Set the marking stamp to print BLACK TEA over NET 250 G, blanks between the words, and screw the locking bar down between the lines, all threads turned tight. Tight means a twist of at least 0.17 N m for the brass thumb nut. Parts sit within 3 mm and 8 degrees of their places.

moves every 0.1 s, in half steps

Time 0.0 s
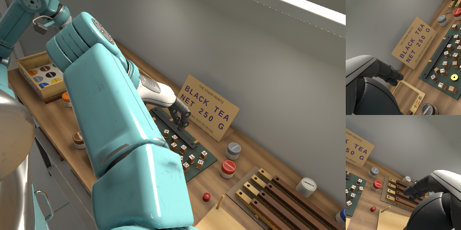C544 R504591339500600500594500535096t515488623i521606624m504606625e507554263 L450613427500600500406500466096t515512623i521394624m504394625e378616419

hold
Lm500502500
Li498500500m500519499
Li496500500m500544485
Li495500500m501556462
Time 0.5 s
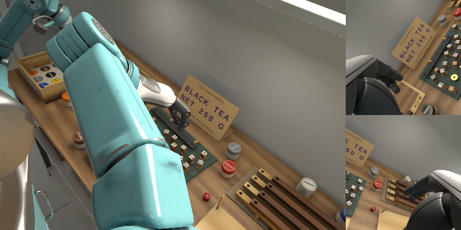C544 R504591339500600500594500535096t515488623i521606624m504606625e507554263 L450613427500600500406500466087t515512623i519395624m504425619e378616419

Li496500500m502544456
Lm502520467
Lm501505485
Lm501502493
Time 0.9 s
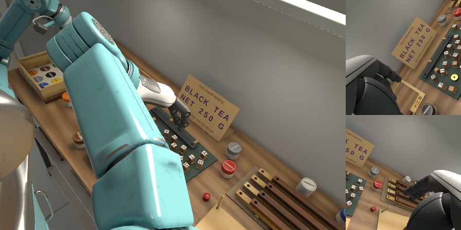C544 R504591339500600500594500534096t515488623i521606624m504606625e507554263 L450613427500600500406500466072t515512623i516395624m506456579e378616419

Lm500500495
Rm500498500 Lm500500496
Ri498500500m500481499
Ri496500500m500456485
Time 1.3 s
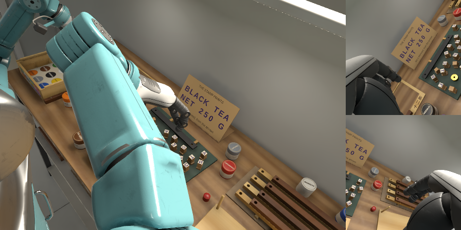C544 R504591339500600500594500535096t515488623i520606624m504596625e507554263 L450613427500600500406500466072t515512623i516395624m506456574e378616419

Ri495500500m501444462
Ri496500500m502456455
Rm502480467
Rm501495485
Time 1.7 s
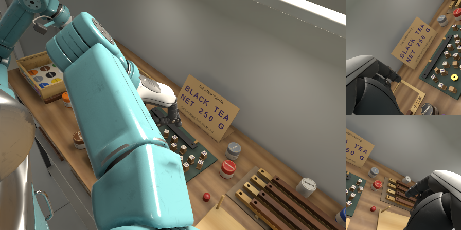C544 R504591339500600500594500534072t515488623i516605624m506544582e507554263 L450613427500600500406500466072t515512623i516395624m506456574e378616419

Rm501498493
Rm500499495
B500499504
B500497514
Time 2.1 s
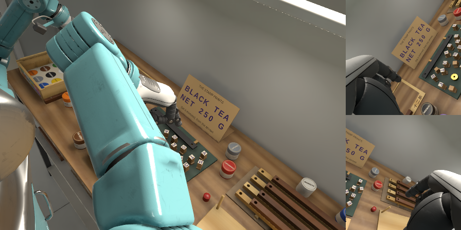C544 R503591340500600500594500535071t515488623i516605624m506543575e507554263 L449613427500600500406500465072t515512623i516395624m506456574e377616419

B499495527
B498492540
B498490551
B498488560
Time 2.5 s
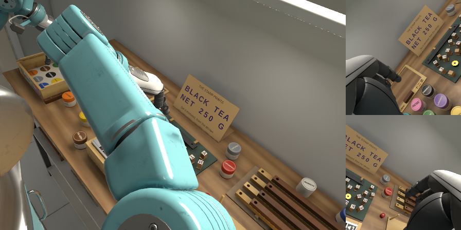C544 R496591347500600500588500547071t515488623i516605624m506543574e510554271 L431613427500600500412500453072t515512623i516395624m506456574e363616411

B498486567
B498485572
B499485574
B499486573
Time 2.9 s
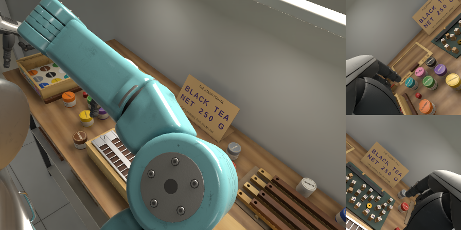C544 R484591358500600500575500566071t515488623i516605624m506543574e514554286 L402613421500600500424500434072t515512623i516395624m506456574e340616391

B498486570
B498487564
B498489556
B499491546
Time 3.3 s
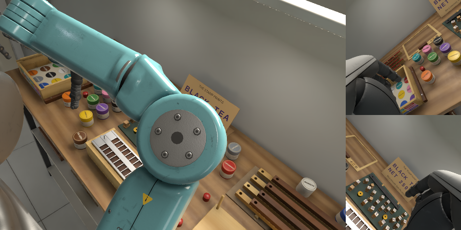C544 R471591364500600500562500579071t515488623i516605624m506543574e514554300 L379613411500600500438500421072t515512623i516395624m506456574e323617368

B499493534
B499496521
B500499509
hold
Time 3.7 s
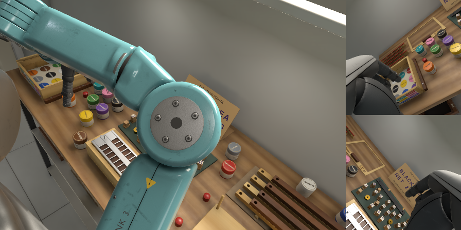C544 R467591366500600500557500582071t515488623i516605624m506543574e513554306 L373613407500600500443500418072t515512623i516395624m506456574e318616360

hold
hold
hold
hold
hold
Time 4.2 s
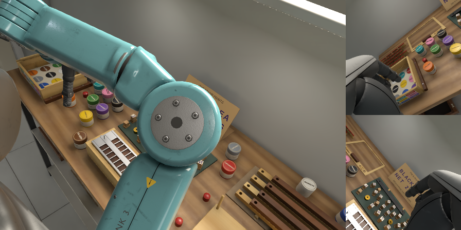C544 R467591366500600500557500582071t515488623i516605624m506543574e513554306 L373613407500600500442500418072t515512623i516395624m506456574e318616360

Rt500505501i500490501 L521506505500506500500t500495501i500510501
Rt500511501i500484501 L548512513500512500500t500489501i500516501
Rt500511501i500484501 L579520522500520500500t500489501i500516501
Rt500513500i500487500 L604524530500526500500t500487500i500513500
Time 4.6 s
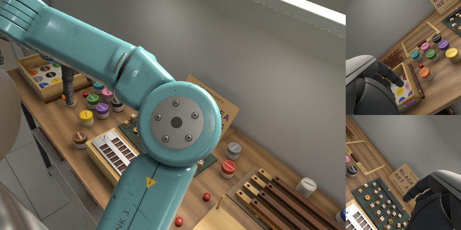C544 R467591366500600500557500582055t515497624i516591625m506543574e513554306 L382615410500600500436500423055t515503624i516409625m506456574e319613364

Rt500512500i500487500 L616528533500530500500t500488500i500513500
Rt500513500i500487500 L621530533502532499500t500487500i500513500
Rt500513500i500488500 L621530533502532499500t500487500i500512500
Rt500512500i500488500 L613530533500530497500t500488500i500512500
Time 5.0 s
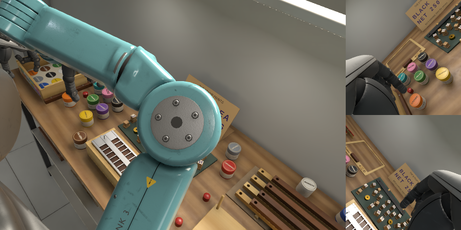C544 R467591366500600500557500582033t515511624i516576625m506543574e513554306 L407621417499600500420499439034t515489624i516424625m506456574e327601376

Rt500510500i500496500 L592524526500524497500t500490500i500504500
Rt500509500i500496500 L564516518502516499500t500491500i500504500
Rt500502500i499500500 L533508509502508499500t500498500i499500500
Rt500505499i500490498m500501499 L511502502t500495499i500510498m500500499
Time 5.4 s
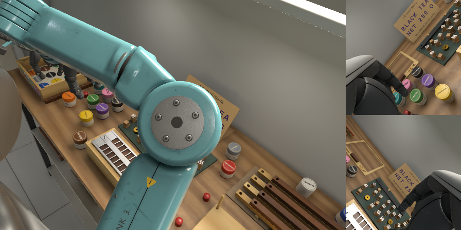C544 R467591366500600500557500582020t515521624i516570625m506543574e513554306 L421625421499600500414499450021t515479624i516430625m506456574e335594383

Rt500501500i500499500m500501500 Lt500499500i500501500m500501500
Rt500504500i500498500 Lt500496500i500501500m500500501
Rt500503500i500499500 Lt500497500i500501500m500500501
Rt501514497i502486497m500500498 Lt501486497i502514497m500500498
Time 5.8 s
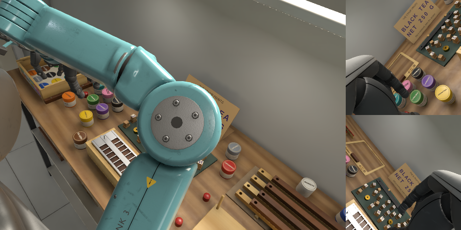C544 R467591366500600500557500582016t515525624i516567625m506544574e513554306 L421625421500600500413500450016t515475624i516433625m506457575e335594383

Rt500501500i500499500m500499500 Lt500499500i500501500m500500499
R494502499501500504500t501509498i501493498m500500499 Lt501491498i501507498m500500498
R487508499498500511500t499495502i498508502m500500501 Lt499505502i498492502m500500501
R477514499497502520500i499506501m500500501e504502499
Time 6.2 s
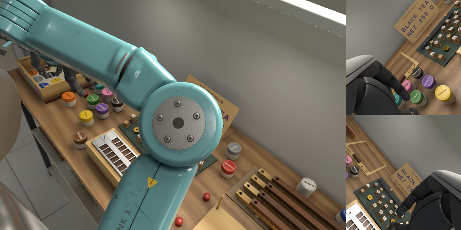C544 R466592366497600500557502582005t516532623i516560624m506544573e514554306 L421625421500600500413500450005t516468623i516440624m506457573e335594383

R466518497498504528500e507500495
R455518492496506537500t500497500e511502495 Lt500503500
R446520489493508546500e514508500
R438518488490512556500e516510498 Li500499500
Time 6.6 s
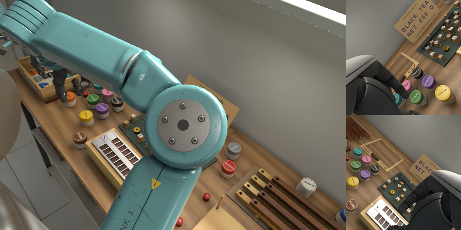C544 R456596364471596497558520579014t515526624i515567625m506543574e516555306 L421625421500600500413500450013t515473624i515434625m506457574e335594383

R428512485486516564500e519512499
R423502481479520571500e520514498
R420490480475526579500e522514497
R421476482468534583500e527516496
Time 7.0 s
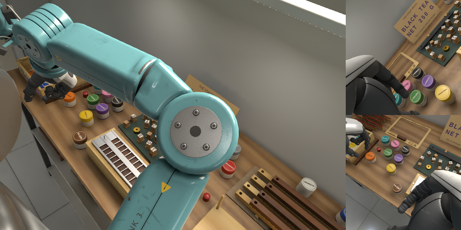C544 R438596360428569493549558565014t515526624i515567625m506543574e520557305 L421625421500600500413500450014t515474624i515433625m506457574e335594383

R425460484460540589500e527516496
R435446492451546593500e527516493
R451434503442550595500e528522495
R469426519433556599500e531526495
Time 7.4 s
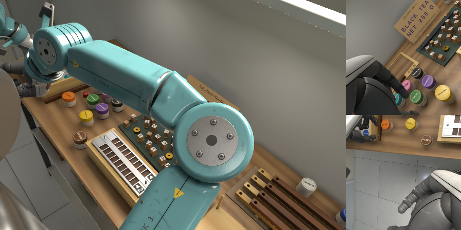C544 R423583359401510509512596526014t515526624i515567625m506543574e525561304 L421625421500600500413500450014t515474624i515433625m506457574e335594383

R491422533425558602500e530524494
R515424548418560602500e529522492
R538434561413560603500e527524493
R561450570407560604500
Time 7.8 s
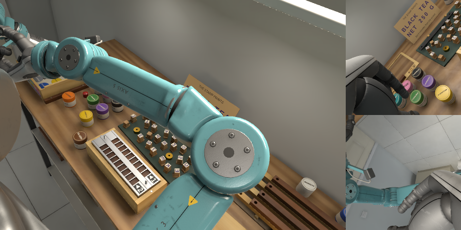C544 R426565370428464559443580480014t515526624i515567625m506543574e531565303 L421625421500600500413500450014t515474624i515433625m506457574e335594383

R582470575405558606500
R596492574404558607500
R604520568405558606500
R609548558409560603500e524528493
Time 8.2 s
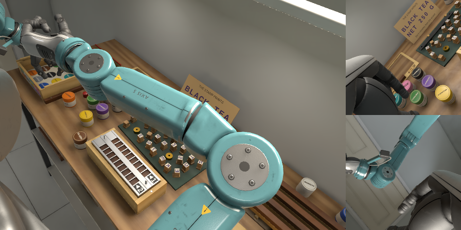C544 R447564387486489598401500485014t515526624i515567625m506543574e536571301 L421625421500600500413500450014t515474624i515433625m506457574e335594383

R612572541411562599500e520522491
R607590523416562593500e519520489
R601604505422564587500e518520490
R591610487428566578500e517524493
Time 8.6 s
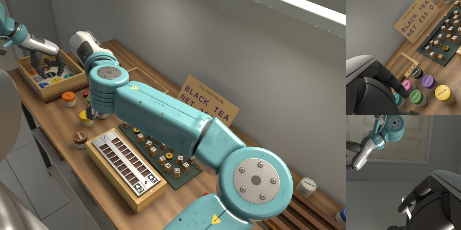C544 R471585393515551585429446545014t515526624i515567625m506543574e540576299 L421625421500600500413500450014t515474624i515433625m506457574e335594383

R581610470432564570500e516522491
R571604458438562561500e513518491
R561596447444562549500e510514493
R552588442450558540500e510510493
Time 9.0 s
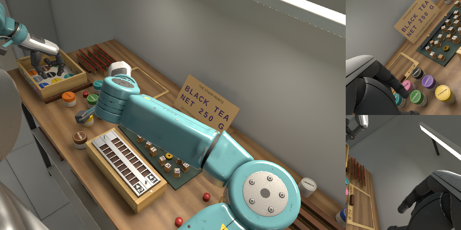C544 R486608383513589544485458589014t515526624i515567625m506543574e544581297 L421625421500600500413500450014t515474624i515433625m506457574e335594383

R542576438454552532500e508512494
R536562440460546526500
R528550446467540519500
R522538451472534512500
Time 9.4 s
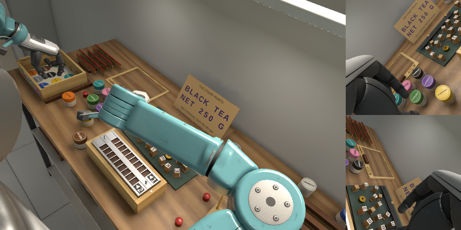C544 R494623370504599513523486596014t515526624i515567625m506543574e546583296 L421625421500600500413500450014t515474624i515433625m506457574e335594383

R516530460479526508500
R512520472483518504500
R507512483490512502500
hold
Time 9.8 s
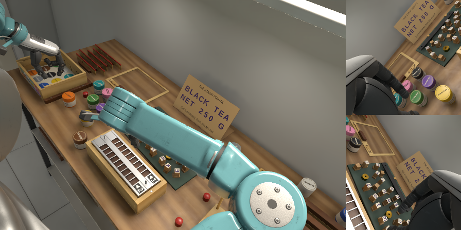C544 R497628363500600501538499593014t515526624i515567625m506543574e546583295 L421625421500600500413500450014t515474624i515433625m506457574e335594383

hold
hold
hold
L498500501
L497500502
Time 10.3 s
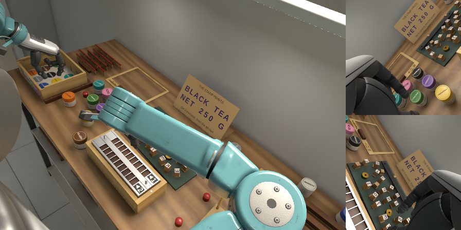C544 R496628362500600500538500592014t515526624i515567625m506543574e546583295 L421625421500600500413500450014t515474624i515433625m506457574e335594383

L492498503500498500500
L486498505501496502500
L481498508501496502500
L477498509501494502500
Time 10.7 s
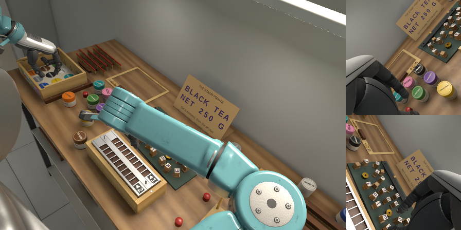C544 R496628362500600500538500593014t515526624i515567625m506543574e546583295 L418624423499600501415499448014t515474624i515433625m506457574e334595382

L474496508503492500500
Re501500502 L470496509503492500500e485502486
L468498510501492502500e486504483
L468498510500490500500e487508485
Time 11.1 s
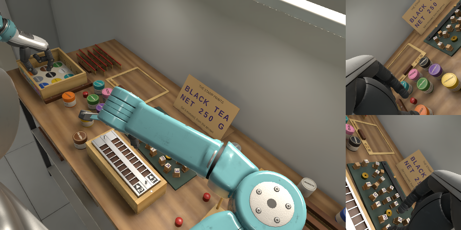C544 R496628362500600500538500592014t515526624i515567625m506543574e546583295 L411624424498600502418500443014t515474624i515433625m506457574e331596380

L467502509500490500500e486516488
L469502507500490500500e486516488
L470504506499492498500
L475506506496492498500
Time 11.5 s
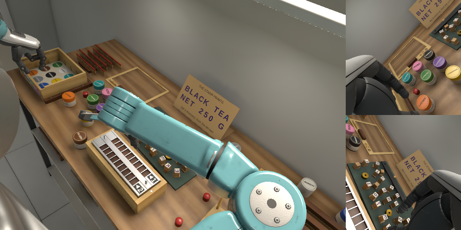C544 R496628362500600500538500593014t515526624i515567625m506543574e546583295 L405624426499600501422500437014t515474624i515433625m506457574e328600377

L480510502496494498500e491524491
L486510500498496497500e494520492
R500500500 L493510500498498497500e495516493
L500508497498498497500e498506497
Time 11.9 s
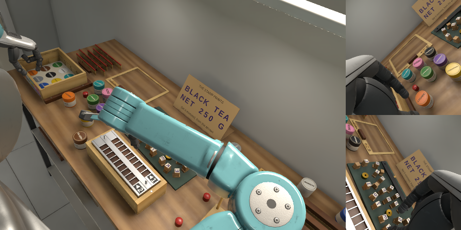C544 R496628362500600500538500592014t515526624i515567625m506543574e546584295 L402626426502600499424500435014t515474624i515433625m506457574e326604375

L507510495495500496500e502504499
L515508497495504496500e504498502
L519506496498506497500e505492504
L524504496499506498500e506484508
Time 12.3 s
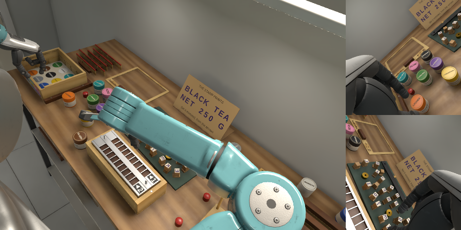C544 R496628362500600500538500593014t515526624i515567625m506543574e546584296 L406628425504600496422501437014t515474624i515433625m506457574e327604375

L527502493499508498500e510480510
L531502493500508500500e512476511
L531500493501508502500
L533496491503510500500
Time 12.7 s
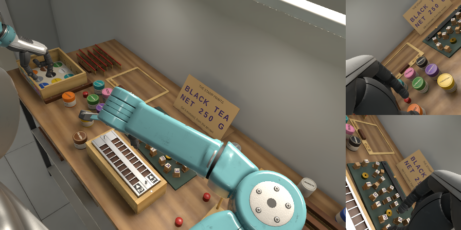C544 R496628362500600500538500593014t515526624i515567625m506543574e546583295 L412628424503600496419500442014t515474624i515433625m506457574e329599378

L530494491503510500500
L529492492503510500500
L524492493502508503500
L523492494502506503500
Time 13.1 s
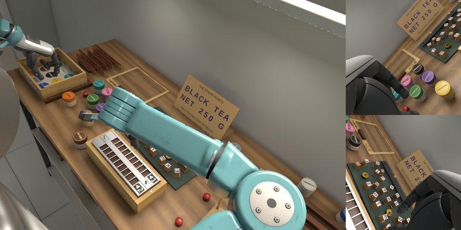C544 R496628362500600500538500592014t515526624i515567625m506543574e546584295 L418627422501600498415500447014t515474624i515433625m506457574e332595380

L519492496504506502500
L517494496
L512494496501504502500
hold
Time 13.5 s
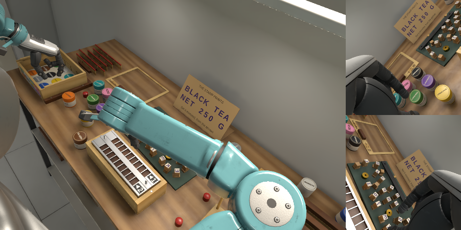C544 R496628362500600500538500592014t515526624i515567625m506543574e546583295 L421625421500600499413500450014t515474624i515433625m506457574e335592382

L502498499
hold
L500500500
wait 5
R519508509500504500500t500501500
R541516520500510500500t500504500i500497500m500500499
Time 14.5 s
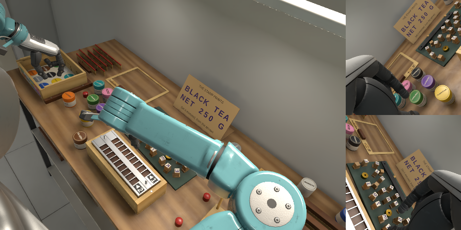C544 R498628363500600500539500592014t515526624i515567625m506543574e546584295 L421625421500600499413500450014t515474624i515433625m506457574e335591382

R571528535500518500500t500501500i500499500m500501500
R594538547500524500500t500504499i500497499m500500499
R607544552500528500500t500499500i500501500m500500501
R613544553500528500500e506524498
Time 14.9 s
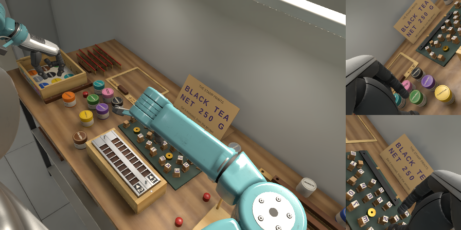C544 R515635372500600500553501585010t515529624i516565625m506544574e549590294 L421625421500600499413500450014t515474624i515433625m506457574e335591382

R614546554502528499500
R611550554502528499500
R603564550502526499500
R591578546502524499500
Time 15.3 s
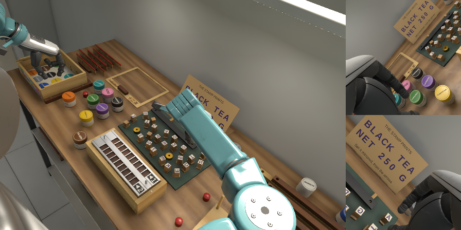C544 R536644382499600499567501574012t515528624i516566625m506543575e548597296 L421625421500600499413500450014t515474624i515433625m506457574e335591382

R563588531502516499500e489542522
R535588519502508499500e492538516
R513566508502504499500
R502542503
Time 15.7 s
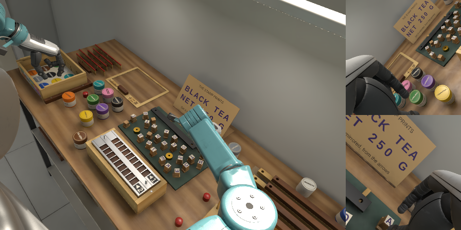C544 R548663388500600500575501567012t515528624i516566625m506543575e546605300 L421625421500600499413500450014t515474624i515433625m506457574e335591382

R500518500
R500506500
hold
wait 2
R503502500
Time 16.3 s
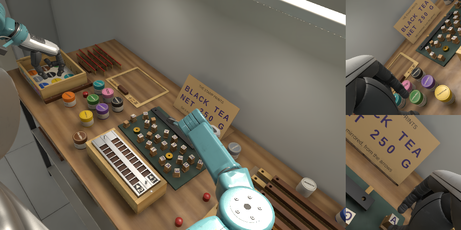C544 R548666388500600500575500566012t515528624i516566625m506543575e546606300 L421625421500600499413500450014t515474624i515433625m506457574e335591382

R504504502
R504512502
R501520502
R500524500
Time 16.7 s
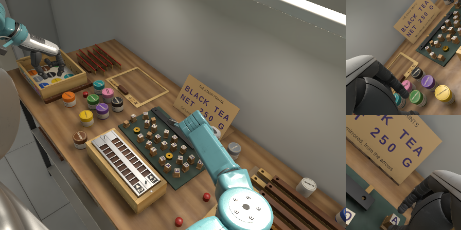C544 R548668388500600500575500567012t515528624i516566625m506543575e546608301 L421625421500600499413500450014t515474624i515433625m506457574e335591382

R500522500
R500512500
hold
hold
Rt500502500i500499500
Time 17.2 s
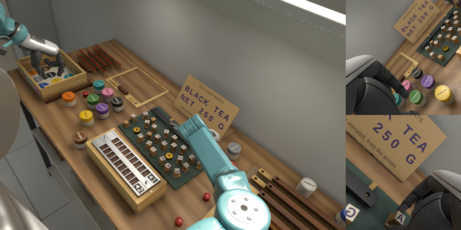C544 R548671388500600500575500566012t515528624i516566625m506543575e546609301 L421625421500600499413500450014t515474624i515433625m506457574e335591382

Rt500504500i500496500
hold
Rt500504500i500496500
Rt500503500i500496500
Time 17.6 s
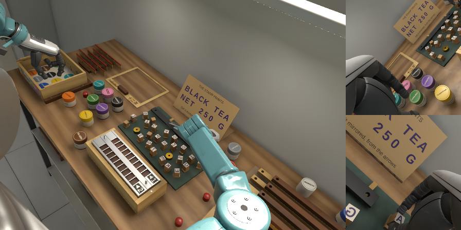C544 R548671388500600500575500567007t515531624i516563625m506543575e546609301 L421625421500600499413500450014t515474624i515433625m506457574e335591382

Rt500503500i500496500
Rt500503499i500496499m500500499
Rt500509497i501491497m500500497
Rt501515495i502486495
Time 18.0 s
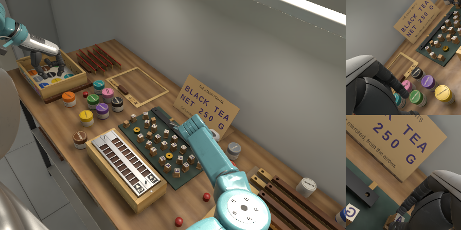C544 R548671388500600500575500567004t515533624i516560625m506544574e546609301 L421625421500600499413500450014t515474624i515433625m506457574e335591382

Ri502487495m500500497
R500498500i502487495m500500497
R498482501m500500497
R493462500m500500497
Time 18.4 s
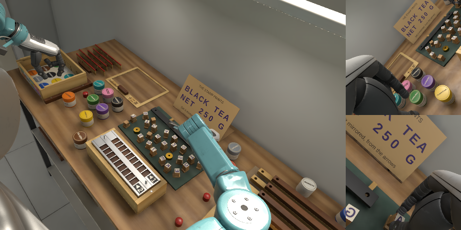C544 R548670388500600500575500567003t515534624i516559625m506544570e546609301 L421625421500600499413500450014t515474624i515433625m506457574e335591382

R466442500m500500497
R432432501e492460510
R399444502m500500497e479464529 L500500500
R379464502499500498500e470476538
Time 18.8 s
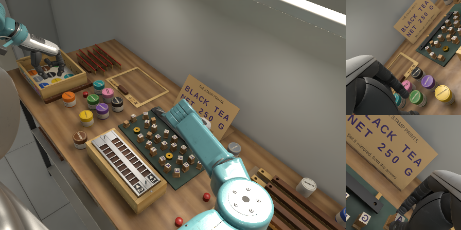C544 R536657388500600501575500567003t515534624i516559625m507544567e544602303 L421625421500600499413500450014t515474624i515433625m506457574e335591382

R371480500m500500497e462486546
R369482502e454488549
R367484503500498500500e446488552
R367486503m500501498
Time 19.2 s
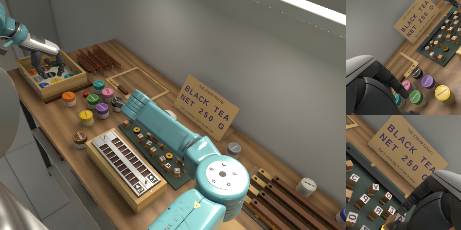C544 R508653388501600501574499567003t515534624i516559625m507544564e535599314 L421625421500600499413500450014t515474624i515433625m506457574e335591382

R369488502500500500500
R372488502502500499500
R389494502
R412502500e438496534
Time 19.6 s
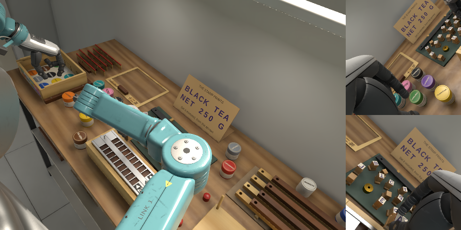C544 R482651389502600501574498567003t515534624i516559625m507545563e519599324 L421625421500600499413500450014t515474624i515433625m506457574e335591382

R444512500e459502522
R468518500
R486514500
hold
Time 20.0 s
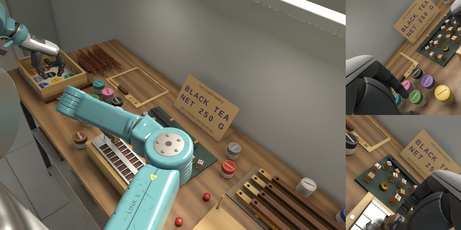C544 R473654389501600501574498567003t515534624i516559625m507545563e513600328 L421625421500600499413500450014t515474624i515433625m506457574e335591382

hold
hold
hold
R502500503
R502500506
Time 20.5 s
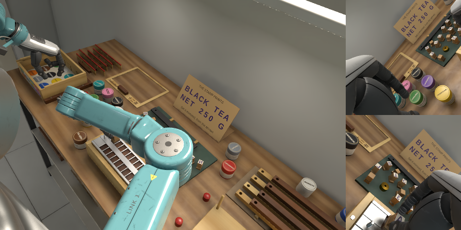C544 R474654389501600501574498567003t515534624i516559625m507545563e513600328 L421625421500600499413500450014t515474624i515433625m506457574e335591382

R501504504
R500508500
R500510500500500497500
R500510500
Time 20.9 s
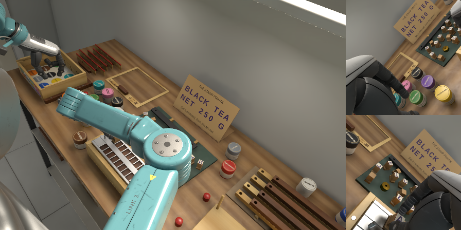C544 R474655389502600501574497567003t515534624i516559625m507545563e513601328 L421625421500600499413500450014t515474624i515433625m506457574e335591382

R500512500
R503514500e502516499
R501498502t502515495i502488496e500498500
hold
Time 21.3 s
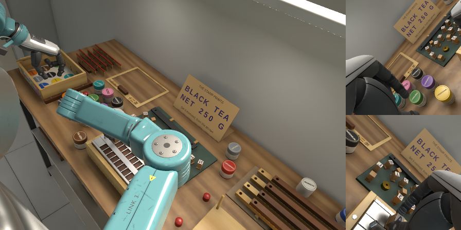C544 R474656389502600502574497567003t515534624i516559625m507545563e512602328 L421625421500600499413500450014t515474624i515433625m506457574e335591382

hold
hold
hold
hold
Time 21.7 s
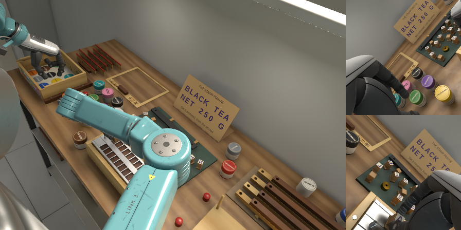C544 R473656389502600501574497567003t515534624i516560625m507545563e512601328 L421625421500600499413500450014t515474624i515433625m506457574e335591382

hold
R503504500
R503508500
R500508500
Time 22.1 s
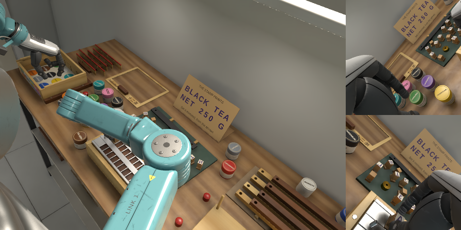C544 R474656389502600501574497567003t516534624i516560625m507545563e512601328 L421625421500600499413500450014t515474624i515433625m506457574e335591382

R500504500
hold
hold
Rt501509498i501492498
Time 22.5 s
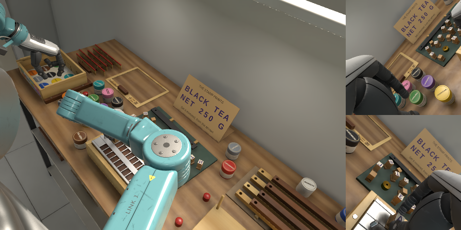C544 R474657389502600502574497567003t516534624i516560625m507545563e512602328 L421625421500600499413500450014t515474624i515433625m506457574e335591382

Rt500501500i500499500
Rt500499500i500501500
Rt500498500i500501500
Rt500498500i500502500
hold
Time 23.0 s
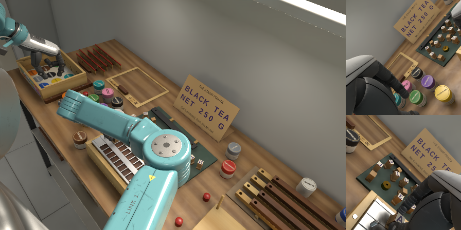C544 R474657389502600501574497567007t515532624i516562625m507545563e512602328 L421625421500600499413500450014t515474624i515433625m506457574e335591382

hold
hold
R500494500t500499500m500500501
R500474500t500498500i500501500m500499505
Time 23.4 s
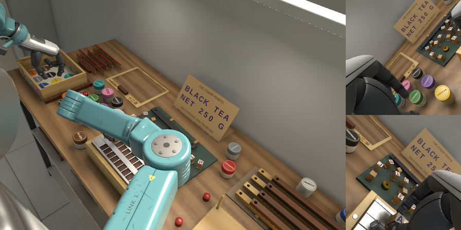C544 R474657389502600501574497567008t515531624i515563625m507545563e512601328 L421625421500600499413500450014t515474624i515433625m506457574e335591382

R511458509500498500500m500499504
R533458530500492503500t500498500i500501500m500499507
R558478552500486503500i500501500
R579510567498482501500
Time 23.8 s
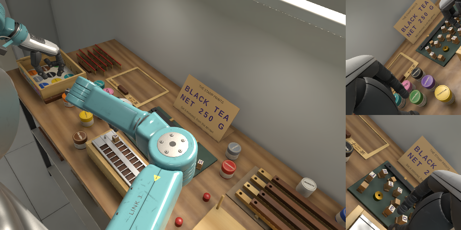C544 R480649395501600501571498571010t515529624i516564625m507543570e515598326 L421625421500600499413500450014t515474624i515433625m506457574e335591382

R586538574498480501500m499501503e520540491
R587552576500478503500m500500502
R583554569501480502500m500500502
R569550557502484499500m500500502
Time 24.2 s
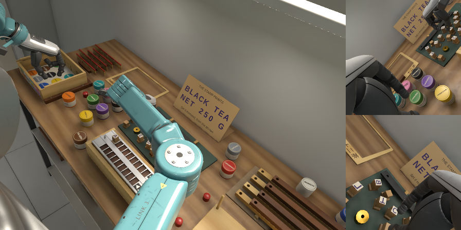C544 R495657409500600500561500580010t515529624i516565625m506544572e518606325 L421625421500600499413500450014t515474624i515433625m506457574e335591382

R549544542502488499500
R526534523
R510524510m500500501
R502512503500498500500
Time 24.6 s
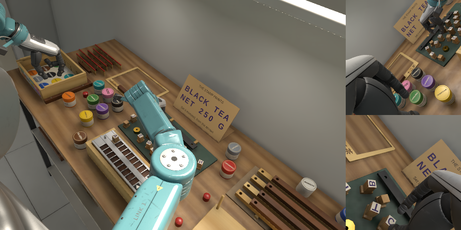C544 R504665416500600500555500584010t515529624i516565625m506544574e515611326 L421625421500600499413500450014t515474624i515433625m506457574e335591382

hold
hold
R501504502
R502506503
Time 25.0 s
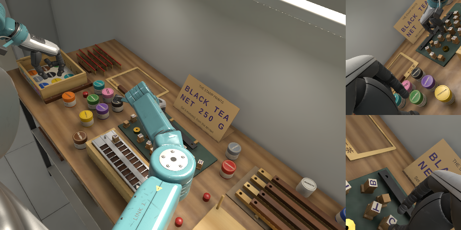C544 R505666416500600500554500584010t515529624i516565625m506544574e515611326 L421625421500600499413500450014t515474624i515433625m506457574e335591382

R501514502
R500520500
R500524500
R498522501
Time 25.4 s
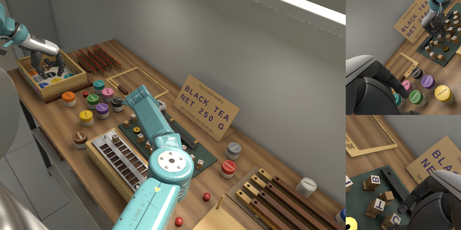C544 R505670417500600500554500584010t515529624i516565625m506544574e514613326 L421625421500600499413500450014t515474624i515433625m506457574e335591382

R498514501
R500506500
hold
hold
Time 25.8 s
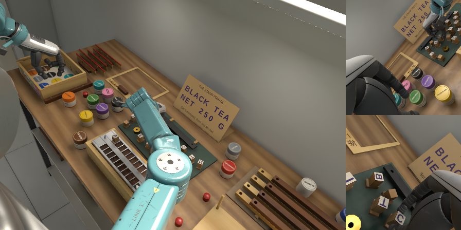C544 R505672417500600500554500584010t515529624i516565625m506544574e514615326 L421625421500600499413500450014t515474624i515433625m506457574e335591382

hold
Rt500504500i500495500
hold
Ri500495500
Rt500503500i500497500
Ri500496499
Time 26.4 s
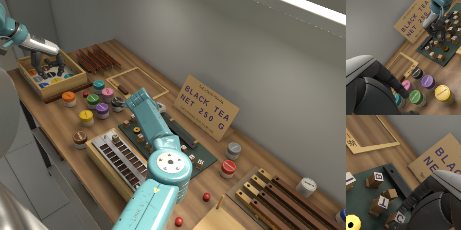C544 R505672417500600500554500584005t515532624i515561626m506544574e514615326 L421625421500600499413500450014t515474624i515433625m506457574e335591382

Rt501508498i502491497m500500497
Rt501513495i502485494
Rt501514495m500500497
R499490498t501515495i502486495m500500497
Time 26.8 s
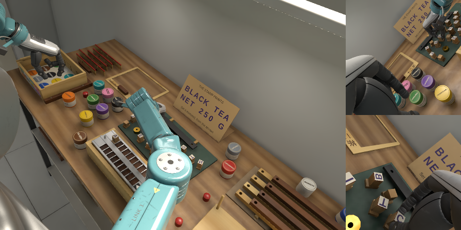C544 R505672417500600500554500584003t515533624i516558625m506544572e514615326 L421625421500600499413500450014t515474624i515433625m506457574e335591382

R499472498500496500500m500500497
R496456488500480500500m500500497e537472486
R492452474500454500500m500500497e565470467
R490458461500430500500e578478455
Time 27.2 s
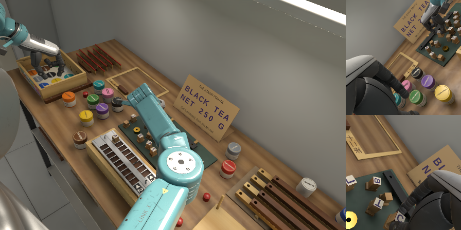C544 R504664414501600500540500592003t515533624i516559625m507544568e521610323 L421625421500600499413500450014t515474624i515433625m506457574e335591382

R485470452501416502500m500500497
R483480448501410502500
R483486448500408503500t502515495m500500497
R484486450498408501500
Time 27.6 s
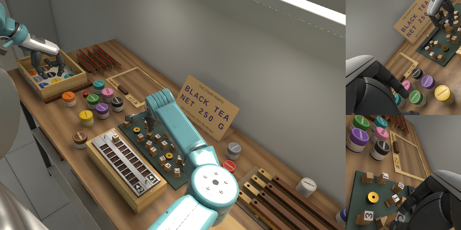C544 R501659404500600500479500598003t515533624i516559625m507544565e535610313 L421625421500600499413500450014t515474624i515433625m506457574e335591382

R483486448501408502500
R483486448501408502500m500501498
R484488450500408503500
R483488448498406501500
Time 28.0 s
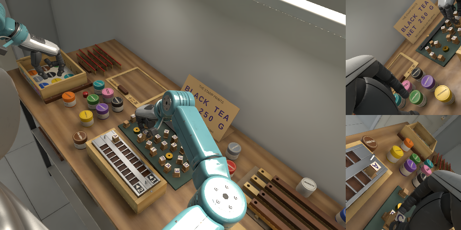C544 R498656394500600501429499571003t515533624i516559625m507545563e537614311 L421625421500600499413500450014t515474624i515433625m506457574e335591382

R482488449498406501500e476496524
R482488449498406501500e469490529
R483486448498408501500e464488533
R483486448498408501500e460488533
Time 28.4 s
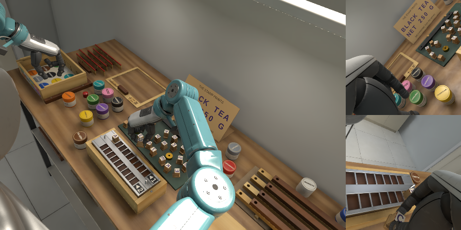C544 R495654384499600501401499512004t515533624i516559625m507545563e531613316 L421625421500600499413500450014t515474624i515433625m506457574e335591382

R482486449498408501500e458486534
R481492452498414501500e460488530
R486498459497426500500e469486522
R491506470497446500500e479482515
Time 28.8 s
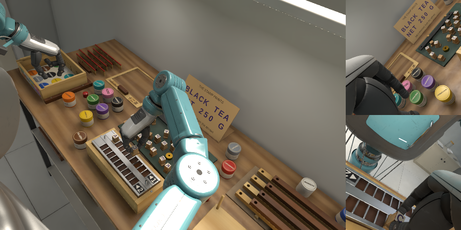C544 R491652373499600500416499446004t515533624i516559625m507545563e524610321 L421625421500600499413500450014t515474624i515433625m506457574e335591382

R495516482498466501500e489490508
R496518491498484501500e495498503
hold
hold
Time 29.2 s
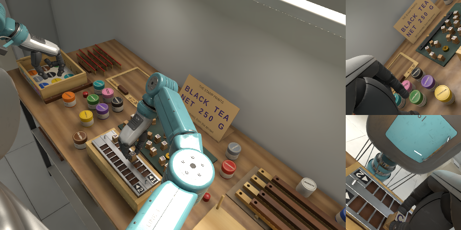C544 R490654370498600499425498433004t515533624i516559625m507545563e523609322 L421625421500600499413500450014t515474624i515433625m506457574e335591382

R500500500500500500500
hold
hold
R504502502502502499500
R505504504503504498500
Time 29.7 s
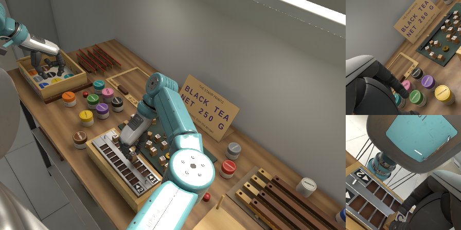C544 R491655370499600499425499434004t515533624i516559625m507545563e523609322 L421625421500600499413500450014t515474624i515433625m506457574e335591382

R504504502
R500506500
R500508500
R500510500
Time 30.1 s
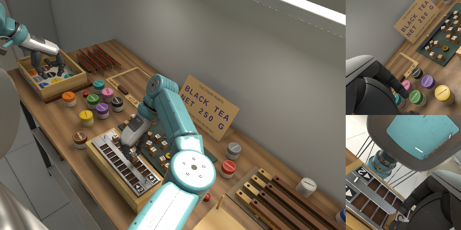C544 R491656370499600500424499435004t515533624i516559625m507545563e524609322 L421625421500600499413500450014t515474624i515433625m506457574e335591382

R500512500
R500512500
R500508500
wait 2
Rt501508498i501492498
Rt500501500i500499500
Rt500499500i500501500
Rt500498500i500501500
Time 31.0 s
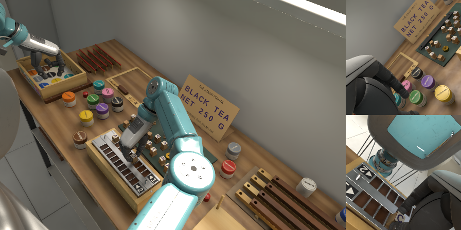C544 R491658370499600500424499435005t515532624i516560625m507545563e523610322 L421625421500600499413500450014t515474624i515433625m506457574e335591382

Rt500498500i500502500
Rt500498500i500503500
Rt500495500i499506500m500500502
Rt500496500m500499507
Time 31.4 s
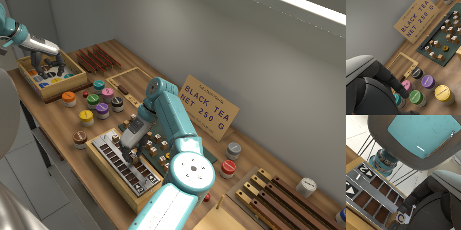C544 R491658370499600500424499435010t515529624i516563625m507545563e523611322 L421625421500600499413500450014t515474624i515433625m506457574e335591382

Ri500504500m500499505
Rm500499507
R500490500m499500505
R500470500500502500500m499500505
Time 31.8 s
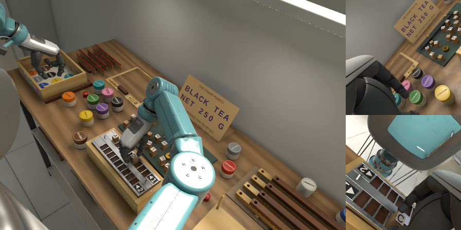C544 R491657370499600500424499435014t515527624i515567625m507544571e523610322 L421625421500600499413500450014t515474624i515433625m506457574e335591382

R511452502500516500500m500500503
R529446504500540500500m500500502
R546458507500564500500e558482457
R556486507500578500500m500500501e569494442
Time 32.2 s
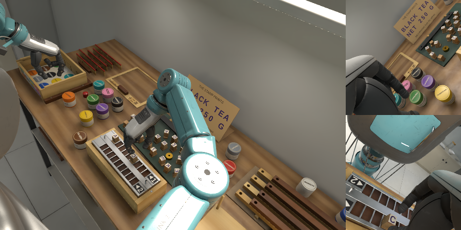C544 R495648371499600500413500450014t515527624i516568625m506544573e530606317 L421625421500600499413500450014t515474624i515433625m506457574e335591382

R559508507500586500500e570508433
R560518509500588500500e565514430
R560520509500588500500e559512427
R560522509500586500500e551508427
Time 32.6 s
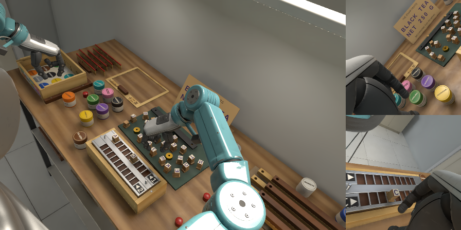C544 R509650373500600500402500518014t515527624i516568625m506544574e544608303 L421625421500600499413500450014t515474624i515433625m506457574e335591382

R560520509500586500500e544504430
R560520509500588500500e536498433
R560520509501588502500e531492439
R559520507501588502500
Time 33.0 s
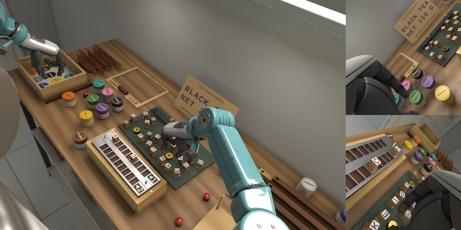C544 R521655375500600500432500573014t515527624i516568625m506544574e552608290 L421625421500600499413500450014t515474624i515433625m506457574e335591382

R560522509500588500500
R560520509500588500500
R559520507500588500500
R559520510500588500500
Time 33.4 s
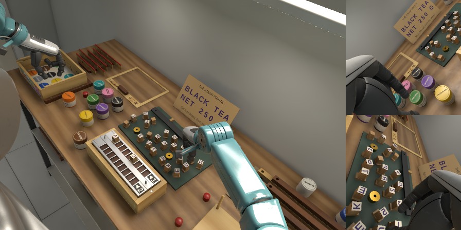C544 R534659377500600500488500599014t515527624i516568625m506544574e555605283 L421625421500600499413500450014t515474624i515433625m506457574e335592382

R556522510500582500500
R547524508502570499500e495502513
R535526505502552499500
R521522505500530500500
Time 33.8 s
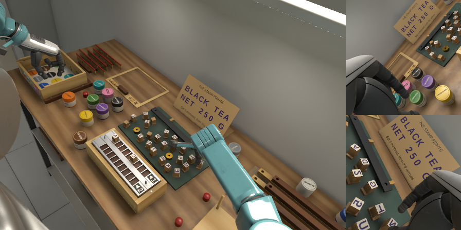C544 R544664379500600500537500593014t515527624i516568625m506544574e554606286 L421625421500600499413500450014t515474624i515433625m506457574e335591382

R508520501500514500500
hold
hold
hold
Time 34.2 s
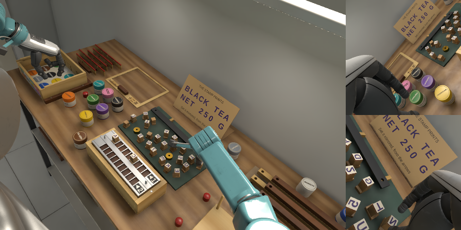C544 R545666379500600500543500590014t515527624i516568625m506544574e554607286 L421625421500600499413500450014t515474624i515433625m506457574e335591382

R503510500
R503522500
R502528499
R500526500500502500500
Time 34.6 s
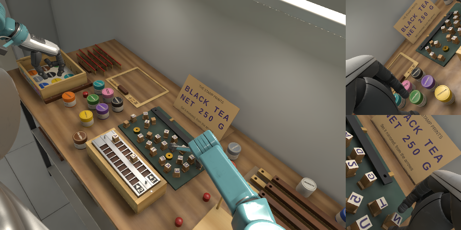C544 R545671379500600500543500590014t515527624i516568625m506544574e553609287 L421625421500600499413500450014t515474624i515433625m506457574e335591382

hold
R500506500500500500500
R500500500
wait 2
Rt501504501i500495500
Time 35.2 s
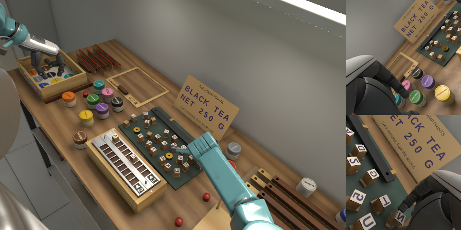C544 R545672379500600500544500590014t515527624i516568625m506544574e553610287 L421625421500600499413500450014t515474624i515433625m506457574e335591382

hold
Ri500495500
Rt500505500i500494500
Rt500504499i500496499
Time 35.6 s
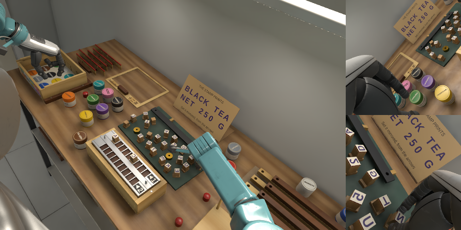C544 R545672379500600500544500590006t515531625i516561626m506544574e553610287 L421625421500600499413500450014t515474624i515433625m506457574e335591382

Rt500509497i501491497m500500498
Rt501515495i502487495m500500497
Rt501516495i502486495
R500490500i502486495m500500497
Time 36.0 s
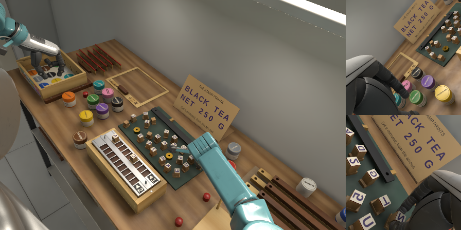C544 R545672379500600500544500590003t515534624i516559625m506544572e553610287 L421625421500600499413500450014t515474624i515433625m506457574e335591382

R497472500m500500497
R483448493500504500500t502515495m500500497
R455430478500510500500m500500497e504460492
R428430463500516500500e502458496
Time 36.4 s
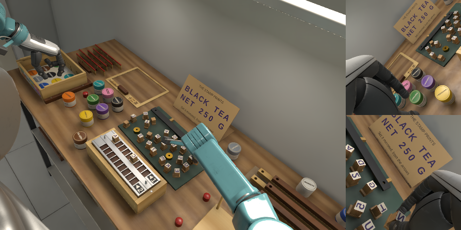C544 R539660376500600501548499588003t515534624i516559625m507544568e554605286 L421625421500600499413500450014t515474624i515433625m506457574e335591382

R405446452500520500500m500500497e498468504
R390462445500524500500e491478521
R385470444500524500500e484482536
R384476442500524500500m500500497e474484553
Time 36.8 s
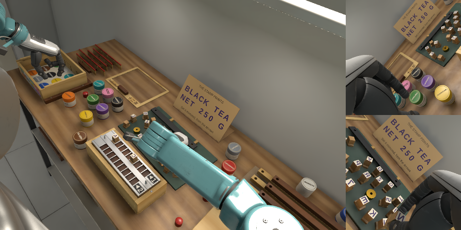C544 R517652364501600502561498579003t515534624i516559625m507544566e552600289 L421625421500600499413500450014t515474624i515433625m506457574e335591382

R384480442500526500500e464484567
R392488447499524498500e457488574
R407500455499520498500e450480572
R435514467498514501500e461476552
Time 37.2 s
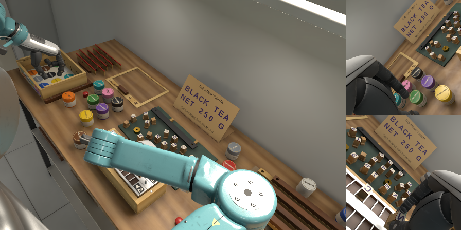C544 R496651354502600502573497568003t515534624i516559625m507544563e544596303 L421625421500600499413500450014t515474624i515433625m506457574e335591382

R466526483e470476531
R485526493498502501500e486484515
hold
hold
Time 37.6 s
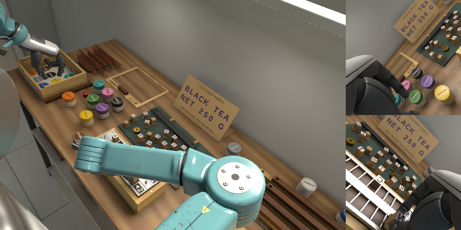C544 R493655352501600502574498567003t515534624i516559625m507544563e540593307 L421625421500600499413500450014t515474624i515433625m506457574e335591382

hold
hold
hold
R500504500
R500510500499500498500
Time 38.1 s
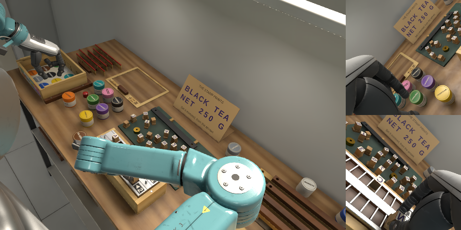C544 R493655352501600501574498567003t515534624i516559625m507544563e540593307 L421625421500600499413500450014t515474624i515433625m506457574e335591382

R500512500
R500512500
R500512500
R502512499
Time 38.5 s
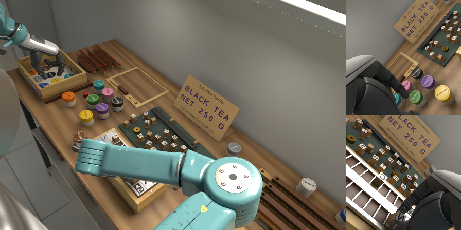C544 R493657352502600501574498567003t515534624i516559625m507544563e540594308 L421625421500600499413500450014t515474624i515433625m506457574e335591382

R500510500
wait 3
Rt501508498i501492498m500501500
Rt500501500i500499500m500501500
Rt500499500i500501500m500499500
Rt500498500i500501500m500499500
Rt500498500i500502500
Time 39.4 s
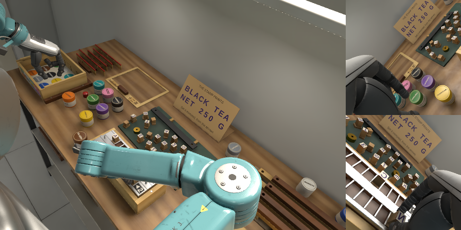C544 R493658352502600501574498567005t515532624i515561625m507544563e540595308 L421625421500600499413500450014t515474624i515433625m506457574e335591382

Rt500497500i500502500
Rt500495500i500505500m500500502
Rm500500506
hold
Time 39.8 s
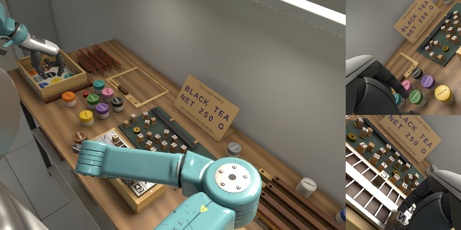C544 R493658352502600501574498567012t515527624i516566625m507543567e540595308 L421625421500600499413500450014t515474624i515433625m506457574e335591382

Rm500500504
R500490500m499500506
R500472500
R509448506
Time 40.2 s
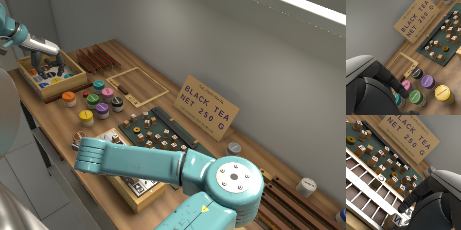C544 R493654352502600501574498567013t515527624i516567625m506543573e540594308 L421625421500600499413500450014t515474624i515433625m506457574e335591382

R527430520500496500500
R548442540500492500500e522468462
R571490560500490503500e525498463
R585534572500488503500e527526469
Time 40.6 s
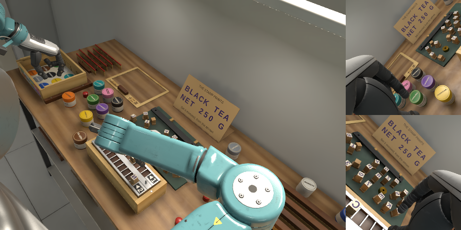C544 R504647362501600501570499571013t515527624i516567625m506543574e544589301 L421625421500600499413500450014t515474624i515433625m506457574e335591382

R589558574498488501500m500500501e524536476
R574568560498488501500
R546574538
R523570518
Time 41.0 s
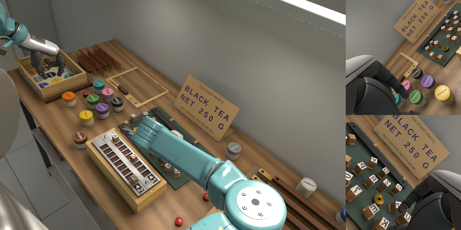C544 R517661373500600499566501575013t515527624i516567625m506543574e547597298 L421625421500600499413500450014t515474624i515433625m506457574e335591382

R507552507502498499500
R501532502
hold
hold
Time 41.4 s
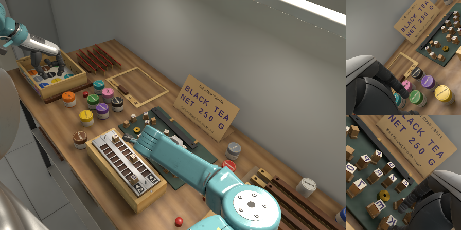C544 R518666373500600500565500576013t515527624i516567625m506543574e547602299 L421625421500600499413500450014t515474624i515433625m506457574e335591382

hold
R500510500
R500522500
R500528500
R500526500
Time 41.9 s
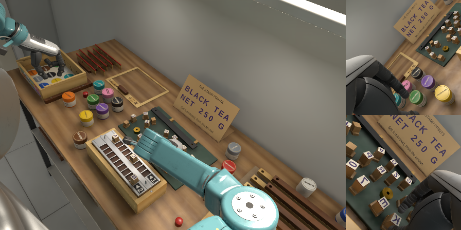C544 R518670374500600500565500576013t515527624i516567625m506543574e547604299 L421625421500600499413500450014t515474624i515433625m506457574e335591382

R500516500e500502500
hold
hold
hold
Rt500502500i499498500
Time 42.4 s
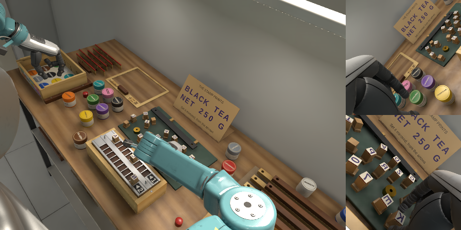C544 R518672374500600500565500576013t515527624i516567625m506543574e547604299 L421625421500600499413500450014t515474624i515433625m506457574e335591382

Rt501504500i500495500
hold
Rt500504500i500495500
Rt500503500i500495500
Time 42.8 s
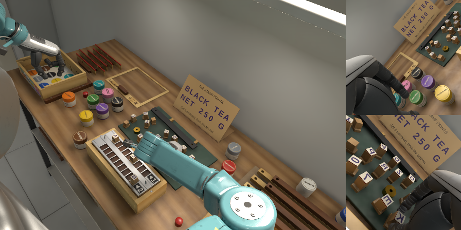C544 R518672374500600500565500576006t515531624i515562626m506543574e547604299 L421625421500600499413500450014t515474624i515433625m506457574e335591382

Rt500503500
Rt500501500i500497499
Rt500507498i501492497m500500498
Rt501513496i502487495m500500497
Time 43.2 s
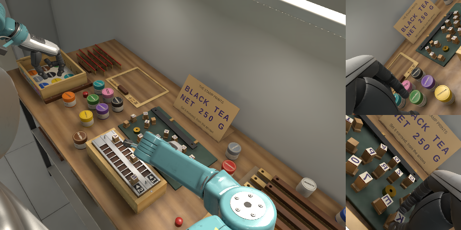C544 R518672374500600500565500576004t515532624i516559625m506543574e547604299 L421625421500600499413500450014t515474624i515433625m506457574e335591382

Rt501515495i502487495
R500498500t501515495i502486495m500500497
R500484500m500500497
R496464501m500500497
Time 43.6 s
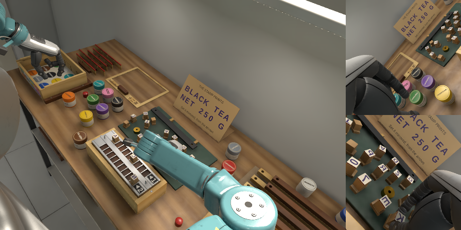C544 R518670374500600500565500576003t515533624i516559625m506544570e547604299 L421625421500600499413500450014t515474624i515433625m506457574e335591382

R476440500501504502500m500500497
R450424501500506500500e481458525
R425418504500508500500m500500497e463454545
R409422503502512499500e450454554
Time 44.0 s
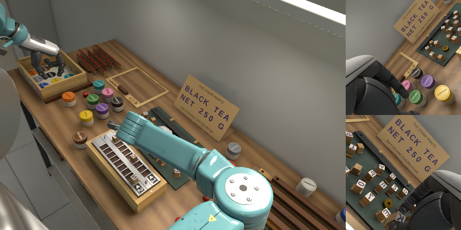C544 R506654374500600501569499573003t515533624i516559625m506544567e543596304 L421625421500600499413500450014t515474624i515433625m506457574e335591382

R399430502502514499500t502514495m500500497e439458560
R402446503500512497500
R429492503499508498500m500500497
R460534502500504500500
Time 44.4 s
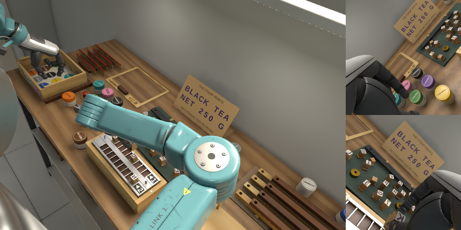C544 R489648374501600501574498567003t515534624i516559625m506544564e531590315 L421625421500600499413500450014t515474624i515433625m506457574e335591382

R486548500
R496538501t502514496m500501499
R500522500
hold
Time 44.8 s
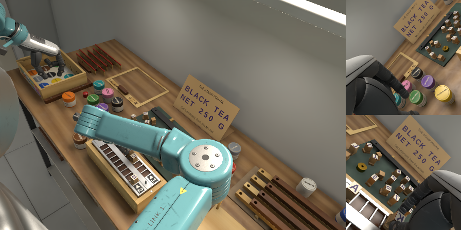C544 R488654374501600501574498567003t515533624i516559625m506545563e529595317 L421625421500600499413500450014t515474624i515433625m506457574e335591382

hold
hold
R500502500
R500506500497500500500
R500510500
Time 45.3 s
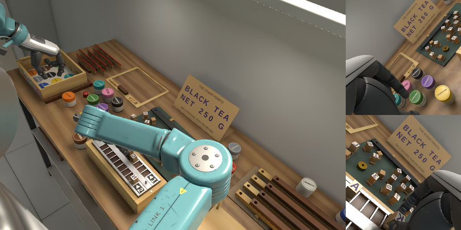C544 R488655374501600500574499567003t516533624i516559625m506545563e529596318 L421625421500600499413500450014t515474624i515433625m506457574e335591382

R500512500
R500512500
R500512500
R500510500
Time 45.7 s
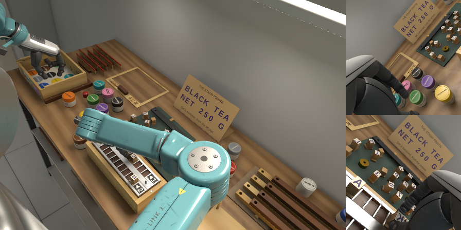C544 R488658374501600500574499567003t516533624i516559625m506545563e529597318 L421625421500600499413500450014t515474624i515433625m506457574e335591382

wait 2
Rt501508498i501492498
Rt500501500i500499500
Rt500499500i500501500
Rt500498500i500501500
Rt500498500i500502500
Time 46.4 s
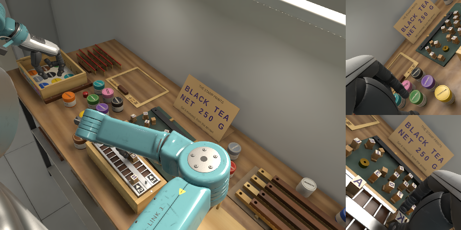C544 R488658374501600500574499567007t515531624i516561625m506545563e529597318 L421625421500600499413500450014t515474624i515433625m506457574e335591382

Rt500498500i500502500
Rt500498500
Ri499502500m500500502
Rm500497504
Ri500502500m500500505
R500490500m500500504
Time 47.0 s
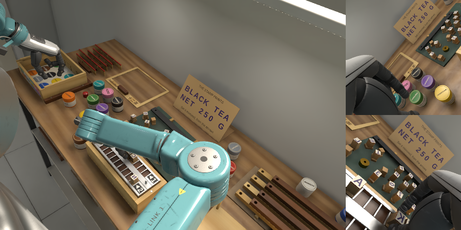C544 R488658374501600500574499567009t515529624i515564625m506543566e529597318 L421625421500600499413500450014t515474624i515433625m506457574e335591382

R500470500i500501500m500501508e500476497
R505456511500496500500m500500506
R513452532500490500500m500500505
R524470559501482502500
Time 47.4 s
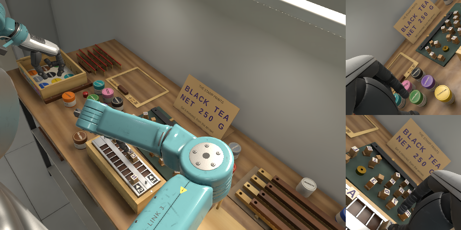C544 R489650377501600500572499569010t515529624i515565625m506544573e529593317 L421625421500600499413500450014t515474624i515433625m506457574e335591382

R533510582500474503500m500500501
R541544596498468501500e497530507
R541558601500468500500e489540512
R537556594503470500500e483542517
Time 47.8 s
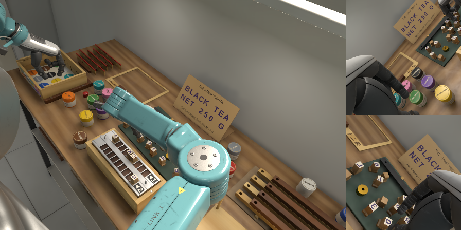C544 R496656396500600499556501583010t515529624i515565626m506544574e528598319 L421625421500600499413500450014t515474624i515433625m506457574e335591382

R531550579503474500500
R524542554503482500500
R512536528
R501526509500496500500
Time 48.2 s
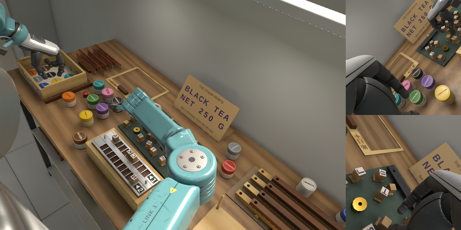C544 R501665408500600500545500589010t515529624i515565626m506544574e525605322 L421625421500600499413500450014t515474624i515433625m506457574e335591382

R498512501
hold
hold
R502512499
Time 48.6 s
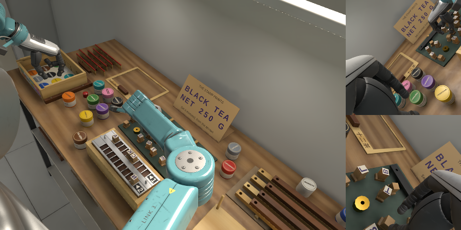C544 R501666408500600500544500590010t515529624i515565626m506544574e524606322 L421625421500600499413500450014t515474624i515433625m506457574e335591382

R501524502
R501530502
R500528500
R500518500
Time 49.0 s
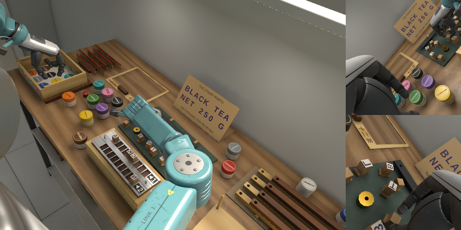C544 R501672408500600500544500590010t515529624i515565626m506544574e524609322 L421625421500600499413500450014t515474624i515433625m506457574e335591382

hold
hold
hold
Rt500504500i500495500
hold
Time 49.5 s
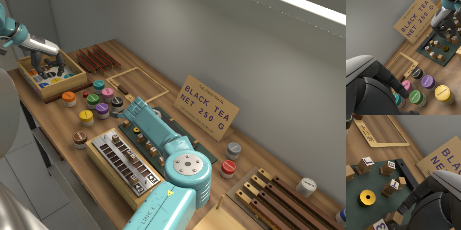C544 R501673408500600500544500590008t515531624i515563626m506544574e523609322 L421625421500600499413500450014t515474624i515433625m506457574e335591382

Rt500504500i500494500
Rt500501500i500498499
Rt500506499i501493498m500500499
Rt501512496i502488495m500500497
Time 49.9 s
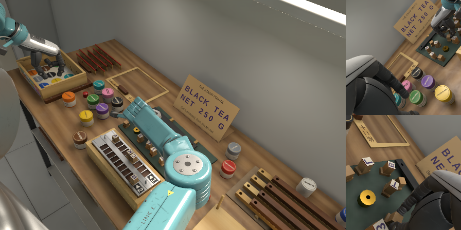C544 R501673408500600500544500590004t515532624i516560625m506544574e523609322 L421625421500600499413500450014t515474624i515433625m506457574e335591382

Rt502515495i503485495
Rm500500497
R500490500t501515495m500500497
R500472500m500500497
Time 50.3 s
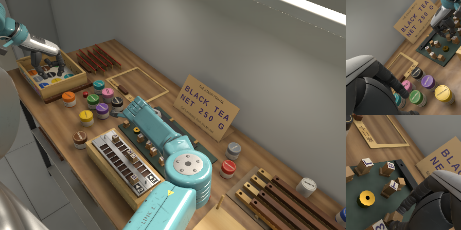C544 R501672408500600500544500590003t515534624i517559625m507544570e524609322 L421625421500600499413500450014t515474624i515433625m506457574e335591382

R497446492502494499500m500500497e516464491
R491420477502484499500t502514496i501485495m500500497e531448481
R485416457500468500500e546448465
R475430437500452500500m500500497e559458449
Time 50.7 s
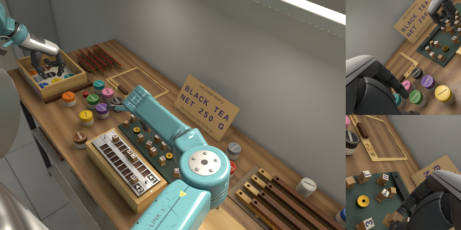C544 R499656402500600501529499596003t515534624i516559625m507544566e530600318 L421625421500600499413500450014t515474624i515433625m506457574e335591382

R468452423500440500500e564472438
R465468415498434501500t502512496i502488496m500500497e558486440
R463476413498432501500t502511497i502490497m500501498e552492439
R465480412501432502500t502510497i502491497m500501498e546494441
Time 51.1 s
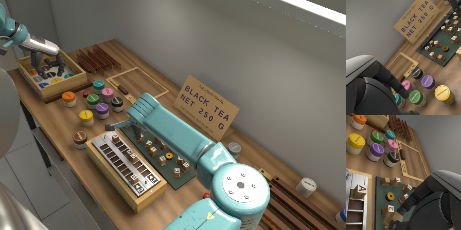C544 R492650387500600501489499599003t515533624i516559625m507544564e542596306 L421625421500600499413500450014t515474624i515433625m506457574e335591382

R465484412501432502500t501509497i501491497
R462490412498432501500t501508497i501492497
R466504421498440501500t501508498
R475524440498452501500t501509497i501491497
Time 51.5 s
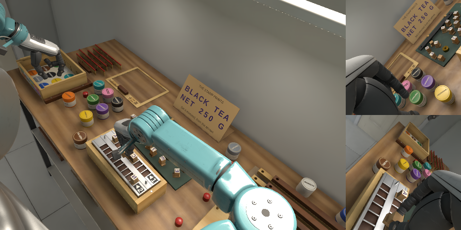C544 R485648367500600502442498581004t516533624i516559625m507545563e549597295 L421625421500600499413500450014t515474624i515433625m506457574e335592382

R482538461498468501500t502513496i502488496
R492540481498484501500t502515495i502486495
R498530494
hold
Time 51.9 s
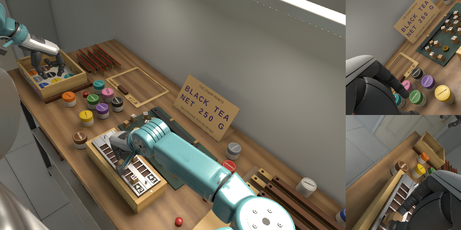C544 R483655363499600501433498575003t516534624i516559625m507545563e550602294 L421625421500600499413500450014t515474624i515433625m506457574e335592382

R500504500
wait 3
R501500502
R501502502
R501506502
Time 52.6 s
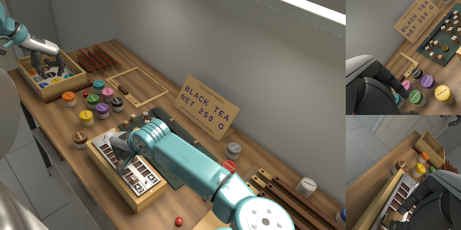C544 R483655364499600501433498575003t516534624i516559625m507545563e550602294 L421625421500600499413500450014t515474624i515433625m506457574e335591382

R500508500
R500510500
R500510500
R500512500
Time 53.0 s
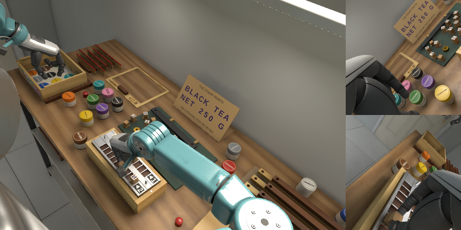C544 R483657364499600501433498575003t516534624i516559625m507545563e550603294 L421625421500600499413500450014t515474624i515433625m506457574e335591382

R500510500
R500506500
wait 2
Rt501507498i501493498
Rt500499500i500499500
Ri500501500
Rt500499500i500502500
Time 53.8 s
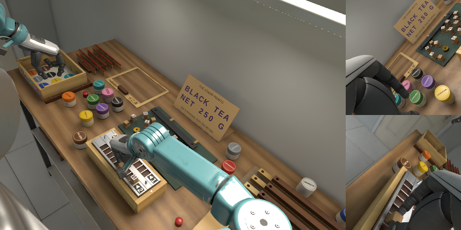C544 R483658364499600501433498575006t516532624i516560626m507545563e550604294 L421625421500600499413500450014t515474624i515433625m506457574e335591382

Rt500498500i500502500
Rt500498500i500502500
Rt500498500
Ri500502500m500499503
Ri500502500m500500504
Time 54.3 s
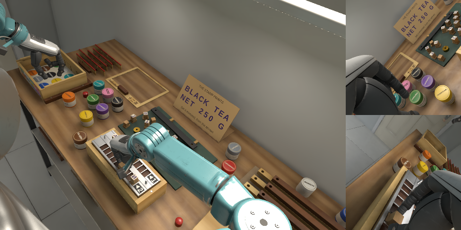C544 R483659364499600501433498575009t515530624i516563625m507545563e550604294 L421625421500600499413500450014t515474624i515433625m506457574e335591382

Rt500499500m500499508
R500486500e500486500
R501462502m499501504e500472497
R524450513500504500500m500500502
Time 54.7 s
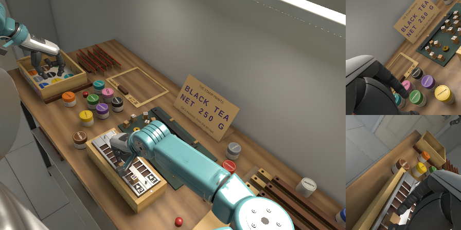C544 R483655364499600501433498575010t515529624i516565626m507544570e550601294 L421625421500600499413500450014t515474624i515433625m506457574e335591382

R559454532499510498500m500500502
R587486547499514498500m500500502
R601534556500514500500m500500502
R598564553500514500500m500500502
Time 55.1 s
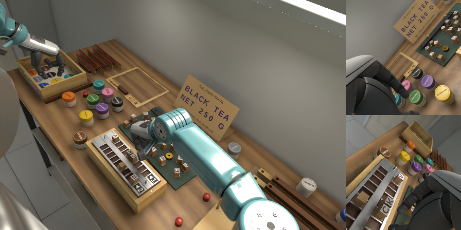C544 R499653373499600501440499580010t515529624i516565626m506544572e551602292 L421625421500600499413500450014t515474624i515433625m506457574e335591382

R587572547499514498500e496536508
R563560534499510498500e494526512
R535544519
R513528508
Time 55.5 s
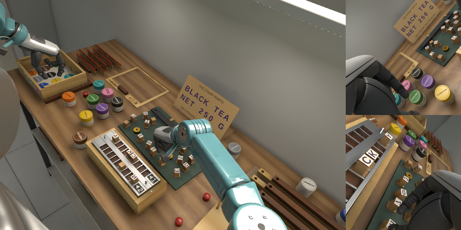C544 R513665380499600500446500584010t515529624i516565626m507544574e550609294 L421625421500600499413500450014t515474624i515433625m506457574e335591382

R504512502502502499500
hold
hold
hold
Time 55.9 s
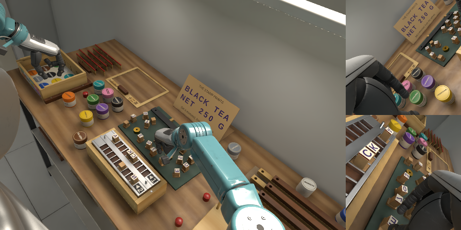C544 R513667380500600500446500584010t515529624i516565626m507544574e550609293 L421625421500600499413500450014t515474624i515433625m506457574e335591382

R500510500
R500522500
R500528500
R500524500
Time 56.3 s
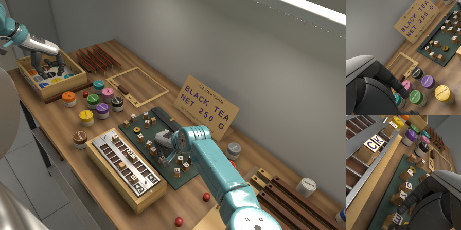C544 R514671380500600500446500584010t515529624i516565626m507544574e550611294 L421625421500600499413500450014t515474624i515433625m506457574e335591382

R498514501
hold
R500502500
hold
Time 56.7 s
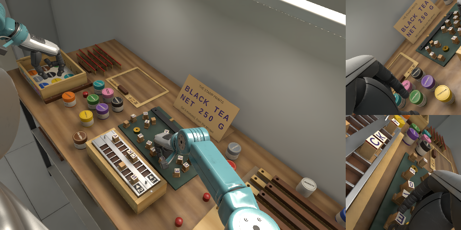C544 R513672380500600500446500584010t515529624i516565626m507544574e550612294 L421625421500600499413500450014t515474624i515433625m506457574e335591382

hold
Rt500503501i500495500
hold
Rt500504500i500495500
Rt500502499
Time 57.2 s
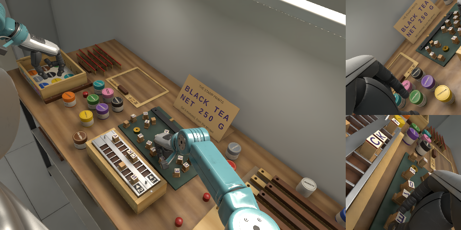C544 R513672380500600500446500584006t515531625i516561626m507544574e550612294 L421625421500600499413500450014t515474624i515433625m506457574e335591382

Rt500508498i501492498m500500499
Rt501513496i502487495m500500497
R498488501t501515495i502485494
R496470501500504500500m500500497
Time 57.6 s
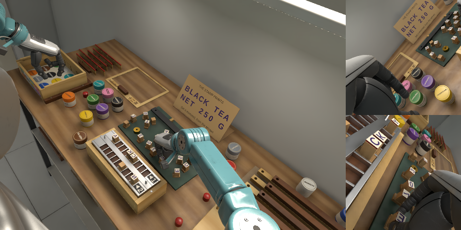C544 R513672380500600500446500584003t515533624i516559625m507544572e550612294 L421625421500600499413500450014t515474624i515433625m506457574e335591382

R482452503500520500500m500500497
R462442505500542500500t501515496i502485495m500500497
R444446507499560498500m500500497
R437458508500570500500e479474537
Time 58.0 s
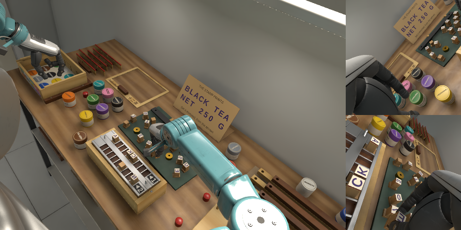C544 R506661381501600500470500595003t515533624i516559625m507544568e549604296 L421625421500600499413500450014t515474624i515433625m506457574e335591382

R434464510501578502500t501514496i502486495m500500497e466490553
R430468512501582502500t501511496i502489496m500500497e451488569
R426466513503584500500t501509497i501491497e431478585
R425468511503584500500t501508498i501492498m500500497e414478590
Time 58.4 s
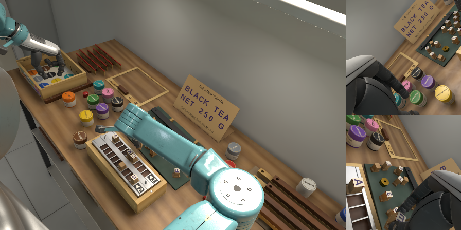C544 R492654383500600501527499596004t515533624i516559625m507544565e539600309 L421625421500600499413500450014t515474624i515433625m506457574e335591382

R429476511502582499500e403484585
R440490508502572499500i501492497m500501498e404494572
R453506506500554500500t501507498i501492497
R473520504500532500500t501506499i501494498
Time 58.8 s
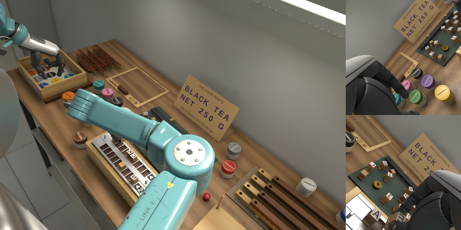C544 R479651385501600501570498571004t515533624i516559625m507545563e521599324 L421625421500600499413500450014t515474624i515433625m506457574e335591382

R490526502500514500500t501506498m500500501
Rt501508498i501493498
hold
hold
R500502500
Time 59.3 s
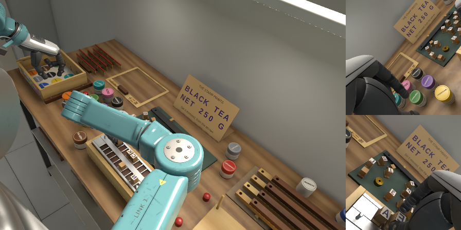C544 R477654385501600501575498567004t515533624i516559625m507545564e518601325 L421625421500600499413500450014t515474624i515433625m506457574e335591382

R500506500
R500510500499502498500
R500512500
R500512500
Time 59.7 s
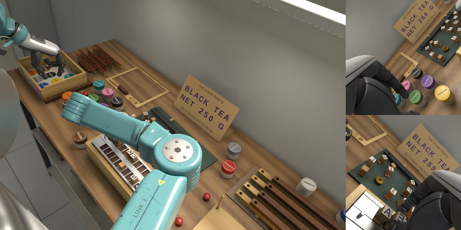C544 R478656385502600501575498566004t515533624i516559626m507545564e517602326 L421625421500600499413500450014t515474624i515433625m506457574e335591382

R500512500
R500510500
hold
hold
Rt501507498i501493498
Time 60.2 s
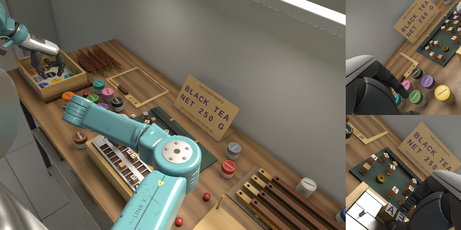C544 R478658385502600501575498566004t515533624i516559625m507545564e517603326 L421625421500600499413500450014t515474624i515433625m506457574e335591382

Rt500503499i500497499
Rt500499500i500501500
Rt500499500
Rt500498500i500502500
Rt500498500i500502500
Rt500496500i499504500
Rt500495500i499506500m500500502
Rt500497500m500497505
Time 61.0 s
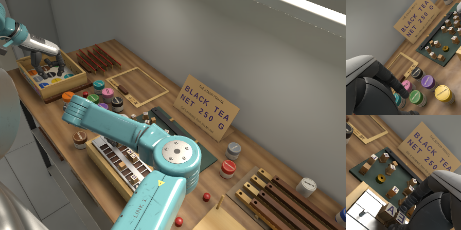C544 R478658385502600501575498566012t515528624i515564626m507545564e517603326 L421625421500600499413500450014t515474624i515433625m506457574e335591382

Ri500503500m500499504
Rm499499507
hold
Rm499500505
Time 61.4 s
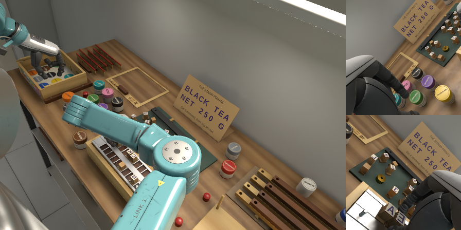C544 R478658385502600501575498566014t515526624i515567626m506543571e517603326 L421625421500600499413500450014t515474624i515433625m506457574e335591382

R500482500m500500502
R500458500m500500502
R519448509500490500500
R547454521500478500500e540466474
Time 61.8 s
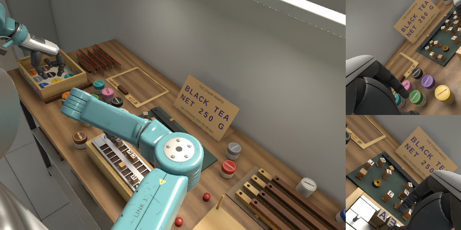C544 R479651386502600501573498568014t515526624i515568626m506543574e519600325 L421625421500600499413500450014t515474624i515433625m506457574e335591382

R573494531500468503500
R586546535500462503500
R583576535498462501500
R571576531498468501500
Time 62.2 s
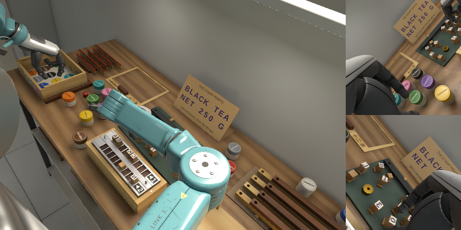C544 R495657393500600500554500584014t515526624i515568626m506543574e530603317 L421625421500600499413500450014t515474624i515433625m506457574e335591382

R547560521498478501500
R523542508500490500500
R507524503
hold
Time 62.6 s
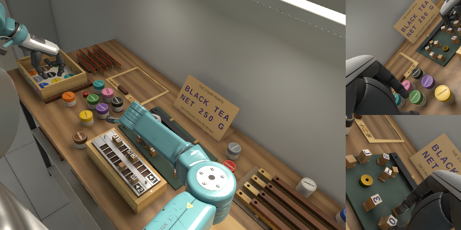C544 R501667396500600499545500589014t515526624i515568626m506543574e533608315 L421625421500600499413500450014t515474624i515433625m506457574e335591382

hold
hold
R500510500
R500520500500498500500
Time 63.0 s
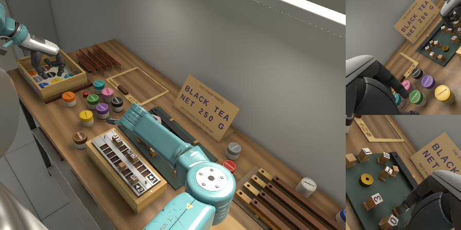C544 R501668396500600500546500589014t515526624i515568626m506543574e533609315 L421625421500600499413500450014t515474624i515433625m506457574e335591382

R500526500e500508500
R500524500e498506501
R500516500
hold
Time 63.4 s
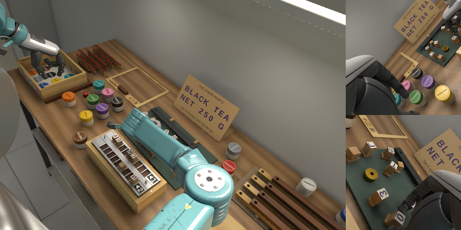C544 R501672396500600500545500589014t515526624i515568626m506543574e533611315 L421625421500600499413500450014t515474624i515433625m506457574e335591382

hold
hold
Rt500505500i500494500
hold
Rt500505500i500494500
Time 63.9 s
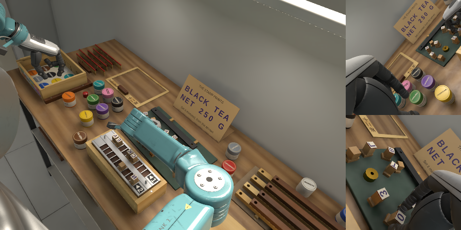C544 R501672396500600500545500589009t515530624i515564626m506543574e533611315 L421625421500600499413500450014t515474624i515433625m506457574e335591382

Rt500505500i500495500
Rt500502499i500496499
Rt501507498i502491497m500500498
Rt501512496i502486495m500500497
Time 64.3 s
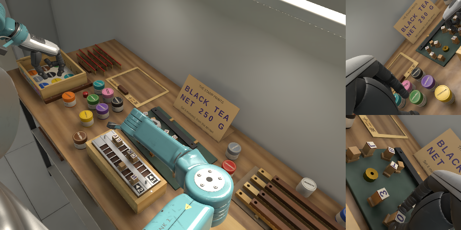C544 R501672396500600500545500589004t515532624i516559625m506543573e533611315 L421625421500600499413500450014t515474624i515433625m506457574e335591382

Rt501515495i502486495
R500488500m500500497
R498468501t502515495m500500497
R492442496500492500500i502486495m500500497
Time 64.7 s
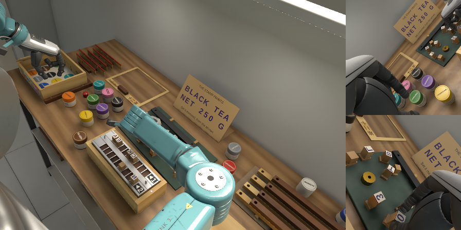C544 R501668396500600500544500590003t515533624i516559625m506543570e533609315 L421625421500600499413500450014t515474624i515433625m506457574e335591382

R480418485500476500500m500500497
R466414473500458500500e526450477
R448432461501438502500m500500497e530458469
R438454453501426502500
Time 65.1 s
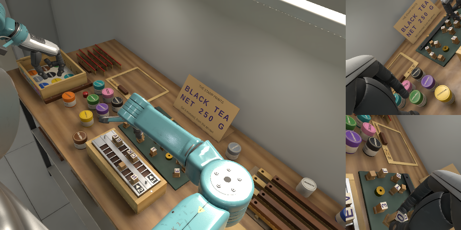C544 R493652390500600501511499599003t515533624i516559625m506544567e538601310 L421625421500600499413500450014t515474624i515433625m506457574e335591382

R434468451500422500500m500500497
R433476449500420500500
R433482449501418502500
R439496455500426503500m500501498
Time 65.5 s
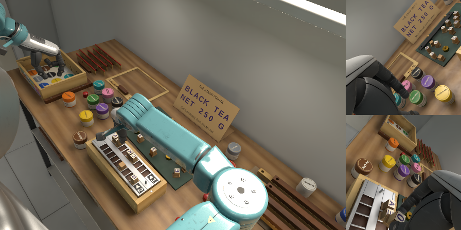C544 R479647379500600502455498589003t515533624i516559625m506544564e542600306 L421625421500600499413500450014t515474624i515433625m506457574e335591382

R449516462500438503500
R464532474500458503500e498522504
R482538488500480500500
R495530496500494500500
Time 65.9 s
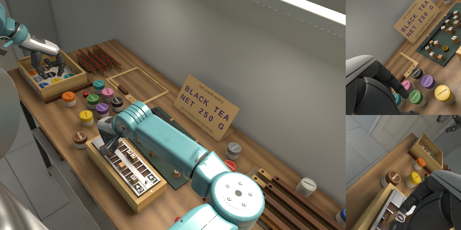C544 R473653374499600502434498575003t515533624i516559625m506545563e542604306 L421625421500600499413500450014t515474624i515433625m506457574e335591382

R499516498
hold
hold
R501500502
R501502502499500498500
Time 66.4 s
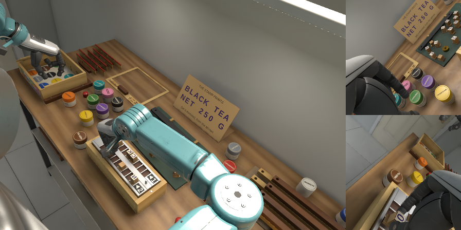C544 R473655374499600501434498575003t515533624i516559625m506545563e542605306 L421625421500600499413500450014t515474624i515433625m506457574e335591382

R503504500500502497500
R503506500500502497500
R501508502
R500510500
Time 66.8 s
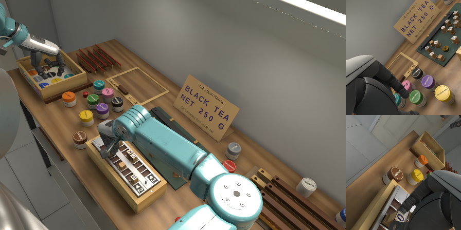C544 R473656375500600501434499575003t515533624i516559625m506545563e542605306 L421625421500600499413500450014t515474624i515433625m506457574e335591382

R500510500
R500510500
R500512500
R500508500
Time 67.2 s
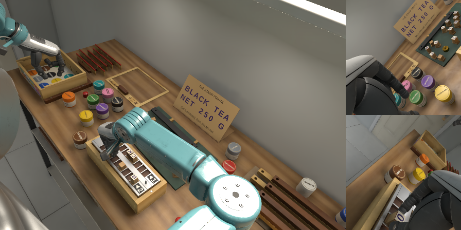C544 R473658375500600501434499575003t515533624i516559625m506545563e542606306 L421625421500600499413500450014t515474624i515433625m506457574e335591382

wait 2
Rt501507498i501493498
Rt500499500i500499500
Ri500501500
Rt500498500i500502500
Rt500498500i500502500
Rt500497500i499503500
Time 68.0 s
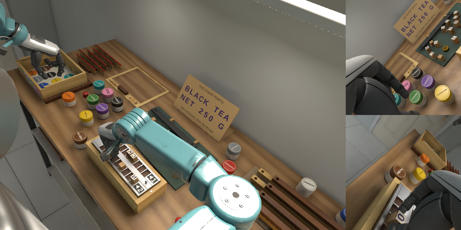C544 R473658374500600501434499575007t515531624i516561625m506545563e542606306 L421625421500600499413500450014t515474624i515433625m506457574e335591382

Rt500495500i499506500m500500503
Rt500497500m500500505
Rm500497506
Rt500499500m500499506
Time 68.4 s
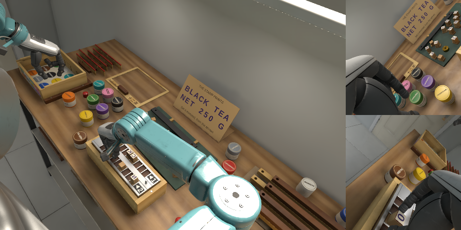C544 R473658374500600501434499575013t515527624i515567625m506543568e542606306 L421625421500600499413500450014t515474624i515433625m506457574e335591382

R501488502m500501504
R502464503500502500500m500501504
R519452516500512500500
R548456540500530500500m500500502
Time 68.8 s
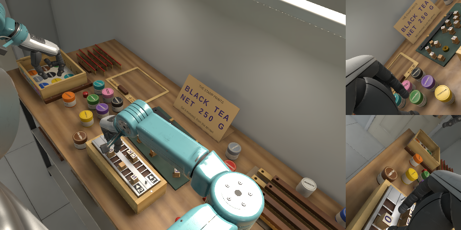C544 R476651377500600501439499579014t515527624i515568626m507543573e542603306 L421625421500600499413500450014t515474624i515433625m506457574e335591382

R573478559498544501500m500500502e500478500
R585506569498550501500
R588528573500554500500
R588536573500554500500
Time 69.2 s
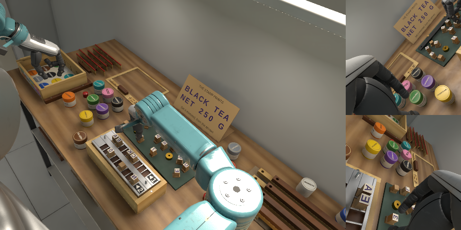C544 R493653392500600500472500596014t515526624i515568626m507543574e541602307 L421625421500600499413500450014t515474624i515433625m506457574e335592382

R587540571500554500500
R588542573499554498500e470514531
R580540569500550497500e465514534
R569538559502544499500e464518533
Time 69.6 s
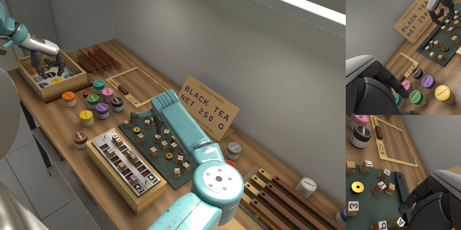C544 R511661406500600499509501600014t515526624i515568626m507543574e535605313 L421625421500600499413500450014t515474624i515433625m506457574e335591382

R549538542502532499500
R529532524502518499500
R510522510
R503510505502502499500
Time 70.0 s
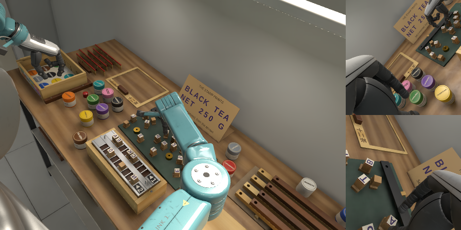C544 R516666411500600500521500598014t515526624i515568626m507543574e531609317 L421625421500600499413500450014t515474624i515433625m506457574e335591382

hold
hold
hold
R500510500
R500522500
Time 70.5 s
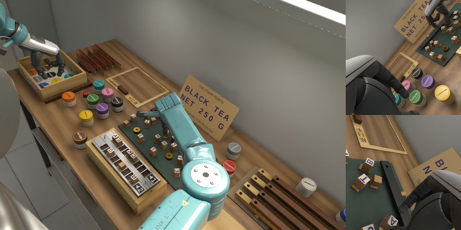C544 R516667411500600500521500598014t515526624i515568626m507543574e531610317 L421625421500600499413500450014t515474624i515433625m506457574e335591382

R500528500
R500524500
R500514500
hold
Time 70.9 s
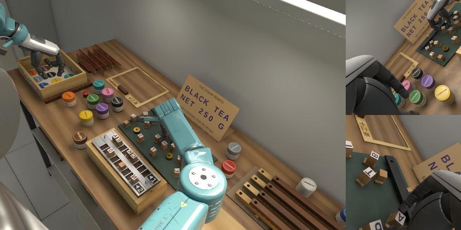C544 R516672411500600500521500598014t515526624i515568626m507543574e530612317 L421625421500600499413500450014t515474624i515433625m506457574e335591382

hold
R500500500
hold
Rt500504501i500494500
hold
Ri501494500
Rt500505500i500495500
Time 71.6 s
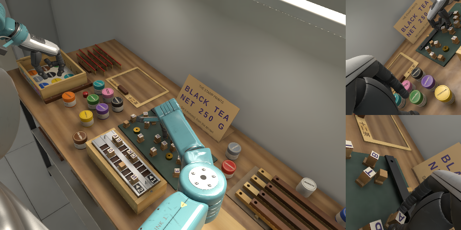C544 R516672411500600500521500598009t515529625i515563626m507543574e530612317 L421625421500600499413500450014t515474624i515433625m506457574e335591382

Rt500504499i500496499
Rt501509498i501491498m500500498
Rt501514495i502487495m500500497
Ri502486495
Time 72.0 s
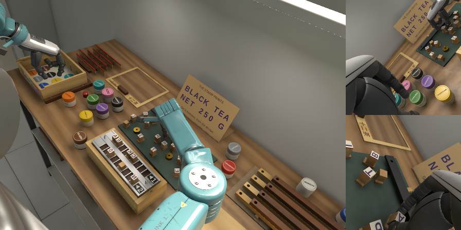C544 R516672411500600500521500598004t515533624i516559625m507544573e530612317 L421625421500600499413500450014t515474624i515433625m506457574e335591382

R500490500500498500500t501514496m500500497
R499474498500496500500m500500497
R495458489500482500500t502515496i503486495m500500497
R487448475500460500500i502486495m500500497
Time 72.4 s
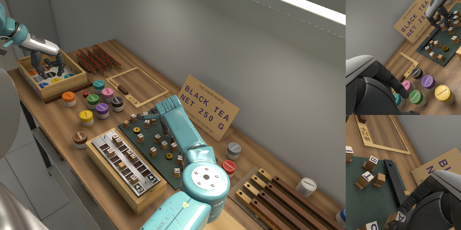C544 R516667410500600500515500599003t515533624i516559625m507544569e532610316 L421625421500600499413500450014t515474624i515433625m506457574e335591382

R481446462500440500500t501513496i502487496m500500497
R478456454500426500500t501512496i501489496m500500497e535488466
R474468450500418500500t501510497i502490497m500500497
R473472448500416500500t501509497i501491497m500500497
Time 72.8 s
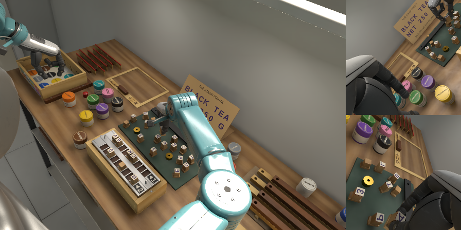C544 R511658401501600501466499594003t515533624i516559625m507544566e539608309 L421625421500600499413500450014t515474624i515433625m506457574e335591382

R473476448498414501500t501508498
R474474450500414503500i501492498m500501498
R473474448500414503500t501508498
R473476448498414501500
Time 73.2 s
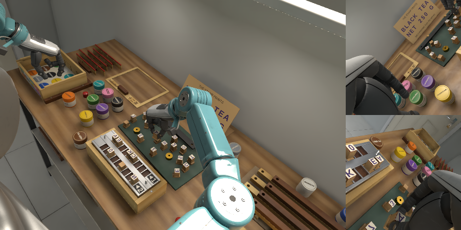C544 R506652390500600501418499558004t515533624i516559626m507545563e539611309 L421625421500600499413500450014t515474624i515433625m506457574e335591382

R472476449498414501500t501507498i501493498e477488526
R472474449498414501500t501506499i501494498m500500501
R473474448498414501500t501505499i501495498m500500502
R472474446498414501500t501504499m500499503
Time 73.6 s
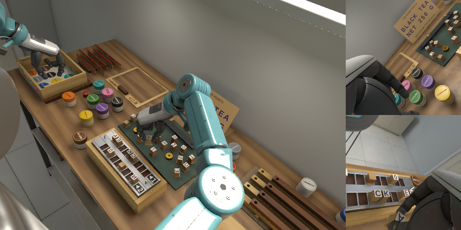C544 R501647379499600501400499500005t515532625i516559626m507545564e534608314 L421625421500600499413500450014t515474624i515433625m506457574e335591382

R472480446497414500500i501496499
R472490449497414500500t501506498i501494498m500499502e468478525
R476512456497426500500t501508498i501492498e477482519
R484538467497448500500t501509497i501491497m500501499e487494509
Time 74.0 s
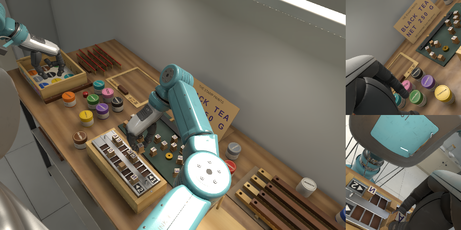C544 R495645369499600500417499444004t515533624i516559625m507544566e529605319 L421625421500600499413500450014t515474624i515433625m506457574e335591382

R492550481498470501500t500510497i501490497m500501498e493506505
R497546492t501510497
R499532498500496500500m500500498
hold
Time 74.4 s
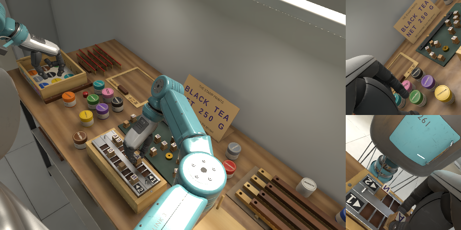C544 R494654366498600499425498433004t515533624i516559625m507545565e528607319 L421625421500600499413500450014t515474624i515433625m506457574e335591382

hold
R500500500
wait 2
R500504500498502501500
R501508502
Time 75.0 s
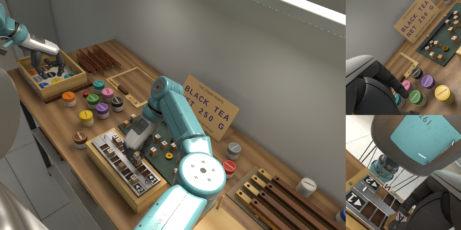C544 R494655367498600499425498433004t515533624i516559625m507545563e528608319 L421625421500600499413500450014t515474624i515433625m506457574e335591382

R501512502
R500512500
R500512500
R500512500
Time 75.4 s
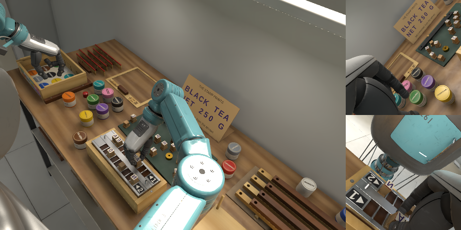C544 R494657367498600498425497434004t515533624i516559625m507545563e528609319 L421625421500600499413500450014t515474624i515433625m506457574e335591382

R500508500
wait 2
Rt501505499i501495499
Rt500501500i500499500
Rt500499500i500501500
Rt500498500i500502500
Rt500498500
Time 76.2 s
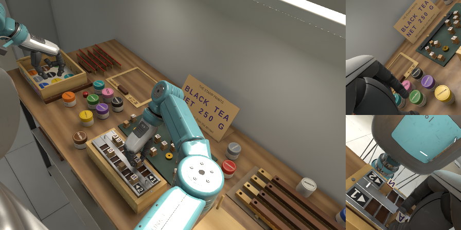C544 R494658367498600498425497434006t515531624i516561626m507545563e527610319 L421625421500600499413500450014t515474624i515433625m506457574e335591382

Rt500497500i499503500
Rt500495500i499506500m500499503
Rt500496500m500500504
Rm500499504
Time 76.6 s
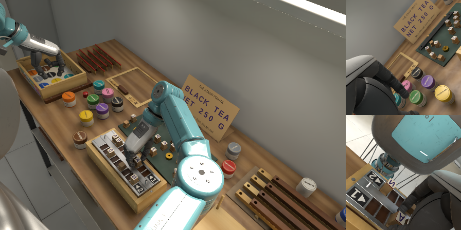C544 R494658367498600498425497434013t515527624i515566626m507544566e527610319 L421625421500600499413500450014t515474624i515433625m506457574e335591382

Rm499500507
hold
Rm499500505
R500490500
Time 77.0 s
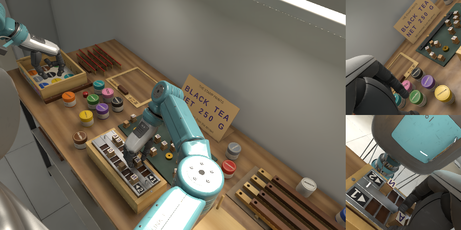C544 R494658367498600498425497434014t515526624i515568626m506543572e527610319 L421625421500600499413500450014t515474624i515433625m506457574e335591382

R500468500m500500502
R511456505500512500500
R534462513500536500500
R558482520500558500500e539486468
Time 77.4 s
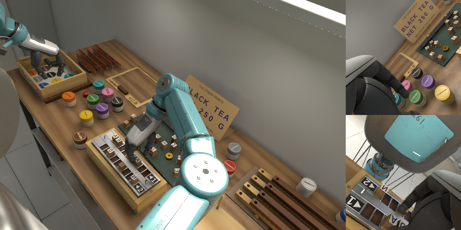C544 R497651368498600499418498443014t515526624i515568626m506543574e530607318 L421625421500600499413500450014t515474624i515433625m506457574e335591382

R569504525500572500500
R574520526502578499500
R576528528502578499500
R577528529500578497500
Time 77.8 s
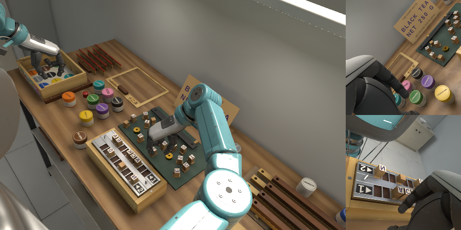C544 R512654374498600500400498493014t515526624i515568626m506543574e539608309 L421625421500600499413500450014t515474624i515433625m506457574e335591382

R577528529499580498500e535506456
R576526528499580498500e533502457
R576526528500580497500e529504458
R570526527500574497500e524506464
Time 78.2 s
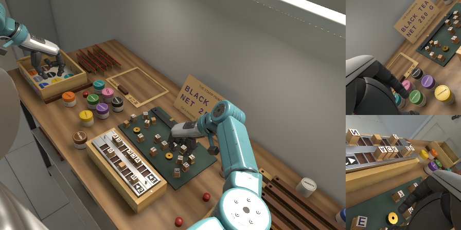C544 R528660380499600499413500550014t515526624i515568626m506543574e546609301 L421625421500600499413500450014t515474624i515433625m506457574e335591382

R561526523502564499500e517504476
R544526518502548499500
R524526510500526500500
R507524503
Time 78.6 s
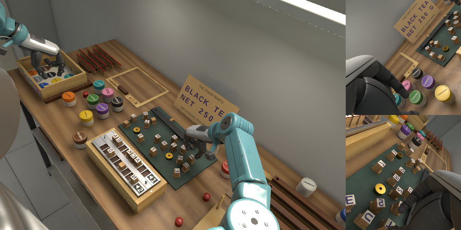C544 R538665383500600500436500577014t515526624i515568626m506543574e548611297 L421625421500600499413500450014t515474624i515433625m506457574e335591382

hold
R500502500502500499500
hold
R500500500
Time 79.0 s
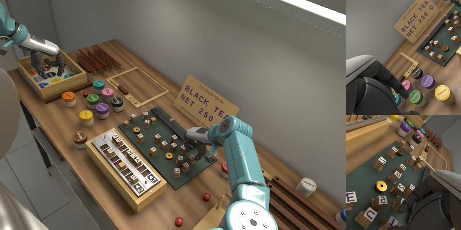C544 R538667384500600500436500577014t515526624i515568626m506543574e548611297 L421625421500600499413500450014t515474624i515433625m506457574e335591382

R500502500
R500510500
R500520500
R500526500
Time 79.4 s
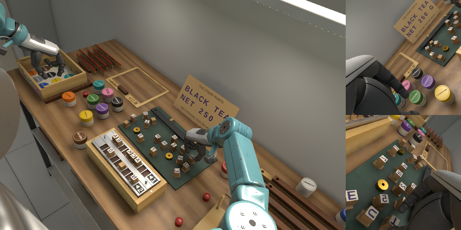C544 R538669384500600500436500577014t515526624i515568626m506543574e548613297 L421625421500600499413500450014t515474624i515433625m506457574e335591382

R500526500
R500516500
hold
hold
Rt500503500i500496500
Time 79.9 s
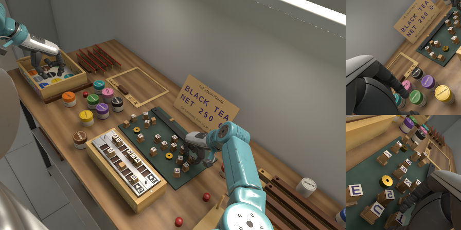C544 R538672384500600500436500577014t515526624i515568626m506543574e547615297 L421625421500600499413500450014t515474624i515433625m506457574e335591382

Rt500505500i501493500
Rt500505500
Rt500505500i501494500
Rt500505500
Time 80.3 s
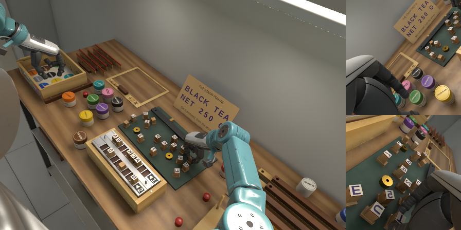C544 R538672384500600500436500577006t515531625i516561626m506543574e547615297 L421625421500600499413500450014t515474624i515433625m506457574e335591382

Rt500504499i500494498
Rt501509497i502489496m500500497
Rt501510496i502488495
R500498500t501509497i502491497m500500497
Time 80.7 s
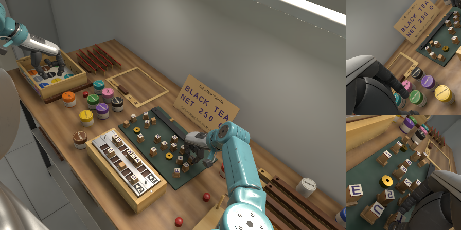C544 R538672384500600500436500577004t515532624i516558625m506544572e547615297 L421625421500600499413500450014t515474624i515433625m506457574e335591382

R500482500t501512496i501489496m500500497
R497462500500498500500t502515496i502487496m500500497
R487434495500486500500t502515495i502486495m500500497
R469414487500472500500m500500497e502456503
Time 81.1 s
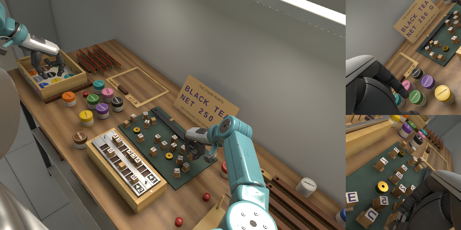C544 R537665383500600500433500575003t515533624i516558625m506544569e548611297 L421625421500600499413500450014t515474624i515433625m506457574e335591382

R448422475500454500500t502513496m500500497
R431446468500440500500t501512496i501487495m500500497
R421468465498430501500m500500497
R416478464498428501500m500500497
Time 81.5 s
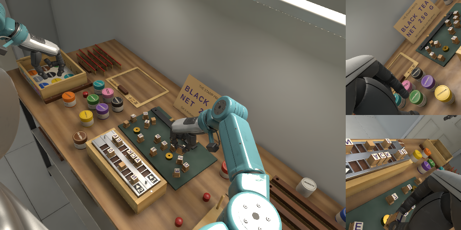C544 R524652377500600500409500542003t515533624i516558625m506544565e547606299 L421625421500600499413500450014t515474624i515433625m506457574e335591382

R415484462498426501500i502488496m500501498e479494532
R416486461500426503500t501514496i502487496m500501498e477492533
R418484463500426503500e472492537
R418484463498426501500
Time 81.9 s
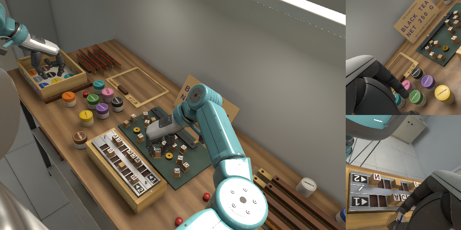C544 R506649369499600500401499490004t515533624i516558626m506545563e542605306 L421625421500600499413500450014t515474624i515433625m506457574e335591382

R418486463498428501500t502512496i502488495
R419494464498430501500t502510497i502489496
R432512469498440501500t502509498i502491497
R448530478500452500500t501510497i501490497e470510526
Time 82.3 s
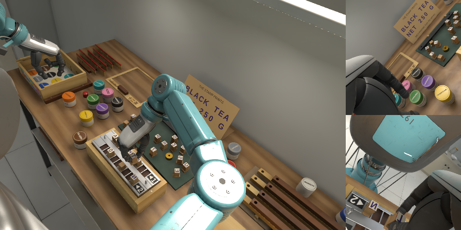C544 R490648361499600499418499443004t515533624i516558625m506545563e534605314 L421625421500600499413500450014t515474624i515433625m506457574e335591382

R470538485500472500500t501511497i502489496
R488534494
R497524500t501510497i502490496
R500510500500500500500
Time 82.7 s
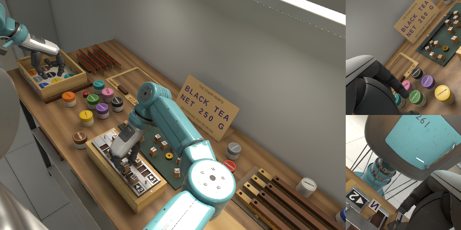C544 R486654359499600499425499433004t515533624i516558625m506545562e532608316 L421625421500600499413500450014t515474624i515433625m506457574e335591382

hold
Rt502513496i502487496
Rt502514495i502486495
R501502502500502500500t502515495i502485495
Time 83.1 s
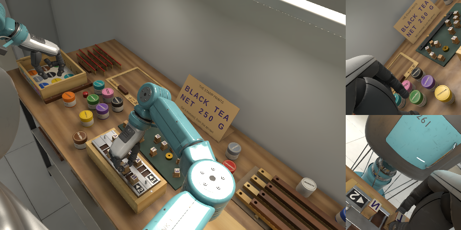C544 R486655359499600499426499433004t515533624i517559625m506545562e532608316 L421625421500600499413500450014t515474624i515433625m506457574e335591382

R501506502503506500500
R500510500503506500500
R500510497t501513496i502486495
R500510500
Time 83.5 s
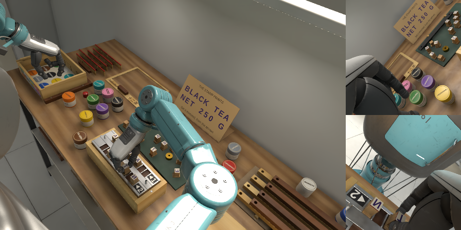C544 R486656359499600500424499435004t515533624i516559625m506545562e533609315 L421625421500600499413500450014t515474624i515433625m506457574e335591382

R500512500t501512497i502487496
R500510500
R500506500t501511497i502488496
Rt501510497i501490496
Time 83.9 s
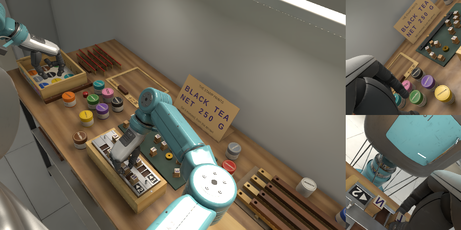C544 R486658359499600500424499435004t515533624i516558626m506545562e533610315 L421625421500600499413500450014t515474624i515433625m506457574e335591382

Rt501508498i501491497
Ri501492498
Rt501506498i501493498
Rt500503499i500497499
Rt500499500i500500499
Ri500501500
Rt500498500i500502500
Rt500498500i500502500
Rt500495500i499505500m500500501
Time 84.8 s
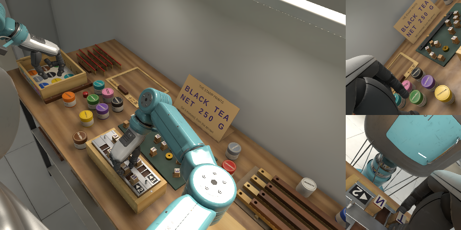C544 R486658359499600500424499435008t515530624i516561625m506545562e533611315 L421625421500600499413500450014t515474624i515433625m506457574e335591382

Rt500496500i499506500m500500502
Rt500498500m500499507
Ri500502500m500499505
R500498500m500499508
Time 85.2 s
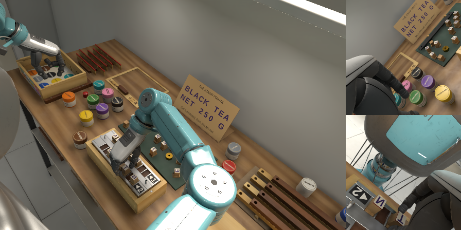C544 R486658359499600500424499435014t515527624i515567626m507544568e533611315 L421625421500600499413500450014t515474624i515433625m506457574e335591382

R500482500
R503462500500502500500m500500505
R522444511500514500500e510466493
R547438525500528500500
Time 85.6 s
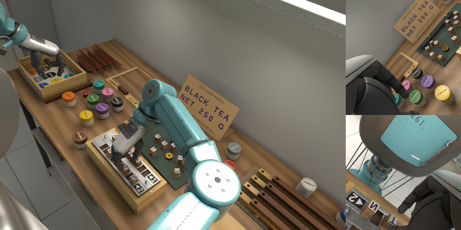C544 R489650361499600500419500441013t515527624i515567626m507543573e534607314 L421625421500600499413500450014t515474624i515433625m506457574e335591382

R571466538500540500500
R583508545499548498500
R591536549499552498500m500500501
R592546548500552500500e507514493
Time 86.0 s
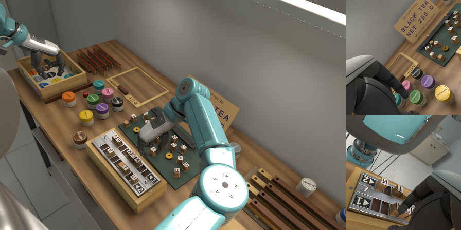C544 R507651370499600500404499472013t515527624i515567626m507543574e536606312 L421625421500600499413500450014t515474624i515433625m506457574e335591382

R591550549502552499500
R589550547500552497500
R578550541500546497500
R564546536502536499500
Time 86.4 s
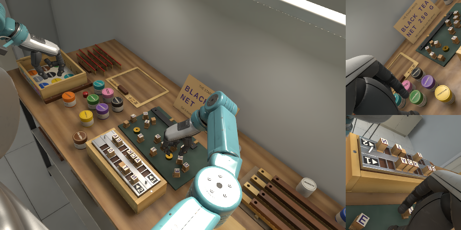C544 R524662379500600500400500507013t515527624i515567626m507543574e535610313 L421625421500600499413500450014t515474624i515433625m506457574e335591382

R542538525502524499500
R519528513499512498500
R506516505500504497500
hold
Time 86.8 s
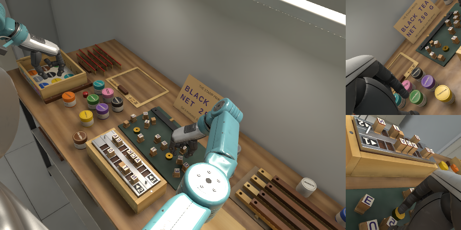C544 R528667382500600500401500515013t515527624i515567626m507543574e530612317 L421625421500600499413500450014t515474624i515433625m506457574e335591382

hold
R500500500500500500500
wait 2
R498512501
R498522501
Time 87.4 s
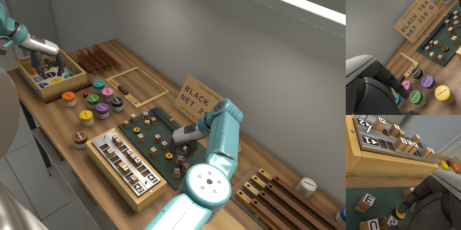C544 R528667382500600500401500515013t515527624i515567626m507543574e531613316 L421625421500600499413500450014t515474624i515433625m506457574e335591382

R500528500
R500524500
R500516500
hold
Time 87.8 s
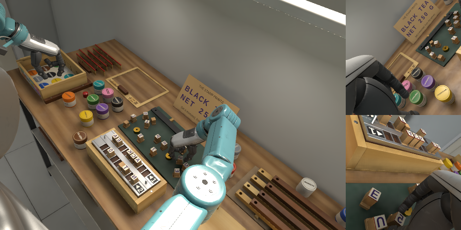C544 R528672382500600500401500515013t515527624i515567626m507543574e529615317 L421625421500600499413500450014t515474624i515433625m506457574e335591382

hold
hold
Rt500505500i500494500
hold
Ri500494500
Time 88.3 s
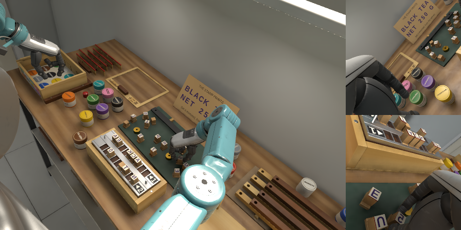C544 R528672382500600500401500515007t515531624i515562626m507543574e529615317 L421625421500600499413500450014t515474624i515433625m506457574e335591382

Rt500504500i500496500
Ri501496499
Rt501508498i502491497m500500498
Rt502513495i503485494m500500497
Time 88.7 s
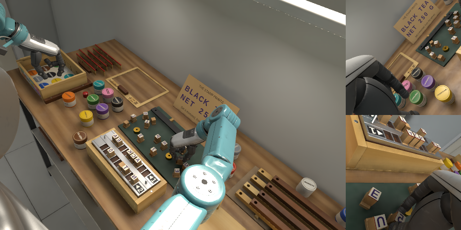C544 R528672382500600500401500515004t515532624i516559625m507543574e529615317 L421625421500600499413500450014t515474624i515433625m506457574e335591382

Ri502487495
R500490500500502500500t502514496i502487496m500500497
R497472500500504500500t502515495i502486495m500500497
R489458498500514500500m500500497
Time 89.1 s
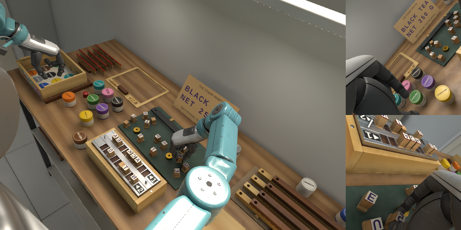C544 R528670382500600500401500516003t515533624i517559625m507544570e531614316 L421625421500600499413500450014t515474624i515433625m506457574e335591382

R478456496500530500500m500500497e565480442
R470456492501540502500e568476433
R459460490501552502500m500500497
R446464489501568502500
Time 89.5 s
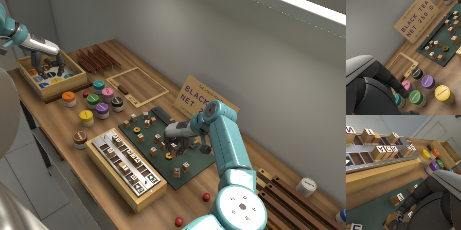C544 R521660381501600500413501548003t515533624i516559625m507544567e544610303 L421625421500600499413500450014t515474624i515433625m506457574e335591382

R439470487501574502500m500500497
R439472487501572502500e528442453
R441476485500570503500e514428471
R444478486501568504500t502514496m500501498
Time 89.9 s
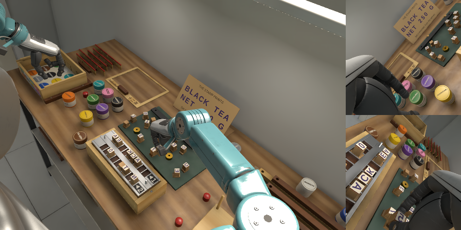C544 R509655378501600500448500586003t515533624i516559625m507544564e550599293 L421625421500600499413500450014t515474624i515433625m506457574e335591382

R445478487501564504500
R445478487500564503500e489478515
R440476488500572500500e480494534
R439472489501580502500e465484551
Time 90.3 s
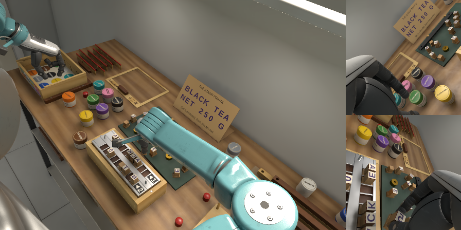C544 R497650375500600500495500600004t515533624i516559625m507545563e548592295 L421625421500600499413500450014t515474624i515433625m506457574e335591382

R434468490503584500500t502513496i502487495
R433470488503586500500
R432480487502588499500i501488496
R435494487500584500500e401474585
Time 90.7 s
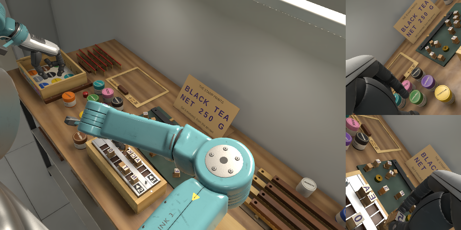C544 R483645372501600502553498585004t515533624i516559625m507545563e534586311 L421625421500600499413500450014t515474624i515433625m506457574e335591382

R448522488500566500500i501487496e411488568
R465546493500544500500e437508546
R485552496500522500500
R496540498500508500500t502511497i502489496
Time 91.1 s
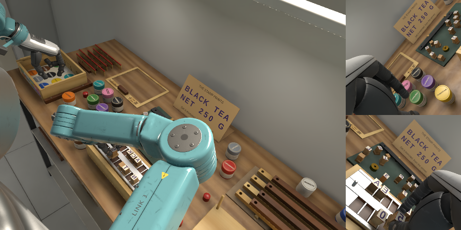C544 R476653371501600501575498567004t516533624i516559626m507545563e521586322 L421625421500600499413500450014t515474624i515433625m506457574e335591382

R499522498t502510497i502490496
R500508500t501509498i501491497
hold
Rt501511497i502489497
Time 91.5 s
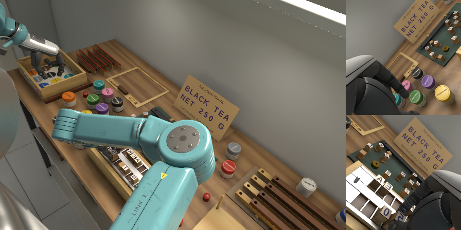C544 R476655370501600501575498566004t516533624i516559625m507545563e520588322 L421625421500600499413500450014t515474624i515433625m506457574e335591382

hold
R500502500t501510497i502490497
R501506502500496500500t501508498i501491497
R501510502499494498500t500507498i500493497
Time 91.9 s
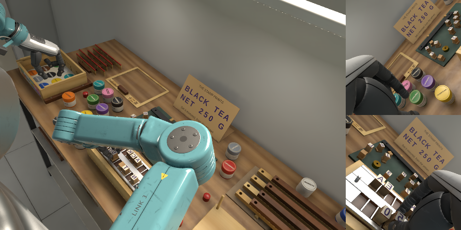C544 R476655371501600501574498567004t516533624i516559626m507545563e521589322 L421625421500600499413500450014t515474624i515433625m506457574e335591382

R500510500t500506498i500494498
R498510501t500505498m500500501
R498512501t500508498i501492498
R500510500t501510497i502490497
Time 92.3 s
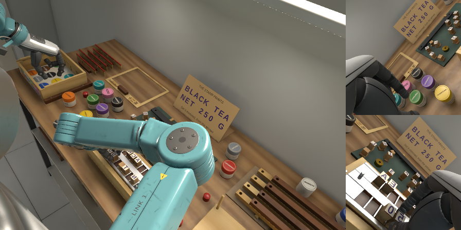C544 R476658371502600501573498569004t515533624i516559626m507545563e520590323 L421625421500600499413500450014t515474624i515433625m506457574e335591382

Rt501512497i502488496
Rt501511497i502489496m500500499
hold
Rt501510497i501490497
Rt501507498i501493498
Rt500503499i500497499
Rt500499500i500501500
Rt500499500
Rt500498500i500502500
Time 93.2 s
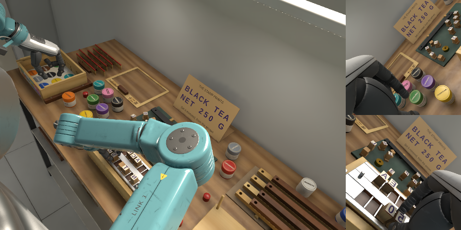C544 R476658371502600501573498568007t515531624i516561626m507545563e520590323 L421625421500600499413500450014t515474624i515433625m506457574e335591382

Rt500498500i500502500
Rt500494500i500507500m500500502
Rt500495500m500500504
Rt500497500m500499504
Rm499498508
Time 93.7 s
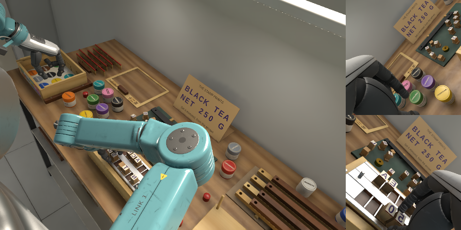C544 R476658371502600501573498568015t515526624i516567626m507544566e520590323 L421625421500600499413500450014t515474624i515433625m506457574e335591382

R500496500m499499507
R500480500m499500506
R504458502m500501503
R521436512
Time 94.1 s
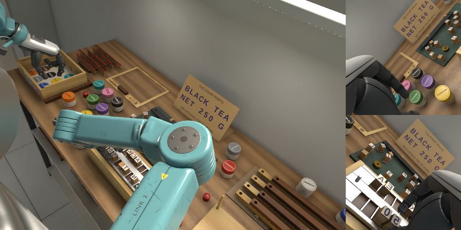C544 R477654371502600501573498569014t515526624i516568626m506543573e521588322 L421625421500600499413500450014t515474624i515433625m506457574e335591382

R545432522m500500501
R575470538500502503500m500500501e535484470
R597516551
R608546556498502501500
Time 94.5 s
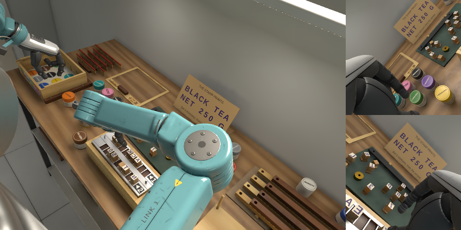C544 R491647378501600501573499568014t515526624i516568626m506543574e528585316 L421625421500600500413500450014t515474624i515433625m506457574e335591382

R608554556500502500500
R608554556500502500500
R605552556501502502500e517536493
R591550546
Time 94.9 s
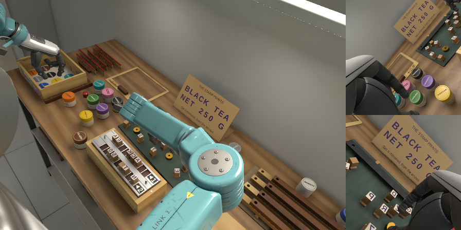C544 R513658390500600499574500567014t515526624i516568626m506543574e534594314 L421625421500600499413500450014t515474624i515433625m506457574e335591382

R570544537502502499500
R541536523
R517528510
R504516502
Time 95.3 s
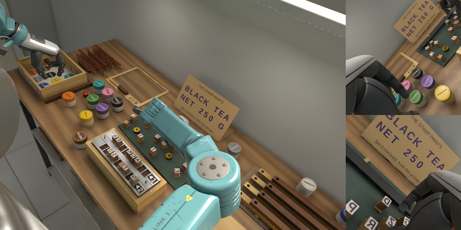C544 R523666396500600500575500566014t515526624i516568626m506543574e534599314 L421625421500600499413500450014t515474624i515433625m506457574e335591382

hold
hold
hold
R500510500
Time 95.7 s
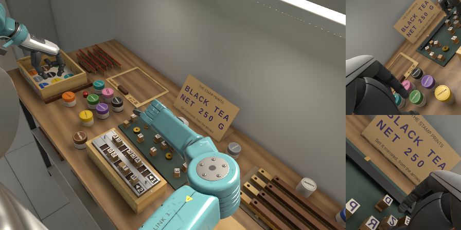C544 R523667396500600500575500566014t515526624i516568626m506543574e534600314 L421625421500600499413500450014t515474624i515433625m506457574e335591382

R500522500
R500528500
R500524500
R500514500
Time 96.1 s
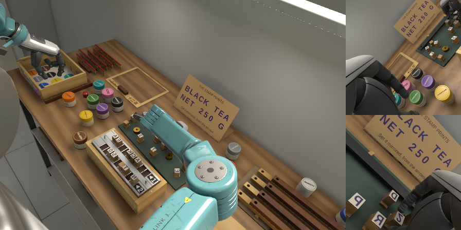C544 R523672396500600500575500566014t515526624i516568626m506543574e534603315 L421625421500600499413500450014t515474624i515433625m506457574e335591382

hold
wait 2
Rt500505500i500494500
hold
Ri500494500
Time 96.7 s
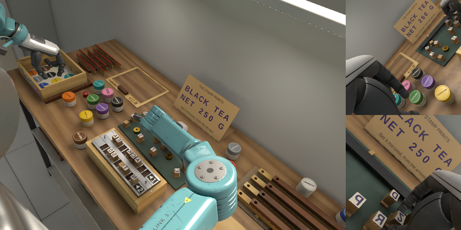C544 R523672396500600500575500566011t515528624i516566626m506543574e534603315 L421625421500600499413500450014t515474624i515433625m506457574e335591382

Rt500504500i500495500
Rt500504500
hold
Rt500504499i501493498m500500499
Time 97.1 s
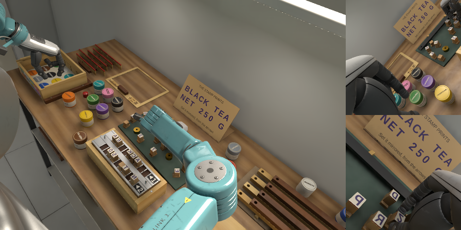C544 R523672396500600500575500566005t515532625i516561626m506543574e534603315 L421625421500600499413500450014t515474624i515433625m506457574e335591382

Rt501509497i502488496m500500497
R500492500500498500500t501510497i502488496
R497472500500496500500m500500497
R488454494500478500500m500500497e517466483
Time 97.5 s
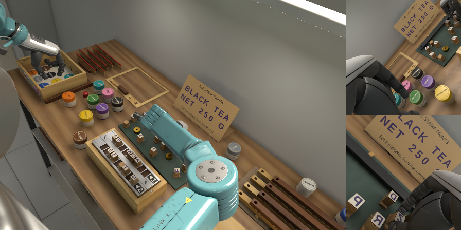C544 R523671396500600500574500567004t515532624i516559626m506543572e534602314 L421625421500600499413500450014t515474624i515433625m506457574e335591382

R477446484500452500500m500500497e532458465
R467452477498430501500m500500497e542466451
R459462473500416503500t501509497m500500497e544478445
R455472471501410502500i501491497m500500497e539486448
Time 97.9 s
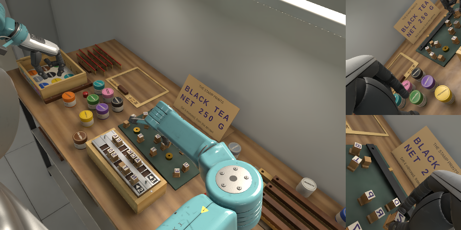C544 R516660391500600500537500593004t515532624i516559626m506544568e542595305 L421625421500600499413500450014t515474624i515433625m506457574e335591382

R455474471501408502500m500500497
R455476471500406500500m500500497
R455478471500406500500t501511497i502489496
R456478472500406503500m500501498
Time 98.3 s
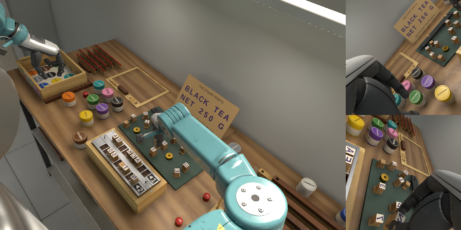C544 R507655385501600501471500596004t515532624i516558625m506544564e547595298 L421625421500600499413500450014t515474624i515433625m506457574e335591382

R456478472500408503500t501512497i502488496
R453478472500406503500
R453478472498406501500t501513496
R453478472498406501500t501512496e471518542
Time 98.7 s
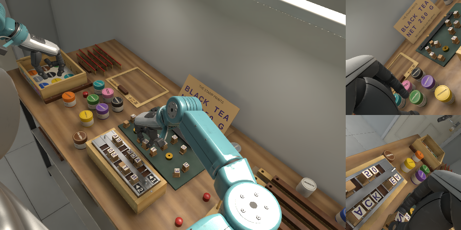C544 R498650379500600500418500557004t515533624i516559625m506545563e546602301 L421625421500600499413500450014t515474624i515433625m506457574e335591382

R455478471501406502500t501511497i501489496e465508547
R455478471501406502500t501510498i501489497m500500499e455502554
R455478471500408500500t501509498i501490497
R453482472500408500500
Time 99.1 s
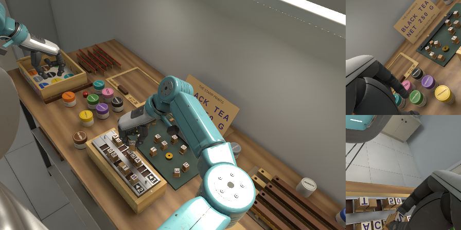C544 R488645372499600500400499493004t515533624i516559626m506545563e537603312 L421625421500600500413500450014t515474624i515433625m506457574e335591382

R454490473498406501500t501507498i501492498
R461510476497418500500t501505498i501494498m500500501e437502549
R471538479499440498500t501504499i501495499m500500502e457512530
R484552487500464500500t501503499i501496499m500499504e475520517
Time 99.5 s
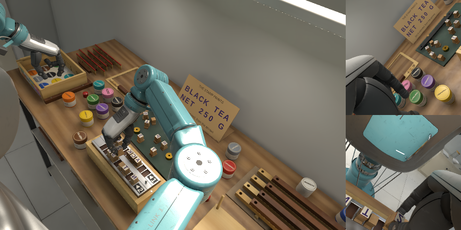C544 R481646368498600499418498443005t515532624i516559626m506545563e525604321 L421625421500600499413500450014t515474624i515433625m506457574e335591382

R494550495500484500500m500499504
R500532500t500504499
R500516500m500500502
R500504500500500500500m500500502
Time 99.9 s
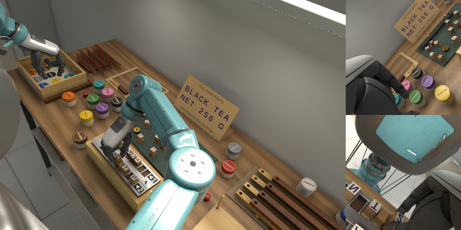C544 R479654367499600499425498434005t515532624i516559626m507544567e523607322 L421625421500600499413500450014t515474624i515433625m506457574e335591382

hold
hold
R498500501
R498504501
R500510503
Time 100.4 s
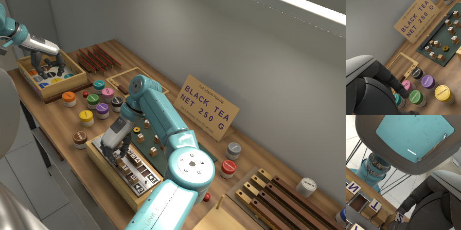C544 R479655367499600499425498434005t515532624i516559626m507544569e523608322 L421625421500600499413500450014t515474624i515433625m506457574e335591382

R501512502
R500512500
R500512500
R500510500
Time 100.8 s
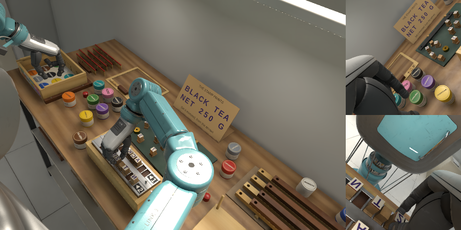C544 R479657367499600499425498434005t515532624i516559626m507544569e523609322 L421625421500600499413500450014t515474624i515433625m506457574e335591382

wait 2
Ri500497499
Rt500501500i500499500
Rt500499500i500501500
Ri500501500
Rt500498500i500502500
Rt500497500i500503500
Rt500495500i499506500
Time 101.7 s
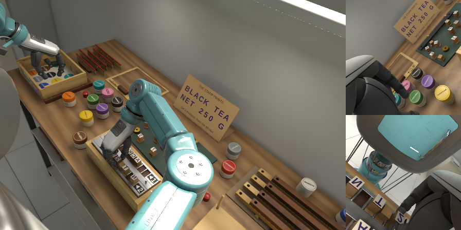C544 R479658367499600499425498434008t515529624i516561626m507544569e523609322 L421625421500600499413500450014t515474624i515433625m506457574e335591382

Rt500497500m500500502
Rt500499500i499504499
Rt500501500i500501499m500500502
R500498500m500500502
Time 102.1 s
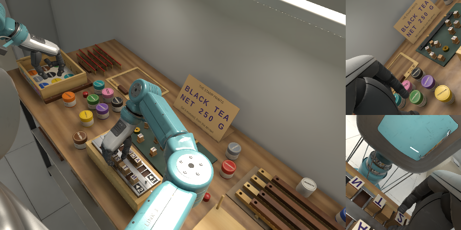C544 R479658367499600499425498434013t515527624i515566625m507544571e523609322 L421625421500600499413500450014t515474624i515433625m506457574e335591382

R503480498500502500500m500500502
R508460494500508500500m500500502
R532452483500528500500m500500502
R557456470500550500500e585478433
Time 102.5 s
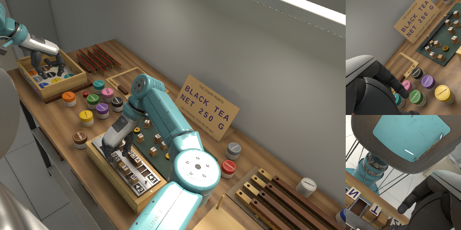C544 R482651365499600499419498441012t515527624i515566625m507544573e528607319 L421625421500600499413500450014t515474624i515433625m506457574e335591382

R576464459500564500500e601480407
R581472455500570500500e596486393
R581476455500572500500e584490387
R581474455500572500500e569488383
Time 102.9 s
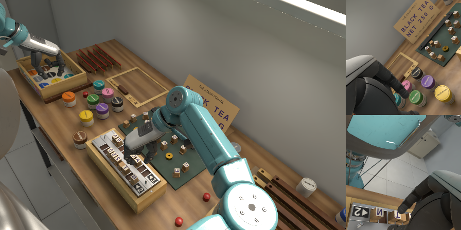C544 R498645357499600500401499486012t515527624i515566625m507544574e548603298 L421625421500600499413500450014t515474624i515433625m506457574e335591382

R581474455498572501500e555486383
R581474455500572500500e544484379
R581478455500572500500e532486382
R581476455498570501500e520486386
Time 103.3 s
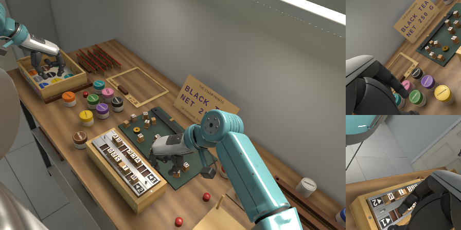C544 R513640348499600501405499532012t515527624i515566625m507544574e558600273 L421625421500600499413500450014t515474624i515433625m506457574e335592382

R583474454498570501500
R583476454499572498500
R581476455499572498500
R579476456497572500500
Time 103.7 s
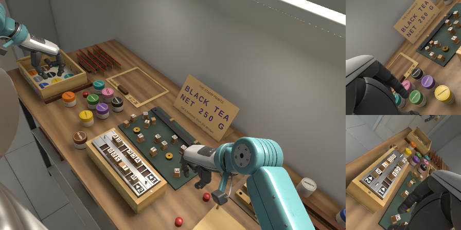C544 R533634338500600501439499579012t515527624i515566625m507544574e559598251 L421625421500600499413500450014t515474624i515433625m506457574e335591382

R581476455497572500500
R581476455500572500500
R579476456500570500500
R576476459499568498500
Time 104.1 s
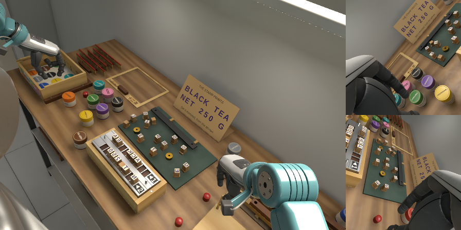C544 R550629329500600501487499599012t515527624i515566625m507544574e556598235 L421625421500600499413500450014t515474624i515433625m506457574e335591382

R562480466497556500500
R544486476500540500500
R524492488500522500500
R509498496
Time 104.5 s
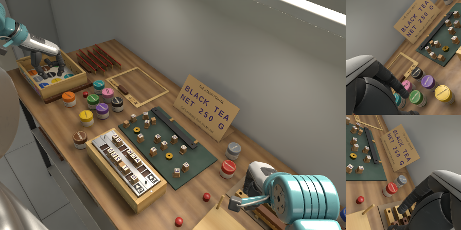C544 R560626324500600501517500599012t515527624i515566625m507544574e554599230 L421625421500600499413500450014t515474624i515433625m506457574e335591382

hold
hold
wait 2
L497500502500498500500
L493500507499496498500
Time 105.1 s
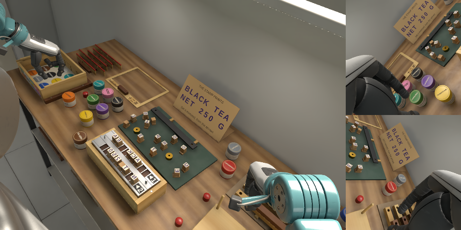C544 R560626323500600500518500598012t515527624i515566625m507544574e554599231 L421625421500600499413500450014t515474624i515433625m506457574e335591382

L488500511498494497500
L482500515499490496500
L477500519499486496500
L472502522498484494500
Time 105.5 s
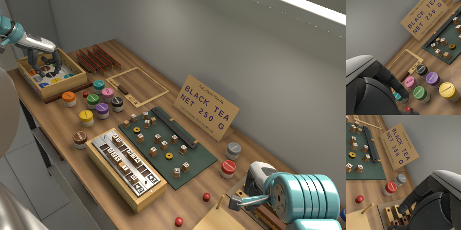C544 R560626323500600500518500598012t515527624i515566625m507544574e554599231 L417625424503600499417502444014t515474624i515433625m506457574e333594381

L470506526495482493500e484514484
L465508527493480490500e483518483
L464510528494478487500
L465514530494478487500
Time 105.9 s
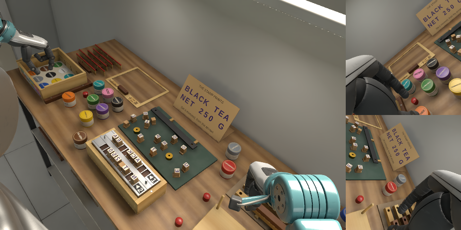C544 R560626323500600500518500598012t515527624i515566625m507544574e554598230 L411627430511599495426505432014t515474624i515433625m506457574e329598378

L467520530491478487500
L471524528490478485500e489536488
Re498498501 L478530525489478484500e492538489
L488534525487480482500
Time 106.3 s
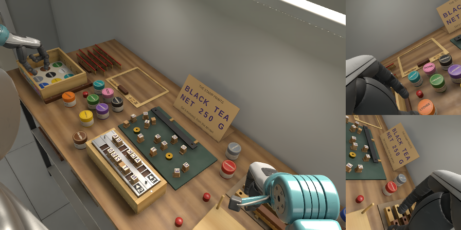C544 R560626323500600500518500598012t515527624i515566625m507544574e554599231 L405632435522597491439507421014t515474624i515433625m506457574e326605375

L501536522485484482500
L513542515483486483500
L529544514484488484500e510484510
L545544512484492484500
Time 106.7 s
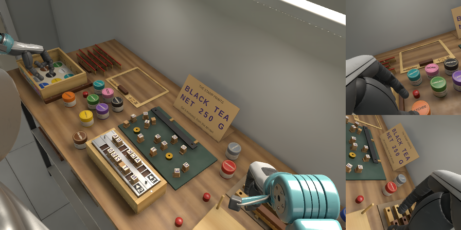C544 R560626323500600500518500598012t515527624i515566625m507544574e554598230 L408640439536592483448504414014t515474624i515433625m506457574e327605376

L561540506484496484500
L576536500485500486500
L589530498488504489500
L600522493490506492500
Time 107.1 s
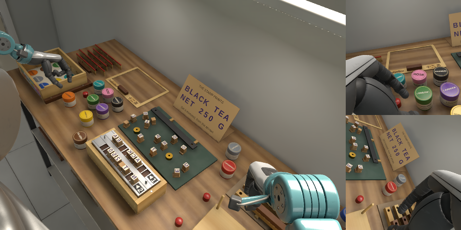C544 R560626323500600500518500598012t515527624i515566625m507544574e554598230 L424647439545585473449500414014t515474624i515433625m506457574e336594384

L608512487492510496500
L612504482494512499500
L613498477497514502500
L610492472502514506500
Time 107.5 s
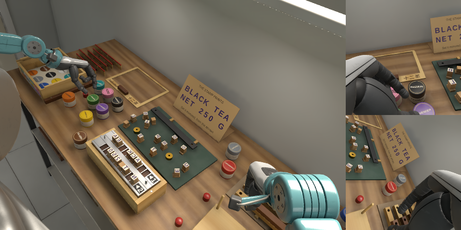C544 R560626323500600500518500598012t515527624i515566625m507544574e554598230 L444649436543583466443496418014t515474624i515433625m506457574e355587394

L603488469506514508500
L594484471509514513500
L585484472513514515500e583468507
L575484474515512518500
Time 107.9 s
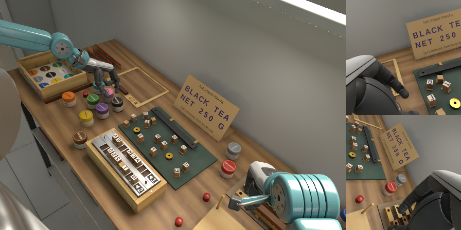C544 R560626323500600500518500598012t515527624i515566625m507544574e554598230 L465647430533588465435494424014t515474624i515433625m506457574e374579398

L563484478518508519500e573470495
L553482482521508519500
L545480488521506519500
L536478492523504518500
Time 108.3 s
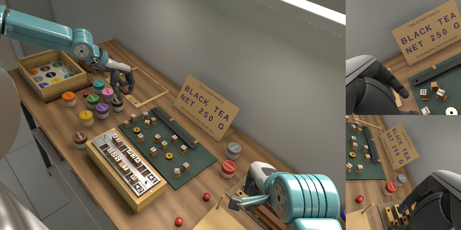C544 R560626323500600500518500598012t515527624i515566625m507544574e554598230 L478643426516596477430495429014t515474624i515433625m506457574e388573396

L529480497521502517500
R498500501 L520482503519500513500
L515482504518500512500
L512482504517500510500
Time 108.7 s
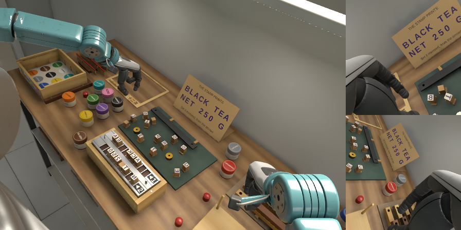C544 R560626324500600500518500598012t515527624i515566625m507544574e554598230 L482639427506599490430497429014t515474624i515433625m506457574e392578398

L510484503513500508500
L506488505511500505500e507528507
L503492505508500504500e505518504
Le504510502
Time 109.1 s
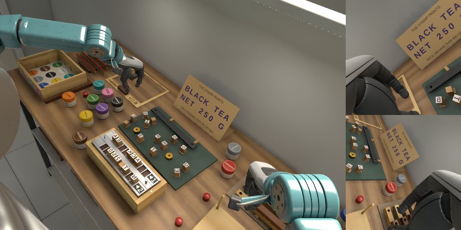C544 R560626323500600500518500598012t515527624i515566625m507544574e554597230 L484636428500600500430500428014t515474624i515433625m506457574e394584400

Le503504500
Le500500500
Le497500500
Le497500500
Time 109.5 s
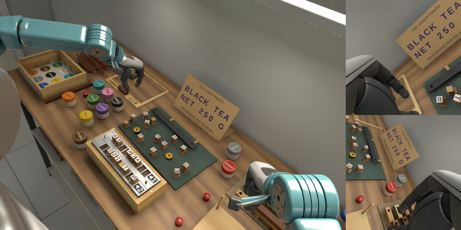C544 R560626323500600500518500598012t515527624i515566625m507544574e554598230 L484636428500600500430500428014t515474624i515433625m506457574e394584400

Le500500500
Le503502500
Le500500500
hold
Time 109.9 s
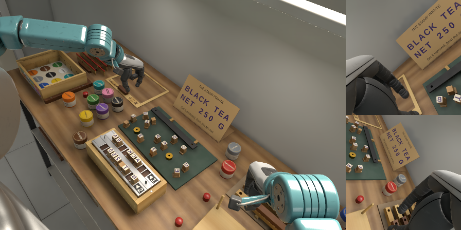C544 R560626324500600500518500598012t515527624i515566625m507544574e554598230 L484636428500600500430500428014t515474624i515433625m506457574e394584400

hold
L479496498500504500500e478490501
Re500500500 L453492496500506500500e450480498
L418486494500510500500
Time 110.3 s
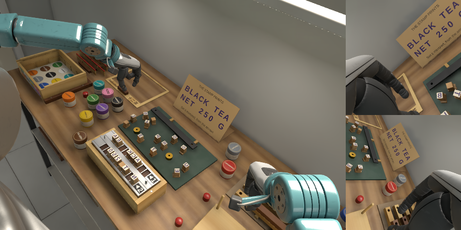C544 R560626324500600500518500598012t515527624i515566625m507544574e554598230 L480635428500600500429500430014t515474624i515433625m506457574e389582400

L393480490500514500500e389484492
L377478489498516501500e378488483
L374478488498516501500
L374480488498516501500
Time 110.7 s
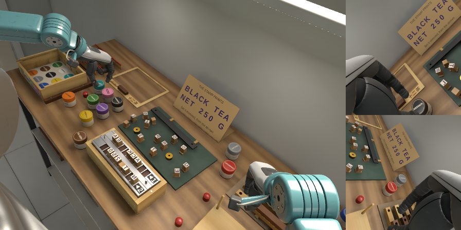C544 R560626323500600500518500598012t515527624i515566625m507544574e554597230 L456631425500600501422500438014t515474624i515433625m506457574e364581396

L373478489498516501500
L374478488498516501500
L382478488498516501500
L407484492498512501500
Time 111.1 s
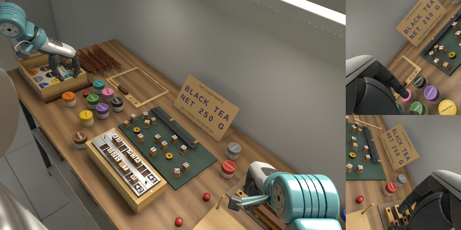C544 R560626323500600500518500598012t515527624i515566625m507544574e554597230 L430626422501600500415501447014t515474624i515433625m506457574e341589387

L435488494498508501500
L466494497
L490498500500502503500
L498500501
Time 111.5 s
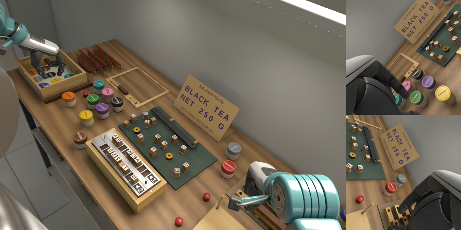C544 R560626323500600500518500598012t515527624i515566625m507544574e554597230 L421625421501600500413500450014t515474624i515433625m506457574e335593383

hold
hold
hold
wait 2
L497500502500498500500
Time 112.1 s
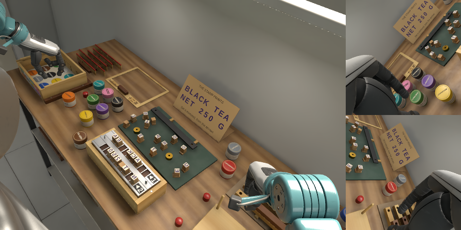C544 R560626323500600500518500598012t515527624i515566625m507544574e554597230 L421625422500600500413499451014t515474624i515433625m506457574e335592383

L493500505
L490502507500496497500
L487502509499492498500
L482504510500490500500
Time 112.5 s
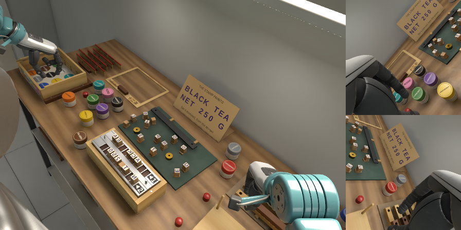C544 R560626323500600500518500598012t515527624i515566625m507544574e554597230 L419625423500600499415500447014t515474624i515433625m506457574e334594382

L479504512500490500500
L478504513499490498500e488506486
L476506514498488497500e487504485
L475508513498488497500e485510486
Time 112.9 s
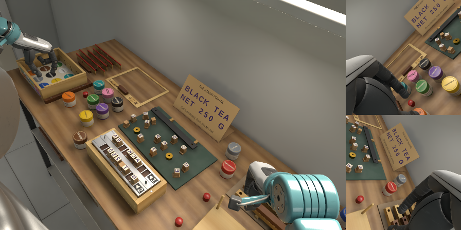C544 R560626323500600500518500598012t515527624i515566625m507544574e554597230 L414626426502600499420501440014t515474624i515433625m506457574e332595380

L473510514498486497500e488516486
L473514514497486495500e488518486
L478516513495486493500e488520489
L481518511494486495500e490522490
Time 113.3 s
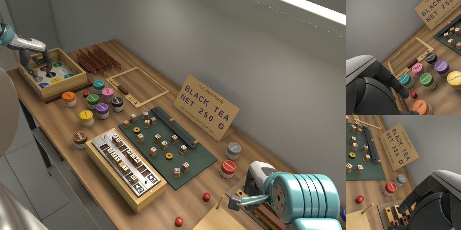C544 R560626323500600500518500598012t515527624i515566625m507544574e554597230 L409629429506600496426502432014t515474624i515433625m506457574e329599377

L482520510494486495500
L489522508493488493500
L496524508493490490500e495518493
L503528505491492491500e498514497
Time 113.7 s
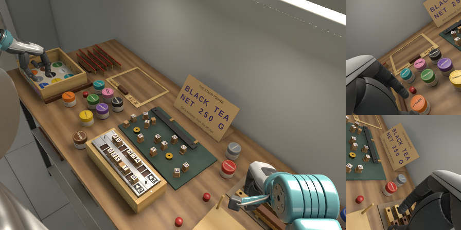C544 R560626323500600500518500598012t515527624i515566625m507544574e554598230 L407634430513599492432502426014t515474624i515433625m506457574e327603376

L511528505491492491500e502506499
L518526502491494491500e502496503
L528524498491498491500e507482507
L537524496491500491500
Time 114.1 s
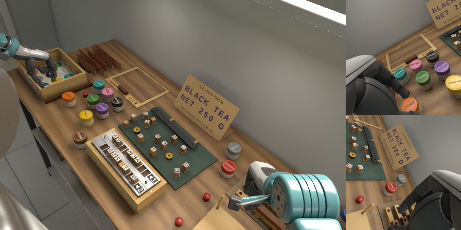C544 R560626323500600500518500598012t515527624i515566625m507544574e554598230 L411639430518597486435502424014t515474624i515433625m506457574e328602377

L544522496494500492500
L551520493495502493500
L556514490495506496500
L558510489496508498500
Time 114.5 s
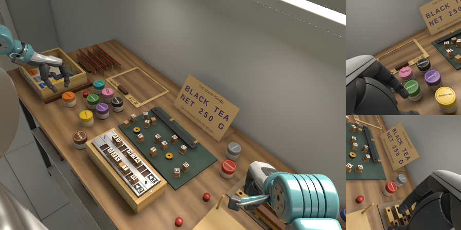C544 R560626323500600500518500598012t515527624i515566625m507544574e554597230 L423643428522596481433501426014t515474624i515433625m506457574e333595381

L560508487499508498500
L560504487500508500500
L558500486501510502500
L557498487504510502500
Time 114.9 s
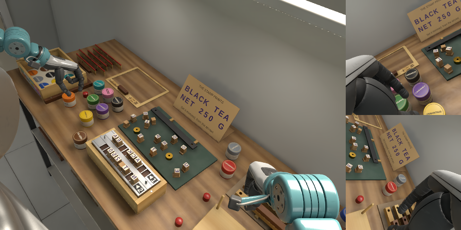C544 R560626323500600500518500598012t515527624i515566625m507544574e554597230 L436644426520596480428500431014t515474624i515433625m506457574e342586387

L552496488505508504500
L547494487506508505500
L544494489507508507500
L538494491510508508500
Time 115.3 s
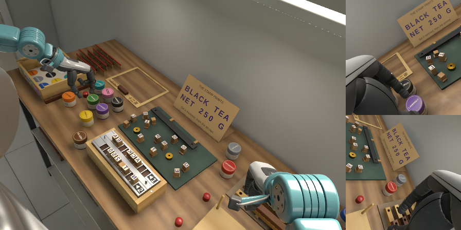C544 R560626323500600500518500598012t515527624i515566625m507544574e554597230 L445643423514598484424500435014t515474624i515433625m506457574e352580391

L533492494510506508500
L527490496510506508500
L522490499509504509500
L517490500510502508500
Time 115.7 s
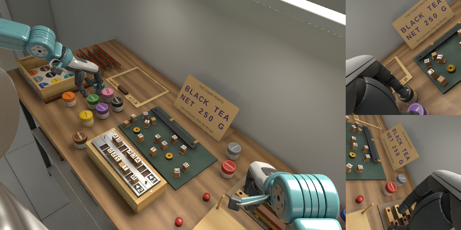C544 R560626323500600500518500598012t515527624i515566625m507544574e554597230 L450641423508599490422500438014t515474624i515433625m506457574e360575392

L514490502510502508500
L511492502510502508500
L508492504507502507500
L505492504506500505500
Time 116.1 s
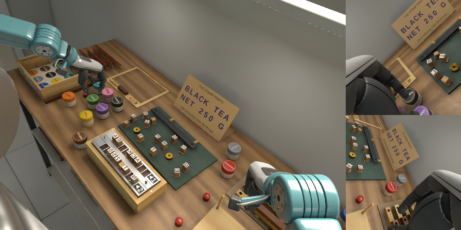C544 R560626323500600500518500598012t515527624i515566625m507544574e554597230 L452640424502600496421500439014t515474624i515433625m506457574e364571392

L503492505506500505500
L502496503505500504500
L501498502504500502500
hold
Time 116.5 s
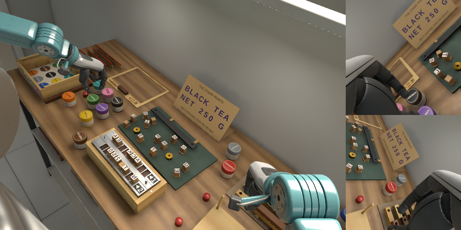C544 R560626323500600500518500598012t515527624i515566625m507544574e554597230 L453639425500600500421500439014t515474624i515433625m506457574e366569392

hold
L497500500
L480504497500504500500
L455506492500510500500
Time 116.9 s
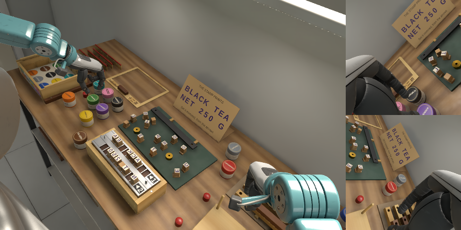C544 R560626323500600500518500598012t515527624i515566625m507544574e554597230 L450639424500600500420500440014t515474624i515433625m506457574e364570391

L423510488500516500500
L397516482500522500500
L385518478500524500500
L381518476498526501500
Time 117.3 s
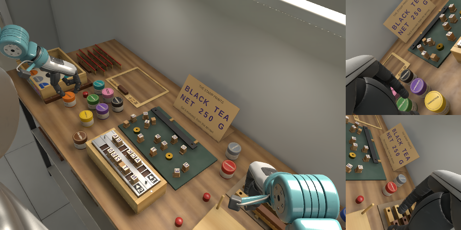C544 R560626323500600500518500598012t515527624i515566625m507544574e554597230 L428642420501600501412501453014t515474624i515433625m506457574e343581386

L379520477498526501500
L381520476498528501500
L381520476500528503500e446662430
L379520477500526503500e468640427
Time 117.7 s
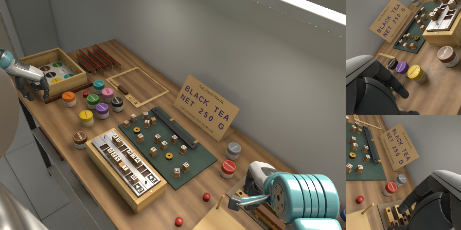C544 R560626324500600500518500598012t515527624i515566625m507544574e554597230 L404646415501600501404501472014t515474624i515433625m506457574e325613372

L379520477500524503500
L385518478498524501500
L408514484498520504500
L436508489498514504500
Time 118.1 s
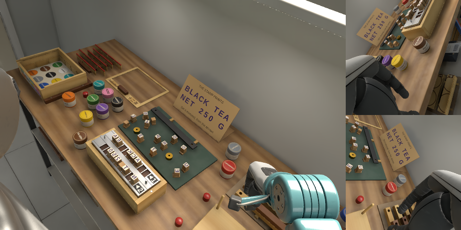C544 R560626323500600500518500598012t515527624i515566625m507544574e554597230 L384649411501600500401501485014t515474624i515433625m506457574e323632359

L467504494
L487502499
hold
hold
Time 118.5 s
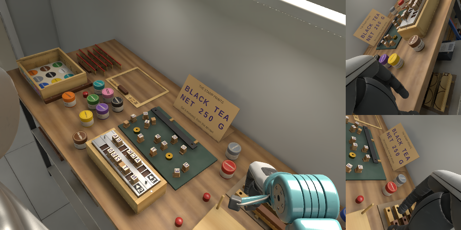C544 R560626323500600500518500598012t515527624i515566625m507544574e554597230 L380650410500600500401500488014t515474624i515433625m506457574e322633357

hold
hold
Le512520504
Le523534508
Le527538510
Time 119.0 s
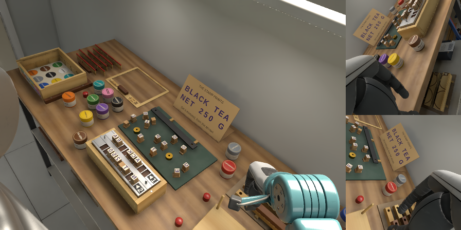C544 R560626323500600500518500598012t515527624i515566625m507544574e554597230 L380650410500600500401500488014t515474624i515433625m506457574e325637358

Le528536512
L506494501t500499500i500502500
L518482505500496500500t500494499i501507499m500500499
L543480506500492500500t500499500i500502500m500500501
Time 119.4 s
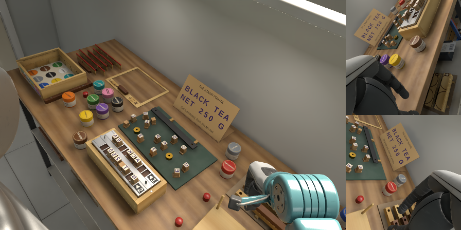C544 R560626323500600500518500598012t515527624i515566625m507544574e554597230 L381648411500600500401500487012t515473624i515435625m506457574e328640361

L581490511500486500500t501493499i501507498m500500499
L609506516500480500500t500501500i500498500m500500501
L623514521502476499500e515458553
L621518520502478499500t499503501i499496501e521452558
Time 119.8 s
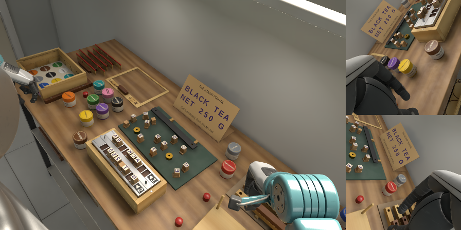C544 R560626323500600500518500598012t515527624i515566625m507544574e554597230 L402648414499600499403499474008t515470624i516437625m506457574e330632370

L610518518500480497500t500501501e533462557
L599520516500480497500e557508553
L608520517500478497500e588550553
L621522520500478497500e614564552
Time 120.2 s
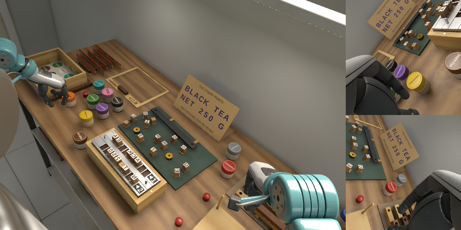C544 R560626323500600500518500598012t515527624i515566625m507544574e554597230 L424653418499600499408499460011t515471625i515435625m506457575e342632382

L629520520502478499500
L628520518502476499500
L629520520502476499500
L627522521502476499500
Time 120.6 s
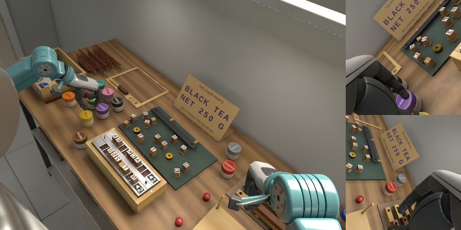C544 R560626323500600500518500598012t515527624i515566625m507544574e554597230 L450657422500600499416499445010t515471625i515435625m506457575e369641391

L626524519502476499500
L625526517502476499500
L612526517502480499500
L591528514503484500500
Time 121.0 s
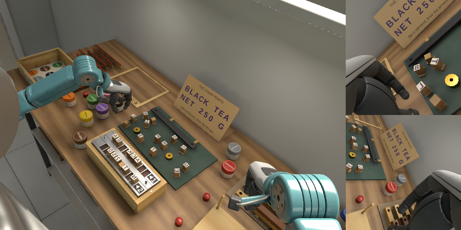C544 R560626323500600500518500598012t515527624i515566625m507544574e554597230 L476662426500600499426499433010t515471625i515435625m506457575e394642392

L557528509502488499500
L529524504502494499500
L510516503
hold
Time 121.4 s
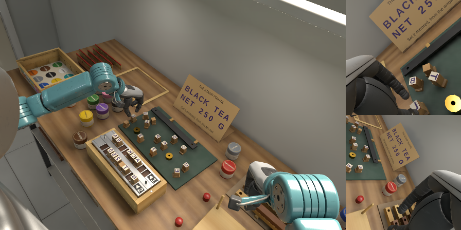C544 R560626323500600500518500598012t515527624i515566625m507544574e554597230 L484666428500600500430500429010t515471625i515435625m506457575e402642390

L500504500
hold
hold
L498512501
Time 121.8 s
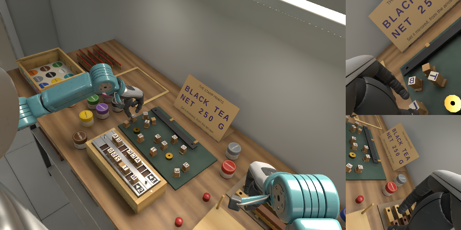C544 R560626323500600500518500598012t515527624i515566625m507544574e554597230 L484667428500600500430500429010t515471625i515435625m506457575e402643390

L498522501
L500528500
L500524500
L500516500
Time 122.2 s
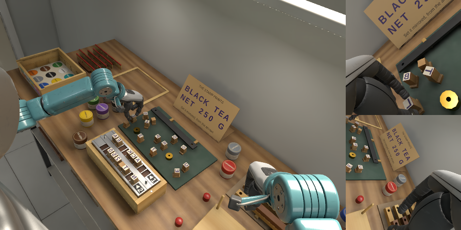C544 R560626323500600500518500598012t515527624i515566625m507544574e554597230 L484672428500600500430500429010t515471625i515435625m506457575e401645389

hold
hold
hold
Lt500494500i500504500
hold
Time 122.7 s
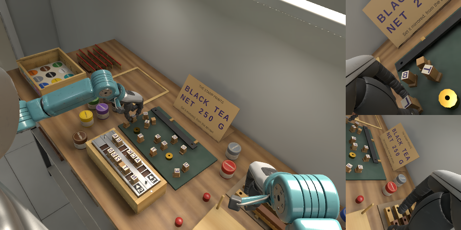C544 R560626323500600500518500598012t515527624i515566625m507544574e554597230 L484672428500600500430500429009t515470625i515436625m506457575e401645389

Li501505500
Lt500497499i500502499
Lt500492498i501507498m500500498
Lt501487496i502512496m500500497
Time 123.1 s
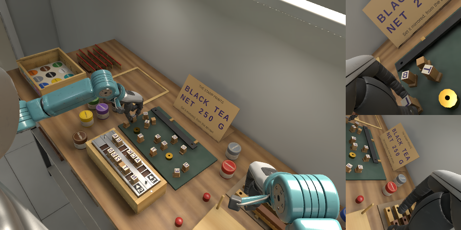C544 R560626323500600500518500598012t515527624i515566625m507544574e554597230 L484672428500600500430500429003t515466624i515439625m506457574e401645389

L500490500t501485495i502514495
L500470500t501485495i502515495m500500497
L505450482m500500497
L512438448t502485495m500500497
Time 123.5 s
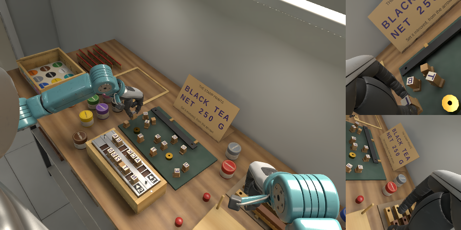C544 R560626324500600500518500598012t515527624i515566625m507544574e554597230 L485665425500600500430500429002t515465624i516440625m507456570e401643389

L518438411m500500497
L524446388500502500500
L526452377t501486495i502513495m500500497
L525456372500502500500e547496484
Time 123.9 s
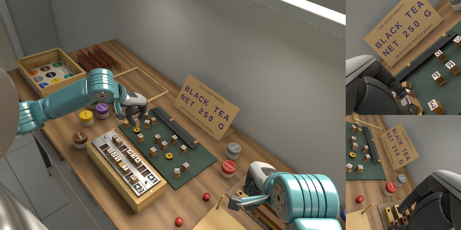C544 R560626323500600500518500598012t515527624i515566625m507544574e554597230 L490654402501600501429501429002t515465624i516440625m507456567e408643387

L527456371500502500500t501487496i502513496m500500497e547472497
L527456371499502498500e549446510
L525458372499502498500t502486495i503514495m500500497e552428512
L525462372500502500500e561418503
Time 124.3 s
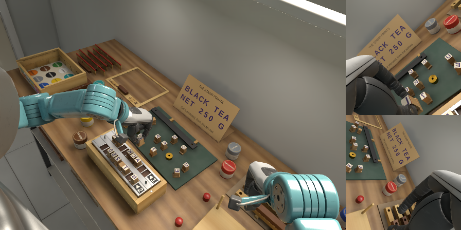C544 R560626324500600500518500598012t515527624i515566625m507544574e554597230 L495645375502600501428502430002t515465624i516440625m507456564e418634388

L522490396t502487496i502513496m500499498e549430500
L512536438498502501500e517464503
L504560475e492488510
L499554496e486492512
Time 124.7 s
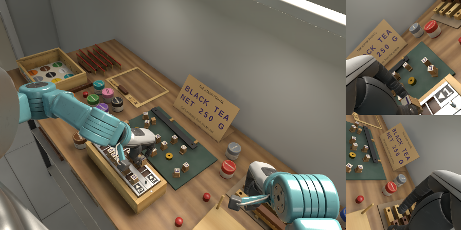C544 R560626324500600500518500598012t515527624i515566625m507544574e554597230 L498652363501600501428502431003t516465624i516439625m507455563e424624389

L500534500e490492510
Lt502489496i502512496
Li501511496
Lt501490497i501510497
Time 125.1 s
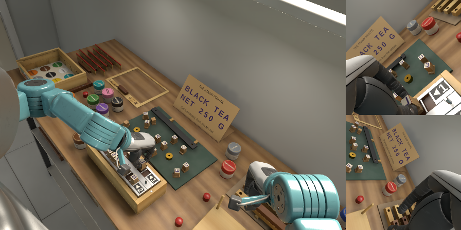C544 R560626323500600500518500598012t515527624i515566625m507544574e554597230 L498655363501600501428502431003t516465624i516440625m507455563e423623390

Lt501489497i502511497
L500502500t501486495i502513495
L499502498502504499500
L497504500503506498500t501487496i502513496
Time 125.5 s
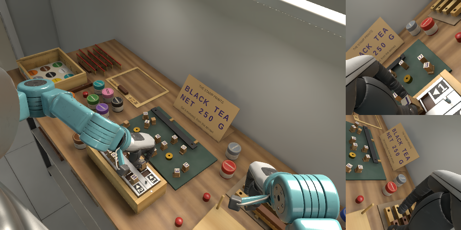C544 R560626323500600500518500598012t515527624i515566625m507544574e554597230 L498655363502600502426503432003t516465624i516439625m507455563e422623390

L497506500i502513496
L500508500t501486495i502514495
L500510500
L500510500
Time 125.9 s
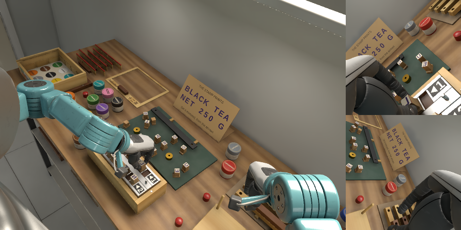C544 R560626323500600500518500598012t515527624i515566625m507544574e554597230 L497657363502600502426503433003t516465624i516440625m507455563e422624390

L500510500t501487496
L500510500
Lt501486495i502515495
hold
L500502500
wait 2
Lt500493498i501507498
Lt501500500i500501500
Lt500501500i500499500
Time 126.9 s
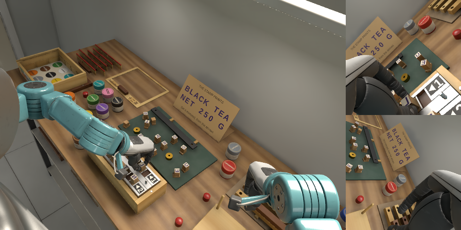C544 R560626323500600500518500598012t515527624i515566625m507544574e554597230 L497658363502600502426503433004t516466624i515439625m507455563e421625390

Lt500502500i500498500
Lt500502500i500498500
Lt500502500i500498500
Lt500502500i500498500
Lt500502500i500499500m500501504
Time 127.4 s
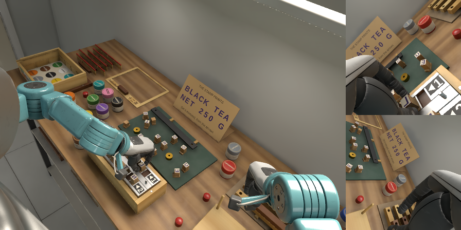C544 R560626323500600500518500598012t515527624i515566625m507544574e554597230 L497658363502600502426503433009t516469624i515436625m507455563e421625390

Lt500502500
Lm500501505
L500488500
L500464500t500501500m499500507e506472505
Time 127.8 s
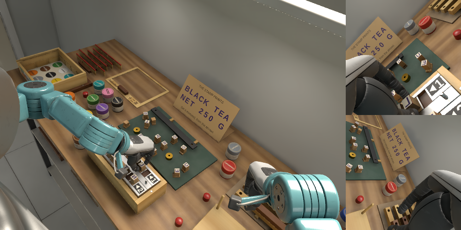C544 R560626323500600500518500598012t515527624i515566625m507544574e554597230 L497658363502600502426503433010t515471624i515436625m507457567e421625390

L514444512i500499500e513442508
L539434534500498500500e520432503
L564462556498494501500m500500502e526456492
L583510573498492501500e532492480
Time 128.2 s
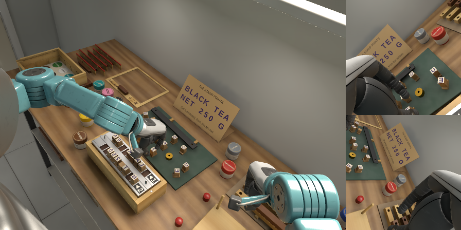C544 R560626323500600500518500598012t515527624i515566625m507544574e554597230 L507647371502600502428502431011t515471624i516434626m506457573e425614390

L595550583498490501500m500500501e538514471
L597564586498490501500e548514461
L590564579498492501500e552502456
L577562568500494500500e553486453
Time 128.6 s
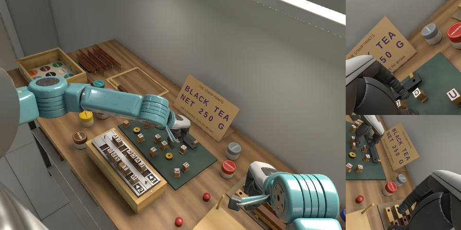C544 R560626324500600500518500598012t515527624i515566625m507544574e554597230 L524658386499600499432499427011t515471624i516434626m506457574e435615383

L556552551502494499500e543484457
L531538530
L511524512
L502514503
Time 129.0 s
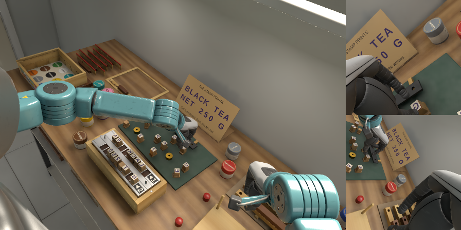C544 R560626323500600500518500598012t515527624i515566625m507544574e554597230 L531666394500600500434500425011t515471624i516434626m506457574e442614376

hold
hold
hold
L500510500
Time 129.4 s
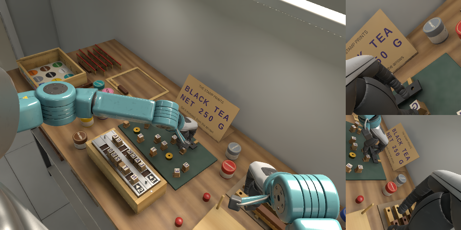C544 R560626323500600500518500598012t515527624i515566625m507544574e554597230 L532667394500600500434500425011t515471624i516434626m506457574e442614376

L500522500
L500528497
L502524499
L500514500
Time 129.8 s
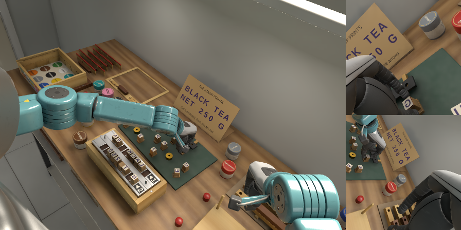C544 R560626323500600500518500598012t515527624i515566625m507544574e554597230 L532672393500600500434500425011t515471624i516434626m506457574e442617375

L500506500
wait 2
Lt500498500i500503500
Lt500496500i500505500
Li500505500
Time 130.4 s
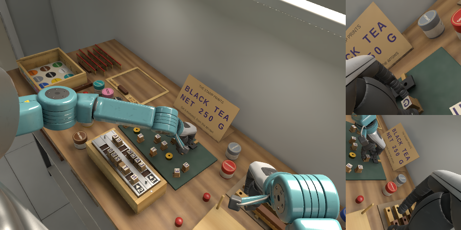C544 R560626323500600500518500598012t515527624i515566625m507544574e554597230 L532672394500600500434500425008t515470624i516436626m506457574e442617375

Lt500496500i500505500
Lt500499500i500503499
Lt500494498i501508497m500500499
Lt501488496i502513495m500500497
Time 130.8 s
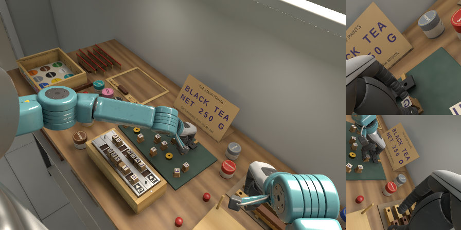C544 R560626323500600500518500598012t515527624i515566625m507544574e554597230 L532672393500600500434500425005t515468624i516440625m506457574e442617375

Lt501485495i502514495
L499498498t501485495m500500497
L497484500m500500497
L490464500m500500497
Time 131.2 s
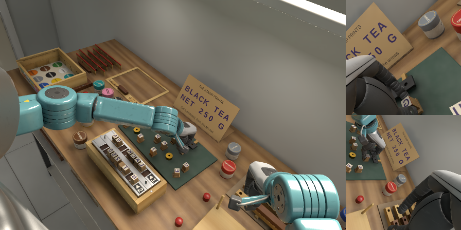C544 R560626323500600500518500598012t515527624i515566625m507544574e554597230 L531671393500600500434500425003t515467624i516441625m506456570e442617376

L462446495m500500497
L429438489499502498500
L401440484499504498500m500500497e411472579
L387448482500504500500
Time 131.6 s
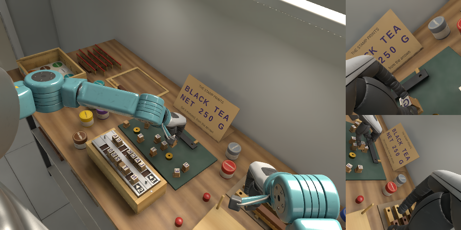C544 R560626324500600500518500598012t515527624i515566625m507544574e554597230 L519659391501600500433501426003t515466624i516441625m506456567e429612388

L380454479501504502500
L377458479500506503500m500500497
L376458480498506501500
L376462480498504501500e399478534
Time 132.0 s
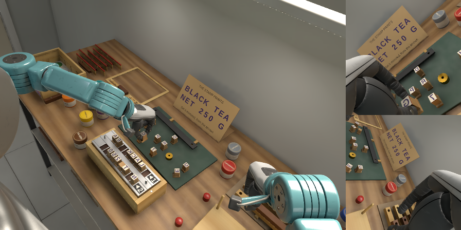C544 R560626323500600500518500598012t515527624i515566625m507544574e554597230 L497651387501600501430502428003t515466624i516441625m506456565e408609399

L376470480498504501500m500499498
L380484479500504503500
L405514483500504503500
L439540489
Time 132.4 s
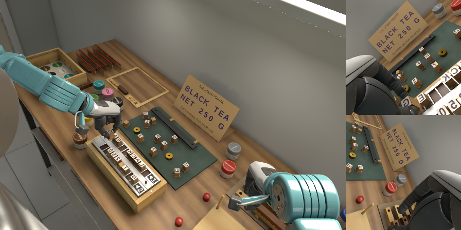C544 R560626323500600500518500598012t515527624i515566625m507544574e554597230 L470647382502600502428503431003t515466624i516441625m506455562e388607403

L471546496
L489538498
L497522500
hold
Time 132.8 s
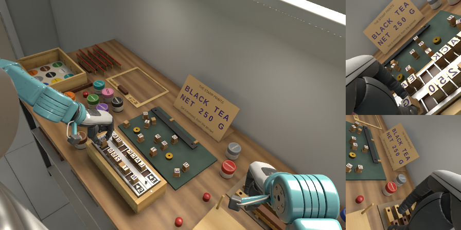C544 R560626323500600500518500598012t515527624i515566625m507544574e554597230 L466655382501600501428502431004t515466624i516441625m506455562e384612402

hold
hold
L502500499
L500502497
L500504497
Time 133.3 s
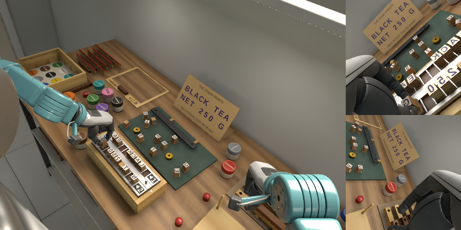C544 R560626323500600500518500598012t515527624i515566625m507544574e554597230 L466655382501600501428501431004t515466624i516441625m506455562e385612402

L502508499
L500510500
L500510500
L500510500
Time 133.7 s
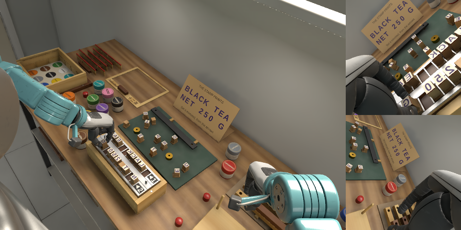C544 R560626323500600500518500598012t515527624i515566625m507544574e554597230 L466657381501600501428501431004t515466624i516441625m506455562e385613402

L500512500
L500510500
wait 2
Lt501493498i501507498
Lt500501500i500501500
Li500499500
Lt500502500i500498500
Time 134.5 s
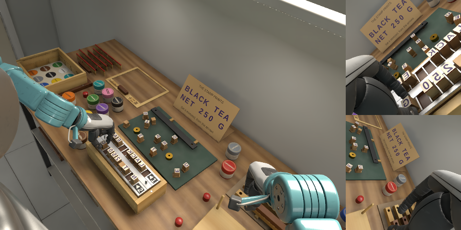C544 R560626323500600500518500598012t515527624i515566625m507544574e554597230 L466658381501600501428502431006t515468624i516440625m506455562e385614402

Lt500502500i500498500
Lt500502500i500498500
hold
Lt500501500i500498500m500501504
Lt500502500i499498500
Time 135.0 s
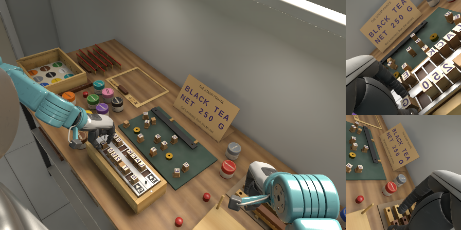C544 R560626323500600500518500598012t515527624i515566625m507544574e554597230 L466658381501600501428501431009t515470624i516437625m506455563e385614402

Li499498500m500501508
L500488500m500500505
L500466500t500501501i500499500m500500503e502474503
L510448510500494500500m500500502
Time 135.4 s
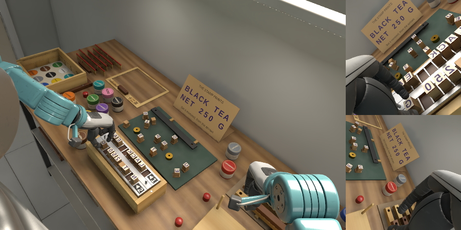C544 R560626324500600500518500598012t515527624i515566625m507544574e554597230 L466655382501600501428501431011t515472624i515435625m506457569e385612402

L526444530500480500500m500500502
L544466552500462500500
L557500570500448500500m500500502
L565524579500442500500m500500502e577508488
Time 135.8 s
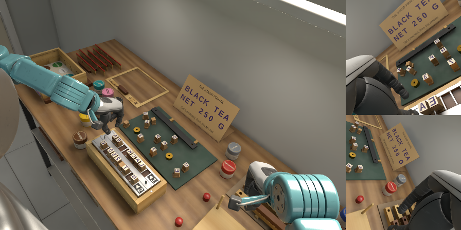C544 R560626323500600500518500598012t515527624i515566625m507544574e554597230 L473648389501600501442501418012t515472625i515434625m506457571e395608402

L566534580500440500500m500500502e582510481
L566534580501440502500m500500502e588512475
L567536582502440499500e592514467
L565534579502444499500e592512460
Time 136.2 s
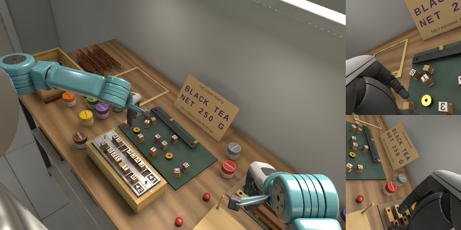C544 R560626323500600500518500598012t515527624i515566625m507544574e554597230 L486654406499600500482500402012t515472625i515434625m507457573e413610397

L558530572502448499500e590508454
L552526564502454499500
L543522551503462498500
L532518539503472498500
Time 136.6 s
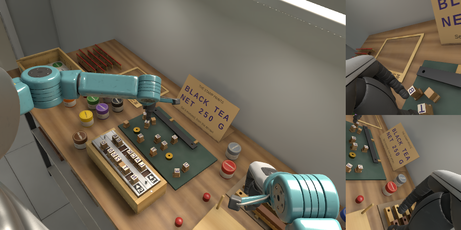C544 R560626324500600500518500598012t515527624i515566625m507544574e554597230 L499661422500600499521499402012t515472625i515434625m507457574e431611387

L529518534502478499500
L522520528502482499500
L513524515503490500500
L505522507503496500500
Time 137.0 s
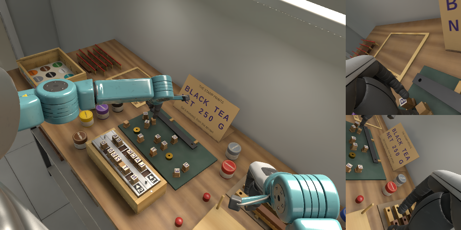C544 R560626323500600500518500598012t515527624i515566625m507544574e554597230 L503665427500600500534500406012t515472625i515434625m507457574e444611374

hold
L501504502
hold
hold
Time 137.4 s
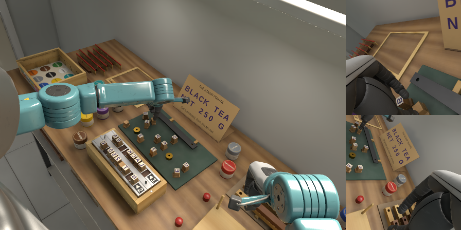C544 R560626323500600500518500598012t515527624i515566625m507544574e554597230 L503667427500600500534500406012t515472625i515434625m507457574e445612372

L500512500
L500524500
L502530499
L502528499e522508465
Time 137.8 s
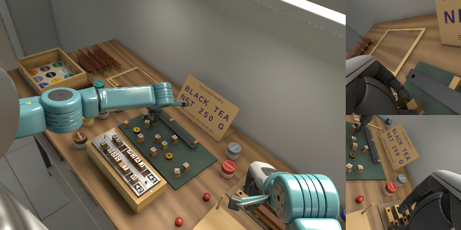C544 R560626323500600500518500598012t515527624i515566625m507544574e554597230 L503672427500600500534500406012t515472625i515434625m507457574e447614370

L502518499e518504470
Le508500487
hold
hold
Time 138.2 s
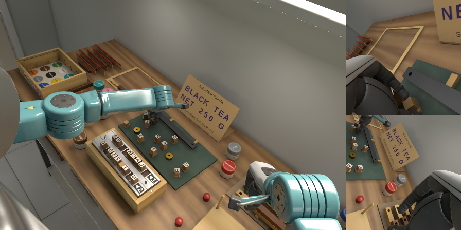C544 R560626323500600500518500598012t515527624i515566625m507544574e554597230 L504673427500600500534500406012t515472625i515434625m507457574e449614366

hold
Lt500494500i500505500
hold
Lt500494500i500505500
Lt500497499
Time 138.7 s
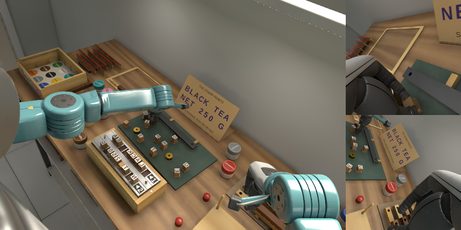C544 R560626323500600500518500598012t515527624i515566625m507544574e554597230 L504673427500600500534500406005t515467625i515438626m507457574e449614366

Lt501492498i501507498m500500499
Lt501487496i502513496m500500497
L500490500t501486495i502514495e492496513
L500472500i502514495m500500497e481488533
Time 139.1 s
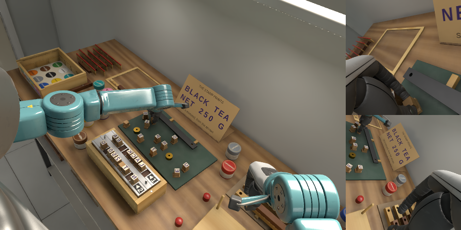C544 R560626323500600500518500598012t515527624i515566625m507544574e554597230 L504671427500600500534500406002t515465624i516440625m507457571e449614367

L499444498i502513496m500500497
L494412495500504500500m500500497
L489408484500512500500t502485495i503514495m500500497
L479434471500520500500
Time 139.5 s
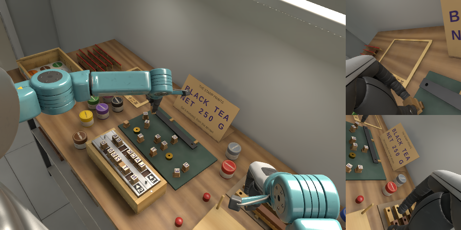C544 R560626323500600500518500598012t515527624i515566625m507544574e554597230 L502655425500600501529501404002t515465624i516440625m507457568e440607379

L472460461498526501500t502486496m500500497
L468468459498528501500
L462476446498538501500
L452486431498548501500t502486496i501513496m500499497e416496551
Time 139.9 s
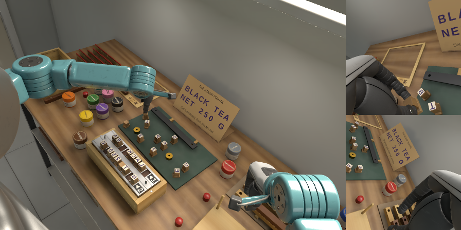C544 R560626323500600500518500598012t515527624i515566625m507544574e554597230 L495649415500600502505502400002t515465624i517440625m507457565e425606391

L443492418498554501500e410496546
L439492413498558501500t502488496i501512496
L440492410498560501500t502490497i501511496m500499499
L439492413498560501500t502492498i501509497
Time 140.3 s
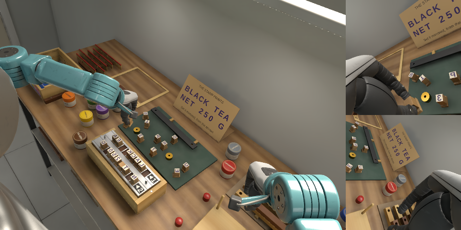C544 R560626323500600500518500598012t515527624i515566625m507544574e554597230 L484647399501600502469502405003t515465624i516439625m507455563e407606399

L439494413498560501500e429496518
L441496412498560501500
L451514427498550501500
L466536448498536501500i501508498
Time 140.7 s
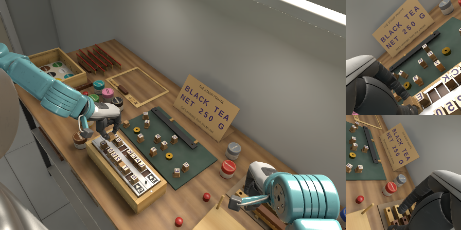C544 R560626323500600500518500598012t515527624i515566625m507544574e554597230 L471648381502600502432503427004t516466625i516440625m507455563e393606402

L482546471498520501500t501492498
L494542487498508501500
L498528497t501493498i501507498
L500512500t500494498i500506498m500500501
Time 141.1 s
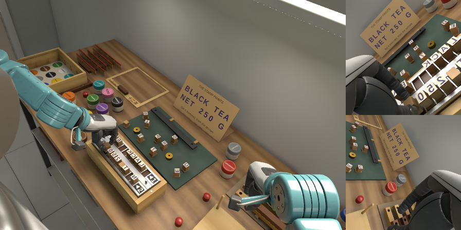C544 R560626323500600500518500598012t515527624i515566625m507544574e554597230 L469655378501600502427502431004t516466625i516439626m507455563e390611402

Lt500495498i500505498
Lm500501502
Lt501494498i501506498m500501502
Lt502490497i502510497
L500500500499502498500t502485495i503515495m499500500
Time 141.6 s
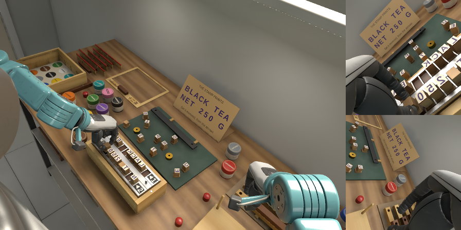C544 R560626323500600500518500598012t515527624i515566625m507544574e554597230 L470655378501600501428502431003t515466624i516439625m507456565e390611402

L499502498500504497500t502484495m500499499
L499506498i502515495m500499498
L499508498
L500510500
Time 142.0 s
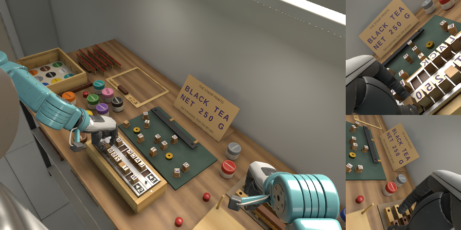C544 R560626323500600500518500598012t515527624i515566625m507544574e554597230 L469656378503600502426503432003t516465624i516440625m507455564e389612402

L500510500t501486496i502514495
L500512500
L500510500t501488496i502512496
L500506500t501489496
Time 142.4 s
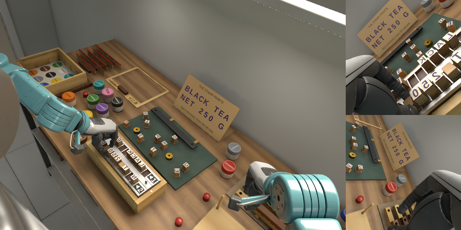C544 R560626323500600500518500598012t515527624i515566625m507544574e554597230 L469658378503600502426503432003t516465624i516440625m507455563e389613402

Lt501490497i501510497
hold
Lt501489497i501511497
Lt501490497i502510497
Lt501495499i501505499
Lt500501500i500500499
Li500499500
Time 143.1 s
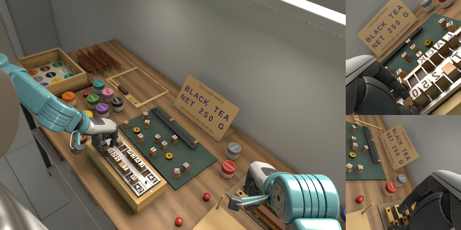C544 R560626323500600500518500598012t515527624i515566625m507544574e554597230 L469658378503600502426503432005t515467625i516439625m507455563e389613402

Lt500502500i500498500
Lt500502500i500498500
Lt500503500i499497500
hold
Lt500503500m500502503
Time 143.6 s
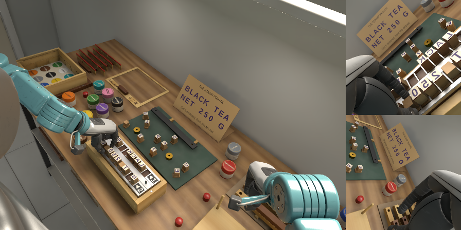C544 R560626323500600500518500598012t515527624i515566625m507544574e554597230 L469659378503600501426503432010t515470625i515435625m507455563e389613402

Lm500503505
Lt500501500m500501507
L500482500m500500504
L501460502m500500503e502470503
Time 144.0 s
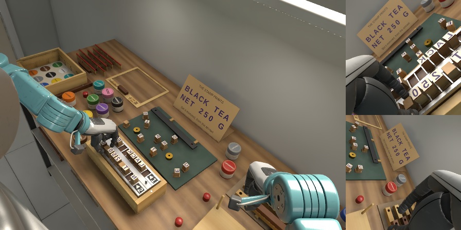C544 R560626323500600500518500598012t515527624i515566625m507544574e554597230 L469658378502600501426503432010t515471624i515435626m507457568e389613402

L505442521500498500500m499500502
L511434551498496501500
L518468585498492501500m500500502
L524520608498492501500m500500502
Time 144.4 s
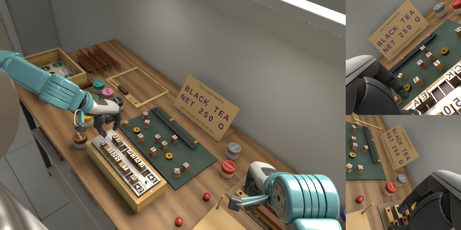C544 R560626323500600500518500598012t515527624i515566625m507544574e554597230 L472647388502600501428502430011t515471624i515435626m506457571e387606403

L526556621500490503500m500500502
L526564624500490503500m500500502e500524497
L524564610500490500500m500499502e508520497
L520558591500492500500
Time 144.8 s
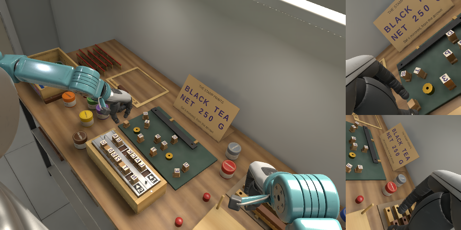C544 R560626323500600500518500598012t515527624i515566625m507544574e554597230 L477659412500600499434500425010t515471624i515435626m506458573e387611402

L512550562
L507538531
L501524509
hold
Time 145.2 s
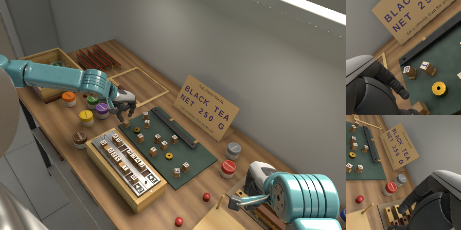C544 R560626323500600500518500598012t515527624i515566625m507544574e554597230 L478667421500600499435500424011t515471624i515435626m506457574e389615402

hold
hold
L502512499
L502524499
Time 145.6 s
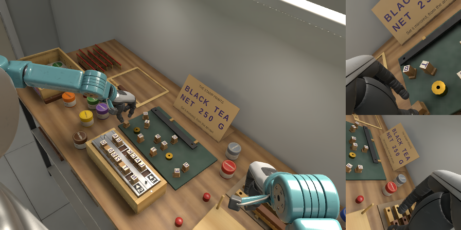C544 R560626323500600500518500598012t515527624i515566625m507544574e554597230 L478668421500600500435500424011t515471624i515435626m506457574e388615402

L500530500
L500526500
L500516500
hold
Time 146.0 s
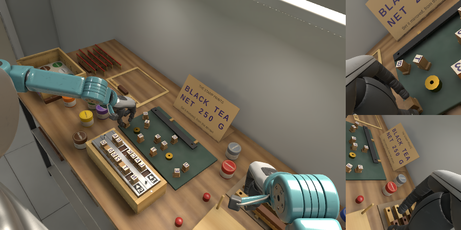C544 R560626323500600500518500598012t515527624i515566625m507544574e554597230 L478673421500600500435500424011t515471624i515435626m506457574e389618401

hold
Lt500497500i500503500
Lt500495500i501506500
Lt500495500
Lt500497499i500503499
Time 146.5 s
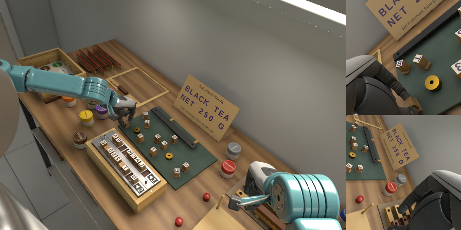C544 R560626323500600500518500598012t515527624i515566625m507544574e554597230 L478673421500600500435500424005t515468625i516439626m506457574e389618401

Lt501492498i501507498m500500499
Lt501487496i502513496m500500497
L500496500t501485495i502515495
L500480497m500500497
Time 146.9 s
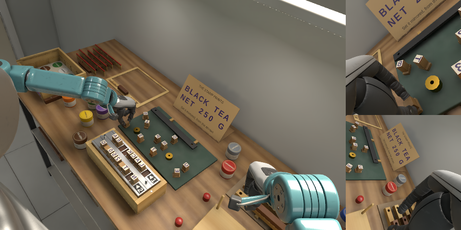C544 R560626323500600500518500598012t515527624i515566625m507544574e554597230 L478672421500600500435500424003t515466624i516440625m507457572e389618401

L502460489t501485495m500500497
L506438459502502499500m500500497
L510422427502504499500t501486496m500500497e511462505
L514420402500506500500e522458504
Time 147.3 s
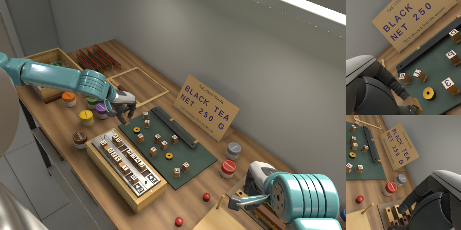C544 R560626323500600500518500598012t515527624i515566625m507544574e554597230 L480658410501600501433501425003t515466624i516440625m507456568e389613402

L516430386500508500500t501487496m500500497e534464500
L516440376500510500500i502512496m500500497
L515452379500510500500t501488496m500500497
L513490400500508500500t501489496i502511496m500500497
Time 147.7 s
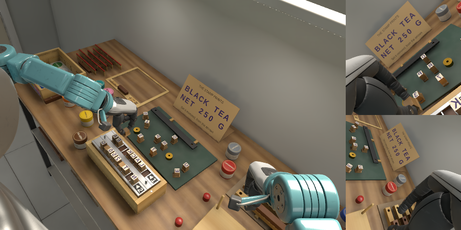C544 R560626323500600500518500598012t515527624i515566625m507544574e554597230 L483647385502600501429502430003t515466624i516440625m507456565e398606402

L510528427t501489497m500499498
L504546461500502500500m500499498
L502538486500502500500t502488496i502512496
L502524499t502486496
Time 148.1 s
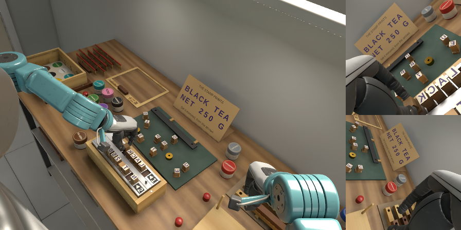C544 R560626323500600500518500598012t515527624i515566625m507544574e554597230 L484655378502600501428502431003t515466624i516440625m507455563e404611400

L501508502
Lt501487496
hold
hold
Lt501489496i501511496
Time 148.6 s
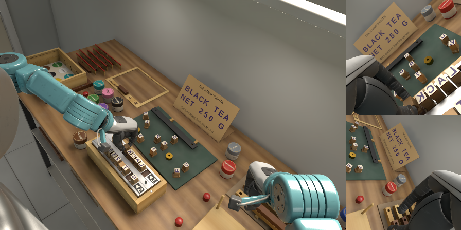C544 R560626323500600500518500598012t515527624i515566625m507544574e554597230 L484655378502600501427502431003t515466624i516440625m507455563e403611400

L499500498498500501500
L499502498
L499506498t501488496i502512496
L500510500t502486495i503514495
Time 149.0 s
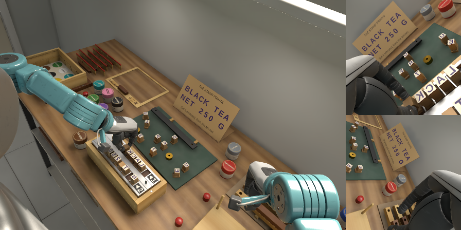C544 R560626323500600500518500598012t515527624i515566625m507544574e554597230 L484656378501600501427501431003t515466624i516440625m507455563e403612400

L500512500t502485495
L498512501i502515495e498498501
L498510501
L500512500
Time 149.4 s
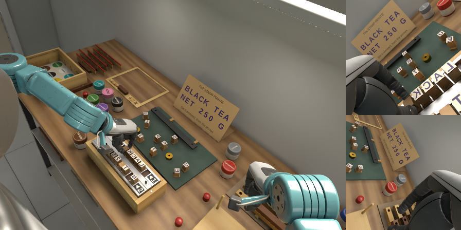C544 R560626323500600500518500598012t515527624i515566625m507544574e554597230 L484658378501600501427501431003t515466624i516440625m507455563e403612400

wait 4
Lt501493498i501507498
Lt501500500i500501500
Lt500501500i500499500
Lt500502500i500498500
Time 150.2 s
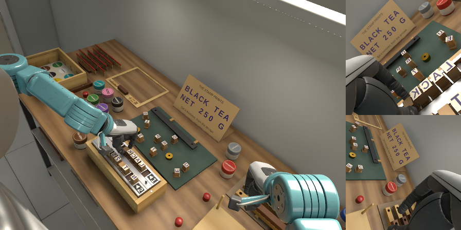C544 R560626323500600500518500598012t515527624i515566625m507544574e554597230 L484659378501600501427501431006t515468624i515438626m507455563e403612400

Lt500502500i500498500
Lt500503500i500498500
Lt500502500i500498500
Li500498500m500501504
Lt500501500
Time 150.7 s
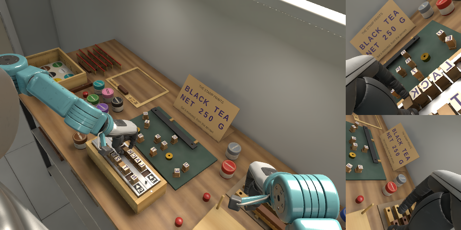C544 R560626323500600500518500598012t515527624i515566625m507544574e554597230 L484659378501600501427501431009t515470624i516436626m507456563e403612400

Lm500501508
L500488503
L501466504500498500500
L508454526500490500500m499499503
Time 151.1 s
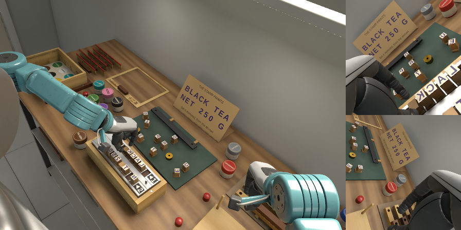C544 R560626323500600500518500598012t515527624i515566625m507544574e554597230 L484656378501600500428501431010t515471624i516435626m507457571e403611400

L522460563500478500500m499500502
L531484593500466500500m500500502
L534516608498460501500m500500502e520500493
L535538612500460500500e528510490
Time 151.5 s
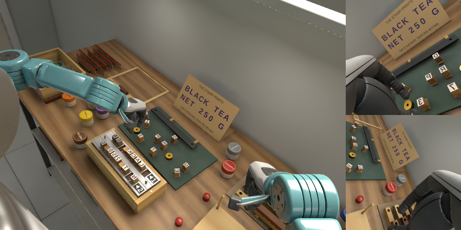C544 R560626323500600500518500598012t515527624i515566625m507544574e554597230 L490653398500600499447500415010t515471624i516435626m506457573e406608400

L535548612500460500500e537518486
L534550603503462500500e543522482
L529548590503468500500e545520481
L520542564502476499500
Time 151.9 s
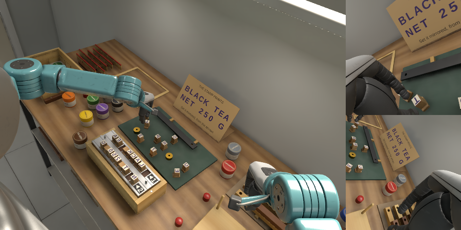C544 R560626323500600500518500598012t515527624i515566625m507544574e554597230 L497663419499600500470499404010t515471624i516435626m506456574e415612396

L511534536502486499500
L506522515
hold
L500504500
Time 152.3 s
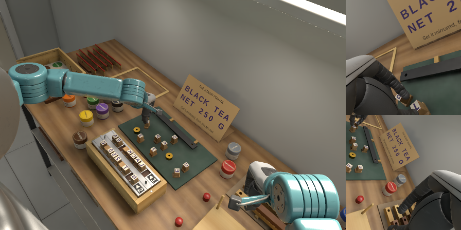C544 R560626323500600500518500598012t515527624i515566625m507544574e554597230 L498667422500600500474500403010t515471624i516435626m506456574e418614395

hold
hold
L500510500
L502522499
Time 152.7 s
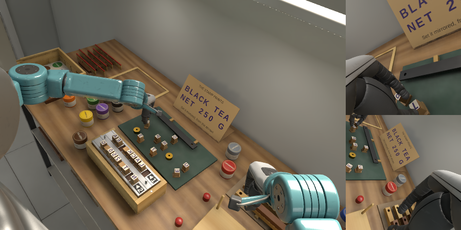C544 R560626323500600500518500598012t515527624i515566625m507544574e554597230 L498668422500600500474500403010t515471624i516435626m506456574e417615395

L502528499
L502524499
L500514500
hold
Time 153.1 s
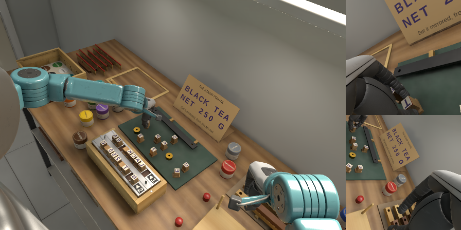C544 R560626323500600500518500598012t515527624i515566625m507544574e554597230 L498672422500600500474500403010t515471624i516435626m506456574e418618394

hold
Lt500498501i500504500
Lt500496501i500506500
Lt500496500
Li500503499
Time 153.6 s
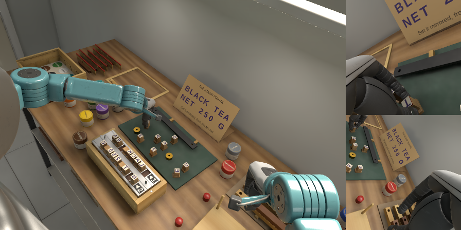C544 R560626323500600500518500598012t515527624i515566625m507544574e554597230 L498672422500600500474500403005t515468625i515439626m506456574e418618394

Lt500491497i501508497m500500499
Lt501487496i502513496m500500497
L500498500t501486496i502513496
L500482500t502485495i503515495m500500497
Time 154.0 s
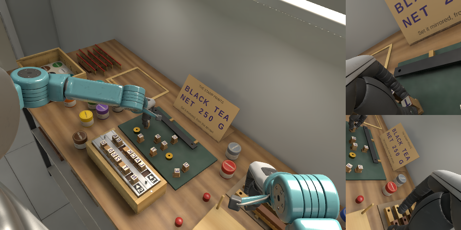C544 R560626323500600500518500598012t515527624i515566625m507544574e554597230 L498672422500600500474500403003t515467624i516441625m506456571e418618394

L499464498500506500500t501486496i502514495m500500497
L495452489500528500500t501487496i502512496m500500497
L491450480500552500500t501489497i501511496m500500497e450472526
L488462472498572501500t502490497i502510497m500500497e434476527
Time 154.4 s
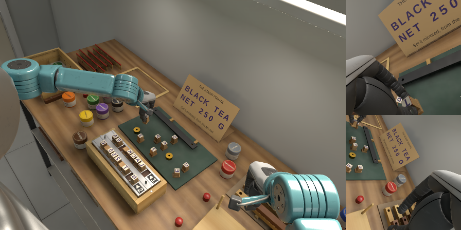C544 R560626323500600500518500598012t515527624i515566625m507544574e554597230 L497662419500600501450501413003t515467624i516441625m506456568e412613397

L485476469498586501500t501491497i501509497m500500497e431486524
L486484466499590498500i501508497m500500497e435494519
L486486466499592498500t501492498m500500497
L485486464500592500500m500500497
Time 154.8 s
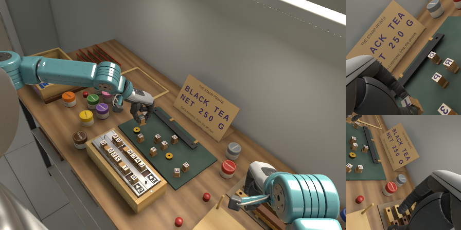C544 R560626323500600500518500598012t515527624i515566625m507544574e554597230 L493659412500600501408500461004t515467624i516441625m506456564e399611401

L486484466498592501500t501489497i502511497m500499498
L486484466497590500500t501487496i502512496
L484484467497590500500
L484486467498592501500
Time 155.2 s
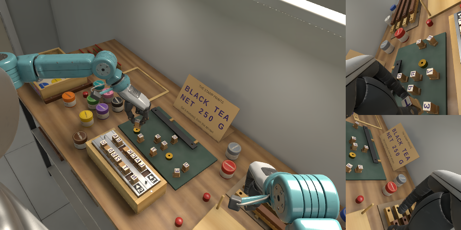C544 R560626323500600500518500598012t515527624i515566625m507544574e554597230 L490655404500600500403500525004t515467624i516441625m506455563e397612401

L486486466500592500500t502489497i502511497
L487486465499592498500t501489497i501510497
L487484465500592500500t501490497
L486484466498592501500i501509497e571482479
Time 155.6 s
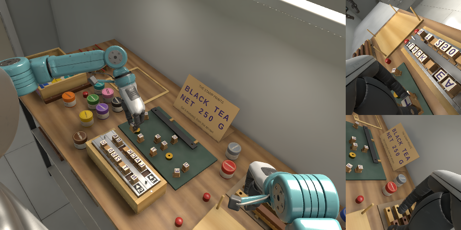C544 R560626324500600500518500598012t515527624i515566625m507544574e554597230 L487652397501600499440501580004t515467624i516441626m506455563e407613399

L486484466500592500500t501492498i501508497e573476475
L486484466500592500500t501493498e574476470
L486484466501592502500i501507498
L486486466501592502500t501492498i501508498e570470463
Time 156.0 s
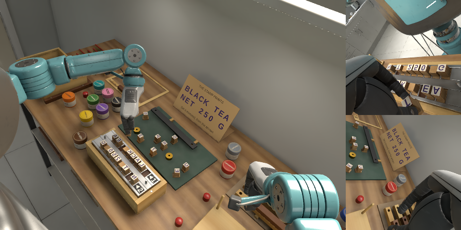C544 R560626323500600500518500598012t515527624i515566625m507544574e554597230 L484649390500600498502502600005t515467624i516441625m507455563e422609393

L486484466501592502500t501490497i501509497e558454464
L484486467501590502500e549450466
L485492469501586502500t501491498e539450468
L489514474500568500500e527472479
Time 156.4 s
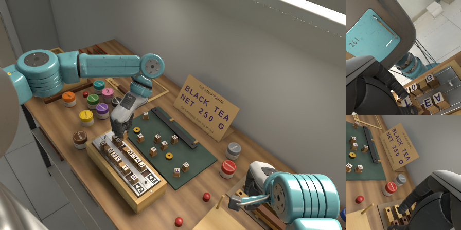C544 R560626323500600500518500598012t515527624i515566625m507544574e554597230 L482646384499600499555501583004t515467624i516441625m507455563e432599386

L493534483498548501500e517498486
L497542492500526500500
L499536498
L499520498i501508497
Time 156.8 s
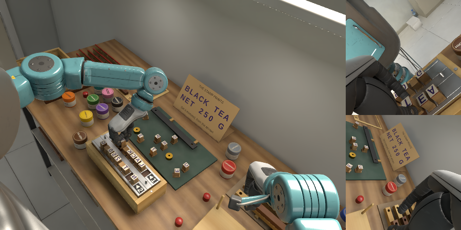C544 R560626323500600500518500598012t515527624i515566625m507544574e554598230 L481654381499600499573502568004t515467625i516441625m507455563e434600385

L500508500t501492498i501508498
Li501507498
Li501508498
hold
Lt501494498i501507498
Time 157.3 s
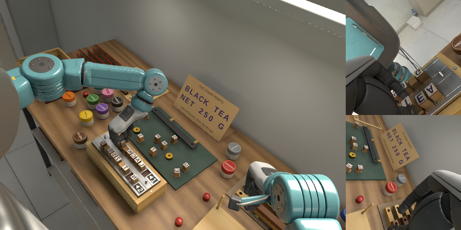C544 R560626323500600500518500598012t515527624i515566625m507544574e554598230 L481655381499600499573501569004t515467625i516441626m507455563e434601385

L502502499i501506498m500500501
L502504499498500501500t501495498
L502506499m500501502
L500508500t500492498i501508498
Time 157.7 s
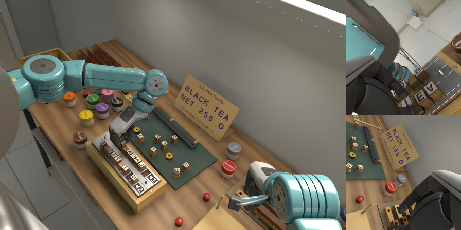C544 R560626323500600500518500598012t515527624i515566625m507544574e554598230 L481656381498600498573502569005t516468624i516441625m507455564e435602384

L498510501t501488497i502511497m500501500
L498512501t501486496i502513496m500499499
L500512500
L502510499t501489497i502511496m500499499
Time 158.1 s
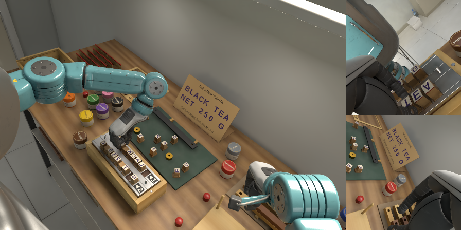C544 R560626323500600500518500598012t515527624i515566625m507544574e554598230 L481658381498600498573502569004t515467624i516441626m507455564e435603384

Lt501491498i502509497
Lt501492498i501508497
Lt501492498i501507498
Lt501493498
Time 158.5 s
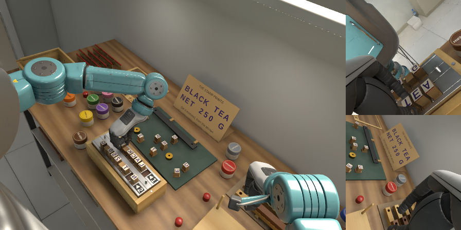C544 R560626323500600500518500598012t515527624i515566625m507544574e554598230 L481658381498600498573502569005t516467624i516441626m507455563e435603384

Lt501495498i501505498
Lt500498499i500502499
Lt500501500i499500500
Lt500501500i500499500
Lt500502500i500498500
Lt500502500i500498500
Lt500504500i500496500
Lt500502500m500500502
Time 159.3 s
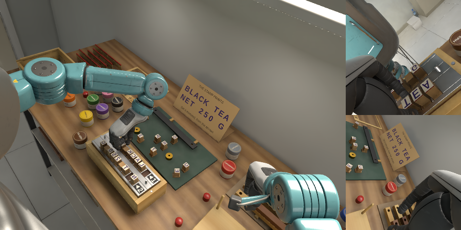C544 R560626323500600500518500598012t515527624i515566625m507544574e554598230 L481658381498600498573502569011t515471624i516437625m507455563e435603384

Lm500502504
Li499499500m500501507
L498496501m500500505
L500480503500498500500m500500504
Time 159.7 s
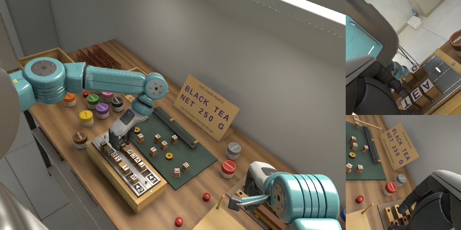C544 R560626323500600500518500598012t515527624i515566625m507544574e554598230 L481658381498600498573502569011t515472624i515435625m507456569e435603384

L502464506500490500500m500499503
L508460521502468499500
L510468539502444499500m499500502
L514486551500428500500m499500502e489496508
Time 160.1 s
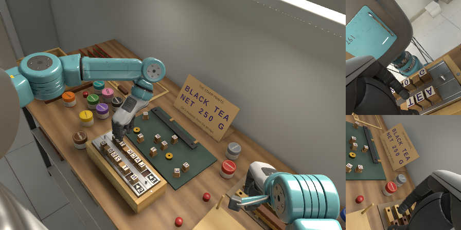C544 R560626323500600500518500598012t515527624i515566625m507544574e554598230 L483650387499600499550501586012t515472624i515435625m506456572e433601385

L516504555499420498500
L517512556502418499500m500500502
L516518557502418499500
L516518557500418500500
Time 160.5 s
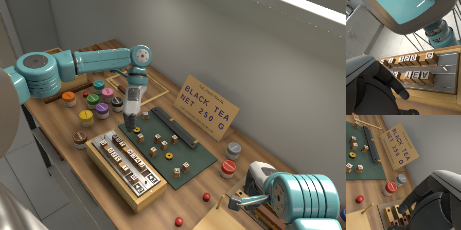C544 R560626323500600500518500598012t515527624i515566625m507544574e554597230 L486653399500600499493501600011t515472624i515435625m506456574e429603389

L516518557500420500500e457506525
L516518557502420499500
L516516557502418499500
L516518557502418499500
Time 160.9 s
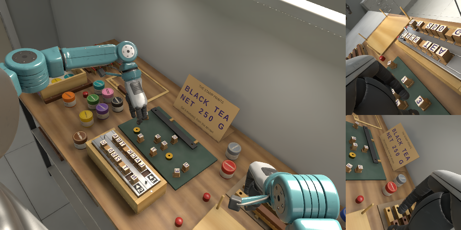C544 R560626323500600500518500598012t515527624i515566625m507544574e554597230 L489657411500600499438501578011t515472624i515435625m506456574e419604395

L517518556502418499500e450498526
L517516556502418499500e453492521
L516516555500418500500e462490515
L516518555500420500500e472488510
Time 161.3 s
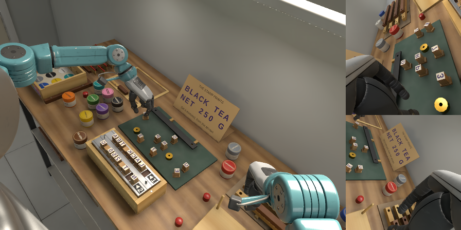C544 R560626323500600500518500598012t515527624i515566625m507544574e554597230 L493660423500600499405500530011t515472624i515435625m506456574e410603399

L516520555502422499500e485482506
L515520546502432499500
L511520536502448499500
L508522521502468499500
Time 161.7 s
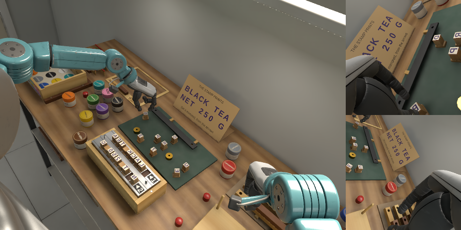C544 R560626323500600500518500598012t515527624i515566625m507544574e554598230 L495665432500600500401500486011t515472624i515435625m506456574e409601399

L504520509501484502500
L501512502501494502500
hold
hold
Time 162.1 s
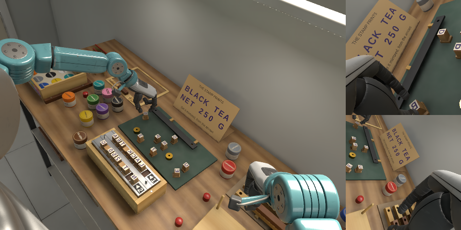C544 R560626323500600500518500598012t515527624i515566625m507544574e554598230 L495667432500600500402500481011t515472624i515435625m506456574e410601399

hold
L501512502
L501522502
L500528500
L500524500
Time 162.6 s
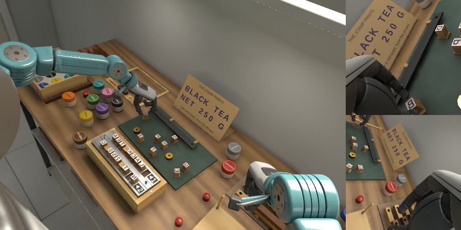C544 R560626323500600500518500598012t515527624i515566625m507544574e554598230 L495670433500600500402500481011t515472624i515435625m506456574e410603399

L500514500
L500506500
hold
hold
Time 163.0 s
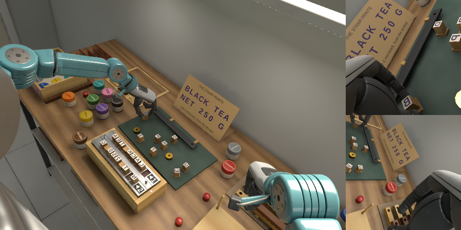C544 R560626323500600500518500598012t515527624i515566625m507544574e554598230 L495672433500600500402500481011t515472624i515435625m506456574e411604398

hold
Lt500495500i501505500
hold
Li501505500
Lt500499500i500502500
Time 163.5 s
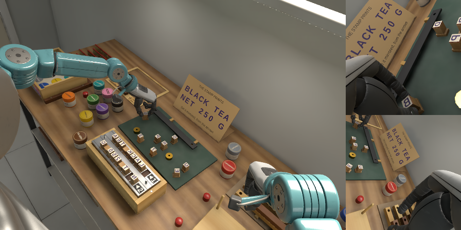C544 R560626323500600500518500598012t515527624i515566625m507544574e554598230 L496672433500600500402500481006t515468624i516439626m506456574e411604398

Lt500494498i500507498m500501499
Lt501488496i502512495m500500497
Lt501485495i502515494
Lm500500497
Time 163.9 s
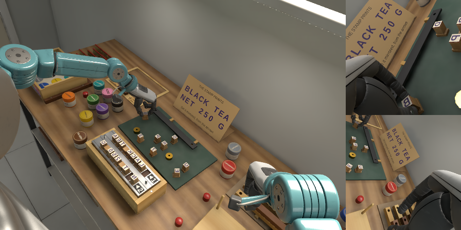C544 R560626323500600500518500598012t515527624i515566625m507544574e554598230 L496672433500600500402500481003t515467624i516441625m506456572e411604398

L500490500m500500497
L499474498m500500497
L502454482500496500500m500500497
L505440452499488498500e483424500
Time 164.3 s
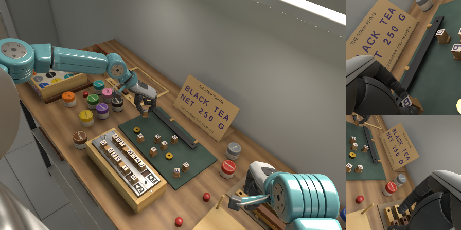C544 R560626324500600500518500598012t515527624i515566625m507544574e554598230 L496666430500600500402500479003t515467624i516441625m506456569e409601399

L507440419500482500500m500500497e486398490
L505452396500476500500e491404484
L506464383499474498500e494432485
L509464381499474498500m500500497e502446482
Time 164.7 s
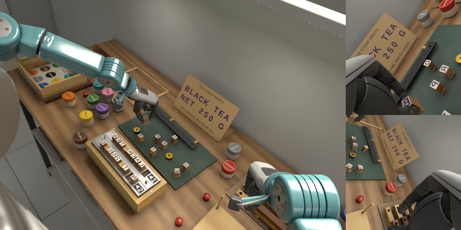C544 R560626323500600500518500598012t515527624i515566625m507544574e554597230 L497656408500600501407501464003t515467624i516441625m506456566e407582396

L509462381499472498500
L509462381499472498500
L509464381499472498500m500499498
L509466381500472500500e545468463
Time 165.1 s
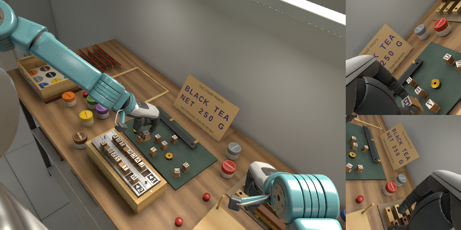C544 R560626323500600500518500598012t515527624i515566625m507544574e554597230 L499648383501600501416502446004t515467624i516441625m506455563e412571390

L509470381500472500500e553478460
L509478381498474501500e562480452
L507504402497478500500e560488453
L503536439499486498500
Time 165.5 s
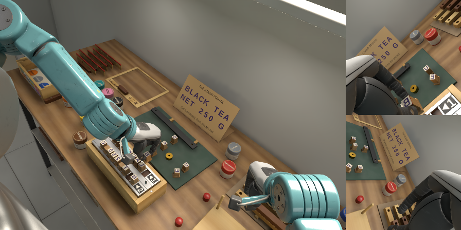C544 R560626323500600500518500598012t515527624i515566625m507544574e554597230 L501646361502600501426502432004t515467624i516441625m506455563e424567381

L500554473500494500500
L501548492
L502530499
L500514500
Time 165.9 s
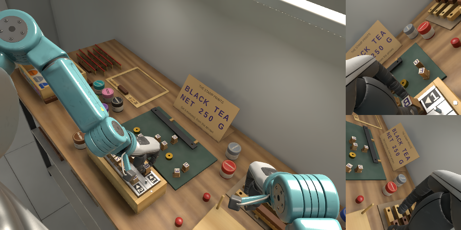C544 R560626323500600500518500598012t515527624i515566625m507544574e554597230 L501655359501600501427502431004t515467624i516441625m506455563e430572380

hold
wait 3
L498500501
L498504501
L498508501
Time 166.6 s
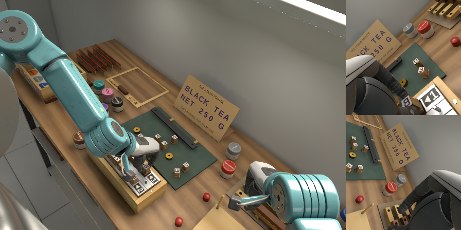C544 R560626323500600500518500598012t515527624i515566625m507544574e554597230 L501655360501600501427502431004t515467624i516441625m506455563e430573380

L500510500500500503500
L500510500
L500510500500500500500e503520508
L500512500e500528514
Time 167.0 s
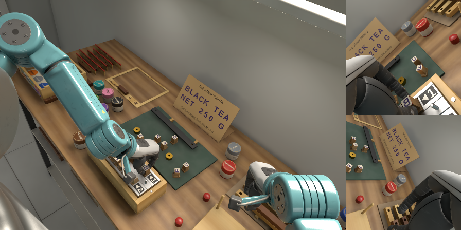C544 R560626323500600500518500598012t515527624i515566625m507544574e554597230 L501657359500600501427501431004t515467624i516441625m506455563e430575380

Le501520509
L500504500
hold
hold
hold
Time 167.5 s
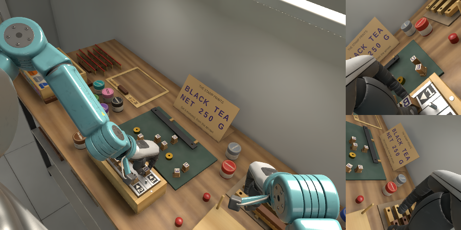C544 R560626323500600500518500598012t515527624i515566625m507544574e554597230 L501658359501600501427501431005t515467624i516441625m506455563e430577382

Lt501493498i501507498
Lt499500500i500501500
Lt500501500i500499500
Lt500502500i500498500
Lt500502500i500498500
Lt500502500i500498500
hold
Lt500502500i499498500m500501504
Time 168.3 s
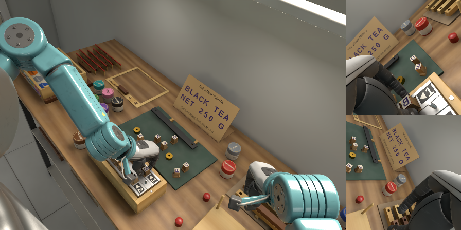C544 R560626323500600500518500598012t515527624i515566625m507544574e554597230 L501659359501600501427501431009t515470624i516438625m506455563e430577382

Li499497500
Lm500501507
L500488500m500500503
L500468500m500502505
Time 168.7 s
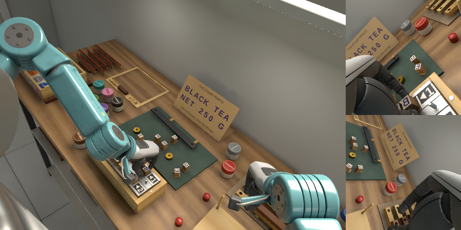C544 R560626323500600500518500598012t515527624i515566625m507544574e554597230 L501658359501600501427501431011t515471624i515434625m507456568e430577382

L511454505500506500500t500501500m500501504
L527450510500520500500m500501504
L544474518500538500500
L561514523498552501500m500499502
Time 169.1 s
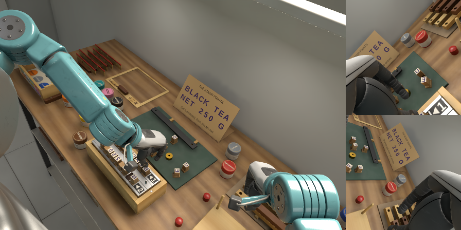C544 R560626323500600500518500598012t515527624i515566625m507544574e554597230 L506649361501600501418501442011t515472624i515434625m507457572e427574383

L571546528498560501500e515556514
L574558529498562501500e523560506
L567554526500558500500
L557548521499548498500
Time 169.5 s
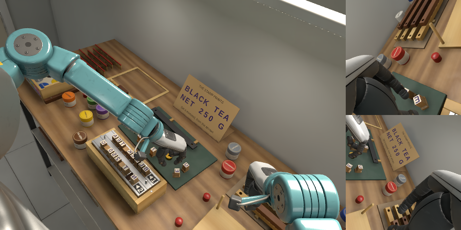C544 R560626323500600500518500598012t515527624i515566625m507544574e554597230 L520659367499600500402499481012t515472624i515434625m507457574e431587385

L538542512499532498500
L517534507500516497500
L506522501502506499500
L500510500
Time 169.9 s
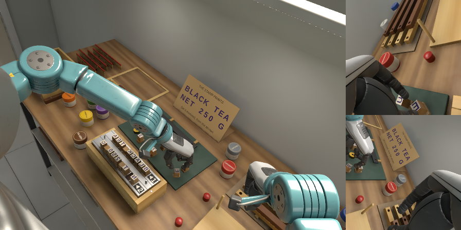C544 R560626323500600500518500598012t515527624i515566625m507544574e554597230 L526666369500600500400500496012t515472624i515434625m507457574e434596384

hold
hold
hold
L500512500
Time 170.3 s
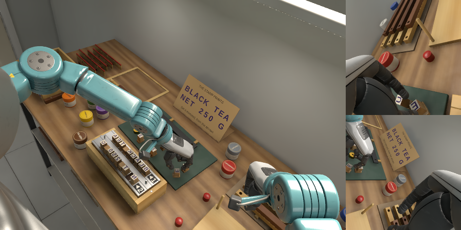C544 R560626323500600500518500598012t515527624i515566625m507544574e554597230 L526667369500600500400500496012t515472624i515434625m507457574e434596384

L500522500
L500528500
L500524500
L500514500
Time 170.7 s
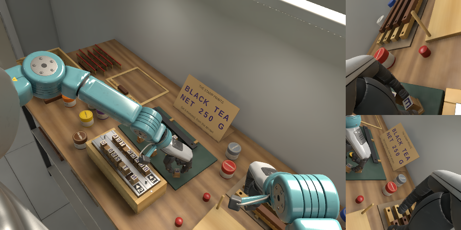C544 R560626323500600500518500598012t515527624i515566625m507544574e554597230 L526672369500600500400500496012t515472624i515434625m507457574e435599384

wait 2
Lt500499500i500502500
Lt501496500i501504500
hold
Li500504500
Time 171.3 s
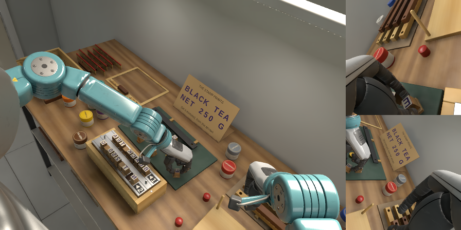C544 R560626323500600500518500598012t515527624i515566625m507544574e554597230 L526672369500600500400500496007t515469624i516438625m507457574e435599384

Lt500497500i500504500
hold
Lt500501500i500501500
L500502500t501496499i501506498
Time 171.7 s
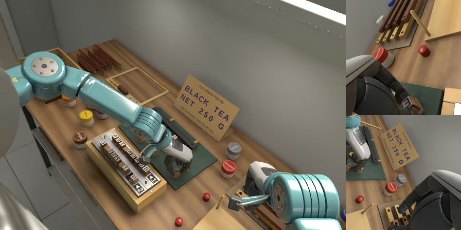C544 R560626323500600500518500598012t515527624i515566625m507544574e554597230 L526672369500600500400500496006t515469624i515439626m507456574e435599384

Lt501490497i502511496m500500497
Lt501485496i502514495
L500496500t501486495m500500497
L500480500t501486495m500500497
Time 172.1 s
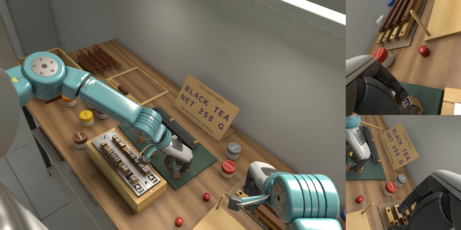C544 R560626323500600500518500598012t515527624i515566625m507544574e554597230 L526672369500600500400500496003t515467624i516441625m507456571e435599384

L499460498500498500500i502513495m500500497e496472501
L488430496500494500500m500500497e483442504
L474408491500486500500m500500497
L447412481500470500500
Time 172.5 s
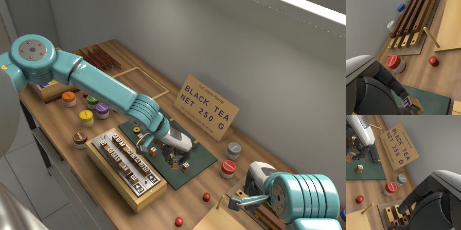C544 R560626323500600500518500598012t515527624i515566625m507544574e554597230 L522656368500600500401500489003t515467623i516441625m507456567e432589385

L423432474499454498500m500500497
L407450468499446498500
L403460466500444500500m500500497
L404468465500444500500e474440484
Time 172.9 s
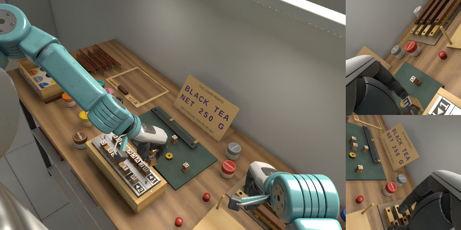C544 R560626323500600500518500598012t515527624i515566625m507544574e554597230 L503646361502600500412502452003t515467623i516441625m507456564e422572385

L408482467500444500500e485448479
L431516475501458502500t502486496m500499499
L458548485501476502500
L481556494500490503500
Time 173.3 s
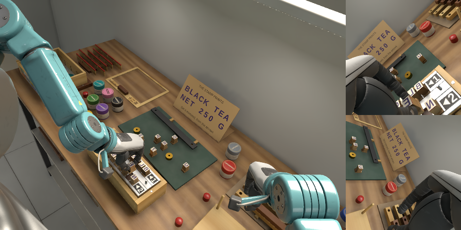C544 R560626323500600500518500598012t515527624i515566625m507544574e554597230 L490650356502600501427502432004t515467624i516441625m507455563e422567382

L493544497
L499522498
L500508500500500500500
hold
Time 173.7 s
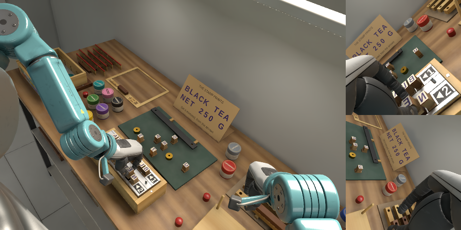C544 R560626323500600500518500598012t515527624i515566625m507544574e554597230 L490655356501600501427502431004t515467624i516441625m507455563e425571383

hold
hold
L500502500
L500506500502500499500
L499510498
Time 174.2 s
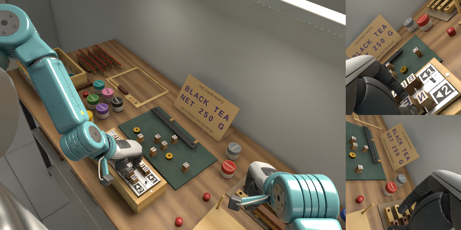C544 R560626323500600500518500598012t515527624i515566625m507544574e554597230 L490655356502600501427502431004t515467624i516441625m507455563e425571383

L499512498
L500512500
L500512500
L502510499e503514505
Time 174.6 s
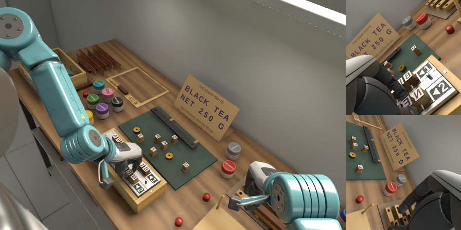C544 R560626323500600500518500598012t515527624i515566625m507544574e554597230 L490658356502600502427502431004t516467624i516441625m507455563e426573383

Le502510503
hold
hold
hold
Rt500495500i500505500 Lt501492498i501507498
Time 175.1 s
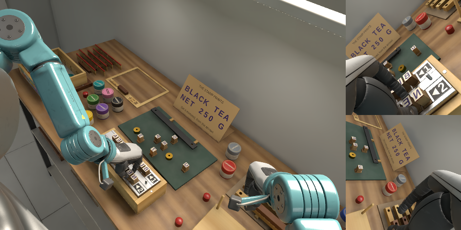C544 R560626323500600500518500598012t515527624i515566625m507544574e554597230 L490658356502600502427503431004t515467624i516441625m507455563e426574383

Lt500499500i500501500
Rt500496500 Lt500501500i500499500
Lt500502500i500499500
Lt500502500i500498500
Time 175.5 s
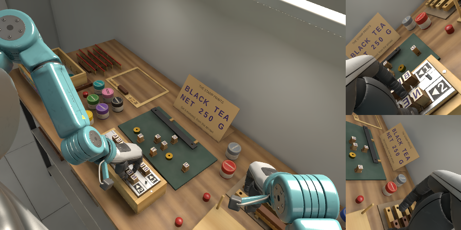C544 R560626323500600500518500598019t515523625i516571625m507544574e554598230 L490658356502600502427502431007t515469624i516439625m507455563e426574383

Lt500502500i500497500
Lt500507500i499491500m500500502
Lt500507500m500501507
Lm500501505
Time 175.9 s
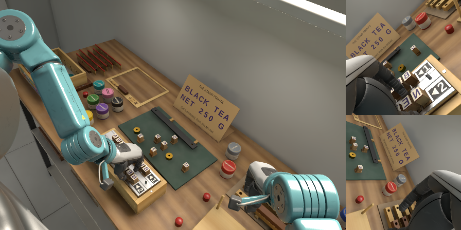C544 R560626323500600500518500598019t515523625i516571625m507544574e554598230 L490658356502600502427502431016t515475624i515432625m507456567e426574383

Li500497500m499500506
Li500497500m499499504
hold
L500490500i500498501m500500502
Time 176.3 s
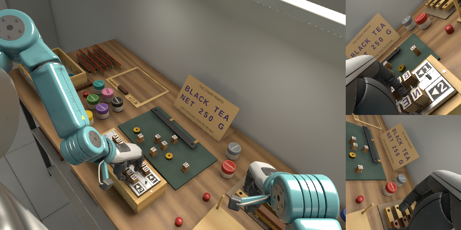C544 R560626323500600500518500598019t515523625i516571625m507544574e554597230 L490658356502600502427503431019t515476624i515429625m506455571e426574383

L501470502i500498501m500500502
R499502508500502500500 L502446513t500501500i500500501
R493508525500506500500 L506426540i500501500m500500502
R487516551500514500500 L513438571498502501500
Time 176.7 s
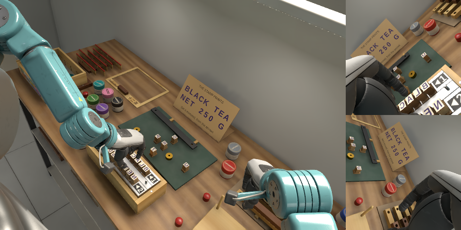C544 R559627326500600500520500598019t515523625i516571625m507544574e554597232 L490648359502600502427503431020t515477624i515428626m506456573e420569384

R480526580500522500500 L519478604m500501501e450504530
R476532602500526500500 L523516626e463526534
R475534610500528500500 L524532632500502500500e473542534
R473536614500530500500 L522536632500504500500e480548531
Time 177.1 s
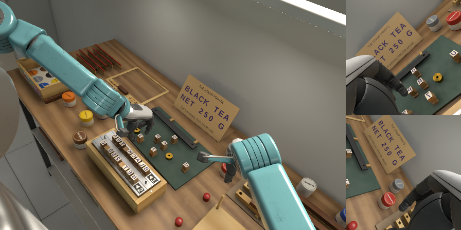C544 R554634348499600499539501592019t515523625i516571625m507544574e558594251 L495649387501600501426501433020t515477624i515429626m506457574e412573391

R472536617502532499500 L522536632e488546525
R471536616500532497500 L524534632500502500500e497544517
R473536614502530499500 L523536630500502500500e509550513
R474538616502530499500 L524534632500502500500
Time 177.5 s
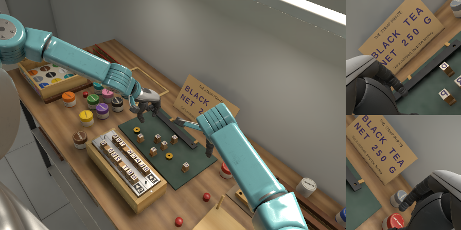C544 R548641372499600500559501581019t515523625i516571625m507544574e556593278 L500656415500600500425500434020t515477624i515429626m506457574e411583395

R473538614502530499500 L526534631500502500500
R474548609500530500500 L523534620
R479566598502526499500e435530609 L522534604502502499500
R482580576502520499500e441536586 L516534575
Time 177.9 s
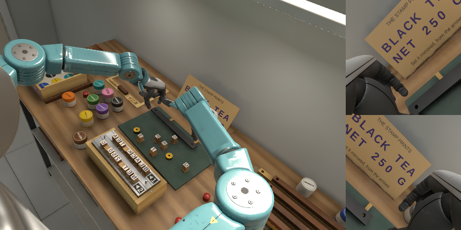C544 R542653394499600499573501568019t515523625i516571625m507544574e544597303 L504663439500600499424500435020t515477624i515429626m506457574e419598395

R489582547502512499500 L509532538502502499500
R496572522502506499500 L505524514
R502550506 L504510502
R500528500
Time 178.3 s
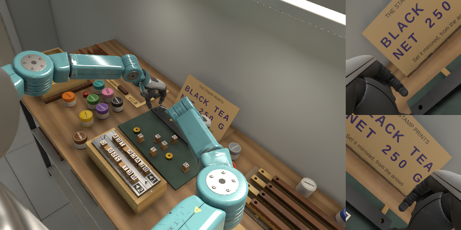C544 R541666398500600500576500565019t515523625i516571625m507544574e537605311 L504667442500600500424500435020t515477624i515429626m506457574e423605392

R500512497
hold
hold
hold
R501514502 L500514500
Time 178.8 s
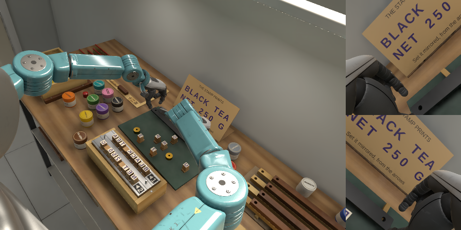C544 R541667398500600500576500565019t515523625i516571625m507544574e538606311 L504667442501600500424500435020t515477624i515429626m506457574e423605393

R501528502 L500530500
R500538500 L502538499
R500536500500502500500 L503534500
R500522500 L502520499
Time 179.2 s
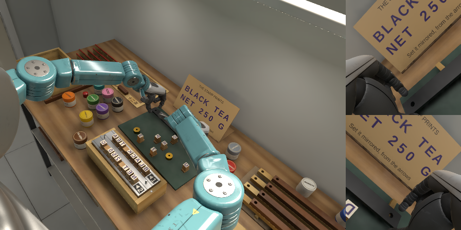C544 R541674398500600500576500565019t515523625i516571625m507544574e537610311 L505673442500600500424500435020t515477624i515429626m506457574e425609391

L500508500
hold
hold
hold
Rt500507500i499496500 Lt500496501i500507500
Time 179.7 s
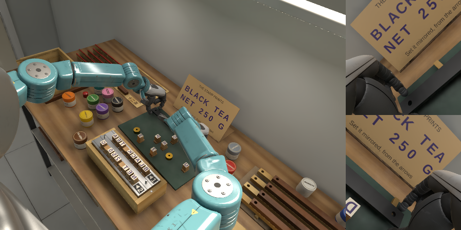C544 R541675398500600500577500564019t515523625i516571625m507544574e536610312 L505674442501600500424500435020t515477624i515429626m506457574e425610391

hold
Ri500496500 Lt500496500i500507499
Rt500504500i500495500 Lt500495500
Rt500500499i500499500 Lt500496499i500505499
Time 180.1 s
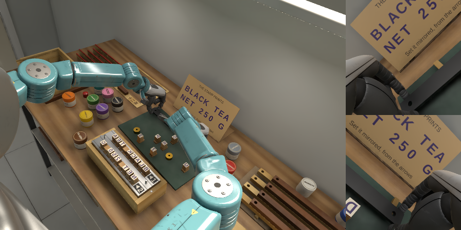C544 R541675398500600500577500564011t515529625i515567625m507544574e536610312 L505674442501600500424500435012t515473625i515435625m506457574e425610391

Rt501506498i501494498 Lt501491498i501510498m500500498
Rt501512497i502489497m500500497 Lt501486496i502515496m500500497
Rt501516496i502486496 Lt502485496i503516495m500500497
Rm500500497 Lt501485496m500500497
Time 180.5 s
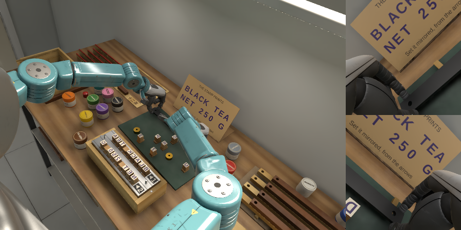C544 R541675398500600500577500564008t515531624i515565625m507544571e536610312 L505674442501600500424500435010t515471624i516437625m506457571e425610391

Ri502486496m500500497 Lt501486496m500500497
R500490500i502485496m500500497 L500492500t501487497i502513496m500500497
R500474500m500500497 L500476500t501488497i501512496m500500497
R499448498m500500497e507466495 L499448498t501489497i501511497m500500497
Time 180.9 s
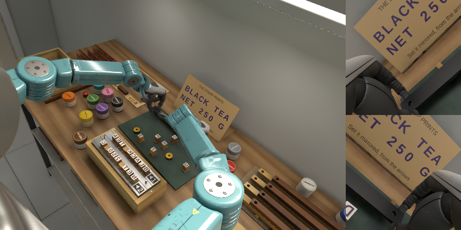C544 R541671398500600500577500564008t515531624i515565625m507544568e537609311 L505671442501600500424500435010t515472624i516437625m506457567e424608392

R497422495e510452493 L497420495t501490497m500500497
R487408482i503486496m500500497e517446483 L486406480t501491498i502510498m500500497e465424517
R471412462498498501500 L470412460i501509497
R454432442t502513496i502487496m500500497 L453434440498498501500t500492498m500499498
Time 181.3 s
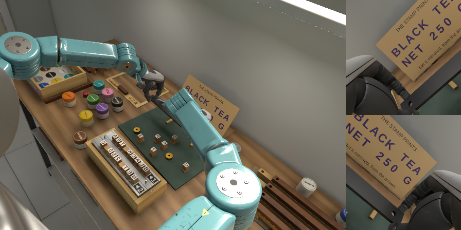C544 R537653393500600500576500565008t515531624i516565625m507544565e540599308 L501653436501600501424501435010t515472624i515438626m507456564e416594395

R441462427 L439462423t500493499i500507498
R435484418500498500500e529480458 L432484413498498501500e419440513
R435494414t501514496m500501499e526482460 L430496410t501491498i501509498e427448507
R433500412498498501500e518488470 L430500410498498501500e436460503
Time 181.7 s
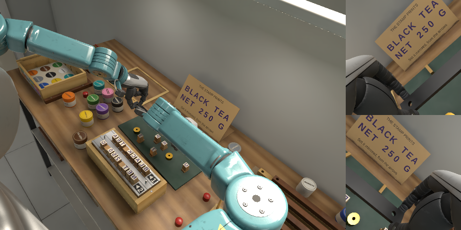C544 R526649378500600501575499566008t515531624i515565625m507544563e546594299 L488649421501600500425501434011t515472625i515437626m507456563e400581398

R432502413e513492476 L430502410t501493498i501508498e438472499
R432502413498498501500e509494481 L430502410498498501500t500495498i501506498m500500501e443480499
R432502413498496501500e505494489 L430502410t500496499i501505499m500500502e450484498
R438504419 L435504418498498501500m500500503e459490497
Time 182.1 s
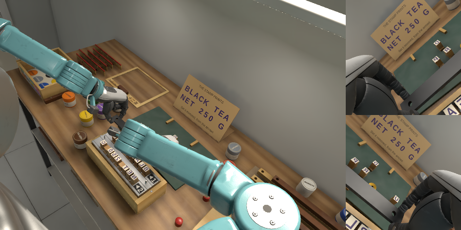C544 R511650357500600501574499567009t515531624i515565625m507545563e549592295 L472649400501600500426501433011t515473624i515437626m507456564e387576397

R447508432 L446510430t501492498i501507498e472496498
R462516453 L463516450500498503500t501490498i501510497m500499500
R478524476 L480524475t500491498i501509497m500500498
R491522491 L493522490t500490498
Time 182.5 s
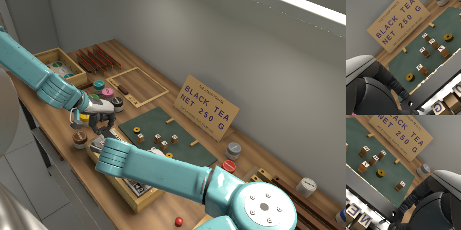C544 R504653349500600500574500567009t515531624i515565625m507545563e548593296 L465653391500600500427500432011t515472624i515438625m507455564e383576398

R498514497 L498512497m500500498
R499504498
Li502510497
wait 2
L501500502
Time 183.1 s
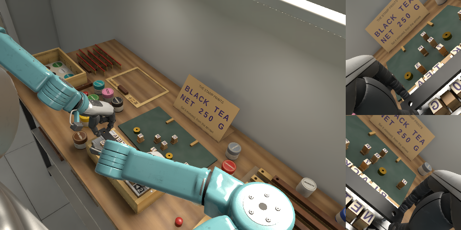C544 R504654349500600500574500567009t515531624i515565625m507545563e548594296 L465654391500600500427500432011t515472624i516438625m507455563e383577398

R499500498 L503500500500502500500
R499502498500502500500 L503502500
R500504500 L500504500
R500508500 L500506500
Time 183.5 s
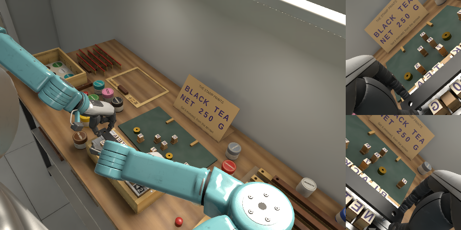C544 R504654348500600500574500567009t515531624i515565625m507545563e548595296 L465654391500600500426500433011t515472624i516438625m507455563e384577398

R500510500 L500508500
L500506500
hold
hold
hold
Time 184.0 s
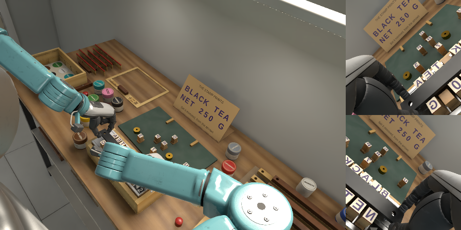C544 R504656349500600500574500567009t515531624i515565625m507545563e548596296 L465655391500600500426500433011t515472624i516438625m507455563e384578398

R500504500 L500504500
R499508498 L500510500
R497512500 L499512498
R500512500 L499512498
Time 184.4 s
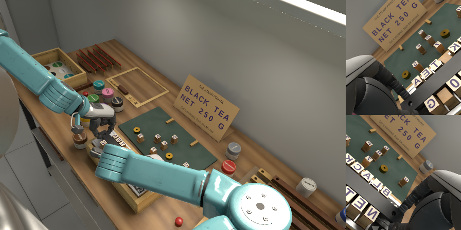C544 R503657348500600500574500567009t515531624i515565625m507545563e548597297 L465657391500600500426500433011t515472624i516438625m507455563e384579399

R500510500 L500510500
R500508500 L500510500
R500506500
Lt502490498i501509498
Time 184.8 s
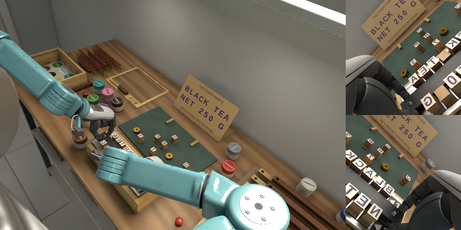C544 R503659348500600500574500567009t515531624i515565625m507545563e548598297 L465659391500600500426500433011t515472624i516438625m507455563e385580399

L500500500
hold
Lt501492498
Rt501507498i501493498 Lt500496499i500505499
Rt499500500i500499500 Lt499500500i500500499
Rt500499500i500501500 Lt500501500i500499500
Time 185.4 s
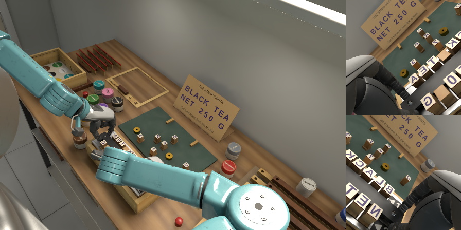C544 R503659348500600500574500567010t515531624i515566625m507545563e548598297 L465659391500600500426500433012t515472625i515437626m507455563e385580399

Rt500498500i500502500 Lt500501500i500498500
Rt500498500i500502500 Lt500502500i500498500
Rt500497500i500503500 Lt500503500i500497500
Rt500494500i500505500m500499504 Lt500506500i500493500m500501504
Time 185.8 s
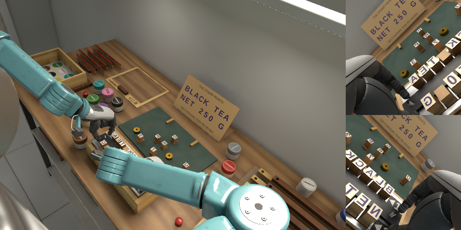C544 R503659348500600500574500567014t515528624i515568625m507545563e548598297 L465659391500600500426500433015t515474625i515434626m507455563e385580399

Ri500503500m500499506 Lt500504500i500494500m500502507
Lt500502500i500496500m500502508
Rm499500506 Lm500500506
Rm499500506 Lm500499505
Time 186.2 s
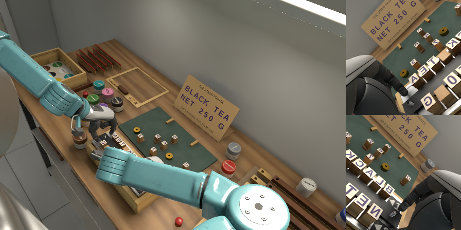C544 R503659348500600500574500567020t515523624i515571625m507544569e548598297 L465659391500600500426500433020t515478625i515428626m507457571e385580399

hold
R500490503m500500502 L501492502
R501470504m500500502 L501474502
R511458526500496500500 L504454519500498500500e486474490
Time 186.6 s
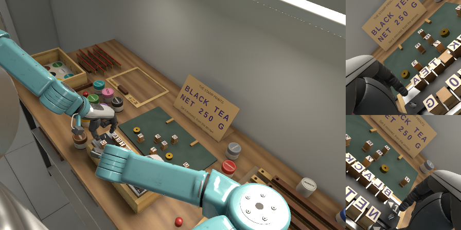C544 R503656349499600500574500567020t515523624i515572625m506543573e548596297 L465657391500600500426500433021t515478625i515428626m507456574e384579399

R526460562500492500500m500500501e497472500 L509440545500494500500e480464489
R540476592500490500500e493484507 L516442575500492500500e483474490
R547498609500488500500e489502520 L520454598500488500500e495486496
R548520613500486500500e484518529 L523468606500486500500e509498499
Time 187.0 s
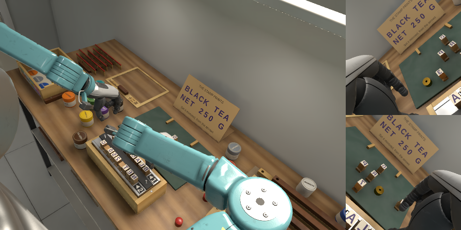C544 R510651366499600499570501572020t515523624i515572625m506543574e547593298 L468646405500600500430500429021t515478625i515428626m507456574e382574397

R549536612502488499500e479528537 L524476608500488500500e518502502
R541550593502490499500e480534534 L520482591502490499500
R528562564502492499500e482538527 L513488567502492499500
R515558536 L508492539502494499500
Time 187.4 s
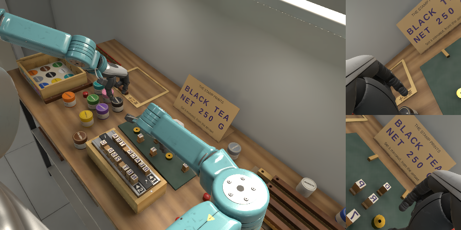C544 R519660385500600499564501577020t515523624i515572625m506543574e542600305 L472642424500600500436499423021t515478625i515428626m507456574e385575397

R505546514 L504496517
R501528504
L500500500
hold
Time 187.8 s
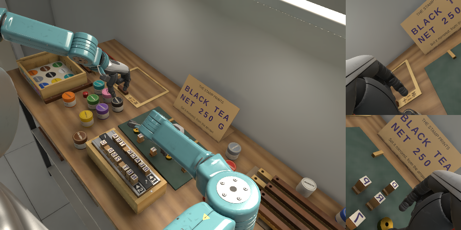C544 R519667387500600500564500577020t515523624i515572625m506543574e541604306 L473641426500600500437500423021t515478625i515428626m507456574e386575397

hold
R500516500
R500534500
R500542500
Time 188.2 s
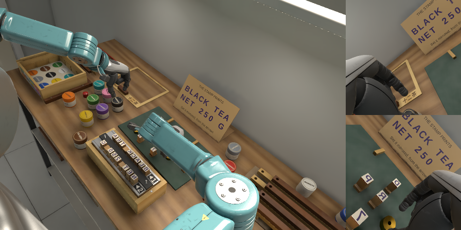C544 R519670387500600500564500577020t515523624i515572625m506543574e541605307 L472641426500600500437500423021t515478625i515428626m507456574e386575397

R500538500
R500522500
R500508500
hold
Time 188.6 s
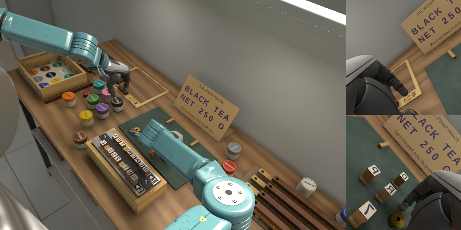C544 R519675387500600500564500577020t515523624i515572625m506543574e541609307 L472641426500600500437500423021t515478625i515428626m507456574e386575397

hold
Rt500505500i500495500
hold
Ri500495500
Rt500504500i500495500
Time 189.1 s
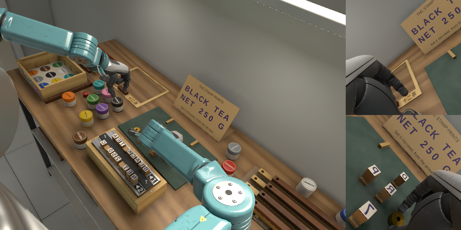C544 R519675387500600500564500577013t515527624i515567625m506543574e541609307 L472641426500600500437500423021t515478625i515428626m507456574e386575397

Ri500497499
Rt501507498i501493498m500500498
Rt500501500i500499500m500501500
Rt501505498i501495499m500500499
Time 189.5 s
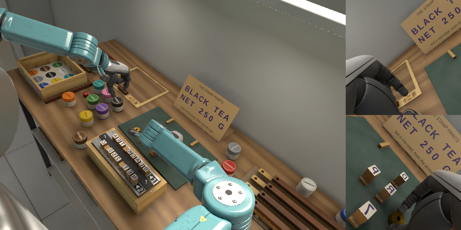C544 R519675387500600500564500577010t515529624i515565625m506544573e541609307 L472641426500600500437500423021t515478625i515428626m507456574e386575397

Rt501509498i501490498m500500497
Rt501512496i502487496
R499490498t501511497m500500497
R499472498500498500500t501512497m500500497e505478497
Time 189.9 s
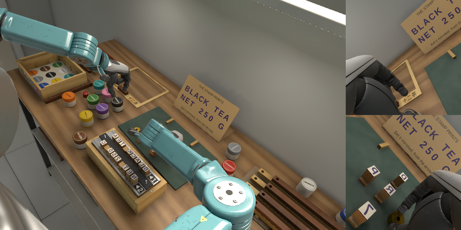C544 R519674387500600500564500577008t515530624i516563625m506544570e541608307 L472641426500600500437500423021t515478625i515428626m507456574e386575397

R491448484500496500500m500500497e514464485 L507508495
R481428462500492500500m500500497e522454472 L518526485
R470420436500486500500e531452457 L536550472
R459426414498482501500m500500497e534454447 L556576461
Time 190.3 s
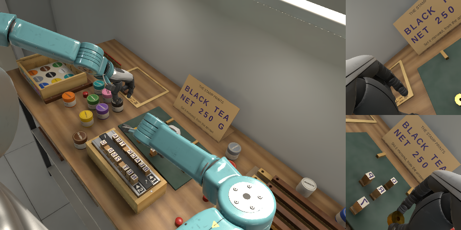C544 R515659377500600501558499582008t515530624i516563625m506544567e545600302 L478648422500600500437500423021t515478625i515428626m507456574e391577398

R451438400498480501500e531460444 L561588457
R450446394498478501500e527466442 L556586461
R453462401498480501500m500501498e520478452 L538568471
R459486417498482501500e515488462 L522548482
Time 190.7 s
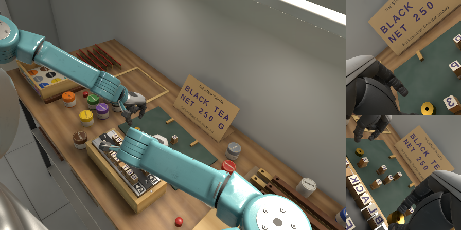C544 R505649357500600501545499589008t515530624i516563625m506544564e551593290 L488665415500600500437500423021t515478625i515428626m507456574e405585398

R471510442497488500500 L508528494
R485526469 L503510500
R494526487498498501500
R498514497
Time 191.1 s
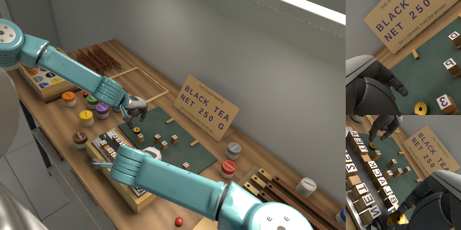C544 R502653350500600500541500591009t515530624i516563625m506545563e553594287 L489667415500600500437500423021t515478625i515428626m507456574e407587398

hold
hold
L500516500
L500532500
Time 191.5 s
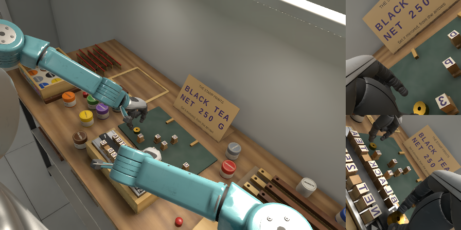C544 R502654350500600500541500591009t515530624i516563625m506545563e553595287 L489668415500600500437500423021t515478625i515428626m507456574e407588398

L500540500
L502536499
L502524499
hold
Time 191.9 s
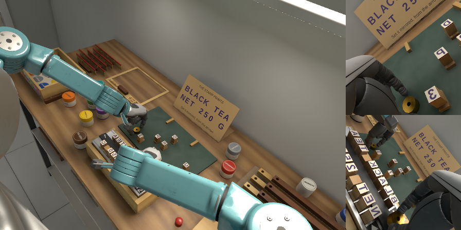C544 R502654350500600500541500591009t515530624i516563625m506545563e553595287 L489675415500600500437500423021t515478625i515428626m507456574e408593398

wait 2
R501502502
R501504502
R500508500
R500510500
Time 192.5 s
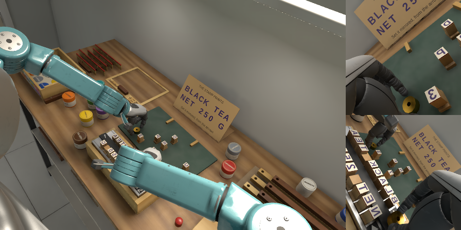C544 R502655351500600500541500591009t515530624i516563625m506545563e553595288 L489675415500600500437500423021t515478625i515428626m507456574e408593398

R500510500
R500508500
R500506500
R500504500
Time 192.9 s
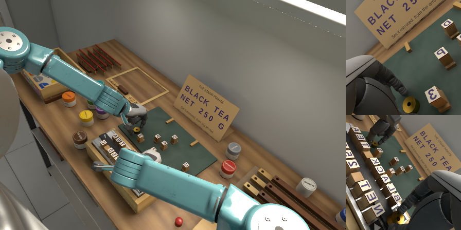C544 R502656351500600500541500591009t515530624i516563625m506545563e553596288 L489675415500600500437500423021t515478625i515428626m507456574e408593398

hold
hold
Lt500494500i500506500
hold
Lt500494500i500507500
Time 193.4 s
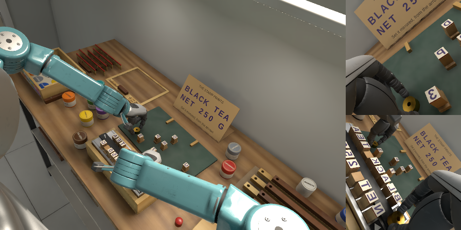C544 R502656351500600500541500591009t515530624i516563625m506545563e553596288 L489675415500600500437500423014t515473625i515433626m507456574e408593398

Lt500498499i500503499
Lt500494498i500507498m500500499
Lt501490497i501511497m500500497
Lt501486496i502513496
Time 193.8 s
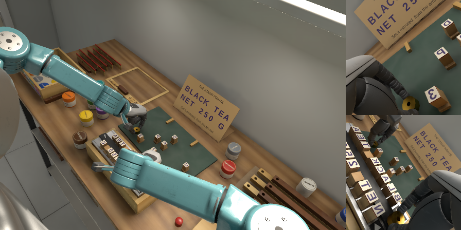C544 R502656351500600500541500591009t515530624i516563625m506545563e553596288 L489675415500600500437500423009t515471624i515437625m507456572e408593398

Lt501487497m500500497
L499488498m500500497
L496468498m500500497
L484442484500496500500m500500497e479456498
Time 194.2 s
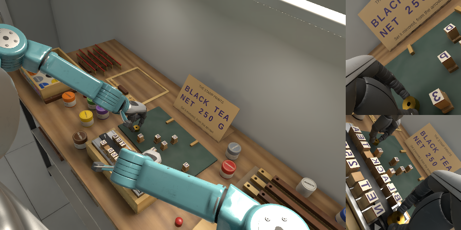C544 R502656351500600500541500591009t515530624i516563625m506545563e553596288 L488671414500600500437500422009t515470624i516437625m507456569e407591398

L464422462500488500500m500500497e469438495
L441416441500480500500e455432495
L424426424498476501500i501511497m500500497e451436490
L419444420498476501500e460450489
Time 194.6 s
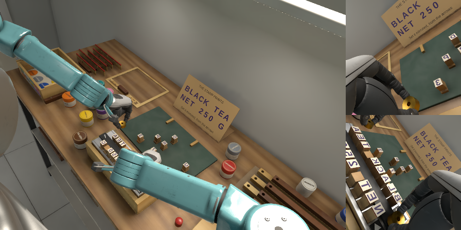C544 R502656351500600500541500591009t515530624i516563625m506545563e553596288 L478656403501600500447501415009t515470624i516437625m507456566e399578397

L425464425498476501500t502488497m500500497e470462489
L444484444498482501500
L466510465500488503500t502490497i502510497m500499498
L485518486t501491498
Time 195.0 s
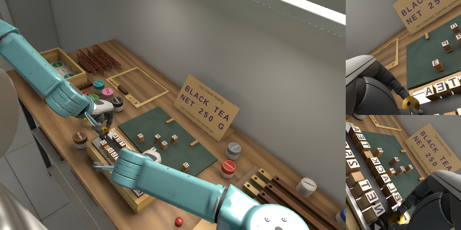C544 R502656351500600500541500591009t515530624i516563625m506545563e553596288 L466653391500600500459500409009t515470624i515437625m507455563e395573396

L497512495t501492498i502509498
L499504498i501509498
Rt502512496i501489497m500500499
hold
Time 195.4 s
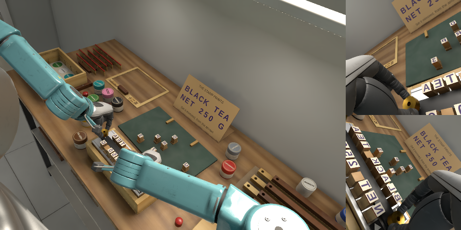C544 R502656351500600500541500591009t515530624i516563625m506545563e553596288 L465654390500600500459500409010t515470624i516437625m507455562e395574396

Lt501493499i501507498
L500502500t501494499i501506498
L500506500t501495499m500500501
L500508500t500495499i500505499m500500502
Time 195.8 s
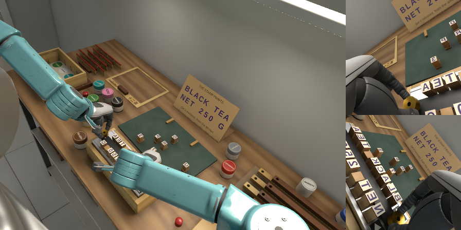C544 R502656351500600500541500591009t515530624i515563625m506545562e553596288 L465655390500600500459500409010t515471624i516437625m507455563e395574396

L500510500
L500510500t500493498i500506498
L500510500t501494498i501506498
Lt501496499i501505499
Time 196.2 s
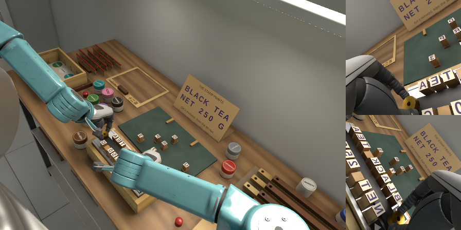C544 R502656351500600500541500591009t515530624i515563625m506545562e553596288 L465656390500600500459500409010t515471624i515436625m507455564e396575396

Lt501495499i501506499m499501501
Lt500491498i501509498
Lt500489497i501511497m499500500
Li501510497m500499499
R500500500500512500500 L500502500500512500500t500491498i501509498m500499498
R500502500500534500500 L500502500500532500500t500492498i501508498
R498502501500556500500 L500502500500556500500t500493498i501507498e447506508
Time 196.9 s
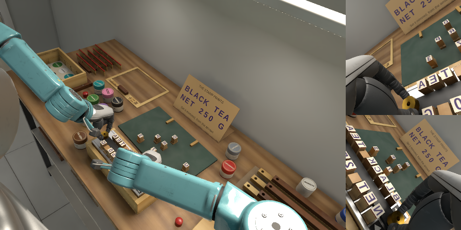C544 R502657351499600500551500586009t516530624i515563625m506545562e551597291 L465656390500600500450500414010t515470624i515437625m506455563e393576397

R498502501499574498500e460498572 L500504500497576500500t500494499
R498502501499582498500e448472576 L498504501497584500500i501506498m500500501e423526508
R498502501499582498500e439442570 L498502501500582500500e428542509
R500502500500562500500e453448548 L498502501502562499500t500493498i501507498
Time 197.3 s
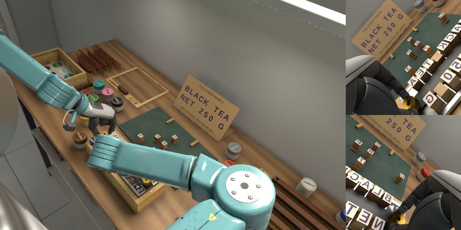C544 R502657351500600500588500547009t515530624i515563625m506545562e541591305 L465656390499600500412499453010t515470624i515436625m506455564e379580399

R500502500500532500500 L500502500500532497500t500493498i501509498
Lt500492498i501510498m500500499
R500500500 Lt500491498i502511497
hold
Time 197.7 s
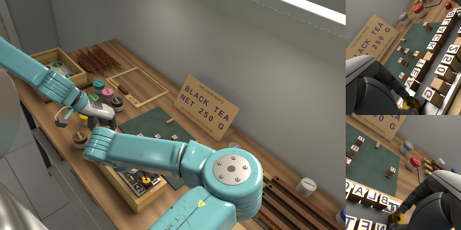C544 R502657351500600500594500534009t515530624i515563625m506545562e538588308 L465656390501600500406501466009t515470624i515436625m506455563e376582399

Rt501509498i501491498 Lt500493498i501508498
R500502500500494500500t500503499i500497499 L500502500498494501500t500498500i500502500
R500502500500482500500t500499500i500501500 L500502500498482501500t500501500i500499500
R500502500500450500500t500499500i500501500e523486467 L500504500501450502500i500498500
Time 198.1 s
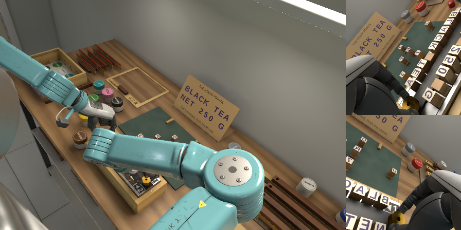C544 R502657351500600500592500539010t515530624i515564625m506545562e539588307 L465656390500600500408500461011t515471624i515436626m506455563e377582399

R500502500500418500500t500498500i500502500 L500504500501418502500t501502500i500498500
R502500499500400500500 L502500499500402500500t501503500i500498500
R502500499501404502500e552498410 L502498499502404499500e588492497
R500498500501438502500 L500498500502438499500t500501500i500499500
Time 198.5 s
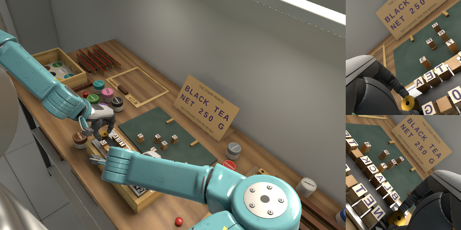C544 R502657351500600500551500586013t516528624i515566625m506545562e549586292 L465657390500600499449499414015t516473624i515433626m506455563e391582399

R500498500m500500502 L500498500502476499500m500501504
R498500501500496500500t500499500i500501500m500499505 Lm500500506
Lt500501500m500500506
Rm500497504 Lm500500503
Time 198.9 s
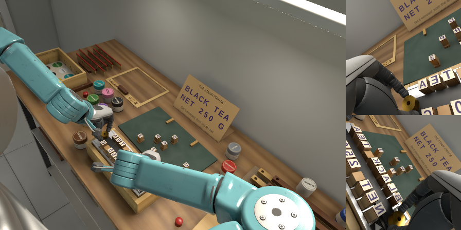C544 R502657351500600500541500591013t516527624i515567625m506544566e550586289 L465657390500600500459500409015t515474624i515432626m506456568e394581399

Rt500500501i500499500m500500508 Lt500499500i500502500m500501506
Rt500506499i501493498m500500506 Lt500492498i501509498m500501504
R501502502500514500500t500500501i500499500m500502505 L500500500500514500500t500498500i500503500m500500505
R500502500500540500500t500504499i501496499 L500500500500540500500t500495499i500506499m500500502
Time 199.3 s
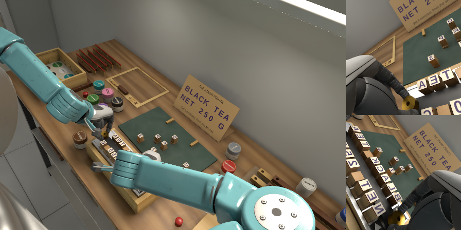C544 R502657351500600500544500590010t516529624i516565624m507543573e550586290 L465657390500600500455500411010t515471624i515435625m506457573e393581399

R500500500500564500500t501514496i502487497m500500498 L498500501498564501500t501490498i502512497m500500498
R498500501500580500500t502525491i503477491m500500497e457502572 L498502501498578501500t501483495i503519494e430504501
R498500501500582500500t503525491i503477491 L500500500500580500500t500486496i502515495m500500497
R500498500499574498500t503523492i504478492m500500497 L500500500500576500500t500487497i502514496m500500497
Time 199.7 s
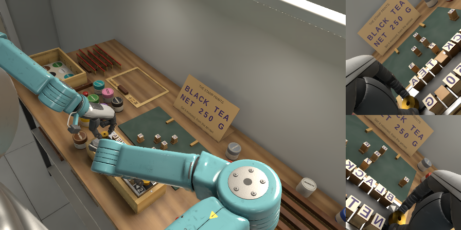C544 R502657351499600500583500556008t514530623i515563624m507544571e542587303 L465657390499600500417500444008t516470624i515437625m506457571e380582400

R500498500499554498500t503521493i503480493m500500497 L500500500499556498500t500490498i502511497m500500497
R500498500500526500500t503519494i503482494m500500497 Lt500492498i502509497m500500497
Rt503517495i502485495m500500497 L500500500500506500500t500494498i501507498m500500497
R500500500500500500500t503514496i502487496m500500497 L500500500t499496499i500505499m500500497
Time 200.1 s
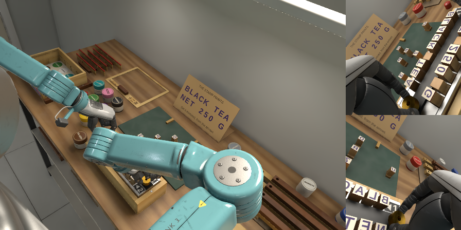C544 R502657351500600500594500534008t515530624i515563625m507544568e539589307 L465657390500600500406500466009t516470624i516436625m507456568e376583399

Rt502512497i502489497m500500497 Lt499497499i500504499
Rt501509498i501492498 Li500503499
R500500500500494500500t500503499i500497499m500500501 L500500500500494500500t500499500i500502500m500500501
R500500500500482500500t500499500i500500499m500500502e509492489 L500500500500482500500t500501500i501500500
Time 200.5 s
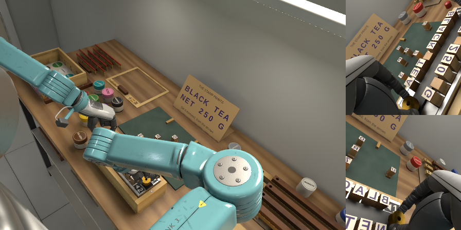C544 R502657351500600500594500535009t515530624i515564625m507544565e539589307 L465657390500600500406500465010t516471624i515436625m507456566e376583399

R500500500500450500500i500501500 L500502500500450500500i500499500e527498503
R501500502500418500500t500498500i501501500 L500502500500418500500t500502500i500498500
R502500499500400500500i500501500e552488417 L502498499500400500500e581488497
R500500497500404500500 L502500499500404500500
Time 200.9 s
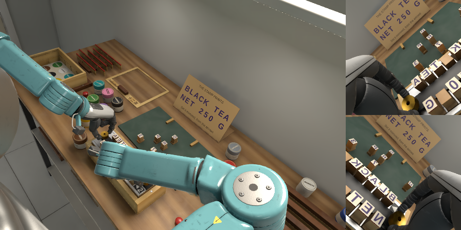C544 R502657351500600500571500570012t515528624i516566625m507544567e546587297 L465657390500600499428499430012t515473624i516434626m507456567e386582400

R500498500501438502500 L500500500503438500500
R500498500501476502500 Lm500500501
R498500501 L498500501500496500500t500501500i500499500m500500502
R498500501500500500500t500499500m500500502
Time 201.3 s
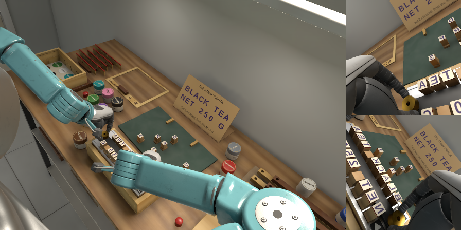C544 R502657351500600500541500591013t515527624i515566625m507544567e550587289 L465657390500600500459500409014t515473624i516433626m507456568e394582399

Ri500501500 L500500500500500500500m500500502
Lm500500502
R500500500t500503501i500498501m499500506 Li500502499m500500506
Ri500498501 Lt500493499i500508498m500500504
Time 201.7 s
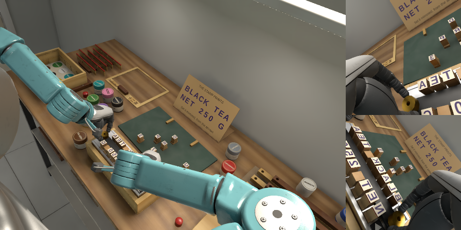C544 R502657351500600500541500591013t515527624i515567625m507543569e550587289 L465657390500600500459500409014t515474624i516433626m507457571e394582399

R500500500500516500500t500503500i500497500 L500500500500514500500t500498500i500503500m499500504
R500500500500540500500t500506499i500496499m500500501 L500500500500540500500t500495499i500504499m499500501
R500502500500562500500t500501499i500498500m500500501e468500559 L500500500500564500500t501488496i502513496m500500498e441502507
R500502500500578500500 L500502500498578501500t502479493i504521492m500500497
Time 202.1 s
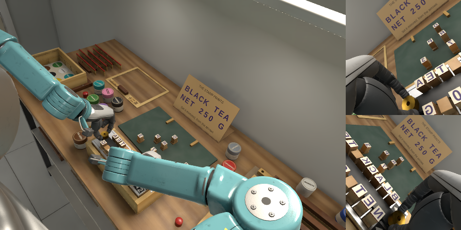C544 R502657351499600500563500578010t514529625i515565625m506543574e547587296 L465657390500600500437500422010t516471624i515436625m506457574e387582400

R500500500499582498500t501501500 L500500500500582500500t501482494i503518493m500500497
R500500500499576498500t501502500e455502558 L500500500499576498500i503519494m500500497e447500494
R500500500500554500500e463488538 L500498500499554498500m500500497
R500500500500526500500t502503499i500497499 L500498500500526500500i502518494m500500497
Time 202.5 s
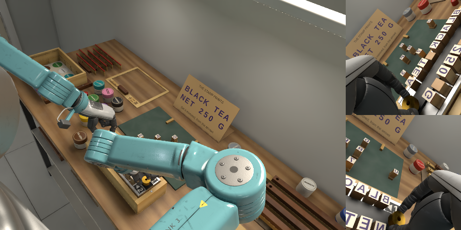C544 R502657351500600500593500537011t514528625i515565626m506543574e539587307 L465657390500600500407500463008t515470623i517437625m506457570e377582399

R500500500 Lt502484495i502517494m500500497
Lt501486496i501514495m500500497
Rt501503500 Lt501488497i501512496m500500497
Rt501499500i500501500 Lt501492498i501508497
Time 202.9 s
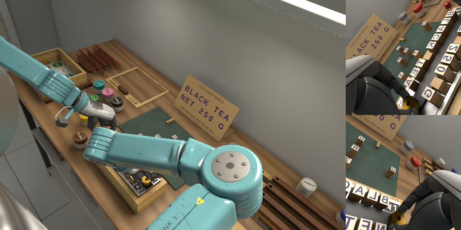C544 R502657351500600500594500534010t515529624i515565625m506543574e538586308 L465657390500600500406500466008t515470624i516437625m506457566e376582399

R500500500500494500500t501497500i500503500 L500500500500494500500t501497499i501503499m500500501
R500500500500482500500 L500500500500482500500t501500500i501500500
R500500500500452500500t500497500i500503500 L500500500500454500500t500501500i500499500
R500500500500430500500t499498500 L500500500500430500500t500502500i500498500m500500501
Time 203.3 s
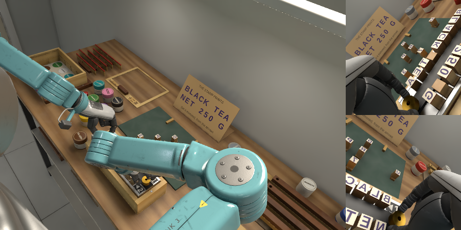C544 R502657351500600500587500549014t516526624i515567625m506543575e540586305 L465657390500600500412500452011t515472624i516436625m506457567e378583400

R502500499500448500500 L502500499502446499500t500502500
R500500500500478500500
R498500501 L498500501500496500500
hold
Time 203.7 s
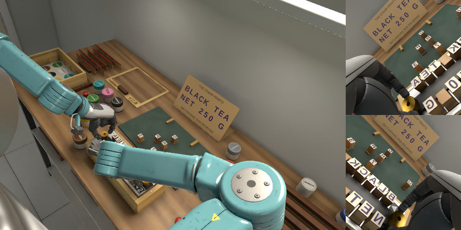C544 R502657351500600500573500568016t515525624i515568625m506543575e544586300 L465657390500600500427500432013t515474624i516434625m506457567e383583400

Li500499500m500500502
Lt500501500i499498500m500500504
R497500500 Lm500500505
R487502495 L510504503m500500502
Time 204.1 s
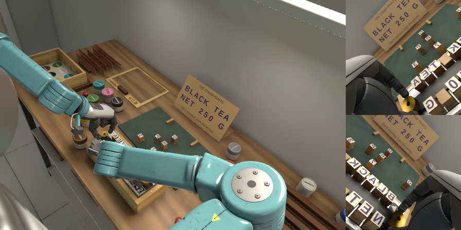C544 R502657351500600500573500568016t515525624i515568625m506543575e544586300 L465657390500600500427500432014t515474624i516432625m506457571e383583400

R479504491 L519506506m500500502
R491504487e498498504 L511504512m500500502e510494500
R505504482i500496499e508496490 L495500518t502497500e491494501
R513504476e513498481 L487500524t502494500
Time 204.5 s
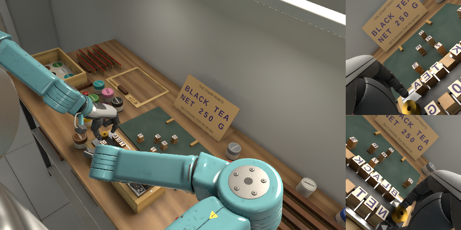C544 R500657348500600500573500568019t515525624i515574626m506543575e544586300 L467658392500600500426500432020t515480624i515432625m506457573e384583400

R516502477i500492499e516500477 L483500521
R528500502i500492499e514498475 L470500499t500492499
R537500528i501493499e514496478 L463498475t499493499
R519500531i500499500 L481500469t499498500
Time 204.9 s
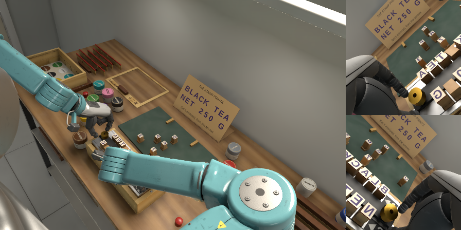C544 R506657349500600500573500568015t515525624i515566625m506543574e546585296 L461657392500600500426500432014t516473624i515432625m506457573e378583400

R494502523i500502500 L507502475t499501500m500499501
R480500524 L521500478t500503500
R476500522t504502500 L524500476t500502500
R470498502t506505500 L531502495i501505500
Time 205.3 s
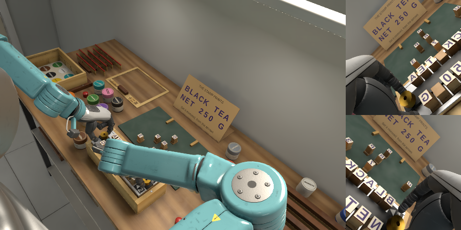C544 R503658353500600499573501568020t512521624i515568625m506543574e544586300 L464657388500600501427501432018t515474624i514427626m506456574e383583400

R466500480 L535502519i501507500
R484500470t502503500 L516498530i501504500
R507500471t499500500 L492498527i500501500
R516502471 L482500530i500499500
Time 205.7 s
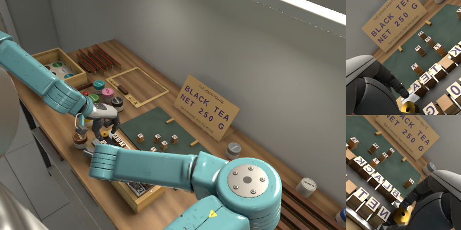C544 R500657349500600500573500568018t516526624i515574626m506543574e543586301 L467658392500600500426500432020t518480625i516433625m506456574e384583400

R517502476i500493500 L481500525t497494499
R530500501i500492499e514494475 L471500501t496493499e473494500
R537500525i500492499e512496479 L463500475t498493499
R519500531i500498500e502500499 L480500468t500499500
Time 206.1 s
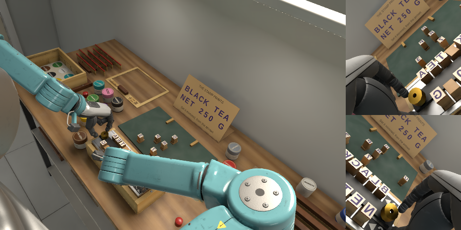C544 R506658348500600500573500568015t515525624i515567625m506543574e547586296 L461658392500600500426500432015t514474624i515432626m506456574e378583400

R493500525i500501500e490498517 L507500475t501501500
R480500524 L521500478
R476498522t505502500 L524500476
R470500502t506504500i500501500 L531502495i501505499
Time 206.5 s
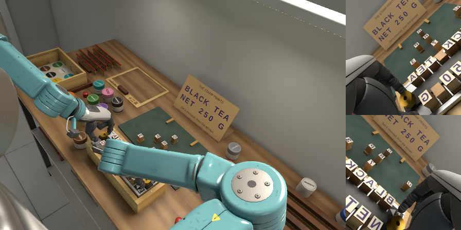C544 R503658353500600499573501568019t511521625i515568625m506543574e544586300 L464657388500600500427501432018t515474624i514427626m506456574e383583400

R466500480t506505499 L534500520i501507499
R484500470t502503499 L516500530i500503499
R507500471t499500500 L492500527
R516502471 L484500529i500499500
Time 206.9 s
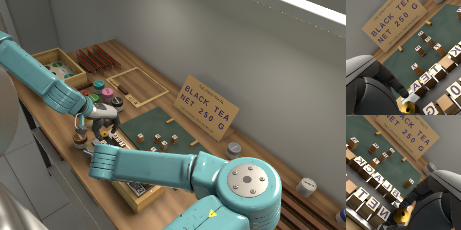C544 R500657349500600500573500568018t516526624i516574626m506543574e543586301 L467658392500600500426500432020t518480625i515433625m506456574e384583400

R517502476i500493499 L481500525t497494499
R530502501i500491499 L471500501t497493499
R538500527i500492499e512496479 L463500475t498493499
R519500531i500498500 L480500468t500499500
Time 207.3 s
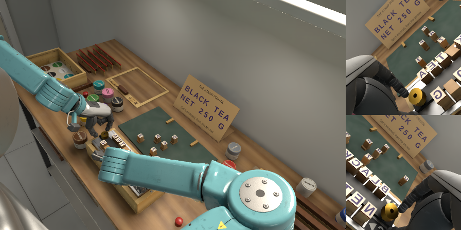C544 R505658347500600500573500568016t515525624i515568625m506543574e547586296 L462658393500600500426500432016t515474624i516432625m506456574e378584400

R493498525i500501500 L506500477e520488498
R480500524i500502500 L521500478t501502501e536490499
R476500522t504502500 L526500474e539494500
R470498502t506504500 L531502495i501505499
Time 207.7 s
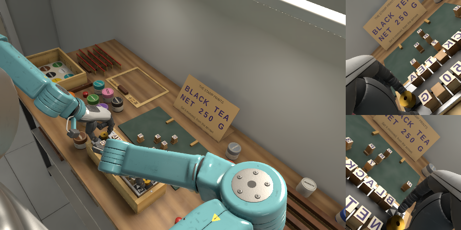C544 R504658352500600499573501568019t511521625i516567625m506543574e544586300 L463657388500600501427501432018t515474624i514427626m506456574e383583400

R466498480t506506499 L534502520i501507499
R484500470t502503499 L516500530i500503500
R507502471t500501500 L492500527
R516502471t499499501 L482500527i500499500
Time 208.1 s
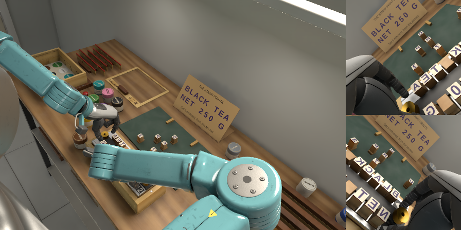C544 R500657349500600500573500568017t516526624i516574626m506543574e543586301 L467658392500600500426500432021t518480625i515432625m506456574e384583400

R519502475i500493499 L481500525t497494498
R529502499t499499500i500492499 L471500501t497493498
R537500525i500493500e511498480 L463500475t498493498e473496497
R520500532i499499500e500494497 L480500468t499499500
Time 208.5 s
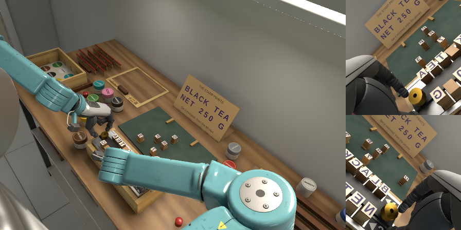C544 R506658348500600499573500568015t515525625i515567625m506543574e547586296 L461658392500600500426500432015t515474624i516432625m506456574e378584400

R493500525i500501500 L506500477t500501501
R479500522i500502500 L520502476i500501500
R476500522t504502500 L526502477
R471500503t505504500 L534500496i501506500
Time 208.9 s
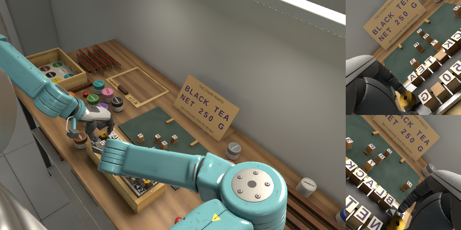C544 R503658353500600499573501568020t512521625i515568625m506543574e544586300 L464658388500600500427501432018t514475625i514426626m506456574e383583400

R466500480t506506500 L535500519i501507500
R484500470t502503500 L516500530i500503500
R507500471t500501500 L492500527
R516502471t499499500 L481500528t499496499i500499500
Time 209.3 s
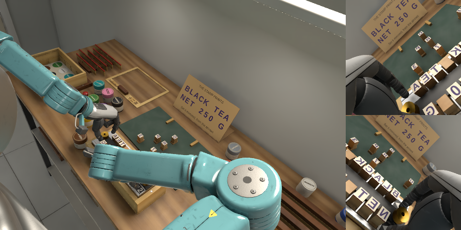C544 R500657349500600500573500568018t516526625i515574626m506543574e543586300 L467658392500600500426500432020t517480625i515432626m506456574e384583400

R515502472t499499500i500493499e514494478 L484500529t498494499
R507500483t499499500i500492499 L491498519t498493499
R503500493i500492499 Lt499493499
Lt500498500
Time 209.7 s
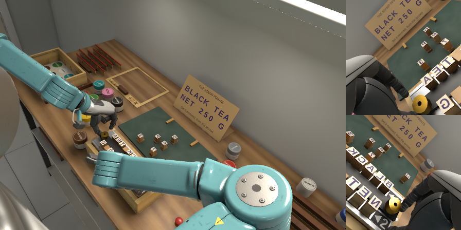C544 R502658345500600500573500568016t515525625i515569626m506543574e545585297 L465657396500600500426500432015t515474624i515432626m506456574e381584400

Ri500495499 L500500500t501501500
Ri500497499 Lt501502500
R511500509i500498499 L489502491e493496500
R530500525i500499500 L468500471e480494497
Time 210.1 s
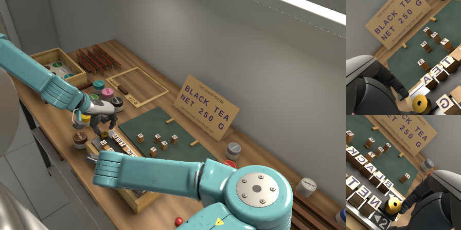C544 R503658346500600499573500568014t515525625i515565625m506543574e546585297 L464658395500600500426500432016t515475624i515432626m506456574e380584400

R529498534i500501500 L470500465
R505500528i500503501 L495500472
R484502523 L517502479
R478500525 L523500474
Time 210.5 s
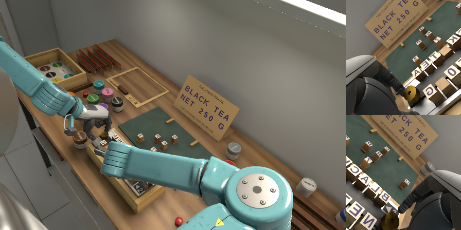C544 R505658351500600499573501568018t511522624i515567625m506543574e545586298 L462657389500600501427501432018t515475624i514428626m506456574e380583400

R472500512t505503500i500501500 L527500483i501504499
R465500488t506505500 L535502507i501507499
R473500472t504505499 L527502528i501506498
R497500471t501501500e504494492 L503500529i500502500e493494500
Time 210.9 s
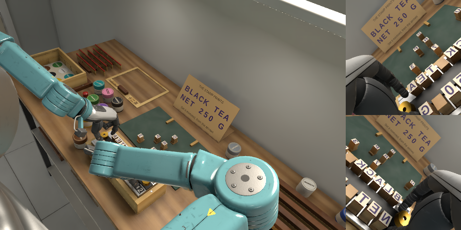C544 R499657350500600500573500568017t516525625i515571626m506543574e542586302 L468658390500600500426500432017t516476625i515432625m506456574e386584400

R514500471t499500500e516494477 L485498528i500499500e478494501
R518502470i500494499e516496474 L481500528t497496500
R522502487i500492499 L476500514t496494499
R535500515i500492499 L464500486t497493499
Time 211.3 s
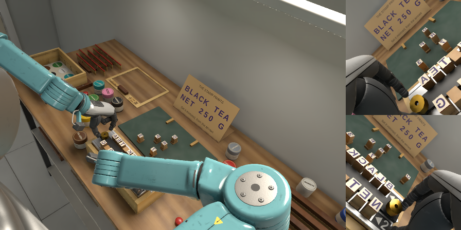C544 R502658346500600500573500568017t515525625i515570626m506543574e545585297 L464658394500600500426500432018t515476625i515431625m506456574e381583400

R532498531 L471500469t499497499
R505500528i499500500 L495500472t501500500
R484500523i500502500 L516500477
R478500525 L523500474t501502500
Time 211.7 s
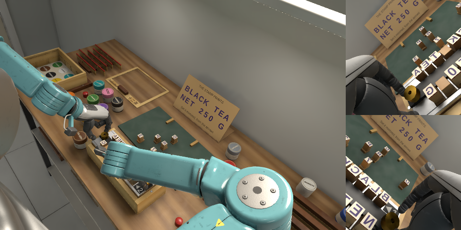C544 R505658351500600499573501568018t511523625i515567625m506543574e545586298 L462657389500600501427501432017t515474624i514428626m506456574e380584400

R473500514t505503500 L528500485i501505500
R466500490t506506499e480492524 L536500509t500501500i501508499
R473500472t505505499e488492511 L527500528i501507499
R495500469t501501500 L502500528i500501500
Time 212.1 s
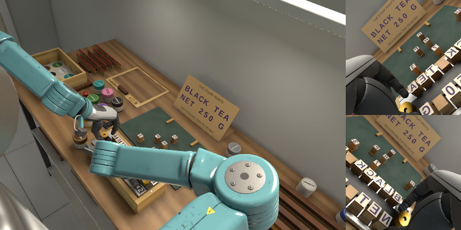C544 R499657351500600500573500568016t516525624i515569625m506543574e542585302 L468657389500600500426500432017t515476624i515432625m506456574e386583400

R514502471t499499500 L485502528
R518502470i499493499 L482502530t497496499
R524502486i500491499 L476500514t497494499i500499500
R535502515i500491499 L465498485t498493500
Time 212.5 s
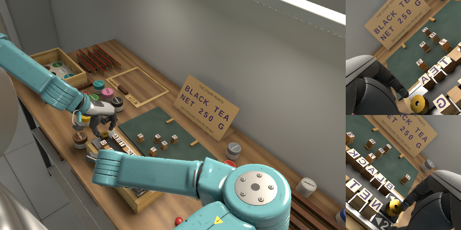C544 R502657346500600500573500568018t516525624i515572626m506543574e546585297 L465658395500600500427500432019t515478624i515432626m506456574e380584400

R531500530i500496500 L470500467t500498500
R505500528i500501500 L495500472e510494500
R484500523 L514500478e528490498
R478500525 L523500474t500501500
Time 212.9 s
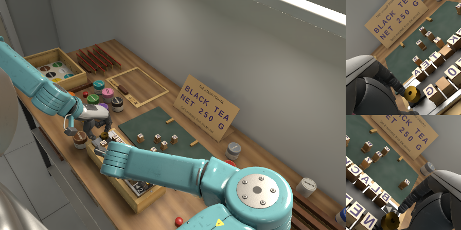C544 R505658351500600499573501568018t511522624i515567625m506543574e545586298 L462657389500600501427501432017t515474624i514428626m506456574e380583400

R473498514t505503500 L528500485i501505499
R466498490t506506500e482490523 L536502509i501507499
R473500472 L527500528i501507499
R495500469t501501500 L503500529i500501500
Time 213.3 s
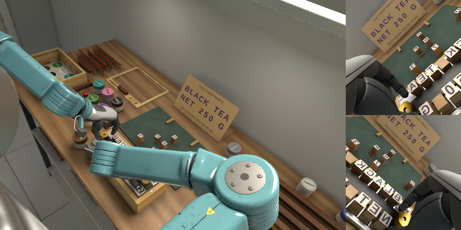C544 R499657351500600500573500568016t516526624i515570626m506543574e542585302 L468658390500600500426500432018t515477625i515432625m506456574e386583400

R514502471t499499500 L485500528
R518502470i500494499 L481500528
R522502487i500492499 L476500514t497494499i500499500
R535500515i500491499 L465500485t498493499
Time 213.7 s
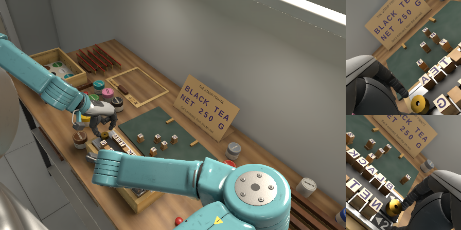C544 R502658346500600500573500568018t516525624i515573626m506543574e545585297 L465658395500600500427500432018t515477625i515432625m506456574e380584400

R532500531i500495500 L470500467t500498500e485492496
R507500527i499500500 L495500472e509490499
R484500523i500502500 L517500479t501501500
R477500523t502502500 L523500474
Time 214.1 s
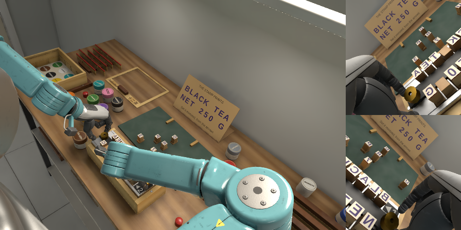C544 R505658351500600499573501568018t511522624i515567625m506543574e545586298 L462657389500600501427501432017t515474624i514428626m506456574e380583400

R472500512 L526500484i501504500
R466500490t506505500e480492524 L535502507t500501500i501507499
R473500472t504505499e491494511 L528500526i501507499
R497500471t501501500e506498491 L503500529i500502500
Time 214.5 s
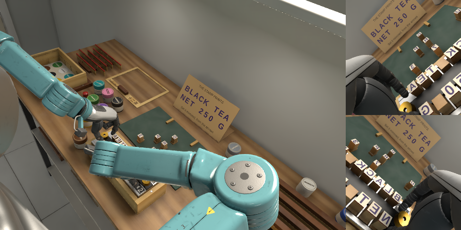C544 R499657350500600500573500568017t516525624i515571626m506543574e542585302 L468657390500600500426500432017t516476624i515432625m506456574e386583400

R514502471t499500500e514498478 L485500528i500499500
R517500469i499493499e518498473 L482500530t497496500
R521502485i500492499e520504473 L476502514t497494499
R536502516i500491499e517504476 L464502486t498493499
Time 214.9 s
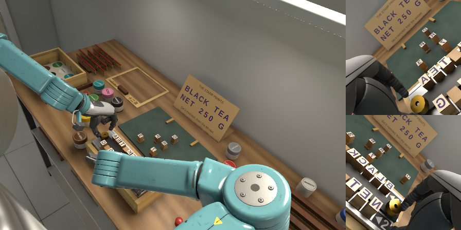C544 R502658346500600500573500568016t515525624i515570625m506543574e546585297 L464658394500600500426500432018t515476625i516432625m506456574e381584400

R533498533i500496500e506500488 L470498467t500498499
R504498527i500501500e494498509 L494498470t501500500
R483500521 L517500479
R478502525 L524502476
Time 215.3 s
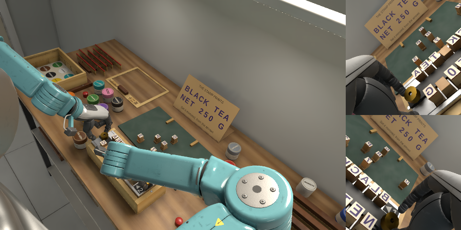C544 R505658351500600499573501568017t511523624i515568625m506543574e545585298 L462657389500600501427501432017t515474624i514428625m506456574e380584400

R473500514 L528500485i501504500
R466500490t506505499 L535500507i501507499
R473500472 L526500526i501507499
R497500471t501501500 L503502529i500502500
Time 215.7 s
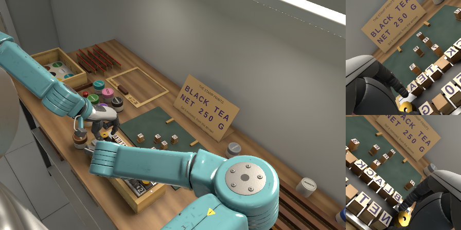C544 R499657350500600500573500568016t516526624i515571625m506543574e542586302 L468658390500600500426500432017t516476624i515432625m506456574e386584400

R514500471 L486500529i500499500e476498500
R516502471t499499501i500494500 L482500530t497496500
R511502478i500492499 L487500524t496494499
R504502488t499500500i500491499 L495500513t497493499
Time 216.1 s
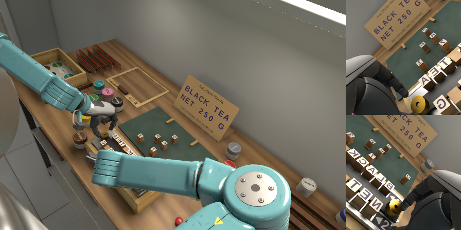C544 R502658345500600500573500568017t516525625i515571626m506543574e545586298 L465657395500600500426500432018t515477625i516432625m506456574e381584400

Ri500493499 L498500504t499497499
Lt501500500
R500500500
R504500502 L496500498
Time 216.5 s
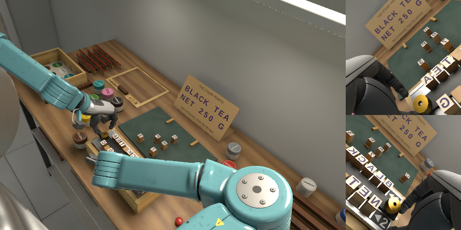C544 R502658345500600500573500568015t515525624i515566625m506543574e546586297 L465658395500600500426500432015t515474624i516432625m506456574e381584400

R520500518e503492490 L480500482
R533500533i500499500 L467500467t500501500
R520498532i500502500 L481500467
R494500523i500503500 L507502475
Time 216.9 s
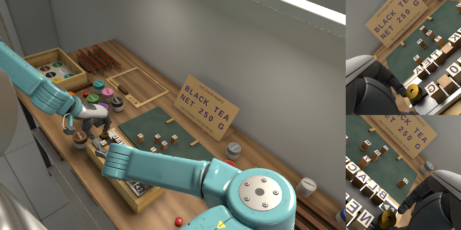C544 R506658350500600499573501568015t513524624i515566625m506543574e546585296 L461657390500600501427501432017t515475624i515430625m506456574e378584400

R480500524 L523502477
R476500522t504502500 L526500474
R470500502 L531500495i501505500
R466500480t506506499 L534502520i501507500e526494499
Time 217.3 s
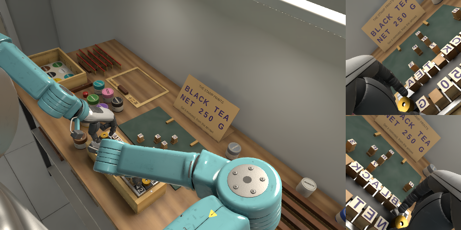C544 R500658352500600499573500568016t515524625i515568625m506543574e543586301 L467658388500600500427500432017t515475624i515430625m506456574e385584400

R484500470t503503499 L516500530i500504500
R507500471t500501500 L492500527i500501500
R515502470t499499500 L482500527i500499500
R517502476i500493499 L480500524t497494500
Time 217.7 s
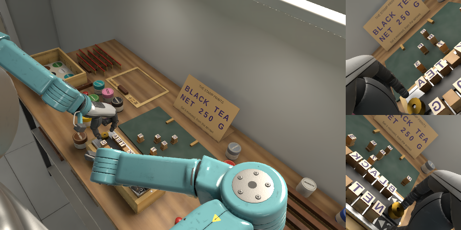C544 R501658346500600500573500568018t516526624i515574626m506543574e544586299 L466658394500600500426500432020t516479625i515432625m506456574e383583400

R530500501t499499500i500491499e516496474 L471500501t497493499
R537500525i500492499e512496479 L463500475
R519500531i500498500e502500499 L481500469t500499500
R493500525i500501500e490498517 L507498475
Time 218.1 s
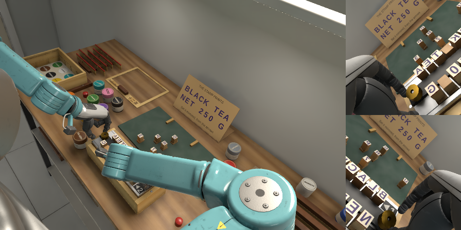C544 R506658350500600499573501568015t513524624i515566625m506543574e546585296 L461658390500600501427501432016t515474624i515430626m506456574e378584400

R480500524 L520502476t501502500
R476498522i500502500 L524500476
R470500502t505504500 L531502495i501506499
R466500480t505505500 L535502519
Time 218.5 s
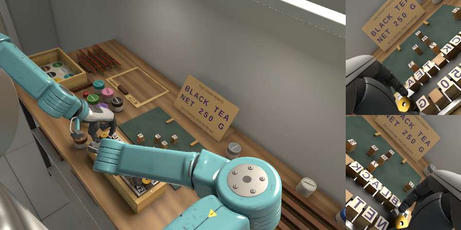C544 R501657353500600499573500568018t514523624i515568625m506543574e543585301 L466658388500600500427500432017t515475624i515429626m506456574e385584400

R484500470t502503500 L516500530
R507500471t500501500 L492498527i499500500e483496500
R516502471t499499500i500495500 L482498527t498496500i500499500
R519502475t499499500i500492499 L480500524
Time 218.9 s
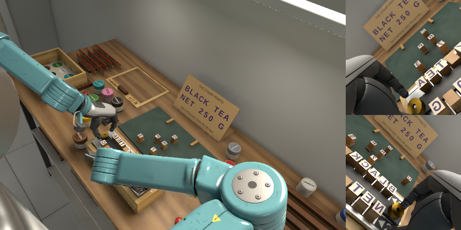C544 R501657346500600500573500568018t516526624i515574626m506543574e544586299 L466658394500600500426500432021t517479625i515432625m506456574e383583400

R529500499i500491499e516496474 L471500501t496493499
R537500525i500492499e511498480 L463500475
R520500532i500499500e499496498 L481500469t500499500
R493500525i500501500 L507500475t501501500
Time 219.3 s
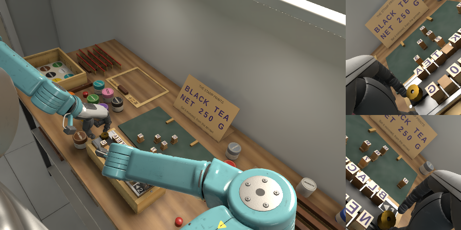C544 R506657350500600499573501568016t513524624i515566625m506543574e546585296 L461657390500600501427501432016t514474624i515430625m506456574e378584400

R479500522i500502500 L522502475i500501500
R476502522t504502500i500502500 L526502474
R471500503t505504500 L531502495i501506499
R466498480 L534500520i501508499
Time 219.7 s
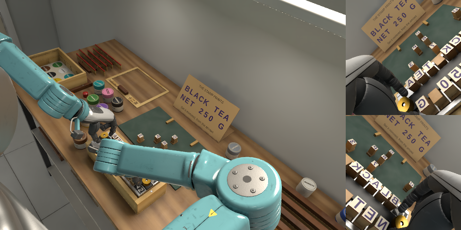C544 R500658352500600499573500568017t515524625i516568625m506543574e543586301 L467658388500600500427500432016t515475624i515431625m506456574e385583400

R483500468 L516500530i500503500
R507500471t500501500 L492500527
R518502470t499500500i499495500 L482500527i500499500
R519502475i499492499 L480500524t497495500
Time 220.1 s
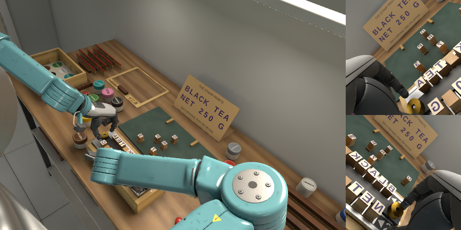C544 R501657346500600500573500568018t516526625i515574626m506543574e544586299 L466658394500600500426500432021t517480625i515432625m506456574e383584400

R530502501i500491499e514492475 L470500502t496493499
R537500528 L463500475e474498498
R520498532i500499500 L481498469t500499500e495494496
R494498523i500501500 L507498475t501501500e522494499
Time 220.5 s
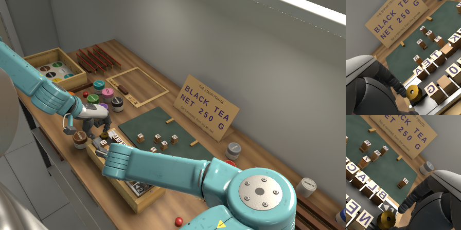C544 R506657350500600499573500568016t513524625i515567625m506543574e546585296 L461657390500600501427501432016t514474624i515430625m506456574e378584400

R479500522i500502500 L520502476e534494500
R474500523t504501500 L527500476i501502500
R470500502t506503500 L534500493i501505500
R467500477t506505499 L537502518i501507499
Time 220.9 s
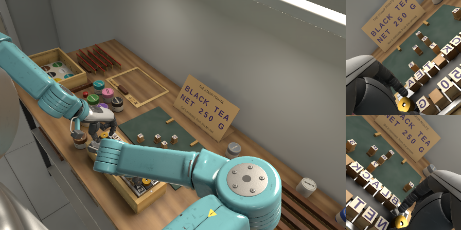C544 R500657352500600500573500568017t515524625i515568625m506543574e543585301 L467657388500600500427500432016t515475624i515431626m506456574e385583400

R484500470t502503499 L516500530
R508500473t499501500 L492500527i500501500
R518502470t498499500i500494499 L481500528i500499501
R519502475i500492499 L477500526t494495499i500499500
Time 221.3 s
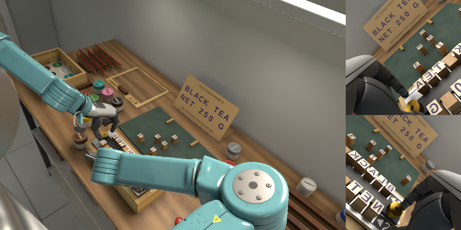C544 R502657346500600500573500568017t515525624i515572626m506543574e544585299 L466658393500600500426500432021t519480625i515432626m506456574e383584400

R528502502i500492499 L467500506t492493499
R537500528 L464500476t495493499e473496497
R519500531i500500501 L481500467t500498500
R493500525i500501500 L506500474t501501500
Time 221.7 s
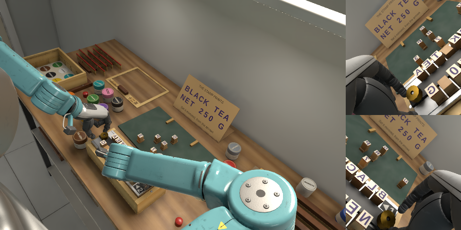C544 R506658350500600499573500568016t513524624i515567626m506543574e546586296 L461657390500600501427501432015t514473624i515430625m506456574e378584400

R479500522e482494527 L520502476i500501500
R476500522i500501500 L526502477
R470500502t507503500 L533500494i502506500
R466498480t507505500 L534500520i501507499
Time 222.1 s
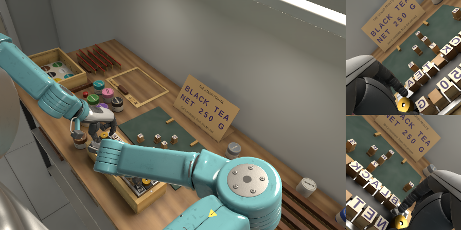C544 R501658352500600499573500568018t514523624i515569626m506543574e543585301 L466658388500600500427500432017t515475624i515430626m506456574e385584400

R484500470t503503500 L516500530
R507500471t500501500 L492500527i499500500
R518502470i500495499 L481500528t499497500i500499500e473496500
R515502472t498499500i499492498 L482500530t495495499
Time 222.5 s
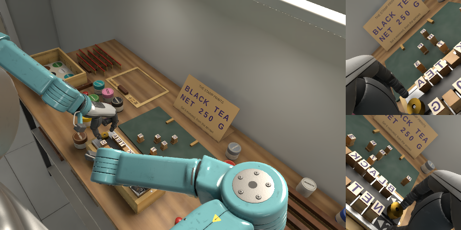C544 R501658346500600500573500568017t516526624i515573626m506543574e544585299 L466658394500600500426500432021t517480625i515432625m506456574e383584400

R507502483t499499500i500491498 L491500519t497493499
Ri500493499
L498500501t500498500
Lt501500500
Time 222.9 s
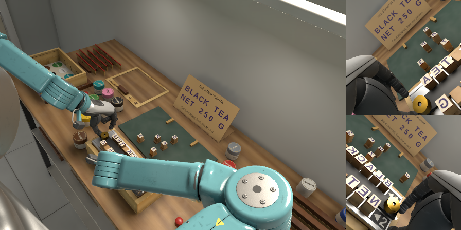C544 R502658345500600500573500568014t515525624i515566625m506543574e546585297 L465658395500600500426500432015t514474624i516432625m506456574e381584400

hold
R510500510i500499500 L489500491t501501500
R530500528i500501500 L470500475
R530500535e506500491 L471500466
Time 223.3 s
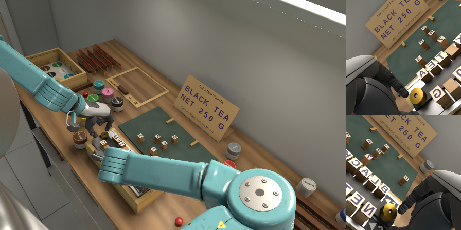C544 R506658348500600499573500568014t515525624i515566625m506543574e546586296 L461658392500600500426500432016t515475624i516432625m506456574e378584400

R505500528i500503500e494498509 L495500472
R483500521e483494524 L517500479
R477498523 L522500475
R472500512 L528500485
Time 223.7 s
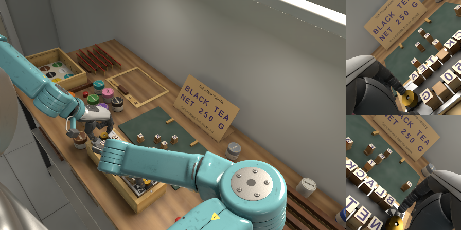C544 R503657353500600499573500568020t512521624i515568625m506543574e544585299 L464657388500600501427501432019t515475624i514426626m506456574e382583400

R464500491t507505500 L536502506i502507499
R475500471t503504500 L528502526i501506499
R497500471t501501500 L503500529i500501500
R514500471t499500500i500498500 L485498528t499498500
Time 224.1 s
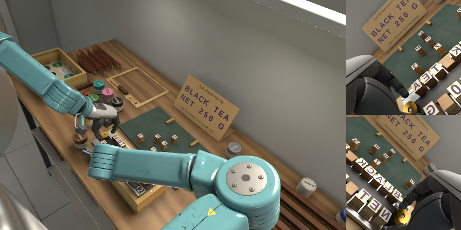C544 R499657349500600501573500568018t516526624i516574626m506543574e543585302 L467658392500600500426500432021t518480625i516432625m506456574e385584400

R520502469 L482500530t496495500
R528504480i499492499 L476500512t497494499
R537502511i499491499 L464500484t498494499e472498498
R529500531 L468500469t500499500e485496496
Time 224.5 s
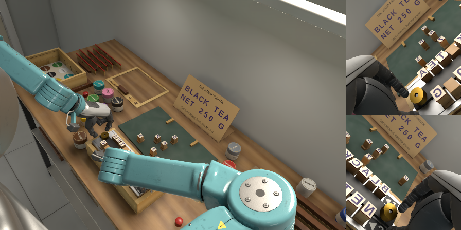C544 R506658348500600500573500568015t515525624i515567625m506543574e546586296 L461658392500600500426500432015t514474624i516432625m506456574e378584400

R505500528i500499500e492496510 L495500472e508492497
R484500523i500501500e483492524 L517500479e527494503
R478498525i500502500 L523500474
R473498514 L528500485
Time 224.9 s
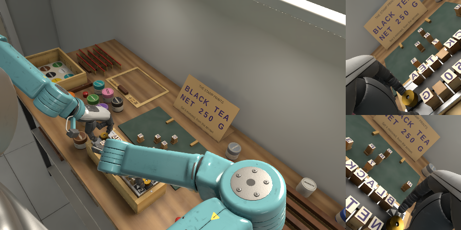C544 R503658353500600499573501568020t512521625i515568625m506543574e544585299 L464657388500600501427501432019t515475625i514426626m506456574e382583400

R466500490t506505500 L538500505i502507500
R475500471 L528500526
R495500469t501501500 L503500529i500501500
R514500471t499500500i500498500 L485500528
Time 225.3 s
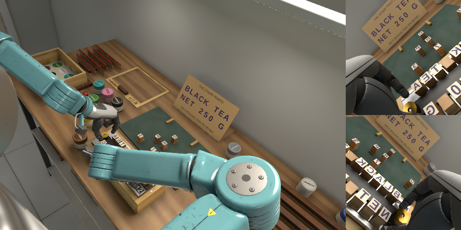C544 R499657349500600501573500568018t516526625i516575626m506543574e543585301 L467658392500600500426500432020t518480625i516432626m506456574e385584400

R520502469i500494500 L482500530t497495499
R525502483i499491499 L478500513t497494499
R535502515i500490499 L462500485t499494499e470498499
R530500533i500496499e508500490 L468500469t500498500e483494500
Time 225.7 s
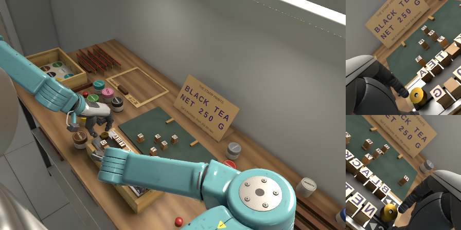C544 R505658348500600500573500568015t515525625i515567625m506543574e546586296 L461658392500600500426500432015t514474624i516432625m506456574e378584400

R507500527i500501500e494498509 L495500472t501500500
R486500522i500502500e484496523 L517500479
R478500525e481496528 L523500474t500501500
R472498512t504503500 L528500485t500501500
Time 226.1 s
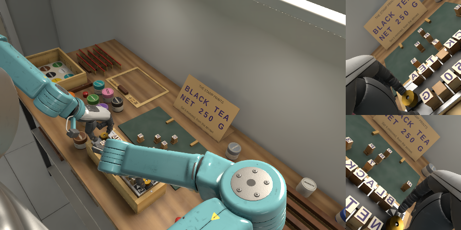C544 R503658353500600499573501568020t511521625i515568625m506543574e544585299 L464657388500600501427501432018t515474624i514426626m506456574e382583400

R464498491t507505499 L536502506i502506499
R473500472 L527500528i501506499
R497502471t500501500 L503500529i500502500
R514502471 L487500526i499500500
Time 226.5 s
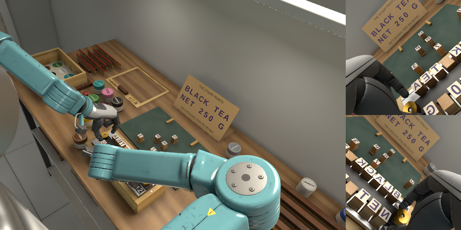C544 R499657349500600501573500568018t516526624i516574626m506543574e542585302 L467658392500600500426500432020t518480625i516432625m506456574e385584400

R520502469 L482500530t496495499
R519502479498494501500t499499500i499491499 L484498519500492500500t497494499
R520500501500478500500i500491499 L482498498500478500500t498493499
R516500516500468500500i500493499 L487500485500468500500t500498500
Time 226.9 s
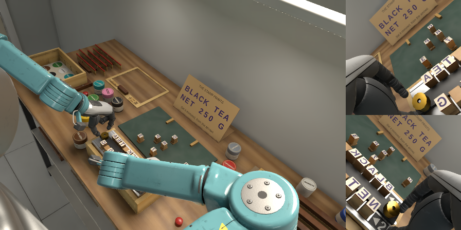C544 R503657346500600500568500573016t515525624i515568625m506543574e547585295 L464657394500600500431500427015t514474624i515432625m506456574e381584400

R504500519500464500500i500499500e512496475 L502500482500464500500t501500500e547494497
R491502519500464500500i500502500e509494481 L510502483500462500500t501502500e558490499
R486504515500464500500e507498485 L511504488501462502500e558494499
R490504510500472500500 L509504491501472502500t500501500e544498496
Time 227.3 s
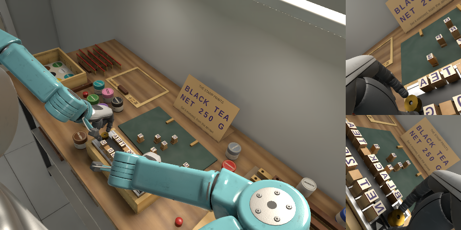C544 R502658350500600500545500589016t515525624i515568625m506543574e549585291 L465658391500600500456500410016t515475624i515432625m506456574e391583400

R496502505500484500500 L504504495500486500500
hold
hold
hold
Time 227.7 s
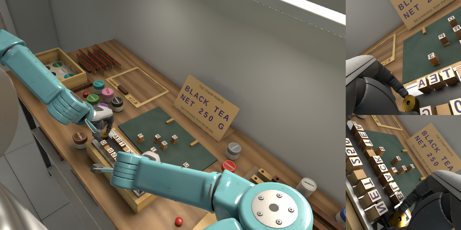C544 R502658351500600500541500591016t515525624i515568625m506543574e549585290 L465658390500600500459500409016t515475624i515432625m506456574e394583399

R500498500501516502500 L502498499500516500500
R500496497500530500500 L502496499500530500500
R499498498500536500500 L500496500500536500500
R497500500500538500500 L501498502500536500500
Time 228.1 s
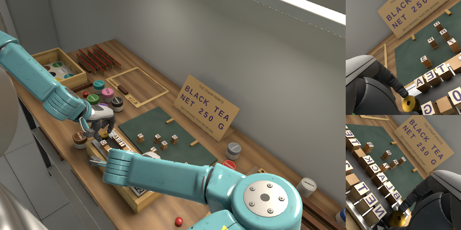C544 R502658350500600500556500583016t515525624i515568625m506543574e548585294 L465658390500600500444500417016t515475624i515432625m506456574e389584400

R488500496500538500500 L511498502500538500500
R479500491499534498500 L519500506500536500500e487498499
R487500485500522500500 L508500511500522500500
R503502480500508500500 L494500516
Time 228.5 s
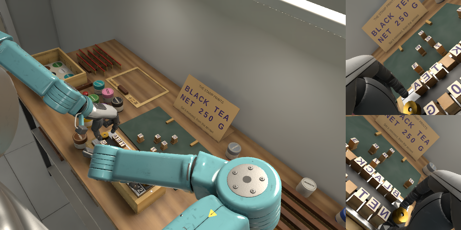C544 R499657349500600501574500568020t515525624i515576626m506543574e543586301 L467658392500600500426500433021t515480625i515432625m506456574e385583400

R513502474i500491499e513496481 L486500522t500494499
R517502476i500489499e511490478 L482500520
R528500502i501488499e514498475 L470498499t499493499
R539498531i501492499e512502479 L463498472t500496500
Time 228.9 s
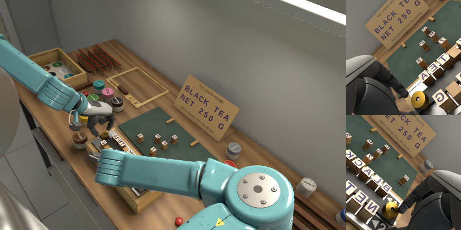C544 R504657347500600500574500568015t515525624i515566625m506543574e546585297 L462657393500600500426500432015t515474624i515432625m506456574e379584400

R523502533i500499500e502502496 L481502469t500500501
R496500525i499503500 L507500478t500501500
R479500522 L520500476t500502500i501501500
R475502520t503503500i500503500 L524502476
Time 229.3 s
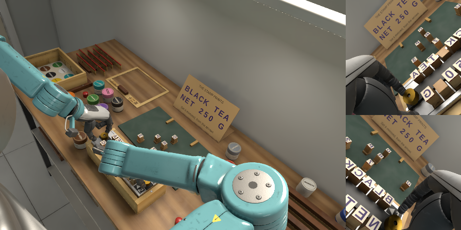C544 R504658352500600499573500568019t510521624i515567625m506543575e545585299 L463657389500600501427500432019t515475624i514426626m506456574e381583400

R470500502t505505500 L535502495i502506499
R464498476t506506499 L535502519i501508499
R481498467t502503500 L515500528
R507500471t499500500 L492500527i499500500
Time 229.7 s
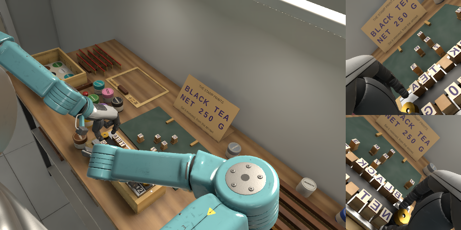C544 R499657349500600501573499568017t517526624i516574626m506543575e542586302 L468658391500600500426500432019t518478625i515433625m506456574e386584400

R518502470 L482500527i500499500
R521502471t499499500i499492499e514492475 L480500524t496494499
R532500500i500490499 L470498499e470498499
R540500528i500491499 L463500475e472494498
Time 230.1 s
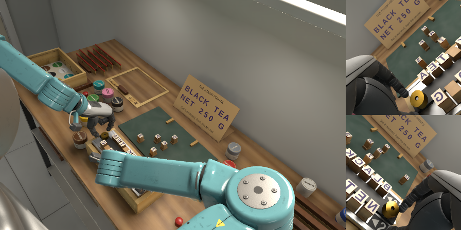C544 R505657347500600500573500568015t515526624i515568625m506543574e546585297 L462658393500600500426500432016t515474624i515432625m506456574e379585400

R521500534i500498500 L481498469t500499500e494494499
R494502523i500501500 L507500475t501501500e516498501
R480500524i500503500 L520502476e533496501
R476500522 L526502477
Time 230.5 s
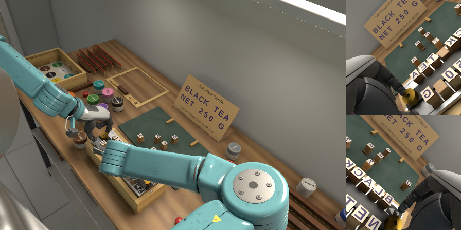C544 R504658352500600499573500568020t510521625i516568625m506543574e545585299 L463658389500600501427500432019t515475624i514426626m506456574e381584400

R467498501t505504500 L533500494i501505499
R462498478t507506499 L535500519i502508499
R483500468t502503500 L516500530i501504500
R507500471t500501500 L492500527i500501500
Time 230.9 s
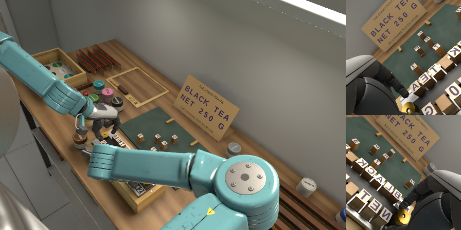C544 R499657349500600501573499568018t516526624i516574626m506543574e542585302 L468658391500600499426499432019t519479625i516433625m506456574e385584400

R518502470i499495499 L482500527t498497500i499499500
R522504472t499499500i499492499 L480500524t494495499
R532502500i499490499e516498474 L472498498t496494499e473494500
R540500528i500491499e511498480 L462500473
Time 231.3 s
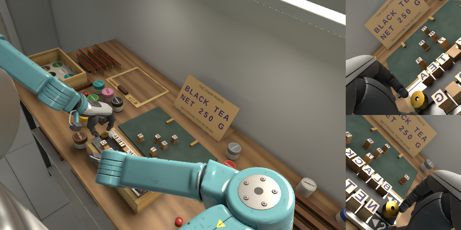C544 R503658346500600500573500568016t516525624i515569625m506543574e546585297 L463657394500600500426500432017t514475624i515432625m506456574e380584400

R521498534i500499500e500496497 L479500471t500499500
R494500523 L506502477
R479500522 L523500477t501501500
R476500522t503503500i500502500 L529500475
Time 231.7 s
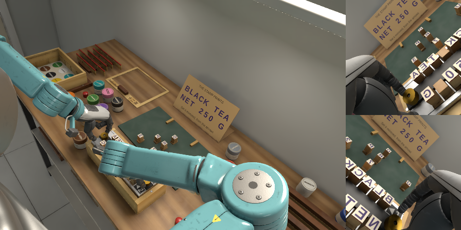C544 R504658352500600499573500568020t511521625i515567625m506543574e545585299 L463657389500600501427500432019t514475624i514426626m506456574e381583400

R470500502i500501500 L534500493i502505500
R462498478t505506499 L534502517i502507500
R480500468 L515500531
R507500471t500501500 L492500527i500501500
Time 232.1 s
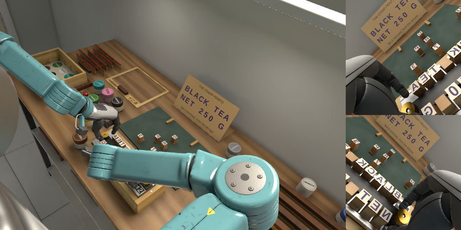C544 R499657349500600501573499568017t516526624i516574626m506543574e542585302 L468658391500600499426499432019t518479624i516433626m506456574e386584400

R518502470t499499500 L482500527t499497500i499499500
R521504471i499492499e516494474 L481500525t496495500
R532502500i500490499 L470498499t498494500
R540500528i500491499 L462498473e472496498
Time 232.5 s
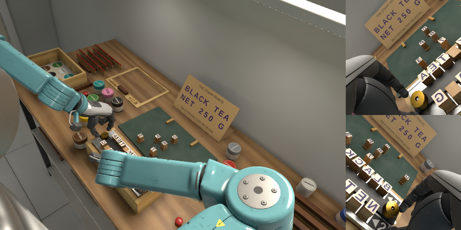C544 R505658347500600500573500568015t515525624i515568625m506543574e546585297 L462658393500600500426500432016t515474625i515432626m506456574e379585400

R521498534i500498500 L481500469t500499500e493492497
R494500523i500501500 L507500475
R480500524i500503500 L521502478t500501500
R476500522 L527500476
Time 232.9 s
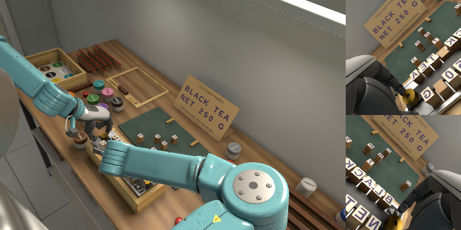C544 R504658352500600499573500568020t510521624i515568625m506543574e545585299 L463658389500600501427500432018t515474624i514426626m506456574e381584400

R468498500t505504500 L533500494i502505499
R462498478t507507500 L533500519i502507499
R481500469t502503500 L516500530
R507502471t500501500e508492484 L494500526t501500500i500501500
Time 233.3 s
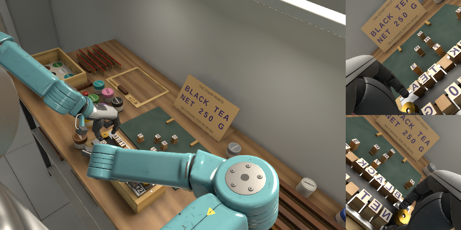C544 R499657349500600501573499568017t516526624i516574626m506543574e542586302 L468658391500600499426499432019t518479625i516433625m506456574e385584400

R518502470t499499500i500495500 L482500527i499499500
R518502470497498500500t499499500i499492499 L482500527502498499500t496495499
R520500491498486501500i499489499 L482500510500486500500t497494499e492496499
R522500511500474500500i500490498 L483498493500474500500
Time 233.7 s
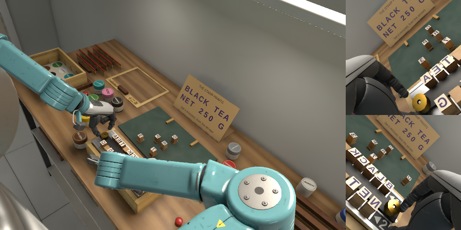C544 R503657346500600500569500573015t516526624i515568625m506543574e546585296 L464658394500600500431500427016t514475624i515431625m506456574e381584400

R518500515500480500500i500495499 L489498488502480499500t500499500
R506500505500492500500i500501500 L495500493502492499500
Ri500503501 L497502500500498500500t501501500
R500500500
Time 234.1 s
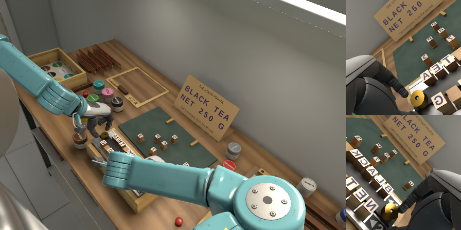C544 R504657347500600500564500577015t515525624i515568625m506543574e548585293 L463657393501600500436501423016t515474624i515431625m506456574e382584400

hold
R498500504500492500500 L504500495500492500500
R490500510500478500500 L508500490500478500500
R488502514500468500500 L512502486498468501500
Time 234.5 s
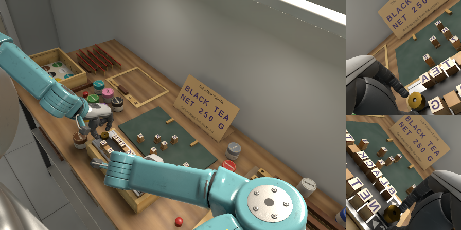C544 R503658349500600500555500583015t515525624i515568626m506543574e548585292 L464658392500600500444500417016t515475624i515431625m506456574e385584400

R488504514500464500500 L512504486500464500500
R491504511500472500500 L509504491500470500500e547496494
R495502506500486500500 L504502495
hold
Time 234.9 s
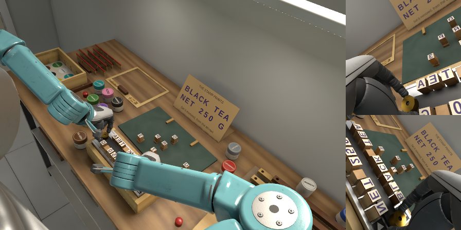C544 R502658351500600500541500591015t515525624i515568626m506543574e550586290 L465658390500600500459500409016t515475624i515431625m506456574e394583400

hold
hold
R502498499t500503500i500496500 Lt500497500i500503500
R502498499500504500500i500496499 L500498500500506500500
R502498499500526500500t501513497i502487496m500500498e488490521 L500498500500526500500t501487497i502513497m500500498
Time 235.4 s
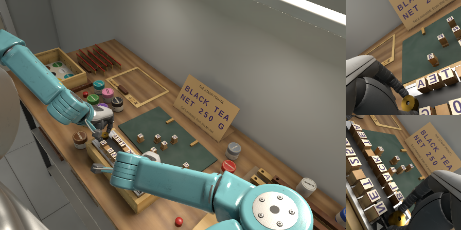C544 R502658350500600500542500591012t516527624i515566626m506543574e550586290 L465658390500600500457500410013t515473624i515433625m506456574e394583400

R499498498500552500500t500501500i500498500m500501500 L500498500500552500500t500499500i500501500m500501500
R497500500500572500500t500507498i501491498m500500498 L500500500500572500500t501491498i501509498m500500498
R498500501500582500500t502514496i502484495m500500497e456504570 L500500500500582500500t500484495i502515495m500500497
R502500499500580500500i502482494 L500500500500578500500t500483495i502518494m500500497
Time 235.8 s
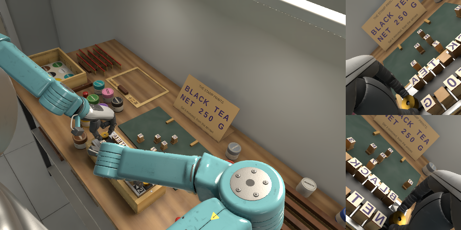C544 R502658351499600500579500562009t514530624i516564625m506544572e543586302 L465658390500600500421500438009t517470624i515436625m507456572e381584400

R500500497499568498500t503514496i502484495m500500497 L500498500500568500500i503516495m500500497
R500498497499540498500m500500497 L500498500500542500500t497487496i502514496m500500497e479492495
Rt505513497i501487496m500500497 L502498499t496488496m500500497
R499500496500502500500t507511497i501489496m500500497 Lt494489497i502512497m500500497
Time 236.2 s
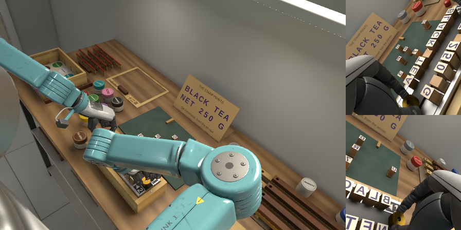C544 R502658351500600500594500534008t512530624i517562625m506544569e538587308 L465658390500600500406500466008t519469624i515437625m507456568e376584400

Rt507510498i500490497m500500497 Lt494491497i502511497m500500497
Rt507508498i500492498m500500497 Lt494492498i502509498m500500497
R499500498t506507498i500492498m500500497 Lt494494498i502507498m500500497
Rt504505499i500494499 Lt495496499i501505499
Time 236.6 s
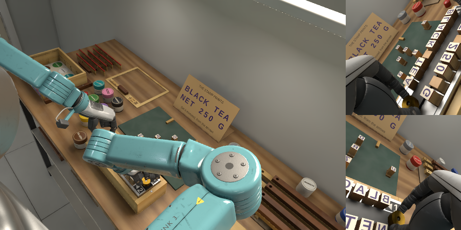C544 R502658350500600500594500534008t514530624i516564625m506544565e538587308 L465658390500600500406500466009t518470624i515436625m507456565e376584400

R500500500500494500500t500502500i500498500m500500501 L500500500500494500500t499498500i500502500m500500501
R500500500500482500500t499500500i501500500 L500500500500482500500t501500500i499500500
R500500500498450501500t499499500i501501500e523486467 L497500500500450500500t502501500i500499500
R500500500498418501500t499498500i500501500 L499502498500418500500t501501500i500498500
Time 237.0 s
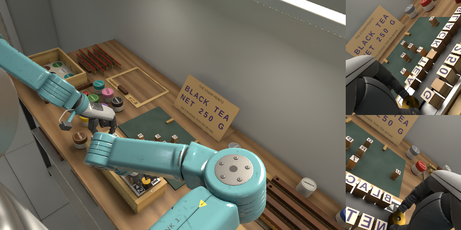C544 R502658351500600500587500549010t514529624i516565626m506544566e540586305 L465658390500600500413499450011t518471624i515435626m507456566e378584400

R502500499501400502500 L502500499500402500500t501502500e579496501
R500500497501404502500i500500499 L500500500502404499500i500499499
R500500500500438500500 L500498500502438499500
R498498501502476499500e511496478 Lt499501500m500500502
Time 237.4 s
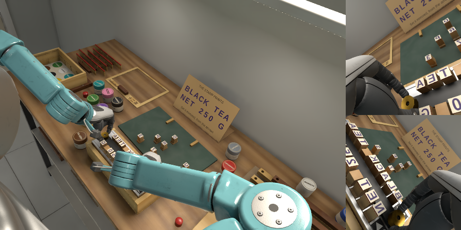C544 R502658350500600500543500590012t513528624i516566625m506544566e550586290 L466658390500600500457500410013t519473624i515433625m507456566e393584400

L500500503500496500500i500499500m500500503
Lt498501500m500500505
L500500500t498501500m499500505
Lt498501500m499500505
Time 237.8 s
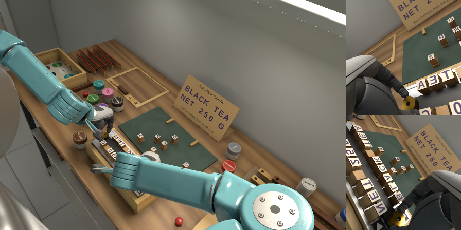C544 R502658350500600500541500591012t513528624i516566625m506544566e550585290 L465658390500600500459500409014t517474624i515432625m507456570e394584400

Rt502502500i499500500m500500508 Lt498497500i500501500m500500504
Li500503500
R502500499498504501500t503511498i500491498m500500505 L502500499500504500500m500500501
R502500499498526501500t503520494i502482494m500500498 L500500500500526500500i500501500e480496499
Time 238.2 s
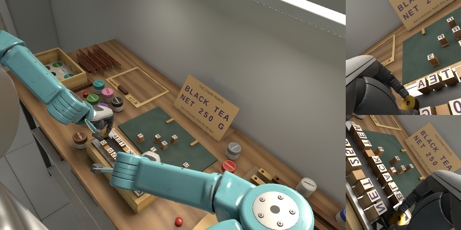C544 R502658350500600500542500591011t514529624i516566625m506543573e550585290 L465658390500600500458500409012t515472624i515434625m507457574e393584400

R500500500500552500500t503524491i503477492 L500500500500552500500t501491497i501507498m500500498
R498500501500572500500t503521492i503480493m500500497e461502566 L498500501500572500500t501484495i502514496m500500497
R500500500500582500500t505520494i503481494m500500497 L498500501500582500500t501483494i502515495m500500497
R502500499499580498500t507518495i503483495m500500497 L501500502500580500500t499482494i503517494m500500497e440500498
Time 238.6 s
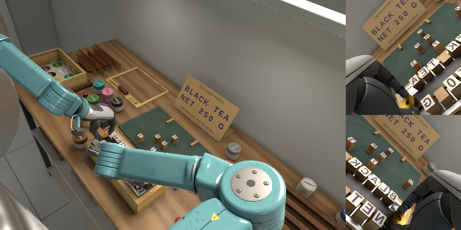C544 R502658351499600500578501562007t510531623i516564624m506543569e543586301 L465658390500600500422500438008t518469624i515435625m506456572e381585400

R500500497499568498500t508516495i502485495m500500497 L501498502500568500500m500500497
R500500497499542498500t509514496i501488496m500500497 L501498502500542500500t496482494i503517494m500500497
Rt510511497i500491497m500500497 Li503518494m500500497
Rt509508498i500493498 Lm500500497
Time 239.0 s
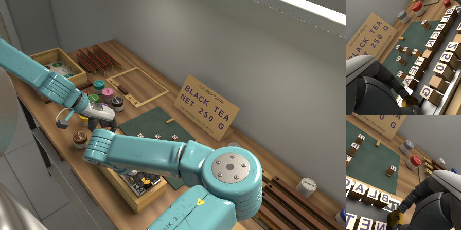C544 R502658350500600500594500534007t510532623i517563625m507544566e538588308 L465658390499600500406500466007t520468624i516436624m507456569e376584400

Ri500494498m500501498
Rt509508498 Lt494483495i502516495m500500497
R498500504501496502500t504504499i500497499 L500498500499498498500t497491498i501508498m500500499
R498500504501490502500t499500500i500499500m500499501 L500498500499492498500t500500499i501500500m500500501
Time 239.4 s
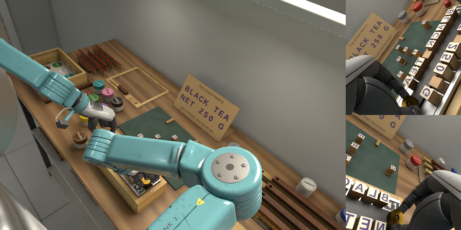C544 R502658350500600499594500534008t512531624i516564624m507544563e538588308 L465658390500600500406500465008t520469624i515436625m507456565e376584400

R500500503501468502500t499499500i500501500 L500500500500468500500t500501500i500499500
R500500503500432500500t500498500i500501500e534486454 L500502500501432502500t500501500i500499500e545498505
R501500502500406500500i501501500 L502500499500408500500
R500500500501398502500e554492410 L502500499500398500500e592496499
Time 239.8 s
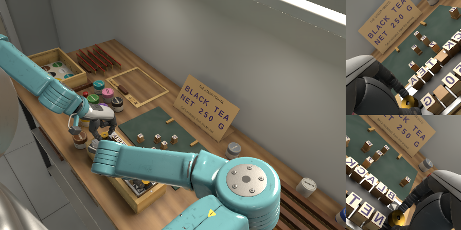C544 R502658350500600499578500563010t511530624i515567625m507543564e544586299 L465658390500600500423500437011t519471624i516434625m507456567e384584400

R500500500501418502500 L500500500500420500500
R499498498502458499500 L500500500503458500500
hold
R498500501
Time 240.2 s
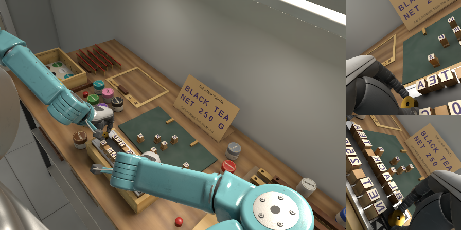C544 R502658350501600500541500591011t511529624i516567625m507543564e550585290 L465658390500600500459500409011t520471624i515434625m507456567e394584400

Ri499500500 Lt500499499
Lt500499499
hold
Rt504501501i499497501m500500510 Lt496501500i500498500m500500508
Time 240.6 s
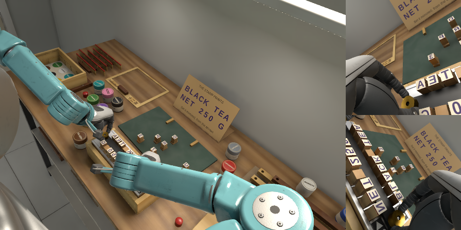C544 R502658350501600500541500591011t511529623i515567625m507543564e550586290 L465658390500600500459500409011t520471624i515434625m507456567e394584400

Rt505509498i501492498m500500509 Lt496492498i501508498m500500506
R500500500498514501500t506520494i503481494m500501504 L500500500500516500500t498481494i503518494m500500502
R500500500498540501500t504524491i504477491m500500497 L498500501498540501500t501471489i504528489m500500497e461498503
R498500501500564500500t502519494i502482494m500500497 L498500501498564501500
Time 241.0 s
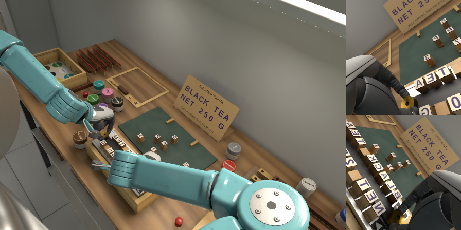C544 R502658350500600499553501585007t513532623i516564625m507544571e548586293 L465658390499600500448500415007t518469623i518436624m507457571e391584400

R498500501502578499500i502483494m500500497e456500570 L500500500499578498500t500475490i502525490m500500497e426502503
R500500500500580500500t505517495i501485495m500500497 L498500504500582500500i495520491m500500497
R502500499499576498500t508515496i501487496 L496498508502574499500t500480492i495514493m500500497
R500500497499556498500t511512497i501489497m500500497 L495498511502554499500t499483494i498514494m500500497
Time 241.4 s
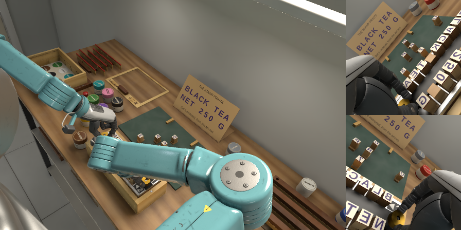C544 R502658350500600500589500545005t509533623i516563624m507543567e540587305 L466658388500600499410500456000t519464622i517441623m507457567e378584400

R496498501500528500500t509509498i501492498m500500497 L493498515502526499500t498489496i501510496m500500497
Rt508506499i501494499 Lt496494498i500506498
R498500504500500500500t508504500i500496499m500501498 Lt494498500i500503499m500499498
R496500505t508503500i500497499 Lt494501501i500501500
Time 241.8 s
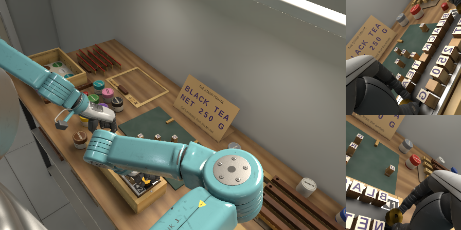C544 R502658350500600500594500533005t511534623i516564625m507543564e538588308 L466658389501600500405500467002t521465623i517439624m507456564e376585400

R497500502500500500500t507501500i499498499 L498502501500500500500t493502500i499500500
Ri500498499m500501501 L498502501m500499500
R500500503 Lm500500501
Rm500500502 Lt496500500
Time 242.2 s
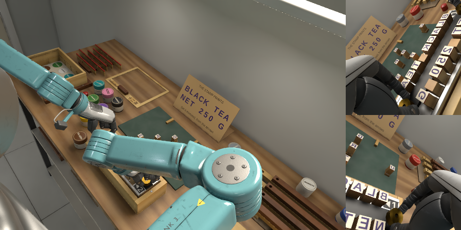C544 R502658350500600500594500533008t513532624i515565625m507545564e538588308 L466658388501600499405501468005t518467623i516438624m507455563e376585400

R498500501500500500500 L500500500500500500500
hold
hold
hold
R500500500500500500500
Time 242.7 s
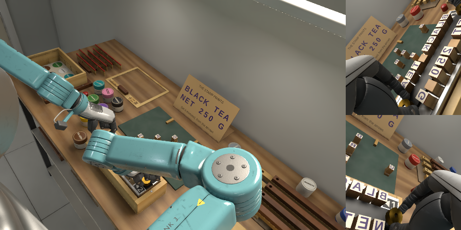C544 R502658349501600500595499532008t514532624i515565625m507544565e538588308 L466658388501600499405501467005t518467623i515438624m507456564e376585400

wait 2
Rt502503500
hold
R498500504500496500500t501502500i500498500 L500500503500496500500t498500500
R497500507501488502500t501500500i500499500 L498500511501490502500t499500500i500501500
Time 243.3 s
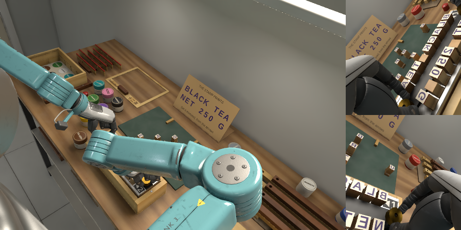C544 R502658349501600500594499534008t514532624i515565625m507544565e538588308 L466658388501600499406501466005t518467623i516438624m507456564e376585400

R499500508501468502500t501499500i500501500 L498500514502470503500t500501500i500499500
R497500507501434502500t501498500i500501500 L496502512501434504500t500502500i500498500
R498500504500408500500i500501500e547488431 L495502511501406502500t499502500i500498500e568498503
R500500500500398500500 L498500504502396499500e587490498
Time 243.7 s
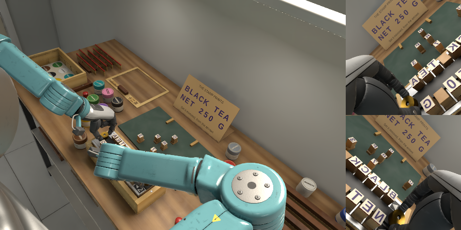C544 R502658350500600500572500569011t514530624i515567625m507544565e545587299 L465658390499600499427499431010t520470624i516435625m507456564e383585400

R502500499500416500500 L500500500502416499500
R500500500500456500500 L500500500500456500500t498499499i499501499
R498500501500486500500 L498500501500486500500
L498500501
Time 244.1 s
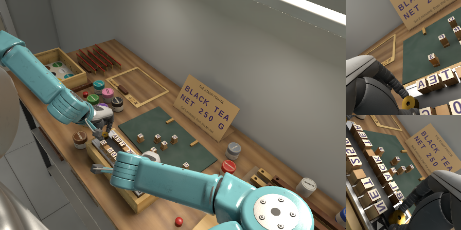C544 R502658351501600500541500591011t514530624i515567625m507544565e550587289 L465658390500600500459500409011t518471623i515435624m507456564e393585400

Lt499498500i500501500
hold
hold
Rt501500500i500497500m499499509 Lt499497500i501502500m499501510
R500500500500506500500t501506499i501494499m499499508 L500500500500506500500t499489497i502510497m500501507
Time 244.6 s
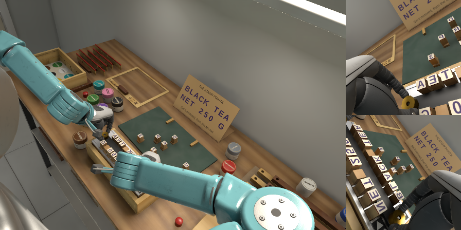C544 R502658350500600500541500591010t515530624i515567625m506543569e550587289 L465658390500600500458500409010t517470624i515435625m506457568e394584400

R500500500500528500500t502513496i502488497m500500504 L500500500500528500500t500481494i503518494m500500503
R500500500500552500500t502518494i503484495m500500497e473494548 L500500500500552500500t501482494m500500497
R501500502500572500500t502515495i502486495m500500497 L498500501500572500500t501481494i503519494
R501500502500582500500i501486496m500500497 L500500500500582500500t499480493i503520493m500500497
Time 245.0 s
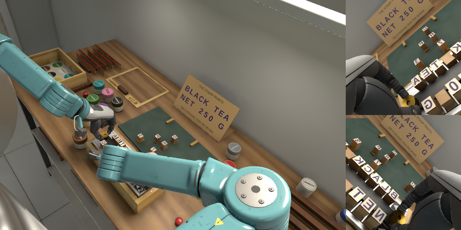C544 R502658350500600500574500568007t511532623i517564624m506543569e545587298 L465658390500600500426500432007t521468623i515436624m506457568e385585400

R500500500500580500500t506514496i501487496m500500497e459512563 L500500500500580500500t497478492i504522492m500500497e442500497
R500500500500568500500t509515496 L500500500500568500500t494481493i504521493m500500497
R502498499499540498500t511515496i500489497m500500497 L500500503500540500500t493484494i503518494m500500497
R500498500499516498500t512514496m500500497 Lt492487495i502515495m500499498
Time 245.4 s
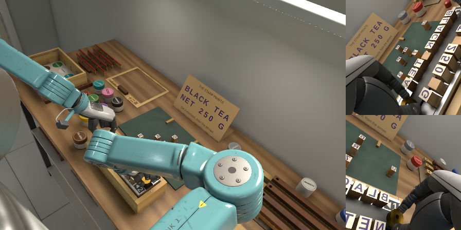C544 R502658350500600500594500535006t511533623i517564624m506543566e539589307 L466658390500600500406500465005t522466623i516437624m507457565e376585400

Rt509512497i500490498 Lt492489496i502513496
R498500504t509510497i501492498m500501498 L498500504500500500500t491491497i502511497m500499499
Rt509508498i501494498 Lt491492497i502510497m500499499
R498500501500500500500i501495498m500501499 Lt490493498i502510497
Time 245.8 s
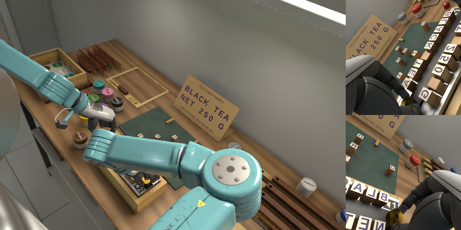C544 R502658350501600499594500533006t512533623i516564625m506544563e538589308 L466658390500600500406500467006t522467623i515437625m507455563e375585400

Rm500501499
Rt508508498i500495499
hold
Rt506507498i500495499 Lt494493498i502510497
R497500507501494502500t503503499i500498499 L497500507500494500500t496497499i501504499
R499500508501486502500t500499500i501500500 L497500507500488500500t500501500i500499500
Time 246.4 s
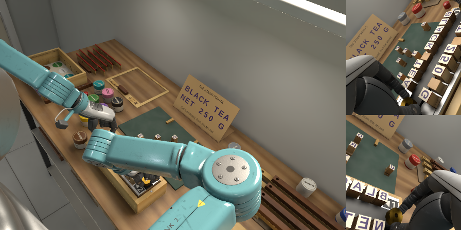C544 R502658350501600499594500534007t513533623i515565625m506545563e538589308 L466658390501600500406501465007t521468624i516437625m507455563e375585400

R499500508501458502500i500501500 L496502505500460503500
R497500507501424502500t501498500i501502500 L498502504500424503500t499502500i500498500
R500500503501402502500i500501500e552488422 L500502503501402502500e577494502
R500500500501398502500 L501500502502398499500
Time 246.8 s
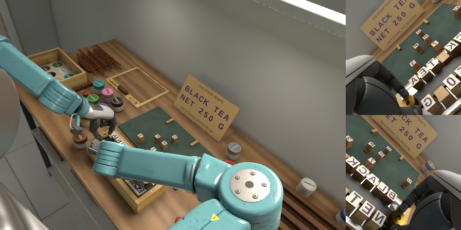C544 R502658351500600499569500572011t513530624i516567625m506545563e545588298 L465658390500600499432499427011t522470624i516434625m507455563e384585401

R500500500501426502500 L500498500502426499500t499500500
R500500500501464502500i500498500 Li500501500
L500500500501492502500
Rt500501500
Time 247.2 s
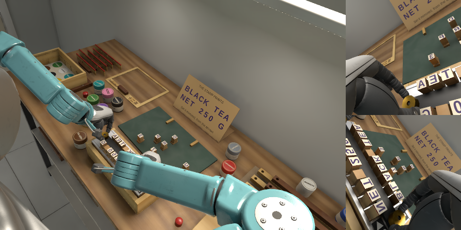C544 R502658351500600500541500591011t513529624i516567625m506545563e551588289 L465658390500600500459500409012t521471624i516434625m507455563e393585400

hold
Rt500502500
Rt502500500i500501500m500499506 Lt495501500i500499500m500501505
Rt502506499i500494499m500498510 Lt495500500m500501512
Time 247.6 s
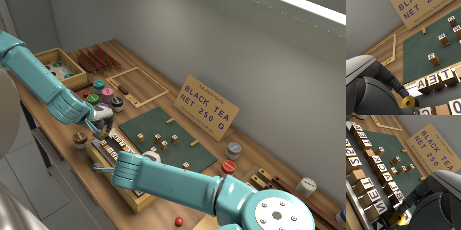C544 R502658351500600500541500591011t514529624i516567625m506545564e551588289 L465658390500600500459500409012t520471624i516434625m507455563e394585400

R500500500500502500500t502512497i501488497m500499506 L500500500500502500500t496490498i501510498m500501509
R500500500500520500500t502516495i502484495m500500499 L498500501500520500500t500480494i503520494m500500502e481498501
R498500501499546498500t501514496i502486496m500500497e476492546 L498500501500546500500t502474491i504525491m500500497
R498500501499568498500m500500497 L498500501500568500500t501478492i503521492
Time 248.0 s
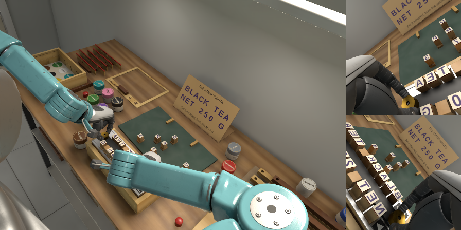C544 R502658351499600500554501584007t514532623i516564625m506544568e549588293 L465658390500600500445500416008t518469624i516437625m507456570e389585400

R500500500502580499500m500500497 L500500500499580498500t499480493i502519493m500500497
R500500500500580500500t505513497e457506564 L502502499499580498500t496483494i502516494m500500497
R503500500499572498500t508513497i501489497m500500497e456496555 L500500500500574500500t493486496i502514496m500500497
R502498499499550498500t511512497i501490497m500501498 L500500500500550500500t491489496i502512496m500500497
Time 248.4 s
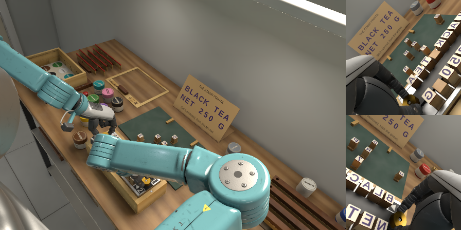C544 R502658351500600500590500543007t506531623i517563624m506544565e540588306 L465658390500600500410500457007t523468623i515436625m507456567e376586400

Rt513510498i500493498 L500500500500522500500t489490497i502512497m500500497
Rt512508498i500495498m500501499 Lt490492497i502510497
R496500505t508506499i499496499 L499500506t492493498m500499498
Rt507505499i500497499 Lt493494498i502508498
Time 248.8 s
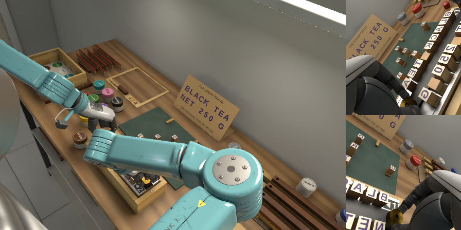C544 R502658350500600499594500534007t512532623i516564624m506545563e538588308 L466658390500600500406500466007t520468624i515437625m507456564e375586400

R500500500500500500500t507506499i500495499 L498500501500500500500t492494498
Lt492493498
R500500503
hold
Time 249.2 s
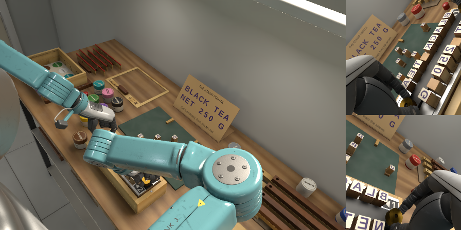C544 R502658350500600499594500533007t513532624i515564625m507545563e538588308 L466658389501600500406501467007t518468624i516436625m507455563e375586400

Rt504504499i500497499 Lt495495498i501506498
R497500507501492502500t501501500i500499500 L497502507501492502500t498499500i500502500
R496500508501480502500t500499500i500501500 L497502510501480502500t500501500i500499500
R496500508501448502500t501499500i500501500 L497502510500448503500t500502500i500499500
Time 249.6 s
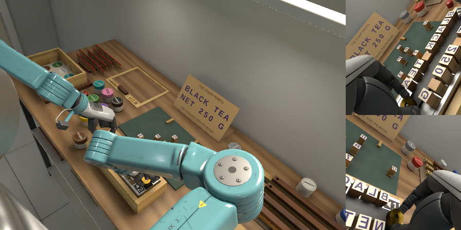C544 R502658350500600499592500539008t512532624i515565625m507545563e539588307 L465658390501600500408500461008t519469624i516436625m507455563e376586400

R497500507501416502500t501498500i500502500e543488440 L497502507500416503500t499502500i500498500e557498501
R500500503501400502500 L500500503501400502500
R500500500501404502500t501499500e551496413 L502498499502404499500e590494496
R500498500502438499500 L502500499502438499500
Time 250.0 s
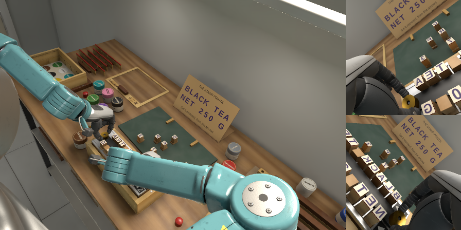C544 R502658351500600499551501586012t513529624i515567625m507545563e549587293 L465658390500600499449499414012t518471624i516434625m507455563e390586400

R500498500502474499500i500499500 L500500500503476500500i500501500
hold
Lt500499499
L500500500500500500500
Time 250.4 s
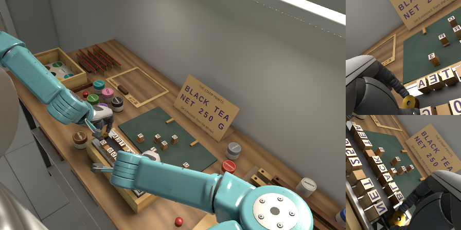C544 R502658351500600500541500591012t513528624i515566625m507545563e550587290 L465658390500600500459500409012t518472624i516434625m507455563e393585400

Rt500501499 L500500500
Rt502499500i500498500m500499511 Lt497502500i499502500m499501511
Rt503504499i501497499 Lt497494499i500507498m499501510
R500500500500506500500t503513497i502488497m500499507 L500500500500506500500t499483496i502517495m500501506
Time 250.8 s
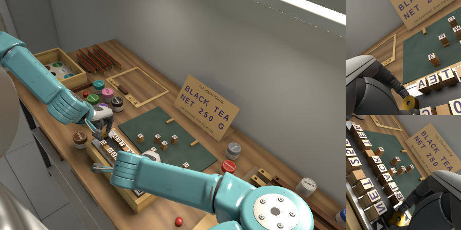C544 R502658351500600500541500591011t514528624i515566625m507543570e550587290 L465658390500600500459500409011t516472624i515435625m506457570e393585400

R500500500500528500500t503522493i503480493m500501498 L500500500500528500500t501475491i504524490m500500498
R500500500500552500500t503525491i504477491m500500497 L500500500500552500500t502478493i504522492
R498500501500572500500t503523492m500500497e463500565 L498500501500572500500t501480494i503520493m500500497e431502502
R500500500500582500500t504521493i503480493m500500497 L500500500500582500500t499483495i503518494m500500497
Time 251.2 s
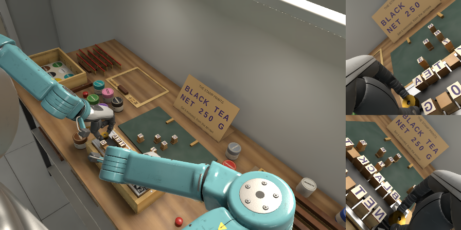C544 R502658351500600500563500578007t512531623i517563624m507544569e546587298 L465658390500600500437500422007t519469623i516437625m506457569e384586401

R500500500500578500500t507520493i501482493 L500500500500578500500t496485495i503516495m500500497
R500500500500568500500t510519494i500484494m500500497e461506549 L502500499500568500500t492490497i502513496m500500497
R500500500499542498500t513517495i500486495m500500497 L502500499499542498500t489493498i502511497m500500497
Rt515515496i499488496m500500497 Lt488495498i502509497m500499498
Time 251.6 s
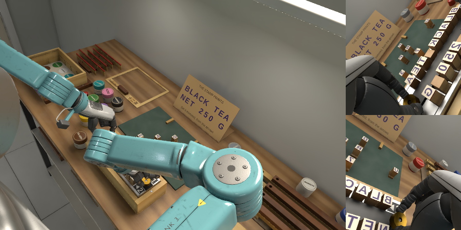C544 R502658351500600500594500535006t506532623i518562624m507544566e538588308 L465658390500600500406500465007t523468624i515436625m506457565e375586400

Rt516514496i499490497 L498500501500504500500t489496499i502508498m500499498
R500500497t516513497i499491498m500501498 Lt491497499
Rt515512497i500492498 Lm500499499
Rt511509498i501493498 Lt492496498
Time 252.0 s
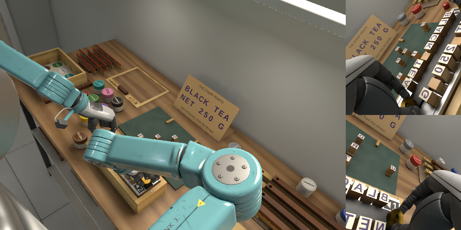C544 R502658350500600499594500534006t512532623i515563625m507545563e538588308 L466658390501600500406501467008t519469624i516437625m506456563e375586400

R498500504500500500500t509508498i501494498 L498500501500500500500
hold
Ri500493498
hold
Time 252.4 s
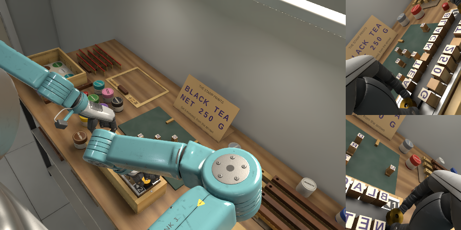C544 R502658350500600499594500533007t513532623i515564625m507545563e538588308 L466658389501600500406501467008t517469623i516437625m506455563e375586400

Rt507507498 Lt495496499i500506498
R497500507501494502500t503503499i500497499 L497500507501494502500t498498499i500503499
R497498507501488502500t500499500i500501500 L497500510501486502500t500501500i500499500
R497498507501460502500 L496502508501458502500
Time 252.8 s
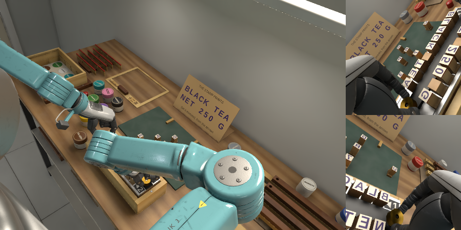C544 R502658350500600499592500540009t512531623i515565625m507545563e539588307 L465658390500600500408500460010t518470624i516435625m506455563e375587400

R497500507501424502500t501498500i500502500 L497502507500424503500t499502500i500498500e551498503
R500500503501402502500e551488423 L500502503501402502500t499501500
R500500500501398502500 L501500502503398500500
R500498500502426499500 L500498500502426499500
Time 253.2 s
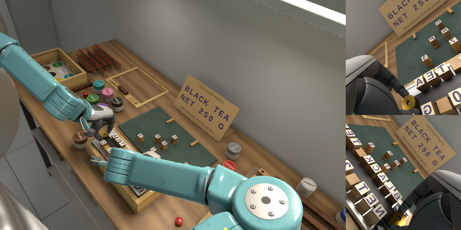C544 R502658351500600499554501584012t513529623i515567625m507545563e548587294 L465658391500600500446500416012t517472624i516434625m506455563e389586401

R500500500502466499500t500501500 L500498500502466499500
hold
hold
Rt500502500
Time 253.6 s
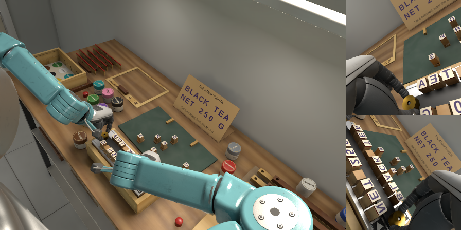C544 R502658351501600500541500591012t513529623i515567625m507545563e550587290 L465658390500600500459500409013t517472624i516434625m506455563e393586400

hold
Rt502498501i500501501m500499505 Lt498502500i499499500m500501505
Rt502500500m499499512 Lt498500500i499500500m500501511
Rt503512497i502489497m500499509 L500500500498502501500t499488497i501512497m500501509
R500500500500520500500t503525492i504476492m500500502 L500502500498520501500t502476492i504523492m500500502
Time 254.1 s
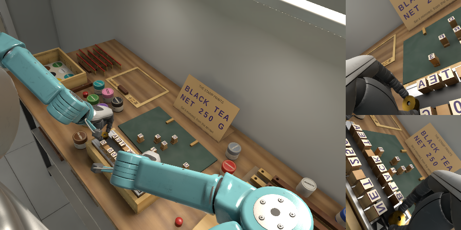C544 R502658351500600500541500591010t515529624i515566625m506543572e550587290 L465658390500600500458500409011t515471624i515435625m507457571e393586400

R500500500500546500500t503527490i504474490m500500497e478494542 L500500500500544500500t503471489i505528488m500500497e458498503
R498500501500566500500t502524491i503477491 L500500500500566500500t503474490i504524490
R498498501500580500500t504522492i503479492m500500497 L500500500500580500500t501476492i503523491m500500497
R500498500500580500500t506517495i502484495m500500497e456508565 L500500500500582500500t498478492i504521492m500500497e435502494
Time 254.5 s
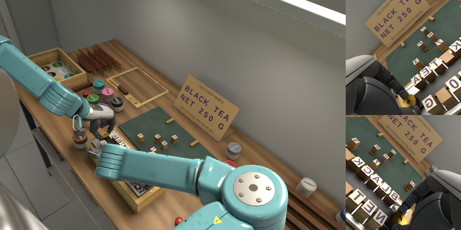C544 R501658351500600500576500565006t509532623i516563624m506543569e544588301 L465658391499600500425499434007t521468623i515437624m507456568e381587401

R502498499500574500500t509517495i502486496m500500497 L500500500499574498500t495482494i504519494m500500497
R502498499500550500500t512515496i501489497m500500497 L502500499499550498500t491486495i503516495m500500497
R500500500499522498500t513512497i500491497m500500497 Lt488490497i502514496m500500497
Rt514509498i499494498 L502500496500508500500t487492497i502512496m500499498
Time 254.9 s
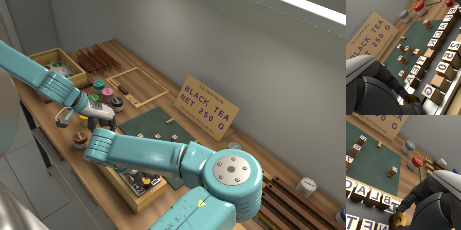C544 R502658351500600500594500534006t507532623i518563625m506543565e538589308 L465658391500600500406500465006t525467623i515436625m507456565e375587400

Rt513507499i498497499m500501498 Lt486494498i502510497m500499498
Rt512507499 Lt489495498i502509497
Rt509507499i500495499 L497500507m500499499
R500500503500500500500t509507498m500501499 L500500503
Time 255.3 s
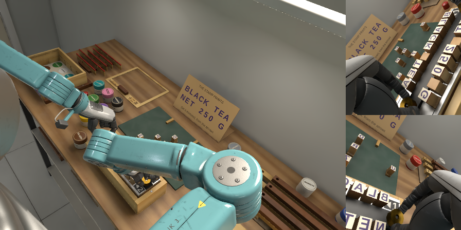C544 R502658350500600499594500534007t512532623i515564625m506544563e538589308 L466658389500600500406500467007t518468623i516437624m507455563e375587400

Li501508498
hold
hold
R497500507501494502500t506505499i501496499 L496500508500492500500t496496499i501506499
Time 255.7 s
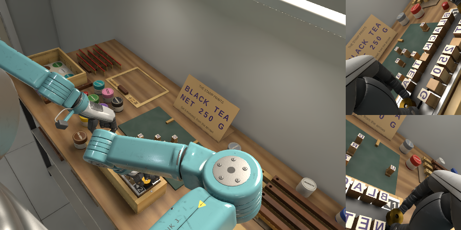C544 R502658350500600499594500534007t513532623i515564625m506545562e539589308 L466658389500600500406500467008t517468623i516437624m507455562e375587400

R496500508501482502500t502502500i500499500 L495500511500480500500t499499500i501502500
R497498507501450502500t500499500i500501500 L495502511501448502500t500501500i500499500
R497500507501416502500t500499500i500501500e543490440 L496502508501416502500t500501500e557498501
R498500504501398502500t500498500i500501500 L499502506501398502500t499501499i499499499e584494502
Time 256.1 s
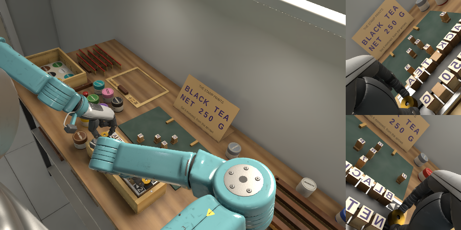C544 R502658350500600499583501556010t513531624i515566625m506545562e544588301 L465658390500600499417499445010t518469624i516434625m507455562e381587401

R498500501502402499500e551492413 L500500503502402499500t499501500
R500498500502438499500 L500498500502438499500
L500498500503476500500
Ri500499500
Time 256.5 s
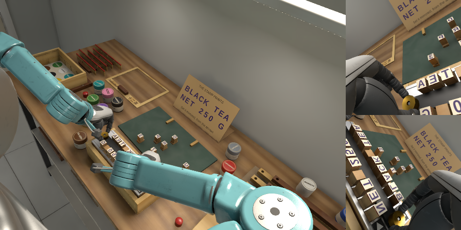C544 R502658351501600500541500591013t513528624i515567625m506545562e550587290 L465658390500600500459500409012t516472624i515434624m507455562e393586400

Lt501499499i501501500
R502500499501500502500 L500500500500500500500t501498499
Rt500501499 Li500501500
Rt500502499 Lt498502501i499496501m499502512
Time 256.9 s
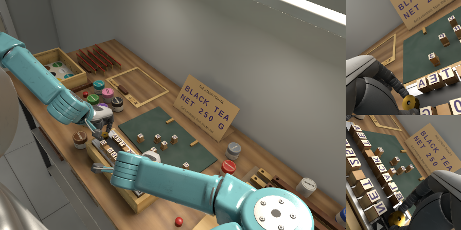C544 R502658351500600500541500591012t513528624i515566625m506545562e550587289 L465658390500600500459500409012t517471623i516434624m507455562e393586400

Rt503505500i501494499m500498511 Lt499494499i500505499m500502511
Rt503509499i502490498m500498508 Lt500485496i502514496m500501506
R500500500500514500500t503510498i502489497m500500503 L500500500500514500500t502476492i504524492m500500497
R500500500500540500500m500500497 L500500500500540500500t502476492i503522492m500500497
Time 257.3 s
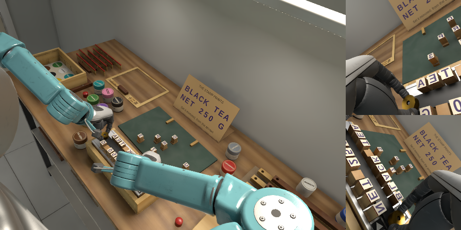C544 R502658351500600500542500591009t515530624i516565625m507543570e550588290 L465658390500600500458500409009t515470623i516436624m507457571e392586400

R498500501498564501500t501508498i501491498 L500498500500564500500m500500497
R498500501500578500500i500493498m500500497e457504572 L500498500500578500500m500500497
R500500500499580498500t503509498i501492498 L500500500499582498500i504522492e430502498
R500500500499574498500m500501498e454498559 L500500500499576498500t496481493i503519493m500500497
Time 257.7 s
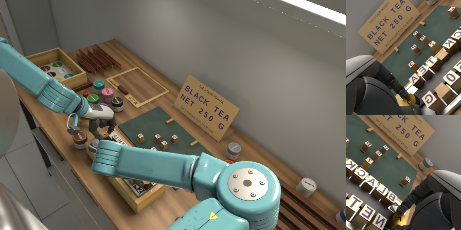C544 R502658351500600500583500556008t511530624i516563625m507544565e542589303 L465658391500600500417500444006t522467623i515436624m507457566e378587401

R500500500500556500500t506509498m500501498 L502498499500556500500t493484494i503517494m500500497
R500500500500528500500t508510498i500492498e479492519 L503498498500528500500t490487495i503515495m500499498
Rt510510498 Lt488489496i503514496m500499498
Rt511510498 Lt487490496i503513496
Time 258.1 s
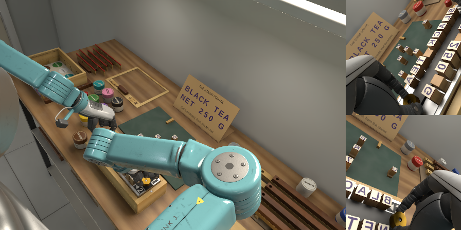C544 R502658351500600500594500534008t508531623i517563625m507545563e538587308 L465658391500600500406500466007t524467623i515436625m507456564e375586400

Rt511509498 Lt487490496m500499499
Rt509506499i500495499 Lt494493498i501510497
R502500499499496498500t502502500i500498500 L497500507500494500500t501497500i500502500
R502500499500484500500t499500500i500501500 L497500507500482500500t504500500i499498500m500501501
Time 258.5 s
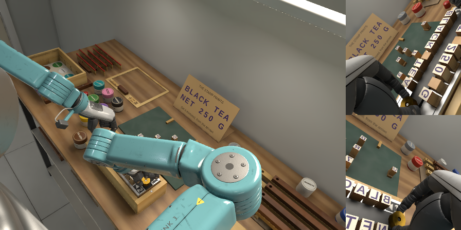C544 R502658351500600500593500536010t510530624i517564626m507545563e538587308 L465658390500600500406500465008t520468624i516436624m507455563e375587400

R500500500500450500500t498499500 L498500504501450502500t503501500i499497500
R500500500500418500500t498498500i500501500 L498502504501416502500
R502500499500402500500t499498500i500501500e553492419 L500500500500400500500e584496502
R500500500501404502500 L502498499502402499500t501500500
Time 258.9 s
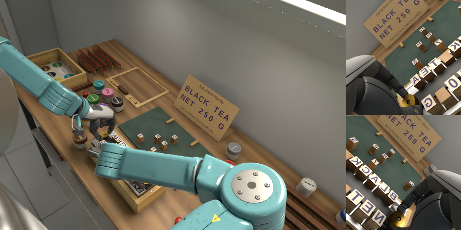C544 R502658351500600500565500576012t508528624i517566626m507545563e546586297 L465658390500600499435499424010t523470624i515433625m507456564e385587401

R500500500501438502500 L500498500503438500500i500501500
R500498500500476500500t503499500m500499504 L500500500503476500500t501499499
R498498501500496500500t504498501i499501500m500499505 L498500501500494500500
Rt505498501m500499507
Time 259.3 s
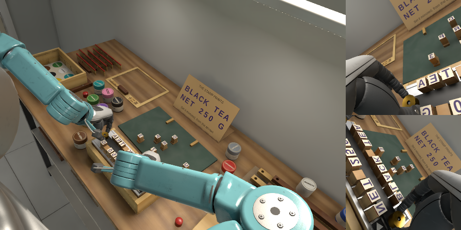C544 R502658351500600500541500591013t510527624i517567626m507544566e550587290 L465658390500600500459500409010t524470623i515434625m507456564e393587401

Rm500500505 Li500501500
Rt503500500m500500505
Rt502504500i499497500m500500504 Lt492504501i500501501m500500511
Rt502505499i500496499 Lt492499500i501503500
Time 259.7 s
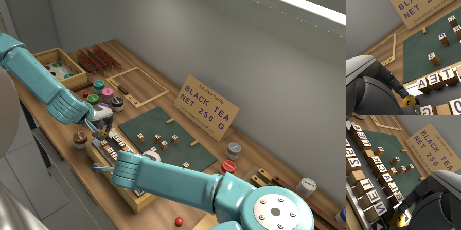C544 R502658351500600500541500591015t514526625i516567626m507543572e550587289 L465658390500600500459500409010t524470623i515434625m507456564e393587401

R500500500500504500500t502512497i501489497m500500499 L500500500500506500500t494487497i503515496m500500506
R500500500500526500500t501502500i500498500m500500501e484492526 L500500500500528500500t499480494i503520493m500500498
R498500501500552500500t501506499i501494499m500500499 L500500500500552500500t501482495i502517494m500500497
R498500501500572500500t501511497i501489497m500500497 L498500501500572500500m500500497
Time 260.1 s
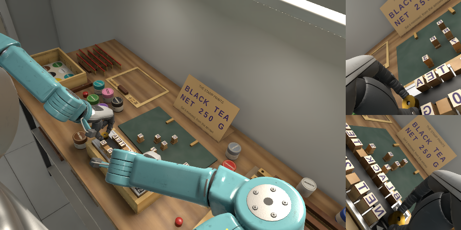C544 R502658351500600500557500582010t515529624i516564625m507543573e547586294 L465658390500600500443500418008t518469623i515436625m507457570e388587401

R500502500500582500500t502515496i502486496 L500500500500582500500t500485495i503515495m500500497e427500500
R500500500499580498500t502511497i501489497m500500497e457508564 L500500500500580500500t497485495i503516495
R500500500499568498500t505510498i501491498m500500497 L500500500500568500500m500500497
R499500498499540498500t508508498i500494498m500500497 L502498499499542498500t492487496m500500497
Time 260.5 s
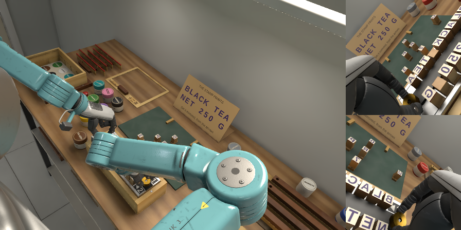C544 R502658351500600500589500545008t509530624i516562625m507543570e539588307 L465658391500600500411500455006t525467623i515436625m507457568e376587400

R500500497500516500500t510506499i499496499m500500497 Lt490489497i503515496m500500497
Rt510504500i499497499m500500497 Lt488491497i502513496m500500497
Rt504503500i499498500m500501499 Lt488492498i502512497m500499498
Rt501502500 Lt488494498i502510497
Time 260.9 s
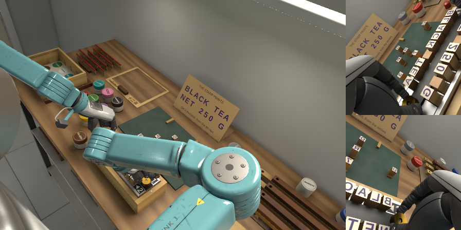C544 R502658351500600501594500533008t516530624i516563625m507544566e538589308 L465658390501600500406500466006t522467623i515436625m507456564e375587400

Rt500502500i500499500m500500502 Lt491495499i502508498
R498500501500500500500t499502499m500500503 L498500501t492496499m500499499
Rt498502499i500497499 Li501507498
Rm499500502
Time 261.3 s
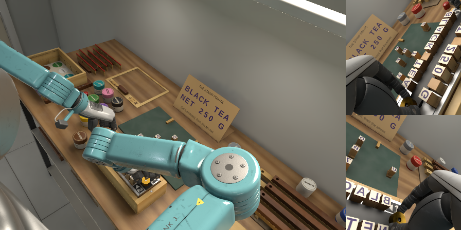C544 R502658351500600500594500533010t517530624i516565626m507544568e538589308 L466658389501600500406500466007t519468624i516437625m507455563e375587400

Lt494495498
R500500500 Lt495496498i501506498
R502500499500494500500t499501500i500499500 L499500506500496500500t498498499i501503499
R502500496500488500500t500499500i500501500m501500500 L497500507501488502500t500501500i500499500
R502502496500460500500 L497500507501460502500
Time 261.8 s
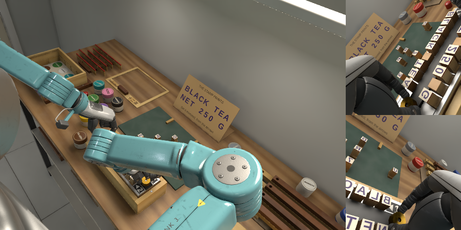C544 R502658351500600500593500537011t517529624i515565626m506544569e539588307 L465658390500600499407500463008t520469624i516436625m507455562e375587400

R500502497500424500500t500498500i500502500 L496502505501424502500t499502500i500498500
R502500499500404500500t500498500i500502500e551488423 L500502503501402502500t499502500i500499500e574494504
R500500500500398500500t500498500i500502500 L501500502500398500500
R500498500500426500500t499499500i500502500m500500501 L502498499502426499500
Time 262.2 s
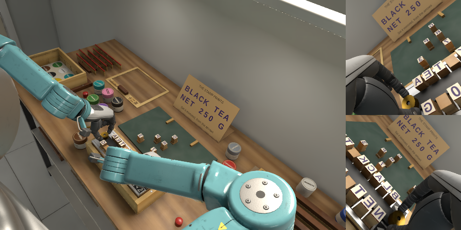C544 R502658351500600500554500584014t517527624i515568626m507544569e548587294 L465658390500600499446499416012t519472624i516434625m507455562e388587401

R500498500500466500500i500501500m499500502 L502498499503466500500
L498500501
R498500501m499500502
Rt499499500m500500502
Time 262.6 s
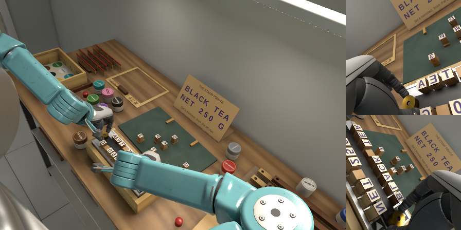C544 R502658351500600500541500591015t516526624i515569626m506544571e550587289 L465658390500600500459500409013t519472624i516434625m507455562e393587401

Rt499503500i500494499m500500503 Lt496502500i500502500m499501512
Rt499504500 Li500503500
Ri500494500m500500502
Rt500504500i500501500 Lt499497500i500503499m500500503
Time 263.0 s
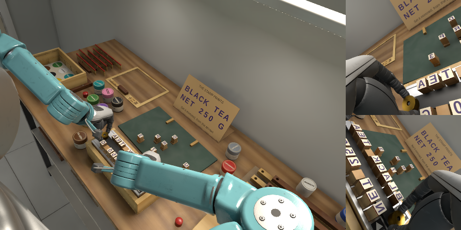C544 R502658351500600500541500591011t515528624i515565625m506543574e550587289 L465658390500600500459500409013t516473624i516435625m506457573e393587401

Rt501505499i501495499 Lt500489498i501509497m500500498
Rt501512497i502487496m500500497 Lt501484496i502513495m500500497
Rt502518494i503480493 Lt500488497i501511497m500500497
Lt501488497i501511497m500500497
R500500500500502500500t501519494i503480493m500500497 L500498500500502500500t501488497i501511497m500500497
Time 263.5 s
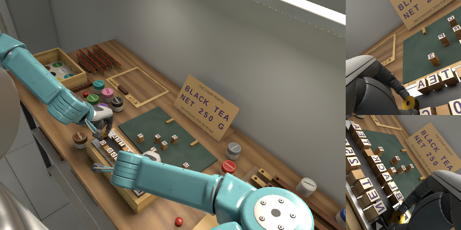C544 R502658351500600500541500591008t516530624i515564625m506543571e550587289 L465658390500600500459500409009t515471624i516437625m506456571e393587401

R500500500500508500500m500500497 L500500500500508500500t502487496i502513496m500500497
R500500500500514500500m500500497 L500500500500514500500t502486496m500500497
R500500500500516500500i503481494m500500497 L500500500500518500500t502485496m500500497
R500500500500518500500 L500500500500518500500i502514496m500500497e481494501
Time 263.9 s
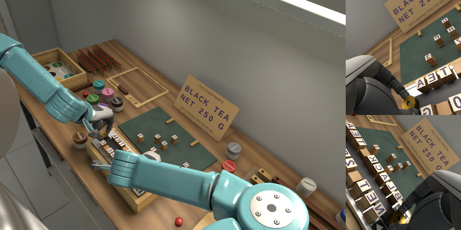C544 R502658351500600500549500587008t515530624i515563625m507544568e549588292 L465658390500600500451500413009t516470624i516437625m506456567e391587401

R500500500500518500500m500500497 L500500500499518498500t500485496m500500497
R500500500500518500500 L500500500499516498500i502515495m500500497
R500500500500518500500t504517494i503483494m500500497e490496517 L500500500500516500500i502516495m500499498
R500500500500518500500t505517495i503484495 L500500500500518500500t499484495i503517494m500499498
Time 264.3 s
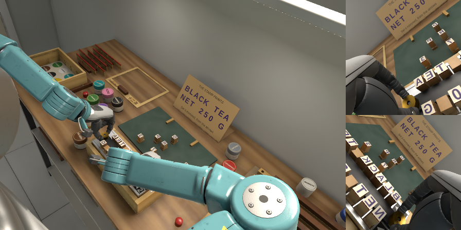C544 R502658351500600500560500580008t513530624i515563625m507544565e547587295 L465658390500600500441500419008t518470624i515437625m506456563e387587401

R500500500500518500500t505516495i502485495m500501498 L500500500500518500500t498483495i503518494
R500500500500516500500i502485495 L500500500500518500500
R500500500500516500500m500501499 L500500500500518500500
R500500500500518500500t507516495 L500500500500518500500
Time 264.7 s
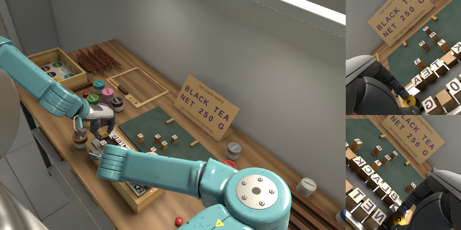C544 R502658351500600500569500573008t511530624i516562625m507545563e546588298 L465658390500600500431500428008t519469624i515437625m506455562e383588401

R500500500500518500500 L500500500500518500500
R500500500500516500500 L500500500500516500500t495484494
R500500500500512500500t509517495 L502500499500512500500
R500500500500510500500 L502500499500508500500
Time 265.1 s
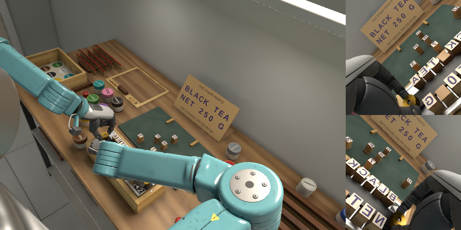C544 R502658351500600500576500565008t510530624i516562625m507545563e544588301 L465658390500600500424500436008t520469624i515437625m506455562e381588401

R502500499500508500500 L500500500500508500500t493485494
R500500500499506498500t511517495
R500500500499506498500 L500500500500506500500
R500500500500506500500e496496505 L500500500500508500500
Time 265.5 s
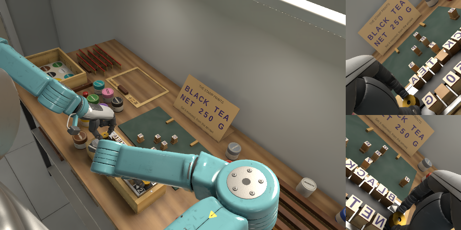C544 R502658351500600500579500561008t511530624i516562625m507545563e543588302 L465658390500600501421501439008t520469623i515437625m506455562e380588401

R500500500500508500500e493492505 L500500500498508501500t492485495i504519493e494494502
R500500500500508500500t512517495e493494505 L500500500498508501500e496492501
R500500500500508500500e496498505
R500500500500506500500t513517495i501486495e496500505 L500500500500506500500t491484495i503518494
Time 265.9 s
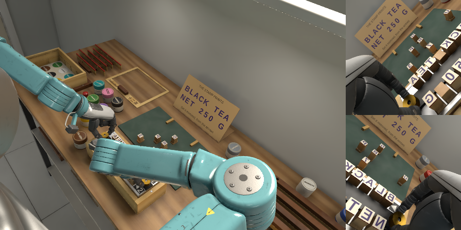C544 R502658351500600500581500558008t511530624i517562625m507545563e542587303 L465658391500600500419500442008t520469624i516437625m506455562e379587401

R500500500500500500500 L500500500500500500500
hold
hold
R500500500500500500500
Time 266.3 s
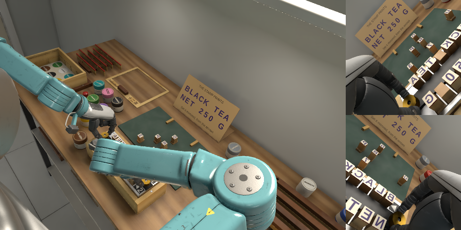C544 R502658351500600500581500558008t512530624i516562625m507545563e542587303 L465658391500600500419500441008t520469624i516437625m506455562e379588401

Lt490484494i502519493
Rt510513497i501489497 Lt495488496i502514495
Rt503505499i500496499 Lt497496499i501505499
Rt500499500i500501500 Lt501501500i501499500
Rt500499500i500501500 Lt500501500i501499500
Rt500498500i500502500 Lt500502500i501498500
Rt501498500i500502500 Lt499502500i500498500
Rt501497500i500503500 Lt499502500i500498500
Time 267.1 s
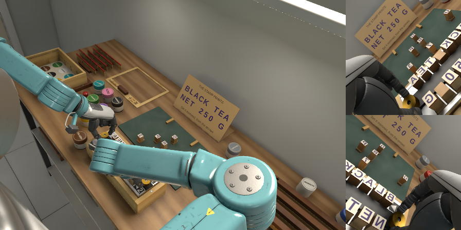C544 R502658351500600500581500558014t512527624i516566625m507545563e542587303 L465658391500600500419500442013t520472624i516433625m506455562e379588401

hold
Rt501498500m500499504 Lt498502500m500501503
Rt502499500m500498507 Lt497502500m500501506
R500498500t502500500i499501500m500499509 L500498500i499499500m500500507
R500486500t502500500 L500488500t497501500m500500506
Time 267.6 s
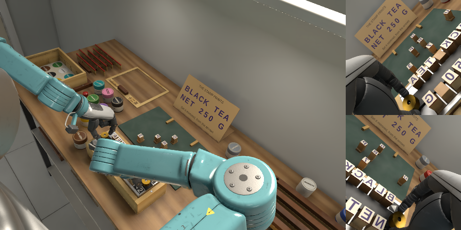C544 R502658351500600500581500558015t514525624i516568625m507543569e542587303 L465658391500600500419500442015t517474624i516432625m506456567e379588401

R500470500m500500502 L500472500m500500506
R503446498500498500500m500500502 L498454501m500501504
R508428494500492500500m500500502 L495438503500502500500m500501503
R521422485500476500500 L482424513500510500500m500500502e457464484
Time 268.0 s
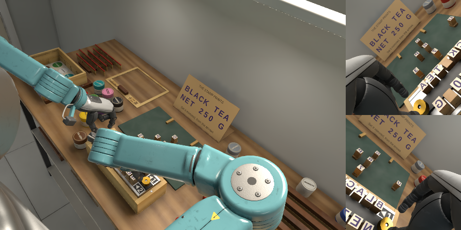C544 R503647350500600500580500560016t515525624i515568625m507543573e543582299 L465649391500600500418500442015t516474624i515432625m506457573e376583400

R534424476500462500500 L467420523500518500500e436468479
R543434467500452500500 L456428531500524500500
R545448466500450500500 L455442534498526501500
R536464475500460500500 L462458529498522501500
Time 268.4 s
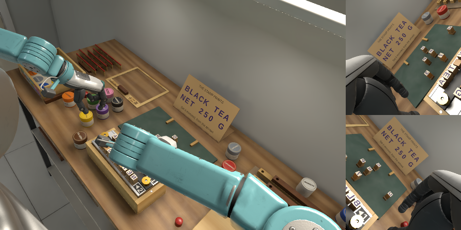C544 R511634344500600501557499582016t515525624i515568625m507543574e553579276 L456634397500600500410500456015t516474624i515432625m507457574e362580395

R525476483497472500500 L475472520500516500500
R511488492497486500500 L485488510
R504496499500496500500
hold
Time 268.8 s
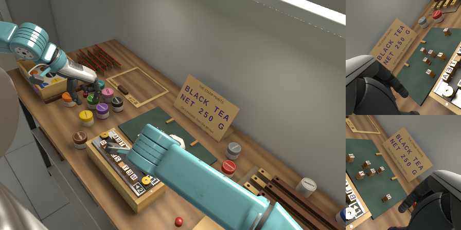C544 R514630342500600500546500589016t515525624i515568625m507543574e555580268 L453630399500600500407500462015t516474624i515432625m506457574e357581394

R500500500500500500500
hold
hold
hold
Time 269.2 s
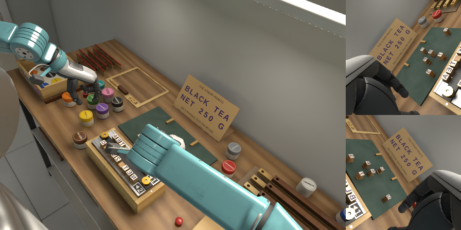C544 R514630342500600500546500589016t515525624i515568625m507543574e555580268 L453630399500600500407500462015t516474624i515432625m506457574e357581394

hold
hold
hold
hold
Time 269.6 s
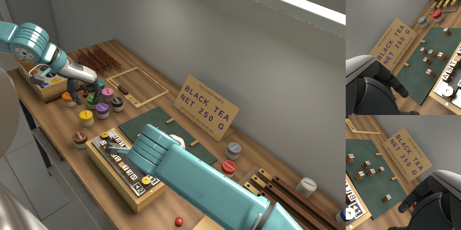C544 R514630342500600500546500589016t515525624i515568625m507543574e555580268 L453630399500600500408500462015t516474624i515432625m506457574e357581394

done
